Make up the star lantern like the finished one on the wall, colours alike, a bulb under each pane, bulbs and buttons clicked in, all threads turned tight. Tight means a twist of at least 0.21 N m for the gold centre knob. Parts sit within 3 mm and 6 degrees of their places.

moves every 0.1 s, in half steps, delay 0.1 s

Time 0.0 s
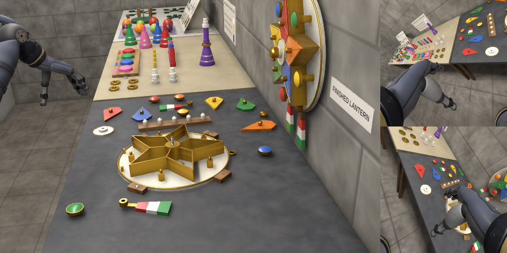C526 R407608533500600500574500568096t515488623i521606624m504606625r487607622l472604602e366604453 L352585590500600500426500432096t515512623i521394624m504394625r487393622l472396602e268565612

hold
B500500496
B501500487
B503500474
R502500499 B504500461
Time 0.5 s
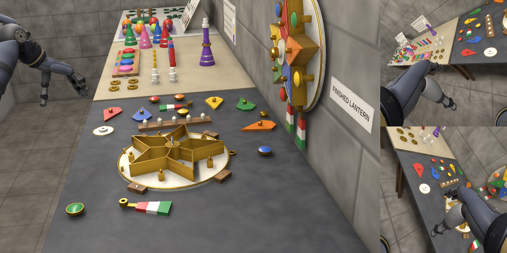C526 R408608529501600500576500565096t515488623i521606624m504606625r487607622l472604602e365604451 L356585589500600500424500435096t515512623i521394624m504394625r487393622l472396602e273565614

L504500499 B504500450
R503500497 B505500441
L502498496 B506500433
R500500497 B507500427
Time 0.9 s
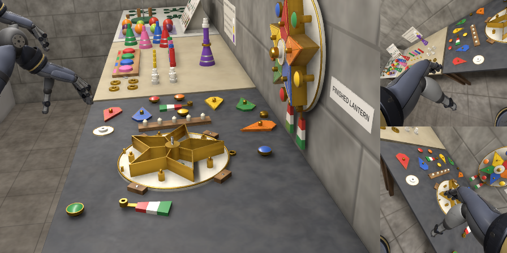C526 R415608513500600500585500553096t515488623i521606624m504606625r487607622l472604602e362604444 L372585580500600500416500447096t515512623i521394624m504394625r487393622l472396602e290565616

L502500499 B507499424
B507499423
B507499425
B507500429
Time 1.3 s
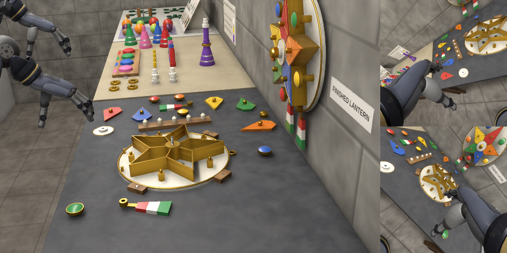C526 R421608484500600500595500530096t515488623i521606624m504606625r487607622l472604602e350604429 L396585559500600500405500470096t515512623i521394624m504394625r487393622l472396602e329565615

B506500434
B505500441
B504500451
L498500501 B503500463
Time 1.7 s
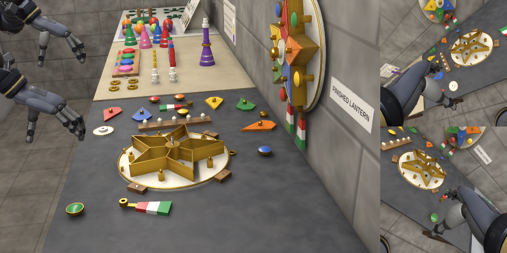C526 R420608463500600500599500513096t515488623i521606624m504606625r487607622l472604602e341604422 L409585542500600500401500487096t515512623i521394624m504394625r487393622l472396602e353565608

B503500475
R498500504 B502500487
R500500506 L498500504 B504500498
B512500505
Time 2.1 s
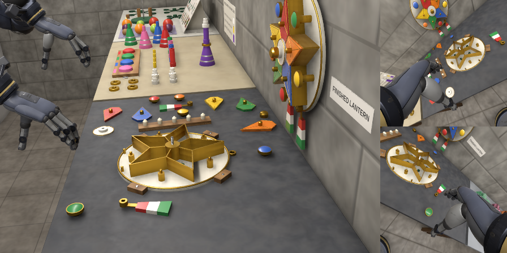C526 R419608458500600500600500508096t515488623i521606624m504606625r487607622l472604602e339604420 L412585537500600500400500492096t515512623i521394624m504394625r487393622l472396602e360565606

B523500509
B534500512
R510504499 B544500515
B553501518
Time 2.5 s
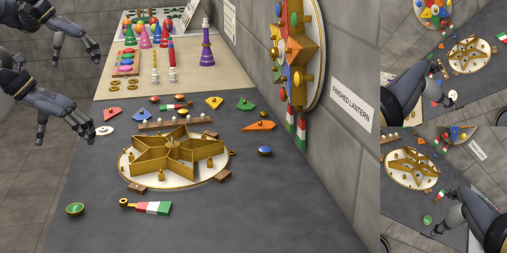C526 R430607462501600500599499511096t515488623i521606624m504606625r487607622l472604602e349604422 L421585541500600500401500489096t515512623i521394624m504394625r487393622l472396602e366565608

B559501521
B563501521
B566501521
R501500502 L501500502 B567501523
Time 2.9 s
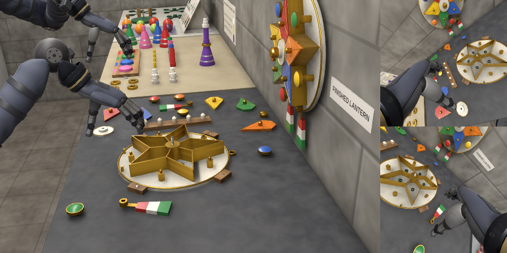C526 R458608473500600500599500516096t515488623i521606624m504606625r487607622l472604602e377604427 L444585551500600500401500483096t515512623i521394624m504394625r487393622l472396602e383565614

B566501522
B563501521
B558501520
B550501517
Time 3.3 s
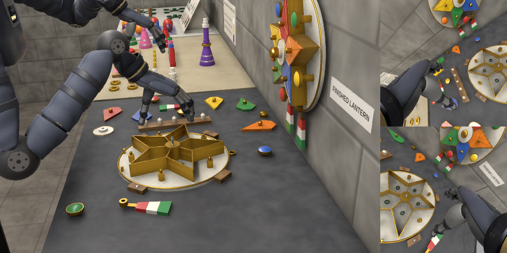C526 R490608488500600500597500524096t515488623i521606624m504606625r487607622l472604602e416604438 L471585565500600500403500476096t515512623i521394624m504394625r487393622l472396602e407565624

R496498498 L496498498 B541501514
B532501510
B521500506
B510500501
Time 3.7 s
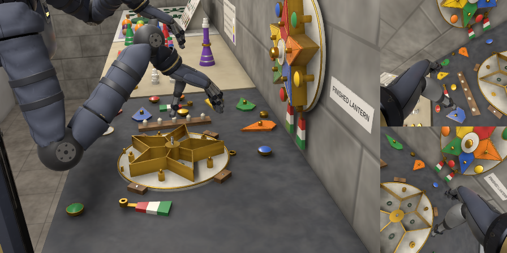C526 R504608495500600500596500527096t515488623i521606624m504606625r487607622l472604602e430604442 L482585571499600500404499473096t515512623i521394624m504394625r487393622l472396602e415565628

hold
hold
hold
hold
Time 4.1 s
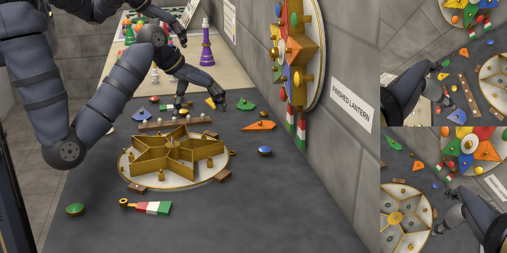C526 R504607495500600500596500527096t515488623i521606624m504606625r487607622l472604602e433604443 L482585571500600500404500473096t515512623i521394624m504394625r487393622l472396602e418565629

hold
hold
Li501500500r500505501
Lm501500500r500528499l501515506
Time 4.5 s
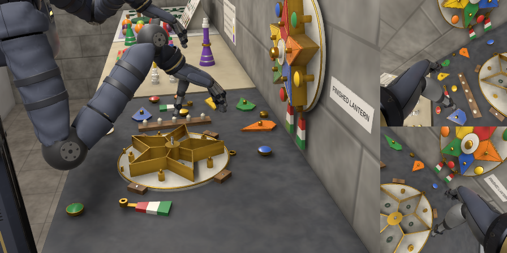C526 R505608495500600500596500527096t515488623i521606624m504606625r487607622l472604602e433604443 L482585571500600500404500473096t515512623i521394624m504394625r488394622l472396602e417565629

Li502500500m502500500r501560478l505546502
Lr502559452l507563478
Lr504535447l506548454
Ll503520458
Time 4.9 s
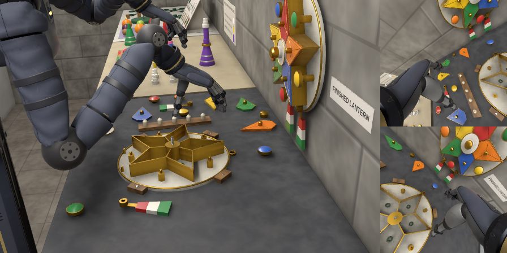C526 R505608495500600500596500527096t515488623i521606624m504606625r487607622l472604602e433604443 L482585572500600500404500473096t515512623i523394624m506394625r490460579l478460584e417565629

Lr500500488l500500479
Lr500500497l500498494
Ll500499497
Ri501500500r500495501 Ll501500498
Rm501500500r500472499l501485506
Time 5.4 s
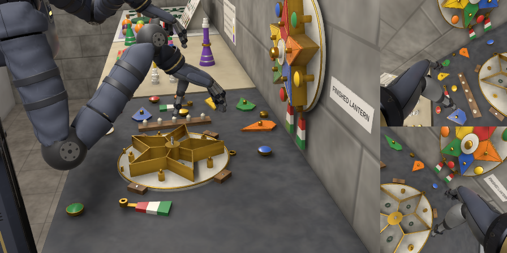C526 R505608495500600500596500527096t515488623i521606624m504606625r487607622l472604602e433604443 L482585571500600500404500473096t515512623i523394624m506394625r490460566l478461561e417565629

Ri502500500m502500500r501440477l505454502 Ll501500499
Rr502441452l507437478
Rr505466447l506452454
Rr503492468l504481457
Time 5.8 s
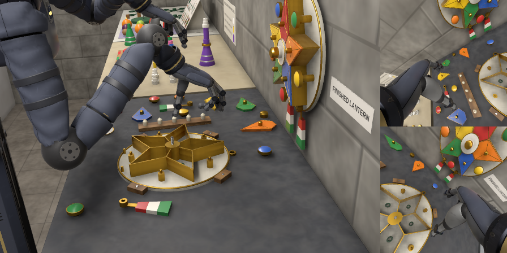C526 R505608495500600500596500527096t515488623i523606624m506606625r490540579l478540584e433604443 L482585571500600500404500473096t515512623i523394624m506394625r490460566l479461560e417565629

Rr500499492l500500479
Rr500500498l501500496
Rr499500497l501500497
R504498507500496497500
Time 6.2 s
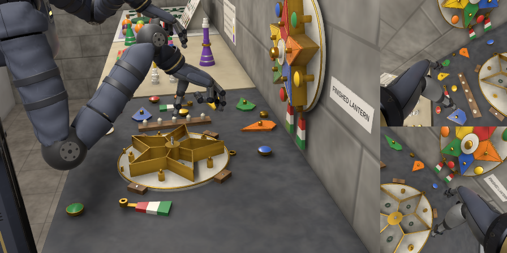C526 R505608495500600500596500527096t515488623i523606624m506606625r490540569l479538563e433604443 L482585571500600500404500473096t515512623i523394624m506394625r490460566l479461560e417565629

R508494522502488496500e518494493
R512488538502480493500e535490485
R516486552501472489500e548484479
R516486563501466486500e560476474
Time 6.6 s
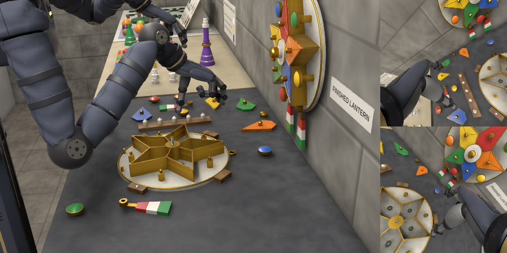C526 R507606503506600501591494540096t515488623i523606624m506606625r490540566l479539560e439602441 L482585571500600500404500473096t515512623i523394624m506394625r490460566l479461560e417565629

R514488570501460486500e570468468
R510494569501456489500e578458461
R507502560498454491500e582448457
R507514547498456494500e581436453
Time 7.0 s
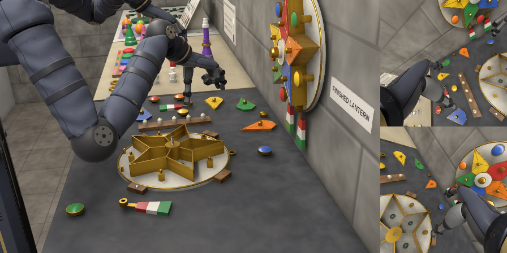C526 R510604516513599502577488563096t515488623i523606624m506606625r490540566l479539560e451596436 L482585572500600500404500473096t515512623i523394624m506394625r490460566l479461560e417565629

R508526527496460498500e579426447
R513534502494466502500e572416443
R521538476492476507500e562410443
R531540454492484509500e551404442
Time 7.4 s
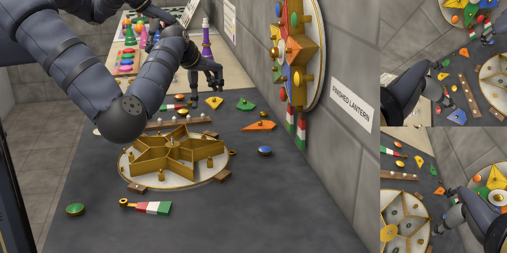C526 R513611519513599500555493583096t515488623i523606624m506606625r490540566l479539560e471576422 L482585572500600500404500473096t515512623i523394624m506394625r490460566l479461560e417565629

R541538432494494511500e538404440
R548530415496502511500e525408441
R553520406498510510500e514412443
R555512402501516510500e503420449
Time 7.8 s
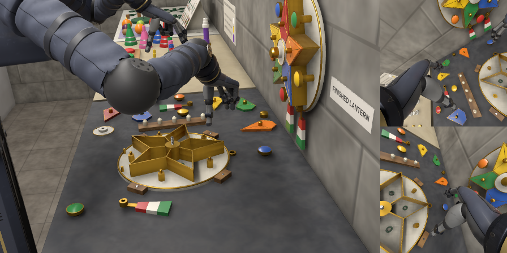C526 R522618502505600496555500583096t515488623i523606624m506606625r490540566l479539560e478557410 L482585571500600500404500473096t515512623i523394624m506394625r490460566l479461560e417565629

R552506401502520509500e495432454
R547500408504520505500e490444461
R539494420504518502500e488456468
R531494436504516502500e489466475
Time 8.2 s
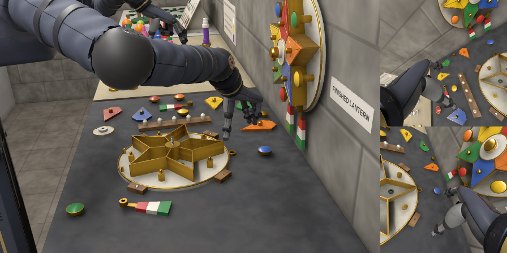C526 R532618483501600498567501575096t515488623i523606624m506606625r490540566l479539560e476544401 L482585571500600500404500473096t515512623i523394624m506394625r490460566l479461560e417564629

R523496453504512502500e494472484
R513496473501508502500
R506498489
hold
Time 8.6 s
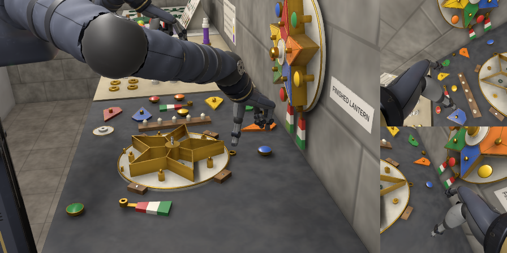C526 R536618476500600500571500570096t515488623i523606624m506606625r490540566l479539560e475540399 L482585571500600500404500473096t515512623i523394624m506394625r490460566l479461560e417565629

hold
hold
L501502502
L507512505501504502500e495492507
L513524512501510504500e489482515
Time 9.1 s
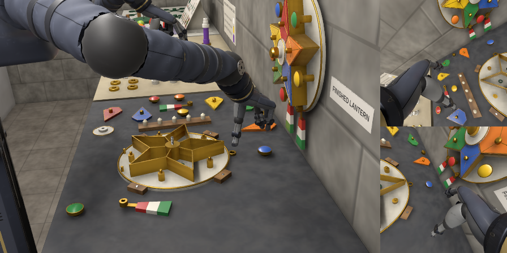C526 R536618476500600500571500570096t515488623i523606624m506606625r490540566l479539560e475540399 L483586572500600500404500473096t515512623i523394624m506394625r490460566l479461560e417565629

L518536521501512504500e483474523
L523548533501514504500e477468528
L524558546501516504500e469462532
L521564561500516506500e464456534
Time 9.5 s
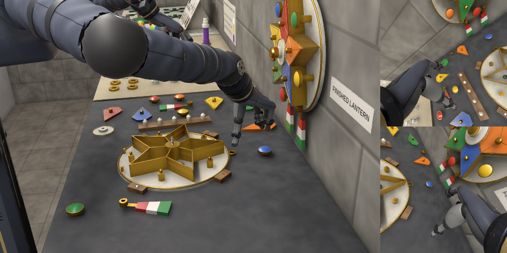C526 R536618476500600500571500570096t515488623i523606624m506606625r490540566l479539560e475540399 L488596579495600502401496484096t515512623i523394624m506394625r490460566l479461560e413557635

L517566578498514504500e458452534
L512564593497510500500e451452532
L506560601497506497500e450456528
L499550605496504495500e452458524
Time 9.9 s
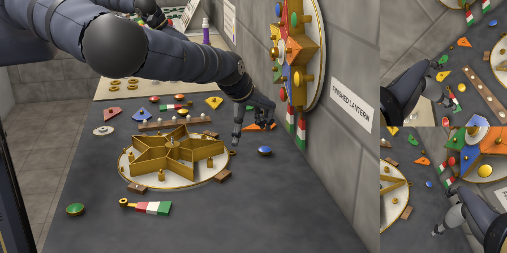C526 R536618476500600500571500570096t515488623i523606624m506606625r490540566l479539560e475540399 L490610597494600501400494492096t515512623i523394624m506394625r490460566l479461560e403548641

L493540602498500494500e453462520
L490530591499498493500e459468514
L488520574499498493500e468476509
L491512553500500494500e478484506
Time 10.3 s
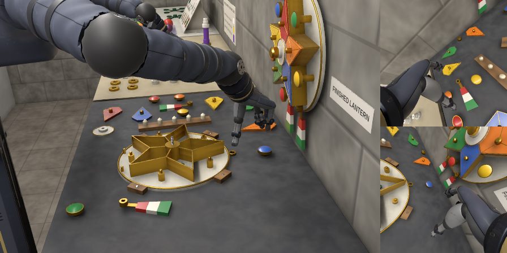C526 R536618476500600500571500570096t515488623i523606624m506606625r490540566l479539560e475540399 L489617617499600500400498492096t515512623i523394624m506394625r490460566l479461560e395541645

L495506528
hold
L500500500
hold
hold
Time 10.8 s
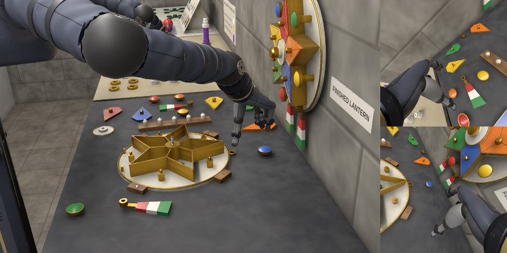C526 R536618476500600500571500570096t515488623i523606624m506606625r490540566l479539560e475540399 L488618620500600500400500492096t515512623i523394624m506394625r490460566l479461560e393540645

R504504510 L500512506
R508512525t500504501i500493501m500496500 L498526515t500496501i501507501m500504500
R518522545t500512501i500485501m500488500 L498548528t500488501i501515501m500512500
R527530561t500511501i501486501m500488500 L499564538500498500500t500489501i500514501m500512500
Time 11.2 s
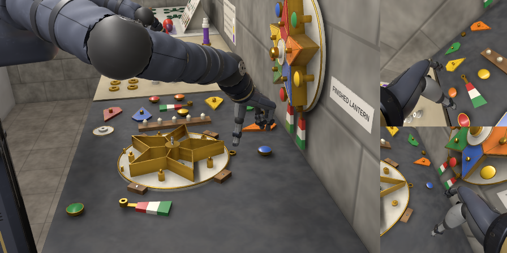C526 R537620480499600500571500570096t515490624i523601625m506604625r490540566l479539560e476541401 L488621622500600500400500492096t515510624i524399625m506396625r490460566l479461560e394541645

R533538577t500513500i501489500m500488500 L499572541t500487500i500511500m500512500
R537544588t500512500i500490500m500488500 L496570538t500488500i500510500m500512500
R538546592500500497500t500511500i500496500m500489500 L495556528t500489500i500504500m500511500
R536546590t500506500i500496500m500495500 L498538515500500497500t500494500i500504500m500505500
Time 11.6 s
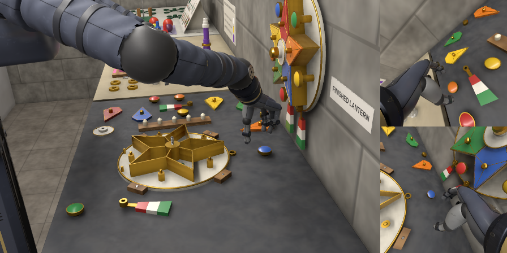C526 R544628497499600500571501570065t515506624i524585626m506588625r490540566l479539560e485549416 L487636631499600500400499492065t515494624i524415626m506413625r490460566l479461560e396545643

R532544579t500501500i500499500 L500518506t500497500
R525538566t500507500i500495500m500497500r500501499l500500499e519520579 Lt500489499i499507499m500504499r500499498l500500498
R518530545t500501500i500499500m500498500r500501500l500501500e512512559 Lt500497500i500501500m500502500r500499500l500501500
R514522528t500507500i500497500m500496500l500500499e503516540 Lt500490499i500505499m500507499r500499498l500500499
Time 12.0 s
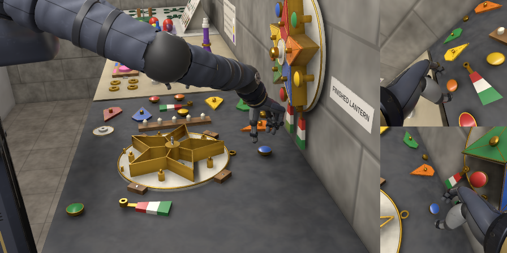C526 R550637513500600500571500570055t515513624i524582626m506583625r490540565l479539559e490556435 L487640632501600500400501492051t515485624i523420625m506418625r490460565l479461559e397548643

R506514510t500498500i500501500m501500500r500500501l500500501e500512518 Lt500505500i500498500m500499500r500500501l500500501
Li500498500
R500498500m500501500 L500498500
hold
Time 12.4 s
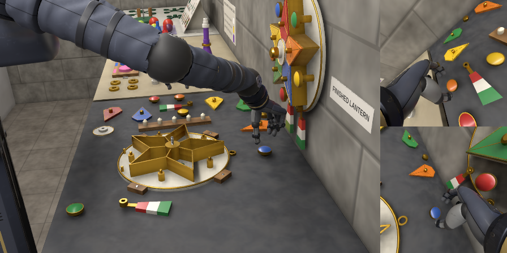C526 R552640515500600500571500570055t515512624i524582626m507582625r490540566l478539560e491558440 L487640632501600500400501492055t515488624i523418625m506418625r490460566l479461559e397548643

L500502500
R500500500 L500510500
L499520498501500502500
L499534498
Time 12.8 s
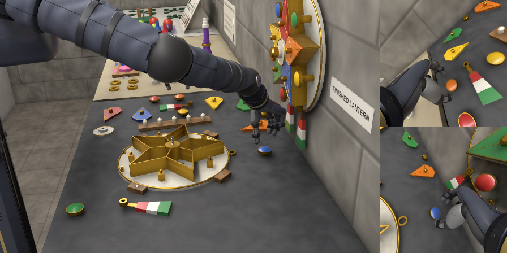C526 R552639515501600500571500570055t515512624i524582626m506582625r490540566l478539560e491558440 L487642632500600500400500492056t515488624i524418625m506418625r490460566l479461559e397549642

L500542500t500495500i500504500m500504500
L500538500t500488500i500512500m500511500
L500526500m500511500
L499514498t500491499i500504499m500503499r500500499l500500499
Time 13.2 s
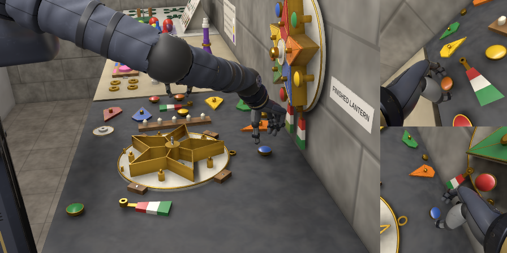C526 R552640515500600500571500570055t515512624i524582626m506582625r490540566l478539560e491558440 L487650632500600500400500492038t515480624i524427625m506426625r490460566l479461560e399553640

Lt502479495i499508498m500508498r500500497l500500497
L500502500t504466488i498515496m500514495l501500497
Lt504465488i498518496m500517495r500500497
Lt503466487i498520495m500518494r500500497l501499498
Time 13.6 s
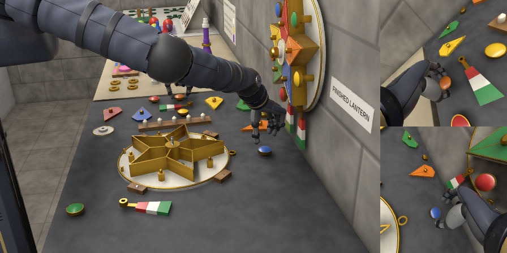C526 R552639515500600500571500570055t515512624i524582626m506582625r490540566l478539560e491558440 L487650632500600501400500492034t516476623i524426625m506427624r490460563l479461557e400554640

Lt503468489i498519496m500517495l501499498
Lt502471491i498516497m500514496r500500497l500500498
L499500498t502475493i498513498m500511497r500500497l500500498
L498490494t501480495i499510498m500509498l500500498
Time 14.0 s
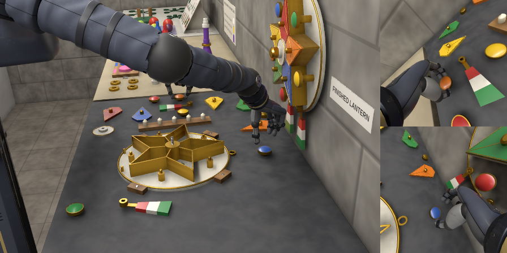C526 R552639515500600500571500570055t515512624i524582626m506582625r490540566l478539560e491558440 L487650632500600501400500492034t515476624i524427625m506427625r490460560l479460554e400554640

L498480486t501484496i499508498m500507498r500499497l500499498e497486505
L495474464498498501500t501488497i499507498m500505498l500499498
L491472438t501490498i499505499m500505499
L484474415500496500500t501489498i499507499r499499499l500499499
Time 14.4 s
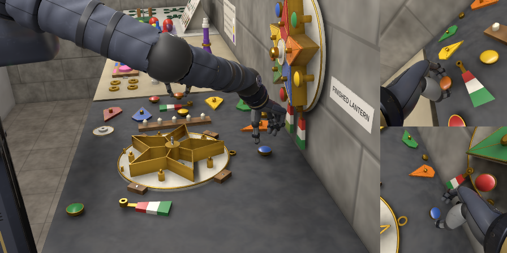C526 R552639515500600500571500570055t515512624i524582626m506582625r490540566l478539560e491557440 L486645624499600500400499491036t515477624i524427625m506427625r490459557l478459552e398552641

L484474403502494499500t501484496i499509498m500508498
L483480395500494500500t501482495i499510498m500509497r499498499
L485484391500494500500t501481495i499511498m500510497
L485486391500494500500
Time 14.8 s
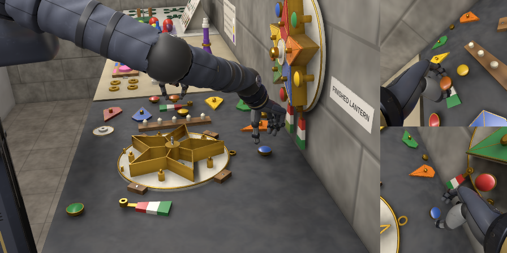C526 R552639515500600500571500570055t515512624i524582626m506582625r490540566l478539560e491557440 L483641602500600500401500486035t515477624i524427625m506427625r490457556l478458551e397558639

L483488390498494501500t501480495e526536478
L483488393498494501500e532540472
L482490391500494500500e535548464
L482492391500494500500t502482496e537552457
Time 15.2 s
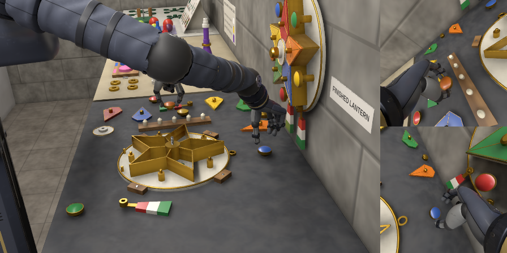C526 R552640515500600500571500570055t515512624i524582626m506582625r490540566l478539560e491557440 L479638579500600500402500481035t515477624i524428625m506427625r490457556l478458551e403567633

L485490391500494500500
L483492393501494502500
L482494394501494502500t502482496i498509498m500508498
L485498407500496500500t501483496e537546436
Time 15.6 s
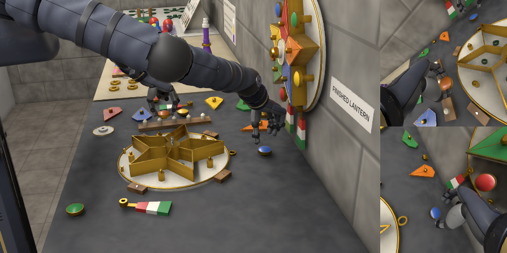C526 R552639515500600500571500570055t515512624i524582626m506582625r490540566l478539560e491557440 L476636556500600500403500477035t516478624i524428625m506428625r490457556l478458551e411580620

L488502423500496500500i498508498m500507498e531536444
L492506448t501484496
L495512470
L497510487
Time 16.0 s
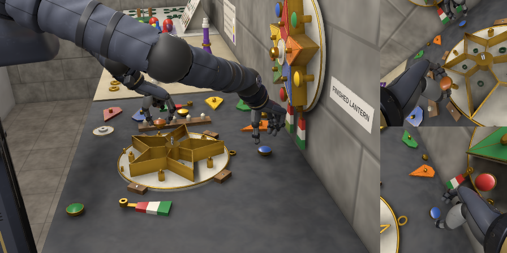C526 R552640515500600500571500570055t515512624i524582626m506582625r490540566l478539560e491557440 L474637543500600501403500475035t516478624i523428625m506428625r490457556l478458551e415586611

Lt501482496i499509499m499508498
hold
hold
L498506501
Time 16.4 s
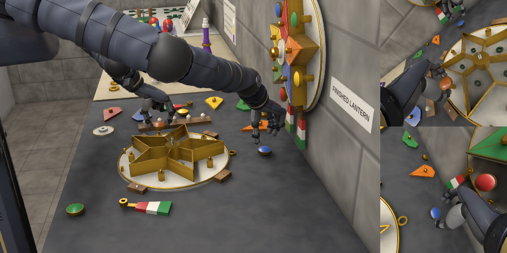C526 R552639515500600500571500570055t515512624i524582626m506582625r490540566l478539560e491557440 L474638543500600500403500475035t516477624i524427626m505427625r490457556l478458551e415586610

L496514501502500499500t501484496
L496518501t501485497m501507498
L497514500t501486497i499508498
hold
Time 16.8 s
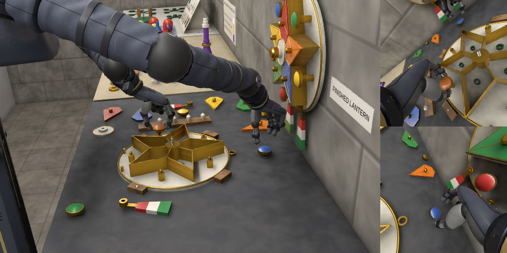C526 R552639515500600500571500570055t515512624i524582626m506582625r490540566l478539560e491557440 L473641543500600501403500475035t516477624i524427626m506427625r490457556l478458551e414587610

L500502500m500506498
hold
Lt501485497m500507498
L500502500t501484496
L500508500i499509498
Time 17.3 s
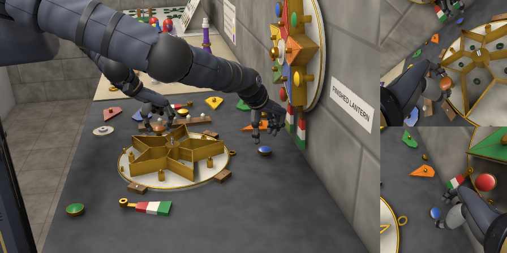C526 R552639515500600500571500570055t515512624i524582626m506582625r490540566l478539560e491557440 L473641543500600501403501475035t516478624i524427625m506427625r490457556l478458551e414587610

L500514500
L500514500
L498516501t501481496m500508498
Lt502479495i499509498
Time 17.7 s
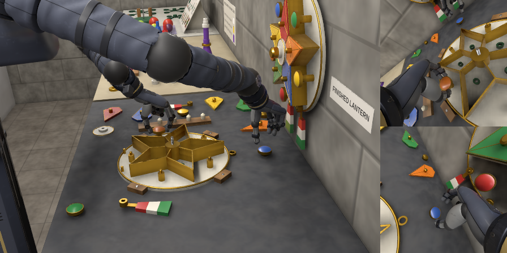C526 R552639515501600500571500570055t515512624i524582626m506582625r490540566l478539560e491557440 L473643543501600501403501475035t515478624i524428625m506428624r490457556l478458551e414587610

L498514501t502477494i499510498m500509497
L498508501m500509498
L498502501
L500498500
L500496500
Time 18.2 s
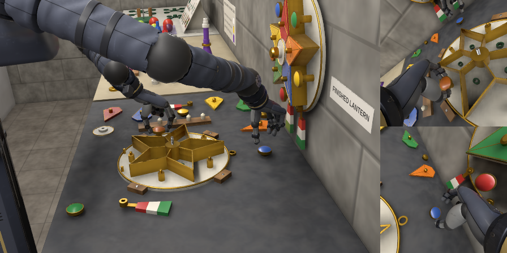C526 R552640515500600500571500570055t515512624i524582626m506582625r490540566l478539560e491557440 L473643543501600501403501475035t515478624i524428625m506428625r490457556l478458551e414587610

L500496500
Lt502480495i499510498
Lt502481495i499509498m500508497
Lt501482496m500508498
R500502500 Lt501487497i499506499m500506498
R499510498 L500498500t500495500i500502500m500502500
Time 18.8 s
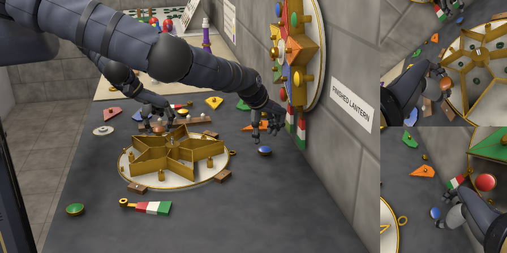C526 R552640515500600500571500570055t515512624i524582626m506582625r490540566l478539560e491557441 L473642543500600501403500475035t515478624i524428625m506428625r490457556l478458551e414587610

R499520498 L500500500t500501500i500499500m500499500
R500534497 Lt500502500i500498500m500498500
R502544499t500505500i500496500m500496500 Lt500503500i500497500m500497500
R500540500t500512500i500488500m500488500 L498488501t500503500i500496500m500496500
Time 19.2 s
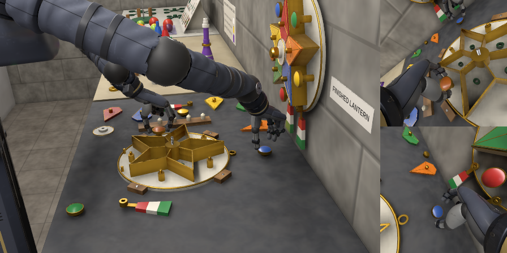C526 R552645515500600500571500570055t515512624i524582626m506582625r490540566l478539560e490560442 L473642543500600501403501475039t515480624i524426625m506426625r490457556l478458551e414587610

R500528500t500510499i500495499m500495499r500500499l501500499 L498476507t500504500i500496500m500496500r500501502l500501502e506488513
R500512500t500501500i500498500m500498500r500499500l501500500 L497474524500504500500t500506500i500494500m500494500r500501504l501502503
R500504500t500501500i500498500m500498500 L494476545500510500500t500504500i500497500m500497500r501503505l501502505
Rt501515497i499489499m500490498r500500498l500500499 L491482572500518500500t500504500i500496500m500496500r500501506l500501503
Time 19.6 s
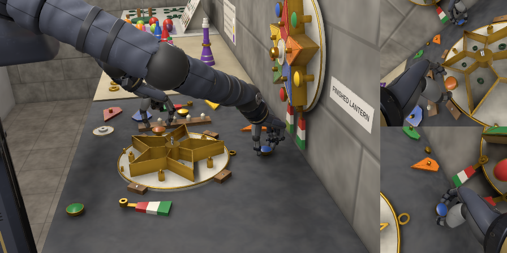C526 R552650515500600500571500570041t515519624i524575626m506575625r490540566l479539560e489563445 L472637548500600501402501478051t515486625i524420625m506420625r490459560l479460554e413583616

Rt503531491i498482496m500483495r500500497l500500497 L488488593500522500500m500498500r500500504l500500502
Rt503536487i498481495m500483494 L486494605498524501500t500502500r500499503l500500502e443416590
Rt503530490i498484496m500486495r500500497l501501497 L487496610497524500500r500500502e439408582
Rt502528491r500500497 L487500610497526500500r500500502
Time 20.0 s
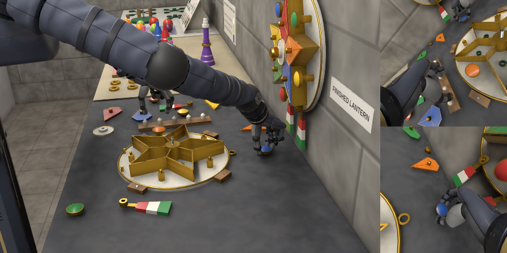C526 R552650515500600500571500570034t515523624i524572625m506572625r490540563l479539557e489563445 L470635570501600500400501496056t515488625i524418625m506418625r490459564l478460557e401566633

R499498498t502523494i498487497m499488497l501501498 L486502608500526500500l500500502
R497488500t502519496i499489498m499490498r500500497l500500498 L487502610500524500500r500501501
R494474502t501515497i499491498m500492498l500500498 L485506611500524500500
R479462510t501511498i499493499m500494498r500501497l500500498 L485506611498526501500l501500501
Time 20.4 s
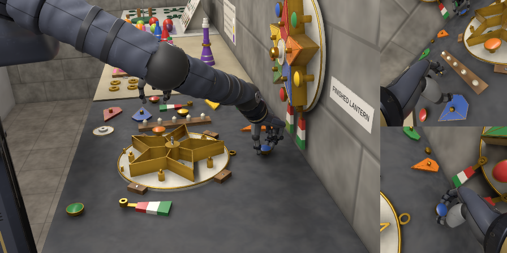C526 R551648515500600500571500570035t515522624i524571625m506571625r490540559l479540554e489562444 L467636593500600500401500514056t515488625i524418625m506418625r490460566l478461559e388550643

R462456517t501508498i499495499m500496498l500501498 L486506605498526501500
R456464520t501507499i499496499m500497499 L491502584500520500500
R456478520r500501499 L493502562500514500500
R453486520t501512498i499494499m500495499r500502499 L494504551500512500500e508468506
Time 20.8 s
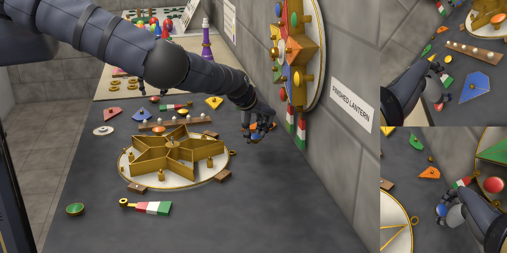C526 R544640519501600500571499570036t515520624i524571625m506571625r490541558l478541552e489560439 L464637610500600500404500528056t515488625i524418625m506418625r490460566l479461560e384541645

R455486518t501517496i499492498m500493498l500501499 L494504551500512500500e518466505
R458488518 L494504545500510500500
R459492520r499501499e498500494 L496504538500508500500
R458494518 L496504532500508500500
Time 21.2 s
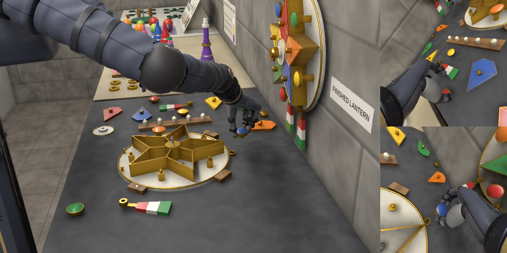C526 R534638523501600500571499570035t515521624i524571625m506571625r490542557l478542551e488561436 L463638621500600500407500536056t515488625i524418625m506418625r490460566l479461560e387534646

R459494517 L495504531500508500500
R455494518 L494504529500508500500
R436492530 L497504530500508500500
R418494537 L497506527500506500500
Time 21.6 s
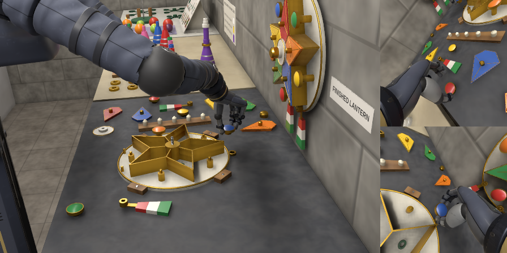C526 R525636527501600500571499570035t515521624i524571625m506571625r490543556l478542551e487562435 L462639627500600500409500541056t515488625i524418625m506418625r490460566l479461560e385535646

R421498534 L498506515500504500500
R437502528
R460510519e496512514
R478514508
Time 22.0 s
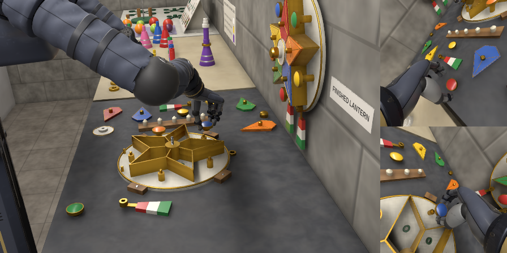C526 R509637534501600500571499570035t515522624i524571625m506571625r490543556l478542551e484568438 L462640630500600500410500543056t515488625i524418625m506418625r490460566l479461560e384537646

R493508504
hold
hold
R500500500
R502508499500500503500
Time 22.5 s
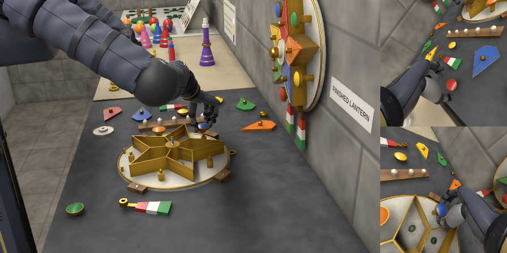C526 R508638534501600500571499570035t515522624i524571625m506571625r490543556l478542551e484569439 L462640630500600500410500543056t515488625i524418625m506418625r490460566l479461560e384537646

R504514499
R504516499
R502514499
R500510500
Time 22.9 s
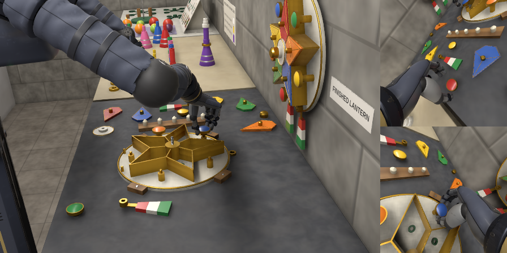C526 R508641534499600500571501570035t515522624i524571625m506571625r490543556l478542551e484570440 L462640630500600500410500543056t515488625i524418625m506418625r490460566l479461560e384537646

hold
hold
hold
R499506498
R499514498
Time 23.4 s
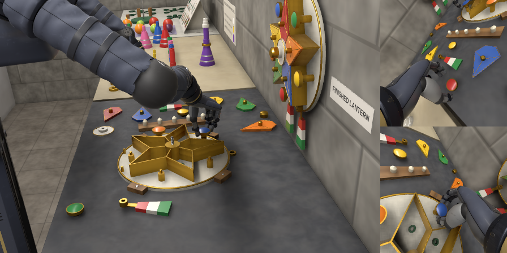C526 R509642534499600500571500570035t515521624i524571625m506571625r490543556l478542551e484570440 L462640630500600500410500543056t515488625i524418625m506418625r490460566l479461560e384537646

R500516500
R500514500
R500514500t501519496i499491499m500492498
Rt501521495m500491498
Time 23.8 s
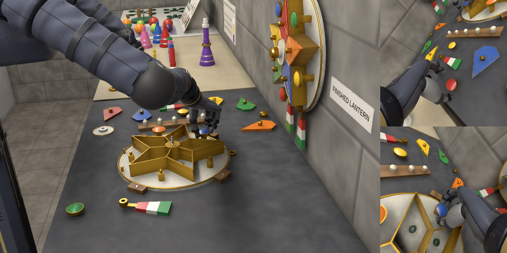C526 R508643535500600500571500570035t515521624i524570625m506571624r490543556l478542551e483571440 L462640630500600500410500543056t515488625i524418625m506418625r490460566l479461560e384537646

R500506497t501522495i499490498
R500500497t501521495i499491498
R499498498t501519496m500492498
R499494498t501518496i499492498
Rt501516496m500493498
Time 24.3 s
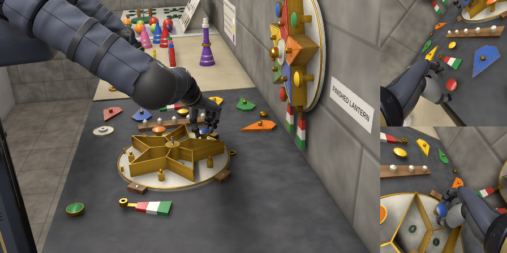C526 R508643534499600500571500570035t515521624i524571625m506571625r490543556l478542551e483571440 L462640630500600500410500543056t515488625i524418625m506418625r490460566l479461560e384537646

R500496500t501515497
Rt500514497i499492498m500493498
Rt500513497
Rt500510498i499495499m500495499
R500498500t500503500i500498500m500498500 L502510499
R500500500t500499500i500501500m500501500 L503522497
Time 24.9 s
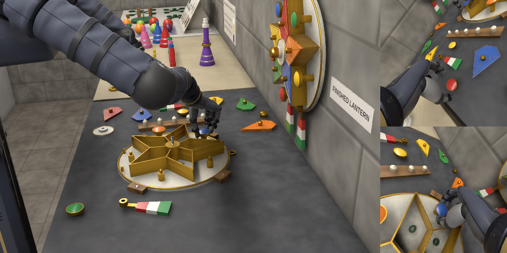C526 R508643534499600500571500570036t515521624i524571625m506571625r490543556l478542551e483571440 L462640630500600500410500543056t515488625i524418625m506418625r490460566l479461560e384538646

Rt500498500i500502500m500502500 L502534496
R499498498t500497500i500504500m500504500 L500542497t500496500i499504500m500504500
R499490498t500497500i500504500m500505500 L500538500t500488500i499512500m500512500
R501478502t500494500i500507500m500507500r500498503l501498502 L500528500t500490499i499505500m500504499l500500499
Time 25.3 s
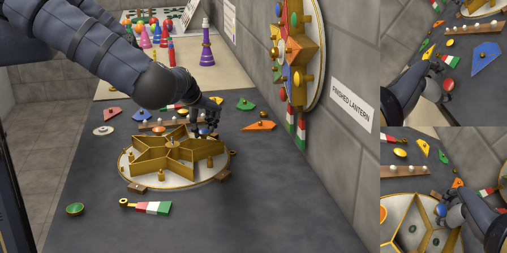C526 R508642534499600500571500570040t515518624i524574625m506574626r490543556l478542551e483571440 L462646630500600500410500543055t515488625i524418625m506418625r490460566l479461560e387542645

R501472513500496500500r500498506l500499503 L500514500t500499500i500502500m500502500l500501500
R501472528500490500500t500506500i500495500m500495500r500498509l501497508 L499504498t500501500i500501500m500501500
R501476552500482500500i500488500m500488500r500499507e523478541 Lt501486497i500510498m500509498r500499499l500500499
R502484572500474500500t500505500i500498500m500498500 Lt502469491i499517496m499516495r500500497l501500497
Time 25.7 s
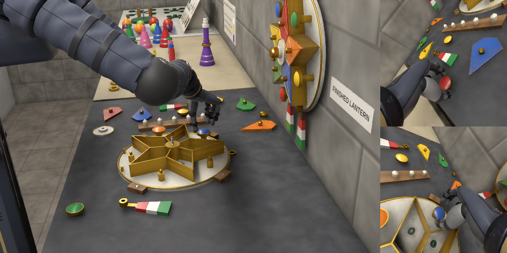C526 R509637539500600500568500574045t515517624i524576626m506577626r490540563l479539557e486567444 L462650630500600500410500543041t515481624i523426625m506425625r490460566l479461559e387545644

R503492588500468500500t501517497i499493499m500493498r500500499l500501500 Lt504463487i498519495m499518494
R503498598500466500500t500504500i500497500m500497500r500500501l500501501 Lt503467489i498517496m500516495r500500497l501499497
R502502599500466500500t500503500i500495500m500495500r500500501 Lt503469490m500516495r500500497
R503504595502468499500t500506499i500495499m500496499r501500500l501500500 L500498500t502472492i498515497m500514496l500500498
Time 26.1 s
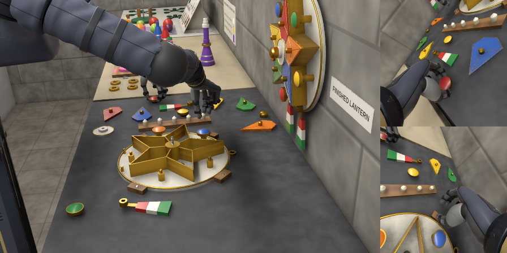C526 R509635558499600499548501588025t515528624i524568625m506569625r490540565l479539559e489563463 L462650630500600500410500543034t515477624i524429625m506428625r490460562l479461556e387545644

R503506582502472499500t502521494i499489497m500490496r500500497l500500497e494482590 L499488493t502477494i498512498m500511497r500500497l500500498
R503506567502476499500t500498500i500501500m501500500r500501500l500499500 L500478482501504502500t502481495i499509498m500509497l500500498
R503508546502482499500t499491502i500504501m500503502r500500501l500500501 L497474457501510502500t501486497i499507498m500507498r500499497l500499498
R500510527502490499500 L495472433500514500500t501490498i499505499m500505499l500499498e514468507
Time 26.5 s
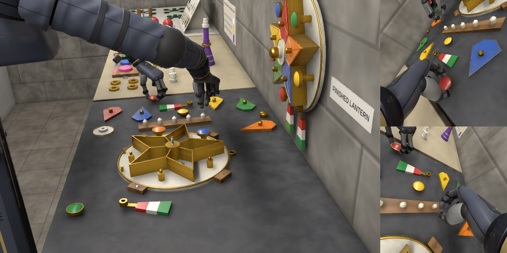C526 R510636574500600499532501595007t516539621i523561624m506562623r490540564l479539558e488561477 L462648628500600500410500544035t515478624i524428625m506428625r490460559l479460554e387542645

R501506513 L493474410500518500500t500491498m500504499r500499498
R500502503500498500500 L494478399500522500500l500499499
L496484413500518500500t500488498i500506499m500506499r499499499l500499499
L496488437498514501500t501485497i500508499m500507498e538480498
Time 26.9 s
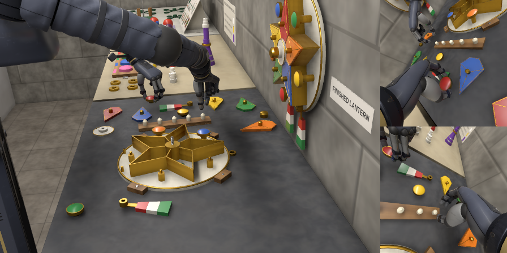C526 R510638577500600499526501596027t515526624i524567625m506567626r490540566l479539560e486562482 L461642608500600500418500557036t515479624i523428625m506428625r490459557l478459552e397534646

L494492447498512501500t501484496i499508498m500508497r500499499e504508499
L491494447498510501500t501483496i499509498m500509497r500498499e490524498
L492490436500512500500t501484497e495526497
L493488410500518500500
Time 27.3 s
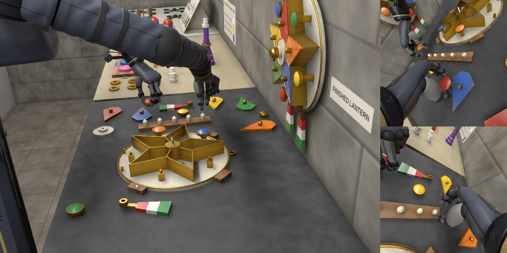C526 R510638577500600500526500596027t515526624i524567625m506567626r490540566l479539560e486562482 L460641598500600500422500563035t515478624i524429625m506428625r490458556l478458551e397535645

L494486393500522500500
L495486388500524500500
L494488386500524500500
L492488387500524500500t501485497i499507499m500507498
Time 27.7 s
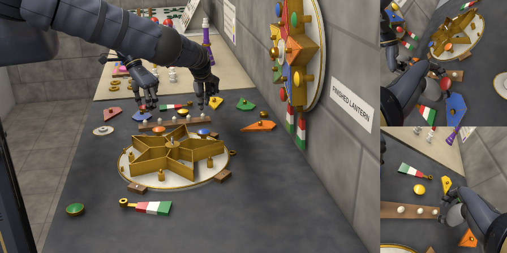C526 R510638577500600500526500596027t515526624i524567625m506567626r490540566l479539560e486562482 L459638577500600500433500574035t515479624i524429625m506429625r490457556l478458551e401543643

L492488387500524500500t501486497
L492490387499524498500
L494490386499524498500m500506499e572540455
L491492386500524500500t501487498
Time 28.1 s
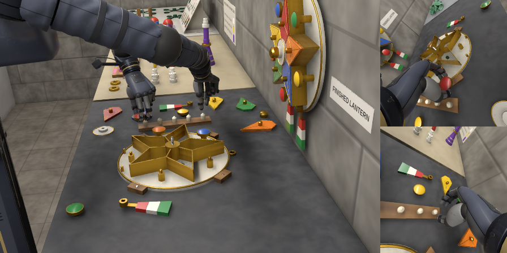C526 R510638577500600499526501596027t515526624i524567625m506567626r490540566l479539560e486562482 L457636550500600500449500586035t515479624i524429626m506428625r490457556l478458551e417554635

L492494387500526500500t501488498i499506499
L492496387500524500500
L493500395500522500500t501489498
L492506409500520500500t501490498m500505498
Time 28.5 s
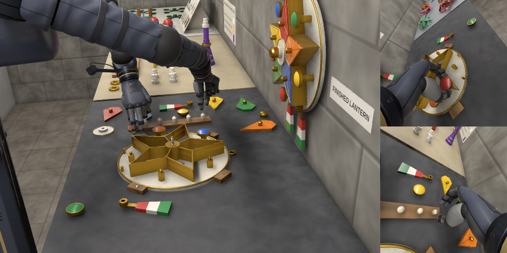C526 R510638577500600499526500596027t515526624i524567625m506567626r490540566l479539560e486562482 L456634528500600501463499593036t515479624i524429626m506428625r490457556l478458551e429561624

L495512433499514498500i499505499
L497518460499508498500
L498516483500504500500t501489498m500505499
Lt501487498i499506499
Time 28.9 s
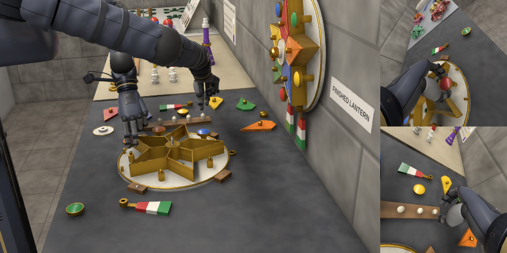C526 R510638577500600500526500596027t515526624i524567625m506567626r490540566l479539560e486562482 L455638513500600501474499597036t515479624i524429626m506428625r490457556l478458551e439567612

L499502498m500506499
Lm500506498
hold
L499502498t501490498
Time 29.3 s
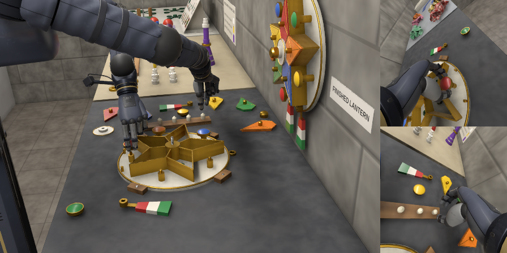C526 R510638577500600500526500596027t515526624i524567625m506567626r490540566l479539560e486562482 L455638513500600501475499597036t515479625i524428626m506428625r490457556l478458551e439567612

L496510498498502501500i499505499m500505499
L494514500t501491498
L497516500m500504499
L499512498t501490498m500505499
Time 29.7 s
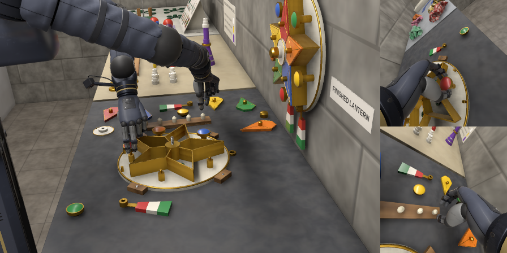C526 R510638577500600500526500596027t515526624i524567625m506567626r490540566l479539560e486562482 L454640512500600500475500597036t516479624i523428626m506428625r490457556l478458551e438568611

L499506498t501488498i499506499
Lt501487497m500506498
Li499507498
hold
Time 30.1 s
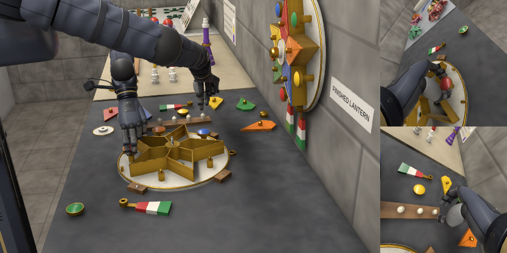C526 R510638577500600500526500596027t515526624i524567625m506567626r490540566l479539560e486562482 L454642512500600500475500597036t516479624i523429626m506428625r490457556l478458551e438569611

L500504500t500487498
L500512500t501484497i499507499m500507498e502500499
L500514500t501482497i499508499m500508498e502502496
L500512500t501482496e499504498
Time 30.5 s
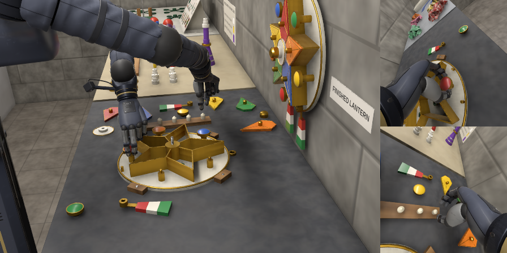C526 R510638577500600500526500596027t515526624i524567625m506567626r490540566l479539560e486562482 L454643512500600500475500597035t515479624i523429625m506429625r490457556l478458551e438569611

L500514500t501483496m500507498e497506497
Lt501484497e499504498
L498510501t501485497i500506499m500505499
L498502501t501484497
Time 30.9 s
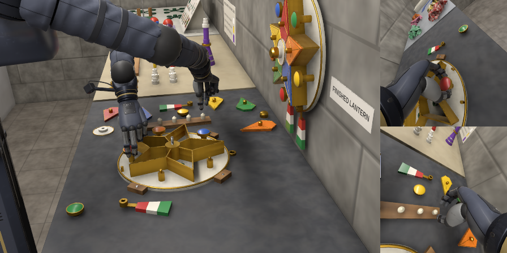C526 R509638577500600499526500596027t515526624i524567625m506567626r490540566l479539560e486562482 L454643512500600500475500597035t515480624i523430625m506430624r490457556l478458551e438569610

L498498501t501483497
L498496501
R500498500 L500494500
Lt501486497
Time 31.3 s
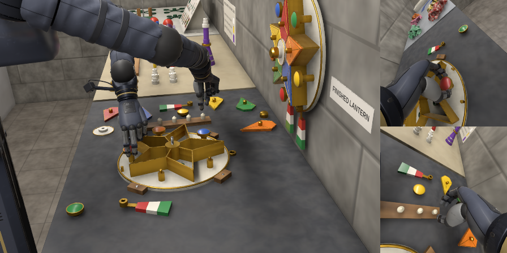C526 R510638577500600499526500596027t515526624i524567625m506567626r490540566l479539560e486562482 L454643512499600500475500597035t515479624i524429626m506428625r490457556l478458551e438568611

L499496498t501489498i499506498
Lt500490498m500505498
Lt500491499i499505499m500504499
R497506500 Lt500495500i500502500m500502500
R497516500 L499500498t500499500i500500501m500500501
R497528500 Lt500501500i500499500m500499500
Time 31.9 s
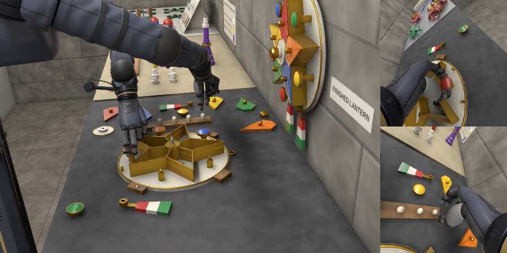C526 R509639577500600499527501596027t515526624i524567625m506567626r490540566l479539560e485562482 L454642512500600500475500597037t515480625i524428626m506428626r490457556l478458551e438568611

R498538501e477530510 Lt500502500i500497500m500497500
R498540501503500500500t500506500i500496500m500494500 L500494500t500503499i500496499m500496499
R499536498 L500482503t501507500i500492500m500492500r500501502l500501501
R502522499t500506500i500496500m500494500 L496470514500502500500t500498500i500506500m500506500r500503510l501503509
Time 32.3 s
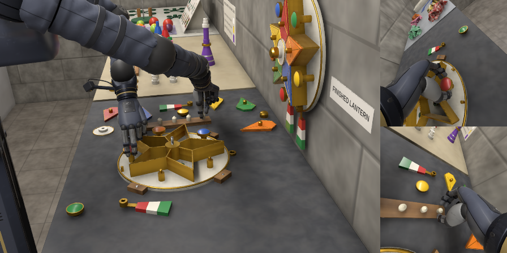C526 R509647577500600500526500596019t515530624i524565625m506563626r490540566l479539560e481568484 L454641512500600500475500597046t515484624i524424625m506423625r490457556l478459551e438568611

Rt500505500i500496500m500494500 L489464530500506500500t500498500i500505500m500505500
Rt500504500i500496500m500495500 L482468553500510500500t500498500
Rt500504500i500496500 L474478576500514500500t500498499i500501499m500501499
Rt500499500i500495500m500499499 L468486594500518500500t500493499i500503499m500503499l500499499e474422568
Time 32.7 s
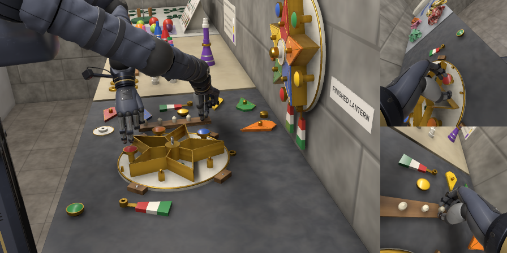C526 R509649577500600501526500596011t515534625i524560625m506558626r490540566l479539560e480569485 L451634523500600500482500598039t515482625i524429625m506429625r490460566l479461560e436559621

Rt500503499i500499500m500497499 L468492603500520500500t500496500i500503500m500504500l500499500
Rt501508498i500499499m500495498r500500499l500500499 L467498606501520502500t500496500i500503500
Rt501511497i499499499m500495498r500500497l501500497 L466502604501520502500t500497500e457430551
R500492500i499498499 L466504604501520502500t500499500i500499500e428460552
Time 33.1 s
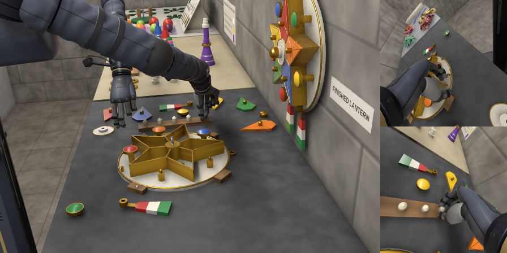C526 R509649577500600501526500596009t515535624i524560625m506557626r490540565l479539559e480568485 L443633545500600500497500600030t515477624i524432625m506432625r490460566l479460560e428541634

R500480500i499496499m500495498r500500497 L466506604501520502500t500494499i500502500m500503499r500500499l500500499e404484552
R498468491500506500500m500494498r500500497l500500498 L465506605500522500500t500499500i500499500m500501500r500500501l500501500e391496545
R494464478498514501500t500509497l500500498 L465506605498522501500t500495499i500502500m500503499r500500499l500500499e397494534
R493464453500524500500t500510497i499495498r500500497l500500498 L466508604501522502500t500500501i500500501m500499501r500500501l501500500
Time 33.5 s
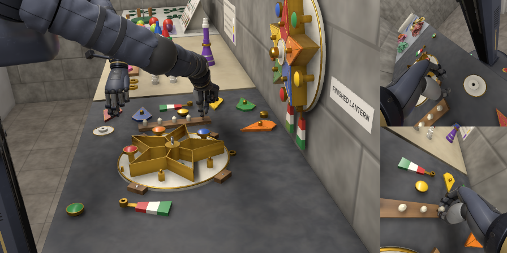C526 R509644576500600500529500596008t515535624i523559625m507557626r490540562l479539556e482567482 L437634565500600500510500600026t515474624i524432625m506434625r490460566l478461559e411539642

R489468430500538500500t500511496m499493497r500500497l500501498 L466508601501522502500t500497500i500501500m500501500r500500499
R486472411501548502500t501513496i499494498l500501498 L466510601500520500500t500501500m500498500r500500501
R485476404503554500500r500501498l500501498 L468510603500520500500t500501500
R484478400502558499500r500501498l500501498 L468510597503520500500i500499500m500498500
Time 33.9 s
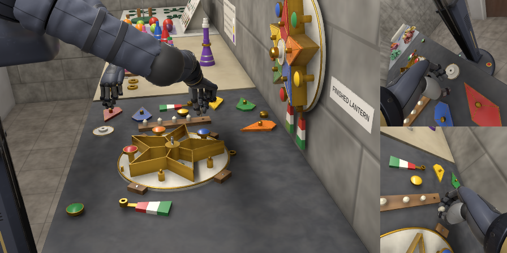C526 R506636558501600502560498580007t515536624i523559625m506557626r491540558l479540553e486569459 L428636590500600499526501596024t515473624i524433625m506433625r490460566l479461559e390536646

R483482398502560499500 L472510583503518500500
R484486397500560500500 L479512564501514502500e486490502
R486492396500560500500t500512496r499501499l500501499 L487512543501510502500e498492501
R486500398499558498500 L495508525
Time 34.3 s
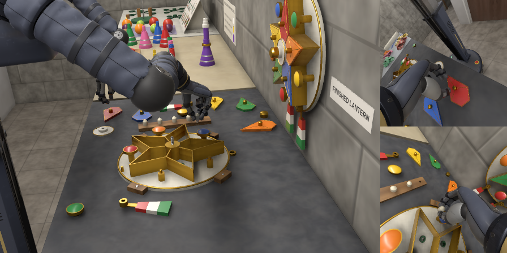C526 R504633539503600503586496551007t515536624i524559625m506557626r491541557l478541552e482574446 L423638604500600499536501593026t515474624i524433625m506433625r490460566l479461559e386534646

R484512403499556498500e468522451
R486524417497548500500r500502499e470520463
R487538437498536501500e472520477
R493544461498524501500e477518488 L500500500
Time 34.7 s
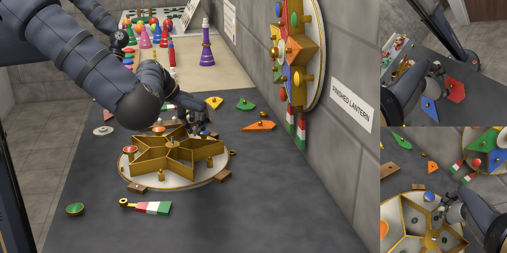C526 R501637519505600502599495513007t515536624i524559625m506557626r490543556l478542551e473580433 L423639606500600500537500593026t515474624i524433625m506433625r490460566l479461559e386534646

R499542480e485514498
R499528493498504501500e491508502
R499512498
R497504500
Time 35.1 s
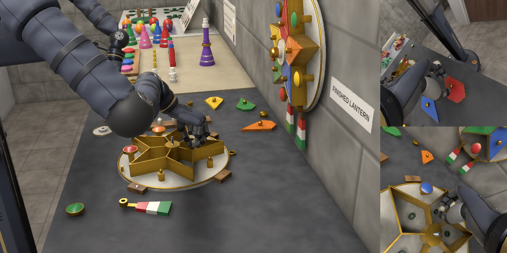C526 R501642516504600501600496508007t515536624i524559625m506557626r490543556l478542551e471582433 L423639606499600500537500593026t515474624i524433625m506433625r490460566l479461559e386534646

hold
hold
R502508499499500498500t500516494i499492497m500491495
R502516499t500517494i499491497
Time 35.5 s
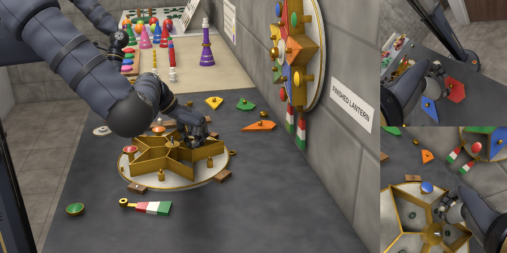C526 R500643516504600501600495508007t515536624i524559625m506557626r490543556l478542551e471582433 L423639606499600500537500593026t515474624i524433625m506433625r490460566l479461559e386534646

R502518499
R502514499m500492496
R500508500
hold
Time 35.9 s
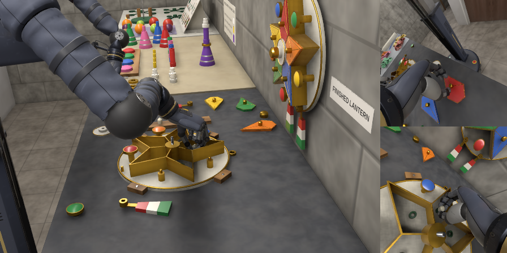C526 R501646516505600501600495508006t515536624i524559625m506556625r490543556l478542551e470583434 L423639606499600500537500593026t515474624i524433625m506433625r490460566l479461559e386534646

hold
R498508501t501520493i497490497m499491496
R498516501t501522491i497489496m499490495
R500520500m499489495
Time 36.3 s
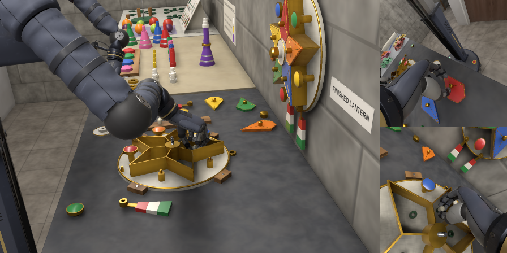C526 R501647516505600501600495508006t515536624i524559625m506556625r490543556l478542551e470583434 L423639606499600500537500593026t515474624i524433625m506433625r490460566l479461559e386534646

R500526500t502522491
R499526498
Rt504523491
R499514498
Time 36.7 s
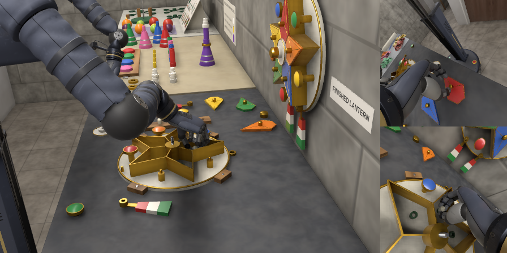C526 R501648516506600501600494507005t514536624i524558625m506555624r490543556l478542551e469584434 L423639605500600500537500593026t515474624i524433625m506433625r490460566l479461559e386534646

R499502498
R499498498
R499496498e507494499
hold
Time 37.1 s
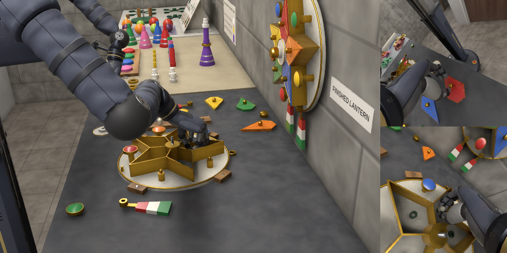C526 R501648516505600501600495508006t515536624i524558625m506556625r490543556l478542551e469584434 L423639606499600500537500593026t515474624i524433625m506433625r490460566l479461559e386534646

R498496501
Rm500488494
hold
Rt502517494i498492497m499491495 L500502500
R500498500t500506498i499497499m499497498 L502510499499500498500
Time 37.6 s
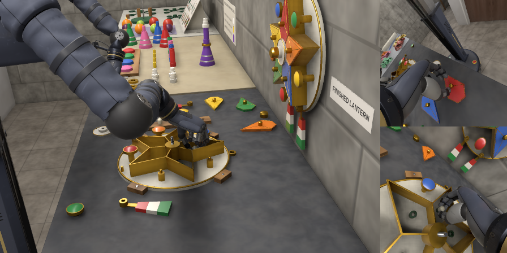C526 R501647516505600501600495508006t515536624i524559625m507556625r490543556l478542551e470583434 L423639606499600500537500593026t515474624i524433625m506433625r490460566l479461559e386534646

R500500500t499499500i500501500m499501500 L503520495
Rt500498500i500502500m500502500 L503532495
R500498500t500497500i500503500m500503500 L503542497t500496500i500503500m500503500
R500488500t500496500i500504500m500504500 L502538499i500504500m500504500
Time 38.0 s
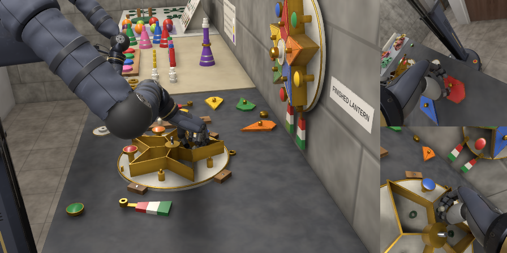C526 R501647516505600501600495508010t515534624i524561625m506557626r490543556l478542551e470583434 L424643605500600500537500593026t515474624i524433625m506433625r490460566l479461559e389536646

R499472496500498500500t500495500i500505500m500508500r500498504l501498503 L500528500t500496500m500504500
R497454481500496500500i500503500m500506500l501497504 L498514501t500496500i500504500m500504500
R494442463500492500500t500505500i500496500m500495500r500498510l501497508 Li500504500m500504500
R489440435498484501500t500506500i500495500m500495500 Lt500497500i500504500m500504500
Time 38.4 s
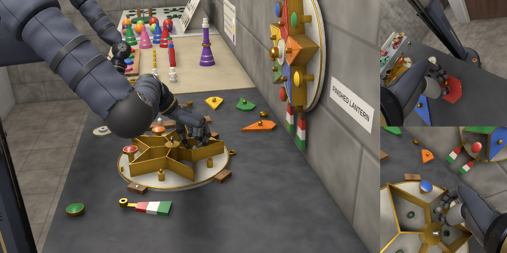C526 R500640513505600501599495510021t515529624i524565625m506565625r490541559l479540554e471580428 L424649605500600499537500593016t515468624i524438625m506438625r490460566l479461559e392539645

R486444414498480501500i500495500m500494500e497436399 Lt500497500i500504500m500504500
R484452403500478503500t500505500i500495500m500494500 Lt499496500i500504500m500504500
R483458398500476503500t500504500i500495500 Li500504500m500504500
R480466395500474503500t500504500i500495500m500494500 Lt500501500i500505500m501500500
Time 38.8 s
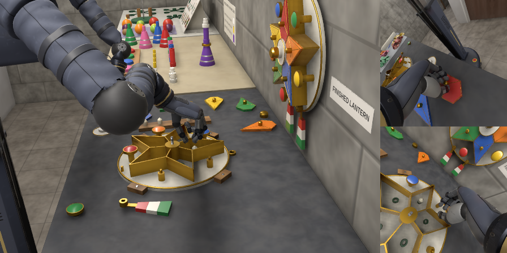C526 R498630498504600501597496522008t515536624i524560625m506558626r490541566l479539559e470569411 L424649605500600500537500593009t515466624i524442625m506442625r490460566l479461559e392539645

R482470394500474503500t500504500i500495500m500495500 L502500499t500497499i500501499m500501499
R482472394498474501500t500504500i500495500 L506492495500496500500t501490497i499503499m500504498r500500498l500500499
R480474392498476501500t500501499i499499499m500498499 L512484487500492500500t501483495i498504498m499507497r500500497l500500497
R482476391500476503500t501508498i499496499m500496498r500500499l500501499 L526478469500482500500t501488496m500506497
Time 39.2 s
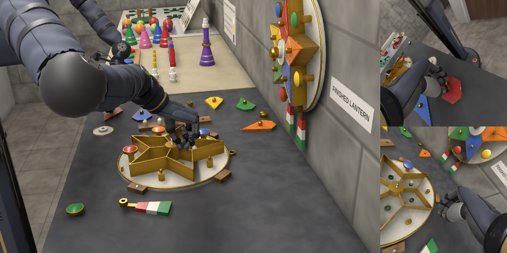C526 R493622472503600501590497543000t515541625i524553626m506551626r490541566l479539559e454543384 L425648604500600500535500594007t515464624i524443625m506442625r490460565l479461559e392539645

R482476391500474503500t501514495i498494498m500493496r500500497l500500498 L541476453500474500500t501489496i499506497m500507497r500500497
R482476391500474503500t502518493i498492497m499492495l501500497 L555472439500464500500r500500497l501500498e520496499
R483478395500476503500t501508497i499496498m499496497r500500497l501501497 L564472428499458498500t501488496i499506498l501499498e531498496
R485480407500478500500t500502499i500499499m500499499r500500497l501501497 L570472423497454500500t501487496r500500497l501499498
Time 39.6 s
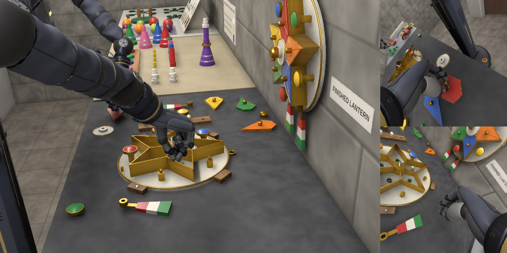C526 R490617451501600500582499557000t515544624i523551625m506550625r490541564l479539558e441525377 L433643595500600500518500598006t516464624i524444625m507443625r490460562l479461556e394538645

R488482423500480500500i500499500r500500497 L569474421497454500500t501485495i498507498m499508497l500500498
R493486443500486500500t500502499r500500497l500501498 L569474424499454498500t501484494m499509496r500499497l500500498
R495490464500492500500r500501498 L566476427499456498500i498508497l500500498
R497496481r500501500l499500500 L560480432499460498500r500499498e556498485
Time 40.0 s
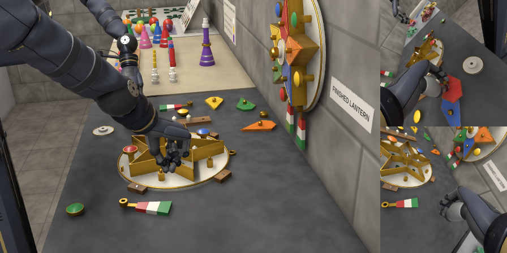C526 R487613434501600500573499568000t515543624i524552625m506551625r490541560l479540554e433508376 L448638579500600499484501599005t516463624i524444625m506443625r490460559l479460553e403538644

R499500493498498501500l500500501 L552482438499464498500t501485495l500499499e542512484
L550480438497466500500r499499498l500499499e521532487
L554480434498462501500e511558482
L561480430500456500500
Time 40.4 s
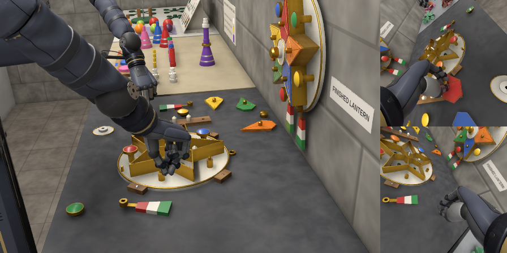C526 R487613432501600500571500570000t515542624i524552625m506551625r490542560l479540555e434505377 L462633563501600498455502589005t516463624i523444625m506443625r490459557l479459552e414544640

L569480427499452498500t500485494r500498499l500499499
L573478423499452498500
L573480423500452497500
L572482421500452497500
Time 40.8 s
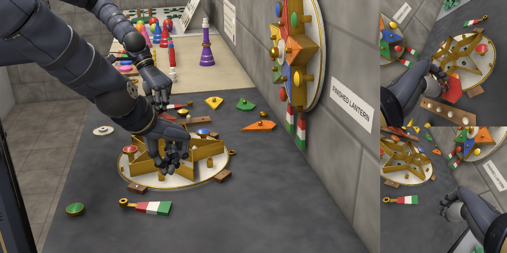C526 R487613432501600499572500570000t515542624i524552625m506551625r490542560l479541555e434505377 L474629549501600498431502573005t515463624i523444625m506443625r490457556l478458551e419556633

L572486421500452497500
L571490420499452498500e563558408
L569498421500452500500e562550398
L567506425502454499500e554544392
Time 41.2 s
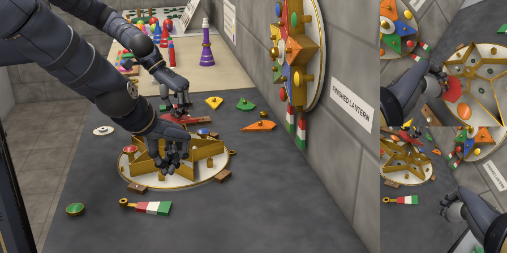C526 R487613432501600499572500570000t515542624i524552625m506551625r490542560l479541555e434505377 L492626529503600497409504540005t515463624i523444625m506443625r490457556l478458550e434573610

L554518437502462499500e539536402
L539528453502472499500
L523530475502482499500
L511528491
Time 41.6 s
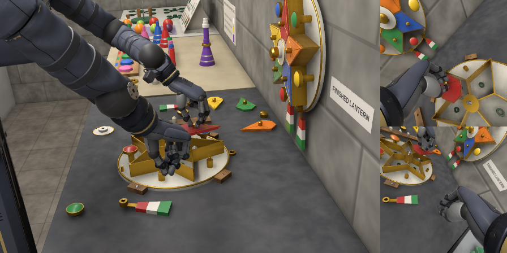C526 R487613432501600500572500570000t515542624i524552625m506551625r490542560l479541555e434505377 L503630517504600499401504516005t515463624i523444625m506443625r490457556l478458550e440580594

L503518500
L500508500500500500500
hold
hold
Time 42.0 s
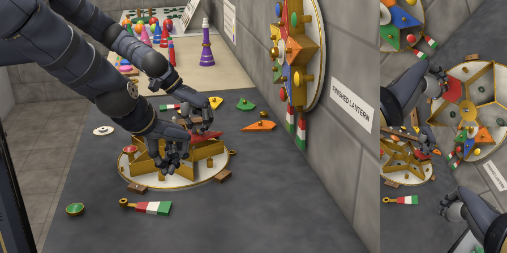C526 R487613432501600499572500570000t515542624i524552625m506551625r490542560l479541555e434505377 L504633517504600499401504514005t515463624i523444625m506443625r490457556l478458550e439581593

L496508498500504500500
L493518498503506500500
L494526500503504500500
L499526498500502500500
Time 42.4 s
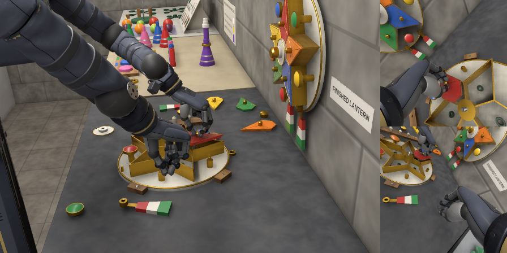C526 R487613432501600499572500570000t515542624i524552625m506551625r490542560l479541555e434505377 L503636516504600500401504517005t515463624i523444625m506443625r490457556l478458550e439581592

L500516500
hold
hold
Rm499498500 Lt500489496i499505498m500507497
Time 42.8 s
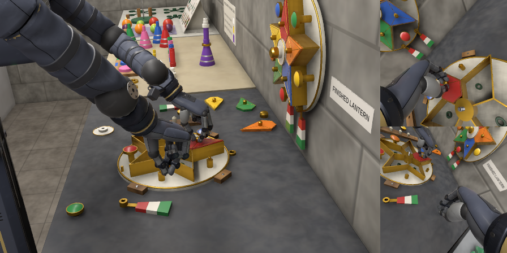C526 R487613432501600499572500570000t515542624i524552625m506551625r490542560l479541555e434505377 L503639516504600500402504517005t515463624i523444625m506443625r490457556l478458550e438582592

Lt500496499i500502499m500502499
Lt500501500i500499500m500499500
Lt500502500i500498500m500498500
Lt500503500i500497500m500497500
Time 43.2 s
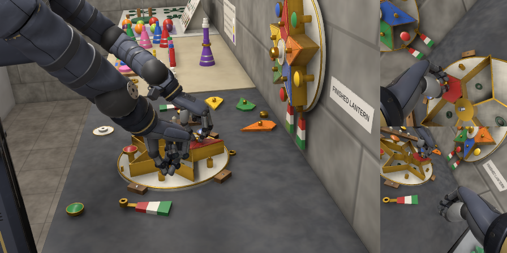C526 R487613432501600499572500570000t515542624i524552625m506550626r490542560l479541555e434505377 L503639516504600500402504517009t515465624i524442625m506441625r490457556l478458550e438582592

Lt500504500i500496500m500496500
Lt500506500i500493500m500493500r500502504l500502504
Ll500501503
Lm500497500r500502507l501502506
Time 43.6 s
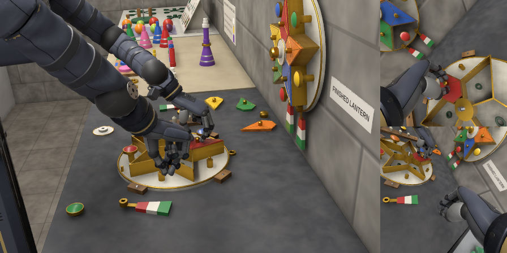C526 R487613432501600499572500570000t515542624i524552625m506550626r490542560l479541555e434505377 L503639516504600500402504517019t515470624i524437625m506436625r490458558l478459552e438582592

Lr500500504l500501502
R500500503 Lr500500503l501502503
R500502516500498500500 Lr500500502l501501503
R502504530500496500500 Lr500500502
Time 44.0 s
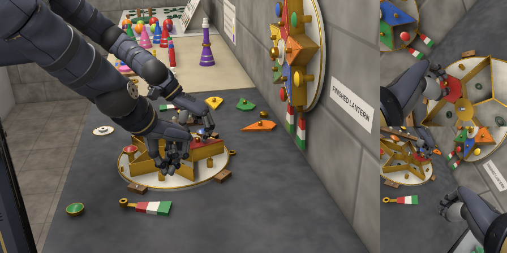C526 R487613433501600499571500570000t515542624i524552625m506550626r490542560l479541555e434506377 L503638516504600500402504517023t515472624i524435625m506434625r490459563l479461557e438582592

R504508553500492500500t500498500i500503500m501503499r500499501l500499501e510544494 L500502500r500500502
R505512573500490500500t500490501i502512501m501511500r500500502l501499503e519562494 L500500500r500500502l500500501
R506514593501488502500t500484501i500514501m501517501r499501503l500498503 L500486500
R509516604500486500500i500513500m500514501r499501503l500499503 L501472507t500502500i500498500m500498500r500501501
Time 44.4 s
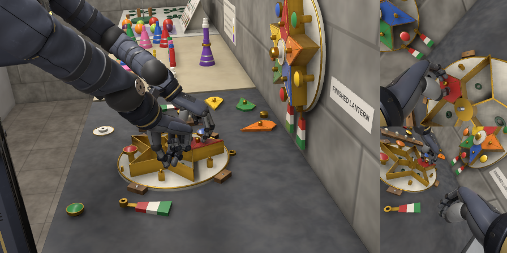C526 R488616448500600500566500575011t515534624i525561626m507560625r490542562l479539557e439518376 L503638516504600500402504517023t515472624i524435625m506434625r490459566l479461559e438582592

R508516610500484500500m500508500r500500502 L504466526500494500500e504482523
R509516611500484500500l500500502 L509468550500488500500
R508516613500484500500i500501500r500499501 L515476578498482501500
R508516615502484499500 L518484596500478503500
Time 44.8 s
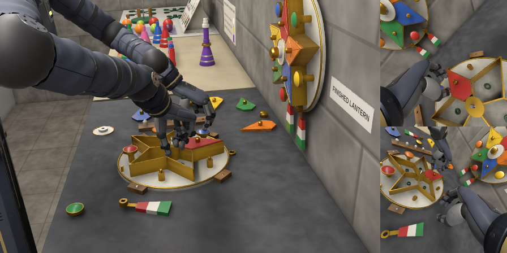C526 R489619468500600500558500581026t515526625i524568626m506568625r490542564l478539559e447535380 L504632523504600500401504511026t515474624i524433625m506432625r490460566l479461559e438579596

R508516613502484499500r500499501 L520492608501476502500e478484554
R509516611500484500500r500499501 L521500612501474502500e475482554
R507518611500484500500 L521504612498472501500e474484549
R507518611500484500500 L521506612498472501500e473484545
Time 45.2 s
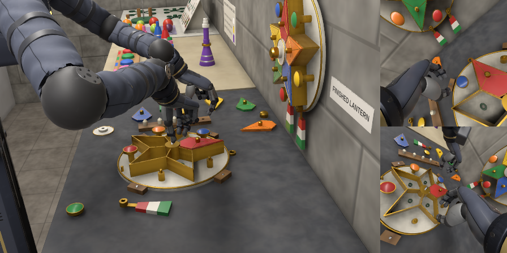C526 R491623496500600500547500588027t515526625i524568626m507568625r490540566l478539560e461562397 L509631550503600500401503490026t515474624i524433625m506432625r490460566l479461559e432575610

R507516611500484500500 L519508613501474502500
R508516613502486499500 L519508613501474502500
R509516611502486499500e544540599 L521510612500474500500
R508518610500484500500 L521510612500474500500
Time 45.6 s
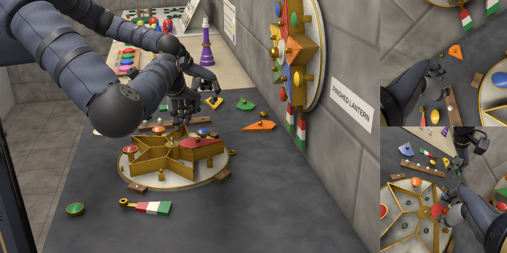C526 R493627520500600500536500593027t515526625i524568626m507568625r490540566l478539560e471573418 L513632574502600501404502470026t515474624i524433625m506432625r490460566l479461559e426572618

R509518611500484500500 L519512610498474501500
R507518611502484499500 L519512610498474501500e490484519
R507518611502484499500 L519512610500474500500e496484517
R508518610502486499500 L519512610500474500500e499488511
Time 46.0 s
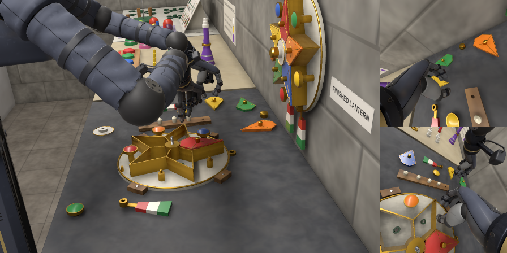C526 R494631541500600500526501597027t515526625i524568626m507568625r490540566l478539560e477577436 L517635595501600500411501455026t515474624i524433625m506432625r490460566l479461559e424570621

R508518610502486499500 L516514597500476500500e501492504
R508518607502486499500 L514512583500480500500
R509518596502486499500 L510510557500486500500
R506516580500488500500 L506508537501490502500
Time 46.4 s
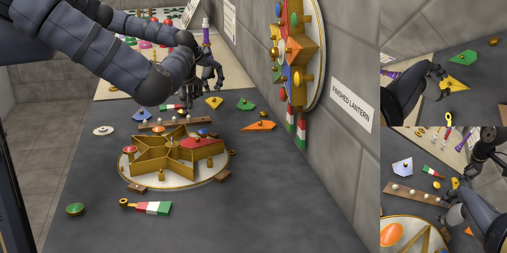C526 R496635567500600499514501599027t515526625i524568626m507568625r490540566l478539560e479577465 L520638616500600499420500440026t515474624i524433625m506432625r490460566l479461559e424568623

R505514557502492499500 L504504517
R503512534502496499500
R502506514
R501500504
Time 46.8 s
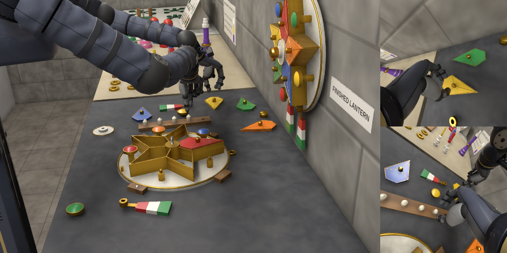C526 R497638576500600499510501600027t515526625i524568626m507568625r490540566l478539560e478576475 L521639619500600500421500438026t515474624i524433625m506432625r490460566l479461559e425568622

hold
hold
R500510500
R499522498
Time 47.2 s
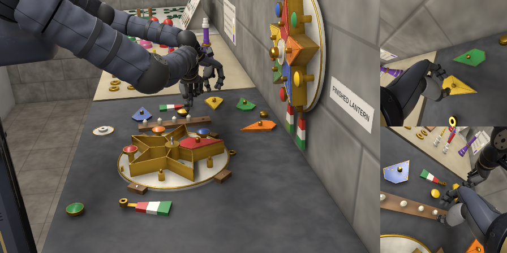C526 R497639576500600500510500600027t515526625i524568626m507568625r490540566l478539560e477576476 L521638618500600500421500438026t515474624i524433625m506432625r490460566l479461559e425568622

R499536498
R502544499t500505500i500495500m500495500
R500540500t500506500i500494500
R500528500t500506500i500494500m500494500
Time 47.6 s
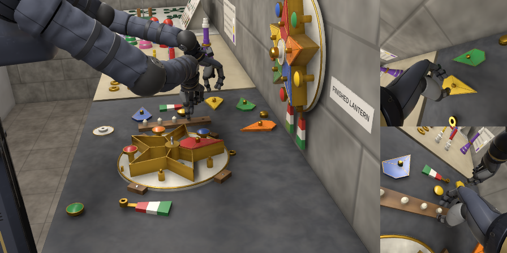C526 R497647576500600500510500600020t515529625i524564626m507564626r490540566l478539560e475578478 L521639618500600500421500438026t515474624i524433625m506432625r490460566l479461559e425568622

R500514500t500505500i500494500m500494500
Rt500505500i500494500m500494500
R499500498t500503500i500497500m500498500
Rt500505498i499497499m500498499l501501499
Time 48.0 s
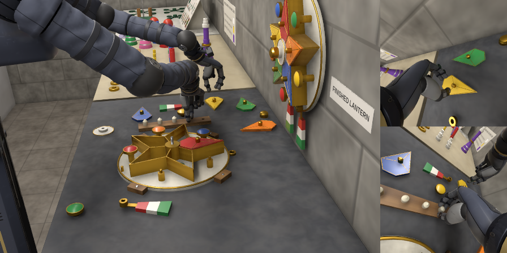C526 R497649576500600500510500600010t515533625i524559626m507559626r490540566l478539560e474579479 L521639618500600500421500438026t515474624i524433625m506432625r490460566l479461559e425568622

Rt500510496i499496498m499496497r500500497l501501498
Rt501513495i499494497m499494497l501500497
Rr500500497l501500497
R500498500i499494498r500500497
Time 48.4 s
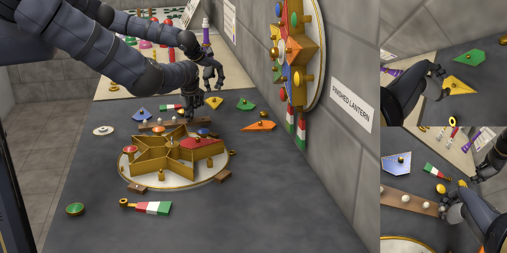C526 R497649576500600500510500600007t515536624i524558625m506558625r490540563l479539557e474579479 L521639618500600500421500438026t515474624i524433625m506432625r490460566l479461559e425568622

R500486500t501511497r500500497l501500498
R500470497r500500497l500500498
R498456486503500500500i498493498r500500497l500500498
R494448468503502500500e525492446
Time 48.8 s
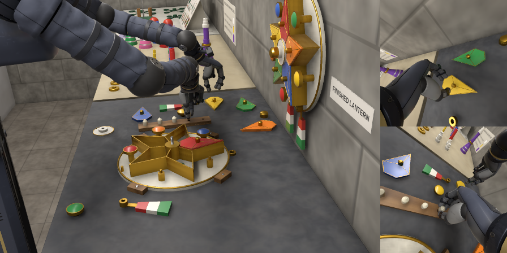C526 R497645575500600500510500600007t515536624i524559625m506558625r490540560l479539555e475578477 L521639619500600500421500438026t515474624i524433625m506432625r490460566l479461559e425568622

R489452438503506500500r500501497l500501498
R483462411501508502500
R479478394501508502500
R478486389503508500500r500501499l500501499
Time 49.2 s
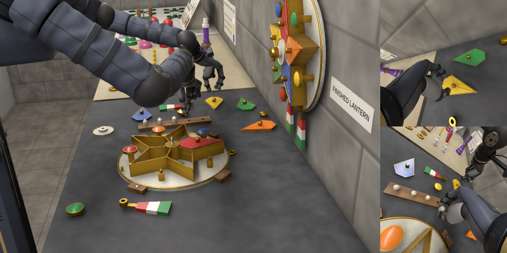C526 R494635558501600502515498599007t515536624i524558625m506558625r490541557l479540552e479579454 L521639618500600500421500438026t515474624i524433625m506432625r490460566l479461559e425568622

R476498388503510500500
R478508392501510502500
R482522409501508502500r499501499l500501499
R486534432
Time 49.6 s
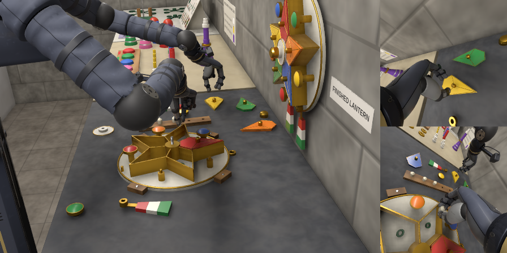C526 R489636535501600505522495597007t515536624i524558625m506558625r490542556l478541551e473580431 L521638618500600500421500438026t515474624i524433625m506432625r490460566l479461559e425568622

R491538463500502500500
R495534486
R499520496
hold
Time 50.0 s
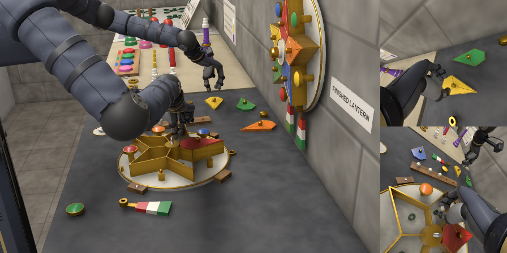C526 R488642530501600505523495597007t515536624i524558625m506558625r490542556l478542551e470581427 L521638618500600500421500438026t515474624i524433625m506432625r490460566l479461559e425568622

hold
hold
R503508500t501515495i498491497m500494498r500501500
R504516502500502500500t501516494i498490496m500493497
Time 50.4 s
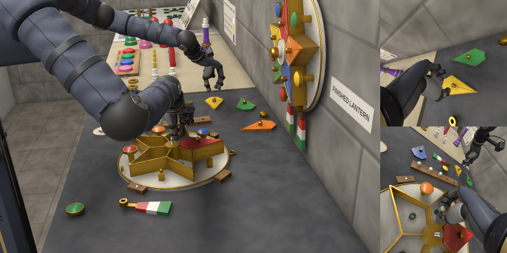C526 R488643530501600505523495597007t515536624i524558625m506558625r490542556l478542551e470581427 L521638618500600500421500438026t515474624i524433625m506432625r490460566l479461559e425568622

R501518502t502517494
R501516502t502517494
hold
R500502500
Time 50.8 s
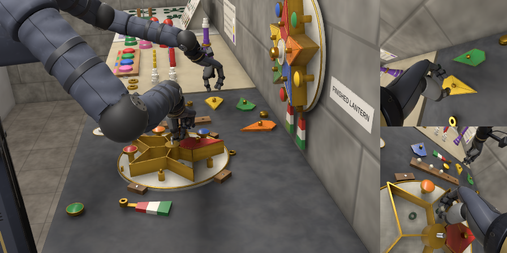C526 R489646530501600504523496597006t515536624i524558625m506557625r490543556l478542551e469582428 L521638618500600500421500438026t515474624i524433625m506432625r490460566l479461559e425568622

hold
hold
R500508500t502521492i498488496m500491496
R500514500t503522491m500490496
R500520500i497488495
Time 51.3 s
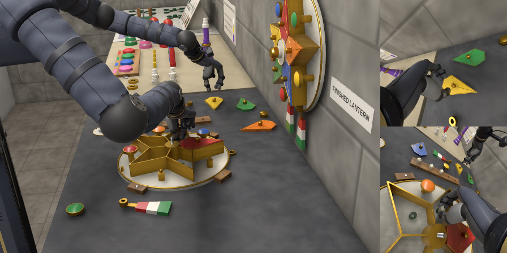C526 R489648530501600504523495597006t515536624i524557625m506557625r490543556l478542551e468582428 L521638618500600500421500438026t515474624i524433625m506432625r490460566l479461559e425568622

R500522500t503523491
R499524498m499492496
R500520500i498489496m499491495
R502510499
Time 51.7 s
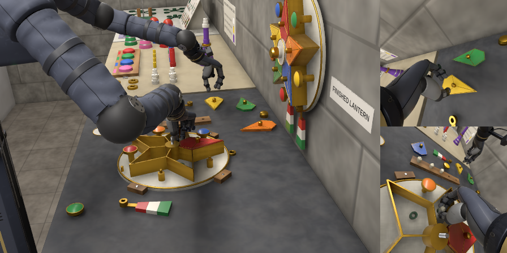C526 R489648530502600506523494597006t515535624i523557625m506556624r490543556l478542551e468583429 L520638618500600500421500438026t515474624i524433625m506432625r490460566l479461559e425568622

R502498499
R500494500e507492496
R500492500
hold
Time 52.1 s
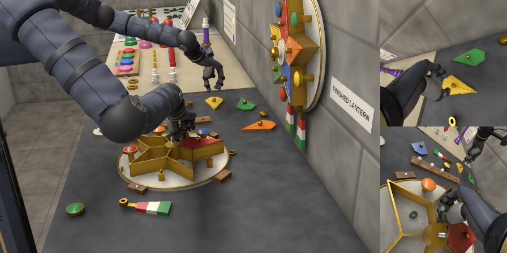C526 R489648530501600504523496597006t515536624i524557625m505556624r490543556l478542551e469582428 L521639618500600500421500438026t515474624i524433625m506432625r490460566l479461559e425568622

hold
hold
hold
Rt502517494i498491497m500493497 L499510496
R498496501t501506498i499497499m500497499 L498522491
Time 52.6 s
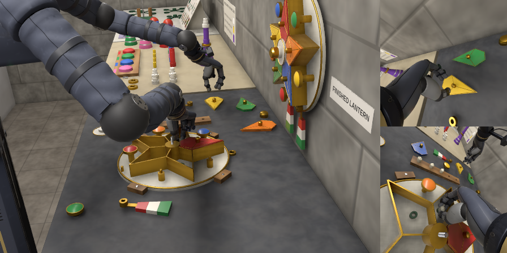C526 R489648530501600504523496597006t515536624i524557625m505556624r490543556l478542551e469582428 L521638618500600500421500438026t515474624i524433625m506432625r490460566l479461559e425568622

Rt500499500i500501500m500501500 L498536491
R498496501t500498500i500502500m500502500 L500542497t500497500i500503500m500504500
R500486500t500498500i500504500m500504500 L498540501t500496500i500504500m500505500
R497474500t500497500i500505500m500504500 L498530501i500504500m500505500
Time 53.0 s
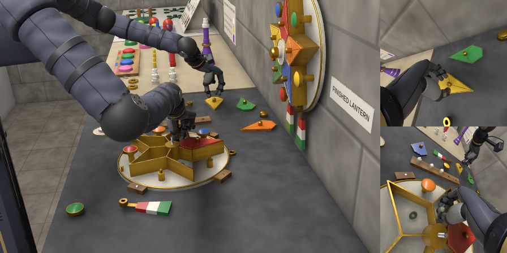C526 R489647530501600505523495597011t515533625i524559625m505558625r490543556l478542551e469581428 L521646617499600500421500438024t515473624i524434625m506434625r490460566l479461559e426572618

R488458508500496500500t500496499i500505500m500505500r500500503l501498502 L500516500500500497500t500497500i500504500m500505500
R476446518498492501500t500496500r500499504l501497504 L499504498t500497500i500504500m500505500
R456444535497486500500t500495500i499505500m501506501r500498507l500499504 Li500504500m500505500
R438448551496480501500l500499503 Lt500497500i500504500m500505499
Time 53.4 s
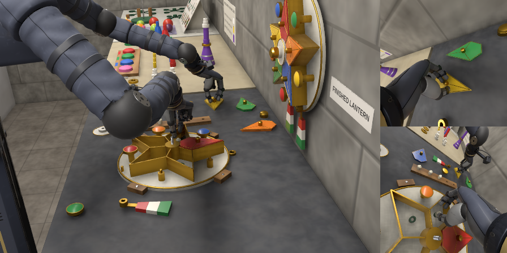C526 R485637533501600504520495598020t514529624i524564625m505564625r490542559l479540554e472580430 L521649617501600500421501438014t515468624i524439625m506440626r490460566l479461559e426573618

R426458562496476501500r500500503 Lt500497500i500504500m500505499
R423464564496474501500i500501500r500500502l501500502 Lt500497500i500505500m500505500
R429474559496476501500r500500502l501500502 Lt500501500i500505500m500499500
R440480550497480500500 L500498497t500497499i499501499m500501499
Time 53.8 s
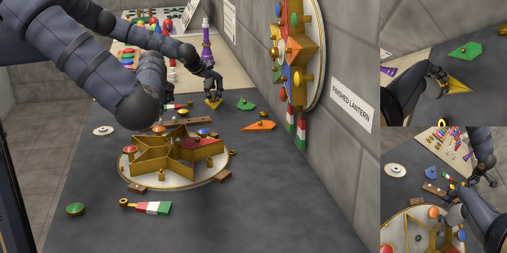C526 R470628546500600501502499600027t514526624i523568625m506567626r490541564l478539556e475581443 L521649617501600500421501438008t515467624i524443626m506445626r490460566l479461559e426573618

R456492535497486500500r500500502l500500502 L499490496500506500500t501490497i499503498m500503498r500499498l500499498
R472500522500490500500r500499501 L497480487500514500500t501486496i499503498m500505498r500500497l501500497
R488502511l500500502 L492474475500528500500t501489497r500500497l501499497
L486474462500542500500t501490497i499506498m500505498r500500497l501499497e481478533
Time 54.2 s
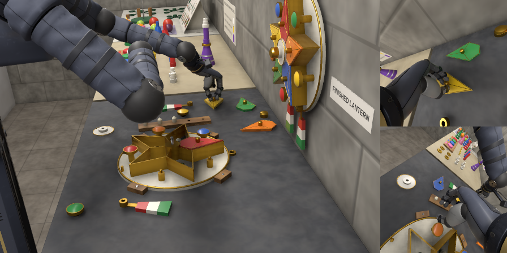C526 R462627552500600500493500600027t514526624i524568625m506568626r490541566l478539558e475582450 L520647616501600500418501442006t515465624i524443625m506445625r490459564l479461558e425572619

L481476450500556500500t501490497i498507498m499506497r500500497e478472535
R500498500 L477480443500564500500t501488496r500500497l500500498e481470533
L477482440500568500500t501486495i498508497m499507496r500500497l500500498
L477484440499570498500t501485495m500507497l500500498
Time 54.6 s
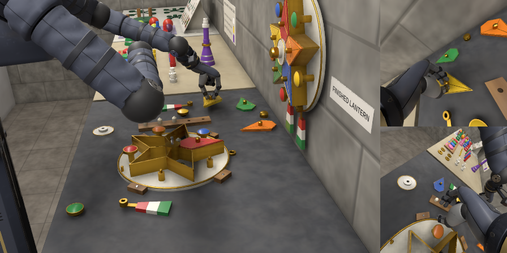C526 R461627553500600500492500600027t514526624i524568625m506568626r490540566l478539560e475582450 L516642604501600501401501484005t515465624i523443625m506446624r490460560l479460554e420565627

L479484439499570498500i498509497r500499497l500499498
L479486439499570498500
L477486438500570500500
L477488440500570500500r499499499l500499499
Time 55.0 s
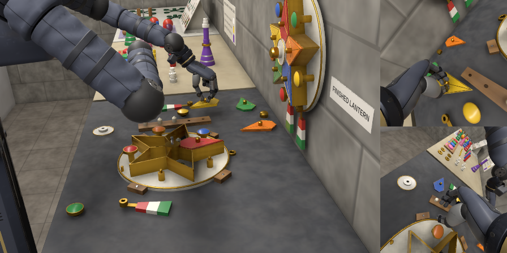C526 R461627553500600500492500600027t514526624i524568625m506568626r490540566l478539560e475582450 L511639591502600500406502535005t515464624i523443626m506446625r490459557l479459552e422558630

L479488439497570500500
L479488439497570500500
L479488436497572500500r500499499
L479490436498572501500
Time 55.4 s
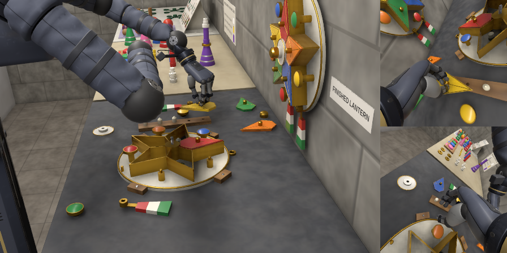C526 R461627553500600500492500600027t514526624i524568625m506568626r490540566l478539560e475582450 L506637578502600499436502577005t515464624i523443626m506446625r490458557l478458551e426558628

L477490438500570500500
L479490439500570500500
L479490439498570501500e545504461
L479490439498570501500e551500455
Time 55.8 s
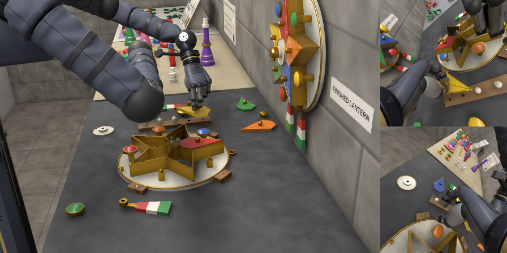C526 R461627553500600500492500600027t514526624i524568625m506568626r490540566l478539560e475582450 L502635565501600498483502599005t515464624i523443626m506446625r490458556l478458551e435561620

L479492439500568500500e550500451
L479492439500568500500e550500445
L479492439500570500500e551498440
L479492439500570500500e550498433
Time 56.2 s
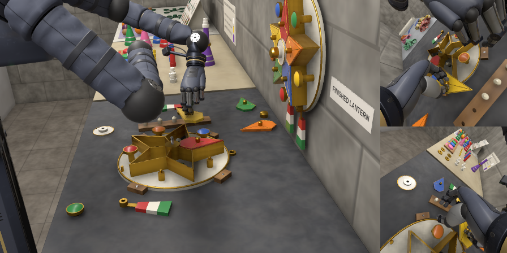C526 R461627553500600500492500600027t514526624i524568625m506568626r490540566l478539560e475582450 L497633554499600497528503596005t515464624i523443626m506446625r490458556l478458551e443561612

L477494440498568501500e549496428
L477496440500566503500
L480498446501560502500
L483500454500552500500
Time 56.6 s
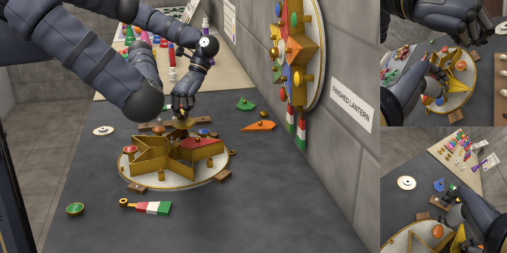C526 R461627553500600500492500600027t514526624i524568625m506568626r490540566l478539560e475582450 L493632541498600497572504570005t515464624i523443626m506446625r490458556l478458551e453560597

L489506470500536500500
L493510482500520500500
L496508493500510500500
hold
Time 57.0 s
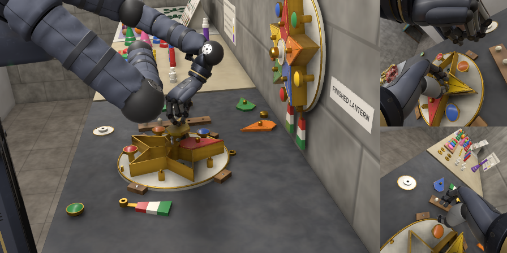C526 R461627553500600500492500600027t514526624i524568625m506568626r490540566l478539560e475582450 L490633533497600498588504547005t515464624i523443626m506446625r490458556l478458551e457560587

hold
hold
L498510501
L497522503501500502500
L496526501
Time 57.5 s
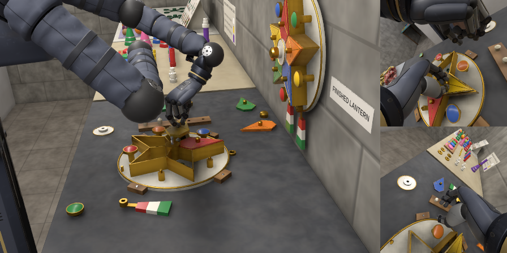C526 R461627553500600500492500600027t514526624i524568625m506568626r490540566l478539560e475582450 L490635533497600498589504545005t515464624i523443626m506446625r490458556l478458551e457562585

L499522498
L502514499
hold
hold
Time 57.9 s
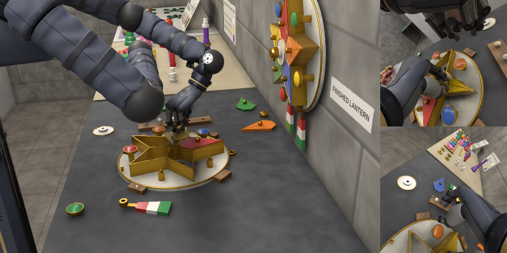C526 R461627553500600500492500600027t514526624i524568625m506568626r490540566l478539560e475582450 L490639533496600499589504545005t515464624i523443626m506446625r490458556l478458551e457563583

R499506511 Lt500489497i499507497m500505498
R498514523 Lt500496499i500502499m500502499
R496522541 Lt500501500i500499500m500499500
R495528555 Lt500502500i499498500m500498500
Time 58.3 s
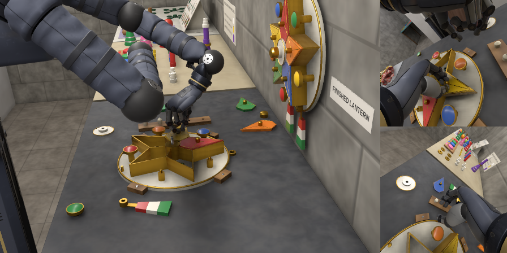C526 R461628555500600500492500600027t514526624i524568625m506568626r490540566l478539560e475583452 L490639533496600499589504545006t515465624i524443625m506446625r490458556l478458551e457563583

R494532561 Lt500503500i499497500m500496500
R495534555 L498498501t500504500i500496500m500495500
R497530540500500500500 L500488500t500508500i500492500m500489500r500500503l501502502
R497522524 L501476502500498500500t500506500i501494500m500492500r500501504l500502505
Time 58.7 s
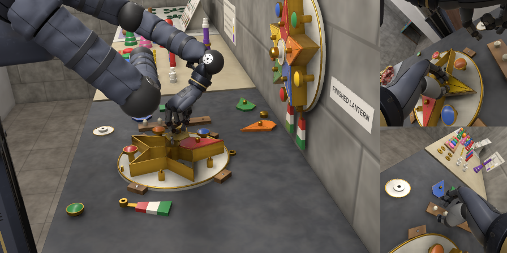C526 R460635567500600500492500600027t514526624i524568625m506568626r490540566l478539560e472585464 L490639533496600499589504545012t515468624i523439626m506442625r490458556l478458551e457563583

R498512510 L503468513500486500500t500502501i500497500r500502507l500501504e498482537
L507466526500470500500t500494501i500505500m500504501r500502507l500501507e489482557
L510470542500454500500t500494500m500504501l501501505e477488574
L511472552499444498500t500493500i500506500m500504501r500500503e469492583
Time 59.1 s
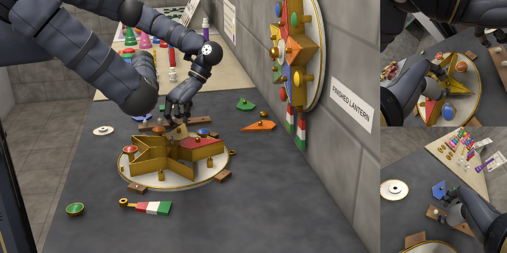C526 R460638570500600500492500600027t514526624i524568625m506568626r490540566l478539560e471586467 L491632537497600498581504558019t515470625i523436626m506436625r490460564l478461558e454560595

L513474558499440498500t500494500i500506500m500506500e457490588
L513476558500436500500t500495500i500506500m500506500
L513478558500434500500t500495500i500506500m500506500
L513480558500434500500t500494500i500506500m500506500
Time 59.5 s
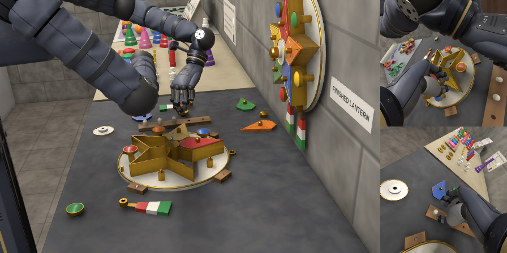C526 R460638570500600500492500600027t514526624i524568625m506568626r490540566l478539560e471586467 L493627548498600497552503585007t515464625i523443626m506442626r490460566l479461560e447558609

L514482559500436500500t500495500i500505500m500506500
L514484559502436499500t500496499i500503499m500503499e446482560
L514484559502434499500t501491497i499506498m500505498r500500498l500500498e448476556
L516482558500434500500t501487495i499507497m500506496r500500497
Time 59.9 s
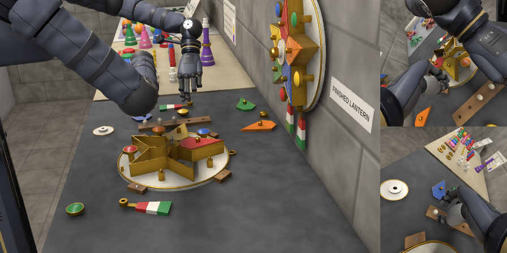C526 R460638570500600500492500600027t514526624i524568625m506568626r490540566l478539560e471586467 L497623562500600498500502600000t515459625i524449626m506448626r490460566l479461560e432554626

L513484558500436500500t500493498i499504499m500504499r500500497l501500497
L513486558500436500500t500496499i499502499m500502499r500500497l501499497
L513484558501434502500r500500497
L513484558501434502500t500497499r500499498
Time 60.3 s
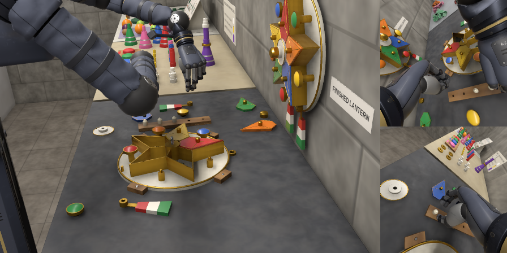C526 R460638570500600500492500600027t514526624i524568625m506568626r490540566l478539560e471586467 L499620573501600498458502591000t515458624i524449626m507449625r490460563l479461557e424551632

L515484556500436500500t500496499e467470526
L515484556500436500500
L515484556501434502500
L513484555501436502500
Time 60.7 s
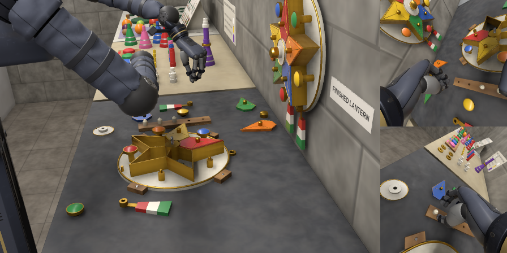C526 R460638570500600500492500600027t514526624i524568625m506568626r490540566l478539560e471586467 L502616586501600499421501561000t515458625i524449625m507449625r490459561l479460555e417545638

L514486549500444500500
L510490542500452500500
L508492530500464500500
L506494519500476500500
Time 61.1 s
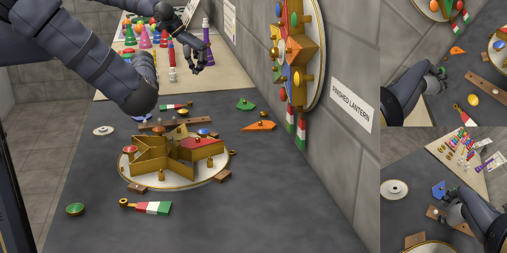C526 R460638570500600500492500600027t514526624i524568625m506568626r490540566l478539560e471586467 L505613597501600499402501520000t515458625i524449625m507449625r490459561l479460555e412545640

L504496510
hold
hold
hold
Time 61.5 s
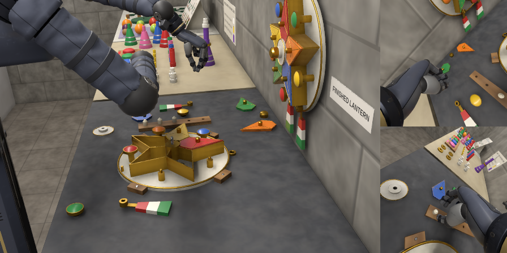C526 R460638570500600500492500600027t514526624i524568625m506568626r490540566l478539560e471586467 L506613599501600499401501513000t515458625i524449625m506449625r490459561l479460555e412545640

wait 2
Lm499501499
hold
Lt500496498m499502499
hold
R500504500
R500514503499500498500
R500528503
R498540501
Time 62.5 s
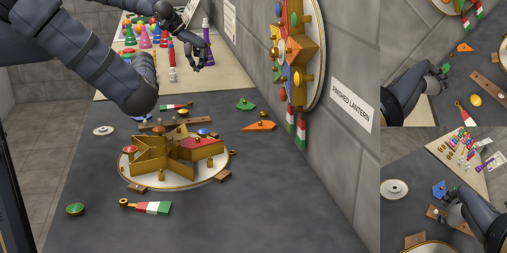C526 R460640570500600500492500600027t514526624i524568625m506568626r490540566l478539560e470586467 L506613599501600499401501513000t515458624i524449625m506449625r490459561l479460555e412545640

R500542500t501505500i500495500m500494500
R500532500e494502502 Ll500500499
R500520500t500505500i500495500m500494500
Rt500504500i500495500m500494500
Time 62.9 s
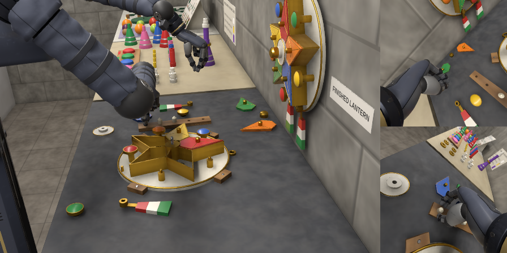C526 R460648571500600499492501600018t515530624i524564625m506562626r490540566l478539560e468587469 L506613599501600499401501513000t515458624i524449625m506449625r490459561l479460555e412545640

R499502498t500504500i500495500m500495500
Rt500504500i500495500
Rt500504500i500496500
Rt500504498i500498499m500497498
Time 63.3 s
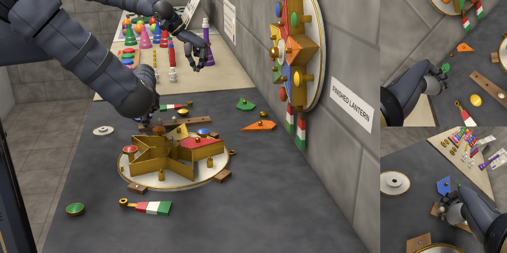C526 R460649570500600499492501600010t515533625i524559626m506558626r490540566l478539560e468587468 L506613599501600499401501513000t515458624i524449625m506449625r490459561l479460555e412545640

Rt501509497i499497498m500495497r500501498l501500498
Rt501511496i499496498m499494497r500500497
R500492500l501500497
R500480500i499495499r500500497
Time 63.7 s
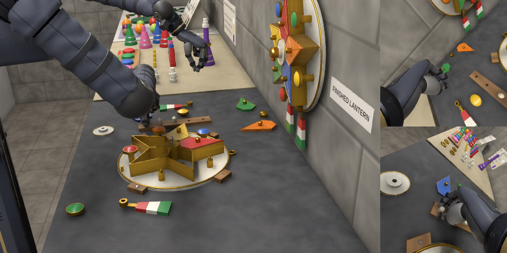C526 R460649570500600499492501600008t515534624i524558625m506557625r490540564l479539558e468587468 L506613599501600499401501513000t515458624i524449625m506449625r490459561l479460555e412545640

R502464493500504500500i499494498r500500497l501500497
R504456478500510500500r500500497
R507454454501518502500t501510497r500500497l500500498
R512458426501528502500t501511497r500501497l500500498
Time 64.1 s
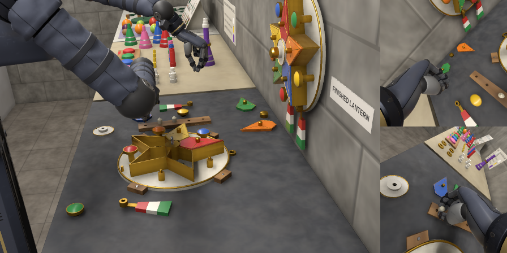C526 R460642569500600500496500600007t515535624i524558625m506556625r490540561l479539555e469587465 L506613600501600499401501513000t515458624i524449625m506449625r490459561l479460555e412545640

R516466406500538500500l500500498
R518474396502542499500i498494498r500501498l500501498
R519480391502544499500
R520486389500544500500
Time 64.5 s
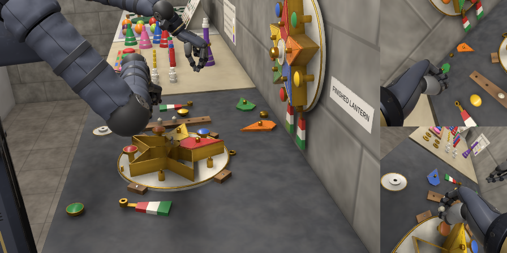C526 R464634547501600502525498597007t515535624i524559625m506556625r490541558l479540552e464590440 L506613599501600499401501513000t515458624i524449625m506449625r490459561l479460555e412545640

R520492389500546500500i499493498r500501499l500501499e459494398
R520496389502546499500e456488401
R519504391502544499500e450484406
R519514394500542500500r499501499l500501499e445478413
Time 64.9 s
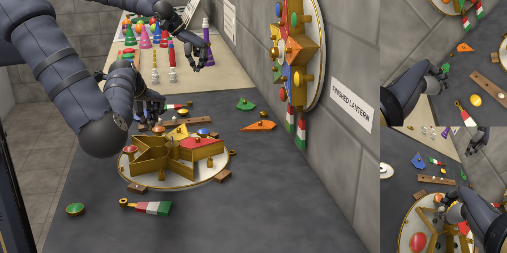C526 R469632524502600503556497583007t515535624i524559625m505556625r490542557l478541551e454587418 L506613599501600499401501513000t515458624i524449625m506449625r490459561l479460555e412545640

R516526409500538500500e449478430
R512540431500528497500e459486450
R507544457499518498500
R503540479
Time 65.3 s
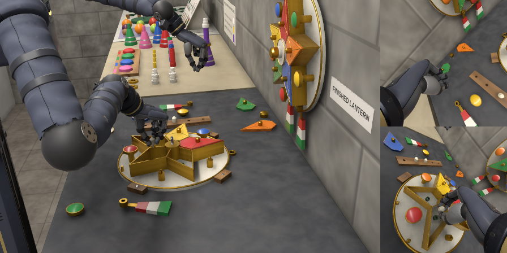C526 R472638506503600503574496567007t515535624i524559625m505556625r490542556l478542551e446584407 L506613599501600499401501513000t515458624i524449625m506449625r490459561l479460555e412545640

R502526493500504500500
hold
R500502500
Rt500511496m501497499r500501500
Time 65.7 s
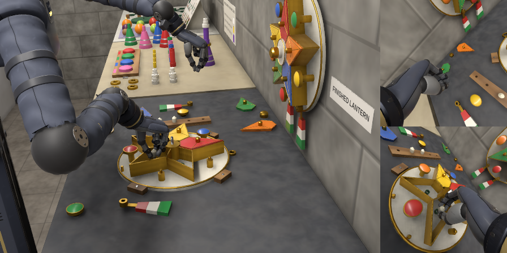C526 R472642504503600503576496565007t515535624i524559625m505556625r490542556l478542551e444585407 L506613599501600499401501513000t515458624i524449625m506449625r490459561l479460555e412545640

hold
R501504502t500515495i498490496m500495498
R503512500502498499500t501516494m500493497
R504518499
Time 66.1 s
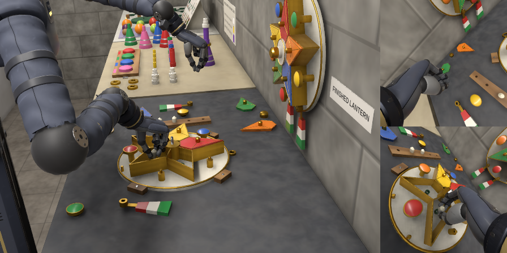C526 R472643504503600503576496565007t514536624i524558625m506556625r490543556l478542551e444585407 L506613599501600499401501513000t515458624i524449625m506449625r490459561l479460555e412545640

R502518499
R500512500
hold
hold
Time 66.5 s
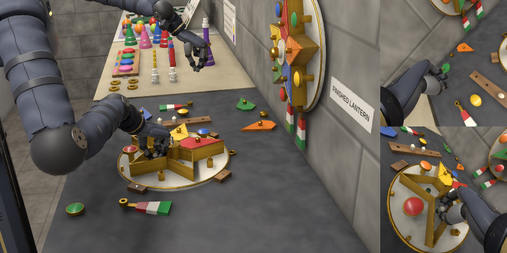C526 R473646504503600504575495565006t514536624i524558625m507556625r490543556l478542551e443585407 L506613599501600499401501513000t515458624i524449625m506449625r490459561l479460555e412545640

hold
R500508500t503520492i497488495m499491496
R500516500t503521492
R500520500
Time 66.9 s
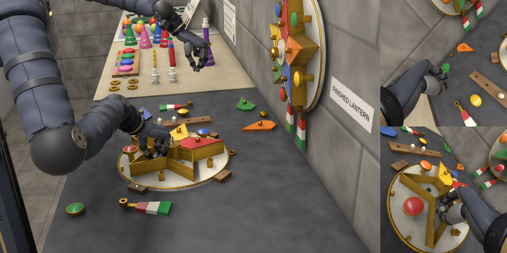C526 R473647504503600504575495565006t514536623i524558625m507556625r490543556l478542551e443586407 L506613599501600499401501513000t515458624i524449625m506449625r490459561l479460555e412545640

R499524498t504522491
R499524498
Ri499490497m499490496
R499512498
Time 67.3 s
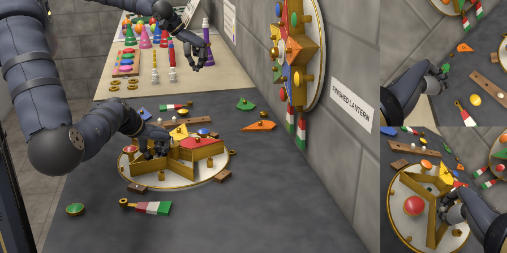C526 R473648504504600505575494565006t514535623i523557624m506555624r490543556l478542551e443586407 L505612599501600500401501513000t515458624i524449625m506449625r490459561l479460555e412545640

R499502498
R499496498
R500494500
R498494501
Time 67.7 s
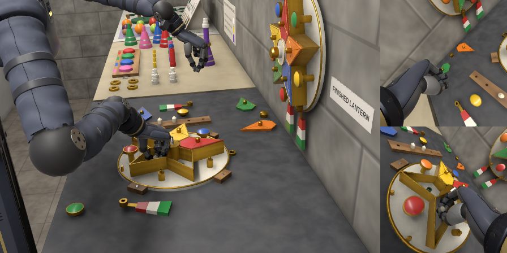C526 R473648504503600504575495565006t514536623i524557625m506555625r490543556l478542551e443586407 L506613599501600499401501513000t515458624i524449625m506449625r490459561l479460555e412545640

Rt503521492
hold
hold
R500498500t501511497i498494498m500495498 L492504499500508500500
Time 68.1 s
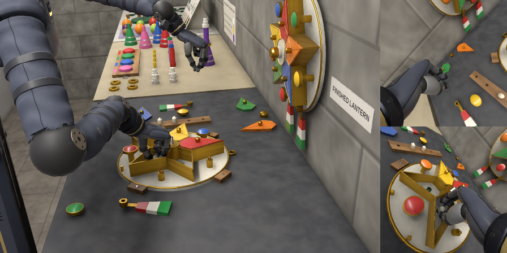C526 R473648504503600504576495565006t514535624i525557625m506555625r490543556l478542551e443586407 L506613599501600499401501513000t515458624i524449625m506449625r490459561l479460555e412545640

Rt500501500i500501500m500500501 L483508499500518500500
Rt500499500i500502500m500502500 L473512500500530500500t500499500i500499500m501499500r500500501l500500501
Rt500498500i500503500m500503500 L466516501501542502500t500502500i500497500m501497500r500500502l500501502
R500488500t500497499i500504500m500504499 L457520500501554502500t500513500i500491499m500487500r500499503l501502503
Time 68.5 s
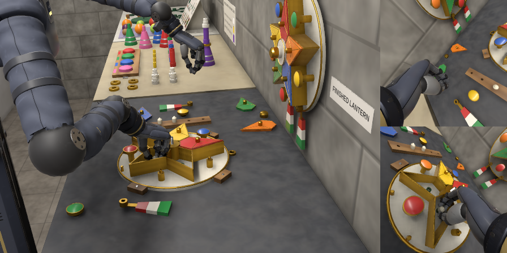C526 R473647504503600504575495565010t514533624i525559625m506557626r490543556l478542551e443586407 L502615599500600500404501529000t515458624i524448625m506449625r490459561l479460555e410544641

R499476498500498500500t501495500i500505500m500508500r500499502l500499501 L452522500500562500500t500516500i501487500m500486500r500499503l501501503
R492464491500490500500r500500504l501497503 L449524499500566500500i500487500m500487500r500500502l500500502
R483456483500478500500i499503500r500499504l500499504 L446526499500568500500m500494500
R471460470498462501500t500490500i499510500m500510500r500498506l501499503e530436452 L446524499500570500500t500502500r500501501l500500501
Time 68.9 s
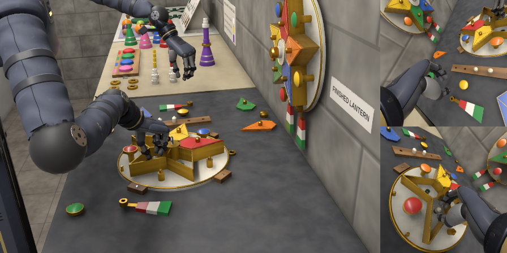C526 R472641503503600504572495569021t515529624i524564625m506564625r490543559l478540553e444583405 L491619599500600501427500568024t515473624i524435625m506434625r490459564l479461558e406543642

R462468459498448501500t500483500i500518500m500517500r500498505l501499506e535418443 L446524499500570500500l500500501
R456478453498438501500i500516500r500500503 L448526498500570500500r500501501
R454488450498434501500r500500502 L448526498500570500500
R451494450498432501500m500503500r500500502 L446526499500570500500e515510492
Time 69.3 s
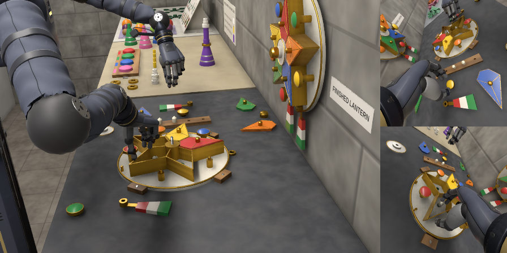C526 R462635493502600503534497594054t515512624i524582626m506581625r490541564l479539559e452563392 L478626599501600500477500597026t515474624i524433625m506433625r490460566l478461559e405547641

R450496448498432501500 L446526499501568502500e518506493
R451500447498432501500 L446526499501568502500e519510491
R452504449498432501500 L446526499501570502500e519510491
R451506450500432500500 L446526499500568500500
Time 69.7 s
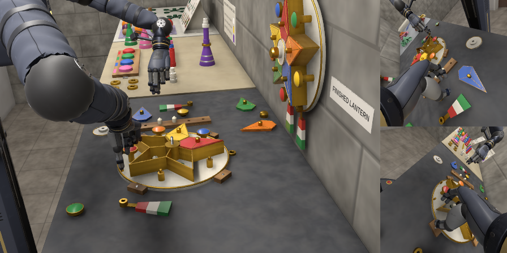C526 R451635482500600502484498599056t515511624i524582625m506582625r490541566l479539559e457549388 L466631598501600500528499596026t515474624i524433625m506433625r490460566l478461559e409549640

R451506450498432501500 L449528499500566500500
R451508450498432501500 L452526500501560502500
R451508450498432501500 L459524499501552502500
R450508448497430500500 L470520499500538500500
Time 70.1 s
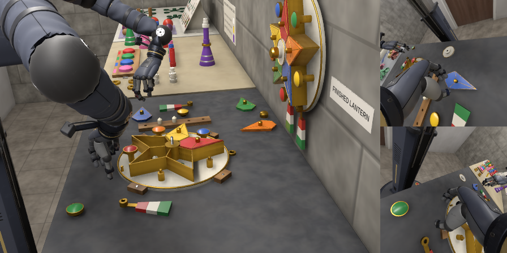C526 R441636471500600501439499579056t515511624i524582625m506582625r490541566l479539559e459544388 L456637598501600500567499575026t515474624i524433625m506433625r490460566l478461559e411552638

R450508448497430500500 L482516500500526500500
R448508450500432500500 L492508499
R451510450500434500500 L497504500
R456510456497440500500 L500500500500500500500
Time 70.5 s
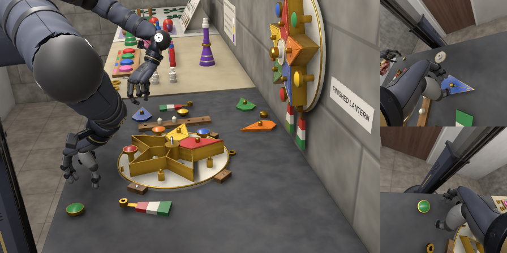C526 R430638460500600501408500540056t515511624i524582625m506582625r490541566l479539559e460545389 L454639598501600500575499566026t515474624i524433625m506433625r490460566l478461559e412553637

R463510461497448500500
R472510471499462498500e515510514
R481510482499476498500e513508512 L500500500
R492506491500486500500e507506508
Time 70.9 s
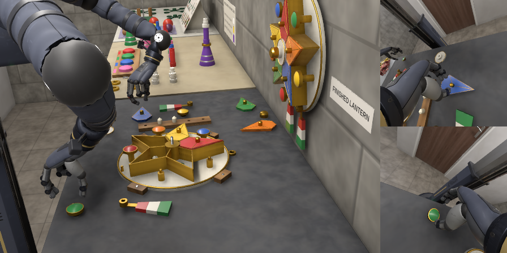C526 R424640454501600501401501511056t515511624i524582625m506582625r490541566l479539559e463548391 L454639598501600500575499566026t515474624i524433625m506433625r490460566l478461559e412553637

hold
hold
hold
L499510496501500502500
L498520494
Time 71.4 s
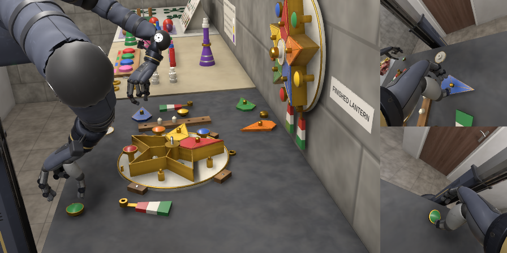C526 R424640453501600501400501509056t515511624i524582625m506582625r490541566l479539559e463548391 L454639598501600500575499566026t515474624i524433625m506433625r490460566l478461559e412553637

L498534494500500503500
L500542497t500496500i500503500m500504500e515516487
L500538500i500504500
L500526500t500496500i500504500m500504500
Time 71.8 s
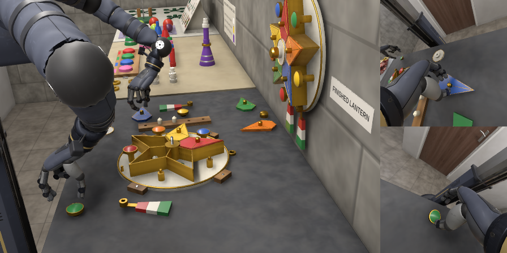C526 R424640453501600501400501509056t515511624i524582625m506582625r490541566l479539559e463548391 L454647597499600500575500566023t515472624i524434625m506435625r490460566l478461559e415556635

L499514498t500496500i500504500m500505500
Li500504500
Lt500497500i500504500m500505500
Lt500496500i500504500m500505500
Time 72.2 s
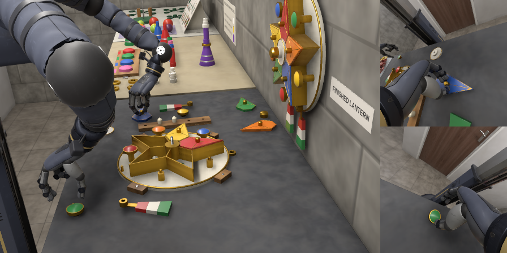C526 R424640453501600501400501509056t515511624i524582625m506582625r490541566l479539559e463548391 L454649597499600500575500566014t515468624i524439625m506440625r490460566l478461559e415557634

Lt500496500i500504500m500505500
Lt500498500i500505500m500505500
Li500501500m500501500
Lt501492497i499503498m500502498r500500499l500499499
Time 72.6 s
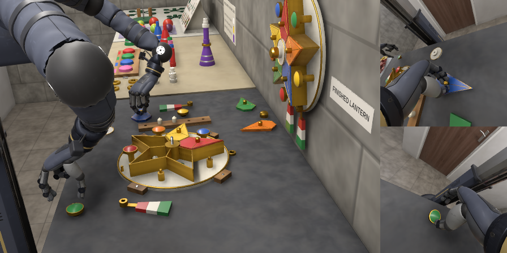C526 R424640453501600501400501509056t515511624i524582625m506582625r490541566l479539559e463548391 L453649597499600500575500566008t515467625i524443626m506445626r490460566l478461559e415557634

L500488497500498500500t501485495i499505497m500505497r500500497l501499498
L502476490500494500500t502482494i498508497m499507496l501499497
L506464471500480500500r500500497
L509460450500466500500t501485495i498509497m499507497r500500497l500500498
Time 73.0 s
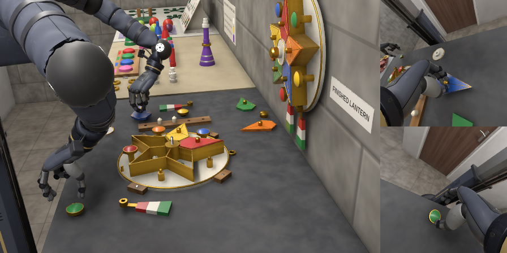C526 R424640453501600501400501509056t515511624i524582625m506582625r490541566l479539559e463548391 L454645594499600500570500571004t516463624i524441626m506446624r490460563l479460557e414556635

L513460430500454500500i498511496l500500498
L514464416497444500500r500500497l500500498e488494508
L516470409497440500500e490496506
R500500500 L516474409497438500500r500500497l500499498e491500502
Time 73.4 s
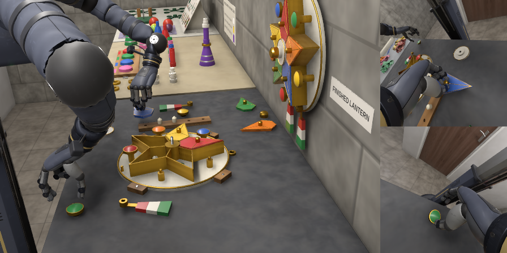C526 R424640453501600501400501509056t515511624i524582625m506582625r490541566l479539559e463548391 L457638580499600500543501590004t515463624i524442625m506446624r491460560l479460554e412555637

L516476409497436500500
L515480407497436500500
L516482406499438498500r499499499l500499498
L516484406499438498500
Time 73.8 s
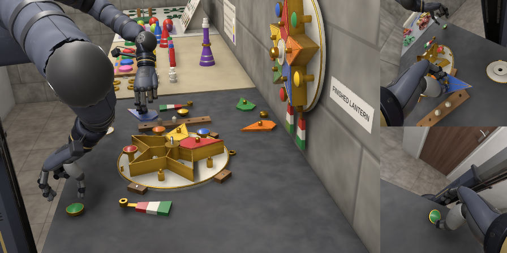C526 R424640453501600501400501509056t515511624i524582625m506582625r490541566l479539559e463548391 L461633558499600499492501600004t515463624i524442625m506446624r490460558l478459552e412556636

L515484407497440500500e510540478
L513486412497442500500r500499499e505558466
L515486410499440498500
L516488406500438497500
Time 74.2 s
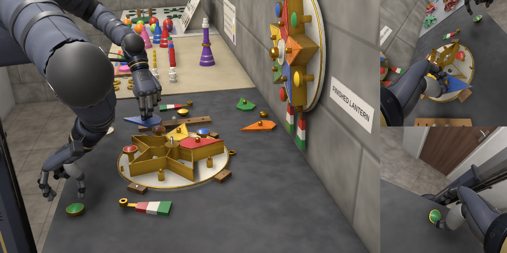C526 R424640453501600501400501509056t515511624i524582625m506582625r490541566l479539559e463548391 L464630541499600498455502589004t515463624i524442625m506446624r490459557l478458551e414563632

L518490405499436496500m500505498r500498499
L519492406499436496500
L518496408500436497500
L516500409502436499500
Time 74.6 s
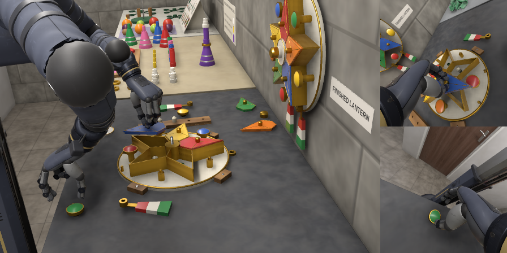C526 R424640453501600501400501509056t515511624i524582625m506582625r490541566l479539559e463548391 L468628521502600497420504560004t515463624i524442625m506446625r490457556l478458551e414583614

L514508419502444499500
L512516434502454499500e500544394
L507524457502470499500
L504526478502486499500
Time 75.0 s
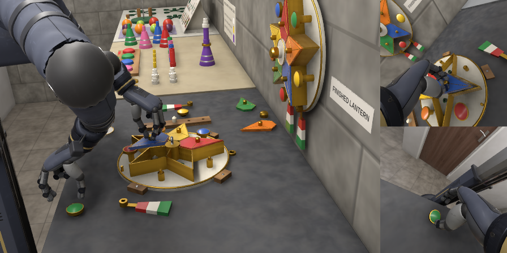C526 R424640453501600501400501509056t515511624i524582625m506582625r490541566l479539559e463548391 L471630505503600498403504526004t515463624i524442625m506446625r490457556l478458551e415598588

L502520493502494499500
L499508498
hold
hold
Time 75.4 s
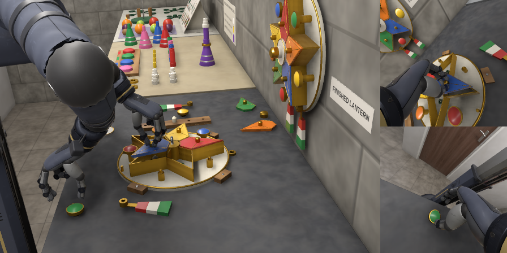C526 R424640453501600501400501509056t515511624i524582625m506582625r490541566l479539559e463548391 L471633503504600499402504521004t515463624i524442625m506446625r490457556l478458551e414600583

L496508501500506500500
L491518502500510500500
L493526504
L497528503t500487495i497512495
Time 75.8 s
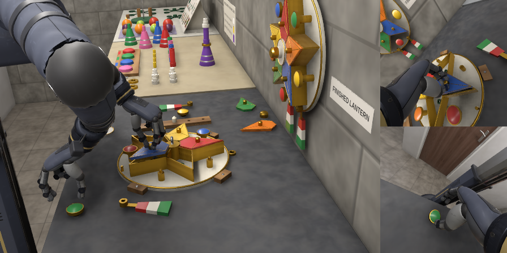C526 R424640453501600501400501509056t515511624i524582625m506582625r490541566l479539559e463548391 L470637503504600499403504526004t515463624i524442625m506446625r490457556l478458551e413600585

L498518501
hold
hold
hold
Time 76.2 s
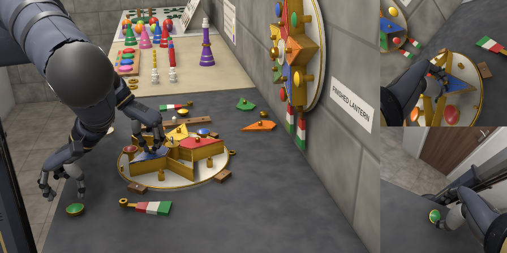C526 R424640453501600501400501509056t515511624i524582625m506582625r490541566l479539559e463548391 L470639503504600499403504526004t515463624i523442625m506447625r490457556l478458551e412600585

R504502502498508501500 Lt500493498i499506498m500502499
R508506503498516501500 Lt500501500i500501500m500501500
R514512504498522501500 Lt500502500i500499500m500499500
R515518505499524498500 Lt500503500i500497500m500497500
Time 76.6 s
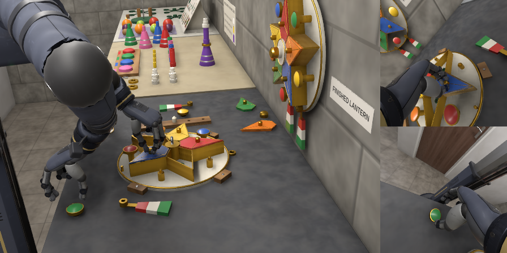C526 R425641454500600500401500517056t515511624i524582625m506582625r490541566l479539559e462548391 L470639503504600498403504526006t515464624i524441626m506446625r490457556l478458551e412600585

R510528505500518500500 Lt500503500i499497500m500496500
R504536502500508500500t500506500i500496500m500496500 L499498498t500506500i500494499m500489500r500501502l500501501
R501534502t500512500i500488500m500488500 L500488500t500506500i500494499m500488500r500504503l501503503
R501528502t501510500i500496500m500495499 L503476503t500501500i501500500m501496500r500502506l501502505
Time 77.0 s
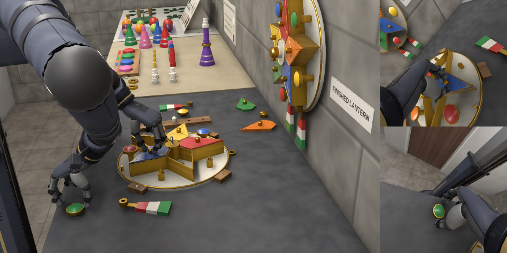C526 R427648454500600499404500527047t515516624i524578626m506578626r490541566l479539559e462550392 L470638503504600499403504526020t515470624i523435625m506436625r490458557l478460552e412600585

R500516500t500501500i500498500m500498500 L507468520i500503501m501502501r500501504
R500506500t500499500i500498500m500499500 L513466542500498500500t500496501i500502501m501503501r500500507l500500506e509486535
Rt501514497i499489498m500490498r500500499l500501499 L518468566500496500500t500496501i500505500m500505500e508478554
Rt503530492i498483496m500484495r500500497l500500497 L523470584501496502500i500506500m500506500
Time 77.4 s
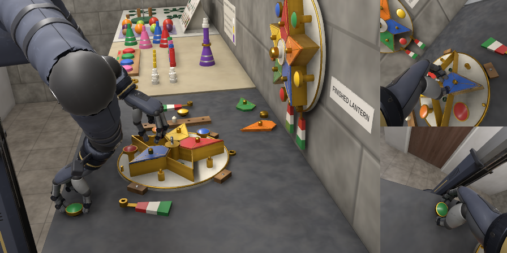C526 R427650454500600499404500527040t515519624i524574626m506574625r490541566l479539559e463552393 L472632509504600498403504525016t515468624i524437626m507437626r490460564l479461558e413598588

Rt504537487i498481495m500482493l501500497 L528474595501496502500t500495500i500506500
Rt503532489i498484495m500485494r500500497l501501497 L529476600501496502500t500494500i500506500m500505500
Rt502530490i498484496m499485495r500500497l501501497 L529478600501496502500t500494500i500507500m500506500
R500498500500502500500t502526493i498485497m499486496 L529482600500496503500t500494500i500507500m500506500
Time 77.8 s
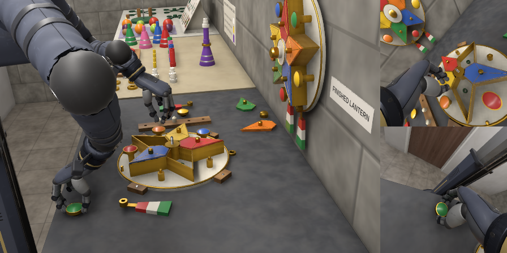C526 R427650455500600499404500527034t515523624i524572625m506571625r490541562l479540555e463552393 L478626533503600500402503522002t515462625i524445626m507445626r490460566l479461560e411590607

R504488502500504500500t501522494i499488498m500489497r500500497l500500498 L530482601498494501500t500495499i499504499m500503499e485452571
R514478507500508500500t501517496i499490498m500491498l500500498 L528482603500494500500t501482494i497510496m499508496r500500498l500500498
R533472516500518500500t501513497i499492498m500493498r500501497l500500498 L528484603501496502500t502476490i497511495m499511494r500500497l501500497
R551472528500530500500t500509498i499494499m500495499l500501498 L529486600501496502500t503480492i498508497m499509496r500500497
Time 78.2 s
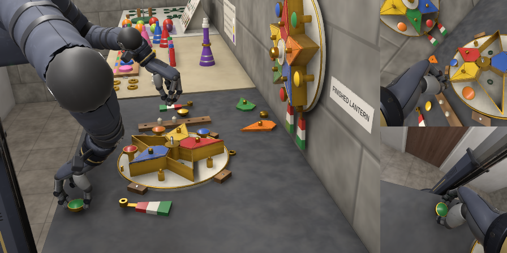C526 R430647456500600499405500532035t515522624i524572625m506572625r490541559l479540553e462550392 L483622552502600499402502518000t514458624i523452625m506449625r490460565l478461559e408582619

R570474537500542500500t500508499i499495499r500501498 L530484598501496502500t502491497i500502499m499504499r500500497l501499497
R582476542500550500500r500501498 L528484595500496503500t501498499i501497500m499500500r500500497
R588478546500554500500t501512498i499494499m500494498l500501499 L525484587498496501500l500499498
R589480547500554500500t501514497r499501499e511488504 L521488572500496500500t501498499r500499500l499500500
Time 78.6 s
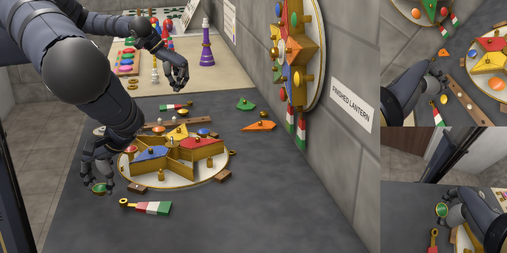C526 R447641465500600499423500564036t515521624i523571625m506571625r490542556l478541551e462546390 L490619575500600499401501515000t514459625i523452625m506449625r490460561l479460555e403570631

R592482547502554499500t501513497e515492508 L513492552t501496499r500499501l500500501
R592484547502554499500e515494508 L510494533500498500500r500500502l500500502
R590486546500554500500 L504498517
R589486547500554500500t501513497i500493498m500493498r500501500
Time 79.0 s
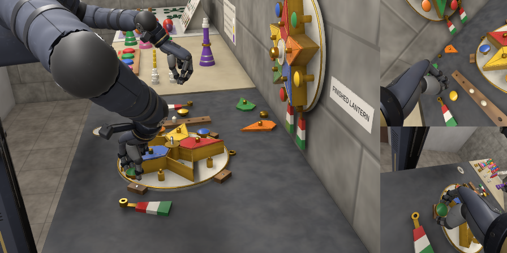C526 R465638474499600500451500587035t515521624i523572625m506571625r490542556l478542551e465545392 L492617583500600499401501513000t514459625i523452625m506449625r490459562l479460556e402567633

R590486549502554499500t501514497
R590486549502554499500
R592488547502556499500t501516497i499492499
R589490547500556500500m500492498 Li501498500
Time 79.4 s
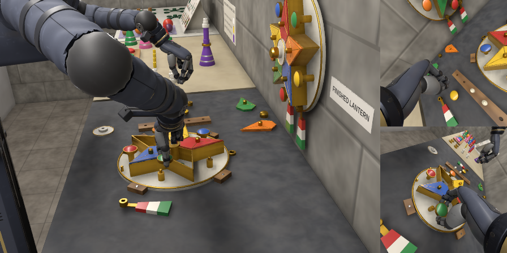C526 R487635486499600500495500600035t515521624i524571625m506571625r490543556l478542551e470547397 L492618583500600499401501513000t514459625i523452625m506449625r490460563l479460557e401566633

R589494547500554500500 Lm500502499
R588498546500552497500 Lt500497498
R574504539499546498500t501514497i499493498m500493498 Lm500502500r500500501
R559508531499538498500t501513498
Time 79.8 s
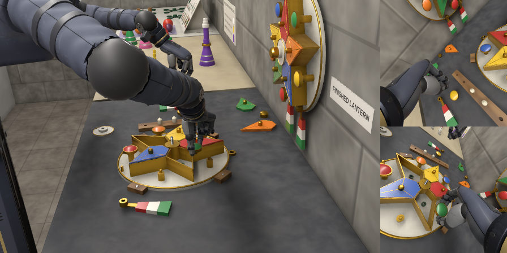C526 R505634496499600501532500595035t515521624i524571625m506571625r490543556l478542551e475552404 L492618583500600499401500513000t514459624i524452625m506450625r490460563l479460557e401566633

R538516520500524497500t501512498i499494499m500494498 Lt501495498m500502499
R519520510502514499500 Lr500499499l500500499
R507514502500506500500 Lr500499498
hold
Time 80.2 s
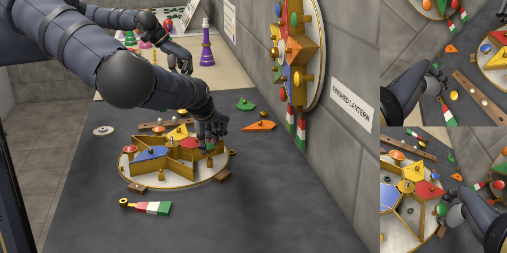C526 R510637499499600501544499590035t515521624i524571625m506571625r490543556l478542551e476556408 L492618583500600499401500513000t514459624i524452625m506450625r490459563l478460557e401566633

Lr499500498l501500499
Rt502511498i499495499m500495499
R500502500
R501510502499498498500t501510498e507500508
R503518503
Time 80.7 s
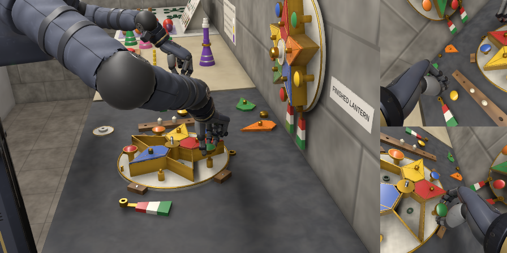C526 R511638499500600501544499590036t516521624i524571626m506571625r490543556l478542551e476557409 L492618583500600499401501513000t514459624i524452625m506450625r490459561l479460555e401566633

R504518502 Lt500495499
R502516499
R500508500t501512498
hold
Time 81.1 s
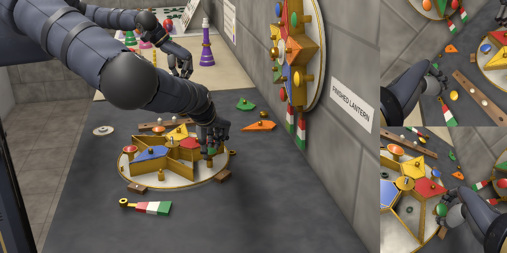C526 R511642499500600500543500590036t516521624i524571626m506571625r490543556l478542551e477558410 L492618583500600499401500513000t514459624i524452625m506450625r490459561l479460555e401566633

Lt500496499m500501500
Lr500500501
Ll500500501
Lt500497499
Lr500500501l500500501
R500506500 Lr500500502l500501501
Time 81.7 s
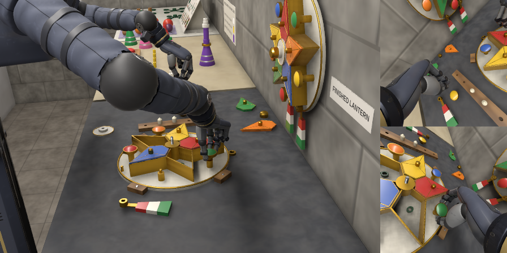C526 R511642499500600500543500590035t516521624i524571626m506571626r490543556l478542551e477558410 L492618583500600499401500513000t514459624i524452625m507450625r490459562l478460556e401566633

R500514500
R498516501 Ll501500501
R497514500
R499514498
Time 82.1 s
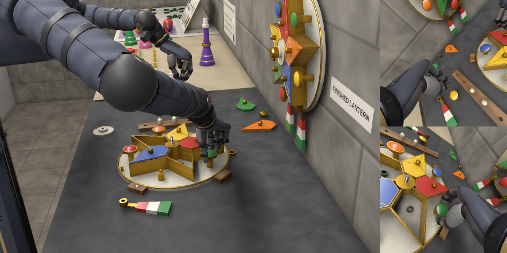C526 R511643499501600501543499590035t515520624i524571625m506571625r490543556l478542551e476559410 L492617583501600499401501513000t514459624i524452625m507450625r490459564l479460557e401566633

Ri499495499
R500506500t501513497m500495498
R500500500t501514497 Lt500496498
R499496498t501515497i499494499 Lt500496498
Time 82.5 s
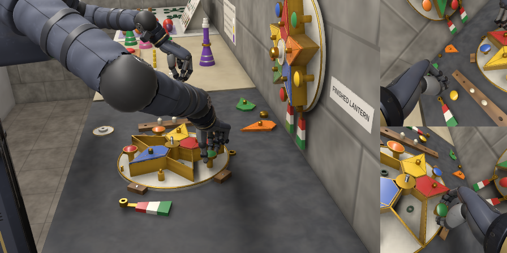C526 R511643499500600500543500590035t515520624i524571625m506571625r490543556l478542551e476559410 L492618583500600499401501513000t514459624i524452625m507450625r490459564l479460557e401567633

R500492500t501517496i499493498m500493498 Lt500495499
R498492501t501518496i499492498 Lt500494499i500499500m499502499r500500499l500500499
Rt501517496 Lr500500498l500500498
Lt500496499i500498500m500501499l500500499
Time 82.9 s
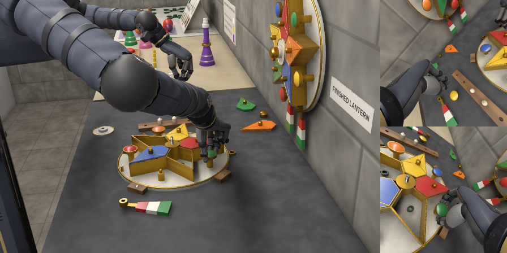C526 R511643499500600500543500590035t515521624i524571625m506571625r490543556l478542551e476559410 L492618583500600499401500513000t514459624i524452625m506450625r490459563l479460557e401567633

Lt501497499r500501500
Lr500500501l500500501
Li501498500
Lt500496498
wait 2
Lt501495498m500502499r500500499l501500499
R500496500t500509499i500496500m500496499 L504500499500496500500t501495499r500500498
R500498500t500501500i500499500m500499500 L517504498498490501500
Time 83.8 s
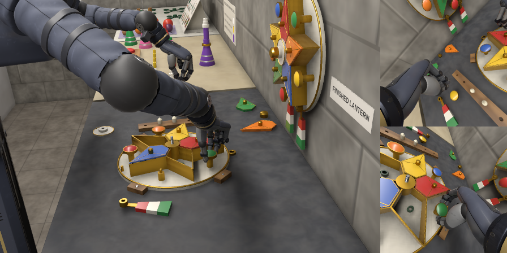C526 R511643499500600500543500590035t515521624i524571625m506571625r490543556l478542551e476559410 L492618583500600499401500513000t514459624i524452625m507450625r490459563l478460557e401566633

Rt500499500i500501500m500501500 L537510500496482501500t500497499i502493502m499500500
Rt500498500i500503500m500503500 L557518501493470501500t500507500i502487502m500491501r500500501l500500501
R499494498t500497500i500504500m500504500 L578524501490460498500t500520501i502478502m501479502r500500502l500500502e554536455
R499484498t500494500i500507500m500508500r500499502l500499501 L594528501489450496500t500524500i501475500m500477500l500501503e566538442
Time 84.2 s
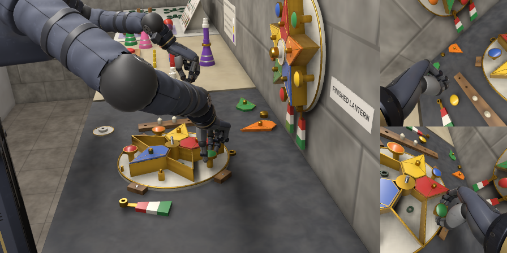C526 R511642499500600501543499590039t515519624i524573625m506573625r490543556l478542551e476558410 L499620583500600496400500500000t514459624i524449626m506448625r490459562l479460556e407571629

R495474488t500502500i500498500m500499500l500499502 L596530501489448496500i500482499r500500502
R489464470498504501500t500504500r500498503l500499503 L588526500489454496500i499490498m499492499r500500502l500500502
R481458448500508500500t500506500m500494500r500498509l501498508 L571520499492462497500r500500502
R471456427499512498500t500502500i500499500m500498500 L548514498495472497500i499499499m500499500
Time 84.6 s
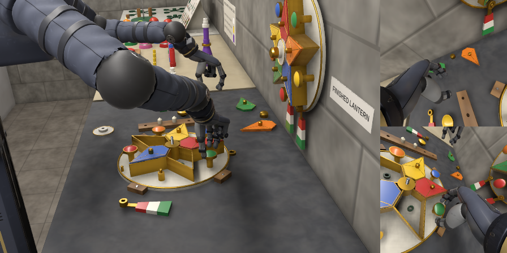C526 R510637496500600500544500590041t515518624i524574626m506575626r490542558l478541553e475555406 L519626583504599488406500465042t514482624i525425626m506425625r490459565l478461559e421578616

R466458413500514500500t500508499i499496499m500496499r500499505l501499504 L528508499497482497500t501499501
R464462407500514500500t500502500i500498500m500498500r500500501l500500501 Li499500500
R464466404500514500500t500506499i499496499m500496499
R464468404498514501500t500499500i500500501m500499500
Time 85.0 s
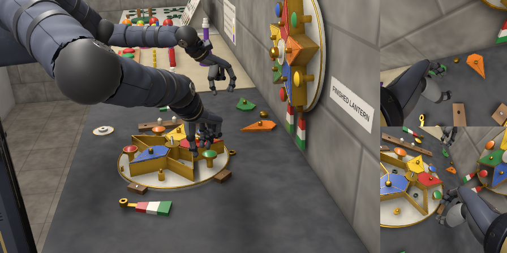C526 R503627476501600500554499584031t515524624i524570625m506571625r490540566l478539559e459543387 L527628583507599486412500452043t515482625i524424625m506424625r490459566l478461560e426580609

R464468404498514501500
R463470402501514502500i500501500 L500500500
R463470402501516502500
R464470404498516501500m500501500
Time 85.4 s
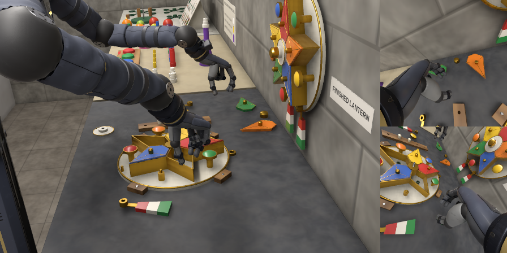C526 R496621458501600500561499579031t515524624i523570626m506570625r490540566l478539559e447531379 L527628583507599486412500452043t515482625i523424625m506424625r490459566l478461560e426580610

R468472411498514501500
R471476422500512500500
R477480440500508500500e451452495
R484486458500506500500
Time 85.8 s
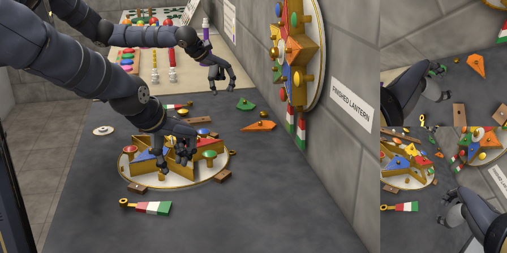C526 R488614437501600500570500571032t515524624i523570625m506570625r490540566l478539559e430513375 L527628583508599486412500452043t515482625i523424625m506424625r490459566l478461560e426580610

R490492474
R495498488498502501500
R500500497
hold
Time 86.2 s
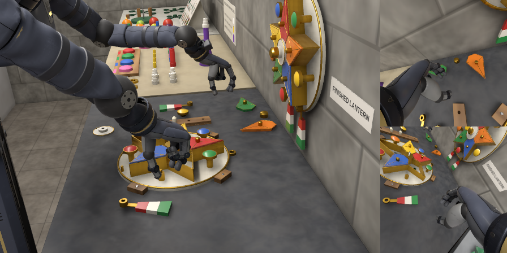C526 R486613432501600500572500570032t515524624i523570625m506570625r490540566l478539559e427511375 L527628583508599486412500452043t515482625i523424625m506424625r490459566l478461560e426580610

hold
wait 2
Re498500501 L500498500e503502503
Re497500503 Le502508506
Re494502502 Le502512506
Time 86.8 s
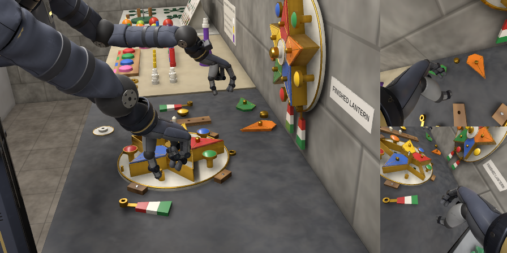C526 R487613432500600499572500570032t515524624i523570625m506570625r490540566l478539559e427511375 L527628583508599486412500452043t515482625i523424625m506424625r490459566l478461560e427581610

R498498501e491502502 Le503514503
Re490502504 Le504516505
R500498500e490504504 Le505520506
Re488506505 L500498500e505522506
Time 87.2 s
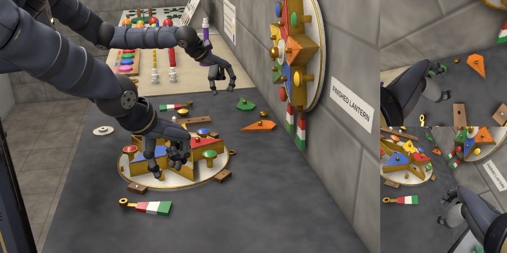C526 R487613432500600499572500570032t515524624i523570625m506570625r490540566l478539559e425512376 L527628583508599486412500452043t515482625i523424625m506424625r490459566l478461560e427585611

Re487508506 Le505524506
Re484510506 Le507526508
Re478516506 Le507528508
Re476520505 Le509528508
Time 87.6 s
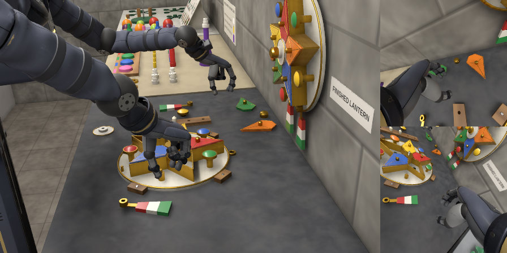C526 R487613432500600499572500570032t515524624i523570625m506570625r490540566l478539559e422514377 L527628583508599486412500452043t515482625i523424625m506424625r490459566l478461560e428590613

Re473524505 Le509528508
Re471528504 Le510528505
Re471528504 Le510526505
Re474530504 Le510526505
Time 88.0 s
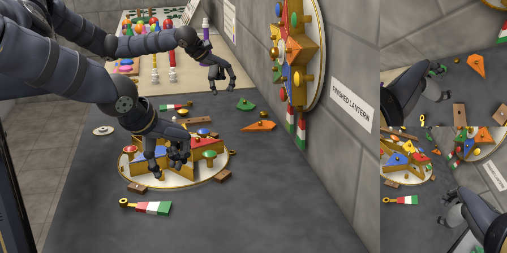C526 R487613432500600499572500570032t515524624i523570625m506570625r490540566l478539559e416520378 L527628583508599486412500452043t515482625i523424625m506424625r490459566l478461560e430596614

Re474532504 Le510526505
Re474534504 Le511526504
Re474534504 Le511526504
Re476536505 Le511526504
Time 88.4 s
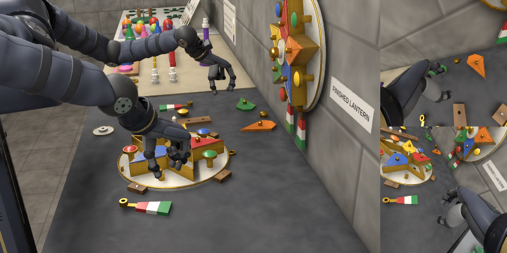C526 R487613432501600499572500570032t515524624i523570625m506570625r490540566l478539559e412525379 L527628583508599486412500452043t515482625i523424625m506424625r490459566l478461560e432601615

Re477538504 Le513526502
Re477540504 Le513526502
Re480540504 Le513526502
Re481540503 Le513526502
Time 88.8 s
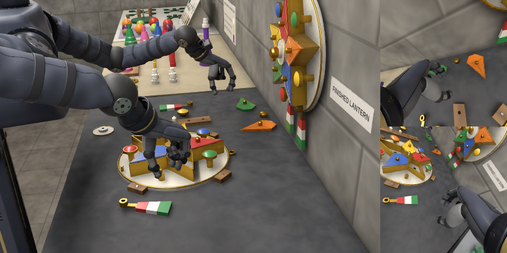C526 R487613432501600499572500570032t515524624i523570625m506570625r490540566l478539559e407533380 L527628583508599486412500452043t515482625i523424625m506424625r490459566l478461560e434607616

R500500500e484538503 L500500500e513522502
Re487532503 Le510518502
Re491526502 Le508514501
R500502500e493520501 Le507512499
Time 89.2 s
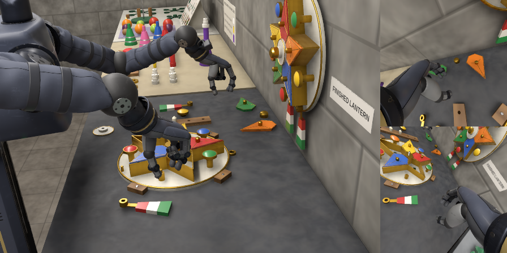C526 R487613432501600499572500570032t515524624i523570625m506570625r490540566l478539559e403542380 L527628583508599486412500452043t515482625i523424625m506424625r490459566l478461560e437612616

Re496516501 L500502500
hold
Re497508500 Le503506500
hold
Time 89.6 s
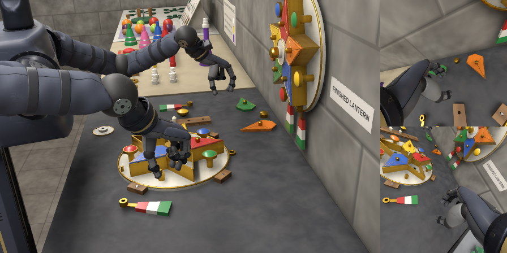C526 R487613432500600499572500570032t515524624i523570625m506570625r490540566l478539559e402544381 L527628583508599486412500452043t515482625i523424625m506424625r490459566l478461560e438614616

hold
hold
hold
L508506501500496500500
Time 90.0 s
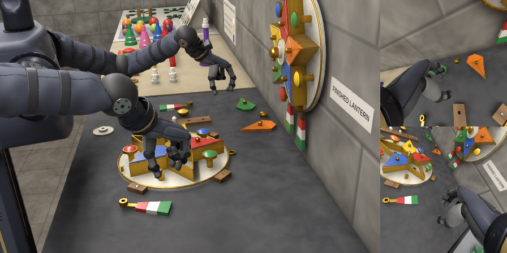C526 R487613432500600499572500570032t515524624i523570625m506570625r490540566l478539559e402545381 L527628583508599486412500452043t515482625i523424625m506424625r490459566l478461560e438614616

L520510499499490498500
L536514498496480495500
L551518498493474495500
L565522499493466495500
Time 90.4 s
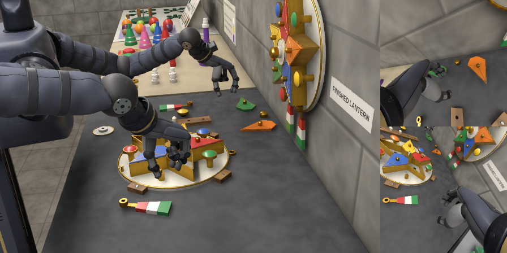C526 R487613432500600499572500570032t515524624i523570625m506570625r490540566l478539559e402545381 L531630583510598485416500445043t515482625i523424625m506424625r490459566l478461560e440615613

L577526500493458492500
L582528497493456492500
L580528497493456492500
L570526498495462491500
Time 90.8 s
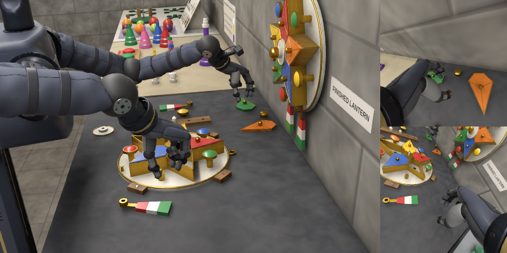C526 R487613432500600499572500570032t515524624i523570625m506570625r490540566l478539559e402545381 L547635582518597484435499424043t515482625i523424625m506424625r490459566l478461560e450614601

L557524498498468491500
L540518500499478493500
L526512499499486496500
L511508501500492497500
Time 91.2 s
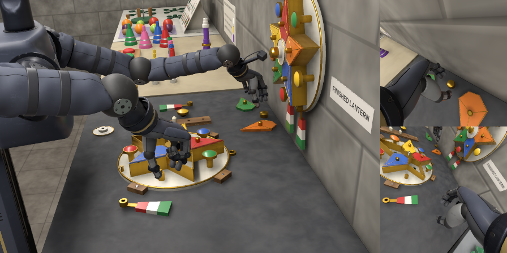C526 R487613432500600499572500570032t515524624i523570625m506570625r490540566l478539559e402545381 L560641582527595486455500411043t515482625i523424625m506424625r490459566l478461560e459608587

L504502502
hold
hold
Le501494507
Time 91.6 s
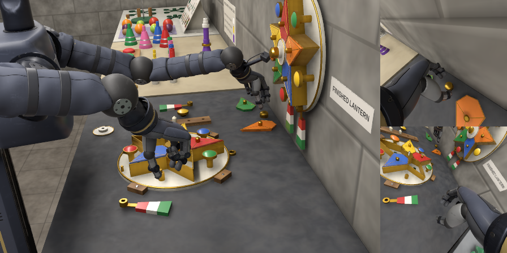C526 R487613432500600499572500570032t515524624i523570625m506570625r490540566l478539559e402545381 L561641582528595487457500410043t515482625i523424625m506424625r490459566l478461560e459608586

L500500500e502484517
Le504474523
Le504468526
Le504464523
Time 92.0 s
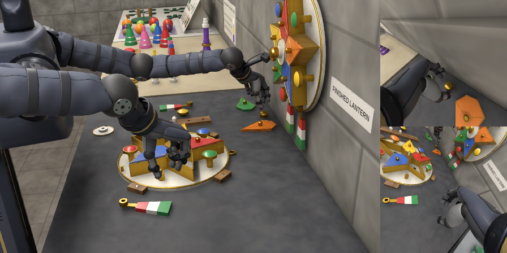C526 R487613432500600499572500570032t515524624i523570625m506570625r490540566l478539559e402545381 L562641582528595487457501410043t515482625i523424625m506424625r490459566l478461560e460605589

Le504464520
Le506462519
L500500500e506460516
Le503460513
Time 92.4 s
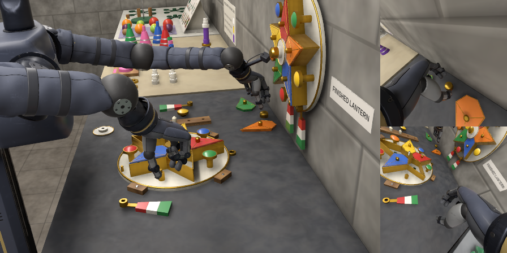C526 R487613432500600499572500570032t515524624i523570625m506570625r490540566l478539559e402545381 L562641582528595487457501410043t515482625i523424625m506424625r490459566l478461560e461598593

Le505460509
Le505460506
Le505462503
Le504470502
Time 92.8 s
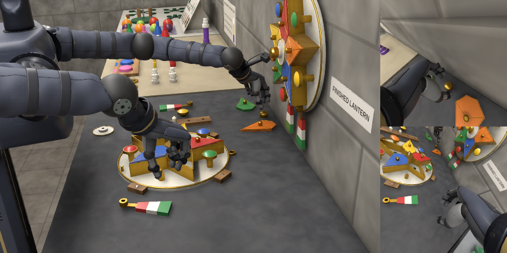C526 R487613432500600499572500570032t515524624i523570625m506570625r490540566l478539559e402545381 L562641582528595487457501410043t515482625i523424625m506424625r490459566l478461560e462587596

hold
hold
hold
hold
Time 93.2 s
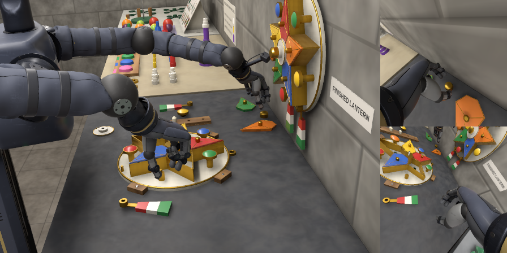C526 R487613432500600499572500570032t515524624i523570625m506570625r490540566l478539559e402545381 L562641582528595487457500410043t515482625i523424626m506424625r490459566l478461560e462585596

L501510502
L505520503
L505534503
L501542502t500495500i500504500m500504500
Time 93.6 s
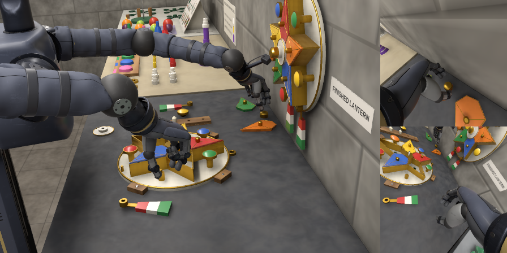C526 R487613432500600499572500570032t515524624i523570625m506570625r490540566l478539559e402545381 L562644583528595487457500410043t515482625i523424625m506424625r490459566l478461560e463586595

L499538498t500489500i500512500m500512500
L500526500t500490498i500505499m500504499l501500499
L500514500t500498500i500502500m500502500l501500500
Lt500498500i500502500m500501500
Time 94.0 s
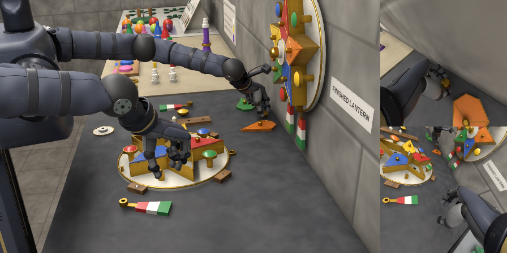C526 R487613432500600499572500570032t515524624i523570625m506570625r490540566l478539559e402545381 L562651583528595487457500410027t515473624i523432625m506431625r490459566l479461559e463591593

Lt501484496i499510498m500509498r500500498l500500499
Lt503470488i498517495m499516494r500500497l500500497
Lt504465484i498519493m499518492
Lt503473490i498515496m499514495r500500497l501500497
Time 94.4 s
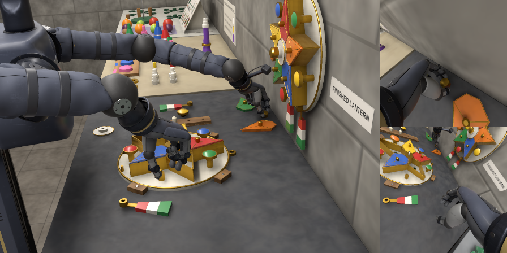C526 R487613432500600499572500570032t515524624i523570625m506570625r490540566l478539559e402545381 L562651583528595487457501410021t516469623i524434625m506433624r490459563l479461557e463591593

Lt502478492i498513496m500512496r500500497
L498500501t501483494i498510497m500510497l501499498
L493492498t501482494r500500497l500500498
L486482493l500500498
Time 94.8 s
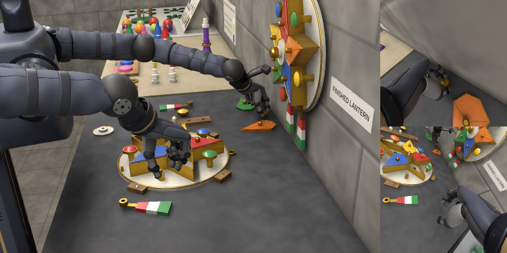C526 R487613432500600499572500570032t515524624i523570625m506570625r490540566l478539559e402545381 L562651583528595487457501410022t515470624i524434625m506433625r490460561l479460555e463591593

L467476484t501487496i499507498m500507497r500499497l500500498
L445478474t501488497m500507498l500499498e483478547
L426484464t501487496r500499498
L413490459498500501500t501483495i499509498m500509497r499499498l500499499
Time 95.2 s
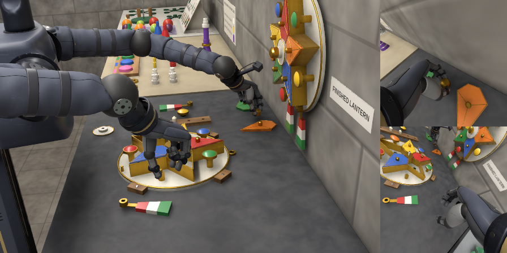C526 R487613432500600499572500570032t515524624i523570625m506570625r490540566l478539559e402545381 L551647577528595487457501410023t515471624i524434625m506433625r490459557l479460552e459587603

L416494459t501480493i499510497m500510496l500499499
L429500464t501479493i498511497m500511496r499499499
L451508474t502478493i498512497m500512496r500499499e491500514
L470512484
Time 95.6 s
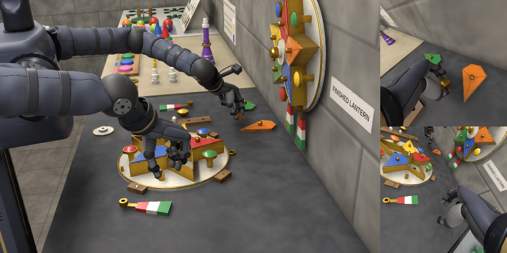C526 R487613432500600499572500570032t515524624i523570625m506570625r490540566l478539559e402545381 L536647570528595487457500410022t515471624i524434625m506433625r490458556l478459551e455587609

L486510493t501482494i499510497m500510496
Lt501487496i499507498m500508497r500499500
Lt501488497
Lt501488497i499506498m500507497
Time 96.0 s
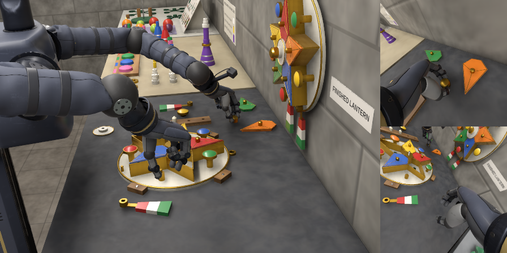C526 R487613432500600499572500570032t515524624i523570625m506570625r490540566l478539559e402545381 L534648569528595487457500410022t515471624i524435625m506434625r490457556l478459551e455588609

L500500500
L500506500m500506498
L500512500
L500516500
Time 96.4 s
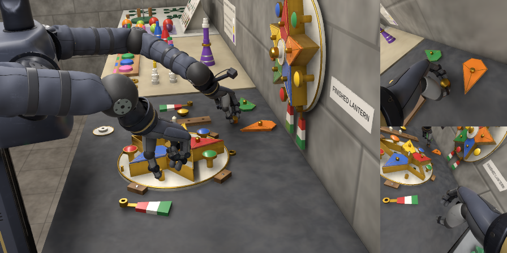C526 R487613432500600499572500570032t515524624i523570625m506570625r490540566l478539559e402545381 L534649569528595487457500410023t515472624i524435625m507434625r490457556l478459551e455588609

L500516500
hold
L500502500
Lt501486496m499507497
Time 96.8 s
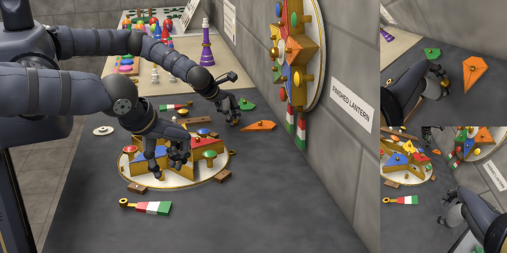C526 R487613432500600499572500570032t515524624i523570625m506570625r490540566l478539559e402545381 L534651569528595487457500410023t515472624i524435625m507434625r490457556l478459551e455590609

hold
hold
R498500501 Lt502485496i499507499
R498502504503498500500
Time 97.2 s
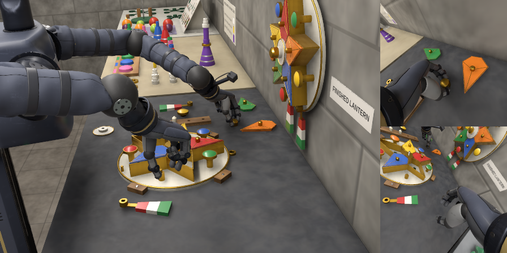C526 R487613432500600499572500570032t515524624i523570625m506570625r490540566l478539559e402545381 L534651569528595487457500410022t515472624i524435625m506434625r490457556l478459551e455590609

R498504507506498500500e496518493 Lt502484495i498508498m500508497
R499506508507498499500e498528491
R499508511508498501500e501532489
R496508517508496501500e502536487 Lt501482495m500509497
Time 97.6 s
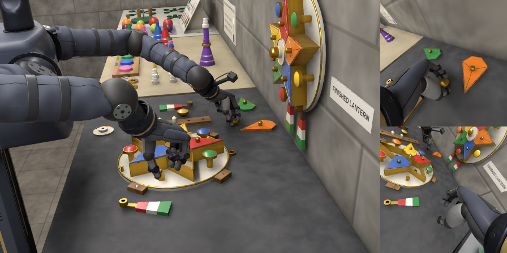C526 R486614434500600505571497571032t515524624i523570625m506570625r490540566l478539559e402550379 L534651569528595487457500410022t516471624i523435625m506434625r490457556l478459551e455590609

R496510522511494501500e504542486 Lt501485496m500508498
R497512527511492501500e508548485 Li499507498m500507498
R498512531514490501500e514552485 Lt501486496
R498512537514488501500e518554487 Lt501484495i499508497m500508497
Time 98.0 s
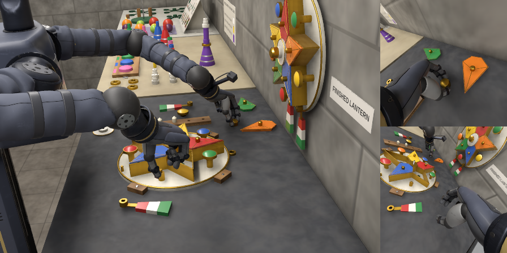C526 R485617440499599513567490574032t515524624i523570625m506570625r490540566l478539559e403560376 L534651569528595487457500410022t516472624i524435625m506434625r490457556l478459551e455590609

R497510542513486499500e525558489 Lt500486497i499507498m500507498
R497510548513484499500e532558491 Lt500485496
R497508551511480501500e536556490
R495506552510478499500e544552493 Lt501486496
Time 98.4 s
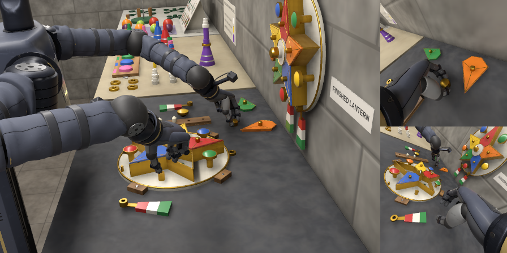C526 R485619450497597522557483580032t515524624i523570625m506570625r490540566l478539559e410572374 L534651569528595487457500410022t515472624i524435625m506434625r490457556l478459551e455590609

R496502554507478499500e547544496 Lt501484495m500508497e500500500
R494500553506476498500e551536501 Lt501483495i499508498
R492500552503474497500e552532502 Lt501485496i499507498
R492498549500474497500e556526504 Lt501486496m500507497
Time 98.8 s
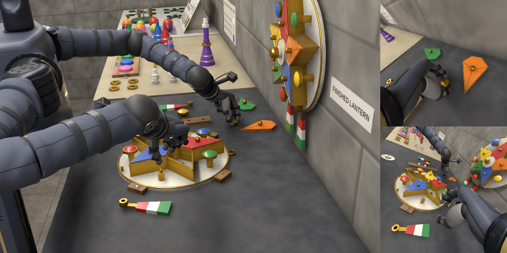C526 R483619460494596526544479588032t515524624i523570625m506570625r490540566l478539559e418579373 L534651569528595487457500410022t515471624i524435625m506434625r490457556l478459551e455590609

R493496543496474495500e558514505 Lt501487497m500506498
R492498536495476494500e551508506 Li499506499
R492496531492478494500e550498509 Lt501485496i499507498m499508498
R493496525492478494500e545492509 Lt501482495i498508498m499509497
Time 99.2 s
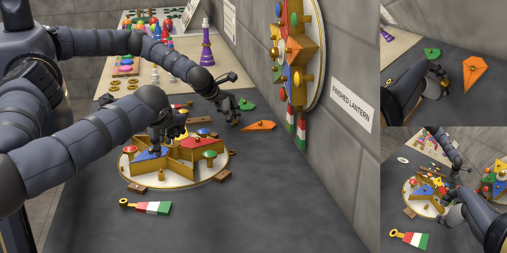C526 R481618470493598520524482595032t515524624i523570625m506570625r490540566l478539559e432582375 L534651569528595487457500410023t515472624i524435625m507434625r490457556l478459551e455590609

R493498519490480495500e540492510 Lt501487496i499506498m500507498
R493498514489482494500e535488509 Lt501486496i499507498
R495498510488484495500e531480508 Lt501488497i499506499m500506498
R497498505488486495500
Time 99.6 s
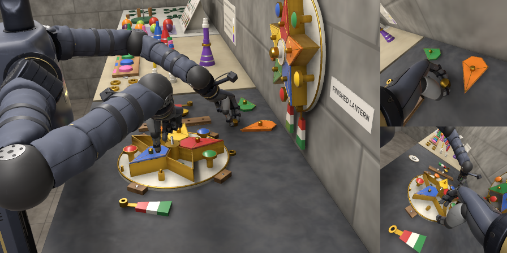C526 R480618472495599512511488599032t515524624i523570625m506570625r490540566l478539559e439580376 L534651569528595487457500410022t515472624i524435625m507434625r490457556l478459551e455590609

R498498501488488495500
R500498500490492495500 Lt501486496i499507498m500507498
R499498498490494495500 Lt501485496
R500498497492494497500 Lt501484495i499508497m500508497
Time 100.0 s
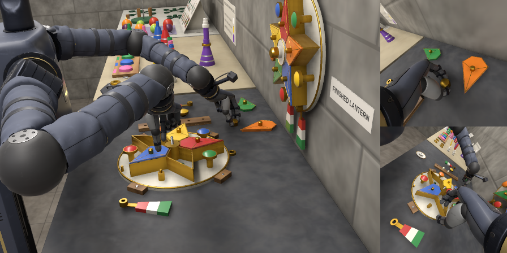C526 R480618472499600503502497600032t515524624i523570625m506570625r490540566l478539559e444575378 L534651569528595487457500410022t515472624i524435625m506434625r490457556l478459551e455590609

R500498497495496497500 Lt501484496
Lt501490497i499505498m500505498
R500500500499498498500 Lt501489497
Lt501487497m500506498
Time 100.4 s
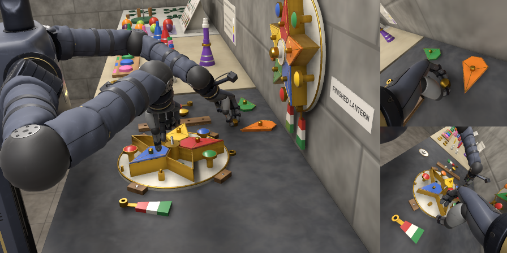C526 R480618472500600500500500600032t515524624i523570625m506570625r490540566l478539559e445574378 L534651569528595487457500410023t515472624i524435625m507434625r490457556l478459551e455590609

R500500500 Lt501486497i498506499m500507498
Lt501484496i498507499
hold
R500502506 Lt500492498i500504499m500504499
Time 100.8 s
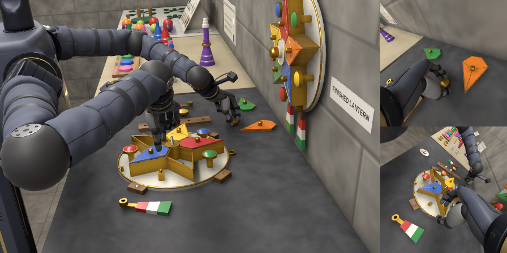C526 R480618472500600500500500600032t515524624i523570625m506570625r490540566l478539559e445574378 L534651569528595487457500410022t515471624i523434626m507434625r490457556l478459551e455590609

R499504520 L501504502t500501500i500500499m500501500
R498506537t500502500m500499500 L501504502499502498500t500502500i500499499m500499500
R496510556t501511498i500496499m500495499r500500499l501500499e555464526 Lt500503500i500497500m500497500
R496514578t500502500i500499500m500499500r500500501l501500500 L500502500500500500500t500503500i500496500m500495500
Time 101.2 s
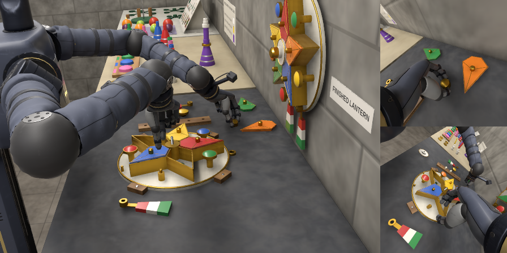C526 R480619477500600500500500600030t515525624i523570625m506570625r490540566l478539559e449570380 L534651569528595486456500410026t515475625i524434625m507434624r490457556l478459551e455590609

R494518593501498502500t501511497i500494499m500495498r500500499l501500499 Lt500508500i500492501m500490501r500501502l500501501
R493518602t499496501i500500501m500500501r500500501l500500501 L501496502i500492500m500488501r500500504l501503503
R493518607500498500500t500503500i500499500m500498500r500500499l500501500e600440599 L500484503m500488501r500501505l501502505
R493518607502498499500t499493502i500502501m500502501r500500501l500500501e590448612 L502470506500506500500r500503505
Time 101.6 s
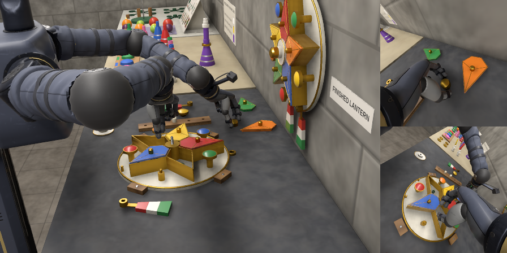C526 R478623500500600499498501600022t515530623i523567625m506567625r490540566l479539559e474555400 L534650569528595487457500410044t515482625i524425625m507422625r490457560l479461554e455589609

R493518607502498499500e580458619 L506458513501514502500m500501500r500503504l500500502
R491518606502498499500e568472624 L510458526502526506500t500493500i500505500m500510500r500501505l500500504
R491518606503498500500e555482624 L516464539504540507500t500494500i500505500m500512500
R493518607503498500500 L522472553507552508500m500507500
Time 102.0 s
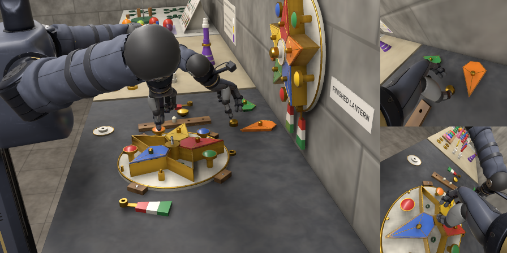C526 R476626520500600499496501600027t515526624i523568625m506568625r490540566l479539560e486549419 L536643573523596485444500417039t515480625i524426625m507425625r490460565l478461558e453585613

R494520609 L526478557509558508500t500496500i500504500m500505500
R493520607502498499500 L524484558511562509500t500499500i500500501m499500500
R494520606e519512613 L524488558512564508500t500491498i499504500m499504499r500500499l500500499e477482525
R496520605502498499500e511514610 L524492558512562505500t500498500i500503500m500501500r500501500l501500500e483486517
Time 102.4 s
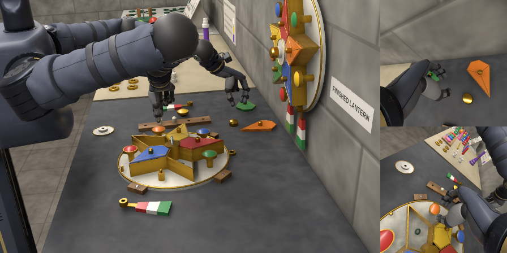C526 R474631543499600500494500600027t515526624i523568626m506568625r490540566l479539560e495550445 L541639585509598484414500449030t515475625i524430626m506431625r490459566l478461559e446581621

R496520605e504520605 L524494558513562502500t500493498i500504499m500504499r500500499e491496511
R496520596e500524591 L524496558514562501500t500503501i501500500m500499501r500500501
R497518582502500499500e495524579 L524498558514562501500m500499500
R500514564e493520559 L521498551513558499500
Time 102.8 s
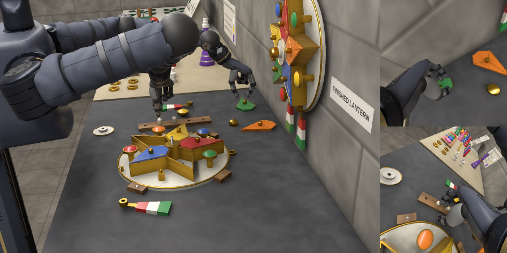C526 R472635564499600500493500600027t515526624i523568626m506568625r490540566l479539560e496554468 L546638598501600491400500492023t515471624i524433625m506433625r490460566l479461559e444579623

R500512543e495516539 L517500544511550498500t500501500
R501510523502500499500e497510521 L512504532510538496500
R502504509 L508506522509526498500i500501500
L505506512504516499500
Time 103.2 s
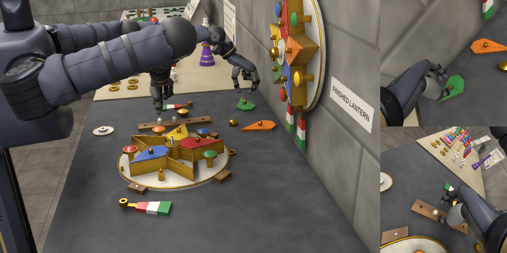C526 R472638572500600500493500600027t515526624i523568626m506568625r490540566l479539560e494557478 L549638607500600498403501525026t515474624i524432625m506432625r490460566l479461559e447583620

hold
hold
hold
hold
R499510498500498500500 L500500500
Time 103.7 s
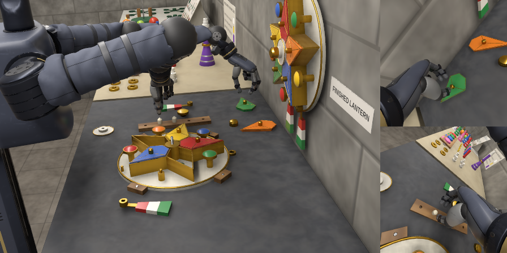C526 R472638573500600500493500600027t515526624i523568626m506568625r490540566l479539560e494557478 L549639608500600500404501529026t515473624i524433625m506432625r490460566l479461559e448584619

R499522498
R499536498
R499542498t500505500i500495500m500497500
R499540498t500506500m500496500
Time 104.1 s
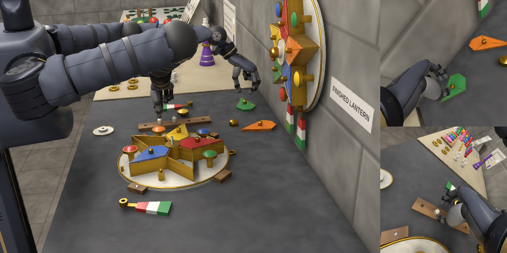C526 R472642572500600500492500600027t515526624i523568626m506568625r490540566l479539560e495560479 L549639608501600500404501529026t515473624i524433625m506432625r490460566l479461559e448584619

R500528500i500494500m500496500e502526506
R500514500t500505500i500494500m500496500e503520500
Rt500504500i500494500m500496500
Rt500504500i500495500m500496500
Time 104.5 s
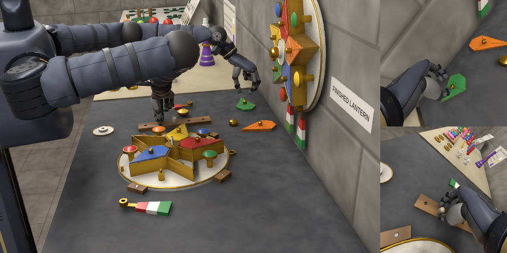C526 R472649572500600500492500600014t515532624i523560626m506563625r490540566l479539560e496566479 L550639608500600500404501529026t515473624i524433625m506432625r490460566l479461559e448584619

Rt500504500m500496501
Rt500499500m500495501
Rt500505498i500497499m500499499r500500499
Rt501510496i499495498m500498497r500500497l500501498
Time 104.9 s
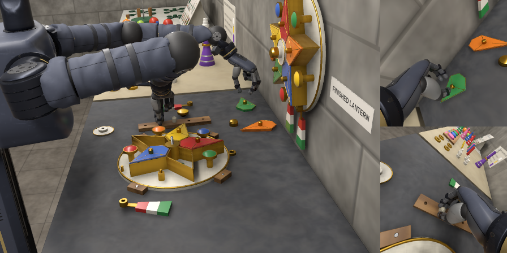C526 R472648572500600500492500600010t515533625i524557626m506560626r490540566l479539560e496566479 L549639608500600500404501529026t515473624i524433625m506432625r490460566l479461559e448584619

R500498500t501511497l501500497
R500486500m500496498r500500497l501500497e502500493
R500472497t501508498i499495498r500500497l501501497e502496490
R499460487500494500500r500500497l501500498e503482479
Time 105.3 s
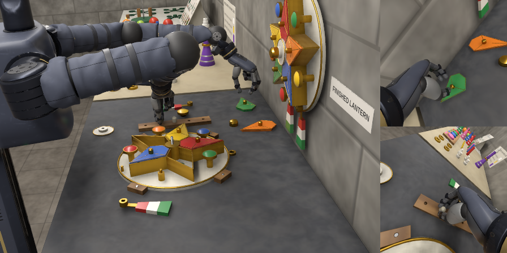C526 R472647572500600500492500600008t515535624i524557625m507560625r490540563l479539557e496565479 L550639608500600500404501529026t515473624i524433625m506432625r490460566l479461559e448584619

R498450473500484500500r500500497l500500498e505476464
R498452446500470500500r500500497l500500498
R500458423501458502500t501509497l500500498
R501468406503450503500t501510497i499494498m499495498r500501497l500501498
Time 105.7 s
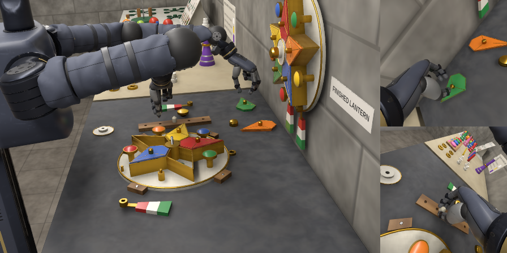C526 R472637564500600500476500597008t515535624i524556625m507560625r490540559l479540554e498563465 L549639608501600499404501529026t515473624i524433625m506432625r490460566l479461559e448584619

R498476398503444503500t501512496l500501498
R496484395501442502500m499494498e501542406
R497492396501442502500r500501499l500501499e494538415
R497504402503444503500e492542430
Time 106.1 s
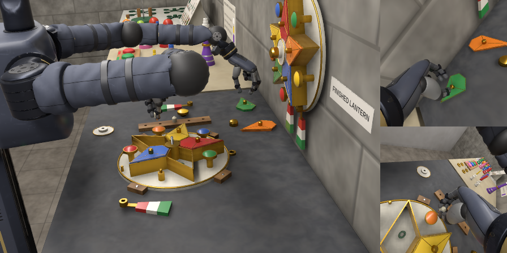C526 R472632542499600502440498580006t515536624i524555625m506560625r490541557l478541552e499572445 L550639608500600500404501529026t515473624i524433625m506432625r490460566l479461559e448585619

R498518409501448504500e491536444
R499534429500460503500m500494497r499502499
R498546452498472501500
R499544474497484500500
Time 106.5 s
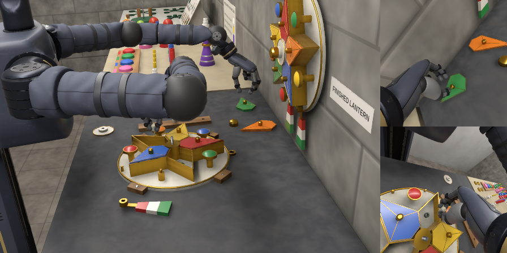C526 R471637525496600504417495556006t515536624i524555625m506560625r490542556l478541551e497579435 L549639608500600500404501529026t515473624i524433625m506432625r490460566l479461559e448584619

R501536489
R500520497
hold
hold
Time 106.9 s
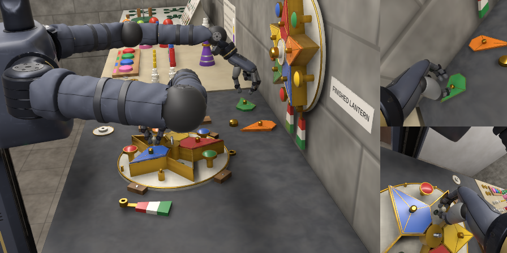C526 R471643523496600502415496552006t515536624i524555625m506560625r490543556l478541551e497582435 L550639608500600500404501529026t515473624i524433625m506432625r490460566l479461559e448584619

hold
R501508502t502515495i498493498m500492497
R501516502t502516494i498492497m500491496
R501520502
R500516500t502517494
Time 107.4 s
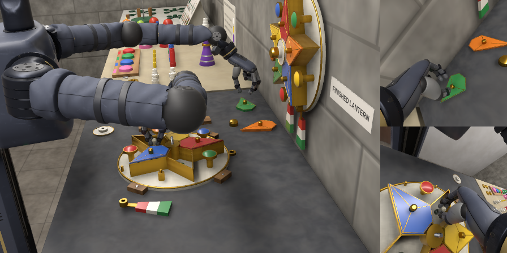C526 R472644523497600502415496552006t515536624i524555625m506560625r490543556l478541551e497583436 L549639608500600500404501529026t515473624i524433625m506432625r490460566l479461559e448584619

hold
hold
hold
R500504500
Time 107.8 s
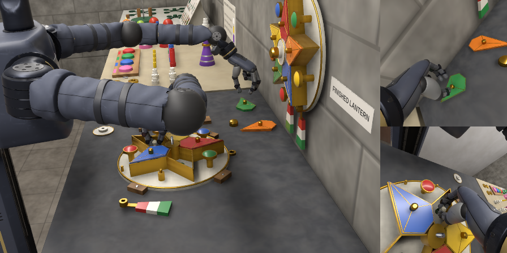C526 R472646523497600503415496552006t515536624i524554625m506559624r490543556l478541551e497583436 L549639608501600500404501529026t515473624i524433625m506432625r490460566l479461559e448584619

R500500500
R504500502
R504500505
R501500504
R496502501
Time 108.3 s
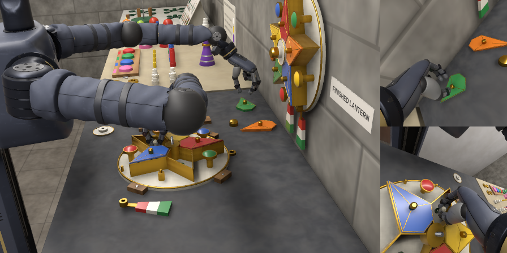C526 R472646524497600502415496552006t515536624i524555625m506560624r490543556l478541551e497584436 L549639608500600500404501529026t515473624i524433625m506432625r490460566l479461559e448584619

R493502501
R493500498
R495502494
R499502493
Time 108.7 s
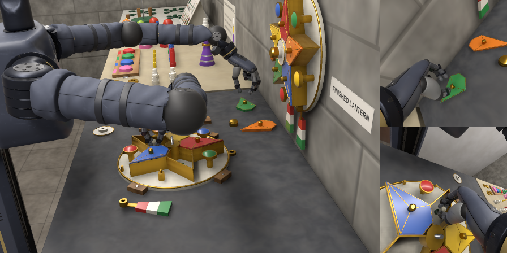C526 R471646524497600502415496552006t515536624i524555625m506560624r490543556l478541551e497584436 L549639608500600500404501529026t515473624i524433625m506432625r490460566l479461559e448584619

R502502493
R503502495e500492497
R505502496
R507502499
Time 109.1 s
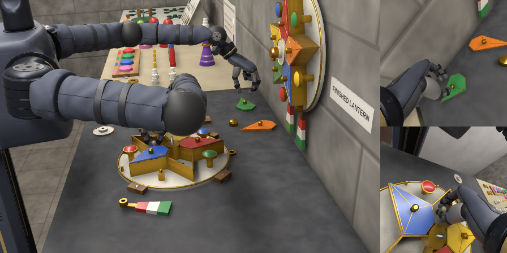C526 R471646523497600502415496552006t515536624i524555625m506560624r490543556l478541551e497583435 L549639608501600500404501529026t515473624i524433625m506432625r490460566l479461559e448584619

R507500502
R504498505
R502500506
R501500507t500516494
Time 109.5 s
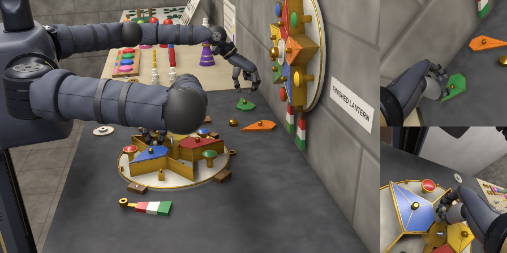C526 R472646523496600502415496552006t516537624i524555625m506560625r490543556l478541551e497583436 L549639608501600500404501529026t515473624i524433625m506432625r490460566l479461559e448584619

R500500503
R497500500
R497502500
R498504501
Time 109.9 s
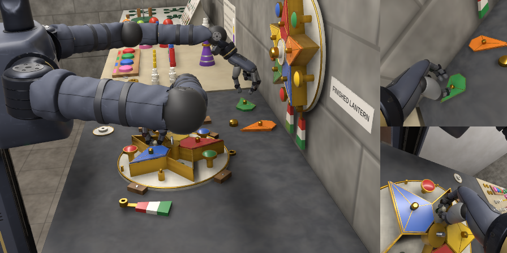C526 R472646523497600502415496552006t515537624i524555625m506560625r490543556l478541551e497583436 L550639608500600500404501529026t515473624i524433625m506432625r490460566l479461559e448584619

hold
hold
hold
R500508500t501520492i498490496m500488494
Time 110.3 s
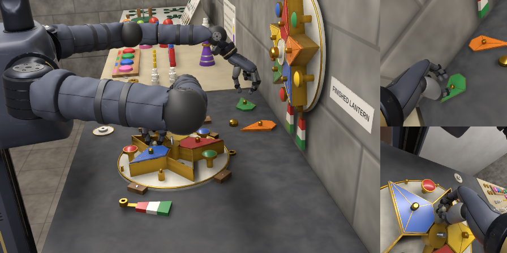C526 R472646523497600502415496552006t515537624i524555625m506560625r490543556l478541551e497583436 L549639608500600500404501529026t515473624i524433625m506432625r490460566l479461559e448584619

R500516497t501521491
R500522497
R502522499
R502522499
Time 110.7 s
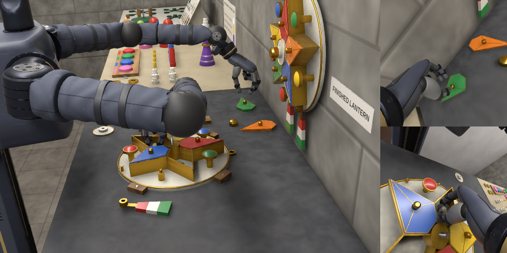C526 R472648523497600503415496552005t515537623i524554625m507559624r490543556l478541551e497584435 L549639608501600500404501529026t515473624i524433625m506432625r490460566l479461559e448584619

R502518499498500501500t502522491i497490496m499490496
R502508499
R502498499
R500494500
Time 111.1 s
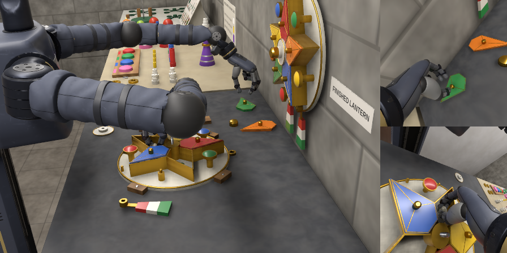C526 R472648523496600502415495552005t515537623i524554625m506560624r490543556l478541551e496585435 L549639608500600500404501529026t515473624i524433625m506432625r490460566l479461559e448584619

R500490500
hold
hold
hold
R500496500t501511497i499495498m500494498 L497508503
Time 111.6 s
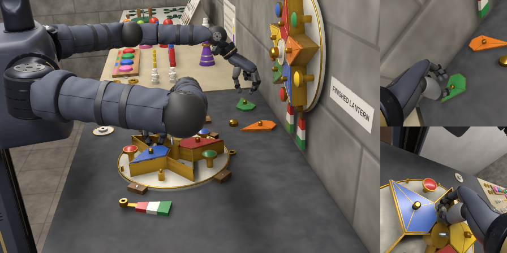C526 R472648523496600502415495552005t515537623i524554625m506560625r490543556l478541551e496585435 L550639608500600500404501529026t515473624i524433625m506432625r490460566l479461559e448584619

Rt500499500i500501500m500499500 L495520504501500502500
Rt500498500i500502500m500501500 L494536502
R500496500t500498500i500503500m500503500 L497542500t500496500i500504500m500503500
R500488500t500497500i500503500m500504500 L500538500i500505500m500504500
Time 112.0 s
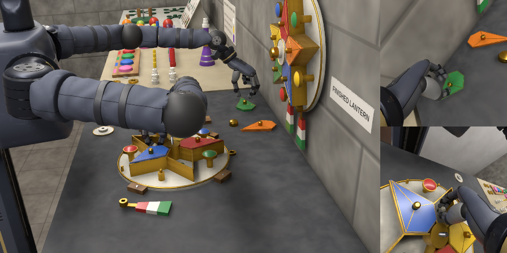C526 R472647523496600502415495552009t515535624i524557625m506562625r490543556l478541551e496584435 L549644608500600500404500529026t515473624i524433625m506432625r490460566l479461559e448586619

R500474497500502500500t500495500i500507500m500505500r500499502l500499502 L502528499t500496500i499505500
R504458486500510500500i500508500m500502500r501497503l500499504e495470473 L500514500t500496500i499505500m500504500
R510448472500520500500t500504501i499496501m500495500r500498510l501498508e488464452 Lt500496500i500505500m500504500
R519448452499534498500t500504501i499496501m500495500e474462422 Lt500496500i500505500m500504500
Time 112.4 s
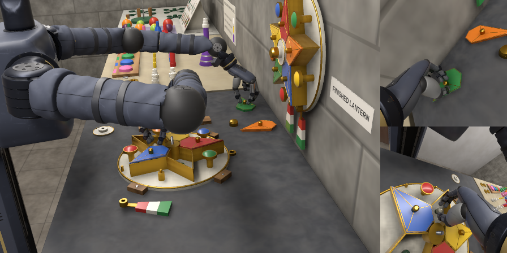C526 R473639520497600503419496558018t515531624i524564626m506565625r490540560l478540555e495579430 L549649609500600500404500529013t515468624i524440626m506438625r490460566l479461559e448589617

R526452432497548500500i499494500m500495500r500500506e456466398 Lt500496500i500505500m500504500
R532458421498556501500t500506500i500492499m500494500e440470385 Lt500496500i500506500m500504500
R532466419500560500500 Lt500501500i500501500m500504501
R532472419499562498500t500506500i500493500m500494500 Lt500499499i500502499m500499500
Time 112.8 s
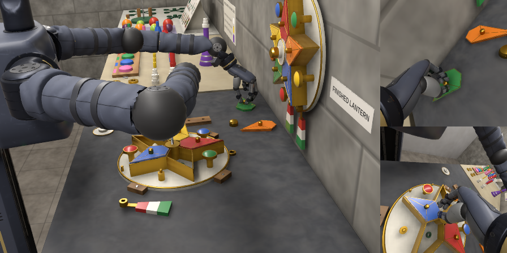C526 R480630504498600503448496585002t515538625i524554626m506557626r490540566l479539559e483573407 L549649608500600500404500529008t515466625i524444626m506442626r490460566l479461559e448590618

R534476417497562500500t500505500m500494500 L499500498t501492497i499504498m500502498r500500499
R534480417497562500500m500494500 L493492492500498500500t501485495i498507497m500504497r500500497l500500498
R534482417497562500500t500506498i499497499m500498499 L485482486500496500500t501484495i498508497m500506497l500500497
R533482416497562500500t501509497i499496498m499497498r500500498l500500498 L470476468500490497500r500500497
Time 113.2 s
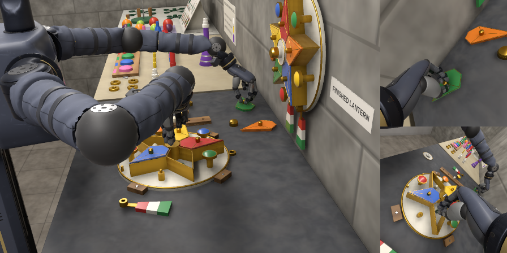C526 R486626488500600503486497599000t515541625i524551626m507552626r490540566l479539559e469572391 L548648607500600500404500528006t515464624i524445625m506442625r490460565l479461558e448589618

R534482414497562500500r500500497 L452476451500484497500m500507497r500500497l501500497e459460547
R533484416497562500500t500505498i499498499m500499499r500500497l500500497 L436474436500478500500t502485495i498508497r500500497e460456543
R534484417498562501500m500499499r500500497 L427474426498476501500t502484495i498509497m499508497r500500497l501499498e464466534
R535484416497562503500i499497499r500501498l500501498 L423476421497474500500r500500497l500500498e470476526
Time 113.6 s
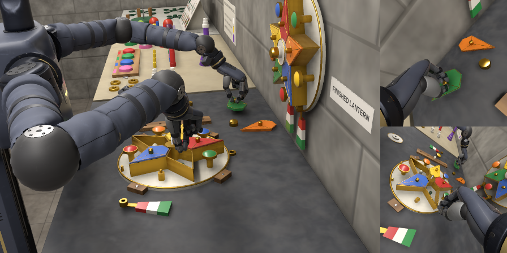C526 R494622470500600502533498594000t515543624i524551626m506552625r490540563l479539557e448575379 L537643596501600501401501516005t515463624i524446625m507442625r490460561l479461555e440582627

R535486419496560501500t501505499r500501498 L422476420497474500500m499508496l500500498e480476517
R530486428497554500500 L422476420498474501500r500499497l500500498
R525488441498546501500 L423476418500472500500
R518492457498532501500 L423476418500472500500
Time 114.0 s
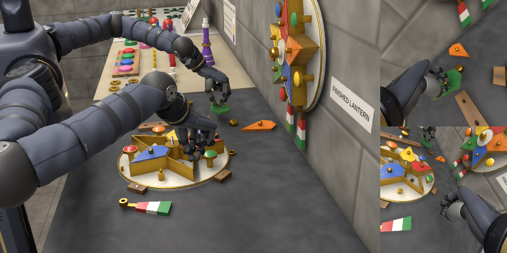C526 R501619452499600501572500570000t515543625i524551626m506553625r490541561l478540555e433579375 L518637577502600500400502494004t515463624i524446625m506442625r490459558l479460552e435577631

R512496471497520500500 L423480418498474501500i498508497r499499499l500499499
R505498485499510498500 L423480418498474501500
R502498496 L422480420501474502500e545492461
L421482418501474502500r500499499l500499499e556490449
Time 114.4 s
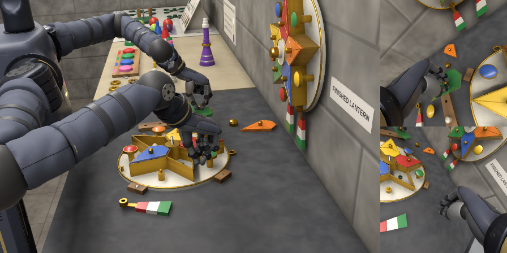C526 R503618448500600500578500562000t515543625i524551626m506553625r490541561l478540555e430579374 L502633560503600500403503474004t515463624i524447625m506442625r490458557l479459551e441576626

L422482417501472502500e564494439
L422486417500472503500e569498424
L421486415500474503500e570474404
Re503506500 L419490417501474502500e570446391
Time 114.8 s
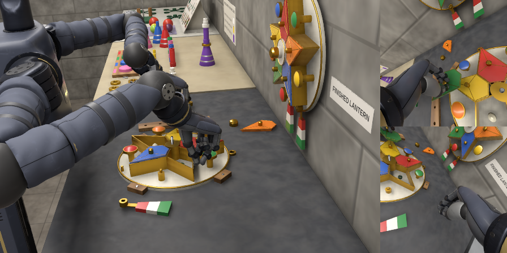C526 R503618448500600500578500562000t515543625i524551626m506553625r490541561l478540555e431577374 L485629542504600500410503456004t515463624i524447625m506442625r490458556l478459551e455574611

L422496420501474502500e560436374
L433506429503476503500e546446380
L446512444503480503500e531456396
L464522465500488503500e515468423
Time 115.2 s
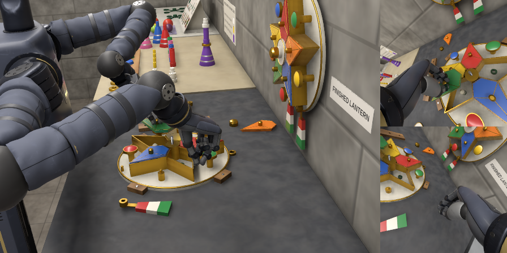C526 R503618448500600500578500562000t515543625i524551626m506553625r490541561l478540555e431579374 L471630527504600502419504441003t515463624i524447625m506442625r490458556l478459551e465562587

L481524482500494503500e508490461
L495516494e504502483
hold
hold
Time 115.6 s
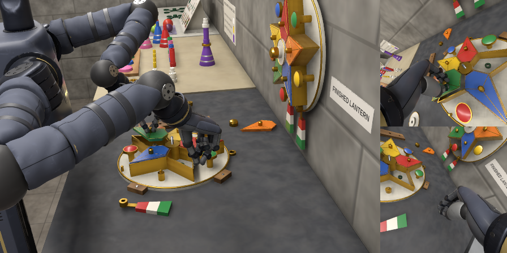C526 R503618448500600500578500562000t515543625i524551626m506553625r490541561l478540555e431579374 L469634525503600502421504439003t515463624i524447625m506442625r490458556l478459551e466561581

hold
L498508494500498497500e505518493
R500500500 L498518491500496497500e507532483
L498524494e506538492
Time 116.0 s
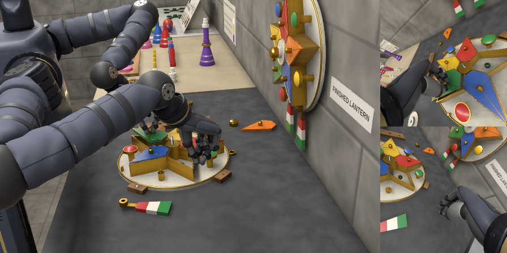C526 R503618448500600500578500562000t515543625i524551626m506553625r490541561l478540555e431579374 L468635524504600502421504438003t515463624i524447625m506442625r490458556l478459551e466562581

L499524498502498499500e505534493
L500516500e503524497
Lm500510496r500499500e502506499
L498500501
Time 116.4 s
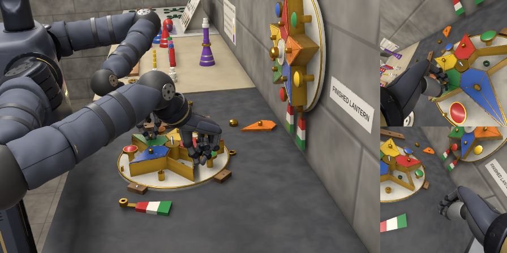C526 R503618448500600500578500562000t515543625i524551626m506553625r490541561l478540555e431579374 L469639524504600503422505437003t515462624i524447625m506441625r490458556l478459551e468569579

Lt503489496i498506498m500509496
Lt502491497i498504498m500507497
Lt501497499i499502499m500502499
Lt500501500i500499500m500499500
Lt500502500i500498500m500498500
Lt500503500i500497500m500497500
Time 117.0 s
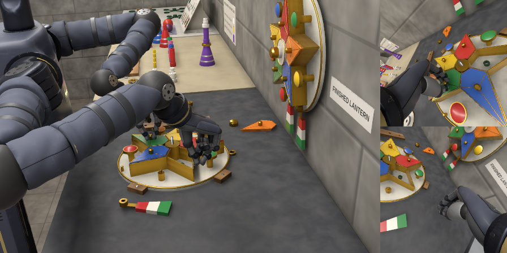C526 R503618448500600500578500562000t515543625i524551626m506553625r490541561l478540555e431579374 L468639524504600503422505437007t515464624i524445625m506439625r490457556l478459551e468569579

Lt500504500i500496500m500496500
Lt500507500i501489500m500492500r500502503l500500503
Li500490500m500495500r500501503l500501503
Li499493500m500499500r500502506l501502506
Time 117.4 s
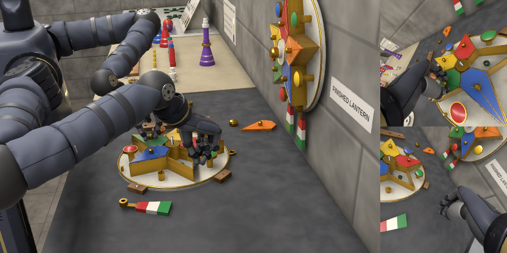C526 R503618448500600500578500562000t515543625i524551626m506553625r490541561l478540555e431579374 L468639524504600503422505437021t515470624i525436625m506432625r490458558l478459553e468569579

Li499498500l500501504
Ll500500503
Lm501501500r500500502l500500502
R500500503 Lt500501501r500500502
R498502513498498501500 Lr500500502l500500502
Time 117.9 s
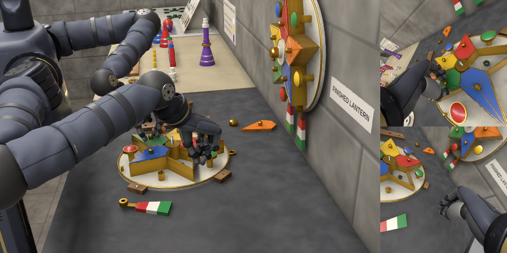C526 R503618448500600500578500562000t515543625i524551626m506553625r490541561l478540555e431579374 L468639524504600503422505437023t515471624i524434625m506434625r490459563l478460557e467569579

R495504528498494501500i499497499 L500498500r500500502l500500501
R492506549500490500500t501499499i500502500m500502500r500500501l501500501 L501488502e498476501
R490510567500486500500t500490500i501511501m500510500r500500502l500500502 L502476506500502500500t500504500i500497500m500496500l501501501e494454502
R488512587500480500500t500483500i500513500m500514500 L505470524498506501500t500509500i500491500m500491500e486450533
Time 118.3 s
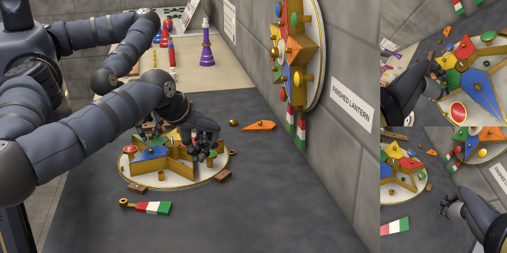C526 R502619456499600500575501567000t515543624i524552626m506554625r490541561l479540556e439577376 L469637524504600503422505437023t515472625i524434625m507434625r490459565l478460559e467564579

R486514600500478500500i500514499m500513500r500500502l500500502 L511468549498512501500t500503500i500498500m500497500
R484514609500476500500t500490500i499508499r500500502 L520472578498518501500t500509500i500492500m500492500
R484514609502476499500l500500501 L523478597498524501500t501511500i500490500m500490500
R484514609502476499500r500500502 L524482607500526500500e420470642
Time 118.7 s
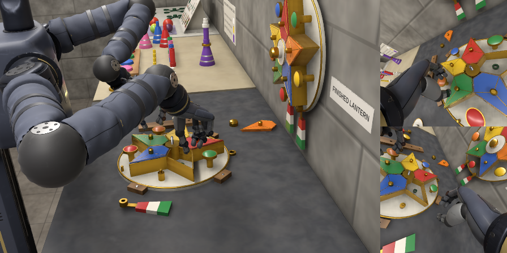C526 R499622477499600499562501578026t515527624i524567625m506568625r490541564l478540558e459572385 L472631536504600502416504446039t514480625i524426625m507426626r490459566l479461560e458556600

R483514608500476500500l500499501 L525482608500528500500e398476639
R484514607500476500500r500499501 L528486608501528502500e383490634
R484516607502476499500r500499501e586488587 L528488608500528503500e370504622
R484516607502476499500l501500501e577492592 L528490611498528501500e361512603
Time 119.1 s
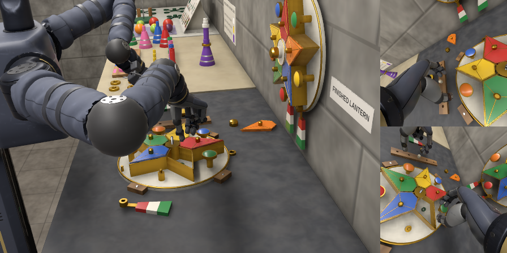C526 R495625501499600499547501588027t515526624i523567625m506568625r490540566l478539559e479570402 L477628559503600501407503465056t515489625i524418625m507418625r490459566l479461560e434554628

R484514607502478499500e570496595 L528490611500528500500
R484514607501478502500e562502605 L527492610500528500500
R486514605501476502500e552504606 L527494610500528500500
R486516605502476499500e543506604 L527496610501528502500
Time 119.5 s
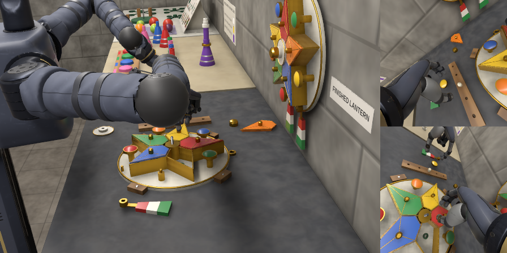C526 R492629524499600499531501595027t515526624i523567625m506568625r490540566l479539560e493569424 L483626583502600500401502485056t515489625i524418625m507418625r490459566l479461560e406558643

R484516607502476499500 L527498607501528502500
R484516607502476499500 L525502595500526500500
R486516605502476499500 L522506579500520500500
R486516605502478499500e512514601 L513514555501514502500
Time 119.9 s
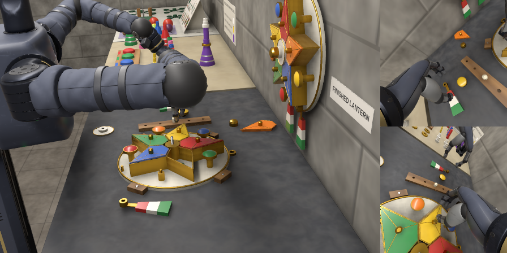C526 R488632547500600499513501599027t515526624i523567625m506568625r490540566l479539560e499572448 L488626605501600499400501504056t515489625i524418625m507418625r490459566l479461560e394564646

R486516603503478500500e503514601 L508514533503510500500e493512504
R487516588503480500500 L503510516e498514501
R489518573500484500500 Le500510500
R494512553502488499500
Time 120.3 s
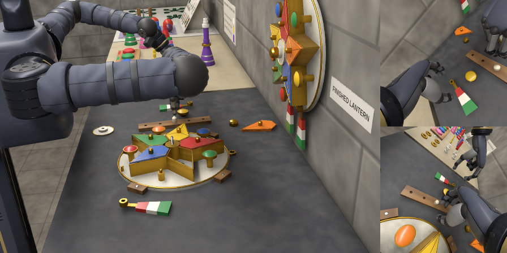C526 R485636568500600499498501600027t515526624i523567625m506568625r490540566l479539560e499575468 L490629612500600500400500510056t515489625i524418625m507418625r490459566l479461560e393565646

R495510534502492499500
R498506515
hold
hold
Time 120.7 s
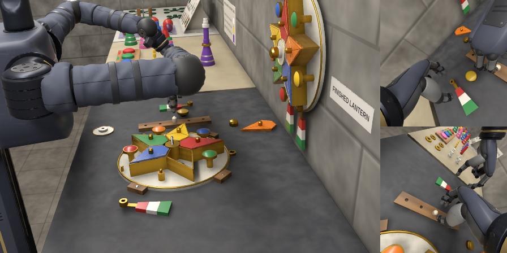C526 R484638574500600499493501600027t515526624i523567625m506568625r490540566l479539560e498577473 L490628611500600500400500510056t515489625i524418625m507418625r490459566l479461560e393565646

hold
hold
R500510497
R502522496501498502500
R500536497
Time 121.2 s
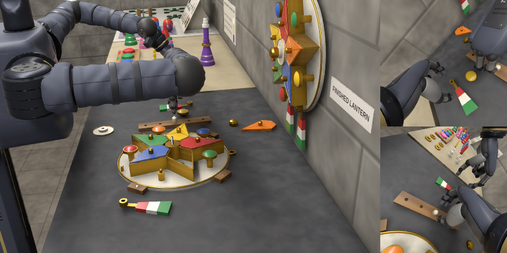C526 R485640574500600500492500600027t515526624i523567625m506568625r490540566l479539560e498579472 L490628611500600500400500510056t515489625i524418625m507418625r490459566l479461560e393565646

R502544499t500504500i500497500m500497500
R500540500t500505500i500496500m500496500
R500528500t500505500
R500514500t500504500i500496500m500496500
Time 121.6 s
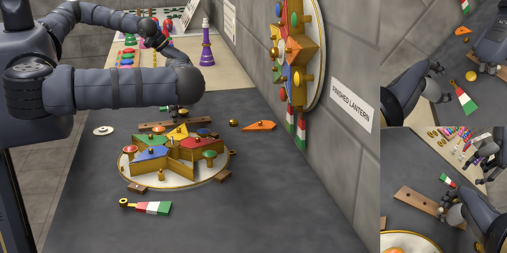C526 R485648574499600500492500600019t515530624i523564625m506565625r490540566l479539560e497584472 L490628611500600500400500510056t515489625i524418625m507418625r490459566l479461560e393565646

Rt500504500i500496500m500496500
Rt500504500i500496500m500496500
Rt500505500i500496500m500496500
Rt500504500i500496500m500496500
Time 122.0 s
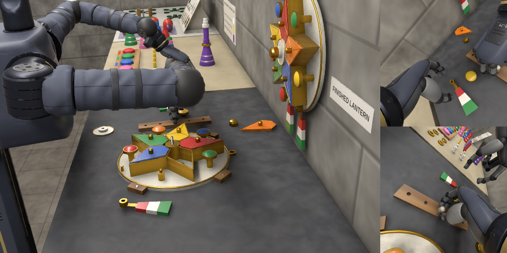C526 R485649574500600500492500600011t515534625i523560625m506560625r490540566l479539560e497584472 L490628611500600500400500510056t515489625i524418625m507418625r490459566l479461560e393565646

Rt500501500i500499500m500501500
Rt501506498i500498499m500499499r500500499l500500499
R500498500t501511496i499496498m500497498r500500497l500500497
R500486500t501513495i499494498m500495498
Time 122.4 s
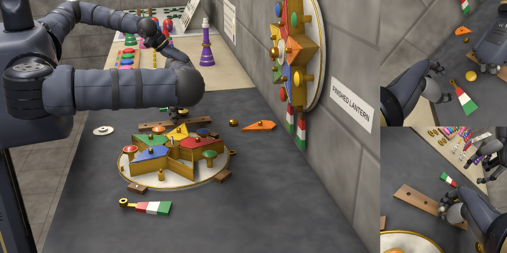C526 R485649574500600500492500600009t515535624i524559625m506560625r490540566l479539559e497584472 L490628611500600500400500510056t515489625i524418625m507418625r490459566l479461560e393565646

R500472497t501511496r500500497l501500497e503476497
R500460484500498500500i499493498m500494498r500500497l501500498
R501452467500496500500l501500498
R507452441502494499500r500500497l500500498
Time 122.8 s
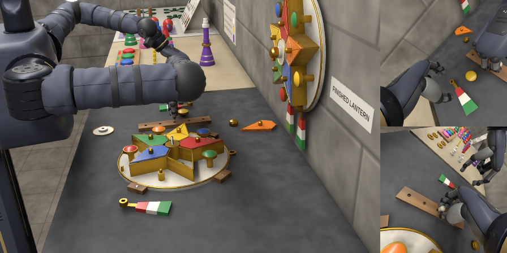C526 R485641571500600500490500600007t515536624i524559625m506559625r491540561l479540556e499579469 L490629611500600500400500510056t515489625i524418625m507418625r490459566l479461560e393566646

R509458416503490500500t501507498i499495498m500497499r500500497l500500498
R510464401501488502500t501508498l500500498
R507470396501486502500t501509497m500496498r499501498l500501498e497488396
R507476393501486502500t502511497i498494498r499501498l500501498e489492396
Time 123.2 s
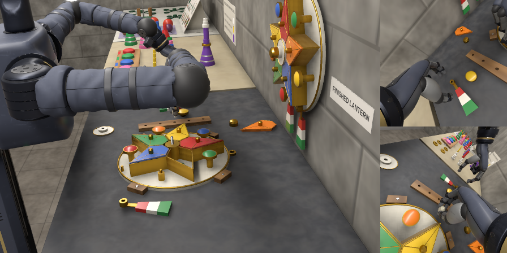C526 R487633554500600502484498599008t515536624i524559625m506559625r491540559l479540553e500577454 L490628611500600500400500510056t515489625i524418625m507418625r490459566l479461560e393566646

R509480391501486502500t502512496m500495498e480498392
R509486391501486502500r500501499l500501499e473504396
R509490391501486502500l500501499
R507496390500486503500i499493498r500502499
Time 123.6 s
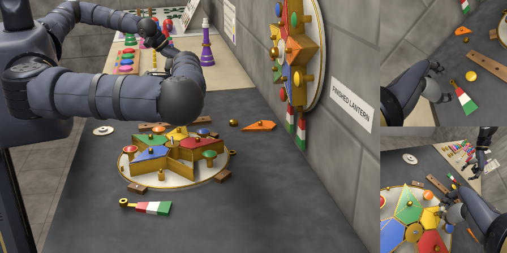C526 R489629528499600504473496596008t515536624i523559625m507559625r490541557l478541552e494576425 L490629611500600500400500510056t515489625i524418625m507418625r490459566l479461560e393565646

R509504391498486501500
R508516397500486500500
R508530408501488502500e452512430
R506546431500492503500
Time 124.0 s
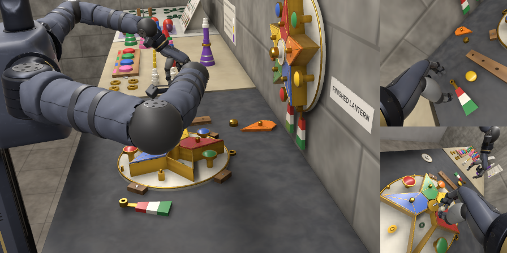C526 R490631508499600505465495593008t515536624i524559625m507559625r490542556l478542551e486579410 L490628611500600500400500510056t515489625i524418625m507418625r490459566l479461560e393565646

R504554456498496501500t501509497i499494498m499496498r500501499
R502548477498498501500t501508498i499495498
R502534493500498500500t501507498m499497499
R502518499
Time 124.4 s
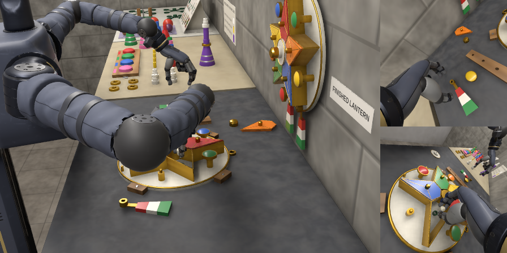C526 R491641500498600505462495592008t515536624i524559625m506559624r490543556l478542551e480583403 L490628611500600500400500510056t515489625i524418625m507418625r490459566l479461560e393565646

hold
R500500500
hold
R500502500t502510497i499494498m500496498
R500508500t502513496i499493498m500495498
R500516500t502514496
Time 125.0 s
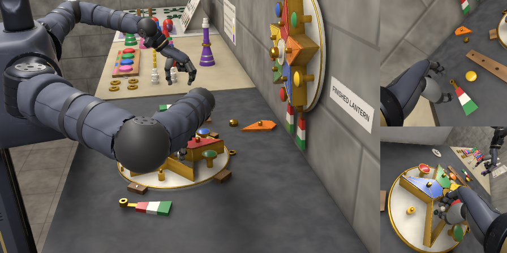C526 R491643500498600505461495592008t515536624i524559625m506558624r490543556l478542551e480584403 L490628611500600500400500510056t515489625i524418625m507418625r490459566l479461560e393565646

R501518502i498492498m500495498
R500516500i498491497
R500510500
Rt502515494i498490496m500494497
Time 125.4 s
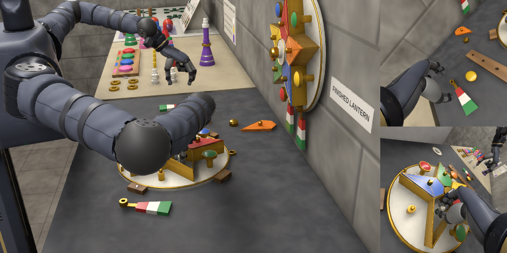C526 R491646500498600505461495592007t515537624i524559625m506558624r490543556l478542551e480585403 L490628611500600500400500510056t515489625i524418625m507418625r490459566l479461560e393565646

Rt502517493
Rt502517494
hold
R499504498
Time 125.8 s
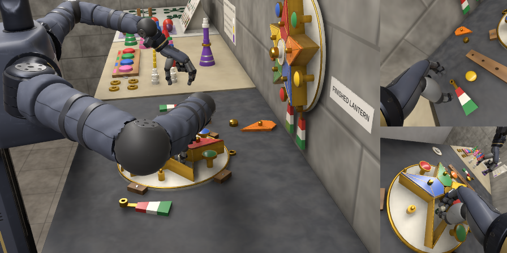C526 R491646500498600505461495592006t515537624i524558625m506557624r490543556l478542551e480585403 L490628611500600500400500510056t515489625i524418625m507418625r490459566l479461560e393565646

R499502498
R501502502
R504502505
R501502504
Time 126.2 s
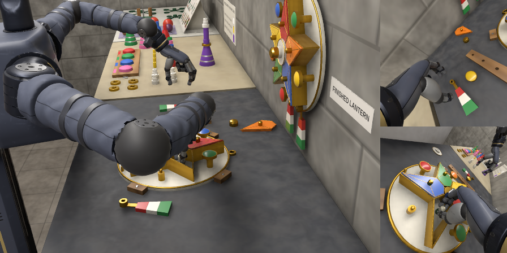C526 R492646500498600505461495592006t515537624i524558625m506557624r490543556l478542551e480585404 L490628611500600500400500510056t515489625i524418625m507418625r490459566l479461560e393565646

R497502503
R493502501
R493502498
R495504494
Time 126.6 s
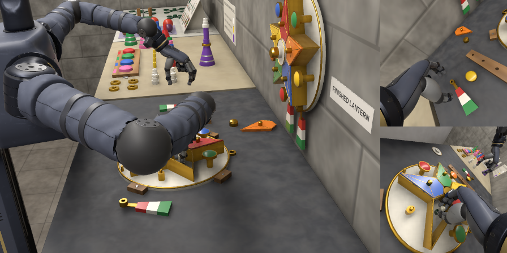C526 R491646501498600505461495592006t515537624i524558625m506558624r490543556l478542551e480585404 L490628611500600500400500510056t515489625i524418625m507418625r490459566l479461560e393565646

R496504493
R499504493
R503504492
R506504495
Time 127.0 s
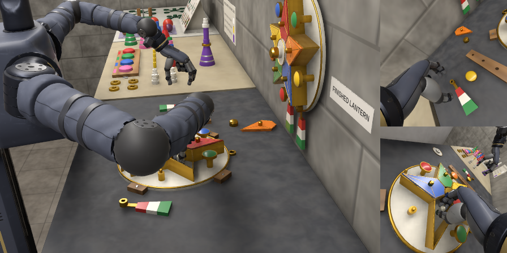C526 R491646500498600505461495592006t515537624i524559625m506558624r490543556l478542551e480585403 L490628611500600500400500510056t515489625i524418625m507418625r490459566l479461560e393565646

R506504498
R506504500
R505504503
R502500506t502510496i498491497m500496499
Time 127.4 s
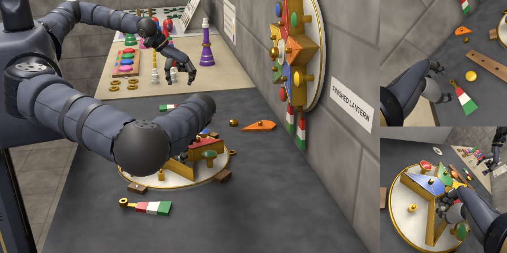C526 R492646500498600504461495592006t515537624i524559625m506558624r490543556l478542551e480585403 L490628611500600500400500510056t515489625i524418625m507418625r490459566l479461560e393565646

R501498507
R498500504t502513496
R496500501t502516495i498491497m500495498
R496502498t502518494i498490497
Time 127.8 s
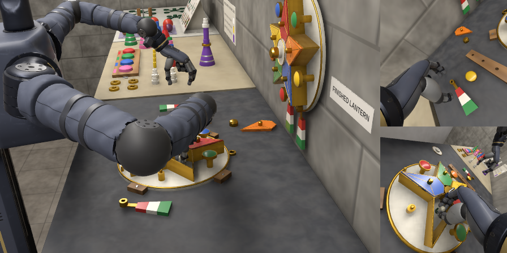C526 R492646500498600504461495592007t515536624i524558625m506557624r490543556l478542551e480586404 L490628611500600500400500510056t515489625i524418625m507418625r490459566l479461560e393565646

Ri498490496
R498502501t502517494i498489496
R498502501t501511497i498492497m500497499
Rt502512496i498492497
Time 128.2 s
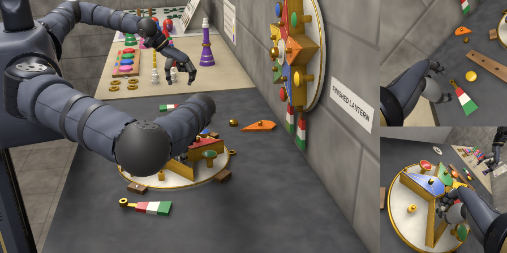C526 R491647500498600504461495592006t515536624i524558625m506558625r490543556l478542551e480586403 L490628611500600500400500510056t515489625i524418625m507418625r490459566l479461560e393565646

Rt502514495i498491497m500496498
Rt503519493i498489496m500494497
R499508498t503522491i498487495m500492496
R500516497t503522491
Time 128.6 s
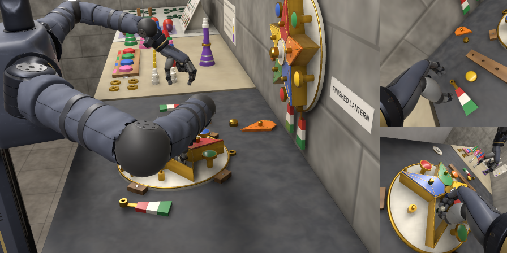C526 R491647500498600504461495592006t515536624i524558625m506557624r490543556l478542551e480586403 L490628611500600500400500510056t515489625i524418625m507418625r490459566l479461560e393565646

R500520497t503522491e501500502
R500524497t503520492i497488495m500494497
R500524497t503522492i497487495m500492497
Rt503523491i498490496m500492497
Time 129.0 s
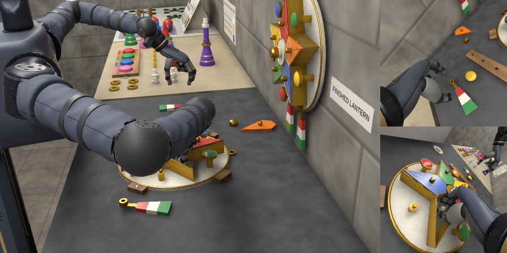C526 R491648500499600505461495592006t515536624i524557625m506557623r490543556l478542551e480586403 L489628611501600500400501510056t515489625i524418625m507418625r490459566l479461560e393565646

R502510499
R500500497
R500496500
R500494500
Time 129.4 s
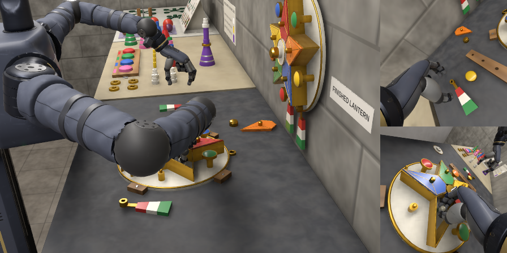C526 R492648500498600505461495592006t515537624i525558625m506558624r490543556l478542551e480585403 L490629611500600500400500510056t515489625i524418625m507418625r490459566l479461560e393566646

R499492498t502518492i497490496m500492496
Rt502516494i497491497m500493497
R498494501t502518493i497490496m500491496
Rt502520492i497488496m500490495
Rt502517494i498491497m500492497 L499500498
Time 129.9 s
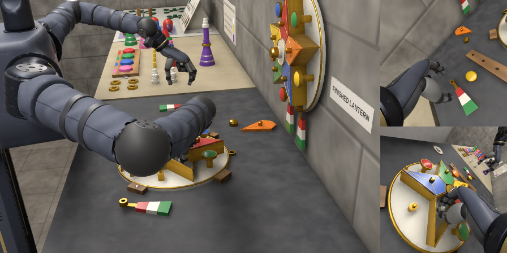C526 R491648499498600504461495592006t515537624i524559625m506558625r490543556l478542551e480585403 L490628611500600500400500510056t515489625i524418625m507418625r490459566l479461560e393566646

R500496500t500506498i499497499m500498499 L499506490500508500500
R500498500t500499500i500501500m500501500 L502512477500520500500
Rt500498500i500503500m500503500 L501520462500534500500
R500498500t500497500i500503500m500504500 L502528448500544500500
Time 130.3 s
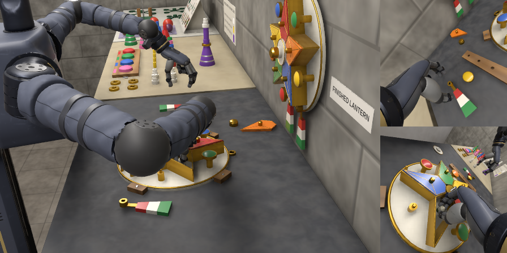C526 R492648500498600505461495592010t515535624i524561626m506559625r490543556l478542551e480585403 L490631607500600500403500524056t515489625i524418625m507418625r490459566l479461560e396566646

R500486500t500497500i500504500m500504500 L505534442500550500500
R498474501500502500500t500495500i500504500m500504500r500498504l500499504 L504534444500548500500
R501458510497510500500i500502500l500499503 L503530458500536500500
R504450523497518500500t500496500i500502500m500503500r500498507l501498506 L502524475498522501500
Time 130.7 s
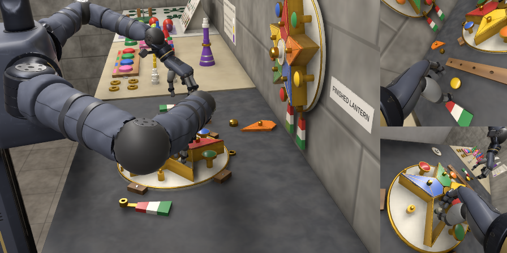C526 R492642500498600504464496593019t515530624i524565626m506564625r490541559l478541554e480583403 L491638595500600501416500554056t515489625i524418625m507418625r490459566l479461560e404567644

R517448544500532500500t500496500i500502500m500503500l500499503 L501514489497510500500
R533456562500546500500r500500504l500500503 L499506498499504498500
R549466574497554500500r500500502l500500502e539466551
R558474579497556500500r500500502 L500500500
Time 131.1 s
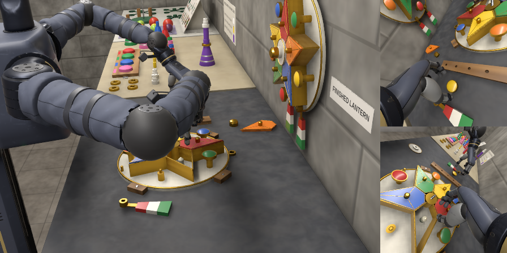C526 R498633513499600503494497600025t515527624i524567626m506567625r490541564l478540558e486578410 L491640594500600500419500558056t515489625i524418625m507418625r490459566l479461560e405568644

R567482580497556500500r500500502
R573490577497556500500l500500501
R577492576499556498500
R580494573499554498500
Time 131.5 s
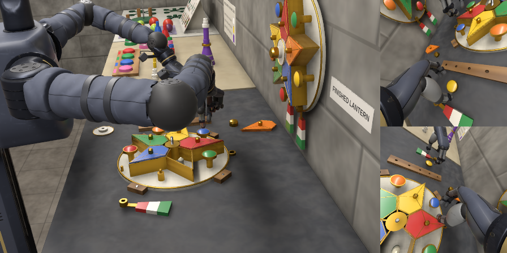C526 R513629529500600501535499594026t515526624i524567626m506567625r490541566l478540559e494574427 L491640594500600500419500558056t515489625i524418625m507418625r490459566l479461560e405568644

R583498571499550498500e527492588
R587502570500548500500e522490595
R590504567500548500500e516496597
R591508564497546500500 Le502494499
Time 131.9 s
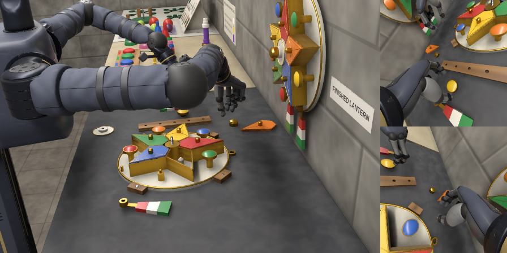C526 R529629543499600501562499578026t515526624i524567626m506567625r490541566l478540559e498572442 L491640594500600500419500558056t515489625i524418625m507418625r490459566l479461560e405568644

R591514561497544500500
R590520557499542498500
R580530547499534498500
R566536536499526498500
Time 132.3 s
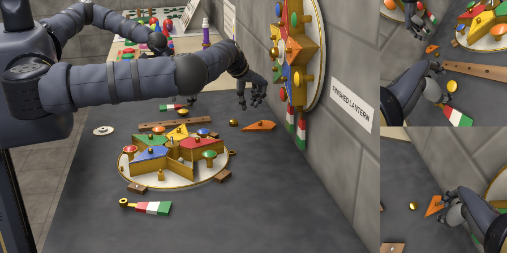C526 R550633557499600500585501553026t515526624i524567626m506567625r490541566l478540559e498576470 L491640594500600500419500558056t515489625i524418625m507418625r490459566l479461560e406567644

R542536521499516498500
R524532509499508498500
hold
R502508499
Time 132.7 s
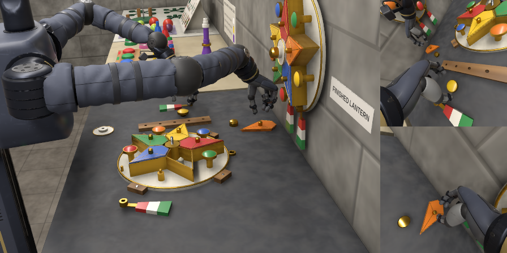C526 R556639560499600499589501546026t515526624i524567626m506567625r490541566l478540559e496580478 L491640594500600500419500558056t515489625i524418625m507418625r490459566l479461560e406567644

hold
hold
L497510503
L497522503
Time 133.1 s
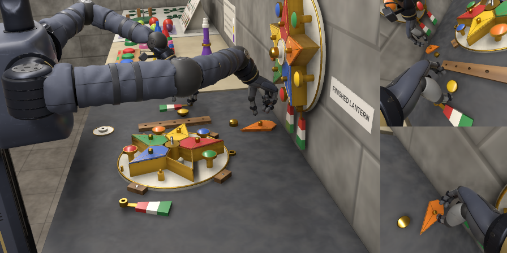C526 R556639560499600499589501546026t515526624i524567626m506567625r490541566l478540559e496580479 L491640594500600500419500558056t515489625i524418625m507418625r490459566l479461560e406567644

L498534504
L500542503t500496500i500504500m500505500
L500538500t500488500i500512500m500512500
L499528498
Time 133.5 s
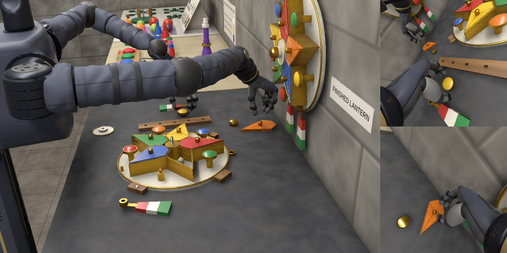C526 R556639560499600499589501546026t515526624i524567626m506567625r490541566l478540559e496580479 L491648594500600500419500558048t515485625i524422626m507423626r490459566l479461560e407570644

L500514500t500495499i500502500m499503499
Lt501483496i499507498m499508497r500500498l500499498
Lt502472492i498513497m499513496r500500497l501500497
Lt502471491i498515496m500515495l501500497
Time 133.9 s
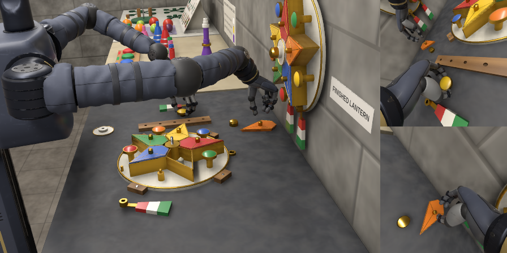C526 R556639560500600499589501546026t515526624i524567626m506567625r490541566l478540559e496580479 L491650595500600500419500558035t516478624i524428625m506428625r490459564l479461558e408571644

Lt502473492m500514496r500500497l501500497
Lt501476493i499512497m500512496r500500497
Lt501479494i499511498m500511497l500500498
L499498498t501482495i499509498m500509497r500500497l500500498
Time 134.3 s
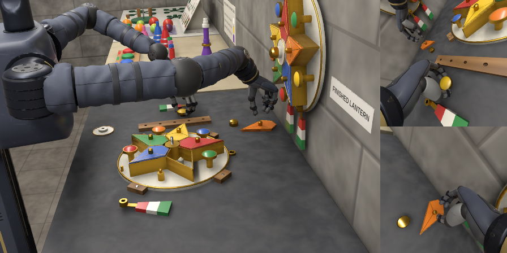C526 R556639560499600499589501546026t515526624i524567626m506567625r490541566l478540559e496580479 L491650595500600500419500558034t515478624i524428625m506429625r490460561l479461555e408571644

L499488493t501484496i499507499m500507498l500500498
L498478483t500486497r500499497l500499498
L496470461500502500500t500487497i499506499l500499498
L491466438501506502500t500488498m500507498e520476493
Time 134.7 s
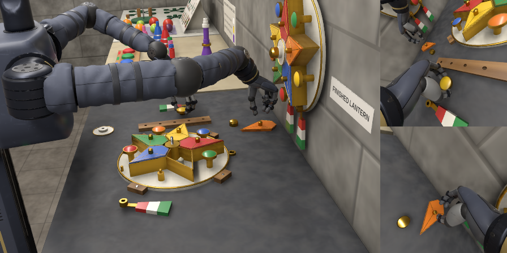C526 R556639560499600499589501546026t515526624i524567626m506567625r490541566l478540559e496580479 L490646590500600500419500559035t515478624i524428625m506428625r491459558l479460552e408569644

L489464417501508502500r499499499l500499499e534470487
R502500499 L487466400500510500500t501487497r499499499e545474482
L486468393500510500500e553478478
L485470391498510501500e560478471
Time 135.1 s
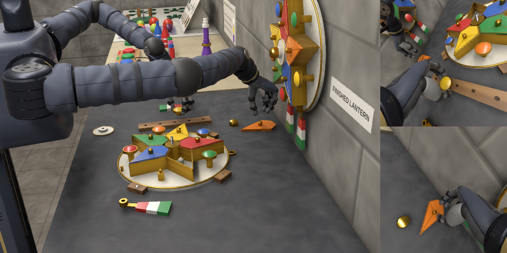C526 R557639560499600499589501546026t515526624i524567626m506567625r490541566l478540559e496580479 L488640573500600500423500563035t515478624i524428625m506428625r490458557l478459551e414565641

L485472391498510501500e565480465
L486474390500510500500t501485497i499508499m500508498r500499499l500499499e568482462
L486474390500510500500t501484497e571484454
L485476391499510498500e570482447
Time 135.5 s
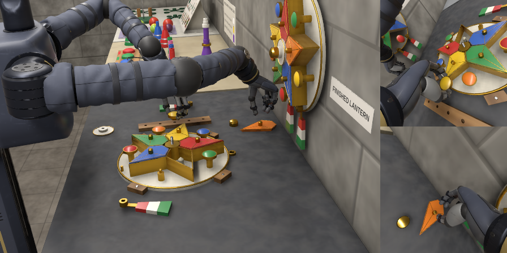C526 R557639560499600499589501546026t515526624i524567626m506567625r490541566l478540559e496580479 L485634550500600500427499569035t515478624i524428625m506428625r490458556l478458551e428560634

L485476391499510498500t501485497
L485478391500510500500
L486482390498510501500t501487497i499506498m500507498
L486484390500510500500t501488497m500506498e565488417
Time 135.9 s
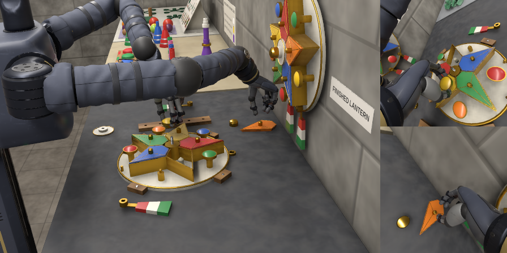C526 R557639560499600499589501546026t515526624i524567626m506567625r490541566l478540559e496580479 L482629526500600501433499574035t515478624i524428626m506428625r490457556l478458550e444557621

L486488390500510500500t500489498e561488409
L485492388499510498500t501487498e556498406
L485504391499510498500t501484497i499508499m500508498e550508406
L486516398499510498500t501482496e543516407
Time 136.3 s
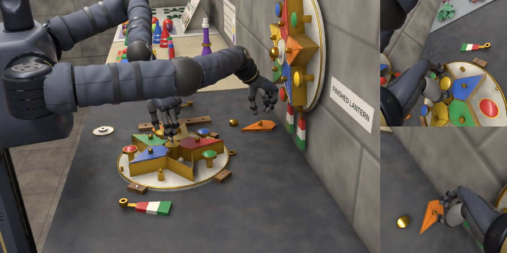C526 R557639560499600499589501546026t515526624i524567626m506567625r490541566l478540559e496580479 L479628499500600501439499579035t515479624i524428625m506429625r490457556l478458550e460556596

L488532420500508500500t501483496
L493544443498506501500t501484496
L496542471t501486497i499507498m500507498
L499532490499502498500t501487498
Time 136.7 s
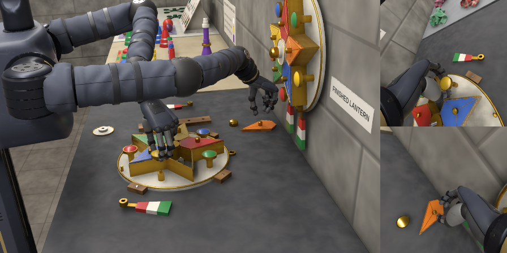C526 R557639560499600499589501546026t515526624i524567626m506567625r490541566l478540559e496580479 L477635486499600500443499582035t515478624i524428625m506428625r490457556l478458550e465561585

L499518498t501488498i499506499
Li499506499m500506498
L500500500t501487497
hold
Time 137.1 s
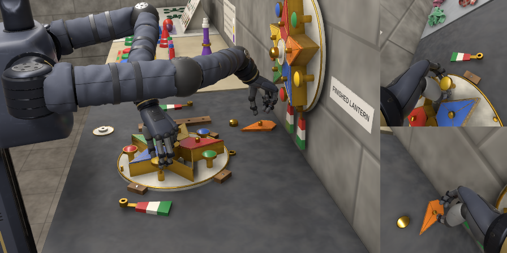C526 R557639560499600499589501546026t515526624i524567626m506567625r490541566l478540559e496580479 L477638486500600500443500582036t515479624i524428625m506428625r490457556l478458550e466564583

Lt501488497
Lt501487497
L500504500t501486497i499507499m500507498
L502512499t501485497
L502516499t501484497
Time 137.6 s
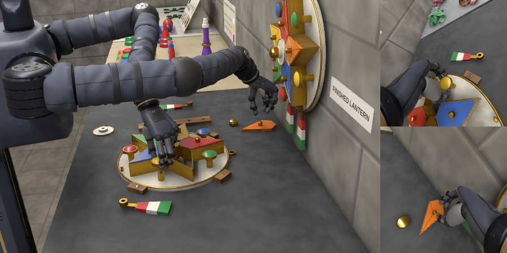C526 R557639560499600499589501546026t515526624i524567626m506567625r490541566l478540559e496580479 L478639486500600500443500582035t515478624i524428625m506428625r490457556l478458550e466565583

L502514499499500498500i499508498
L500510500
Lt501486497i499507498
hold
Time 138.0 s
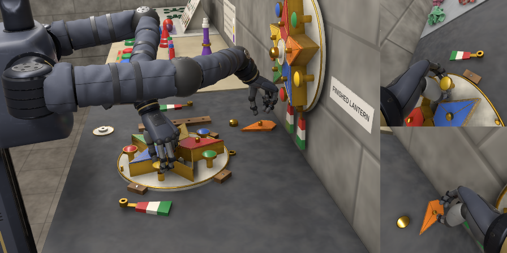C526 R557639560499600499589501546026t515526624i524567626m506567625r490541566l478540559e496580479 L478641486501600500443501582035t515478624i524428625m506428625r490457556l478458550e467567583

hold
L500508500
L500516500
L500516500
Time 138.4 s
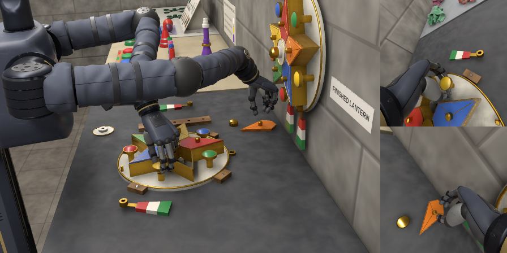C526 R557639560499600499589501546026t515526624i524567626m506567625r490541566l478540559e496580479 L478643486501600499443501582035t515479624i524428625m506429625r490457556l478458550e467569583

L500514500t501484497i499507499
Lt501482496i499508499m500508498e501500492
Lt501481496
L500506500
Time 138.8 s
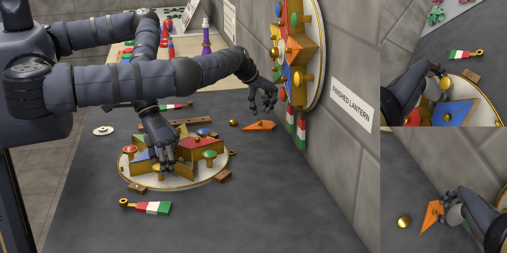C526 R556639560500600499589501546026t515526624i524567626m506567625r490541566l478540559e496580479 L478643486501600499443501582035t515479624i524429625m506429625r490457556l478458550e467569583

L500498500t501482496
L500496500
L500494500t501483496
L500494500t501484497m500507498
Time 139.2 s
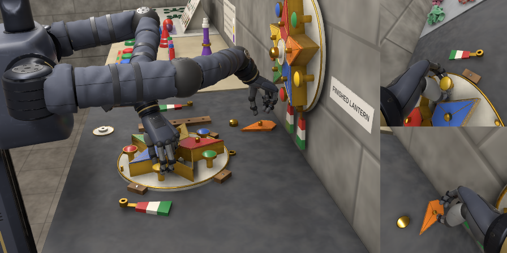C526 R557639560499600499589501546026t515526624i524567626m506567625r490541566l478540559e496580479 L478643486500600500443501582035t515478624i524428625m506429625r490457556l478458550e467568583

L500494500t501485497i499507498
Lt501486497
Lt501487497m500506498
R498502501 Lt500490498i499505499m500505499
R497510500502500499500 L500498500t500497500i500502500m500502500
R494520500 Lt500501500i500499500m500499500
R497532500 L500500500t500502500i500498500m500498500
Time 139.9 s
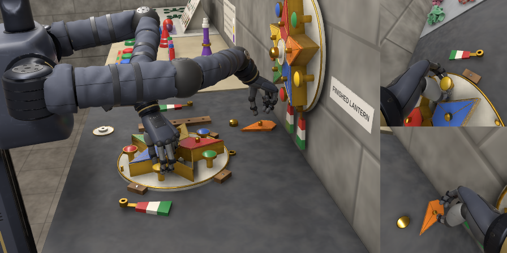C526 R556640560500600500589500546026t515526624i524567626m506567625r490541566l478540559e496581478 L478642486501600500443501582036t515479624i524428625m506428625r490457556l478458550e467568583

R500542500t500504500i500495500m500497500 L498498501t500503500i500496500m500496500
R500540500t500505500i500494500m500496500e497516508 L498486501t500503500i500495500m500495500
R500528500i500494500m500496500 L495472504i500498500m500497500r500501502l500501501
R499512498t500504500i499494499m500496500 L488462516500508500500t500501500r500502506l501502505
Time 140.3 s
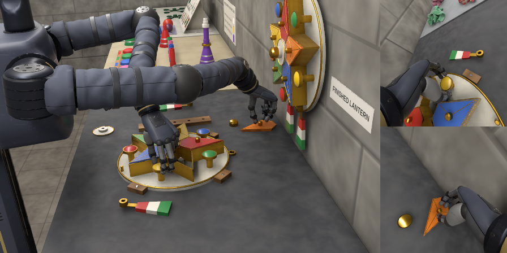C526 R556648560500600500589500546018t515530624i524562626m506564625r490541566l478540559e496585479 L478640486501600499443501582045t515483625i524423625m506423626r490457556l478458550e466565583

Rt500504500i500494499m500496500 L478460533501518502500t500498500i499500500r500502510l501503509
Rt500504500i500495500m500496500 L465464557500532500500t500498500i500501500m500502500r500501506l501502505
Rt500504500i500496500m500496500 L451476577500542500500r500500502
Rt500499500i499501500m500496500 L441488591501548502500r500500502l500500502
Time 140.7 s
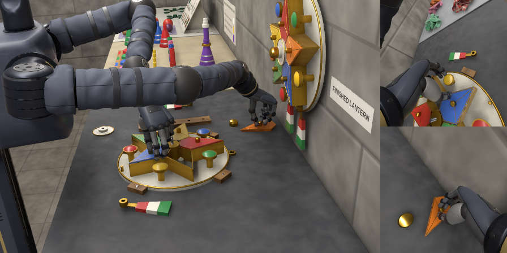C526 R556649560500600500589500546009t515534624i524557626m506559625r490541566l478540559e496585479 L472633495501600500458501591043t515482625i524424625m506424625r490460564l479461558e461557596

Rm500496500 L438498594501550502500i500501500l500500502
R500500500t501504499i499497500m500499500 L438504594500552500500
R499500498t501512497i499494499m500498499r500500498l501500499 L440508595501552502500
R493490495502496499500t501513496i499493498r500500497l501500497 L440512595501552502500
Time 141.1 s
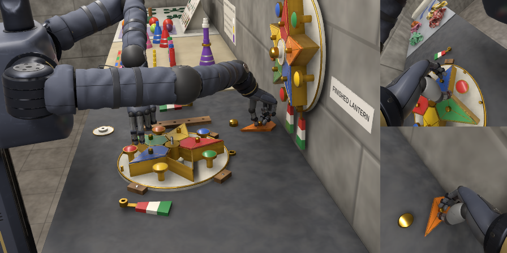C526 R556649560500600500589500546008t515533624i523557626m507557625r490541566l478540559e496585479 L459632515501600500494501600042t515482625i524425625m506425625r490460566l478461559e448557616

R488480489502492499500t501512496m499496497 L438516594501552502500e435548581
R474472473501480502500t501512496i499493497m499495497r500500497 L437518592501552502500e433544569
R456468456500468500500r500500497l501500498 L437518592501552502500e429538562
R443462441502458499500t501512496i499492497l501501498 L438518594501552502500e427532553
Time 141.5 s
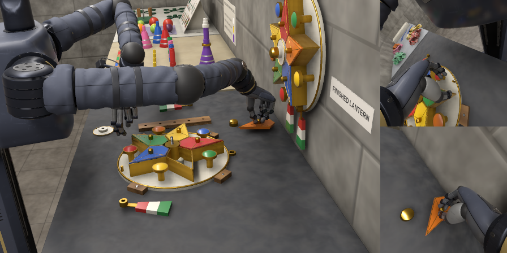C526 R552645556500600501583500556005t515536624i524556625m506557625r490541562l479540556e499581467 L446635535501600499531500595042t515482625i524425625m506425625r490460566l478461559e433566632

R432460434502450499500t502514495i498492497m500494497r500500497l500501498 L438520594504552502500
R428460430501446502500t502516495i498492497m500493497l500500498 L437522595504552502500
R425462430501444502500r500501497l500500498e490480394 L440524592503552503500
R425464430501444502500l500500498 L446526581503546503500e441512527
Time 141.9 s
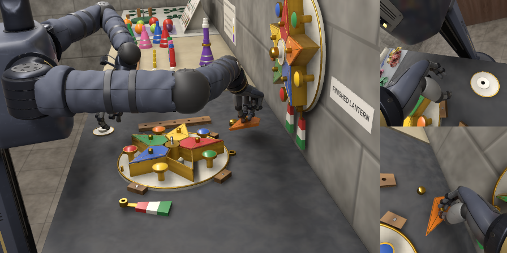C526 R538637542501600502558498581005t514537624i524555625m506557625r490540559l479540553e499577443 L433639555502600499564500577042t515482625i524425625m506425625r490460566l478461559e417571641

R427464428501446502500i498491497l500501498 L456528568503538500500e454508517
R427464428501446502500r499501498 L468526549503526500500e468508509
R427468428501444502500 L481522530503516503500e484508506
R428468430501444502500 L492512515
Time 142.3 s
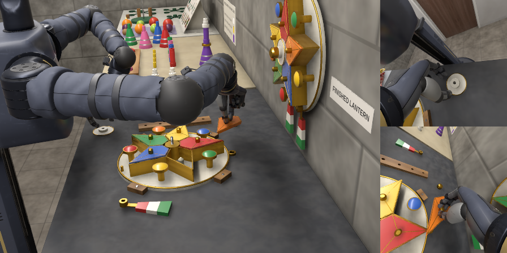C526 R522629527501600503522497598004t514537624i524555626m506558625r490542557l479541551e493575424 L424644567501600499581500559042t515482625i524425625m506425625r490460566l478461559e409573644

R425474430501444502500 L497506505503504500500
R424478428501442502500
R426482427501442502500
R428496430500446503500
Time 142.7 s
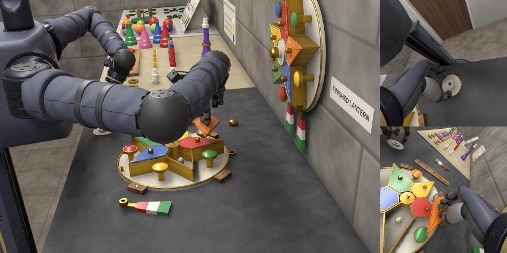C526 R508624513500600504486496599004t514537624i524555626m506558625r490542556l478541551e488577414 L424645568501600500582499557042t515482625i524425625m506425625r490460566l478461559e409573644

R433510436500450503500
R448528453500460503500
R465540466501472502500
R481540482501486502500
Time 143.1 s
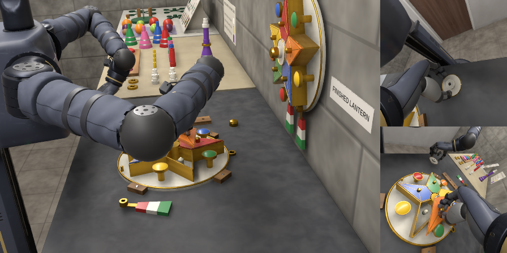C526 R494627499498600504450496587004t514537624i524555626m506558625r490542556l478541551e481581404 L424645568501600500582499557042t515482625i524425625m506425625r490460566l478461559e409573644

R492534494498494501500
R497520500498498501500
Rt503515495i497490496m500492496r500501500l500501500
hold
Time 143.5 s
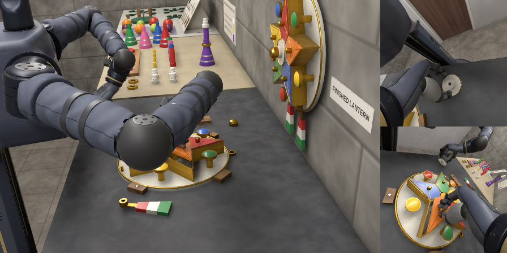C526 R492633498497600504446495584004t514537624i524555626m506558625r490542556l478541551e481583404 L424646568501600500582499557042t515482625i524425625m506425625r490460566l478461559e409573644

hold
Lt500501500i500498501
Lt499507501i498491502m499510495
Lt500517501i496484501m499523480
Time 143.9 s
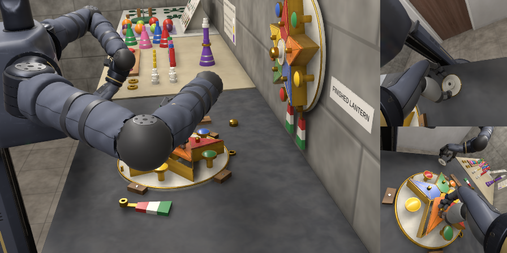C526 R492633498497600504446495584005t515537624i524555626m506558625r490543556l478542551e481583404 L424645568501600500582499557043t515482625i524423626m506425625r490460566l478461559e409573644

Lt500526499i495478499m499529461
Li495481498m500520456
Lt500515497m500507473
Li496493498m501502490
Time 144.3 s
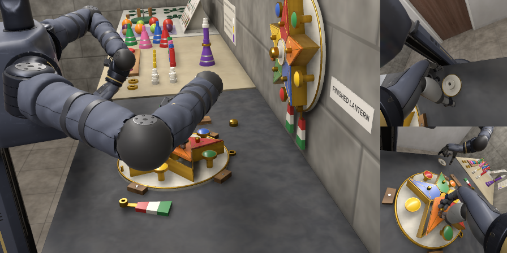C526 R492633498497600504446495584005t515537624i524555626m506558625r490543556l478542551e481583404 L424645568501600500582499557065t515507624i518399625m505456581r490460566l478461559e409573644

Lm501501496
hold
hold
Li500499500
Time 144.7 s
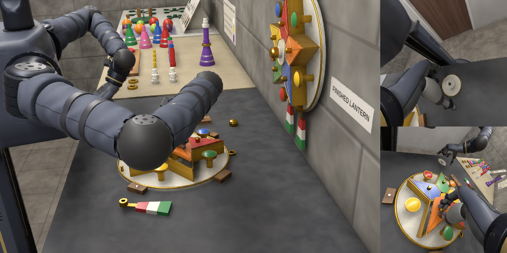C526 R492633498497600504446495584005t515537624i524555626m506558625r490543556l478542551e481583404 L424645568501600500582499557071t515512623i515395624m506457574r490460566l478461559e409573644

R500502497 Lt500489502i500506502
R500512497499502498500e500496500 Lt500484501i500512502
R502522496497502497500e500498500 Lt500484497i500511501
R500524497 L500500500t500488492i500511497
R499522498 Lt501488484i500509491
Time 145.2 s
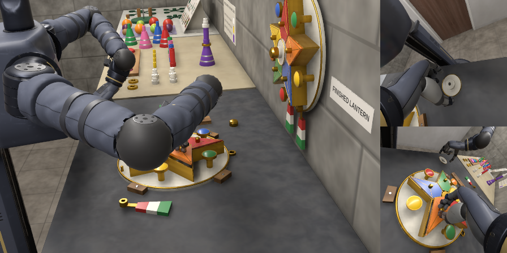C526 R492636497498600503447497585005t515537624i524555626m506558625r490543556l478542551e481583404 L424646568501600500582499557048t515495623i515407626m506457574r490460566l478461559e409573644

R500514500 Lt501490486i501513483
R500504500 Lt500495491i501511485
Lt500496496i500503492
Li500503497
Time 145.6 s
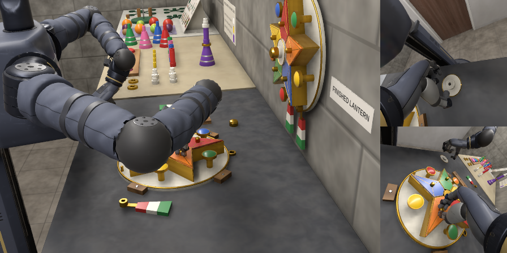C526 R492639497499600503447497585005t515536624i523555625m506557625r490543556l478542551e481584404 L424646568501600500582499557029t516483607i516422608m506457574r490460566l478461559e409573644

Li500501500m500500499
Rt502510497i499494497m500495498 L500502500i500502499m500499500
Rt500502499i500498499m500499499 L499512498498500501500i500501500
Rt500499500i500501500m500501500 L497524497
Rt500498500i500502500m500503500 L499536498
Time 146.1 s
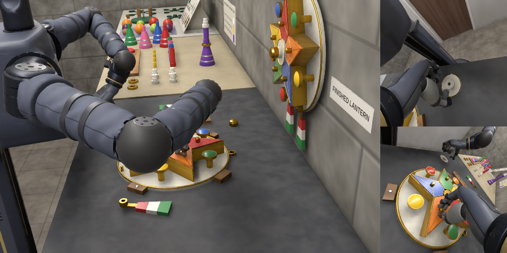C526 R492639497499600503447497585007t515535624i524556625m507558625r490543556l478542551e481584404 L423648568500600500582500557027t516482607i516424608m506456574r490460566l478461559e410575643

Rt500497500i500504500m500504500 L499540498t501494500i501506500
Rt500495500i500507500m500505500r500500501l500500501 L500534500t501490500i500505500
R500498500t500492500i500510500m500506500r500499502l501498503 L500524500i501505500
R500486500t500491500i499507500m500504500r500498506l501497504 Li501505500
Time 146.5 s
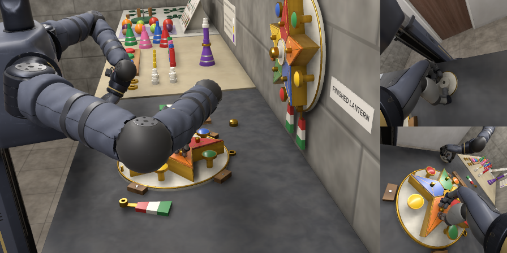C526 R492639497499600503447497585015t515532624i524561625m507563625r490543557l478542552e481584404 L423655568500600500582500557018t517475607i517429608m506456574r490460566l478461559e411578643

R504476507500502500500i500505500m500504501r500499504l500499504 Lt499504500i500503500
R514472522500506500500i500504500m500504501l500500503 Lt500498498i501508497m500501498r500500498l500500499
R526476541500510500500t501496500i500505500m500506500r500500502l500500503 Lt501489495i503514493m500500497r500500497l501500497
R538484562499516498500t500493500i500508500m500508500 L501502502t501483493i503517491m500500497
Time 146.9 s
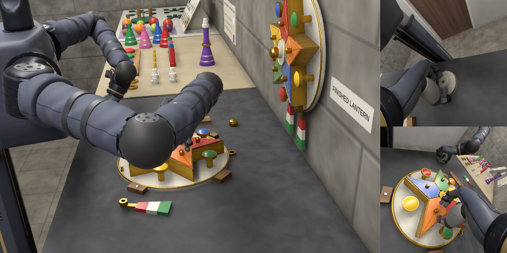C526 R494634500499600503450497586029t515524624i524568625m507568625r490541561l478540556e482583405 L423656568500600500582500557015t517475606i518434606m506456573r490460565l478461559e412578643

R547492578499520498500t500494500r500500502e542492564 L503498500500498500500t501485495i502514493m500500497r500500497l501499497
R552498587499524498500r500500502l500500501e543494574 L506486498500496500500t501483494i503517493m500500497r500500497l501499497
R553500591500524500500r500500502l501500501e539494575 L512474489500490500500t501485494i503516493m500500497
R555502593500524500500 L529466475500480500500t501487495i503515494m500500497r500500497l500500498
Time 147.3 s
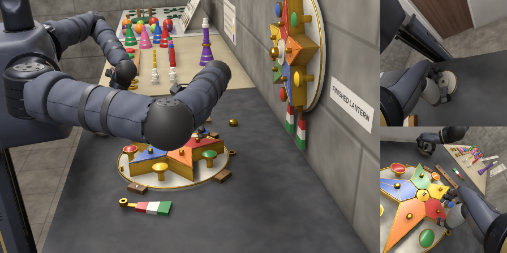C526 R504632517499600502463498593042t515518624i524575625m507575625r490541564l478540558e490582418 L424654567500600500581500559014t517474607i517434607m506456569r490460561l479460555e411578643

R556506592499524498500r500500501l501500501 L545464461498468501500t501489495i502513494m500500497l500500498e527484492
R556508592499526498500r500499501 L560464447498456501500t501491496i502511495m500500497r500499497l500500498e535482488
R556510592499526498500 L571464438500448500500t500493497i501509496m500500497l500499498e541484483
R556510592500524497500 L574466436500444500500t499494497i501508496m500500497r500499498e542484482
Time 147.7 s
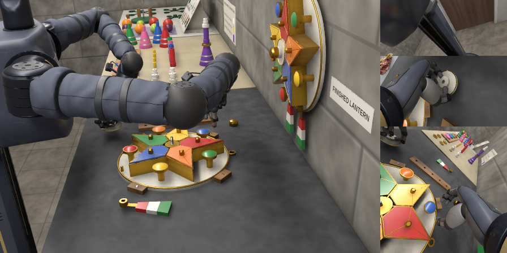C526 R516633537499600501481499598042t515518624i524576625m507575625r490540566l479540559e497581437 L435646558500600500563500578014t518474607i518434608m506456566r490459558l479460553e417574641

R555512590500524497500 L575468434500444500500t499495498i501507497m500499498r500499498e544482480
R555510590500524497500 L577470433499444498500t499496498m500499498l500499499e549476474
R551518586499524498500 L575472434497444500500i501506497r499499499e549472468
R546518574500522500500 L578472434499442498500r499498499
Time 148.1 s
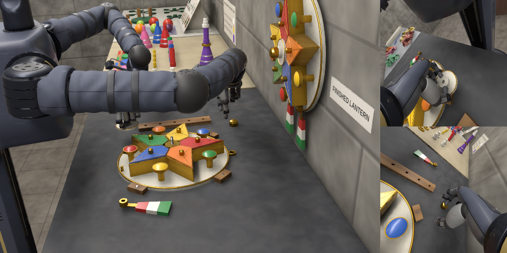C526 R528636557499600500498500600042t515518624i524576625m507575625r490540566l479540559e499581458 L451640544499600500526500597015t517474607i517434608m506455563r490458556l478459551e427570636

R537520558502516499500 L577474433499442498500t500497498
R524520537500510497500 L576476431499442498500
R513520521500506497500 L577478433499444498500
L575482434499444498500t499496498
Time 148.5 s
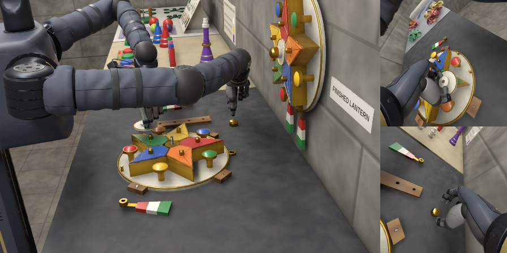C526 R534641568499600500509500600042t515518624i524576625m507575625r490540566l479540559e497585475 L470634528499600500479500598015t518474607i517434608m506455562r490457556l478458551e442559623

R503504500 L572486437499446498500i501507497
L562492446499454498500
R500500500 L550502459500464497500e536494450
L531514475500476497500
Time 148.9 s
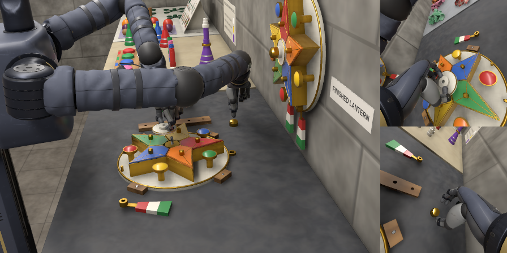C526 R535641568500600500509500600042t515518624i524576625m507575625r490540566l479540559e497585476 L482632517499600499450500587015t517474607i517434608m506455562r490457556l478458551e450554612

L516516488500488497500
L506510498
hold
hold
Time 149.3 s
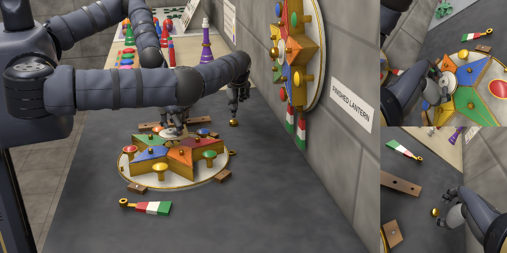C526 R535641568500600500509500600042t515518624i524576625m507575625r490540566l479540559e497585476 L485634515501600499443501582015t517474607i517434608m506455562r490457556l478458551e454556608

hold
L500504500
L501508502
L501512502
L501512502
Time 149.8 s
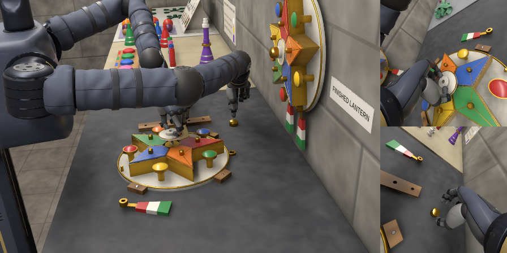C526 R535641568500600500509500600042t515518624i524576625m507575625r490540566l479540559e497585476 L485635515501600499443501582015t517474607i517434608m506455562r490457556l478458551e454556608

L500512500498500501500
L500510500
L500510503
L500510503
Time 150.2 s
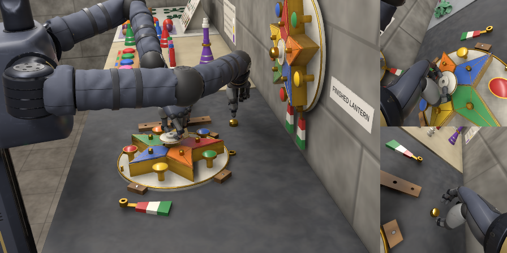C526 R535641568500600500509500600042t515518624i524576625m507575625r490540566l479540559e497585476 L486638515500600499443501582015t517474607i517434608m506455562r490457556l478458551e454559608

L500512500
L500512500
L500512500
L500510500
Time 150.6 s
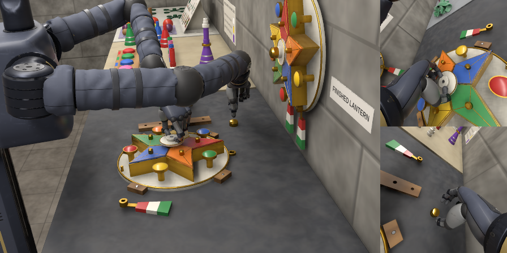C526 R535641568500600500509500600042t515518624i524576625m507575625r490540566l479540559e497585476 L486641516500600499443501582015t517474607i517434608m506455562r490457556l478458551e455561608

L499510498
L500508500
L500506500
hold
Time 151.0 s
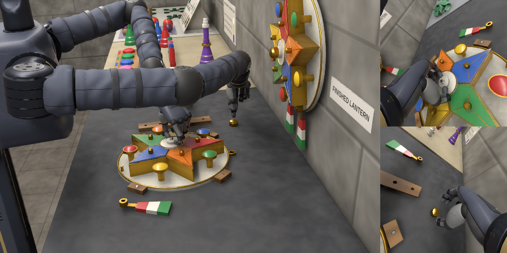C526 R535641568500600500509500600042t515518624i524576625m507575625r490540566l479540559e497585476 L486642516500600499443501582015t517474607i517434608m506455562r490457556l478458551e455563608

hold
R500510500 Lt499497499i501505498
R500522500 Lt500499500i500502500
R500534500 Lt500501500i500499500
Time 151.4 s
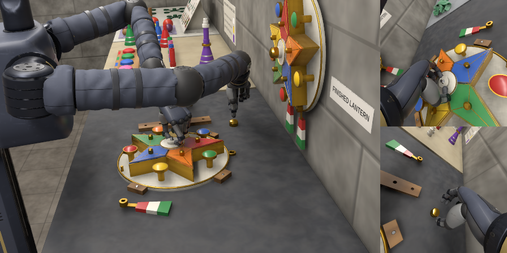C526 R535642568500600500509500600042t515518624i524576625m507575625r490540566l479540559e497585476 L486642516500600499443501582015t517474607i517434608m506455562r490457556l478458551e455563608

R502542499t500504500i500496500m500496500 Lt500503500i500498500
R502538499t500512500i500488500m500489500 Lt500504501i500496500
R500528500t501503500i500498500m500498500 L500500500t499505501i499495500m500500501
R500514500500502500500t501515497i499493499m499493498r500500498l500500499 L500488500t498509501i499490500m500501505r500501502l500501501
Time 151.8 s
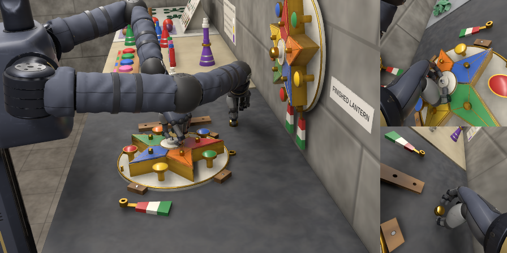C526 R535651568500600500509500600029t515525624i524569626m507569626r490540566l479540559e495591477 L486642515500600499443501582019t517477607i517431608m506455562r490457556l478458551e455563608

Rt500499500i500498500m500498500r500500501l500499500 L498474504t497509500i499493500m500502507r500502506l501502505
Rt501513497i499490498m500491498r500500499l500500499 L493460514500502500500t500504499m500502508r500502504l500502504e484460509
Rt503525491i498485496m500486495r500500497l500500497 L487458530500506500500t501499499i500500499m500500506r500502506l501502504
Rt504536484i498482493m499483492r500500497l501500497 L476468555500510500500i500501500m500499505r500501505l501502503
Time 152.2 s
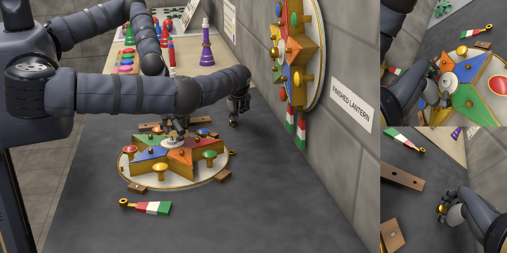C526 R535652568500600500510500599023t515528624i524566625m506566625r490540565l479539559e495591477 L485636518500600499444501583029t515484607i516423608m506457570r490459560l478460555e452556611

Rt504533486i498484494m499484493r500500497l501500497 L465482576500514500500l501501503
Rt503531487i498483494r500500497l501501498 L458498592500516500500
R498496501t504528489i497484495l500500498 L456510599501516502500r500500502e421502574
R499486498500498500500t503525491i497486496m500487495r500500497l500500498 L460516588501516502500r500500501l500499501e425510566
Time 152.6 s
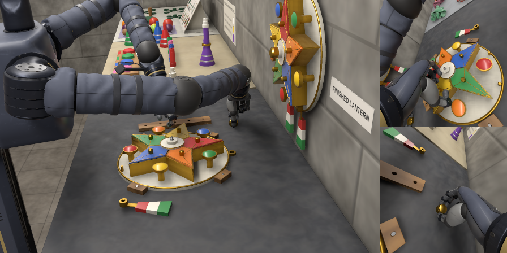C526 R535652568500600500510500599020t515530623i525565625m506565625r490540561l479540555e495591477 L479633532501600499452501588028t516483606i516424608m506456574r490460565l479462558e441554622

R493474492t503521493i497488497m500489496r500501497l500500498 L467516574503514500500e434520552
R482462479500492500500t503518494i498490497m500490497l500501498e512472463 L477518552503510500500l500499501e452522536
R467454462500486500500t502516495i498491497m500491497r500501498l500501498 L485516532501506502500e472516522
R450454446500480500500t502513497i498492498m500493498r500501498 L493510514
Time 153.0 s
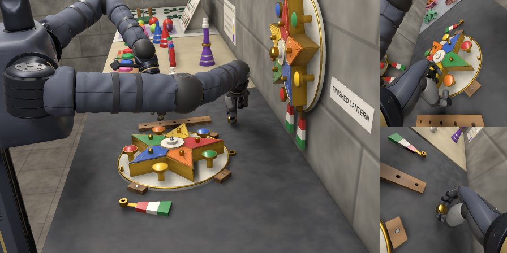C526 R532646566500600500506500600021t515529623i524565625m506565625r490541558l479540553e498586470 L471637549501600500461501592028t516483606i516424608m506456574r490460566l479461559e425558635

R438458432501476502500t502512497l500501499
R430464423501472502500t502514496r499501499l500501499
R427468423498470501500r499502499
R424472423498470501500e494488417
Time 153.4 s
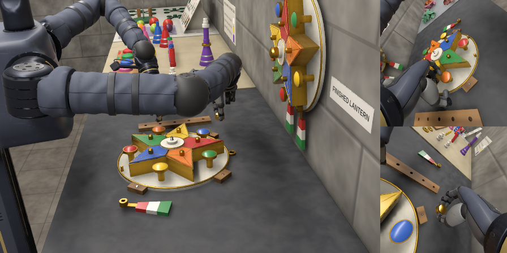C526 R521638553500600501490499600022t516528624i523565625m506565625r490541556l478541551e499583455 L470638550500600500461500592028t516483606i516424608m506456574r490460566l478461559e425558635

R426476424500470503500t501516495m499492497e491484423
R426478421500470503500t501517495i499491497
R426478421498470501500
R426480421498470501500t502518495i499490497
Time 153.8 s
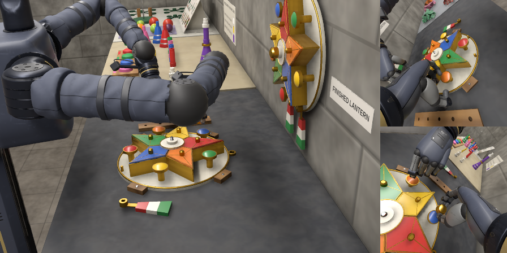C526 R505633536500600500469500595022t515529624i524566625m506565625r490543556l478542551e497580437 L470638550500600500461500592028t516483606i516424608m506456574r490460566l478461559e425558635

R427484426500470503500m500491496
R436488433500474503500t502519494e478498445 L498500501
R447494445498478501500t502518494e482496458
R466502464500484500500e486502472
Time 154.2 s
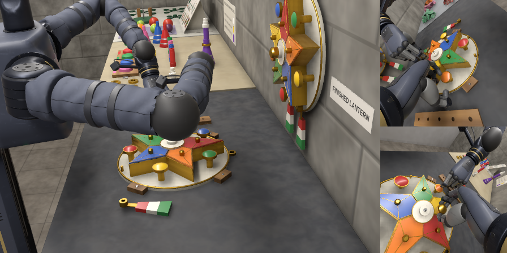C526 R490629521500600501450500587021t515529624i524565625m505565625r490543556l478542551e493580423 L470638550500600500461500592028t516483606i516424608m506456574r490460566l478461559e425558635

R480510480e491506484
R491510492498496501500e498504494
R497504497
hold
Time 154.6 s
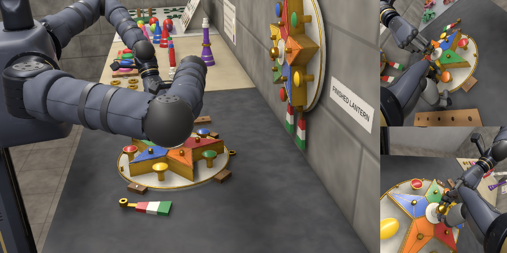C526 R485631515500600500443500582021t515529624i524565625m505565625r490543556l478542551e491581419 L470638550500600500461500592028t516483606i516424608m506456574r490460566l478461559e425558635

hold
R502508499 L502512499
R503516500 L503526500500502500500
R503520500 L503530500
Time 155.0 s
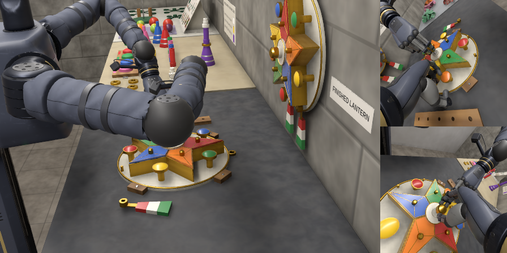C526 R485632515500600500443500582021t515529624i524565625m505565625r490543556l478542551e491581419 L470640550500600500462500592028t516483606i516424608m506456574r490460566l478461559e426560635

R501516502 L502526499e509520498
R500508500 L499516498e504516499
Le498508504
Li499498502
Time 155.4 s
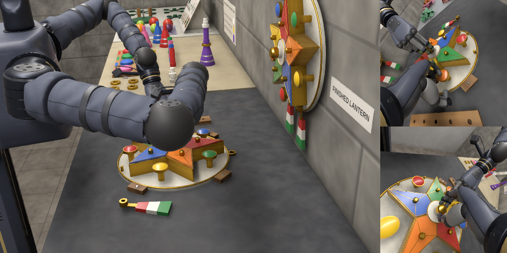C526 R485634515500600500443500582021t515529624i524565625m505564624r490543556l478542551e491583419 L471643550500600499462501593027t516483606i517425606m506456574r490460566l478461559e427562635

hold
R500500500500504500500t502521493i498489497 Li499497502
R500500500500518500500t502523492i498488496m501491496 Li499497503
R500502500500536500500
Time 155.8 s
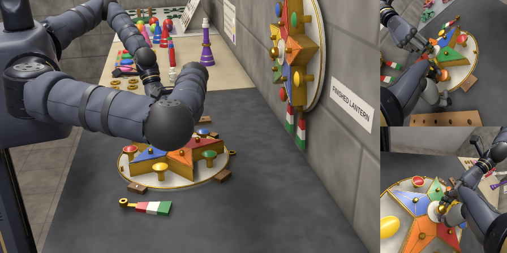C526 R485634515500600500446500584021t515529624i524565625m505564624r490543556l478542551e490582418 L471644550500600499462501592027t516483606i516425606m506456574r490460566l478461559e427562635

R500502500500558500500t503523492 Li499497503
R500502500500576500500t504522493i497489497m500491497e482476468 Li499496503
R500502500500580500500 Li499496503
R500502500500578500500t504521493e490506485
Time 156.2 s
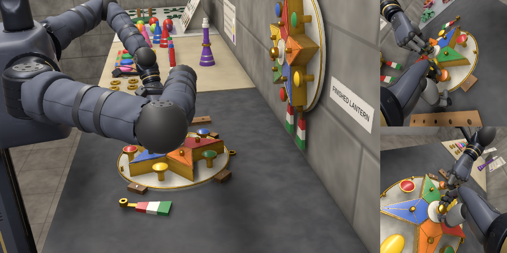C526 R485634515500600500488500599021t514529624i524565625m507565625r490543556l478542551e487579412 L471643550501600499462501592027t516483606i516425606m506456574r490460566l478461559e426563635

R501504502498580501500t504520494i498490497
R501504502498584501500 Li499495503
R500504500497588500500t504519494m500492497
R501504502497592500500t504518494i498491497 Li499495504
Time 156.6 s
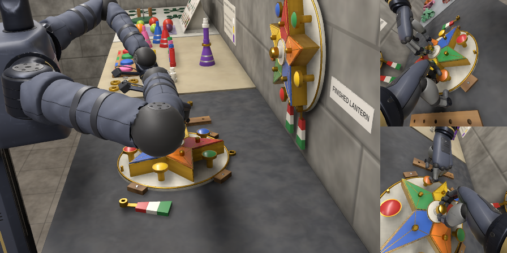C526 R485634515499600500539500592021t515528624i524565625m506565625r490543556l478542551e487582412 L471643550501600499462501592027t516483606i516425607m506456574r490460566l478461559e426562635

R501504502497596500500
R501504502497598500500t504519494m500493498e541526599 Li499494504
R501504502497598500500t504522493i498490497m500492497e538514613
R501504502497598500500t504524492i498489497m499491497e534478619
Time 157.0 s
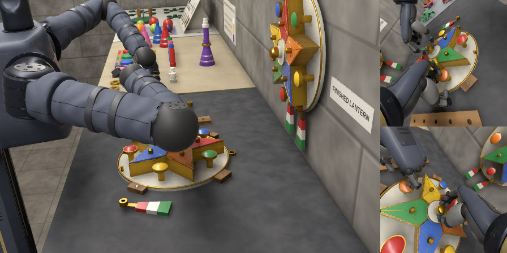C526 R485634515499600501593501537021t515528624i524564625m506564624r490543556l478542551e496587434 L471643550501600499462501592027t516483606i516425607m506456574r490460566l478461559e426562635

R501504502497596500500t503517495i499492498m500494498e527440620 Li499493503
R501504502496594501500t501505499i500498500m500498500e518428609
R503502500496590501500t501499500i500501500m501501500e506436593 Le504500499
R502502499496572501500t501497500i500503500m500502500e501448565 Li499493503
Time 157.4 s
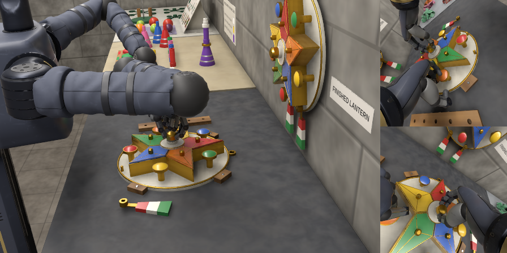C526 R485634515499600501595501469022t513527624i524565625m506565625r490543556l478542551e500574455 L471643550501600499462501592028t516483606i516424608m506456574r490460566l478461559e426562635

R502502499496550501500t502497500i500504500m500503500e497460545
R500500500498526501500t501496500i500505500m500505500
R500500500t501495500i500505500m500506500r500499502l500499501 Li499493503
Ri500504500r500498506l501498505
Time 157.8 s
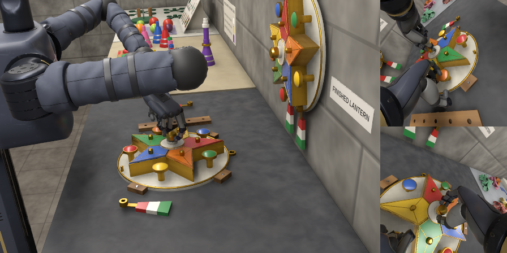C526 R485635515500600501581501441031t515523624i524570625m506569625r490543556l478542551e499570461 L471643550501600499462502592028t516483606i516424607m506456574r490460566l478461559e426563636

Rr500498505l500498504 Li499493503
Rr500497505l501498504
Rr500498503l501499504
R502500499i500501500r500499503l501500504
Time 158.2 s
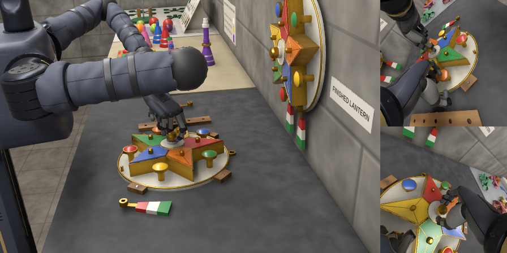C526 R485635515499600500581501441038t515520624i524573625m506573625r490540562l478539556e499570461 L471643550501600499462501592028t516483606i516424607m506456574r490460566l478461559e426563636

R503500497 Li499492503
Rr500501502
Rl500500501
hold
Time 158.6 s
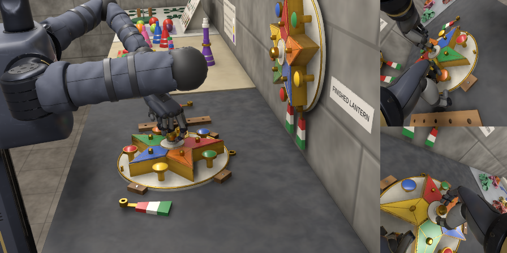C526 R485635515499600500581501441038t515520624i524573625m506573625r490540565l479539559e499570460 L471643550501600499462501592028t516483606i516424607m506456574r490460566l478461559e426563636

Rr500500501
R500500500500488500500e497476503
R498500501500470500500
R500500500500446500500
R502502499500424500500e498474449
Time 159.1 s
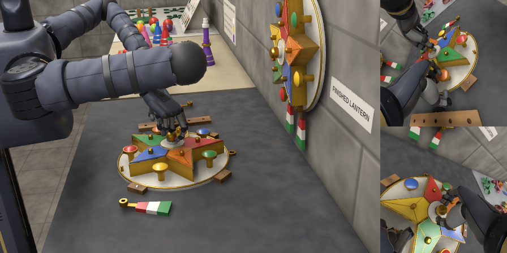C526 R485635515499600500589501454038t515520624i524573625m506573625r490540566l478539560e499565458 L471643550501600499462502592028t516483606i516423607m506456574r490460566l478461559e426563636

R503500497502410499500 Li499492504
R502500499503402500500e486474408
R502500499501400502500
R500500497501400502500
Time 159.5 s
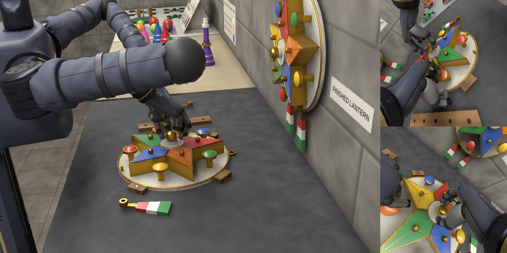C526 R485635515499600500598501520038t515520624i524573625m506573625r490540566l478539560e497560440 L471643550501600499462502592028t516483606i516424607m506456574r490460566l478461559e426562636

R500500497503400500500e463490391
R502500499503400500500
R503498500503408500500
R503498500503420500500e474468461
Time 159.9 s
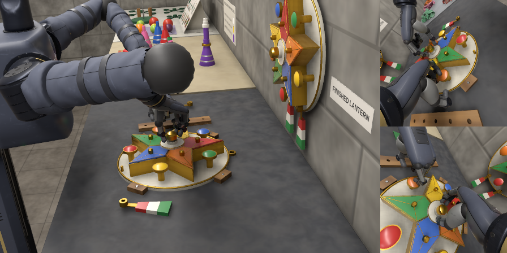C526 R485635515500600499559501581038t515520624i524573625m506573625r490540566l478539560e490557421 L471643550501600499462502592028t516483606i516424608m506456574r490460566l478461559e426563636

R502500499501428502500
R503500500503438503500
R504498502504448502500e494468511
R506498500502454499500e502508499
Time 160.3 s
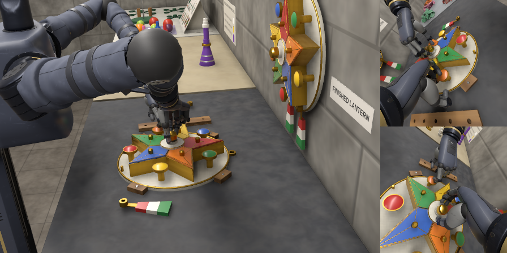C526 R485635515500600500512500599038t515520624i524573625m506573625r490540566l478539560e487548421 L471643550501600499462502592028t516483606i516424608m506456574r490460566l478461559e426562635

R504500499500454500500e508550485
R502502499500446500500e513584478
R500500500501432502500e518598490
R502500499501420502500
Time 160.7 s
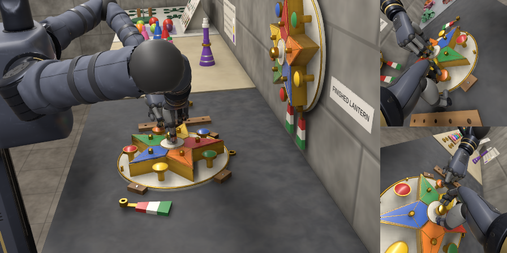C526 R485635515500600500474501597038t515520624i524573625m506573625r490540566l478539560e490563418 L471643550501600499462502592028t516483606i516424608m506456574r490460566l478461559e426562636

R502502499503410500500 Li499492503
R500502500502404499500e530530564
R500500500500400500500
R501500502500400500500e528512584
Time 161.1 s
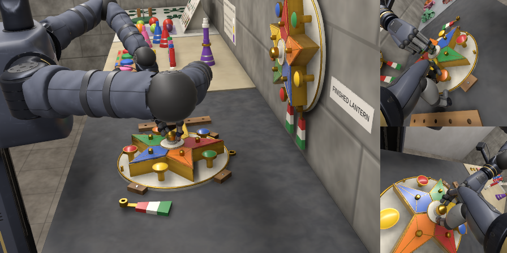C526 R485635515500600500420500560038t515520624i524574625m506573625r490540566l478539560e495572430 L471643550501600499462502592028t516483606i516424607m506456574r490460566l478461559e426563636

R501502502500400500500
R502502499502400499500e519502592
R502502499500400497500e513488587
R503502500500400497500t500503500i500496500m500497500e507476587
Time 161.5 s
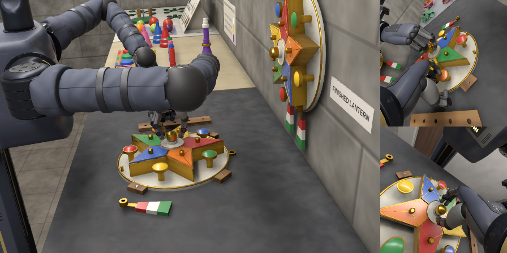C526 R485634515499600502401499490038t515520624i524574625m506573625r490540566l478539560e499572448 L471643550501600499462501592028t516483606i516423607m506456574r490460566l478461559e426562635

R502502499499402498500t500510500i500490500m500491500
R502500499499408498500t500509499i499496499m500497499r500501499l500500499
R503502500500426497500t500500501i500498500m500499500r500501500l501500500e497478548
R503502500500446497500t500501500i499498500m500499500e495462539
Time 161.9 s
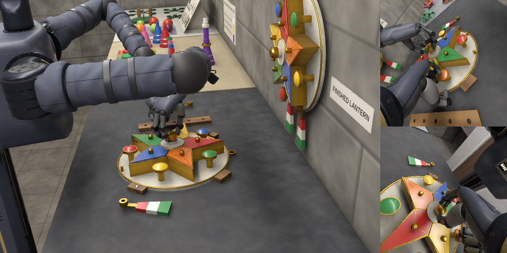C526 R485635515498600501430499428026t516527624i524568625m506567624r490540565l478539559e499569461 L471643550501600499462502592028t516483606i516423607m506456574r490460566l478461559e426563636

R503500497500472497500t501516496i499489498m500491498r500500499l500500499
R502500499499490498500t503529489i498483495m499485495r500500497l500500497
Rt503530488i498483494m499486494l501500497
Rt502522492i498487496m500491496r500500497
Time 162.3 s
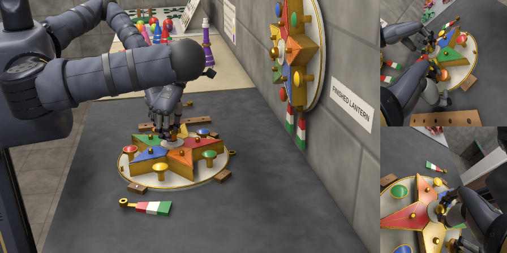C526 R485635515499600501445500417022t516529624i524566625m506565624r490540564l479539558e499566464 L471643550501600499462502592028t516483606i516423607m506456574r490460566l478461559e426562635

R502500499500504500500t502522492i498486496m500489496r500500497l501501498
R502500499500520500500t502522493l500500498
R503500497500540500500t502521493i498487496m500490496r500500497l500500498e501500480
R502500499500566500500t502519494m500491497l500500498 Li499493504
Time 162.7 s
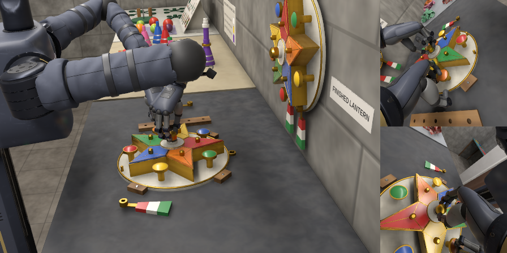C526 R485635515499600500437500423021t515529623i524565625m506564624r490540561l479540555e499566462 L471643550501600499462502592028t516483606i516423607m506456574r490460566l478461559e426562636

R502500499500586500500i498488497r500501497l500501498e502504448
R502500499500598500500t503519494i498489497m500492497l500501498
R502500499500602500500t503518495r500501498l500501498e495500422
R502502499500602500500r500501498
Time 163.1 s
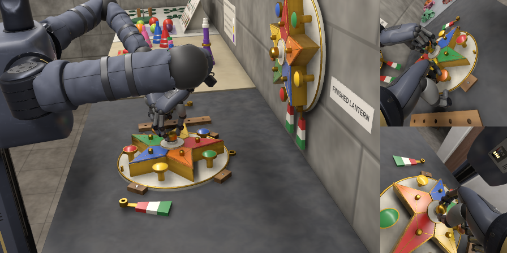C526 R485635515500600500406500467021t514529624i524565625m506564625r490541558l479540553e499567453 L471643550501600499462502592028t516483606i516424608m506456574r490460566l478461559e426562636

R502500499500602500500t504518495l500501499e485498410
R502500499501602502500t504517495i498490497m499493498r499501499e479490412
R502502499501602502500r499502499
R500502500500602500500e470476423 Li499492503
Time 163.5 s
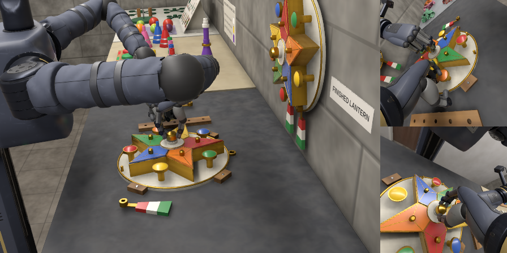C526 R485635515500600500413500550021t515528624i524565625m506564624r490542556l478541551e495565430 L471643550501600499462502592028t516483606i516424608m506456574r490460566l478461559e426562636

R500502500500600500500
R500500500500586500500e472448458
R500500500500574500500
R501502502500566500500e479420510
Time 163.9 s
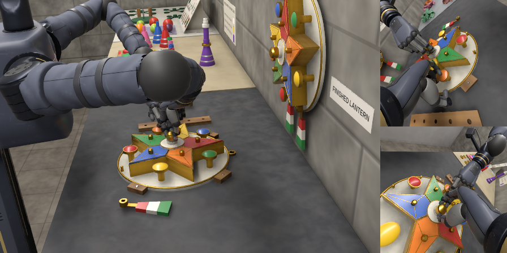C526 R485635515500600499464500593021t515528624i524565625m505563625r490543556l478542551e489555421 L471643550501600499462502592028t516483606i516424608m506456574r490460566l478461559e426562636

R500502503500550500500e482412529
R500502503500534500500e484414546
R501502502500526500500e484424549
R500502500500526500500e484442543
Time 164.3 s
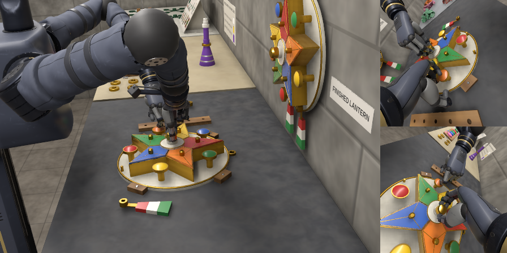C526 R485635515500600500498500600021t514527624i524564625m505563624r490543556l478542551e485538428 L471643550501600499462501592028t516483606i516424608m506456574r490460566l478461559e426562635

R500502500498524501500t504519494
R498502501498524501500
R500502500500524500500
R500502500499526498500t506520494
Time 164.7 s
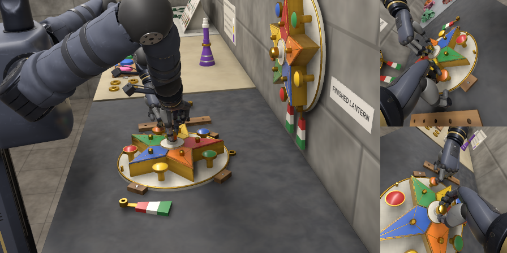C526 R485635515499600500516500599021t513528624i524564625m505563625r490543556l478542551e485540426 L471643550501600499462502593028t516483606i516423607m506456574r490460566l478461559e426563636

R500502500497544500500
R500502500497570500500
R501502502499588498500e531554523
R501502502499598498500
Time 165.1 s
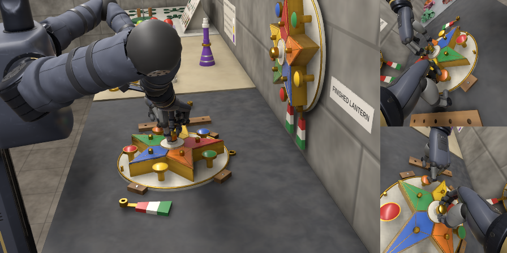C526 R485635515499600499546501589021t514528624i524565625m505564625r490543556l478542551e488550422 L471643550501600499462502592028t516483606i516423607m506456574r490460566l478461559e426563636

R500502503499602498500e539518593
R500502503499604498500 L498510501
R503502503499604498500e528512617
R503502503497604500500t506518495i498490497m501493497
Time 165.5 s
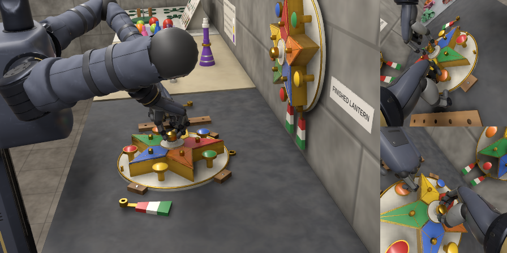C526 R485635515499600501594501535021t514528624i524565625m505564625r490543556l478542551e495555439 L471643550501600499462501592028t516483606i516423607m506456574r490460566l478461559e426562635

R503502503497602500500t503510498i499494499m500496499e512522601
R503502503497600500500t500501500i500499500m500499500e504514590
R503502503497588500500t500499500i500502500m499502500e496496575
R500502503497568500500t500498500i500503500m500503500
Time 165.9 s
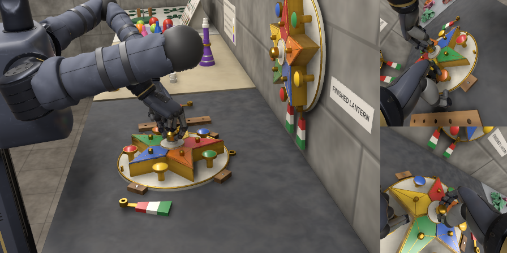C526 R485635515500600501592501462022t514527624i524565625m505564625r490543556l478542551e498558459 L471643550501600499462501592028t516483606i516423607m506456574r490460566l478461559e426562635

R500500500498544501500t501497500i500504500m500504500
R502500499498522501500t501495500i500507500m500507500r500499502l500500502
R502500499m501507500r500498504 Li499494503
Rm501504500r501496505l501498505
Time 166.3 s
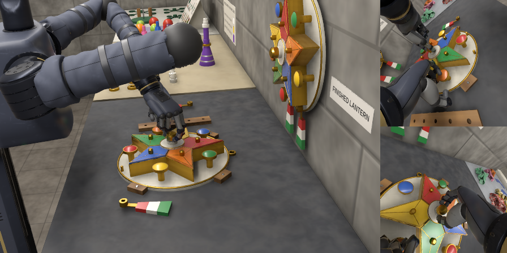C526 R485635515500600500573500432033t514523624i524571625m505571625r490543557l478542552e497558466 L471643550501600499462502592028t516483606i516423607m506456574r490460566l478461559e426562635

Rr500499506l500499503
R502500499500490500500r500500504l501497504
R502502499500472500500r500501503l501498503
R502502499500450500500r500500502l501499503e497480479
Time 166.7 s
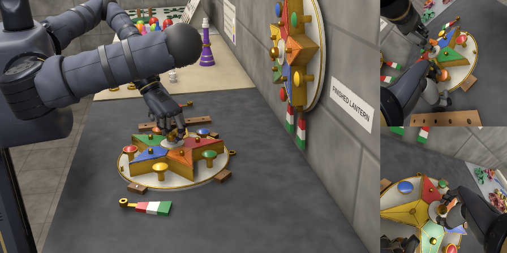C526 R485635515500600500577500436038t515521624i524573625m506573625r490541563l478539557e497558465 L471643550501600499462502592028t516483606i516423607m506456574r490460566l478461559e426562635

R502500499500426500500r500500502
R502498499501408502500
R502500499501402502500r500500501e494478417 Li499494503
R502502499500400500500l500500501
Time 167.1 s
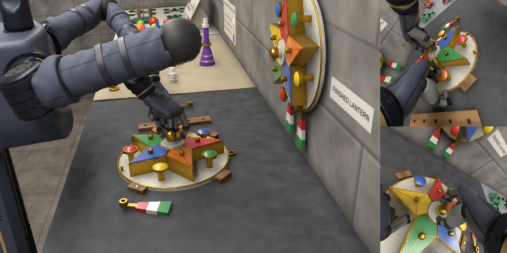C526 R485635515499600500599501488038t515521624i524574625m506573625r490541565l479539559e496553452 L471643550501600498462502593028t516483606i516423607m506456574r490460566l478461559e426563636

R500500500502398499500e483486393 Li499495504
R502500499503398500500
R502500499501398502500e468488393
R502500499501398502500e463476415
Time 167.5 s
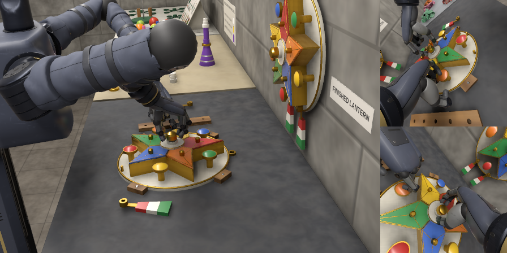C526 R485635515500600499586501551038t515521624i524574625m506573625r490541566l479539560e493551436 L471643550501600498462502593028t516483606i516423608m506456574r490460566l478461559e426562635

R503500500501400502500 Li499494503
R501500502504414502500e471438494
R504496502504444502500
R504496502503468500500
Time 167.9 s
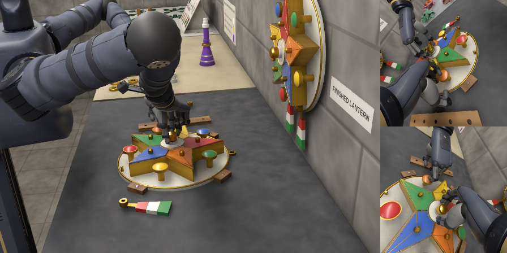C526 R484635515500600499530501595038t515521624i524574625m506573625r490541566l479539560e487543426 L471643550501600499462502592028t516483606i516424608m506456574r490460566l478461559e426562635

R504500502501478502500e489462530 Li499494503
R504502499500480500500e492470528
R504500499500480500500e498488513
R503500500500478500500e505514490
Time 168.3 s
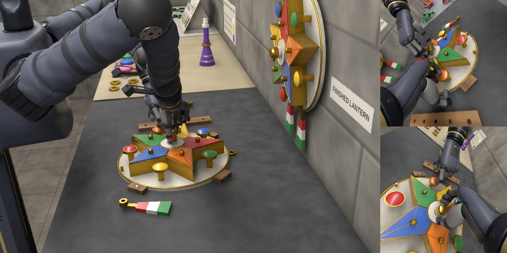C526 R485635515500600500508500600038t515521624i524574625m506573625r490541566l479539560e484533432 L471643550501600499462502593028t516483606i516423608m506456574r490460566l478461559e426562635

R503502500500478500500
R500502500500478500500
R500500500500474500500
R500500500500456500500e520606450
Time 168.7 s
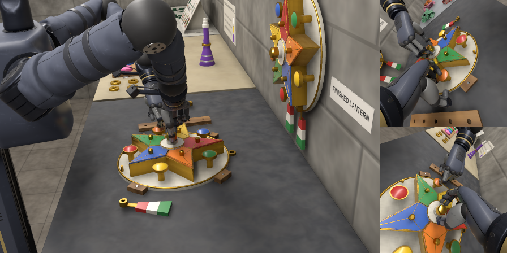C526 R485635515500600500495500600038t515521624i524574625m506573625r490541566l479539560e486541427 L471643550501600499462502592028t516483606i516423608m506456574r490460566l478461559e426562635

R501500502501438502500e523630456
R503502497501426502500e522612489
R503502497500412500500
R501500502502402499500 Li499494503
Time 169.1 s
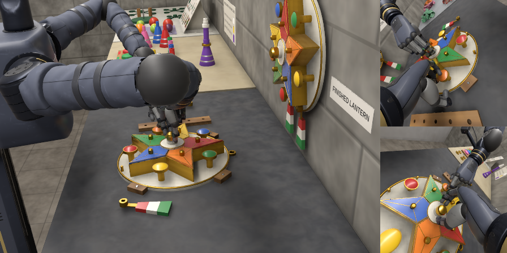C526 R485635515500600500448500585038t515521624i524574625m506573625r490541566l479539560e492567422 L471643550501600499462501592028t516483606i516424608m506456574r490460566l478461559e426563636

R500500503503398500500e532528579
R500500500500396500500
R500500500500396500500e525506592
R501502502499398498500
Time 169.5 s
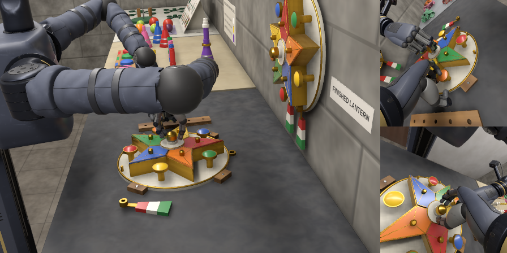C526 R485635515500600501406499535038t515521624i524574625m506573625r490541566l479539560e497571434 L471643550501600499462502593028t516483606i516423607m506456574r490460566l478461559e426563636

R503502500500398497500e513494594
R503502500500398497500t500505500i500495500m500495500e507482590
R503502500500400497500t500510500m500490500
R502502499499408498500t500504500i500495500m500496500e498484565
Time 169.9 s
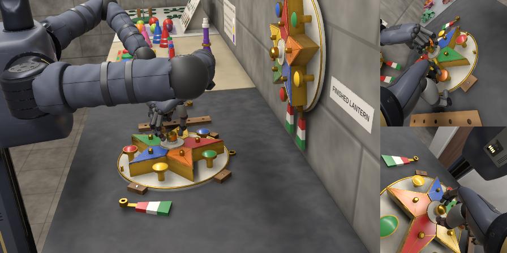C526 R485635515499600501412500453033t515523624i524571625m506571625r490541566l479539560e499570456 L471643550501600499462502593028t516483606i516423607m506456574r490460566l478461559e426563635

R502500499499426498500t500503500i499495500m500495500
R502500499499450496500t500498500i500495500
R502502499500476497500t501510498i499496499m500495499l500501499
R503502500t502525492i499490497m500490496r500500497l501501498
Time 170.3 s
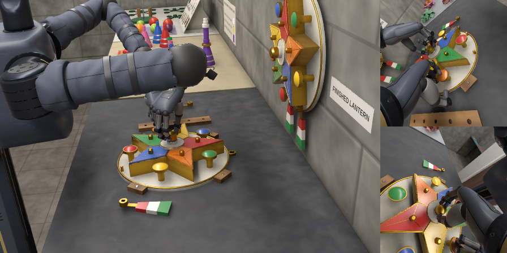C526 R485635515499600501442500419025t515526624i524567626m506565625r490541566l479539560e499568463 L471643550501600499462502593028t516483606i516423607m506456574r490460566l478461559e426562635

Rt504535486i498485494m499485493l501500497
Rt503531488i498486495m499486494r500500497l501500497
R502500499500506500500t503528489r500500497
R502500499500522500500t502523492i498489497m500488495r500500497l501500498
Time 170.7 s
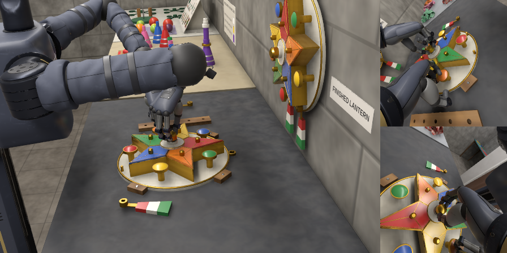C526 R485635515499600501444500417021t515529624i524565625m505564625r490541563l479539556e499568463 L471643550501600499462502592028t516483606i516423607m506456574r490460566l478461559e426562635

R502500499500544500500t501516495i498492498m501492497l500500498e502502477
R502500499500570500500t502514496i499493498r500500497l500500498
R502500499498590501500m500493497l500500498e501506443
R502500499498598501500t502515496m500492497r500501497l500501498
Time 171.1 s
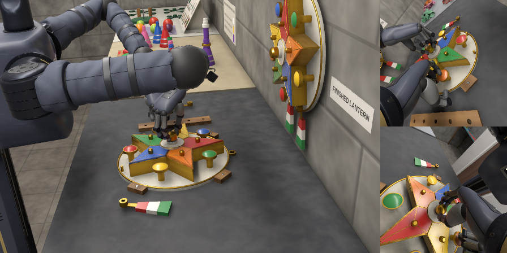C526 R485635515500600501421500439021t514529624i524566625m506565625r490540560l479539554e499569458 L471643550501600498462502593028t516483606i516423607m506456574r490460566l478461559e426563635

R502500499500602500500t503517495i498493498l500501498e494502420 Li499495503
R500500500500602500500t503519495i498492498m500491497
R500500500500602500500t503520494r499501499l500501499e483496411
R500500500501602502500i498491498m499490497e476486409
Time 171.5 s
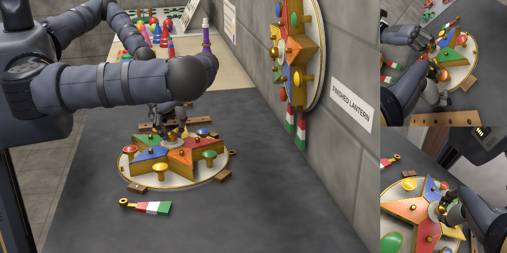C526 R485635515500600500402500518021t514528624i524565625m507564625r490541557l478540552e497570438 L471643550501600499462502593028t516483606i516423607m506456574r490460566l478461559e426562635

R500500500501602502500t503519494r500501499l500501499
R500500500500602500500
R500502500500598500500t503518495i498493498m500492497r500501499e469462437
R500502500500584500500t503517495m500493497
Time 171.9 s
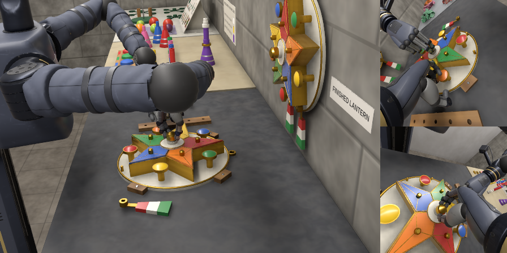C526 R485635515500600500441500581021t514528624i524565625m506564625r490542556l478542551e491564421 L471643550501600499462502593028t516483606i516424607m506456574r490460566l478461559e426562635

R501502502500570500500t503516496e480442483
R501502502500564500500e483426504
R501502502500556500500
R500502500500550500500i499494498e491462508
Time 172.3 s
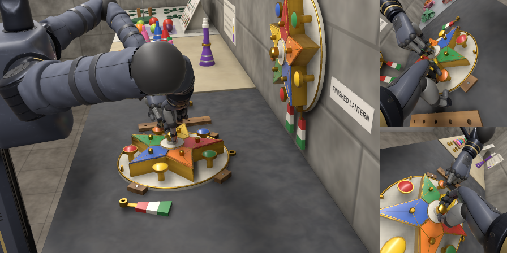C526 R485635515500600500484500599022t515528624i523565625m506564625r490543556l478542551e488554420 L471643550501600499462501592028t516483606i516424607m506456574r490460566l478461559e426562635

R500502500500546503500e498508489
R500502500500548503500e504540480
R500502500498556501500
R501502502497568500500t504518495i499493498m500492497
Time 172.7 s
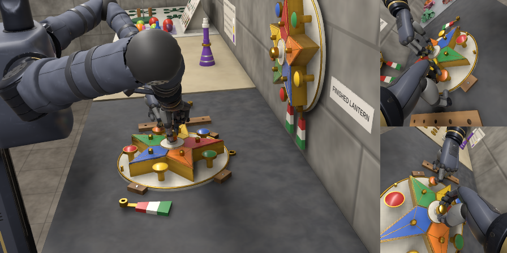C526 R485635515499600500524500597022t513528624i523565625m506564625r490543556l478542551e488555418 L471643550501600499462501593028t516483606i516424607m506456574r490460566l478461559e426562635

R501502502499580498500
R501502502500590500500
R501502502500600500500e538522583
R503502503497604500500
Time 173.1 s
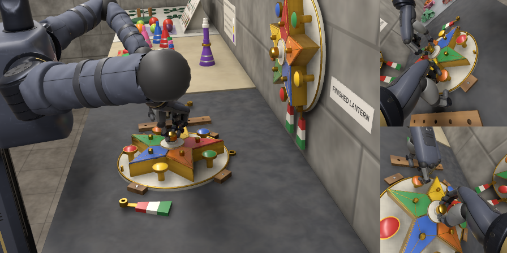C526 R485635515499600500568500573021t513528624i524565625m506564625r490543556l478542551e491561423 L471643550501600499462501592028t516483606i516424607m506456574r490460566l478461559e426562635

R503502503497604500500e534514619
R501502502497604500500
R501502502497604500500t504513497i499495499m500494498e515506612
R501502502497602500500t501504499i500498499m500498499e498464613
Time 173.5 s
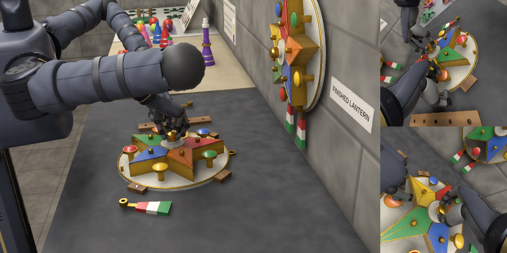C526 R485635515499600501600501506021t513528624i524565625m506564625r490543556l478542551e498564445 L471643550501600499462501592028t516483606i516423607m506456574r490460566l478461559e426562635

R501502502496596501500t500499500i500501500m500501500e488444598
R501502502496578501500t500498500i500502500m500502500e487458570
R501500502498556501500t500497500i500504500m500503500
R502500499498530501500t500496500i500504500m500504500
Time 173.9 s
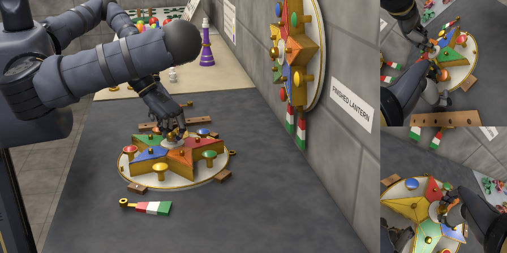C526 R485635515500600501579500438026t513526624i524567625m505567625r490543556l478542551e496556466 L471643550501600499462502592028t516483606i516423607m506456574r490460566l478461559e426562635

Rt501494500i500506500m500507500r500500503l500499504
Rt502496500i500504500m501505500r500499504l500499503
Rr500498507l501498506
R500500500500498500500r500499504l500500503
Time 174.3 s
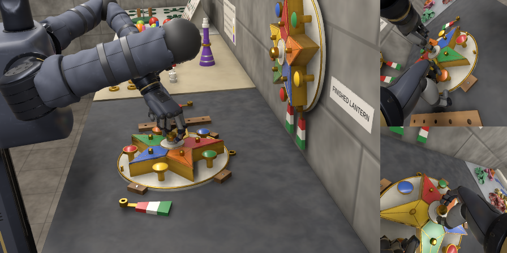C526 R485635515499600500573501432037t514521624i524573625m506573625r490542559l478541554e497556466 L471643550501600499462502592028t516483606i516423607m506456574r490460566l478461559e426562635

R502500499500482500500r500501504l500500503
R502500499500460500500r500500502l500500502
R502502499500434500500r500500502e498478467
R502502499500414500500
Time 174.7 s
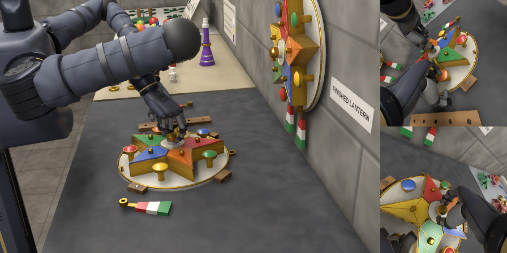C526 R485635515499600500586501449037t515521624i524573625m506573625r490541564l478540558e496554463 L471643550501600499462502593028t516483606i516423607m506456574r490460566l478461559e426562635

R502500499500404500500r500499501l501500501e497474426
R502500499503400500500r500499501
R500500500503398500500e486484396
R500500500501398502500r500500501l500499501
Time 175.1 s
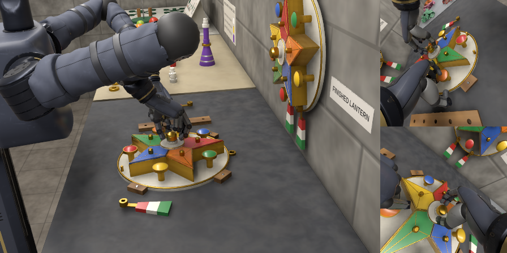C526 R485635515499600500600501508037t515521624i524573625m506573625r490541565l479540559e496551450 L471643550501600499462502593028t516483606i516423607m506456574r490460566l478461559e426562635

R502498499500398500500r500500501e471490390
R502500499503398500500e465484406
R502500499503402500500
R501500502501406502500e468440485
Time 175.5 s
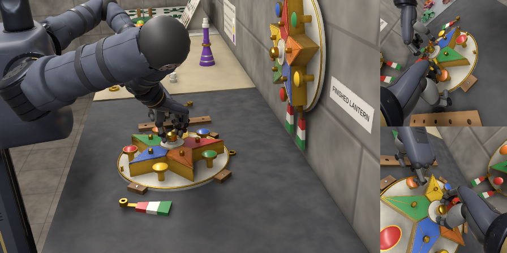C526 R485635515500600499559501581037t515521624i524573625m506573625r490540566l478539560e488546427 L471643550501600499462502592028t516483606i516423607m506456574r490460566l478461559e426562635

R503498503503430503500
R505496503504460502500
R506498500503476500500
R503502497500480500500e493474522
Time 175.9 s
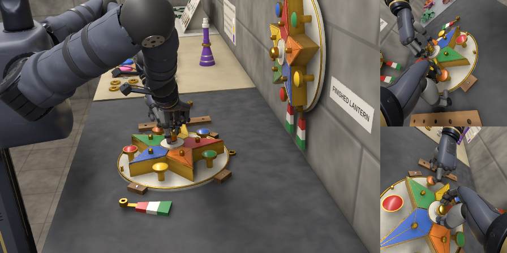C526 R485635515500600500518500598037t515521624i524573625m506573625r490540566l478539560e484534432 L471643550501600498462502592028t516483606i516423607m506456574r490460566l478461559e426562635

R504502499500480500500e498494507
R503500500500480500500e505512490
R501500502500478500500e510532475
R500500500500476500500
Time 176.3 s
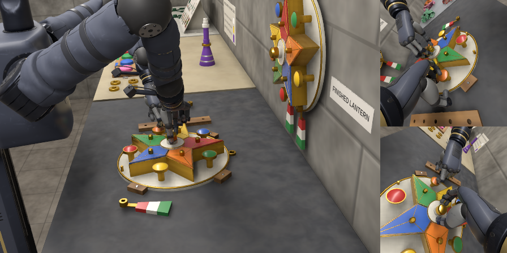C526 R485635515500600500505500600037t515521624i524573625m506573625r490540566l478539560e484534432 L471643550501600499462502592028t516483606i516423607m506456574r490460566l478461559e426562635

R500502500500476500500
R502500499500466500500e517588453
R500500500500448500500e521618455
R502500499501432502500e523624477
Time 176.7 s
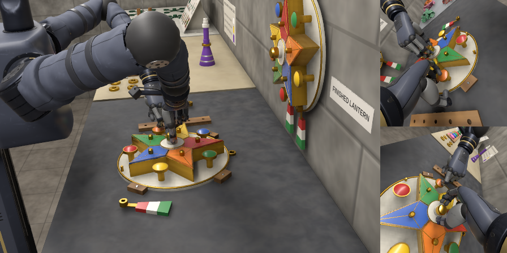C526 R485635515500600500480500598037t515521624i524573625m506573625r490540566l478539560e489555421 L471643550501600499462502592028t516483606i516423607m506456574r490460566l478461559e426562635

R503502497501418502500 Li499496503
R503502500501406502500
R500500503502398499500
R500500503502396499500e530520580
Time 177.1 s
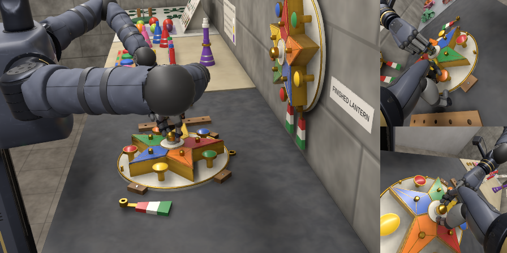C526 R485635515500600500433500574037t515521624i524573625m506573625r490540566l478539560e493568424 L471643550501600499462501592028t516483606i516424607m506456574r490460566l478461559e426562635

R501500502500398500500
R501500502500398500500e522504595
R501502502500396497500
R501502502500396497500t500502500m500499500e509484590 Li499495504
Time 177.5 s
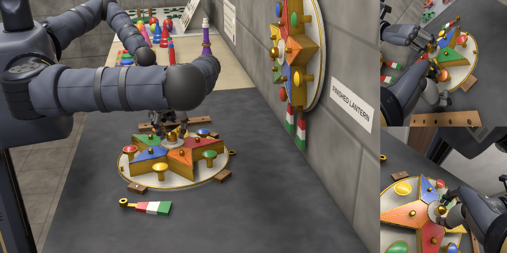C526 R485635515499600501400499507037t515521624i524573625m506573625r490540566l478539560e498572441 L471643550501600499462501593028t516483606i516424607m506456574r490460566l478461559e426563635

R500502500499400498500t500505500i500491500m500490500e504476587
R502502499499402496500i500490500
R503502500499418496500t500504500i500496500m500495500
R503500500499438498500t500504500i500499500m500497500e497490540 Li499495503
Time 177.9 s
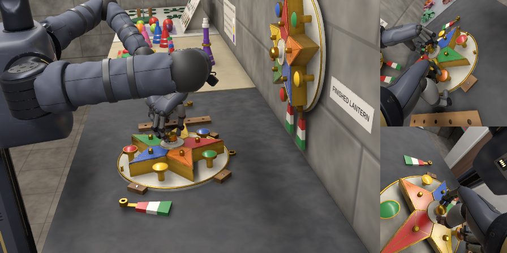C526 R485635515499600501422500437027t515524624i524566625m507566625r490540566l478539560e499569458 L471643550501600498462502592028t516483606i516424608m506456574r490460566l478461559e426562635

R503500500499464498500t500504500i499501500m500499500
R503500500499486498500t500501500i499499500
Rt501515496i499492498m499492497r500500498l500501498
Rt502527490i498485496m499486494r500500497l501500497 Li499495502
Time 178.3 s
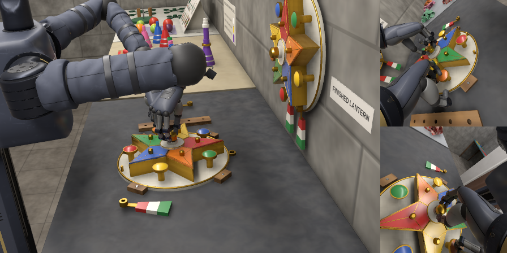C526 R485635515499600500444500417025t515526625i524567625m506566626r490540566l478539560e499568464 L471643550501600499462502592028t516483606i516424608m506456574r490460566l478461559e426562635

Rt502529489i498485495m499485493l501501497
Rt501521493i498489497m500488495r500500497l501501497
R502500499500506500500t501516496i499491498m500490497r500500497
R502500499500522500500t500515496m501491497l500500498
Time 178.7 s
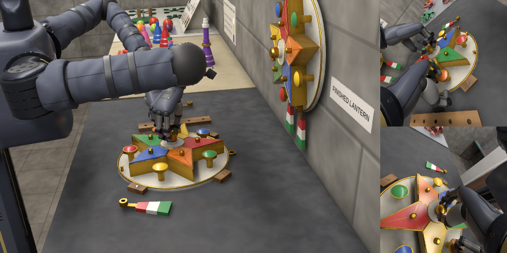C526 R485635515499600500444500417021t515529624i524565625m505564625r490540563l479540556e499568464 L471643550501600499462502592028t516483606i516423607m506456574r490460566l478461559e426562635

R502500499500544500500t500513496i499492498m501492497r500500497l500500498
R503502500500570500500t501512497i499494498m500493497l500500498e502504456
R503502500500590500500t502511498i499495499m500494498r500501497l500501498
R503500500500598500500m500493498l500501498e498504425
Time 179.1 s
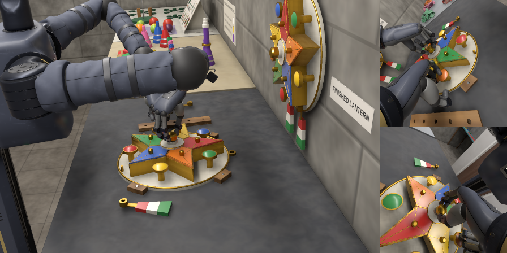C526 R485635515500600500416500446022t513528624i524565625m506564625r490540559l479540553e499570455 L471643550501600499462502592028t516483606i516423607m506456574r490460566l478461559e426563635

R503500500500602500500t503512497i499494498m500492497r500501498l500501498
R502502499500602500500e489498414
R502502499501602502500t503511497m499493497r499501499l500501499
R502500499500602500500i498495499e476486409
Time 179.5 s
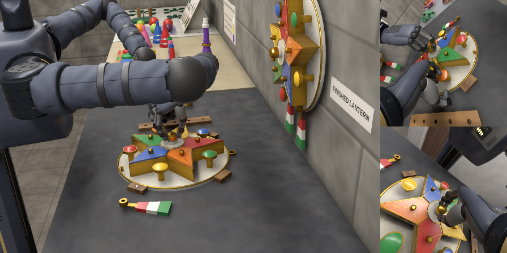C526 R485635515500600500400500508022t514528624i525565625m506564625r490541557l478541551e498570442 L471643550501600499462502592028t516483606i516423607m506456574r490460566l478461559e426562635

R502500499500602500500t503514496i498494498m500492497r499501499
R500502500500602500500t503516496i498492498m500491497r500501499e468474421
R500502500502598499500 Li499495503
R500500500502584499500t503516495e473456457
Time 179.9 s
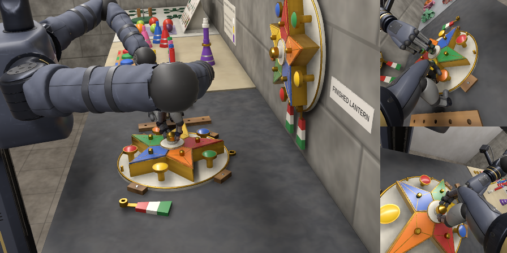C526 R485635515500600499441501581022t515528624i524565625m506564625r490542556l478542551e491564422 L471643550501600499462502592028t516483606i516423607m506456574r490460566l478461559e426563635

R500500500500570500500e480444483 Li499495504
R501502502500564500500e483424504
R500502500500556500500t502511498i499495499m500494498
R500502500500550500500t501512497e491460508
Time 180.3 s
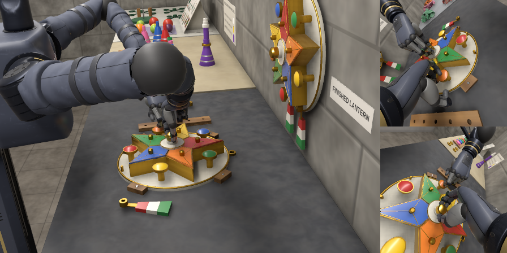C526 R485635515500600500484500599022t515527624i524564625m506563625r490543556l478542551e488554420 L471643550501600499462501592028t516483606i516424607m506456574r490460566l478461559e426562635

R500502500500546503500e499510490
R500502500500546503500t502514497e504542480
R502502499498556501500t504515496m500493497
R500502500497570500500i499494498 Li499495503
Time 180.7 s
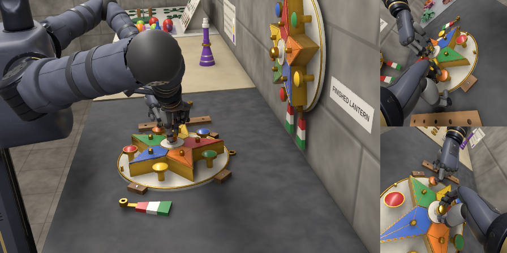C526 R485635515499600500518500598022t513527624i524564625m506564625r490543556l478542551e487553419 L471643550501600499462502593028t516483606i516424608m506456574r490460566l478461559e426562635

R500502500499580498500
R500502500500590500500
R501502502500600500500m500492497e540520582
R501502502497604500500t504515496i499493498 Li499494502
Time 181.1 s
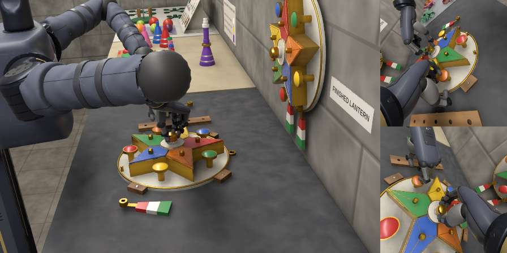C526 R485635515499600501575500566022t514527624i524564625m506564625r490543556l478542551e493562428 L471643550501600499462502593028t516483606i516424608m506456574r490460566l478461559e426562635

R501502502497604500500t503516496e534514619
R501502502497604500500t504517495m500492497
R501502502497602500500t503513497i499495499m500494498e514506613
R500502503496602501500t501504499i499498499m500498499e499462612
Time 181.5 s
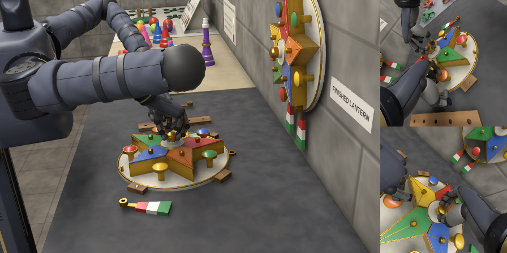C526 R485635515500600501600501496021t514527624i524564625m506564625r490543556l478542551e499564451 L471643550501600499462501592028t516483606i516423607m506456574r490460566l478461559e426562635

R501502502496596501500t500499500i500501500m500501500e489444597
R501500502497578500500t501498500i500503500m500502500e487458570
R500500500498556501500t501497500i500504500m500503500 Li499495503
R499500498498530501500t501496500i500505500m500503500
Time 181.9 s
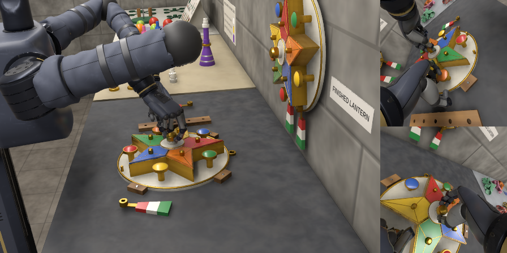C526 R485635515500600501579500439026t513525624i524566625m506567625r490543556l478542551e497556466 L471643550501600499462502592028t516483606i516423607m506456574r490460566l478461559e426562635

R499502498498510501500t501495500i500506500m500507500r500500503l501498503
R500500500498502501500r500499504l500499503
R500500500t501498500m500504500r500498507l500499504 Li499495504
R502500499500496500500r500499504l500499502
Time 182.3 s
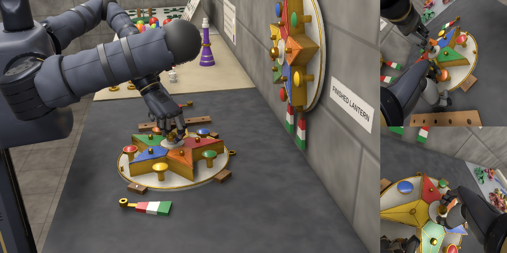C526 R485635515500600500573500432036t514521624i524572625m506572625r490542558l478541553e497557467 L471643550501600499462501592028t516483606i516423607m506456574r490460566l478461559e426562635

R502502499500480500500r500501504l501497504 Li499496504
R502502499500460500500r500500502l501498503
R502500499500436500500r500500502e498478467
R502500499501414502500l500500502
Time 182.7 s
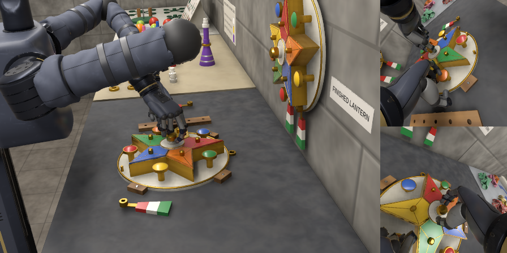C526 R485635515500600500583500444038t515520624i524573625m506573625r490542564l479538557e497556465 L471643550501600499462502593028t516483606i516424608m506456574r490460566l478461559e426562635

R500500500501402502500r500499501e495474425
R502500499500400500500i500501500r500499501
R502500499502398499500r500499501l500501501e486484398
R500500500503398500500
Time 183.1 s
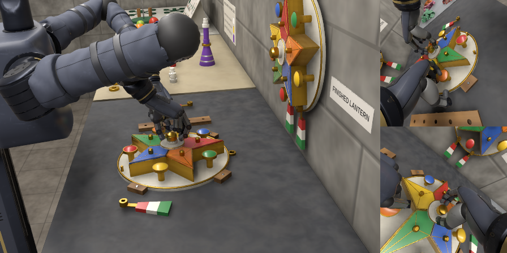C526 R485635515500600499598501518038t515520624i524573625m506573625r490540565l478538559e495550445 L471643550501600498462502592028t516483606i516424608m506456574r490460566l478461559e426562635

R500500500501398502500e470490393 Li499495503
R502500499501398502500
R503500500503402500500e465468438 Li499495502
R503500500503408500500
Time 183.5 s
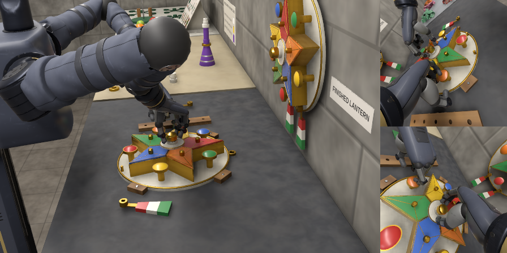C526 R485636515500600499559501581039t515520624i524573625m506573625r490540566l478539560e488546427 L471643550501600499462502592028t516483606i516424608m506456574r490460566l478461559e426562635

R503498500501432502500 Li499494502
R504496502501460502500
R504498502501476502500
R503500500501478502500e493476522
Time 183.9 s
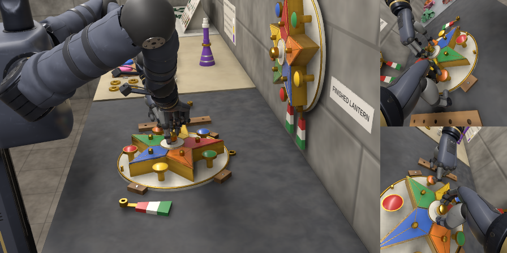C526 R485635515500600499520501598039t515520624i524574625m506573625r490540566l478539560e485536430 L471643550501600499462502592028t516483606i516423607m506456574r490460566l478461559e426562635

R503502500500480500500e500496506
R502502499500480500500e503508495
R503500500500478500500
R501500502501478502500 Li499496503
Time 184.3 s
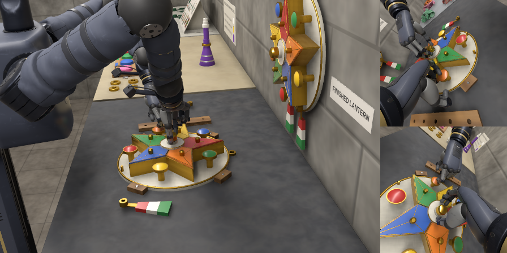C526 R485635515500600500503500600039t515520624i524574625m506573625r490540566l478539560e485535431 L471643550501600499462501593028t516483606i516423607m506456574r490460566l478461559e426562635

R500502500501478502500
R502502499500468500500e519588449
R500500500500448500500e521616455 Li499496504
R502500499502432499500e520620472
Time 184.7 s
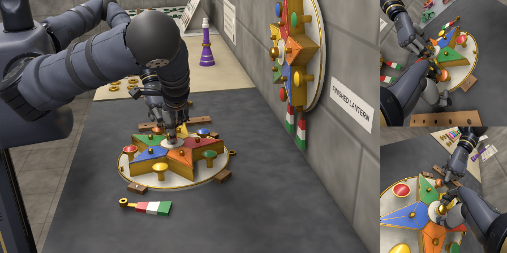C526 R485635515500600499481500598039t515520624i524574625m506573625r490540566l478539560e489554421 L471643550501600499462501592028t516483606i516423607m506456574r490460566l478461559e426562635

R502500499503420500500
R502500499500408500500
R501500502500400500500e532534570
R500502503500396500500
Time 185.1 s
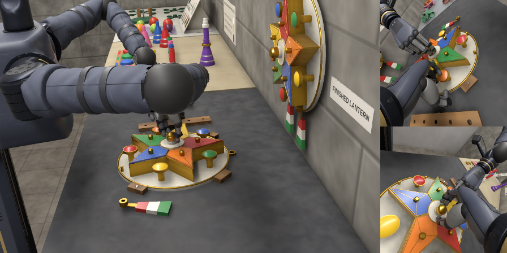C526 R485635515500600500428500569039t515520624i524574625m506573625r490540566l478539560e494569427 L471643550501600499462502592028t516483606i516424608m506456574r490460566l478461559e426562635

R500502503500396500500e527512585
R501502502500398500500 Li499495503
R501500502502398499500e516498595
R501502502500396497500t500501500m500499500e509486590
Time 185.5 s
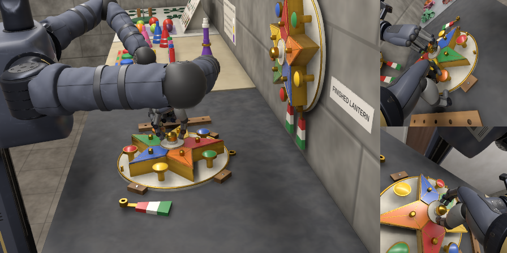C526 R485635515499600501400499500039t515520624i524574625m506573625r490540566l478539560e499571446 L471643550501600499462502593028t516483606i516424608m506456574r490460566l478461559e426562635

R503502500499398496500t500509500i500492500m500495500e504478587 Li499494503
R503502500497400497500t500510500i500490500
R502500499499416498500t500504500i499494500m500495500e497486558
R502502499499436498500t500499500i499496500m500495500
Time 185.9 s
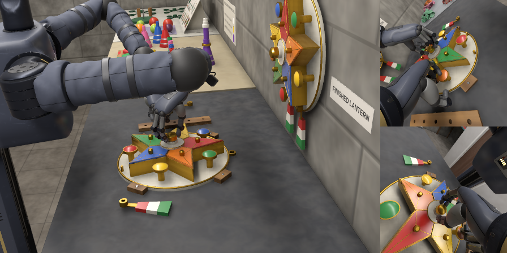C526 R485635515499600501426499432026t515527624i524567625m506569625r490540566l478539560e499568461 L471643550501600499462502593028t516483606i516423608m506456574r490460566l478461559e426562635

R502502499500462497500t500500499i499499500m500497500
R503500500500484497500t501516496i499493498m500494497r500500499l501500499 Li500495502
Rt503530490i498487496m500489495r500500497l501500497
Rt504536485i498482494m499485493
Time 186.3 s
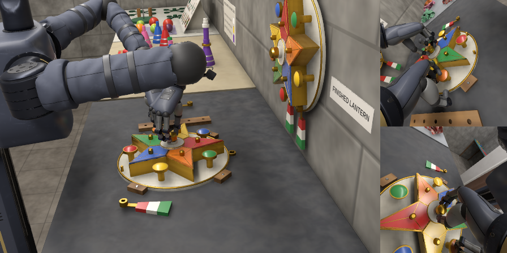C526 R485635515500600501444500417023t515528624i523566625m506565625r490540565l479539559e499567464 L471643550501600499462502592028t516483606i516423607m506456574r490460566l478461559e426562635

R502500499t502527490i498486495m499489495r500500497l501500497 Li499495503
R502500499500512500500t502521493i498488496m500491496r500500497l501500497
R502500499500530500500t502519494i498489497m500492497 Li499496503
R502500499500556500500t502517495m501493498r500500497l500500498e502504469
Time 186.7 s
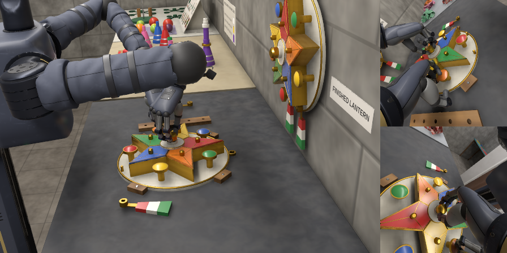C526 R485635515500600500439500421021t514529624i524566625m506565624r490540561l479539555e499568462 L471643550501600499462502592028t516483606i516423607m506456574r490460566l478461559e426562635

R500500500500580500500t503516496i499491498m500493498r500501497l500500498
R500500500500594503500t503514496m500494498l500500498e500504436
R502500499501600502500i499492498r500501498l500501498
R500500500500602500500t502513496i499493498m500496498e492498414
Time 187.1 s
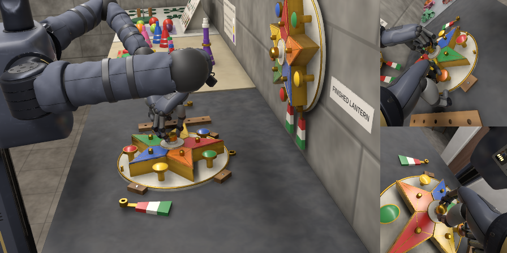C526 R485635515500600500408500461022t514528624i524565625m506565625r490540558l479539553e499569454 L471643550501600499462502593028t516483606i516423607m506456574r490460566l478461559e426562635

R500500500500602500500t502514496i498492498m500495498r499501498l500501499
R500500500501600502500t503516496i498491498m500494498l500501499e481492411
R500500500501600502500t503515496i498492498m500495498r500501499
R500500500500602500500t503513497m500496499r500502499l500501499e471480422 Li499495504
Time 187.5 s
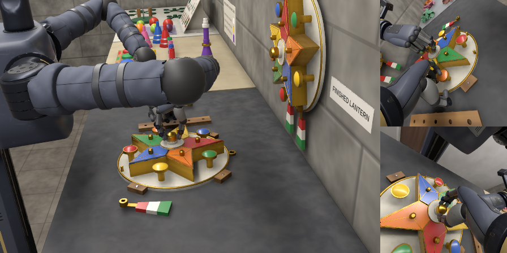C526 R485635515500600500406500534022t514528624i524565626m506565624r490541557l478541552e497568436 L471643550501600499462501593028t516483606i516424607m506456574r490460566l478461559e426563635

R500500500500602500500i499493498
R500500500501594502500e470458447
R500502500501582502500t503516495i498492497m500495498
R501502502500574500500t503518495i498491497m500494498e480422501 Li499495503
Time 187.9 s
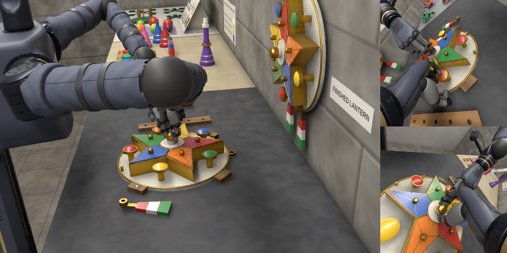C526 R485635515500600500460500592022t514528624i524565625m506565625r490543556l478542551e489559420 L471643550501600499462502592028t516483606i516424608m506456574r490460566l478461559e426563635

R501502502500562500500
R501500502500550500500t504519494i498490497m500494498e487428527
R500502500498542501500t504520494e494470511
R498502501498540501500e502520487 Li499495503
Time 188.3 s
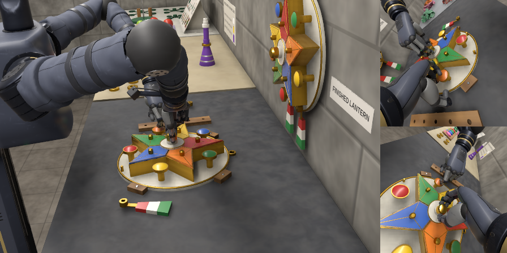C526 R485635515500600500502500600021t514528624i524565625m506565625r490543556l478542551e486545423 L471643550501600499462502592028t516483606i516424608m506456574r490460566l478461559e426562635

R498502501499542498500t505519494e508558472 Li499495503
R500502503497560500500e515592471
R501502502497580500500e522600492
R503502500499594498500
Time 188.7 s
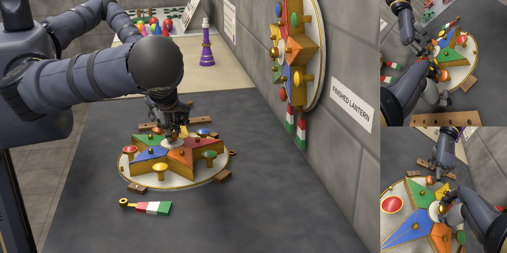C526 R485636515499600500540501592021t513529624i524565625m506565625r490543556l478542551e489562418 L471643550501600499462502593028t516483606i516424607m506456574r490460566l478461559e426562635

R501502502499602498500 Li499494503
R503502503499604498500e541524602
R503502503497604500500e537510622
R503502503497604500500e530502625
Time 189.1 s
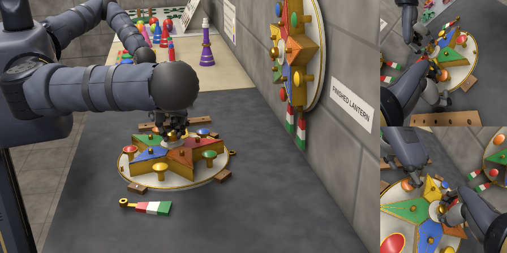C526 R485635515499600501587501549021t514529624i524565625m506565625r490543556l478542551e495567430 L471643550501600499462501592028t516483606i516424607m506456574r490460566l478461559e426562635

R501502502496602498500t505519494e519496622
R501502502496602498500t503509498i499495499m500497499e506464617
R501502502496600501500t500499500i500501500m500501500e491430609
R501500502496586501500t500498500i500502500m500502500e486440584
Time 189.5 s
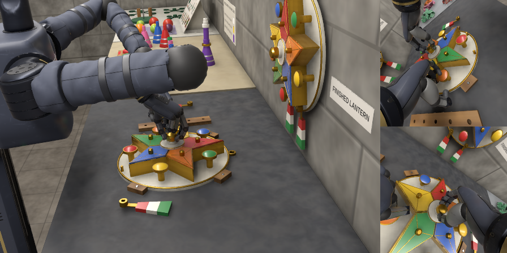C526 R485636515499600501594501467022t514528624i524566625m506565625r490543556l478542551e498560460 L471643550501600499462501593028t516483606i516423608m506456574r490460566l478461559e426562635

R501500502497564500500t500497500i500503500m500503500
R503500500497540500500t500497500i500503500m500503500
Rt500494500i500505500m500506500r500498502l500499502
Rt501495500r500499504l500499503
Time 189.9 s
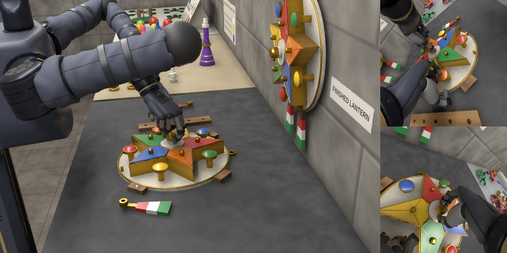C526 R485636515500600500573501432029t514525624i524569625m506569625r490543556l478542551e497558466 L471643550501600499462502593028t516483606i516423607m506456574r490460566l478461559e426562635

Rr500497505l501497504 Li499495503
Rr500499506l501499505
R502500499500488500500
R502500499500470500500r500500504l500500503
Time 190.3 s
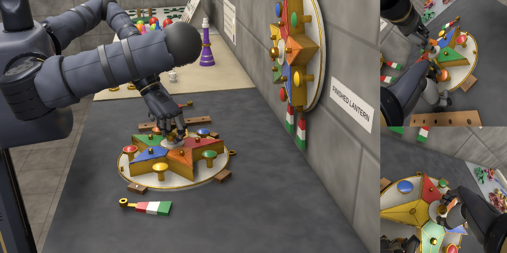C526 R485636515500600500574500433037t515521624i524573625m506573625r490540562l479539556e497558466 L471643550501600499462502592028t516483606i516423607m506456574r490460566l478461559e426562635

R502502499500444500500e497480476
R503502500501422502500r500500502l500500502
R502500499501406502500e494474436
R502500499502400499500r500500501 Li499496503
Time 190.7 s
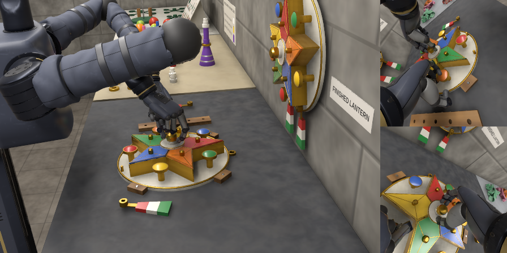C526 R485636515499600500594501465037t515521624i524573625m506573625r490540565l478539558e497555461 L471643550501600498462502593028t516483606i516423607m506456574r490460566l478461559e426562635

R500500500502398499500e488482404
R500500500501398502500
R502500499501398502500e474490388
R502500499503398500500
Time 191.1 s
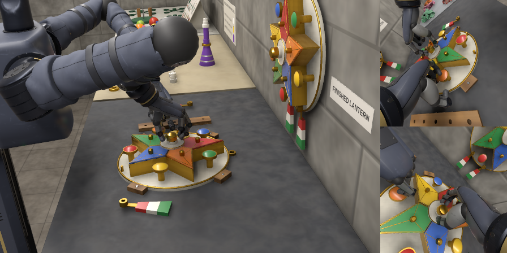C526 R485636515499600499592501538038t515521624i524573625m506573625r490540566l478539559e494551441 L471643550501600498462502593028t516483606i516423608m506456574r490460566l478461559e426562635

R500500500503398500500e464474425
R500500500501400502500
R504498502503420500500e471432507
R505496503504452502500
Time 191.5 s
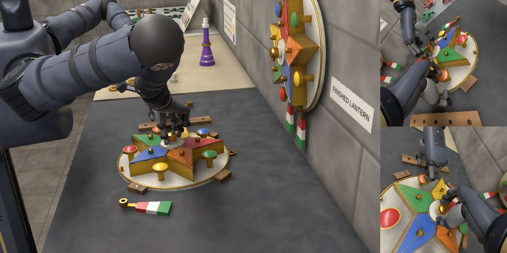C526 R484636515500600498541501591038t515521624i524573625m506573625r490540566l478539559e488544426 L471643550501600499462501592028t516483606i516424608m506456574r490460566l478461559e426562635

R504498502501472502500e487456527
R502500499500478500500e493472522
R503500497500480500500e495482515
R504502499500480500500e500496506
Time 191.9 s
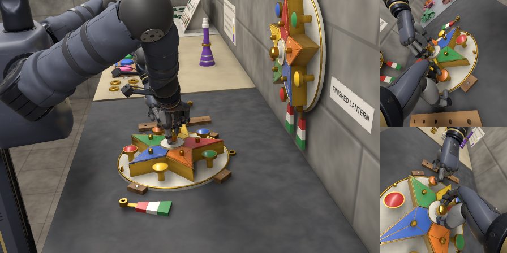C526 R485636515500600500511500599038t515521624i524573625m506573625r490540566l478539559e484533432 L471643550501600499462502593028t516483606i516423608m506456574r490460566l478461559e426562635

R504502502500480500500e505516490
R501500502500478500500
R500500500501478502500
R500500500501474502500
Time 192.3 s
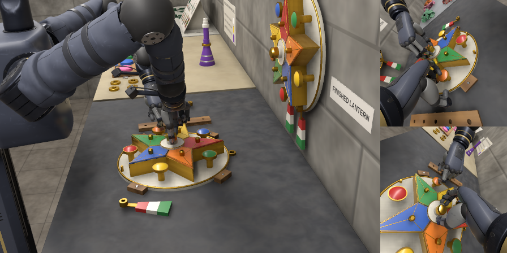C526 R485636515500600500496500600038t515521624i524573625m506573625r490540566l478539559e486542427 L471643550501600498462502593028t516483606i516423608m506456574r490460566l478461559e426562635

R500502500500456500500e520602456
R500500500500438500500e522622465
R503500497500426500500e522614489
R502502499502412499500
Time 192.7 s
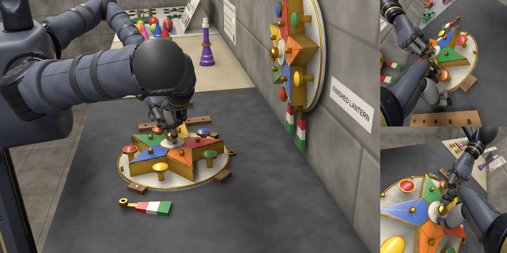C526 R485636515500600500468500595038t515521624i524573625m506573625r490540566l478539559e490558420 L471643550501600499462502592028t516483606i516423608m506456574r490460566l478461559e426562635

R501502502503402500500e529544554
R500500503501398502500
R501500502500396500500e529516588
R501500502499396498500
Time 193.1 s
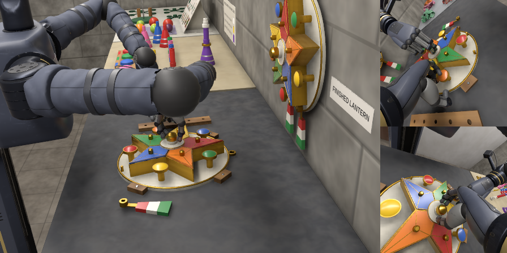C526 R485636515499600501410499544038t515521624i524573625m506573625r490540566l478539559e497572434 L471643550501600499462502592028t516483606i516423608m506456574r490460566l478461559e426562635

R501500502500398497500e519502595
R501502502499398498500e512490593
R503502500499398498500t500505500i500495500m501495500e507480590
R503502500500398497500t500510500m501490500e502482578
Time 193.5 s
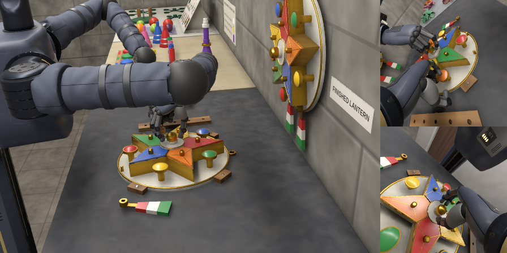C526 R485636515499600501405499470037t515521624i524573625m506573625r490540566l478539559e499571453 L471643550501600499462502593028t516483606i516424608m506456574r490460566l478461559e426562635

R502500499500408497500i500495500
R502500499499428498500t500503500i500495500m500496500e497486545
R503500500499450498500i500499500
R503500500500476497500t501515496i499493498m499494498r500500498l501500499
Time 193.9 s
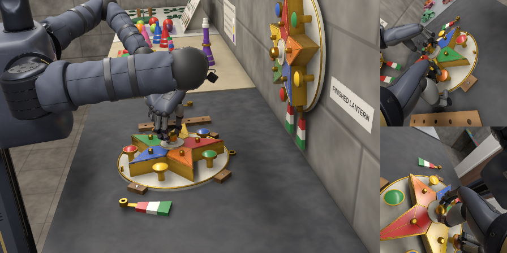C526 R485636515498600501435500424025t515527625i524567626m507565625r490540566l478539559e499569462 L471643550501600499462502593028t516483606i516423608m506456574r490460566l478461559e426562635

R502500499500492497500t502527491i498488496m499488495r500500497l501500497 Li499496502
Rt503530488i498486495m499486493
Rt502526491m500487495r500500497
R502500499500506500500t502526490i498487496r500500497l500500498
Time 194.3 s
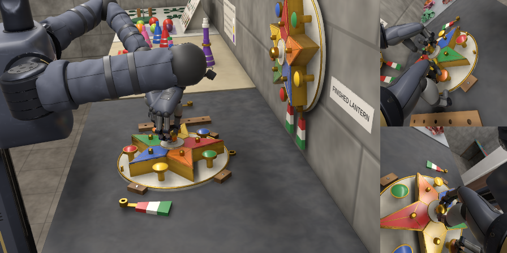C526 R485636515499600501445500417021t515529624i524566625m506564625r490540563l479540557e499568463 L471643550501600499462502593028t516483606i516423607m506456574r490460566l478461559e426562635

R502500499500516500500t502525491i498488497l501500498
R502500499500530500500t501517495i498492498m500492497r500500497l501501498
R502500499498548501500t501514496i499494498m500493497l500501498
R500500500500492500500t502513496i499494498r500501497l500500498e500498506 L502500499500500500500i499497503
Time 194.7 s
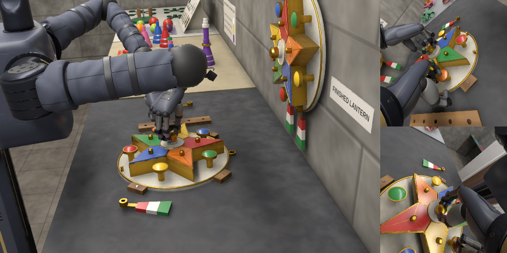C526 R485636515500600501435500424021t514529624i524565625m506564625r490540560l479540555e499569462 L471643550501600499462501593028t516483606i516423607m506456574r490460566l478461559e426562635

Rl500500498
Ri499494499l500501498
R502500499m500493498r499501499
Li500499501
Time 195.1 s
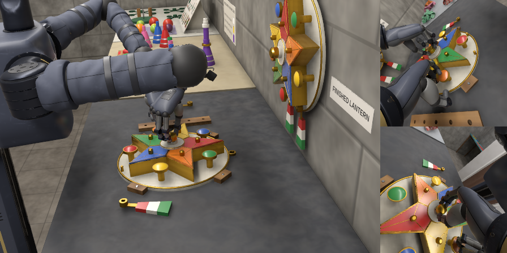C526 R485636515500600501438500422022t515528624i524566625m506564625r490541557l479540552e499569462 L471643550501600498462502593029t516483606i516421609m506456574r490460566l478461559e426562635

Rt500510498i499495499m500495499r500501499 L498506501i500499501
Rt500503499i500499499m500499499r501500500 L498512504504500502500i500500501
R503500497t500499500i500501500m500501500 L497516505505500503500
Rt500498500i500503500m500502500r500499501 L497516505505500503500i500501501
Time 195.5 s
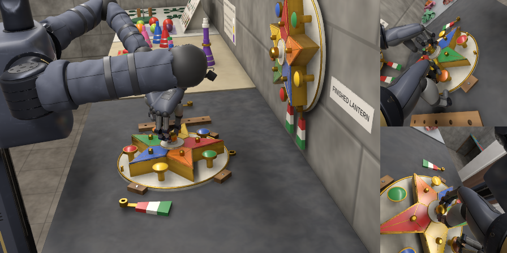C526 R485635515500600501438500422023t515527624i524566625m506565625r491541557l478541551e499569462 L471643550501600499462502593029t516483606i516421608m506456574r490460566l478461559e427562635

Rt501497500i500504500m500504500
Rt501501500i499496500m500499500r499499509l500498508 Li500502501
Rt501511498i499494499m500494498r499500507l500498507 Li500502502
Rt501519495i498490498m500490497r500501503l500499503
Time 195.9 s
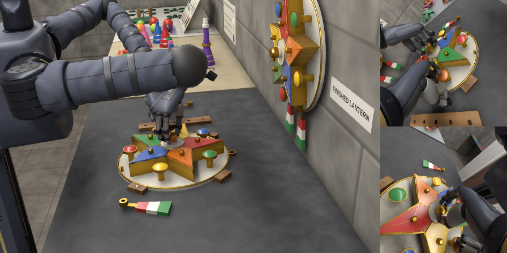C526 R485635515500600501438500422028t515525624i524568625m506568625r490540559l479541553e499569462 L471643549501600499462501592029t516483606i516421607m506456574r490460566l478461559e427562635

Rt502520494m500490496r500500497l501501498 Li500503502
Rt502521493i499492497m500489496r500500497
Rt502523492i499491497m499488495r500500497l501501498 Li500504502
Rt502522493r500500497l500500498 Li500504503
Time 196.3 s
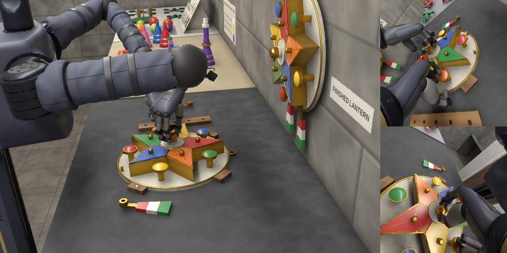C526 R485636515500600501438500422022t515528624i523564625m507566625r490540561l479540555e499569462 L471643549501600499462501592029t516483606i516422607m506456574r490460566l478461559e427562635

Rr500501497l500500498
Rm500489496r500501497l500500498 Li500504503
Li500504502
Rt502521493i499492498m500490496r500501498l500501498 Li500505502
hold
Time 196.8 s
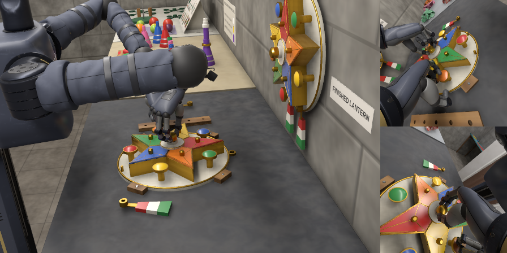C526 R485636515500600501438500422021t515528624i524564625m506565625r490542557l478541552e499569462 L471643549501600499462501592029t516483606i516422607m506456574r490460566l478461559e427562635

Rt501520494i499493498r499501499
R498500501499508498500r499501499
R500500503499520498500t501521493i499492497
R500500503498538501500t502522493m500489496 Li501505502
R500500500501554502500e502506469
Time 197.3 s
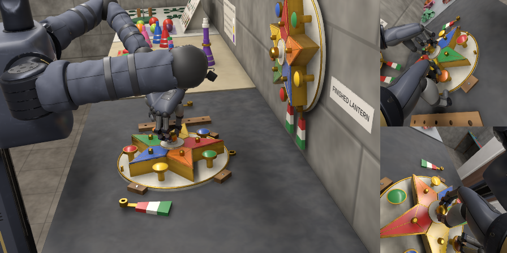C526 R485636515501600500433500426021t515528624i524564625m506565625r490543556l478541551e499569461 L471643549501600499462501592028t516483606i516423608m506456574r490460566l478461559e427562635

R500500500500564500500
R500500500500568500500 Li500506502
R500500503500570500500e497502444
R500500503500570500500
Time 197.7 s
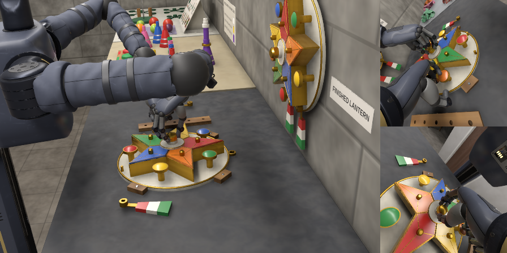C526 R485636515500600500405500468021t514529624i524564624m506565625r490543556l478541551e499570450 L471643549501600499462501592028t516483606i516423608m506456574r490460566l478461559e427562635

R501498502500570500500e493498440
R501498502501570502500
R501500502501568502500e487492440
R500500503500568500500 Li500504501
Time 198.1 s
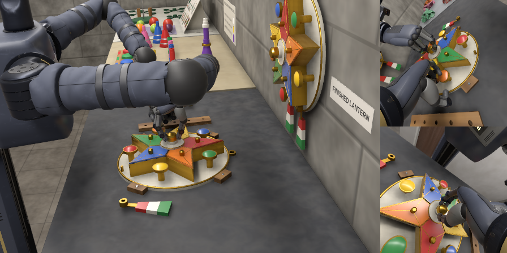C526 R485636515500600500402500520021t515529624i524564624m506566625r490543556l478541551e497570437 L471643549501600499462501592028t516483606i516424608m506456574r490460566l478461559e427562635

R500500503500570500500
R501500502500570500500
R501500502500568500500t503520494e479482449
R503500503500568500500 Li500503501
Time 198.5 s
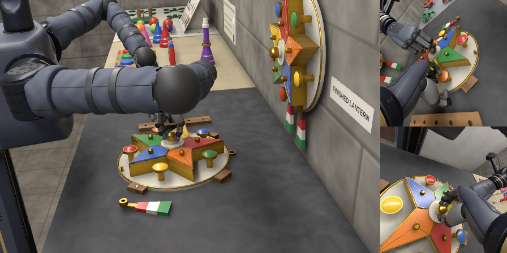C526 R485636515500600500421500561021t515529624i525564624m506566625r490543556l478541551e494569428 L471643549501600499462501592028t516483606i516424607m506456574r490460566l478461559e427562635

R503500503500570500500
R501500502500570500500e478460469
R501500502500566500500
R503500503498560501500 Li500502502
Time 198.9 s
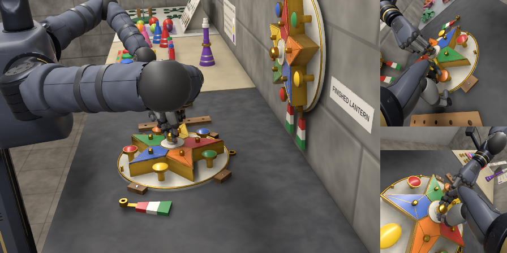C526 R485636515501600500461500592021t516529624i525565625m506565625r490543556l478541551e490562419 L471643549501600499462501592027t516483606i516425607m506456574r490460566l478461559e427562635

R503500503498556501500
R501500502500554500500t500519494m500490496e493470504
R501502502500550500500e498512489 Li500501502
R501502502500552500500e503544482
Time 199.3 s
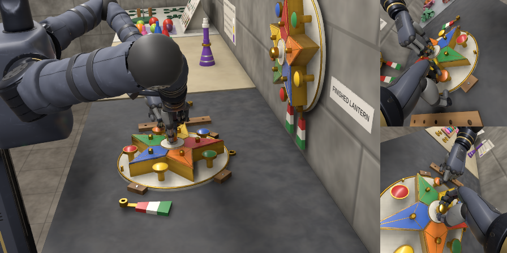C526 R485636515500600500502500600021t516529624i525565625m506565625r490543556l478541551e487553419 L471643549501600499462501592028t516483606i516424607m506456574r490460566l478461559e427562635

R503502500500562500500
R503502500500568500500 Li500501503
R504500502500570500500
R504500502500572500500 Li500501503
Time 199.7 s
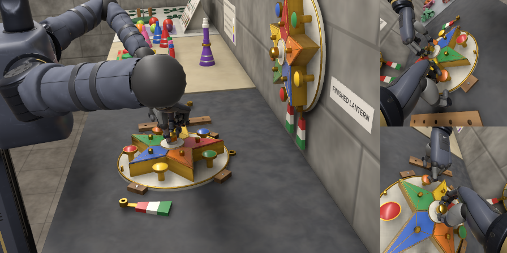C526 R485636515500600500550500587021t515529624i525565624m506566625r490543556l478541551e490563419 L471643550501600499462501592028t516483606i516424607m506456574r490460566l478461559e427562635

R504502502500572500500e529512557
R504502502500570500500
R504502502497570500500
R503502500497570500500e526506581 Li500500503
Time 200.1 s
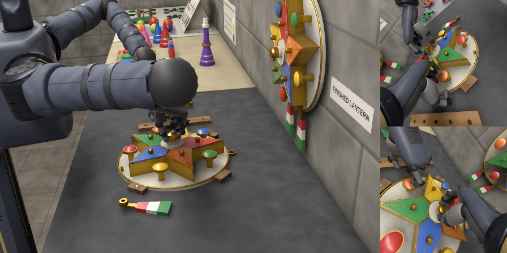C526 R485636515500600501583499556021t516529624i525564624m506565625r490543556l478541551e494566428 L471643550501600499462501592028t516483606i516424607m506456574r490460566l478461559e427562635

R503502500498570501500e518494585
R504500499498570501500
R504500499497570500500e510506576
R503502500497570500500e505488578
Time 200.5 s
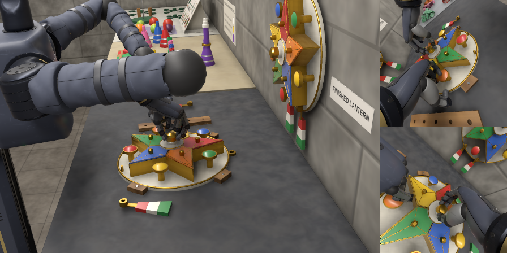C526 R485636515500600501600500501021t516529624i525564624m506565625r490543556l478541551e499567449 L471643550501600499462501592028t516483606i516424607m506456574r490460566l478461559e427562635

R503502500498570501500i498493498e496458575
R502500499498570501500e490444570
R503500497498570501500e489454557
R503500497497562503500
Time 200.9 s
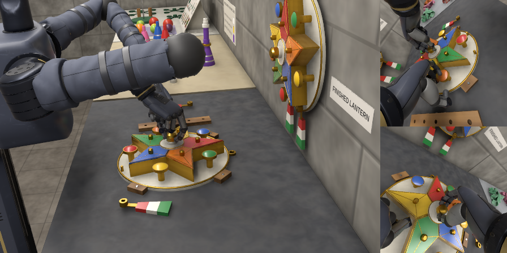C526 R485636515501600501588500452021t515529624i524564624m506565625r490543556l478541551e497558463 L471643550501600499462501592028t516483606i516424607m506456574r490460566l478461559e427562635

R502500499497548503500 Li500500503
R502500499498532501500
R502500499498516501500
Li499499503
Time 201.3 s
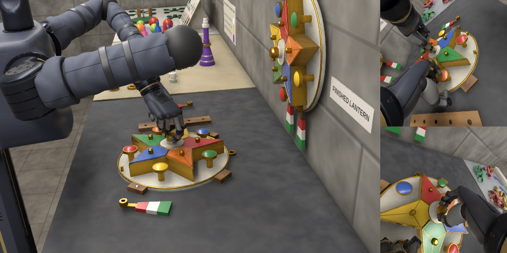C526 R485636515500600501570500428021t515528624i524564624m506565625r490543556l478541551e497560466 L471643550501600499462501592028t516483606i516424607m506456574r490460566l478461559e427562635

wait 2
Rt501512497i499496499m500495498
Rt500502500i500499500m500499500
R502502499t500499500i500501500m500501500
Rt500498500i500503500m500502500e498494501
Rt500497500i500504500m500504500
R501500502500500500500t500494499i500507500m500507500r500499501l500499501
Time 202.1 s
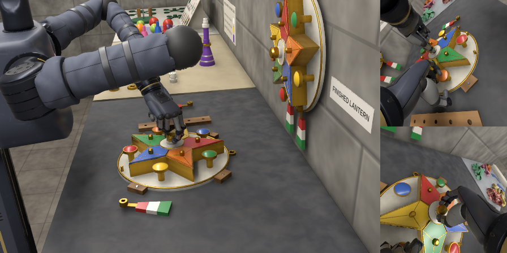C526 R485636515500600500568500427026t515525625i524566625m506567625r490543556l478541551e497559467 L471643550501600499462501592028t516483606i516424607m506456574r490460566l478461559e427562635

Rt500494499i500505500r501497503l501498503 Li499498503
Rt500496500r500498506l501498505
Rt500499500i499502500
Rr500500503
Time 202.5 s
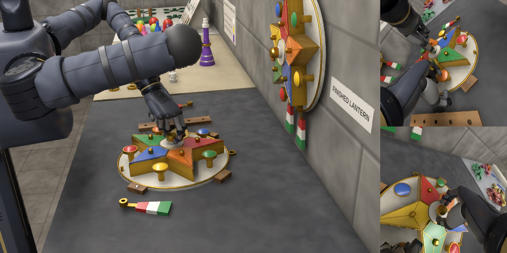C526 R485636515500600500568500427038t515520624i524572625m506573625r490540559l479540554e497559467 L471643550501600499462501592028t516483606i516424607m506456574r490460566l478461559e426562635

Rr500500502l500500502
Rr500500502
R500502500500494500500r500500502l500500502
R500502500500480500500r500500502
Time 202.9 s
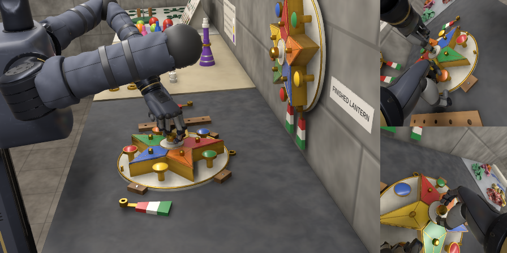C526 R485636515500600500569500428038t515520624i523573625m506573625r490540563l478539558e497559467 L471643550501600499462501592028t516483606i516424607m506456574r490460566l478461559e426562635

R503500500500460500500r500500502l500500502
R503500500500438500500r500500502
R503500500500422500500e497474457
R500500500500414500500
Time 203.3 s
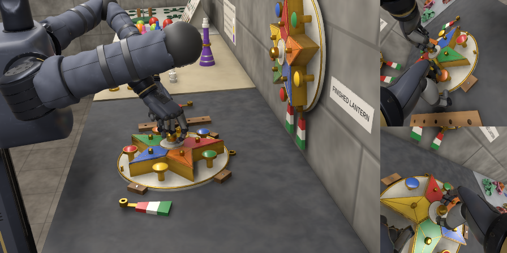C526 R485636515500600500593500463038t515520624i523573625m506573625r490540566l478539559e497556461 L471643550501600499462501592028t516483606i516424607m506456574r490460566l478461559e426562635

R500500500500412500500l501500500
R500500500501414502500e490482421
R503500500501414502500
R503500500500412500500e481488402 Li499498503
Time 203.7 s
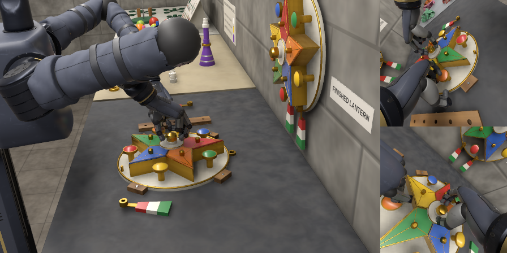C526 R485636515500600500596500527038t515520624i523573625m506573625r490540566l479539559e495552445 L471643550501600499462501592028t516483606i516424607m506456574r490460566l478461559e426562635

R502500499502412499500t500506500i500495500m500494500
R500500500503414500500t500503500i500498501m500498500e470490414
R501500502501424502500t501512498i500495500m500494499r500500499l500500499e474500427 Li499497503
R504500502501442502500t500503500i500497500m500495500r500500501l500500501e481510445
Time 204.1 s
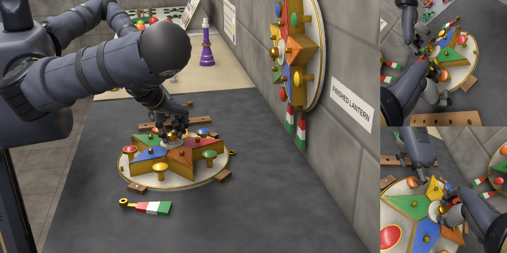C526 R485636515500600500562500578030t515525624i523570625m506570625r490540566l479539559e490550427 L471643550501600499462501592028t516483606i516424607m506456574r490460566l478461559e426562635

R504500502501462502500t500502501i500495500m500496500r500500501l500500501e490514464
R504500502501482502500t500496501m500496501r500500501 L498514504
Ri500496500m500501500
R503502500500500500500t501513497i500495499m500495498r500500498l500500498
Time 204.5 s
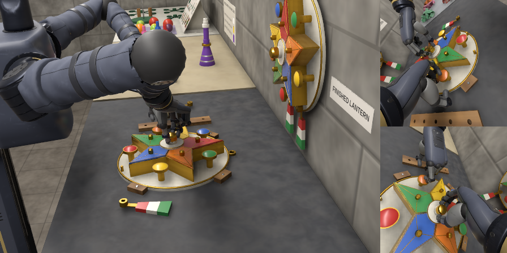C526 R485636515500600500548500588026t515524625i524566625m506565626r490540567l479539560e489552422 L471643550501600499462501592028t516483606i516423607m506456574r490460566l478461559e426562635

Rt502528491i499489496m500488495r500500497
Rt503535486i498485494m499484493l501500497
R501500502500504500500t502527490i498488495m499488495r500500497l501501497
R501500502500514500500t501519494i498491497m499492497r500500497
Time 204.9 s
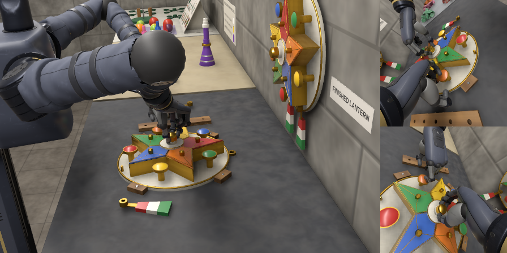C526 R485636515500600500548500588020t516529624i524565625m506564624r490540564l479539558e489552422 L471643550501600499462501592028t516483606i516424607m506456574r490460566l478461559e426562635

R501500502500528500500t502518495m500492497r500500497l501500498
R501500502500544500500t502517495i498492498m500493497r500500497l500500498
R501500502500556500500t502515496i499493499m501494498l500500498e520512541
R501500502500560500500i499493498r500501497l500500498
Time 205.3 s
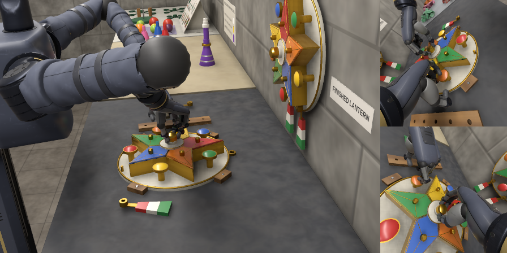C526 R485636515500600500568500573021t515528624i524565625m506564625r490540560l479540555e491555425 L471643550501600499462501592028t516483606i516424607m506456574r490460566l478461559e426562635

R501500502498560501500t502517495i499492497m500493497l500501498
R501500502498562501500t503518494i498492497m499492496r500501498l500501498e521504569
R503500500500562500500m499491496r500501498
R503500500499560498500t503514496i499494498m500494497l500501498
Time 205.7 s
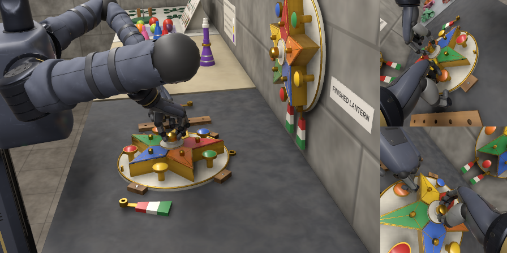C526 R485636515500600501595500531021t514528624i524565625m506564624r490541557l479541552e496557440 L471643550501600499462501592028t516483606i516423607m506456574r490460566l478461559e426562635

R503500500497554500500t504517495i499492498m500492497r499501499e511506562
R503500500498542501500t506522493i498490497m500490496r499501499 L498514504
R501500502500528500500t507525492i498489497m500489496r499502499
R501500502500514500500t509525492
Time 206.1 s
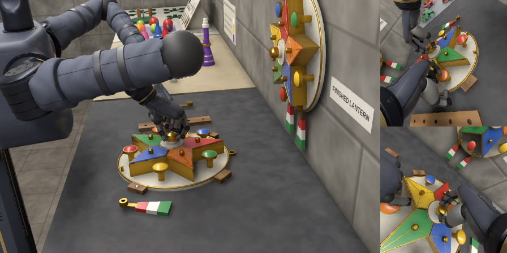C526 R485636515500600500600500499021t511528624i524564624m506564624r490542556l478542551e498559450 L471643550501600499462501592028t516483606i516423607m506456574r490460566l478461559e426562635

Rt509524492 Li499497504
Rt510522493i498490497m499490496
Rt510520493i498491497
Rt510519494i498492498m499491497
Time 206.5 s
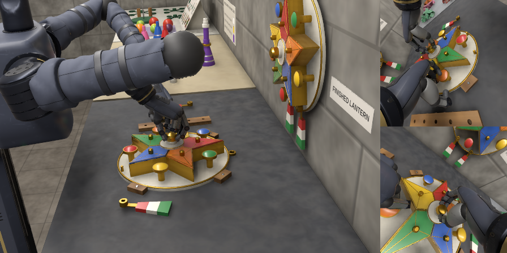C526 R485636515500600500600500498021t512528624i524564625m506564624r490543556l478542550e498559450 L471643550501600499462501592028t516483606i516424607m506456574r490460566l478461559e426562635

Rt509516495i498493498m500493497
Rt503507499i499497499m500497499
Rt499500500i501500500m500501500
Rt500498500i501502500m500502500
Rt500498500i500503500m500503500
Rt501497500i500504500m500504500
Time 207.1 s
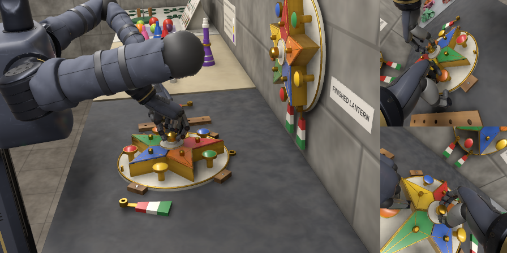C526 R485636515500600500600500498024t511526624i524566625m506565625r490543556l478542550e498559450 L471643550501600499462501592028t516483606i516424607m506456574r490460566l478461559e426562635

Rt502494500i500506500m500506500r500498504l500499503
Rt503495500m500505500r500499503
Rm500504500r500498507l501498506
Rm500502501r500500504l501499503
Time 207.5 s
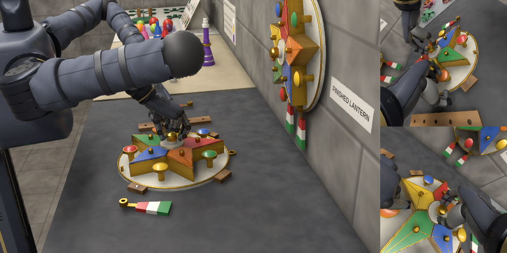C526 R485636515500600500600500498035t513521624i524571625m506571625r490542558l478541553e498559451 L471643550501600499462501592028t516483606i516424607m506456574r490460566l478461559e426562635

Rt501500501i500501501r500500504
R501500502500488500500r500500502l500500502
R501500502500474500500t501500500r500500502
R500500500500466500500r500500502e494488468
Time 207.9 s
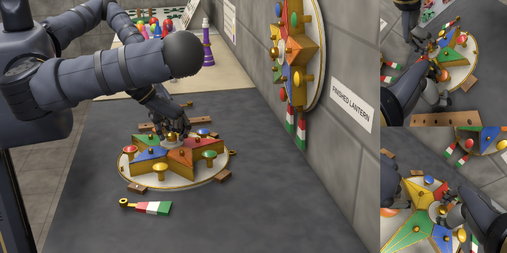C526 R485636515500600500600500501038t514520625i524573626m506573625r490541563l478540556e498559450 L471643550501600499462501592028t516483606i516423607m506456574r490460566l478461559e426562635

R500502500500464500500l500500502
R501502502500476500500r500499501 Li499496504
R503500500500490500500
Rr500499501l501500501
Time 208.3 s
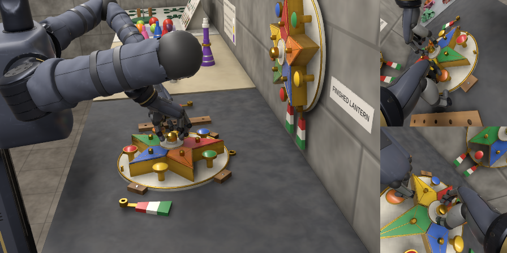C526 R485636515500600500597500523038t515520624i524573626m506573626r490541565l478540559e497557443 L471643550501600499462501592028t516483606i516424607m506456574r490460566l478461559e426562635

R501500502t500502501i499496500m500497500
Rt500510501i499487500m500489500
Rt500512500i500486500m500487500
Rt500513499i500493499m500489499
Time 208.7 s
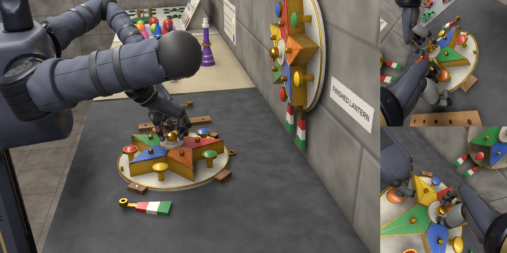C526 R485636515500600500597500524026t515525625i524566626m506567626r490540566l479539560e496557443 L471643550501600499462501592028t516483606i516423608m506456574r490460566l478461559e426562635

Rt501505499i499495499m500498499
Rt502521493i498489496m499492495r500500498l500500498
Rt503530488i497484494m499487493r500500497
Rt503529489i497484494l501500497
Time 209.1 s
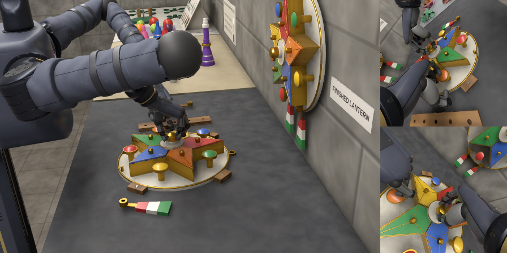C526 R485636515500600500597500524021t515528625i524563626m506564625r490540564l479540558e496557443 L471643550501600499462501592028t516483606i516423608m506456574r490460566l478461559e426562635

Rt504530489i497483494m500486494r500500497
Ri497482494m500485494r500500497l501501498
Rt504531488l500500498
R503500500500508500500r500500497l500500498
R503500500500520500500l500500498
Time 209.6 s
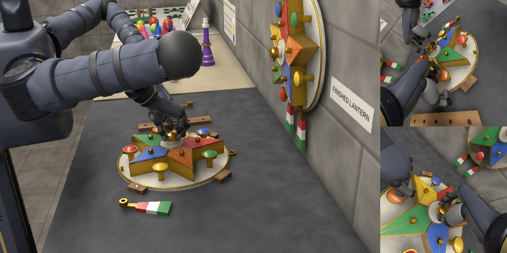C526 R485636515500600500597500524020t515528625i524563626m506564625r490540561l479540556e496557443 L471643550501600499462501592028t516483606i516423608m506456574r490460566l478461559e426562635

R500500500500526500500t504533487i497482493m499485493r500501497l500501498
R502500499500526500500t506536484i497480492m499483492r500501497l500501498
R502500499498524501500t508538483i496479492m499481491l500501498
R502500499498526501500i495480492r500501498l500501498
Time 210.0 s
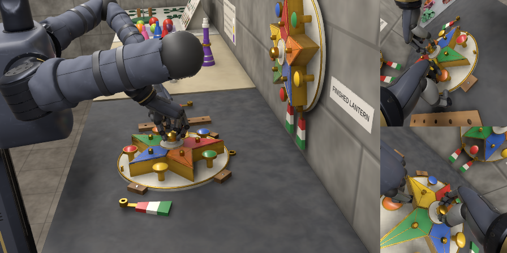C526 R485636515500600500600500506019t511528624i526562626m507564625r490541558l478541553e498559449 L471643550501600499462501592028t516483606i516423608m506456574r490460566l478461559e426562635

R502500499500526500500t510536484m498482491e503500524 Li499496503
R502500499500526500500t511535485i496481493m498482492r500501499
R500500497498526501500t512534486i497482493m499483492r500502499
R502500496498526501500 Li500497503
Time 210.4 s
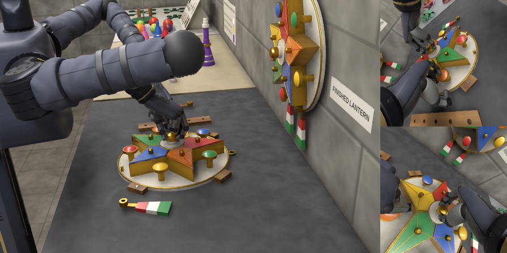C526 R485636516500600500599500488019t510529624i525562626m505564625r490542556l478542551e498560454 L471643550501600499462501592028t516483606i516423607m506456574r490460566l478461559e426562635

R502500499500528500500t513532487
R502500499500528500500m499484493
R502500499498526501500t514531488i495483494
R502500499498526501500e499490520
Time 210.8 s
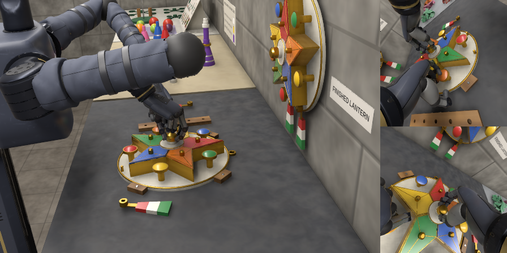C526 R485636515500600500596500472019t510528624i526561626m507564625r490543556l478542551e498561457 L471643550501600499462501592028t516483606i516423607m506456574r490460566l478461559e426562635

R500500497500520500500t515531488 Li499498504
hold
hold
R501500502t516530488i496482493m499485493
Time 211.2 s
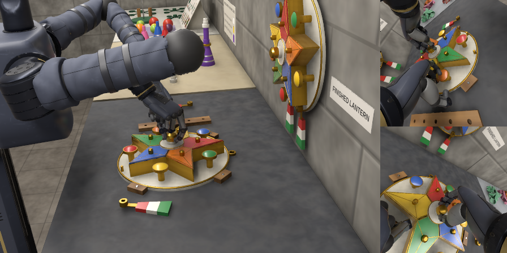C526 R485636515501600500592500460020t510528624i525562626m506564625r490543556l478542551e498560460 L471643550501600499462501592028t516483606i516423607m506456574r490460566l478461559e426562635

Rt514526491i496485494m499488495
Rt506511497i498493498m500495498
R501500502t499500500i499500500m501501500
Rt499498500i500501500m501503500
Rt500497500i500503500m500504500 Li499496504
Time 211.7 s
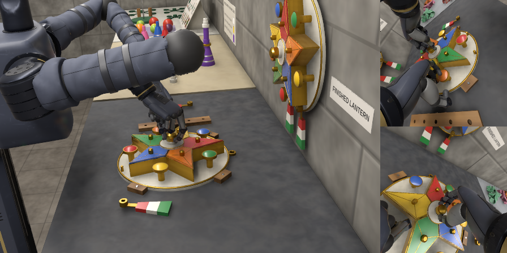C526 R485636515500600500592500460023t510527624i525564627m506565625r490543556l478542551e498560460 L471643550501600499462501592028t516483606i516424607m506456574r490460566l478461559e426562635

Rt501496500i500503500m500504500
Rt503492500i500511499m500509500r500498504l501498502
Rt503494500i499508499m500506500l501497503
Rt503497500r500498507l500499504
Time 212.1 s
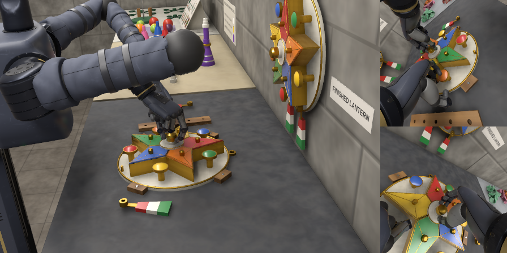C526 R485636515500600500591500459032t511523624i525569626m506570625r490543556l478541551e498560460 L471643550501600499462501592028t516483606i516424608m506456574r490460566l478461559e426562635

Rt502500500i499500500l500499503
Rr500500503
R503502500500490500500t501501500r500500502l500500502
R503502500500478500500r500500502
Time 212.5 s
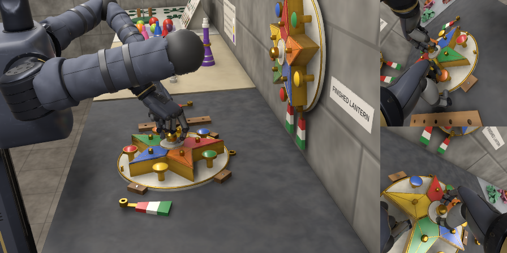C526 R485636515500600500591500459039t514519624i524574626m506574625r490541563l478539556e498561460 L471643550501600499462501592028t516483606i516424608m506456574r490460566l478461559e426562635

R503500500500464500500l501500502e497484476
R501500502500452500500r500500502l501500502
R500500500501446502500 Li499496503
R502500499501446502500l500500502
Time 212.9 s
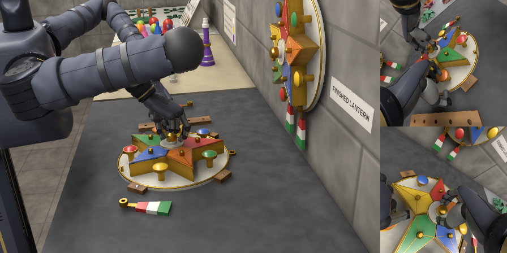C526 R485636515500600500599500489038t515520624i524573626m506574625r490541565l479539558e498558452 L471643550501600499462501592028t516483606i516423608m506456574r490460566l478461559e426562635

R502500499500454500500e493486456
R501500502500466500500t500503500i500496500m500497500
R501500502500480500500t500511500i500488500m500489500
Rt500512500i500487500m500488500
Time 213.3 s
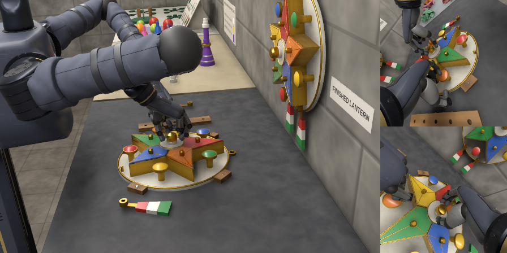C526 R485636515500600500598500517037t515521624i524573626m506573625r490541566l479539560e497556446 L471643550501600499462501592028t516483606i516423607m506456574r490460566l478461559e426562635

Rt500512500i500493500m500488500 Li499497504
Rt501504499i499496499m500498499
Rt502520493i498489496m500492495r500500498l500500498
Rt504533486i497482493m499486492r500500497
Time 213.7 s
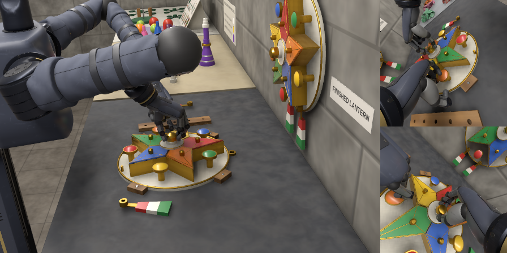C526 R485636515500600500598500521024t515526625i524565626m506565626r490541566l479539560e496556445 L471643550501600499462501592028t516483606i516423607m506456574r490460566l478461559e426562635

Rt504538483i497480492m499483492l501500497
Rt504539483i496478492m499482492r500500497l501501497
R501500502500508500500r500500497
R501500502500518500500t504538482l500500498
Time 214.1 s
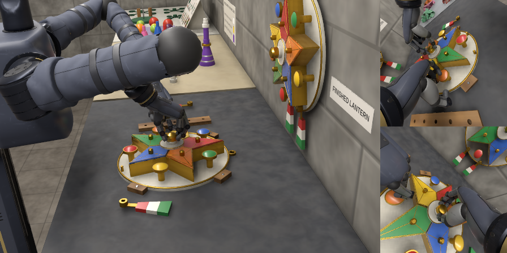C526 R485636515500600500598500520020t515528624i525563626m506564625r490541563l479539557e496556445 L471643550501600499462501592028t516483606i516423607m506456574r490460566l478461559e426562635

R501500502500524500500r499500497l500500498
R503500500500526500500
R503500500500526500500t506537483r500501497l500501498
R503500500498526501500t507536484i495480492l500501498
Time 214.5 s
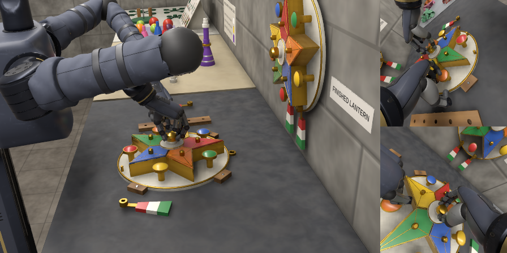C526 R485636515500600501600500504019t512529624i525563626m506564625r490541559l479540554e497557449 L471643550501600499462501592028t516483606i516423607m506456574r490460566l478461559e426562635

R502500499498526501500t509535485i496481493m500483493r500501498l500501498e501500526
R502500499498524501500t510534486i496482493m500484493
R503500497500524500500t512533487i496483493m499484493r499501499l500501499
R502500499500526500500t512531488r500501499
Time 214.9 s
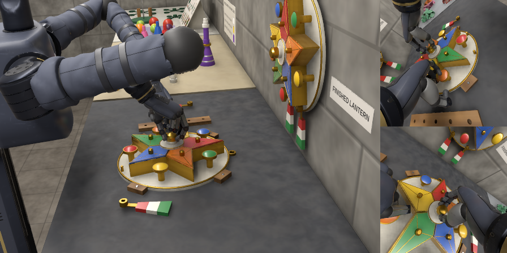C526 R485636515500600500599500484019t509529624i526561626m507565625r490542557l478541552e498558455 L471643550501600499462501592028t516483606i516423607m506456574r490460566l478461559e426562635

R502500499498528501500t514531488i495485494m498484493
R502500496498528501500t516530488i496485494r500501499
R500500494498526501500
R500500494498526501500
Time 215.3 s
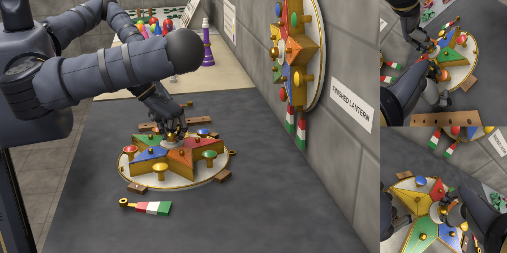C526 R485636516500600501594500466019t507529624i525561625m506565625r490543556l478542551e498560459 L471643550501600499462501592028t516483606i516423607m506456574r490460566l478461559e426562635

R500500497498520501500t518531488i496485494
hold
R500500494t519531487
R500500494
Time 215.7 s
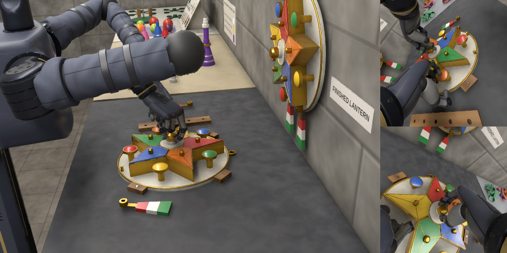C526 R485636516500600500590500457019t508529624i525561625m506565626r490543556l478542551e498561461 L471643550501600499462501593028t516483606i516423607m506456574r490460566l478461559e426562635

R502500499500500500500t520532487i495484494 Li499498503
hold
R502500499
hold
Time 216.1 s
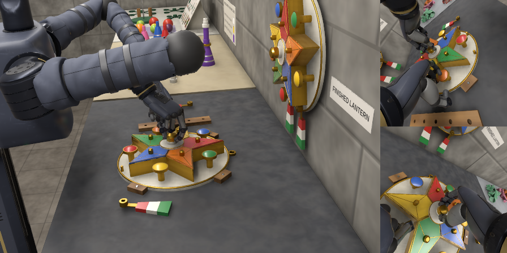C526 R485636516501600500591500458020t510529624i524561626m506565626r490543556l478542551e498561461 L471643550501600499462501592028t516483606i516423607m506456574r490460566l478461559e426562635

R502500499500500500500t520532486
hold
hold
hold
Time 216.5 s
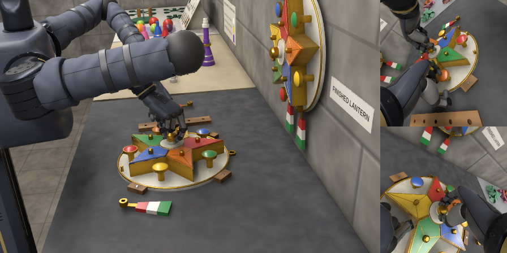C526 R485636516501600501591499459019t517530624i524561626m505565626r490543556l478542551e498561461 L471643550501600499462501592028t516483606i516423607m506456574r490460566l478461559e426562635

R499500498t500522491i497485493m500483491 Li499498504
Rt489504499i499490495m500489494
Rm500490495
Rt490506498i499488496m500488495 Li499496504
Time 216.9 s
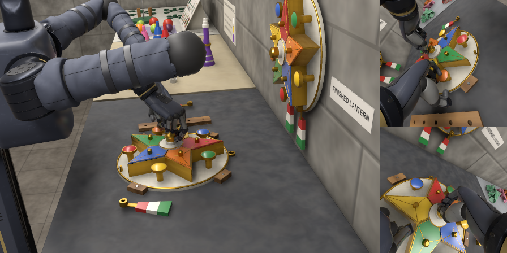C526 R487636515501600500591499458000t529552616i522556624m505560623r490543556l478542551e498561461 L471643549500600499462501593028t516483606i516424607m506456574r490460566l478461559e427562635

R490500501t493504499i499489496m500489496
R490500498500502503500t491491504i500500499m501498499r500500503l501498502e497490505
R490500498500504503500t491474507i501513502m501509501r500497505l501498506e497486505
R490500498t490467508i501516502m501513501r500498509l501498507 Li498496504
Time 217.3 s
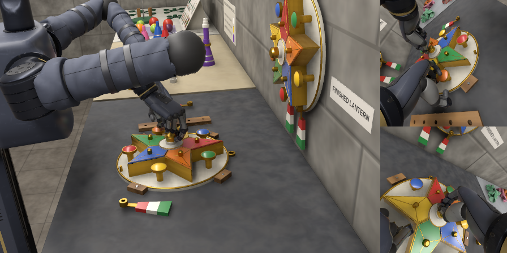C526 R487636515501600500590500457000t529551617i522557624m505560624r490543556l478541551e498560461 L471643549500600499462501593028t516483606i516424607m506456574r490460566l478461559e427562635

Rt488464508i501515502m501514501
Rt486461507m500507500r500500504l500499504
Rt484468502m500502500r500500502l500500502
Rt492495500i500500499l500500501
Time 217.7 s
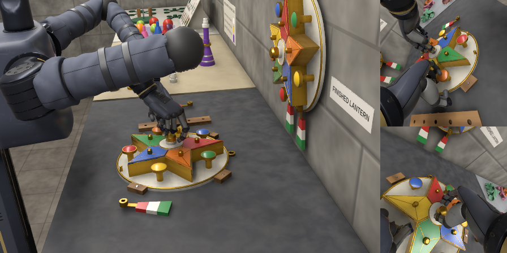C526 R485636515500600500590500456039t520519624i523573626m506574625r490541565l479539559e498559461 L471643550501600499462501593028t516483606i516423607m506456574r490460566l478461559e426562635

Rt499507500
Rt502512500
hold
Rt501504500
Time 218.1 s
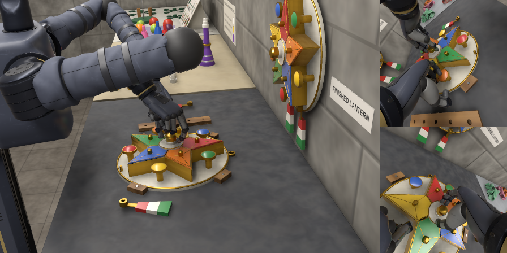C526 R485636515500600500590500456042t514516624i523573625m506574625r490540566l479539560e498559461 L471643550501600499462501593028t516483606i516423608m506456574r490460566l478461559e426562635

hold
hold
R503500500500494500500e497490500
R503500500500484500500e496480495
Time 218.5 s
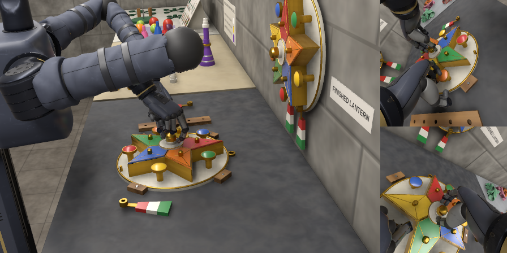C526 R485636515500600500590500456038t515520624i523573625m506574625r490540566l479539560e498559461 L471643550501600499462501593028t516483606i516423608m506456574r490460566l478461559e426562635

R501500502500472500500
R501502502500458500500
R503502500500448500500
R502500499500444500500
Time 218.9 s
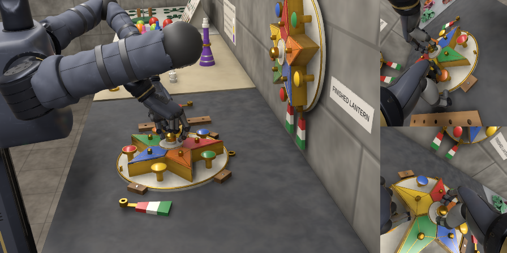C526 R485636515500600500598500480038t515520624i523573625m506574625r490540566l479539560e497556458 L471643550501600499462501593028t516483606i516423608m506456574r490460566l478461559e427562635

R500500500500448500500 Li499497503
R501500502500460500500
R503500500501476502500t500507500i500493500m500492500
R503500500501490502500t500511500i500488500m500488500
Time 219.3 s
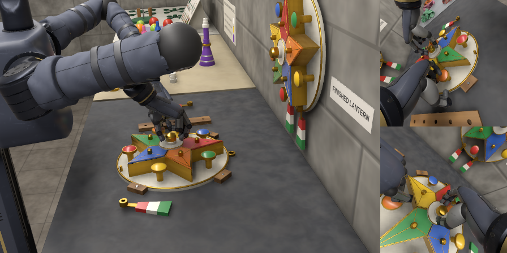C526 R485636515500600500599500515036t515521624i523572625m506572625r490540566l479539560e496555447 L471643550501600499462501593028t516483606i516423607m506456574r490460566l478461559e426562635

Rt500511500i500488500m500488500
R501502502t500502499i500500499m500500499
R504502502500500500500t501514496i499498498m500498497r500500498l500500498
Rt503528489i498491496m499491494r500500497
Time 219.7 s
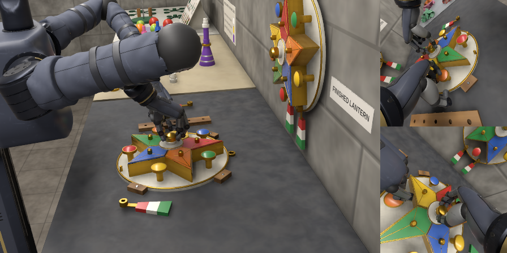C526 R485636515500600500599500517025t515525624i523565625m506565625r490540566l479539559e496555447 L471643550501600499462501592028t516483606i516423607m506456574r490460566l478461559e427562635

Rt504537484i498485495m499485493l501500497
R504500502t504535485r500500497
Rt504536484i498484494m500484493r500500497l501501497
R506500500 Li499498503
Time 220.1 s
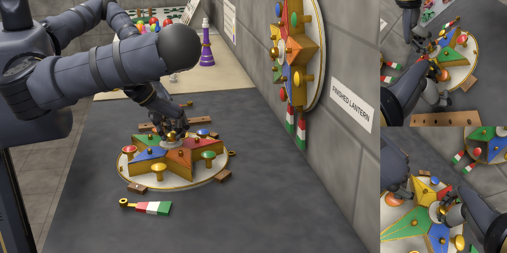C526 R485636515500600500599500517021t515528624i523563624m506564624r490540562l479539556e496555447 L471643550501600499462501592028t516483606i516423607m506456574r490460566l478461559e427562635

R506500500500506500500r500500497l500500498
R506500500500516500500l500500498
R506500500500522500500
R506500500499526498500r500501497l500501498
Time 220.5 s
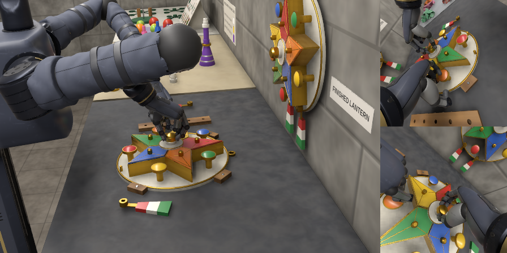C526 R485636515500600501600500508021t514528624i523563624m507564624r490540559l479540553e497556449 L471643550501600499462501592028t516483606i516423607m506456574r490460566l478461559e427562635

R506500500499528498500
R504500499500528500500
R504500499500526500500m498482493r500501499l500501499 Li499499503
R506500498500526500500
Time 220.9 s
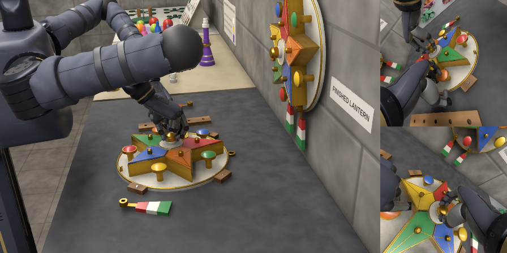C526 R485636515500600501599500489020t510528623i523562624m507565624r490541557l478541552e498557454 L471643550501600499462501592028t516483606i516423607m506456574r490460566l478461559e427562635

R504500499498528501500t511536485i498486495m499481492r499501499l500501499
R504500499498528501500
R504500499500528500500
R504500499500528500500t514536484r500501500e499500520
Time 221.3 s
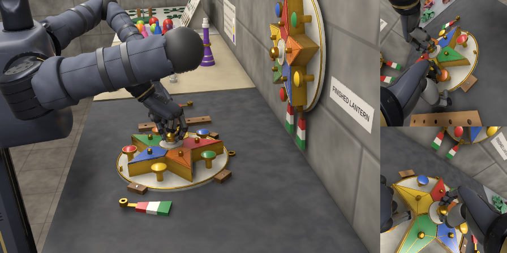C526 R485636515500600500596500473019t508529623i525561624m507564625r490542556l478542551e498559457 L471643550501600499462501593028t516483606i516423607m506456574r490460566l478461559e427562635

R504500499500528500500
R503500497500528500500
R503500497498524501500t518536484
R503500497498514501500
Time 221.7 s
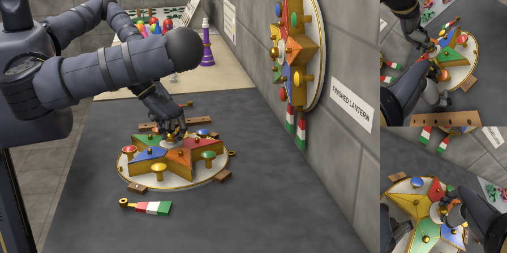C526 R485636515500600501590500456018t506529623i525560624m507565625r490543556l478542551e498559461 L471643550501600499462501592028t516483606i516423607m506456574r490460566l478461559e427562635

Rt520536484m498481491 Li499499504
hold
Rt522537483i496487495
R503500500500500500500
hold
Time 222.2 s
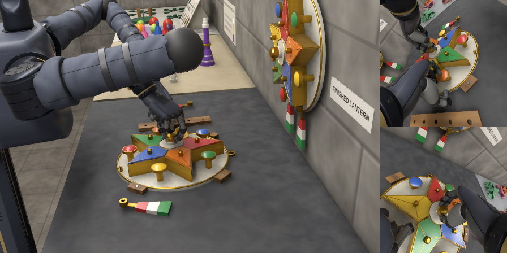C526 R485636516500600501589500455019t509528623i524560624m507565625r490543556l478542551e498560462 L471643550501600499462501593028t516483606i516423608m506456574r490460566l478461559e427562635

Li499499503
Rt521537482
Rt514526491i497491496m499487494
Rt504506499i499498499m500497499
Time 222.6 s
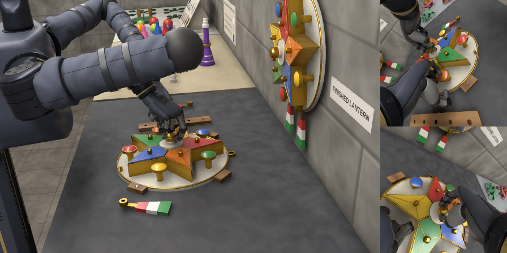C526 R485636515500600501589500455020t509528623i524561624m507565625r490543556l478542551e498560462 L471643550501600499462501592028t516483606i516424608m506456574r490460566l478461559e427562635

Rt500499500i500501500m500501500
R502502499t500498500i500502500m500502500
Rt501497500i500503500m500503500
Rt502495500i500505500m500505500r500500501l500500501
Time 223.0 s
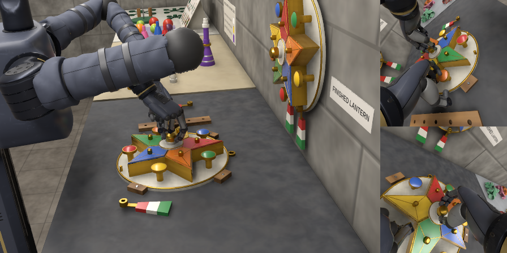C526 R485636515500600501589500454026t508525623i525564624m507567625r490543556l478542551e498560462 L471643549501600499462501593028t516483606i516424608m506456574r490460566l478461559e427562635

Rt505489500i500514501m500509500r500499502l501498503
Rt505492500i499512501r500498506l500499503
Rt504496501i499508501m499505500r500499504l501498505 Li499498502
Rl500499503
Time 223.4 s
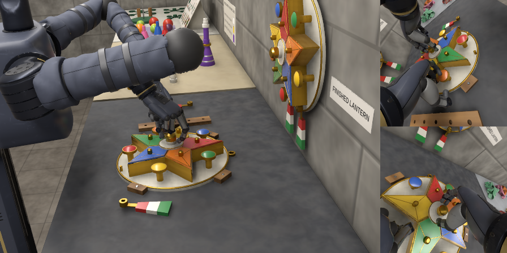C526 R485636515500600501589500454045t513516624i524576625m507576625r490541560l478540554e498560462 L471643549501600499462501593028t516483606i516424608m506456574r490460566l478461559e427562635

Rt502501500r500500502
Rt501501500l500500502
Rt501501500r500500502 Li499498503
Rr500500502
Rr500500502l501500502
hold
Rr500500501
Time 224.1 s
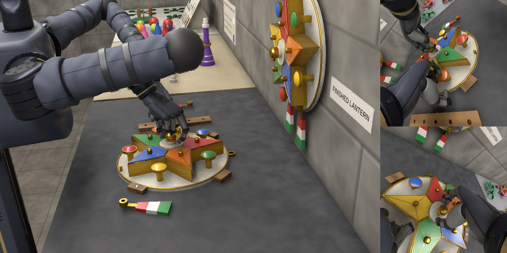C526 R485636515500600501589500454044t515517624i524577625m506577625r490541565l479539559e498560462 L471643550501600499462501592028t516483606i516423607m506456574r490460566l478461559e427562635

Rr500499501 Li499498504
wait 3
R503500503500502500500
R503500503498504501500
hold
R501502502500500500500
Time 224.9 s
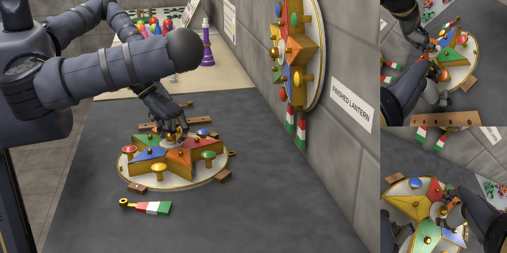C526 R485636515500600500588500453044t515517624i524577625m506577625r490540566l479539559e498560462 L471643550501600499462501592028t516483606i516423607m506456574r490460566l478461559e427562635

hold
hold
R502490499e496482501 L500504506
R502478499e492458499 L498488507
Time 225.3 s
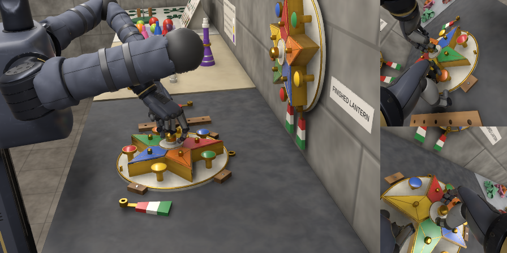C526 R485636515500600500588500453044t515517624i524577625m506577625r490540566l479539559e498559462 L471643550501600499462501592028t516483606i516423608m506456574r490460566l478461559e426562635

R505464490500494500500e488450484 L498468513
R507456478500484500500e489456457 L499450520i500501499
R514456456500470500500e489464417 L499436530i501502497
R523462435500458500500e481472378 L497426540
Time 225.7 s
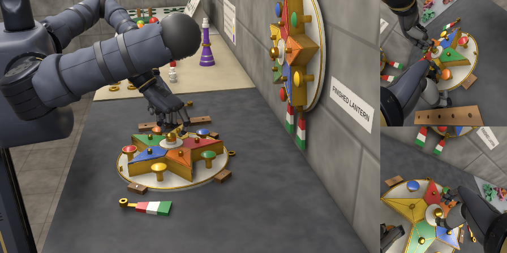C526 R487628512500600500592500460044t515517624i524577625m506577625r490540566l479539559e495549453 L471635553500600500462500592029t516483606i516422610m506456574r490460566l478461559e420559638

R531470420500448500500e470492341 L497430540
R533476416500442500500e451516317 L496440535
R533482413500440500500e425532311 L498454528
R534486412500440500500e398546316 L499468520
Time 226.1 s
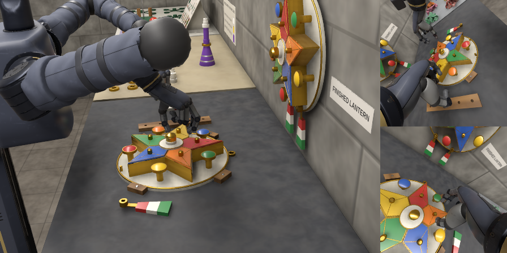C526 R493622496500600500600500498044t515517624i524577625m506577625r490540566l479539559e485551416 L470621561500600500462500592028t516483606i516423608m506456574r490460566l478461559e409557641

R533488413500440500500e378560333 L499484511
R531490414500442500500e369570359
R529492421500448500500
R526492432502454499500
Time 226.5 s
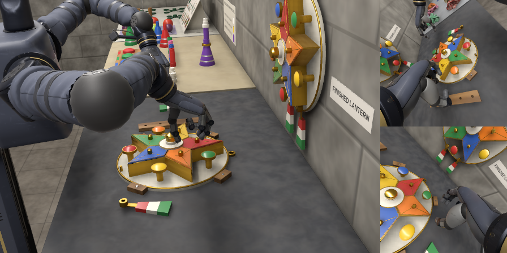C526 R500619477499600500591501540044t515517624i524577625m506577625r490540566l479539559e459565386 L470618563500600500462499592028t516483606i516423608m506456574r490460566l478461559e408557642

R522492449502462499500
R517494464499474498500
R508498479499486498500
R503500492500494500500
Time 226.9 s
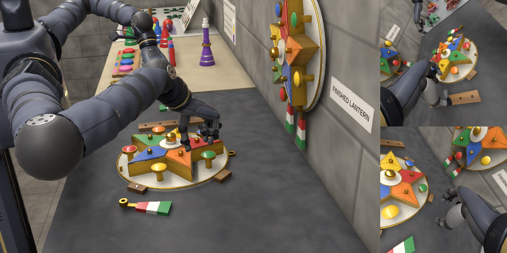C526 R504618467500600500579500561044t515517624i524577625m506577625r490540566l479539559e449572380 L470618563500600501462499592028t516483606i516423608m506456574r490460566l478461559e408557642

hold
hold
R498500501
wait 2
R497500500
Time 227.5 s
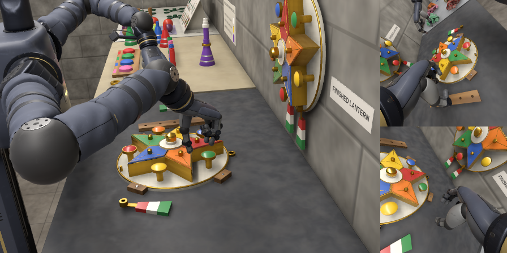C526 R504618467500600500578500562044t515517624i524577625m506577625r490540566l479539559e449572380 L470618563500600501462499592028t516483606i516423608m506456574r490460566l478461559e408557642

hold
hold
hold
B499500496
B498500486
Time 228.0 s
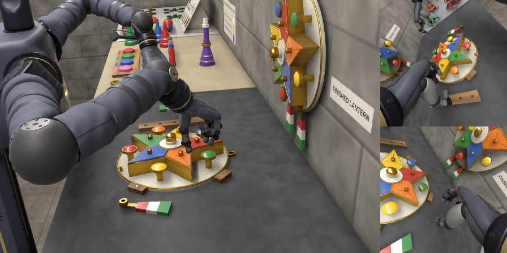C526 R504618467500600500578500562044t515517624i524577625m506577625r490540566l479539559e448572379 L470618563500600501462499593028t516483606i516423608m506456574r490460566l478461559e408557642

B496500473
R499498496 B494500459
B492500447
R497500497 B490501438
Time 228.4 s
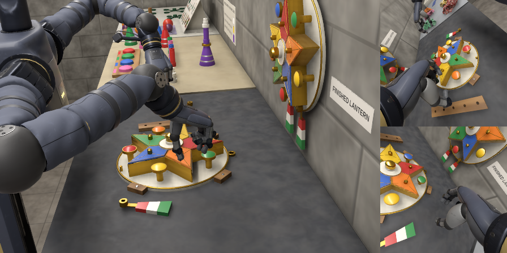C526 R498618455500600500584500555044t515517624i524577625m506577625r490540566l479539559e438572375 L473618555500600500471499596028t516483606i516423608m506456574r490460566l478461559e416557639

L500498497 B489501431
B488501427
B488501425
B488501425
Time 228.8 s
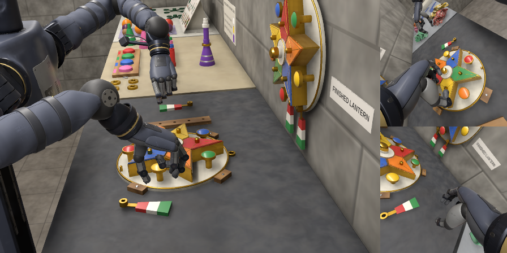C526 R480618432500600501593500536044t515517624i524577625m506577625r490540566l479539559e405572366 L477618534500600501491499600028t516483606i516423608m506456574r490460566l478461559e438557629

B489501429
B490501435
B491501443
B492500453
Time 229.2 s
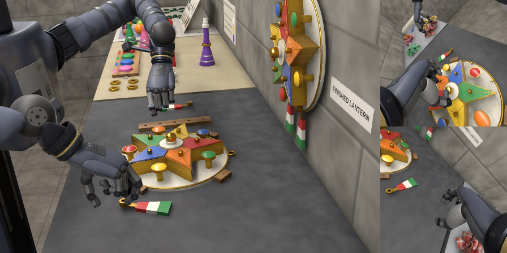C526 R458618413500600501599500516044t515517624i524577625m506577625r490540566l479539559e371572364 L476618514500600501512499599028t516483606i516423608m506456574r490460566l478461559e459557614

L500500503 B494500466
B497500479
R503500503 B498500491
R504500502 L503502503 B491500499
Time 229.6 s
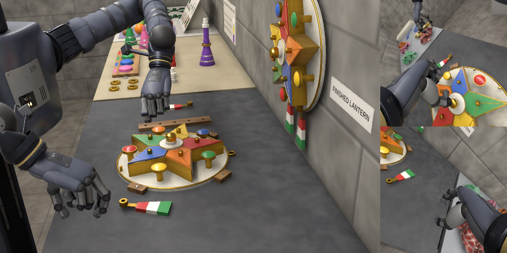C526 R447618406500600501600500507044t515517624i524577625m506577625r490540566l479539559e352572366 L474618505500600501521499598028t516483606i516423608m506456574r490460566l478461559e468557605

B477500501
B462500501
B451500500
B444500500
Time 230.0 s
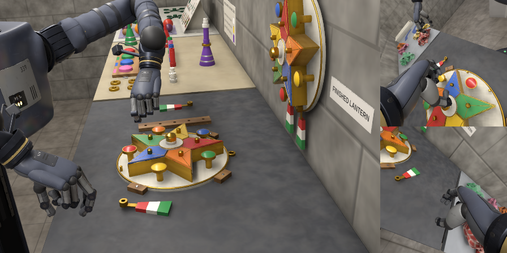C526 R437618410500600501600500507044t515517624i524577625m506577625r490540566l479539559e344572369 L464618509500600501521499598028t516483606i516423608m506456574r490460566l478461559e459557608

B442500500
B445500500
B452500500
B463500500
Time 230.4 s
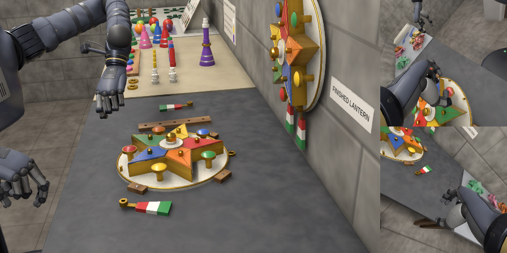C526 R414618418500600500600500507044t515517624i524577625m506577625r490540566l479539559e321572377 L440618517500600501521499598028t516483606i516423608m506456574r490460566l478461559e437557616

B477500500
hold
hold
hold
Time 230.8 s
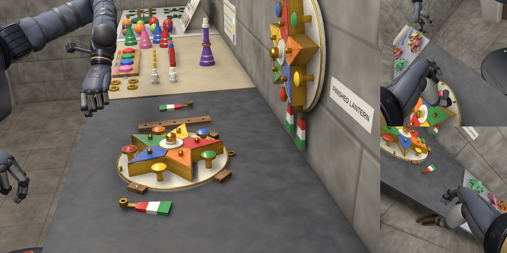C526 R406618421500600500600500507044t515517624i524577625m506577625r490540566l479539559e311572380 L432618520500600501521499598028t516483606i516423608m506456574r490460566l478461559e426557619

hold
hold
R507502505500508500500 L503502513
R522508510500516500500t500495500i500504500m500504500 L515506527500498500500t499504503i499496503
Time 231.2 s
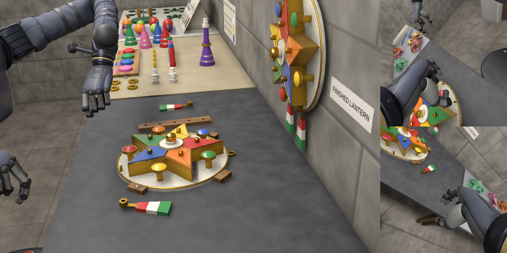C526 R406618420500600501600500506044t515517624i524577625m506577625r490540566l479539559e311572380 L433618520500600501521499598028t516483606i516423608m506456574r490460566l478461559e426557619

R538512520500526500500i500505500m500505500 L527512546500496500500t499505504i499496504
R549516529500538500500 L533514562500496500500
R561520534500550500500 L540518579500494500500t500502502
R571522539500558500500 L546522592500494500500
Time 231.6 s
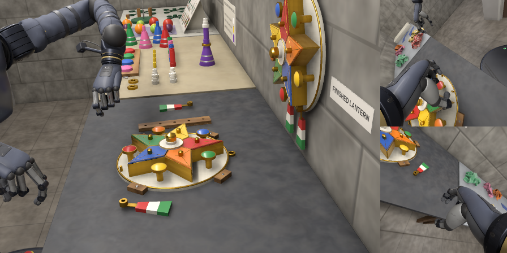C526 R415621425500600501599500483053t515513624i524581625m506581625r490540566l479539559e324566379 L439620531500600500519500598035t515487610i515419612m506456574r490460566l478461559e421562626

R577524542500560500500e663450535 L550522597500494500500e443530547
R579526542499562498500e664464551 L550522597500494500500e448524538
R578524541497564500500e656484563 L549522595500492500500
R577524542500562500500e642498575 L549524595501492502500
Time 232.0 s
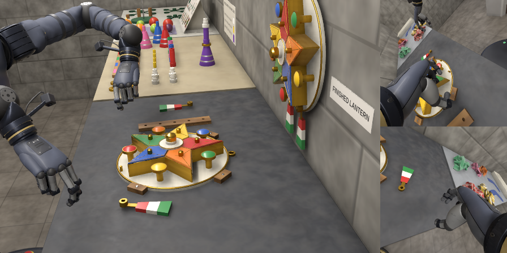C526 R434627435500600500578500437054t515513624i524581625m506582625r490540566l479539559e365556389 L451626554500600500513500599035t515488611i515419612m506456574r490460566l478461559e407570638

R578526541500562500500e626508581 L549522595503494500500
R578526541500562500500e612518586 L549522595502494499500
R577526542499562498500e600526590 L549522595500494500500
R577526542499560498500e590532597 L550522597500494500500
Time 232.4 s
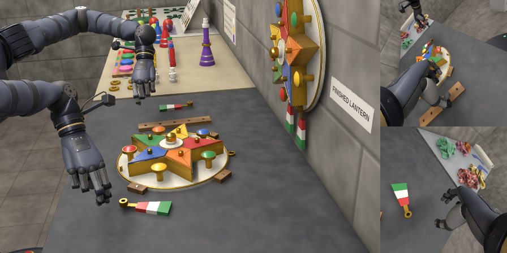C526 R450632443500600500541500409054t515513624i524581625m506582625r490540566l479539559e390560408 L461631575500600500508500600035t515488611i515419612m506456574r490460566l478461559e401574642

R577526542500560500500e581536605 L550522597502492499500
R574526539500558500500 L549524595502492499500
R567524534499552498500 L550524594502494499500
R556522528499544498500 L548524591500494500500
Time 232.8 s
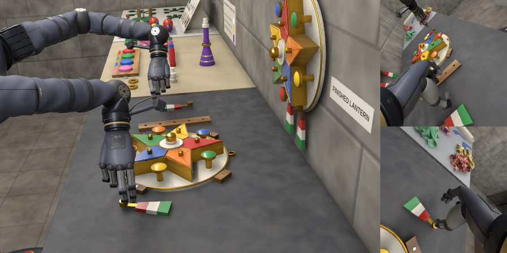C526 R464637451500600500504500400054t515513624i524581625m506582625r490540566l479539559e402566425 L470635594500600499503501600035t515488611i515419612m506456574r490460566l478461559e401575642

R540520518502530499500 L541522581501494502500
R525516510502520499500 L535520568503496500500
R511508504 L525516547502498499500
L515512529502498499500
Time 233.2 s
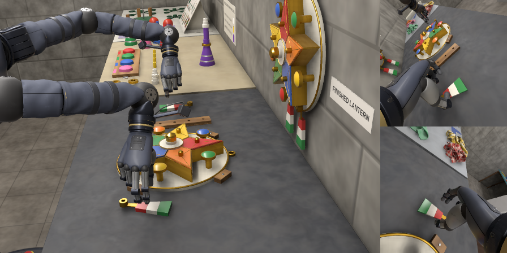C526 R472641455500600500483500401054t515513624i524581625m506582625r490540566l479539559e409574441 L479640610500600500500500600035t515488611i515419612m506456574r490460566l478461559e406574639

R499500498499500498500 L508506515
L501502504
hold
hold
hold
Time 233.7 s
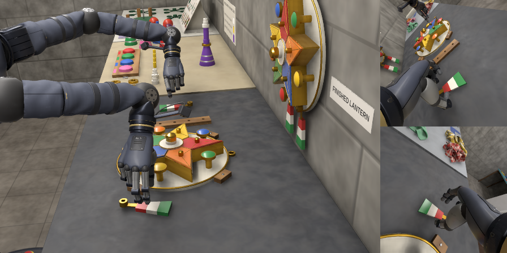C526 R472642455500600500483500401054t515513624i524581625m506582625r490540566l479539559e409574442 L480642613500600500499500600035t515488611i515419612m506456574r490460566l478461559e408574638

hold
Lt500500501i500499502m500500501
Lt501504507i501493508m499499512
Lt503513511i503484512m498486535
Lt498520511i507480510m499463547
Lt497518506i506484504m501443537
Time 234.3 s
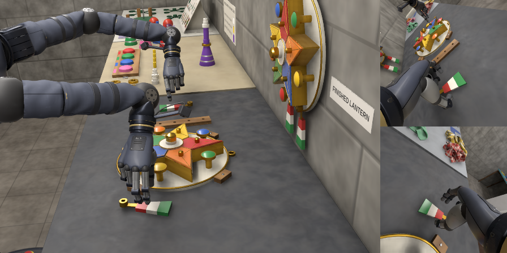C526 R472642455500600500483500401054t515513624i524581625m506582625r490540566l479539559e409574441 L480642613500600500499500600062t517500622i518402624m505444609r490460566l478461559e408574638

Lt499512501i506493500m502451516
Lt500505499i503498500m501472502
Lm500489499
Li500499500
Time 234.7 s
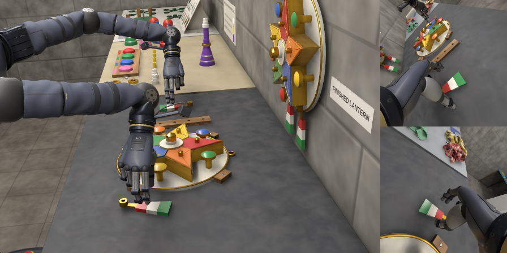C526 R472642455500600500483500401054t515513624i524581625m506582625r490540566l479539559e409574441 L480642613500600500499500600096t515512623i524394624m506395625r490460566l478461559e408574638

R502504499e500510497 Lt500492501i500512501m500510500
R504514499e498520501 Lt500484501i500514501m500512500
R504528499501500502500e500530506 Lt500485501i500513500m500512500
R504542502e498540507 Lt500488500i500510500m500512500e501500502
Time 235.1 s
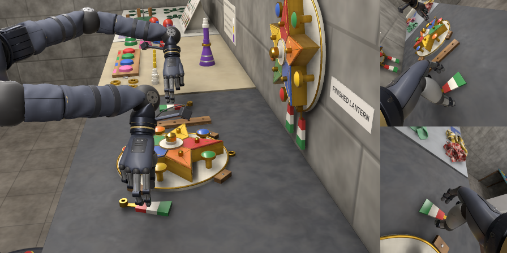C526 R473643455500600500483500401054t515513624i524581625m506582625r490540566l479539559e409576442 L480642613500600500499500600080t515501624i524407626m506404625r490460566l478461559e408574638

R500544500t500510500i500492500m500492500e500542506 Li500511500m500512500
R500536500t500513500i500488500m500488500e497534503 Lt500493500i500505500m500510500
R500520500t500513500i500488500m500488500e500520503 Lt500494500i500504500
Rt500501500i500499500m500499500 Lt500496500i500501500m500501500
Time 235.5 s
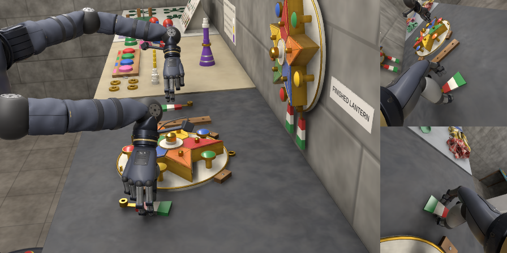C526 R473652455500600500483500401033t515523625i524572626m506571625r490540566l479539559e409585443 L480642613500600500499500600058t515490624i524417625m506418625r490460566l478461559e408574638

Rt501506498i500497499m500499499r500500499l500500499 Lt500491500i500505500m500503500r500500498l500500499
Rt501513496i499493498m500496498r500500497l500500497 Lt500499500i500501500m500502500r501500500l501500500
Rt502517495i499491498m500493497 Lm500501500r500500501
Rt501514496i499490498r500500497 Lm500499500r500500501l500500501
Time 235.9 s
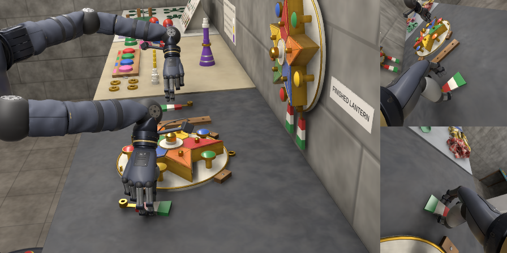C526 R473652455500600500483500401030t515526623i524572625m506570624r490540563l479539557e409585443 L480642613500600500499500600051t515486624i524419625m506420625r490460566l479461559e408575638

R500502500t501514497i499489498m500493498r500500497l501501498 Lt500502500
Rl501501498
R500496500r500500497l501501498
R498482501500496500500t502515496l500500498
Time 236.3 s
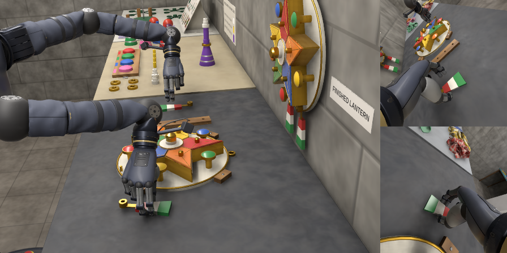C526 R473652455500600500483500401029t515526624i524571625m506570624r490540561l479540555e409585443 L480642613500600500499500600054t515487624i524419625m506419625r490460566l478461560e408575638

R494468505500486500500t502513497i499492499m500495499r500501497l500500498
R486458512500472500500t502510498i499494499m500497500l500500498
R480458520500456500500r500501498l500501498
R476464524500444500500t501511498i499493499m499496499
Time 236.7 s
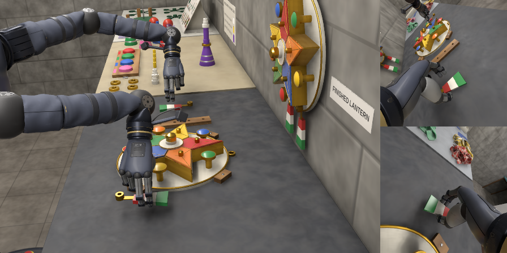C526 R470644458500600500503500400030t515525624i524571625m507570625r490541557l479541552e407580436 L480642613500600500499500600054t515487624i524419625m506419625r490460566l478461560e408575638

R473472526501436502500t501513497i499492498m499495498r500501499l500501499e481464445
R471478528501434502500t502515496i499491498m500494498e477466446
R471482531500432500500t502516496i499490498m500493498r499501499e475480447
R471486531500432500500t502517496i499489498m500492498r499501499
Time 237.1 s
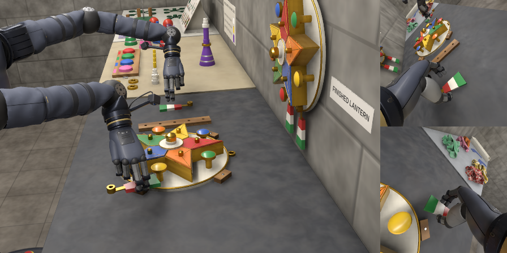C526 R464639464500600500550500413029t515526624i524571625m506569625r490542556l478542551e403573424 L480641613500600500499500600054t515487624i524419625m506419625r490460566l478461560e408573638

R472486529500434500500
R471488528500434500500t502515497i499491498m500494498
R471490528501432502500t502512497i499492498m500496498e473486460
R472492529503432500500t502513497m500495498e471484461
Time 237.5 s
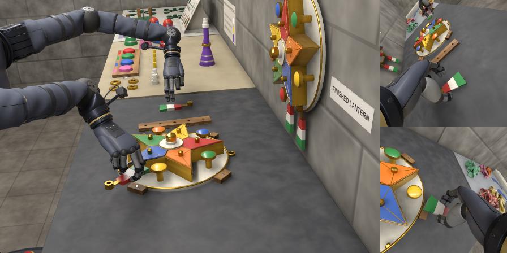C526 R458637470500600499586500449029t515525624i524570626m506569625r490542556l478542551e397571415 L480642613500600500499500600054t515487624i524419625m506419625r490460566l478461560e408574638

R472492529502434499500t502515496i499491498m500494498e470490460
R472492529502434499500t502517495e471492464
R470496529501434502500t502518495i498490498m499493498e474492470
R471496528501434502500e472496468
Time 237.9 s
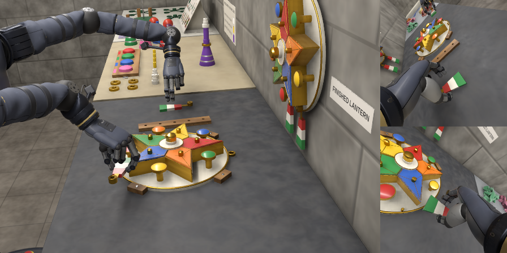C526 R453635476500600499599500490029t515526624i524570626m507569625r490542556l478542551e393569409 L480642613500600500499500600054t515487624i524419625m506419625r490460566l478461560e408574638

R472494529500432500500e475494471
R472498529500432500500e481490482
R472498529502434499500
R472498529503434500500
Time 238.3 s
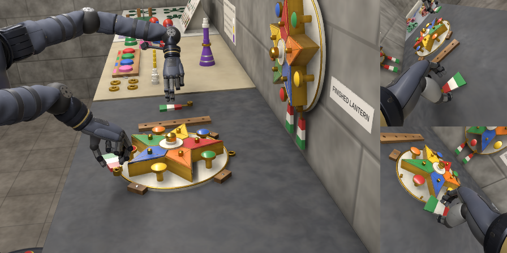C526 R447635483500600499592500539029t515526624i523571626m506569625r490542556l478542551e388567404 L480642613500600500499500600054t515487624i524419625m506419625r490460566l478461560e408574638

R472500529501432502500
R474502528500432500500
R472504529500434500500
R472506529500434500500
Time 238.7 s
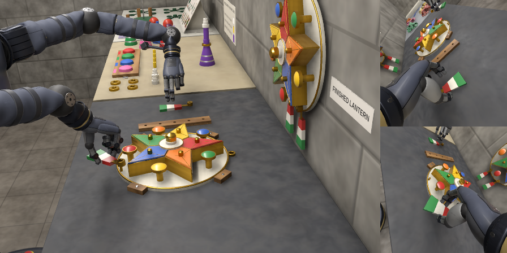C526 R441635489501600499562500579029t515526624i523571626m506569625r490542556l478542551e387566403 L480642613500600500499500600054t515487624i524419625m506419625r490460566l478461560e408574638

R472512529500432500500
R472516529500432500500
R473524526501438502500e523542523
R477532523501448502500
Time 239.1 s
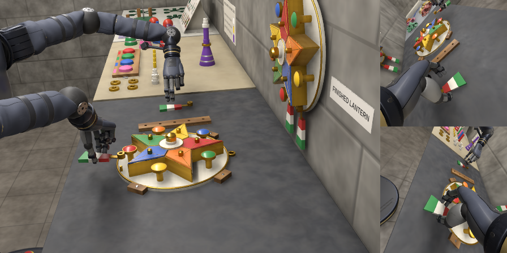C526 R435638495501600499517500599029t515526624i523571626m506569625r490542556l478542551e390574406 L480642613500600500499500600054t515487624i524419625m506419625r490460566l478461560e408574638

R485536516500462500500
R494534508500480500500
R497524503500492500500t500514497i500490498m500494499
Rt500511497i500492498m501496499
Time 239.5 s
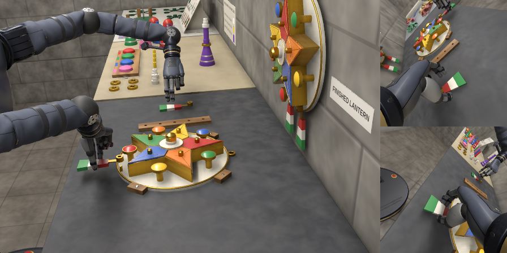C526 R432646498500600500493500600029t515526624i523571626m506569625r490542556l478542551e394582410 L480642613500600500499500600054t515487624i524419625m506419625r490460566l478461560e408574638

hold
Rt501512497
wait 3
R500500497
hold
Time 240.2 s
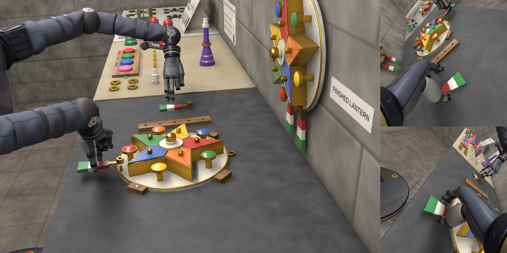C526 R432646498500600500493500600030t514525624i524570625m507569625r490542556l478542551e393582410 L480642613500600500499500600054t515487624i524419625m506419625r490460566l478461560e408574638

Rt503513497m499495498
hold
hold
R500502500502506499500
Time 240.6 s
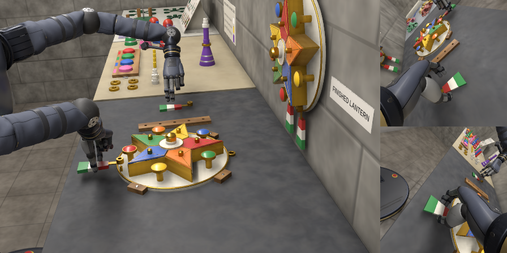C526 R432646498500600500493500600030t515525624i524570625m506569625r490542556l478542551e393582410 L480642613500600500499500600054t515487624i524419625m506419625r490460566l478461560e408574638

R501506502502510499500
R500516500500508500500
R498526501500504500500
R500526500
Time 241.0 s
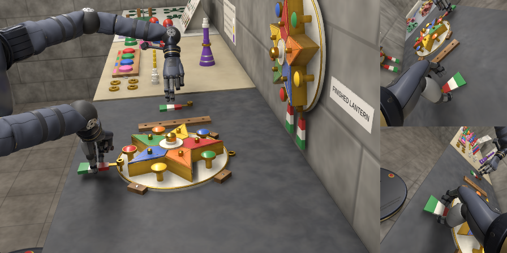C526 R432647498501600500498500600030t515525624i524570625m506568625r490542556l478542551e393583410 L480641613500600500499500600054t515487624i524419625m506419625r490460566l478461560e408574638

R500522500
R500512500
hold
hold
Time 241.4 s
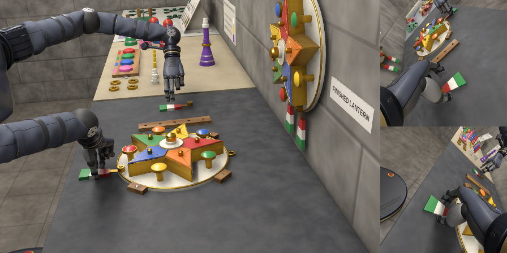C526 R432652498501600500499500600030t515525624i524570625m506569624r490542556l478542551e393585410 L480642613500600500499500600054t515487624i524419625m506419625r490460566l478461560e408574638

R500500500500498500500t501507499i499496500m500498500 L502508496500494500500
R500500497500496500500t501500500i500499500m500499500 L503518492498488501500
Rt500498500i500501500m500501500 L502532493498490501500
Rt500497500i500503500m500503500 L500544497500494500500t500496500i500504500m500504500
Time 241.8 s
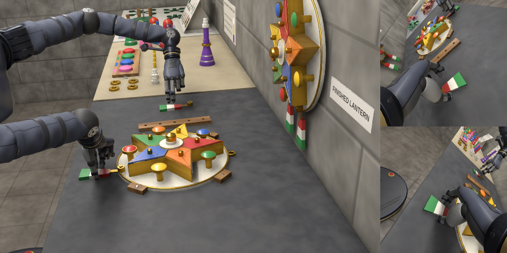C526 R432652498501600500497500600031t515524624i524571626m506569625r490542556l478542551e393586410 L481644612500600499494501600054t515487624i524419625m506419625r490460566l478461560e408575638

R500500500t500497500i500504500m500504500 L500542500t500488500i500512500m500512500
R500498500t500492500i500508500m500508500r500499502l500499501 L500532500t500488500i500512500m500512500
R500488500t500491500m500508500r501497503l500500503 L502516499t500489500i500508500m500510500
R503476497t500497500i500502500m500503500r500498506l501498505e500482497 Lt500497500i500505500
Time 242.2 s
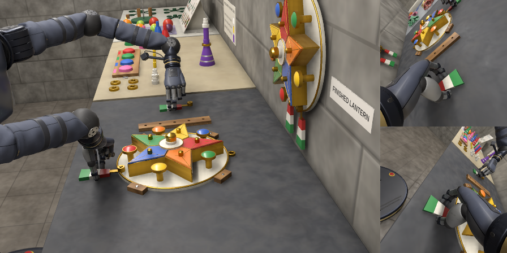C526 R432652498501600500497500600043t515518624i524577626m506575625r490542557l478541552e393585410 L481652612500600500492500600034t515478625i524429626m506430625r490460566l478461560e410576637

R516466488500510500500t500498500i500501500m500502500r500499504l500499503e496474493 Lt500495499i500503499m500502499r500500499l501500499
R531462478500520500500t500506500i500495500m500496500r500500507l501498506e492470488 Lt501488497i499506498m500504498r500500497l501500497e497504503
R549460465500530500500t500512500i500488499m500489500 Lt501482495i499509498m500506497
R564458455500538500500t500505500i499497500m500499500r500500503l501499503 Lr500500497
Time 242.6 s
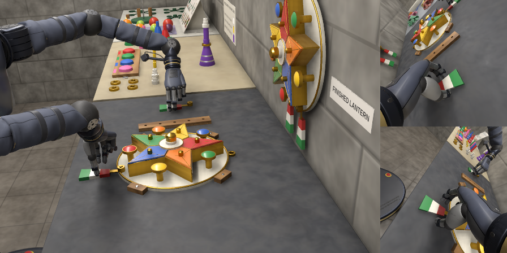C526 R436645496501600500504500600047t515516624i524578626m506578625r490540562l478540556e392581409 L481652612500600500492500600031t515477624i524431625m506432625r490460565l479461559e410576637

R574456448500546500500i499497500m500499500r500500501 Lt502482496i499511498m500508498r500500497l501500498
R576460447500548500500t500503500i500496500m500495500e492466491 L499500498l501500498
R576462444500548500500t500504500m500495500e496464495 L495494491r500500497l500500498
R576464444500548500500m500495500e497464500 L490486482t502484496i499509498m500506498r500500497l500500498e485496510
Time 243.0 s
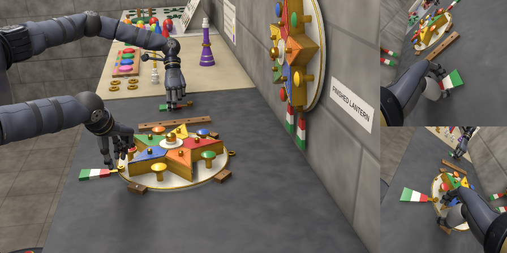C526 R451636485501600500536500593034t515522624i523571626m506572625r490540566l479539560e390575406 L481652612500600500492500600029t514476624i524431626m506433625r490460561l479461556e410577637

R578466443499550498500t500504499i500498499 L478478463t502487497i499507498m500505498l500500498e472502517
R576466444499550498500t501510498i499495499m500495499r500501498l500501498 L464476444r500499497l500499498e463504522
R577464446499548498500t500502500i500499500m500499500r500501500l500501500 L454474423l500499498e463498522
R579468444500548500500t501507499i499497500m500497499r500501498l500500499 L449476412
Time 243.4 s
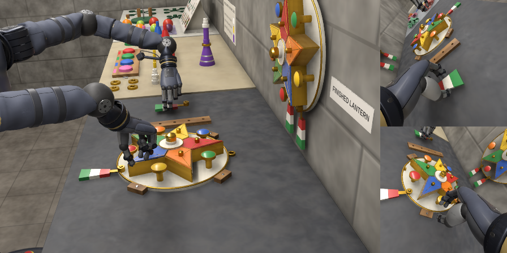C526 R469628472500600500570500571019t515531623i524564625m506566625r490540565l479539559e391566408 L475648602500600500492500600030t515477624i524431625m506433625r490460558l479460553e402576641

R579470444500550500500t499496501i500503501m500501501r500500501l500500501 L445476407
R578470443499550498500 L444478405r499499499l500499499
R577470446499548498500l500500501 L444480405
R576472447499548498500e528484544 L443480404498502501500r500498499
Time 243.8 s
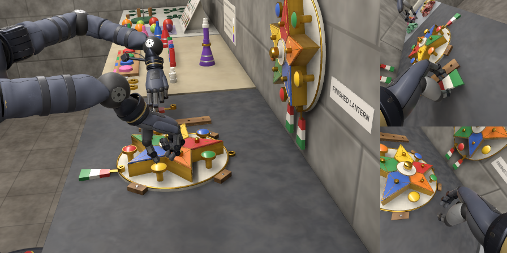C526 R487621459500600500591500541022t515529624i523566625m506566625r490540566l479539559e395562414 L464643582500600500492500600030t515477624i524431625m506433625r490459557l478459551e398576643

R567480452499542498500t500499500e527486546 L444482405t502485496i499509498m499506498
R556486461499536498500 L446482404t502487497i499508498m500505498
R542494472500526500500 L444484403t502486497
R525500480500516500500 L443486404t502487497
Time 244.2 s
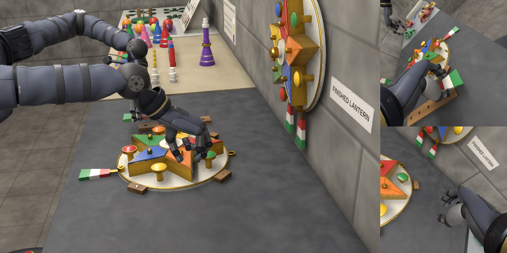C526 R500617450500600500599500512023t515528624i523567626m506566626r490540566l478539560e401561423 L452639561500600500493500600030t515477624i524431625m506433625r490457556l478459551e401576642

R511504491e506504510 L443490404t501485496m499506498e543484476
R503502497 L443492404t502483496i498509498m499507498
L444498405t501485496m499506498
L444510408t502483496i499510498m500507498
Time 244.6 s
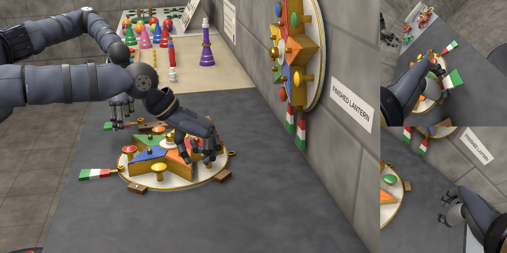C526 R503617448500600500600500508023t515528624i523567626m506566626r490540566l478539560e401562424 L441637543500600500493500600030t515476624i524431625m506433625r490457556l478459551e409573637

L454522423t502482495i499511497
L464532441e554494450
L480534465e537502463
L492528485499502498500
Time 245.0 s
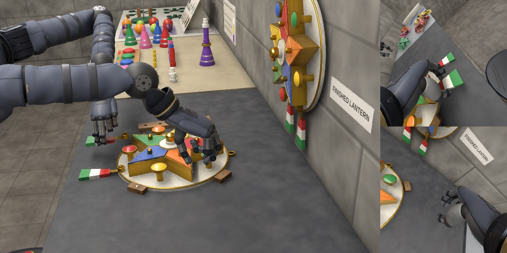C526 R503617448500600500600500508023t515528624i523567626m506566626r490540566l478539560e401562424 L431643525500600500493500600029t515476624i524431625m506433625r490457556l478459551e424571624

L499518498t501485497i499509498m500506498
Lt501488497i499508498m500505498
hold
R499500498500502500500 Lt501487497
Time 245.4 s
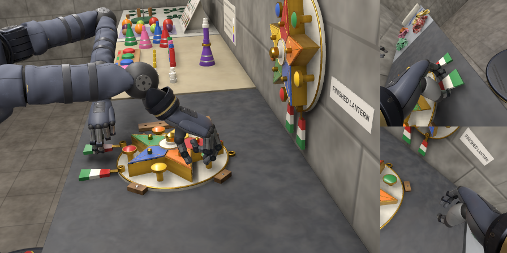C526 R503617448500600500600500508023t515528624i523567626m506566626r490540566l478539560e401562424 L430646524500600500494500600030t515477624i524431625m506433625r490457556l478459551e425573624

hold
R500500500
hold
hold
hold
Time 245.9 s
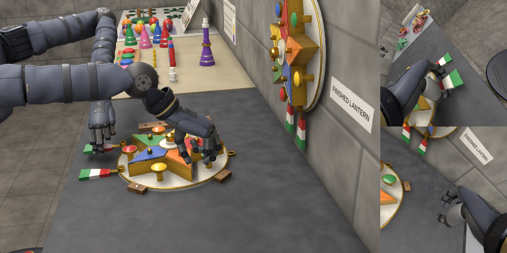C526 R503617448500600500600500507023t515528624i523567626m506566626r490540566l478539560e401562424 L430646524500600500494500600030t515477624i524431625m506433625r490457556l478459551e425573624

R501502502
hold
hold
hold
L499512498501496502500
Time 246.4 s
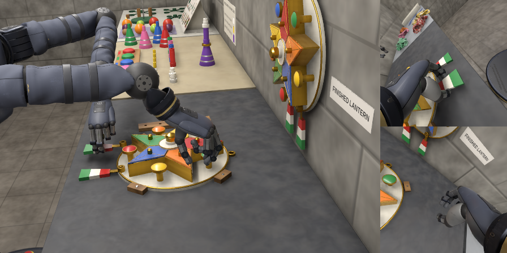C526 R503618448500600500600500507023t515528624i523567626m506566626r490540566l478539560e402562425 L430646524500600500494500600030t515477624i524431625m506433625r490457556l478459551e425573624

L499524496501494502500
L500530497
L502526499
L500516500
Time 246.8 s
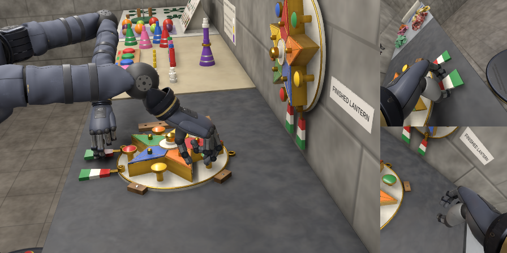C526 R503618448500600500600500507023t515528624i523567626m506566626r490540566l478539560e402562425 L430651524499600500491500600030t515477624i524431625m506433625r490457556l478459551e426574623

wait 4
Lt501493499i500504500m500502500
Lt500501500i500501500m500501500
Lt500502500i500498500m500499500
L500502500t500502500i500497500m500497500
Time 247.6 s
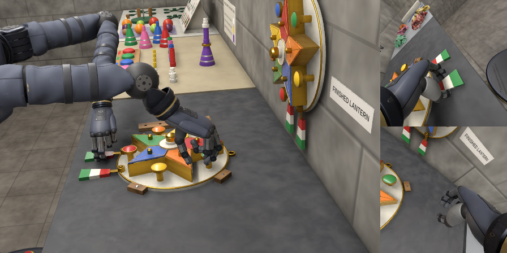C526 R503618448500600500600500507023t515528624i523567626m506566626r490540566l478539560e402562425 L430652524499600500491500600033t515479624i524431626m506433625r490457556l478459551e426575622

Lt500503500i500496500m500496500
L500500500t500507500i500491500m500490500r500501502l500501501
L500490500t500509500i500488500m500490500r500503503l501503503
L500478503t500506500i500489500r500502506l500502505
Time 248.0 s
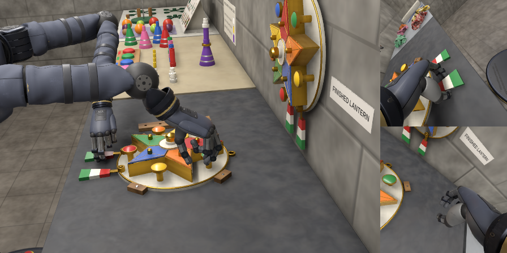C526 R503618448500600500600500507023t515528624i523567626m506566626r490540566l478539560e402562425 L430651524499600500491500600047t515485624i524422625m506424625r490459558l478460552e426575622

L498464515t500501500i500496500r500501504
L496454532i500501500r500500503l500500502
L497446551i500503500r500500502l501500502
R498498501 L496440565r500500502
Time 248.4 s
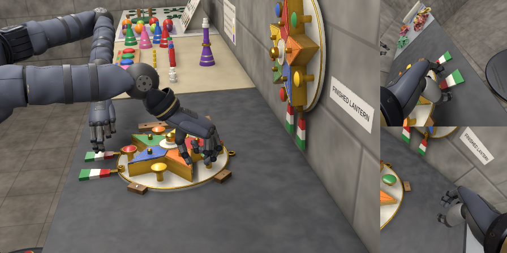C526 R503618448500600500600500507023t515528624i523567626m506566626r490540566l478539560e402562425 L430642530500600500491500600052t515486624i524419625m506420625r490460562l478461556e418573630

L495436573r500500502
L493436578r500500502l500500502
L493438578r500500502
L494440575
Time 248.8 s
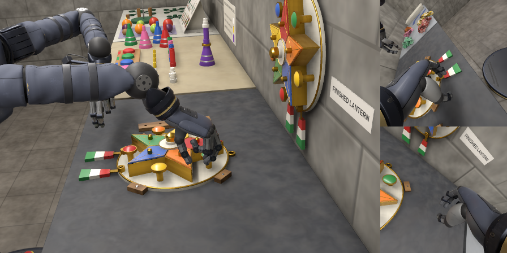C526 R503617449500600500600500507023t515528624i523567626m506566626r490540566l478539560e402562425 L429629547500600500491500600051t515486624i524420625m506420625r490460565l479461559e397576643

L494446566l500500501
L495456555
L497470540
L498480525
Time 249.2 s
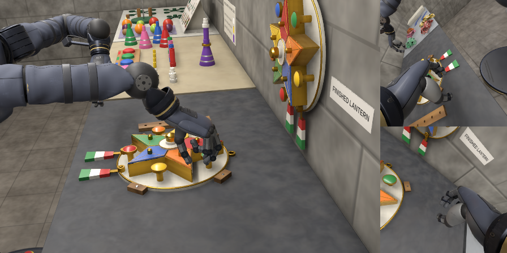C526 R503617449500600500600500507023t515528624i523567626m506566626r490540566l478539560e402562425 L427619558500600500491500600051t515486624i524420625m506420625r490460565l479461559e384580648

L501490513
hold
L500500500500500500500
hold
hold
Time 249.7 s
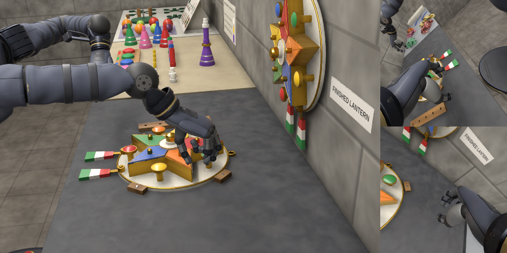C526 R503617448500600500600500507023t515528624i523567626m506566626r490540566l478539560e402562425 L427618560500600500491500600051t515486624i524420625m506420625r490460565l479461559e383581648

hold
hold
hold
hold
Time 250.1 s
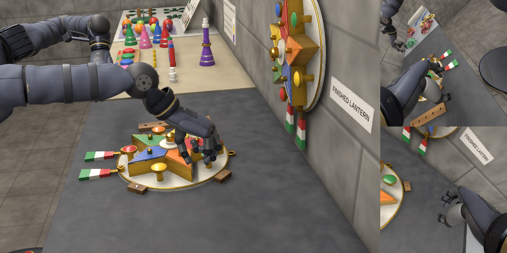C526 R503617449500600500600500507023t515528624i523567626m506566626r490540566l478539560e402562425 L427618560500600500491500600051t515486624i524420625m506420625r490460565l479461559e383581648

hold
hold
hold
hold
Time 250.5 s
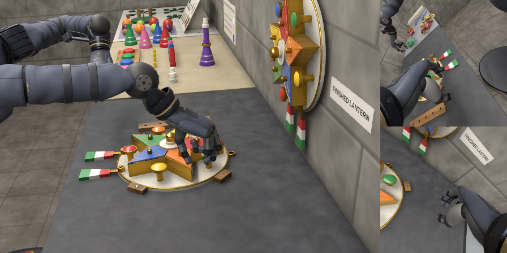C526 R503617449500600500600500507023t515528624i523567626m506566626r490540566l478539560e402562425 L427618560500600500491500600051t515486624i524420625m506420625r490460565l479461559e383581648

done
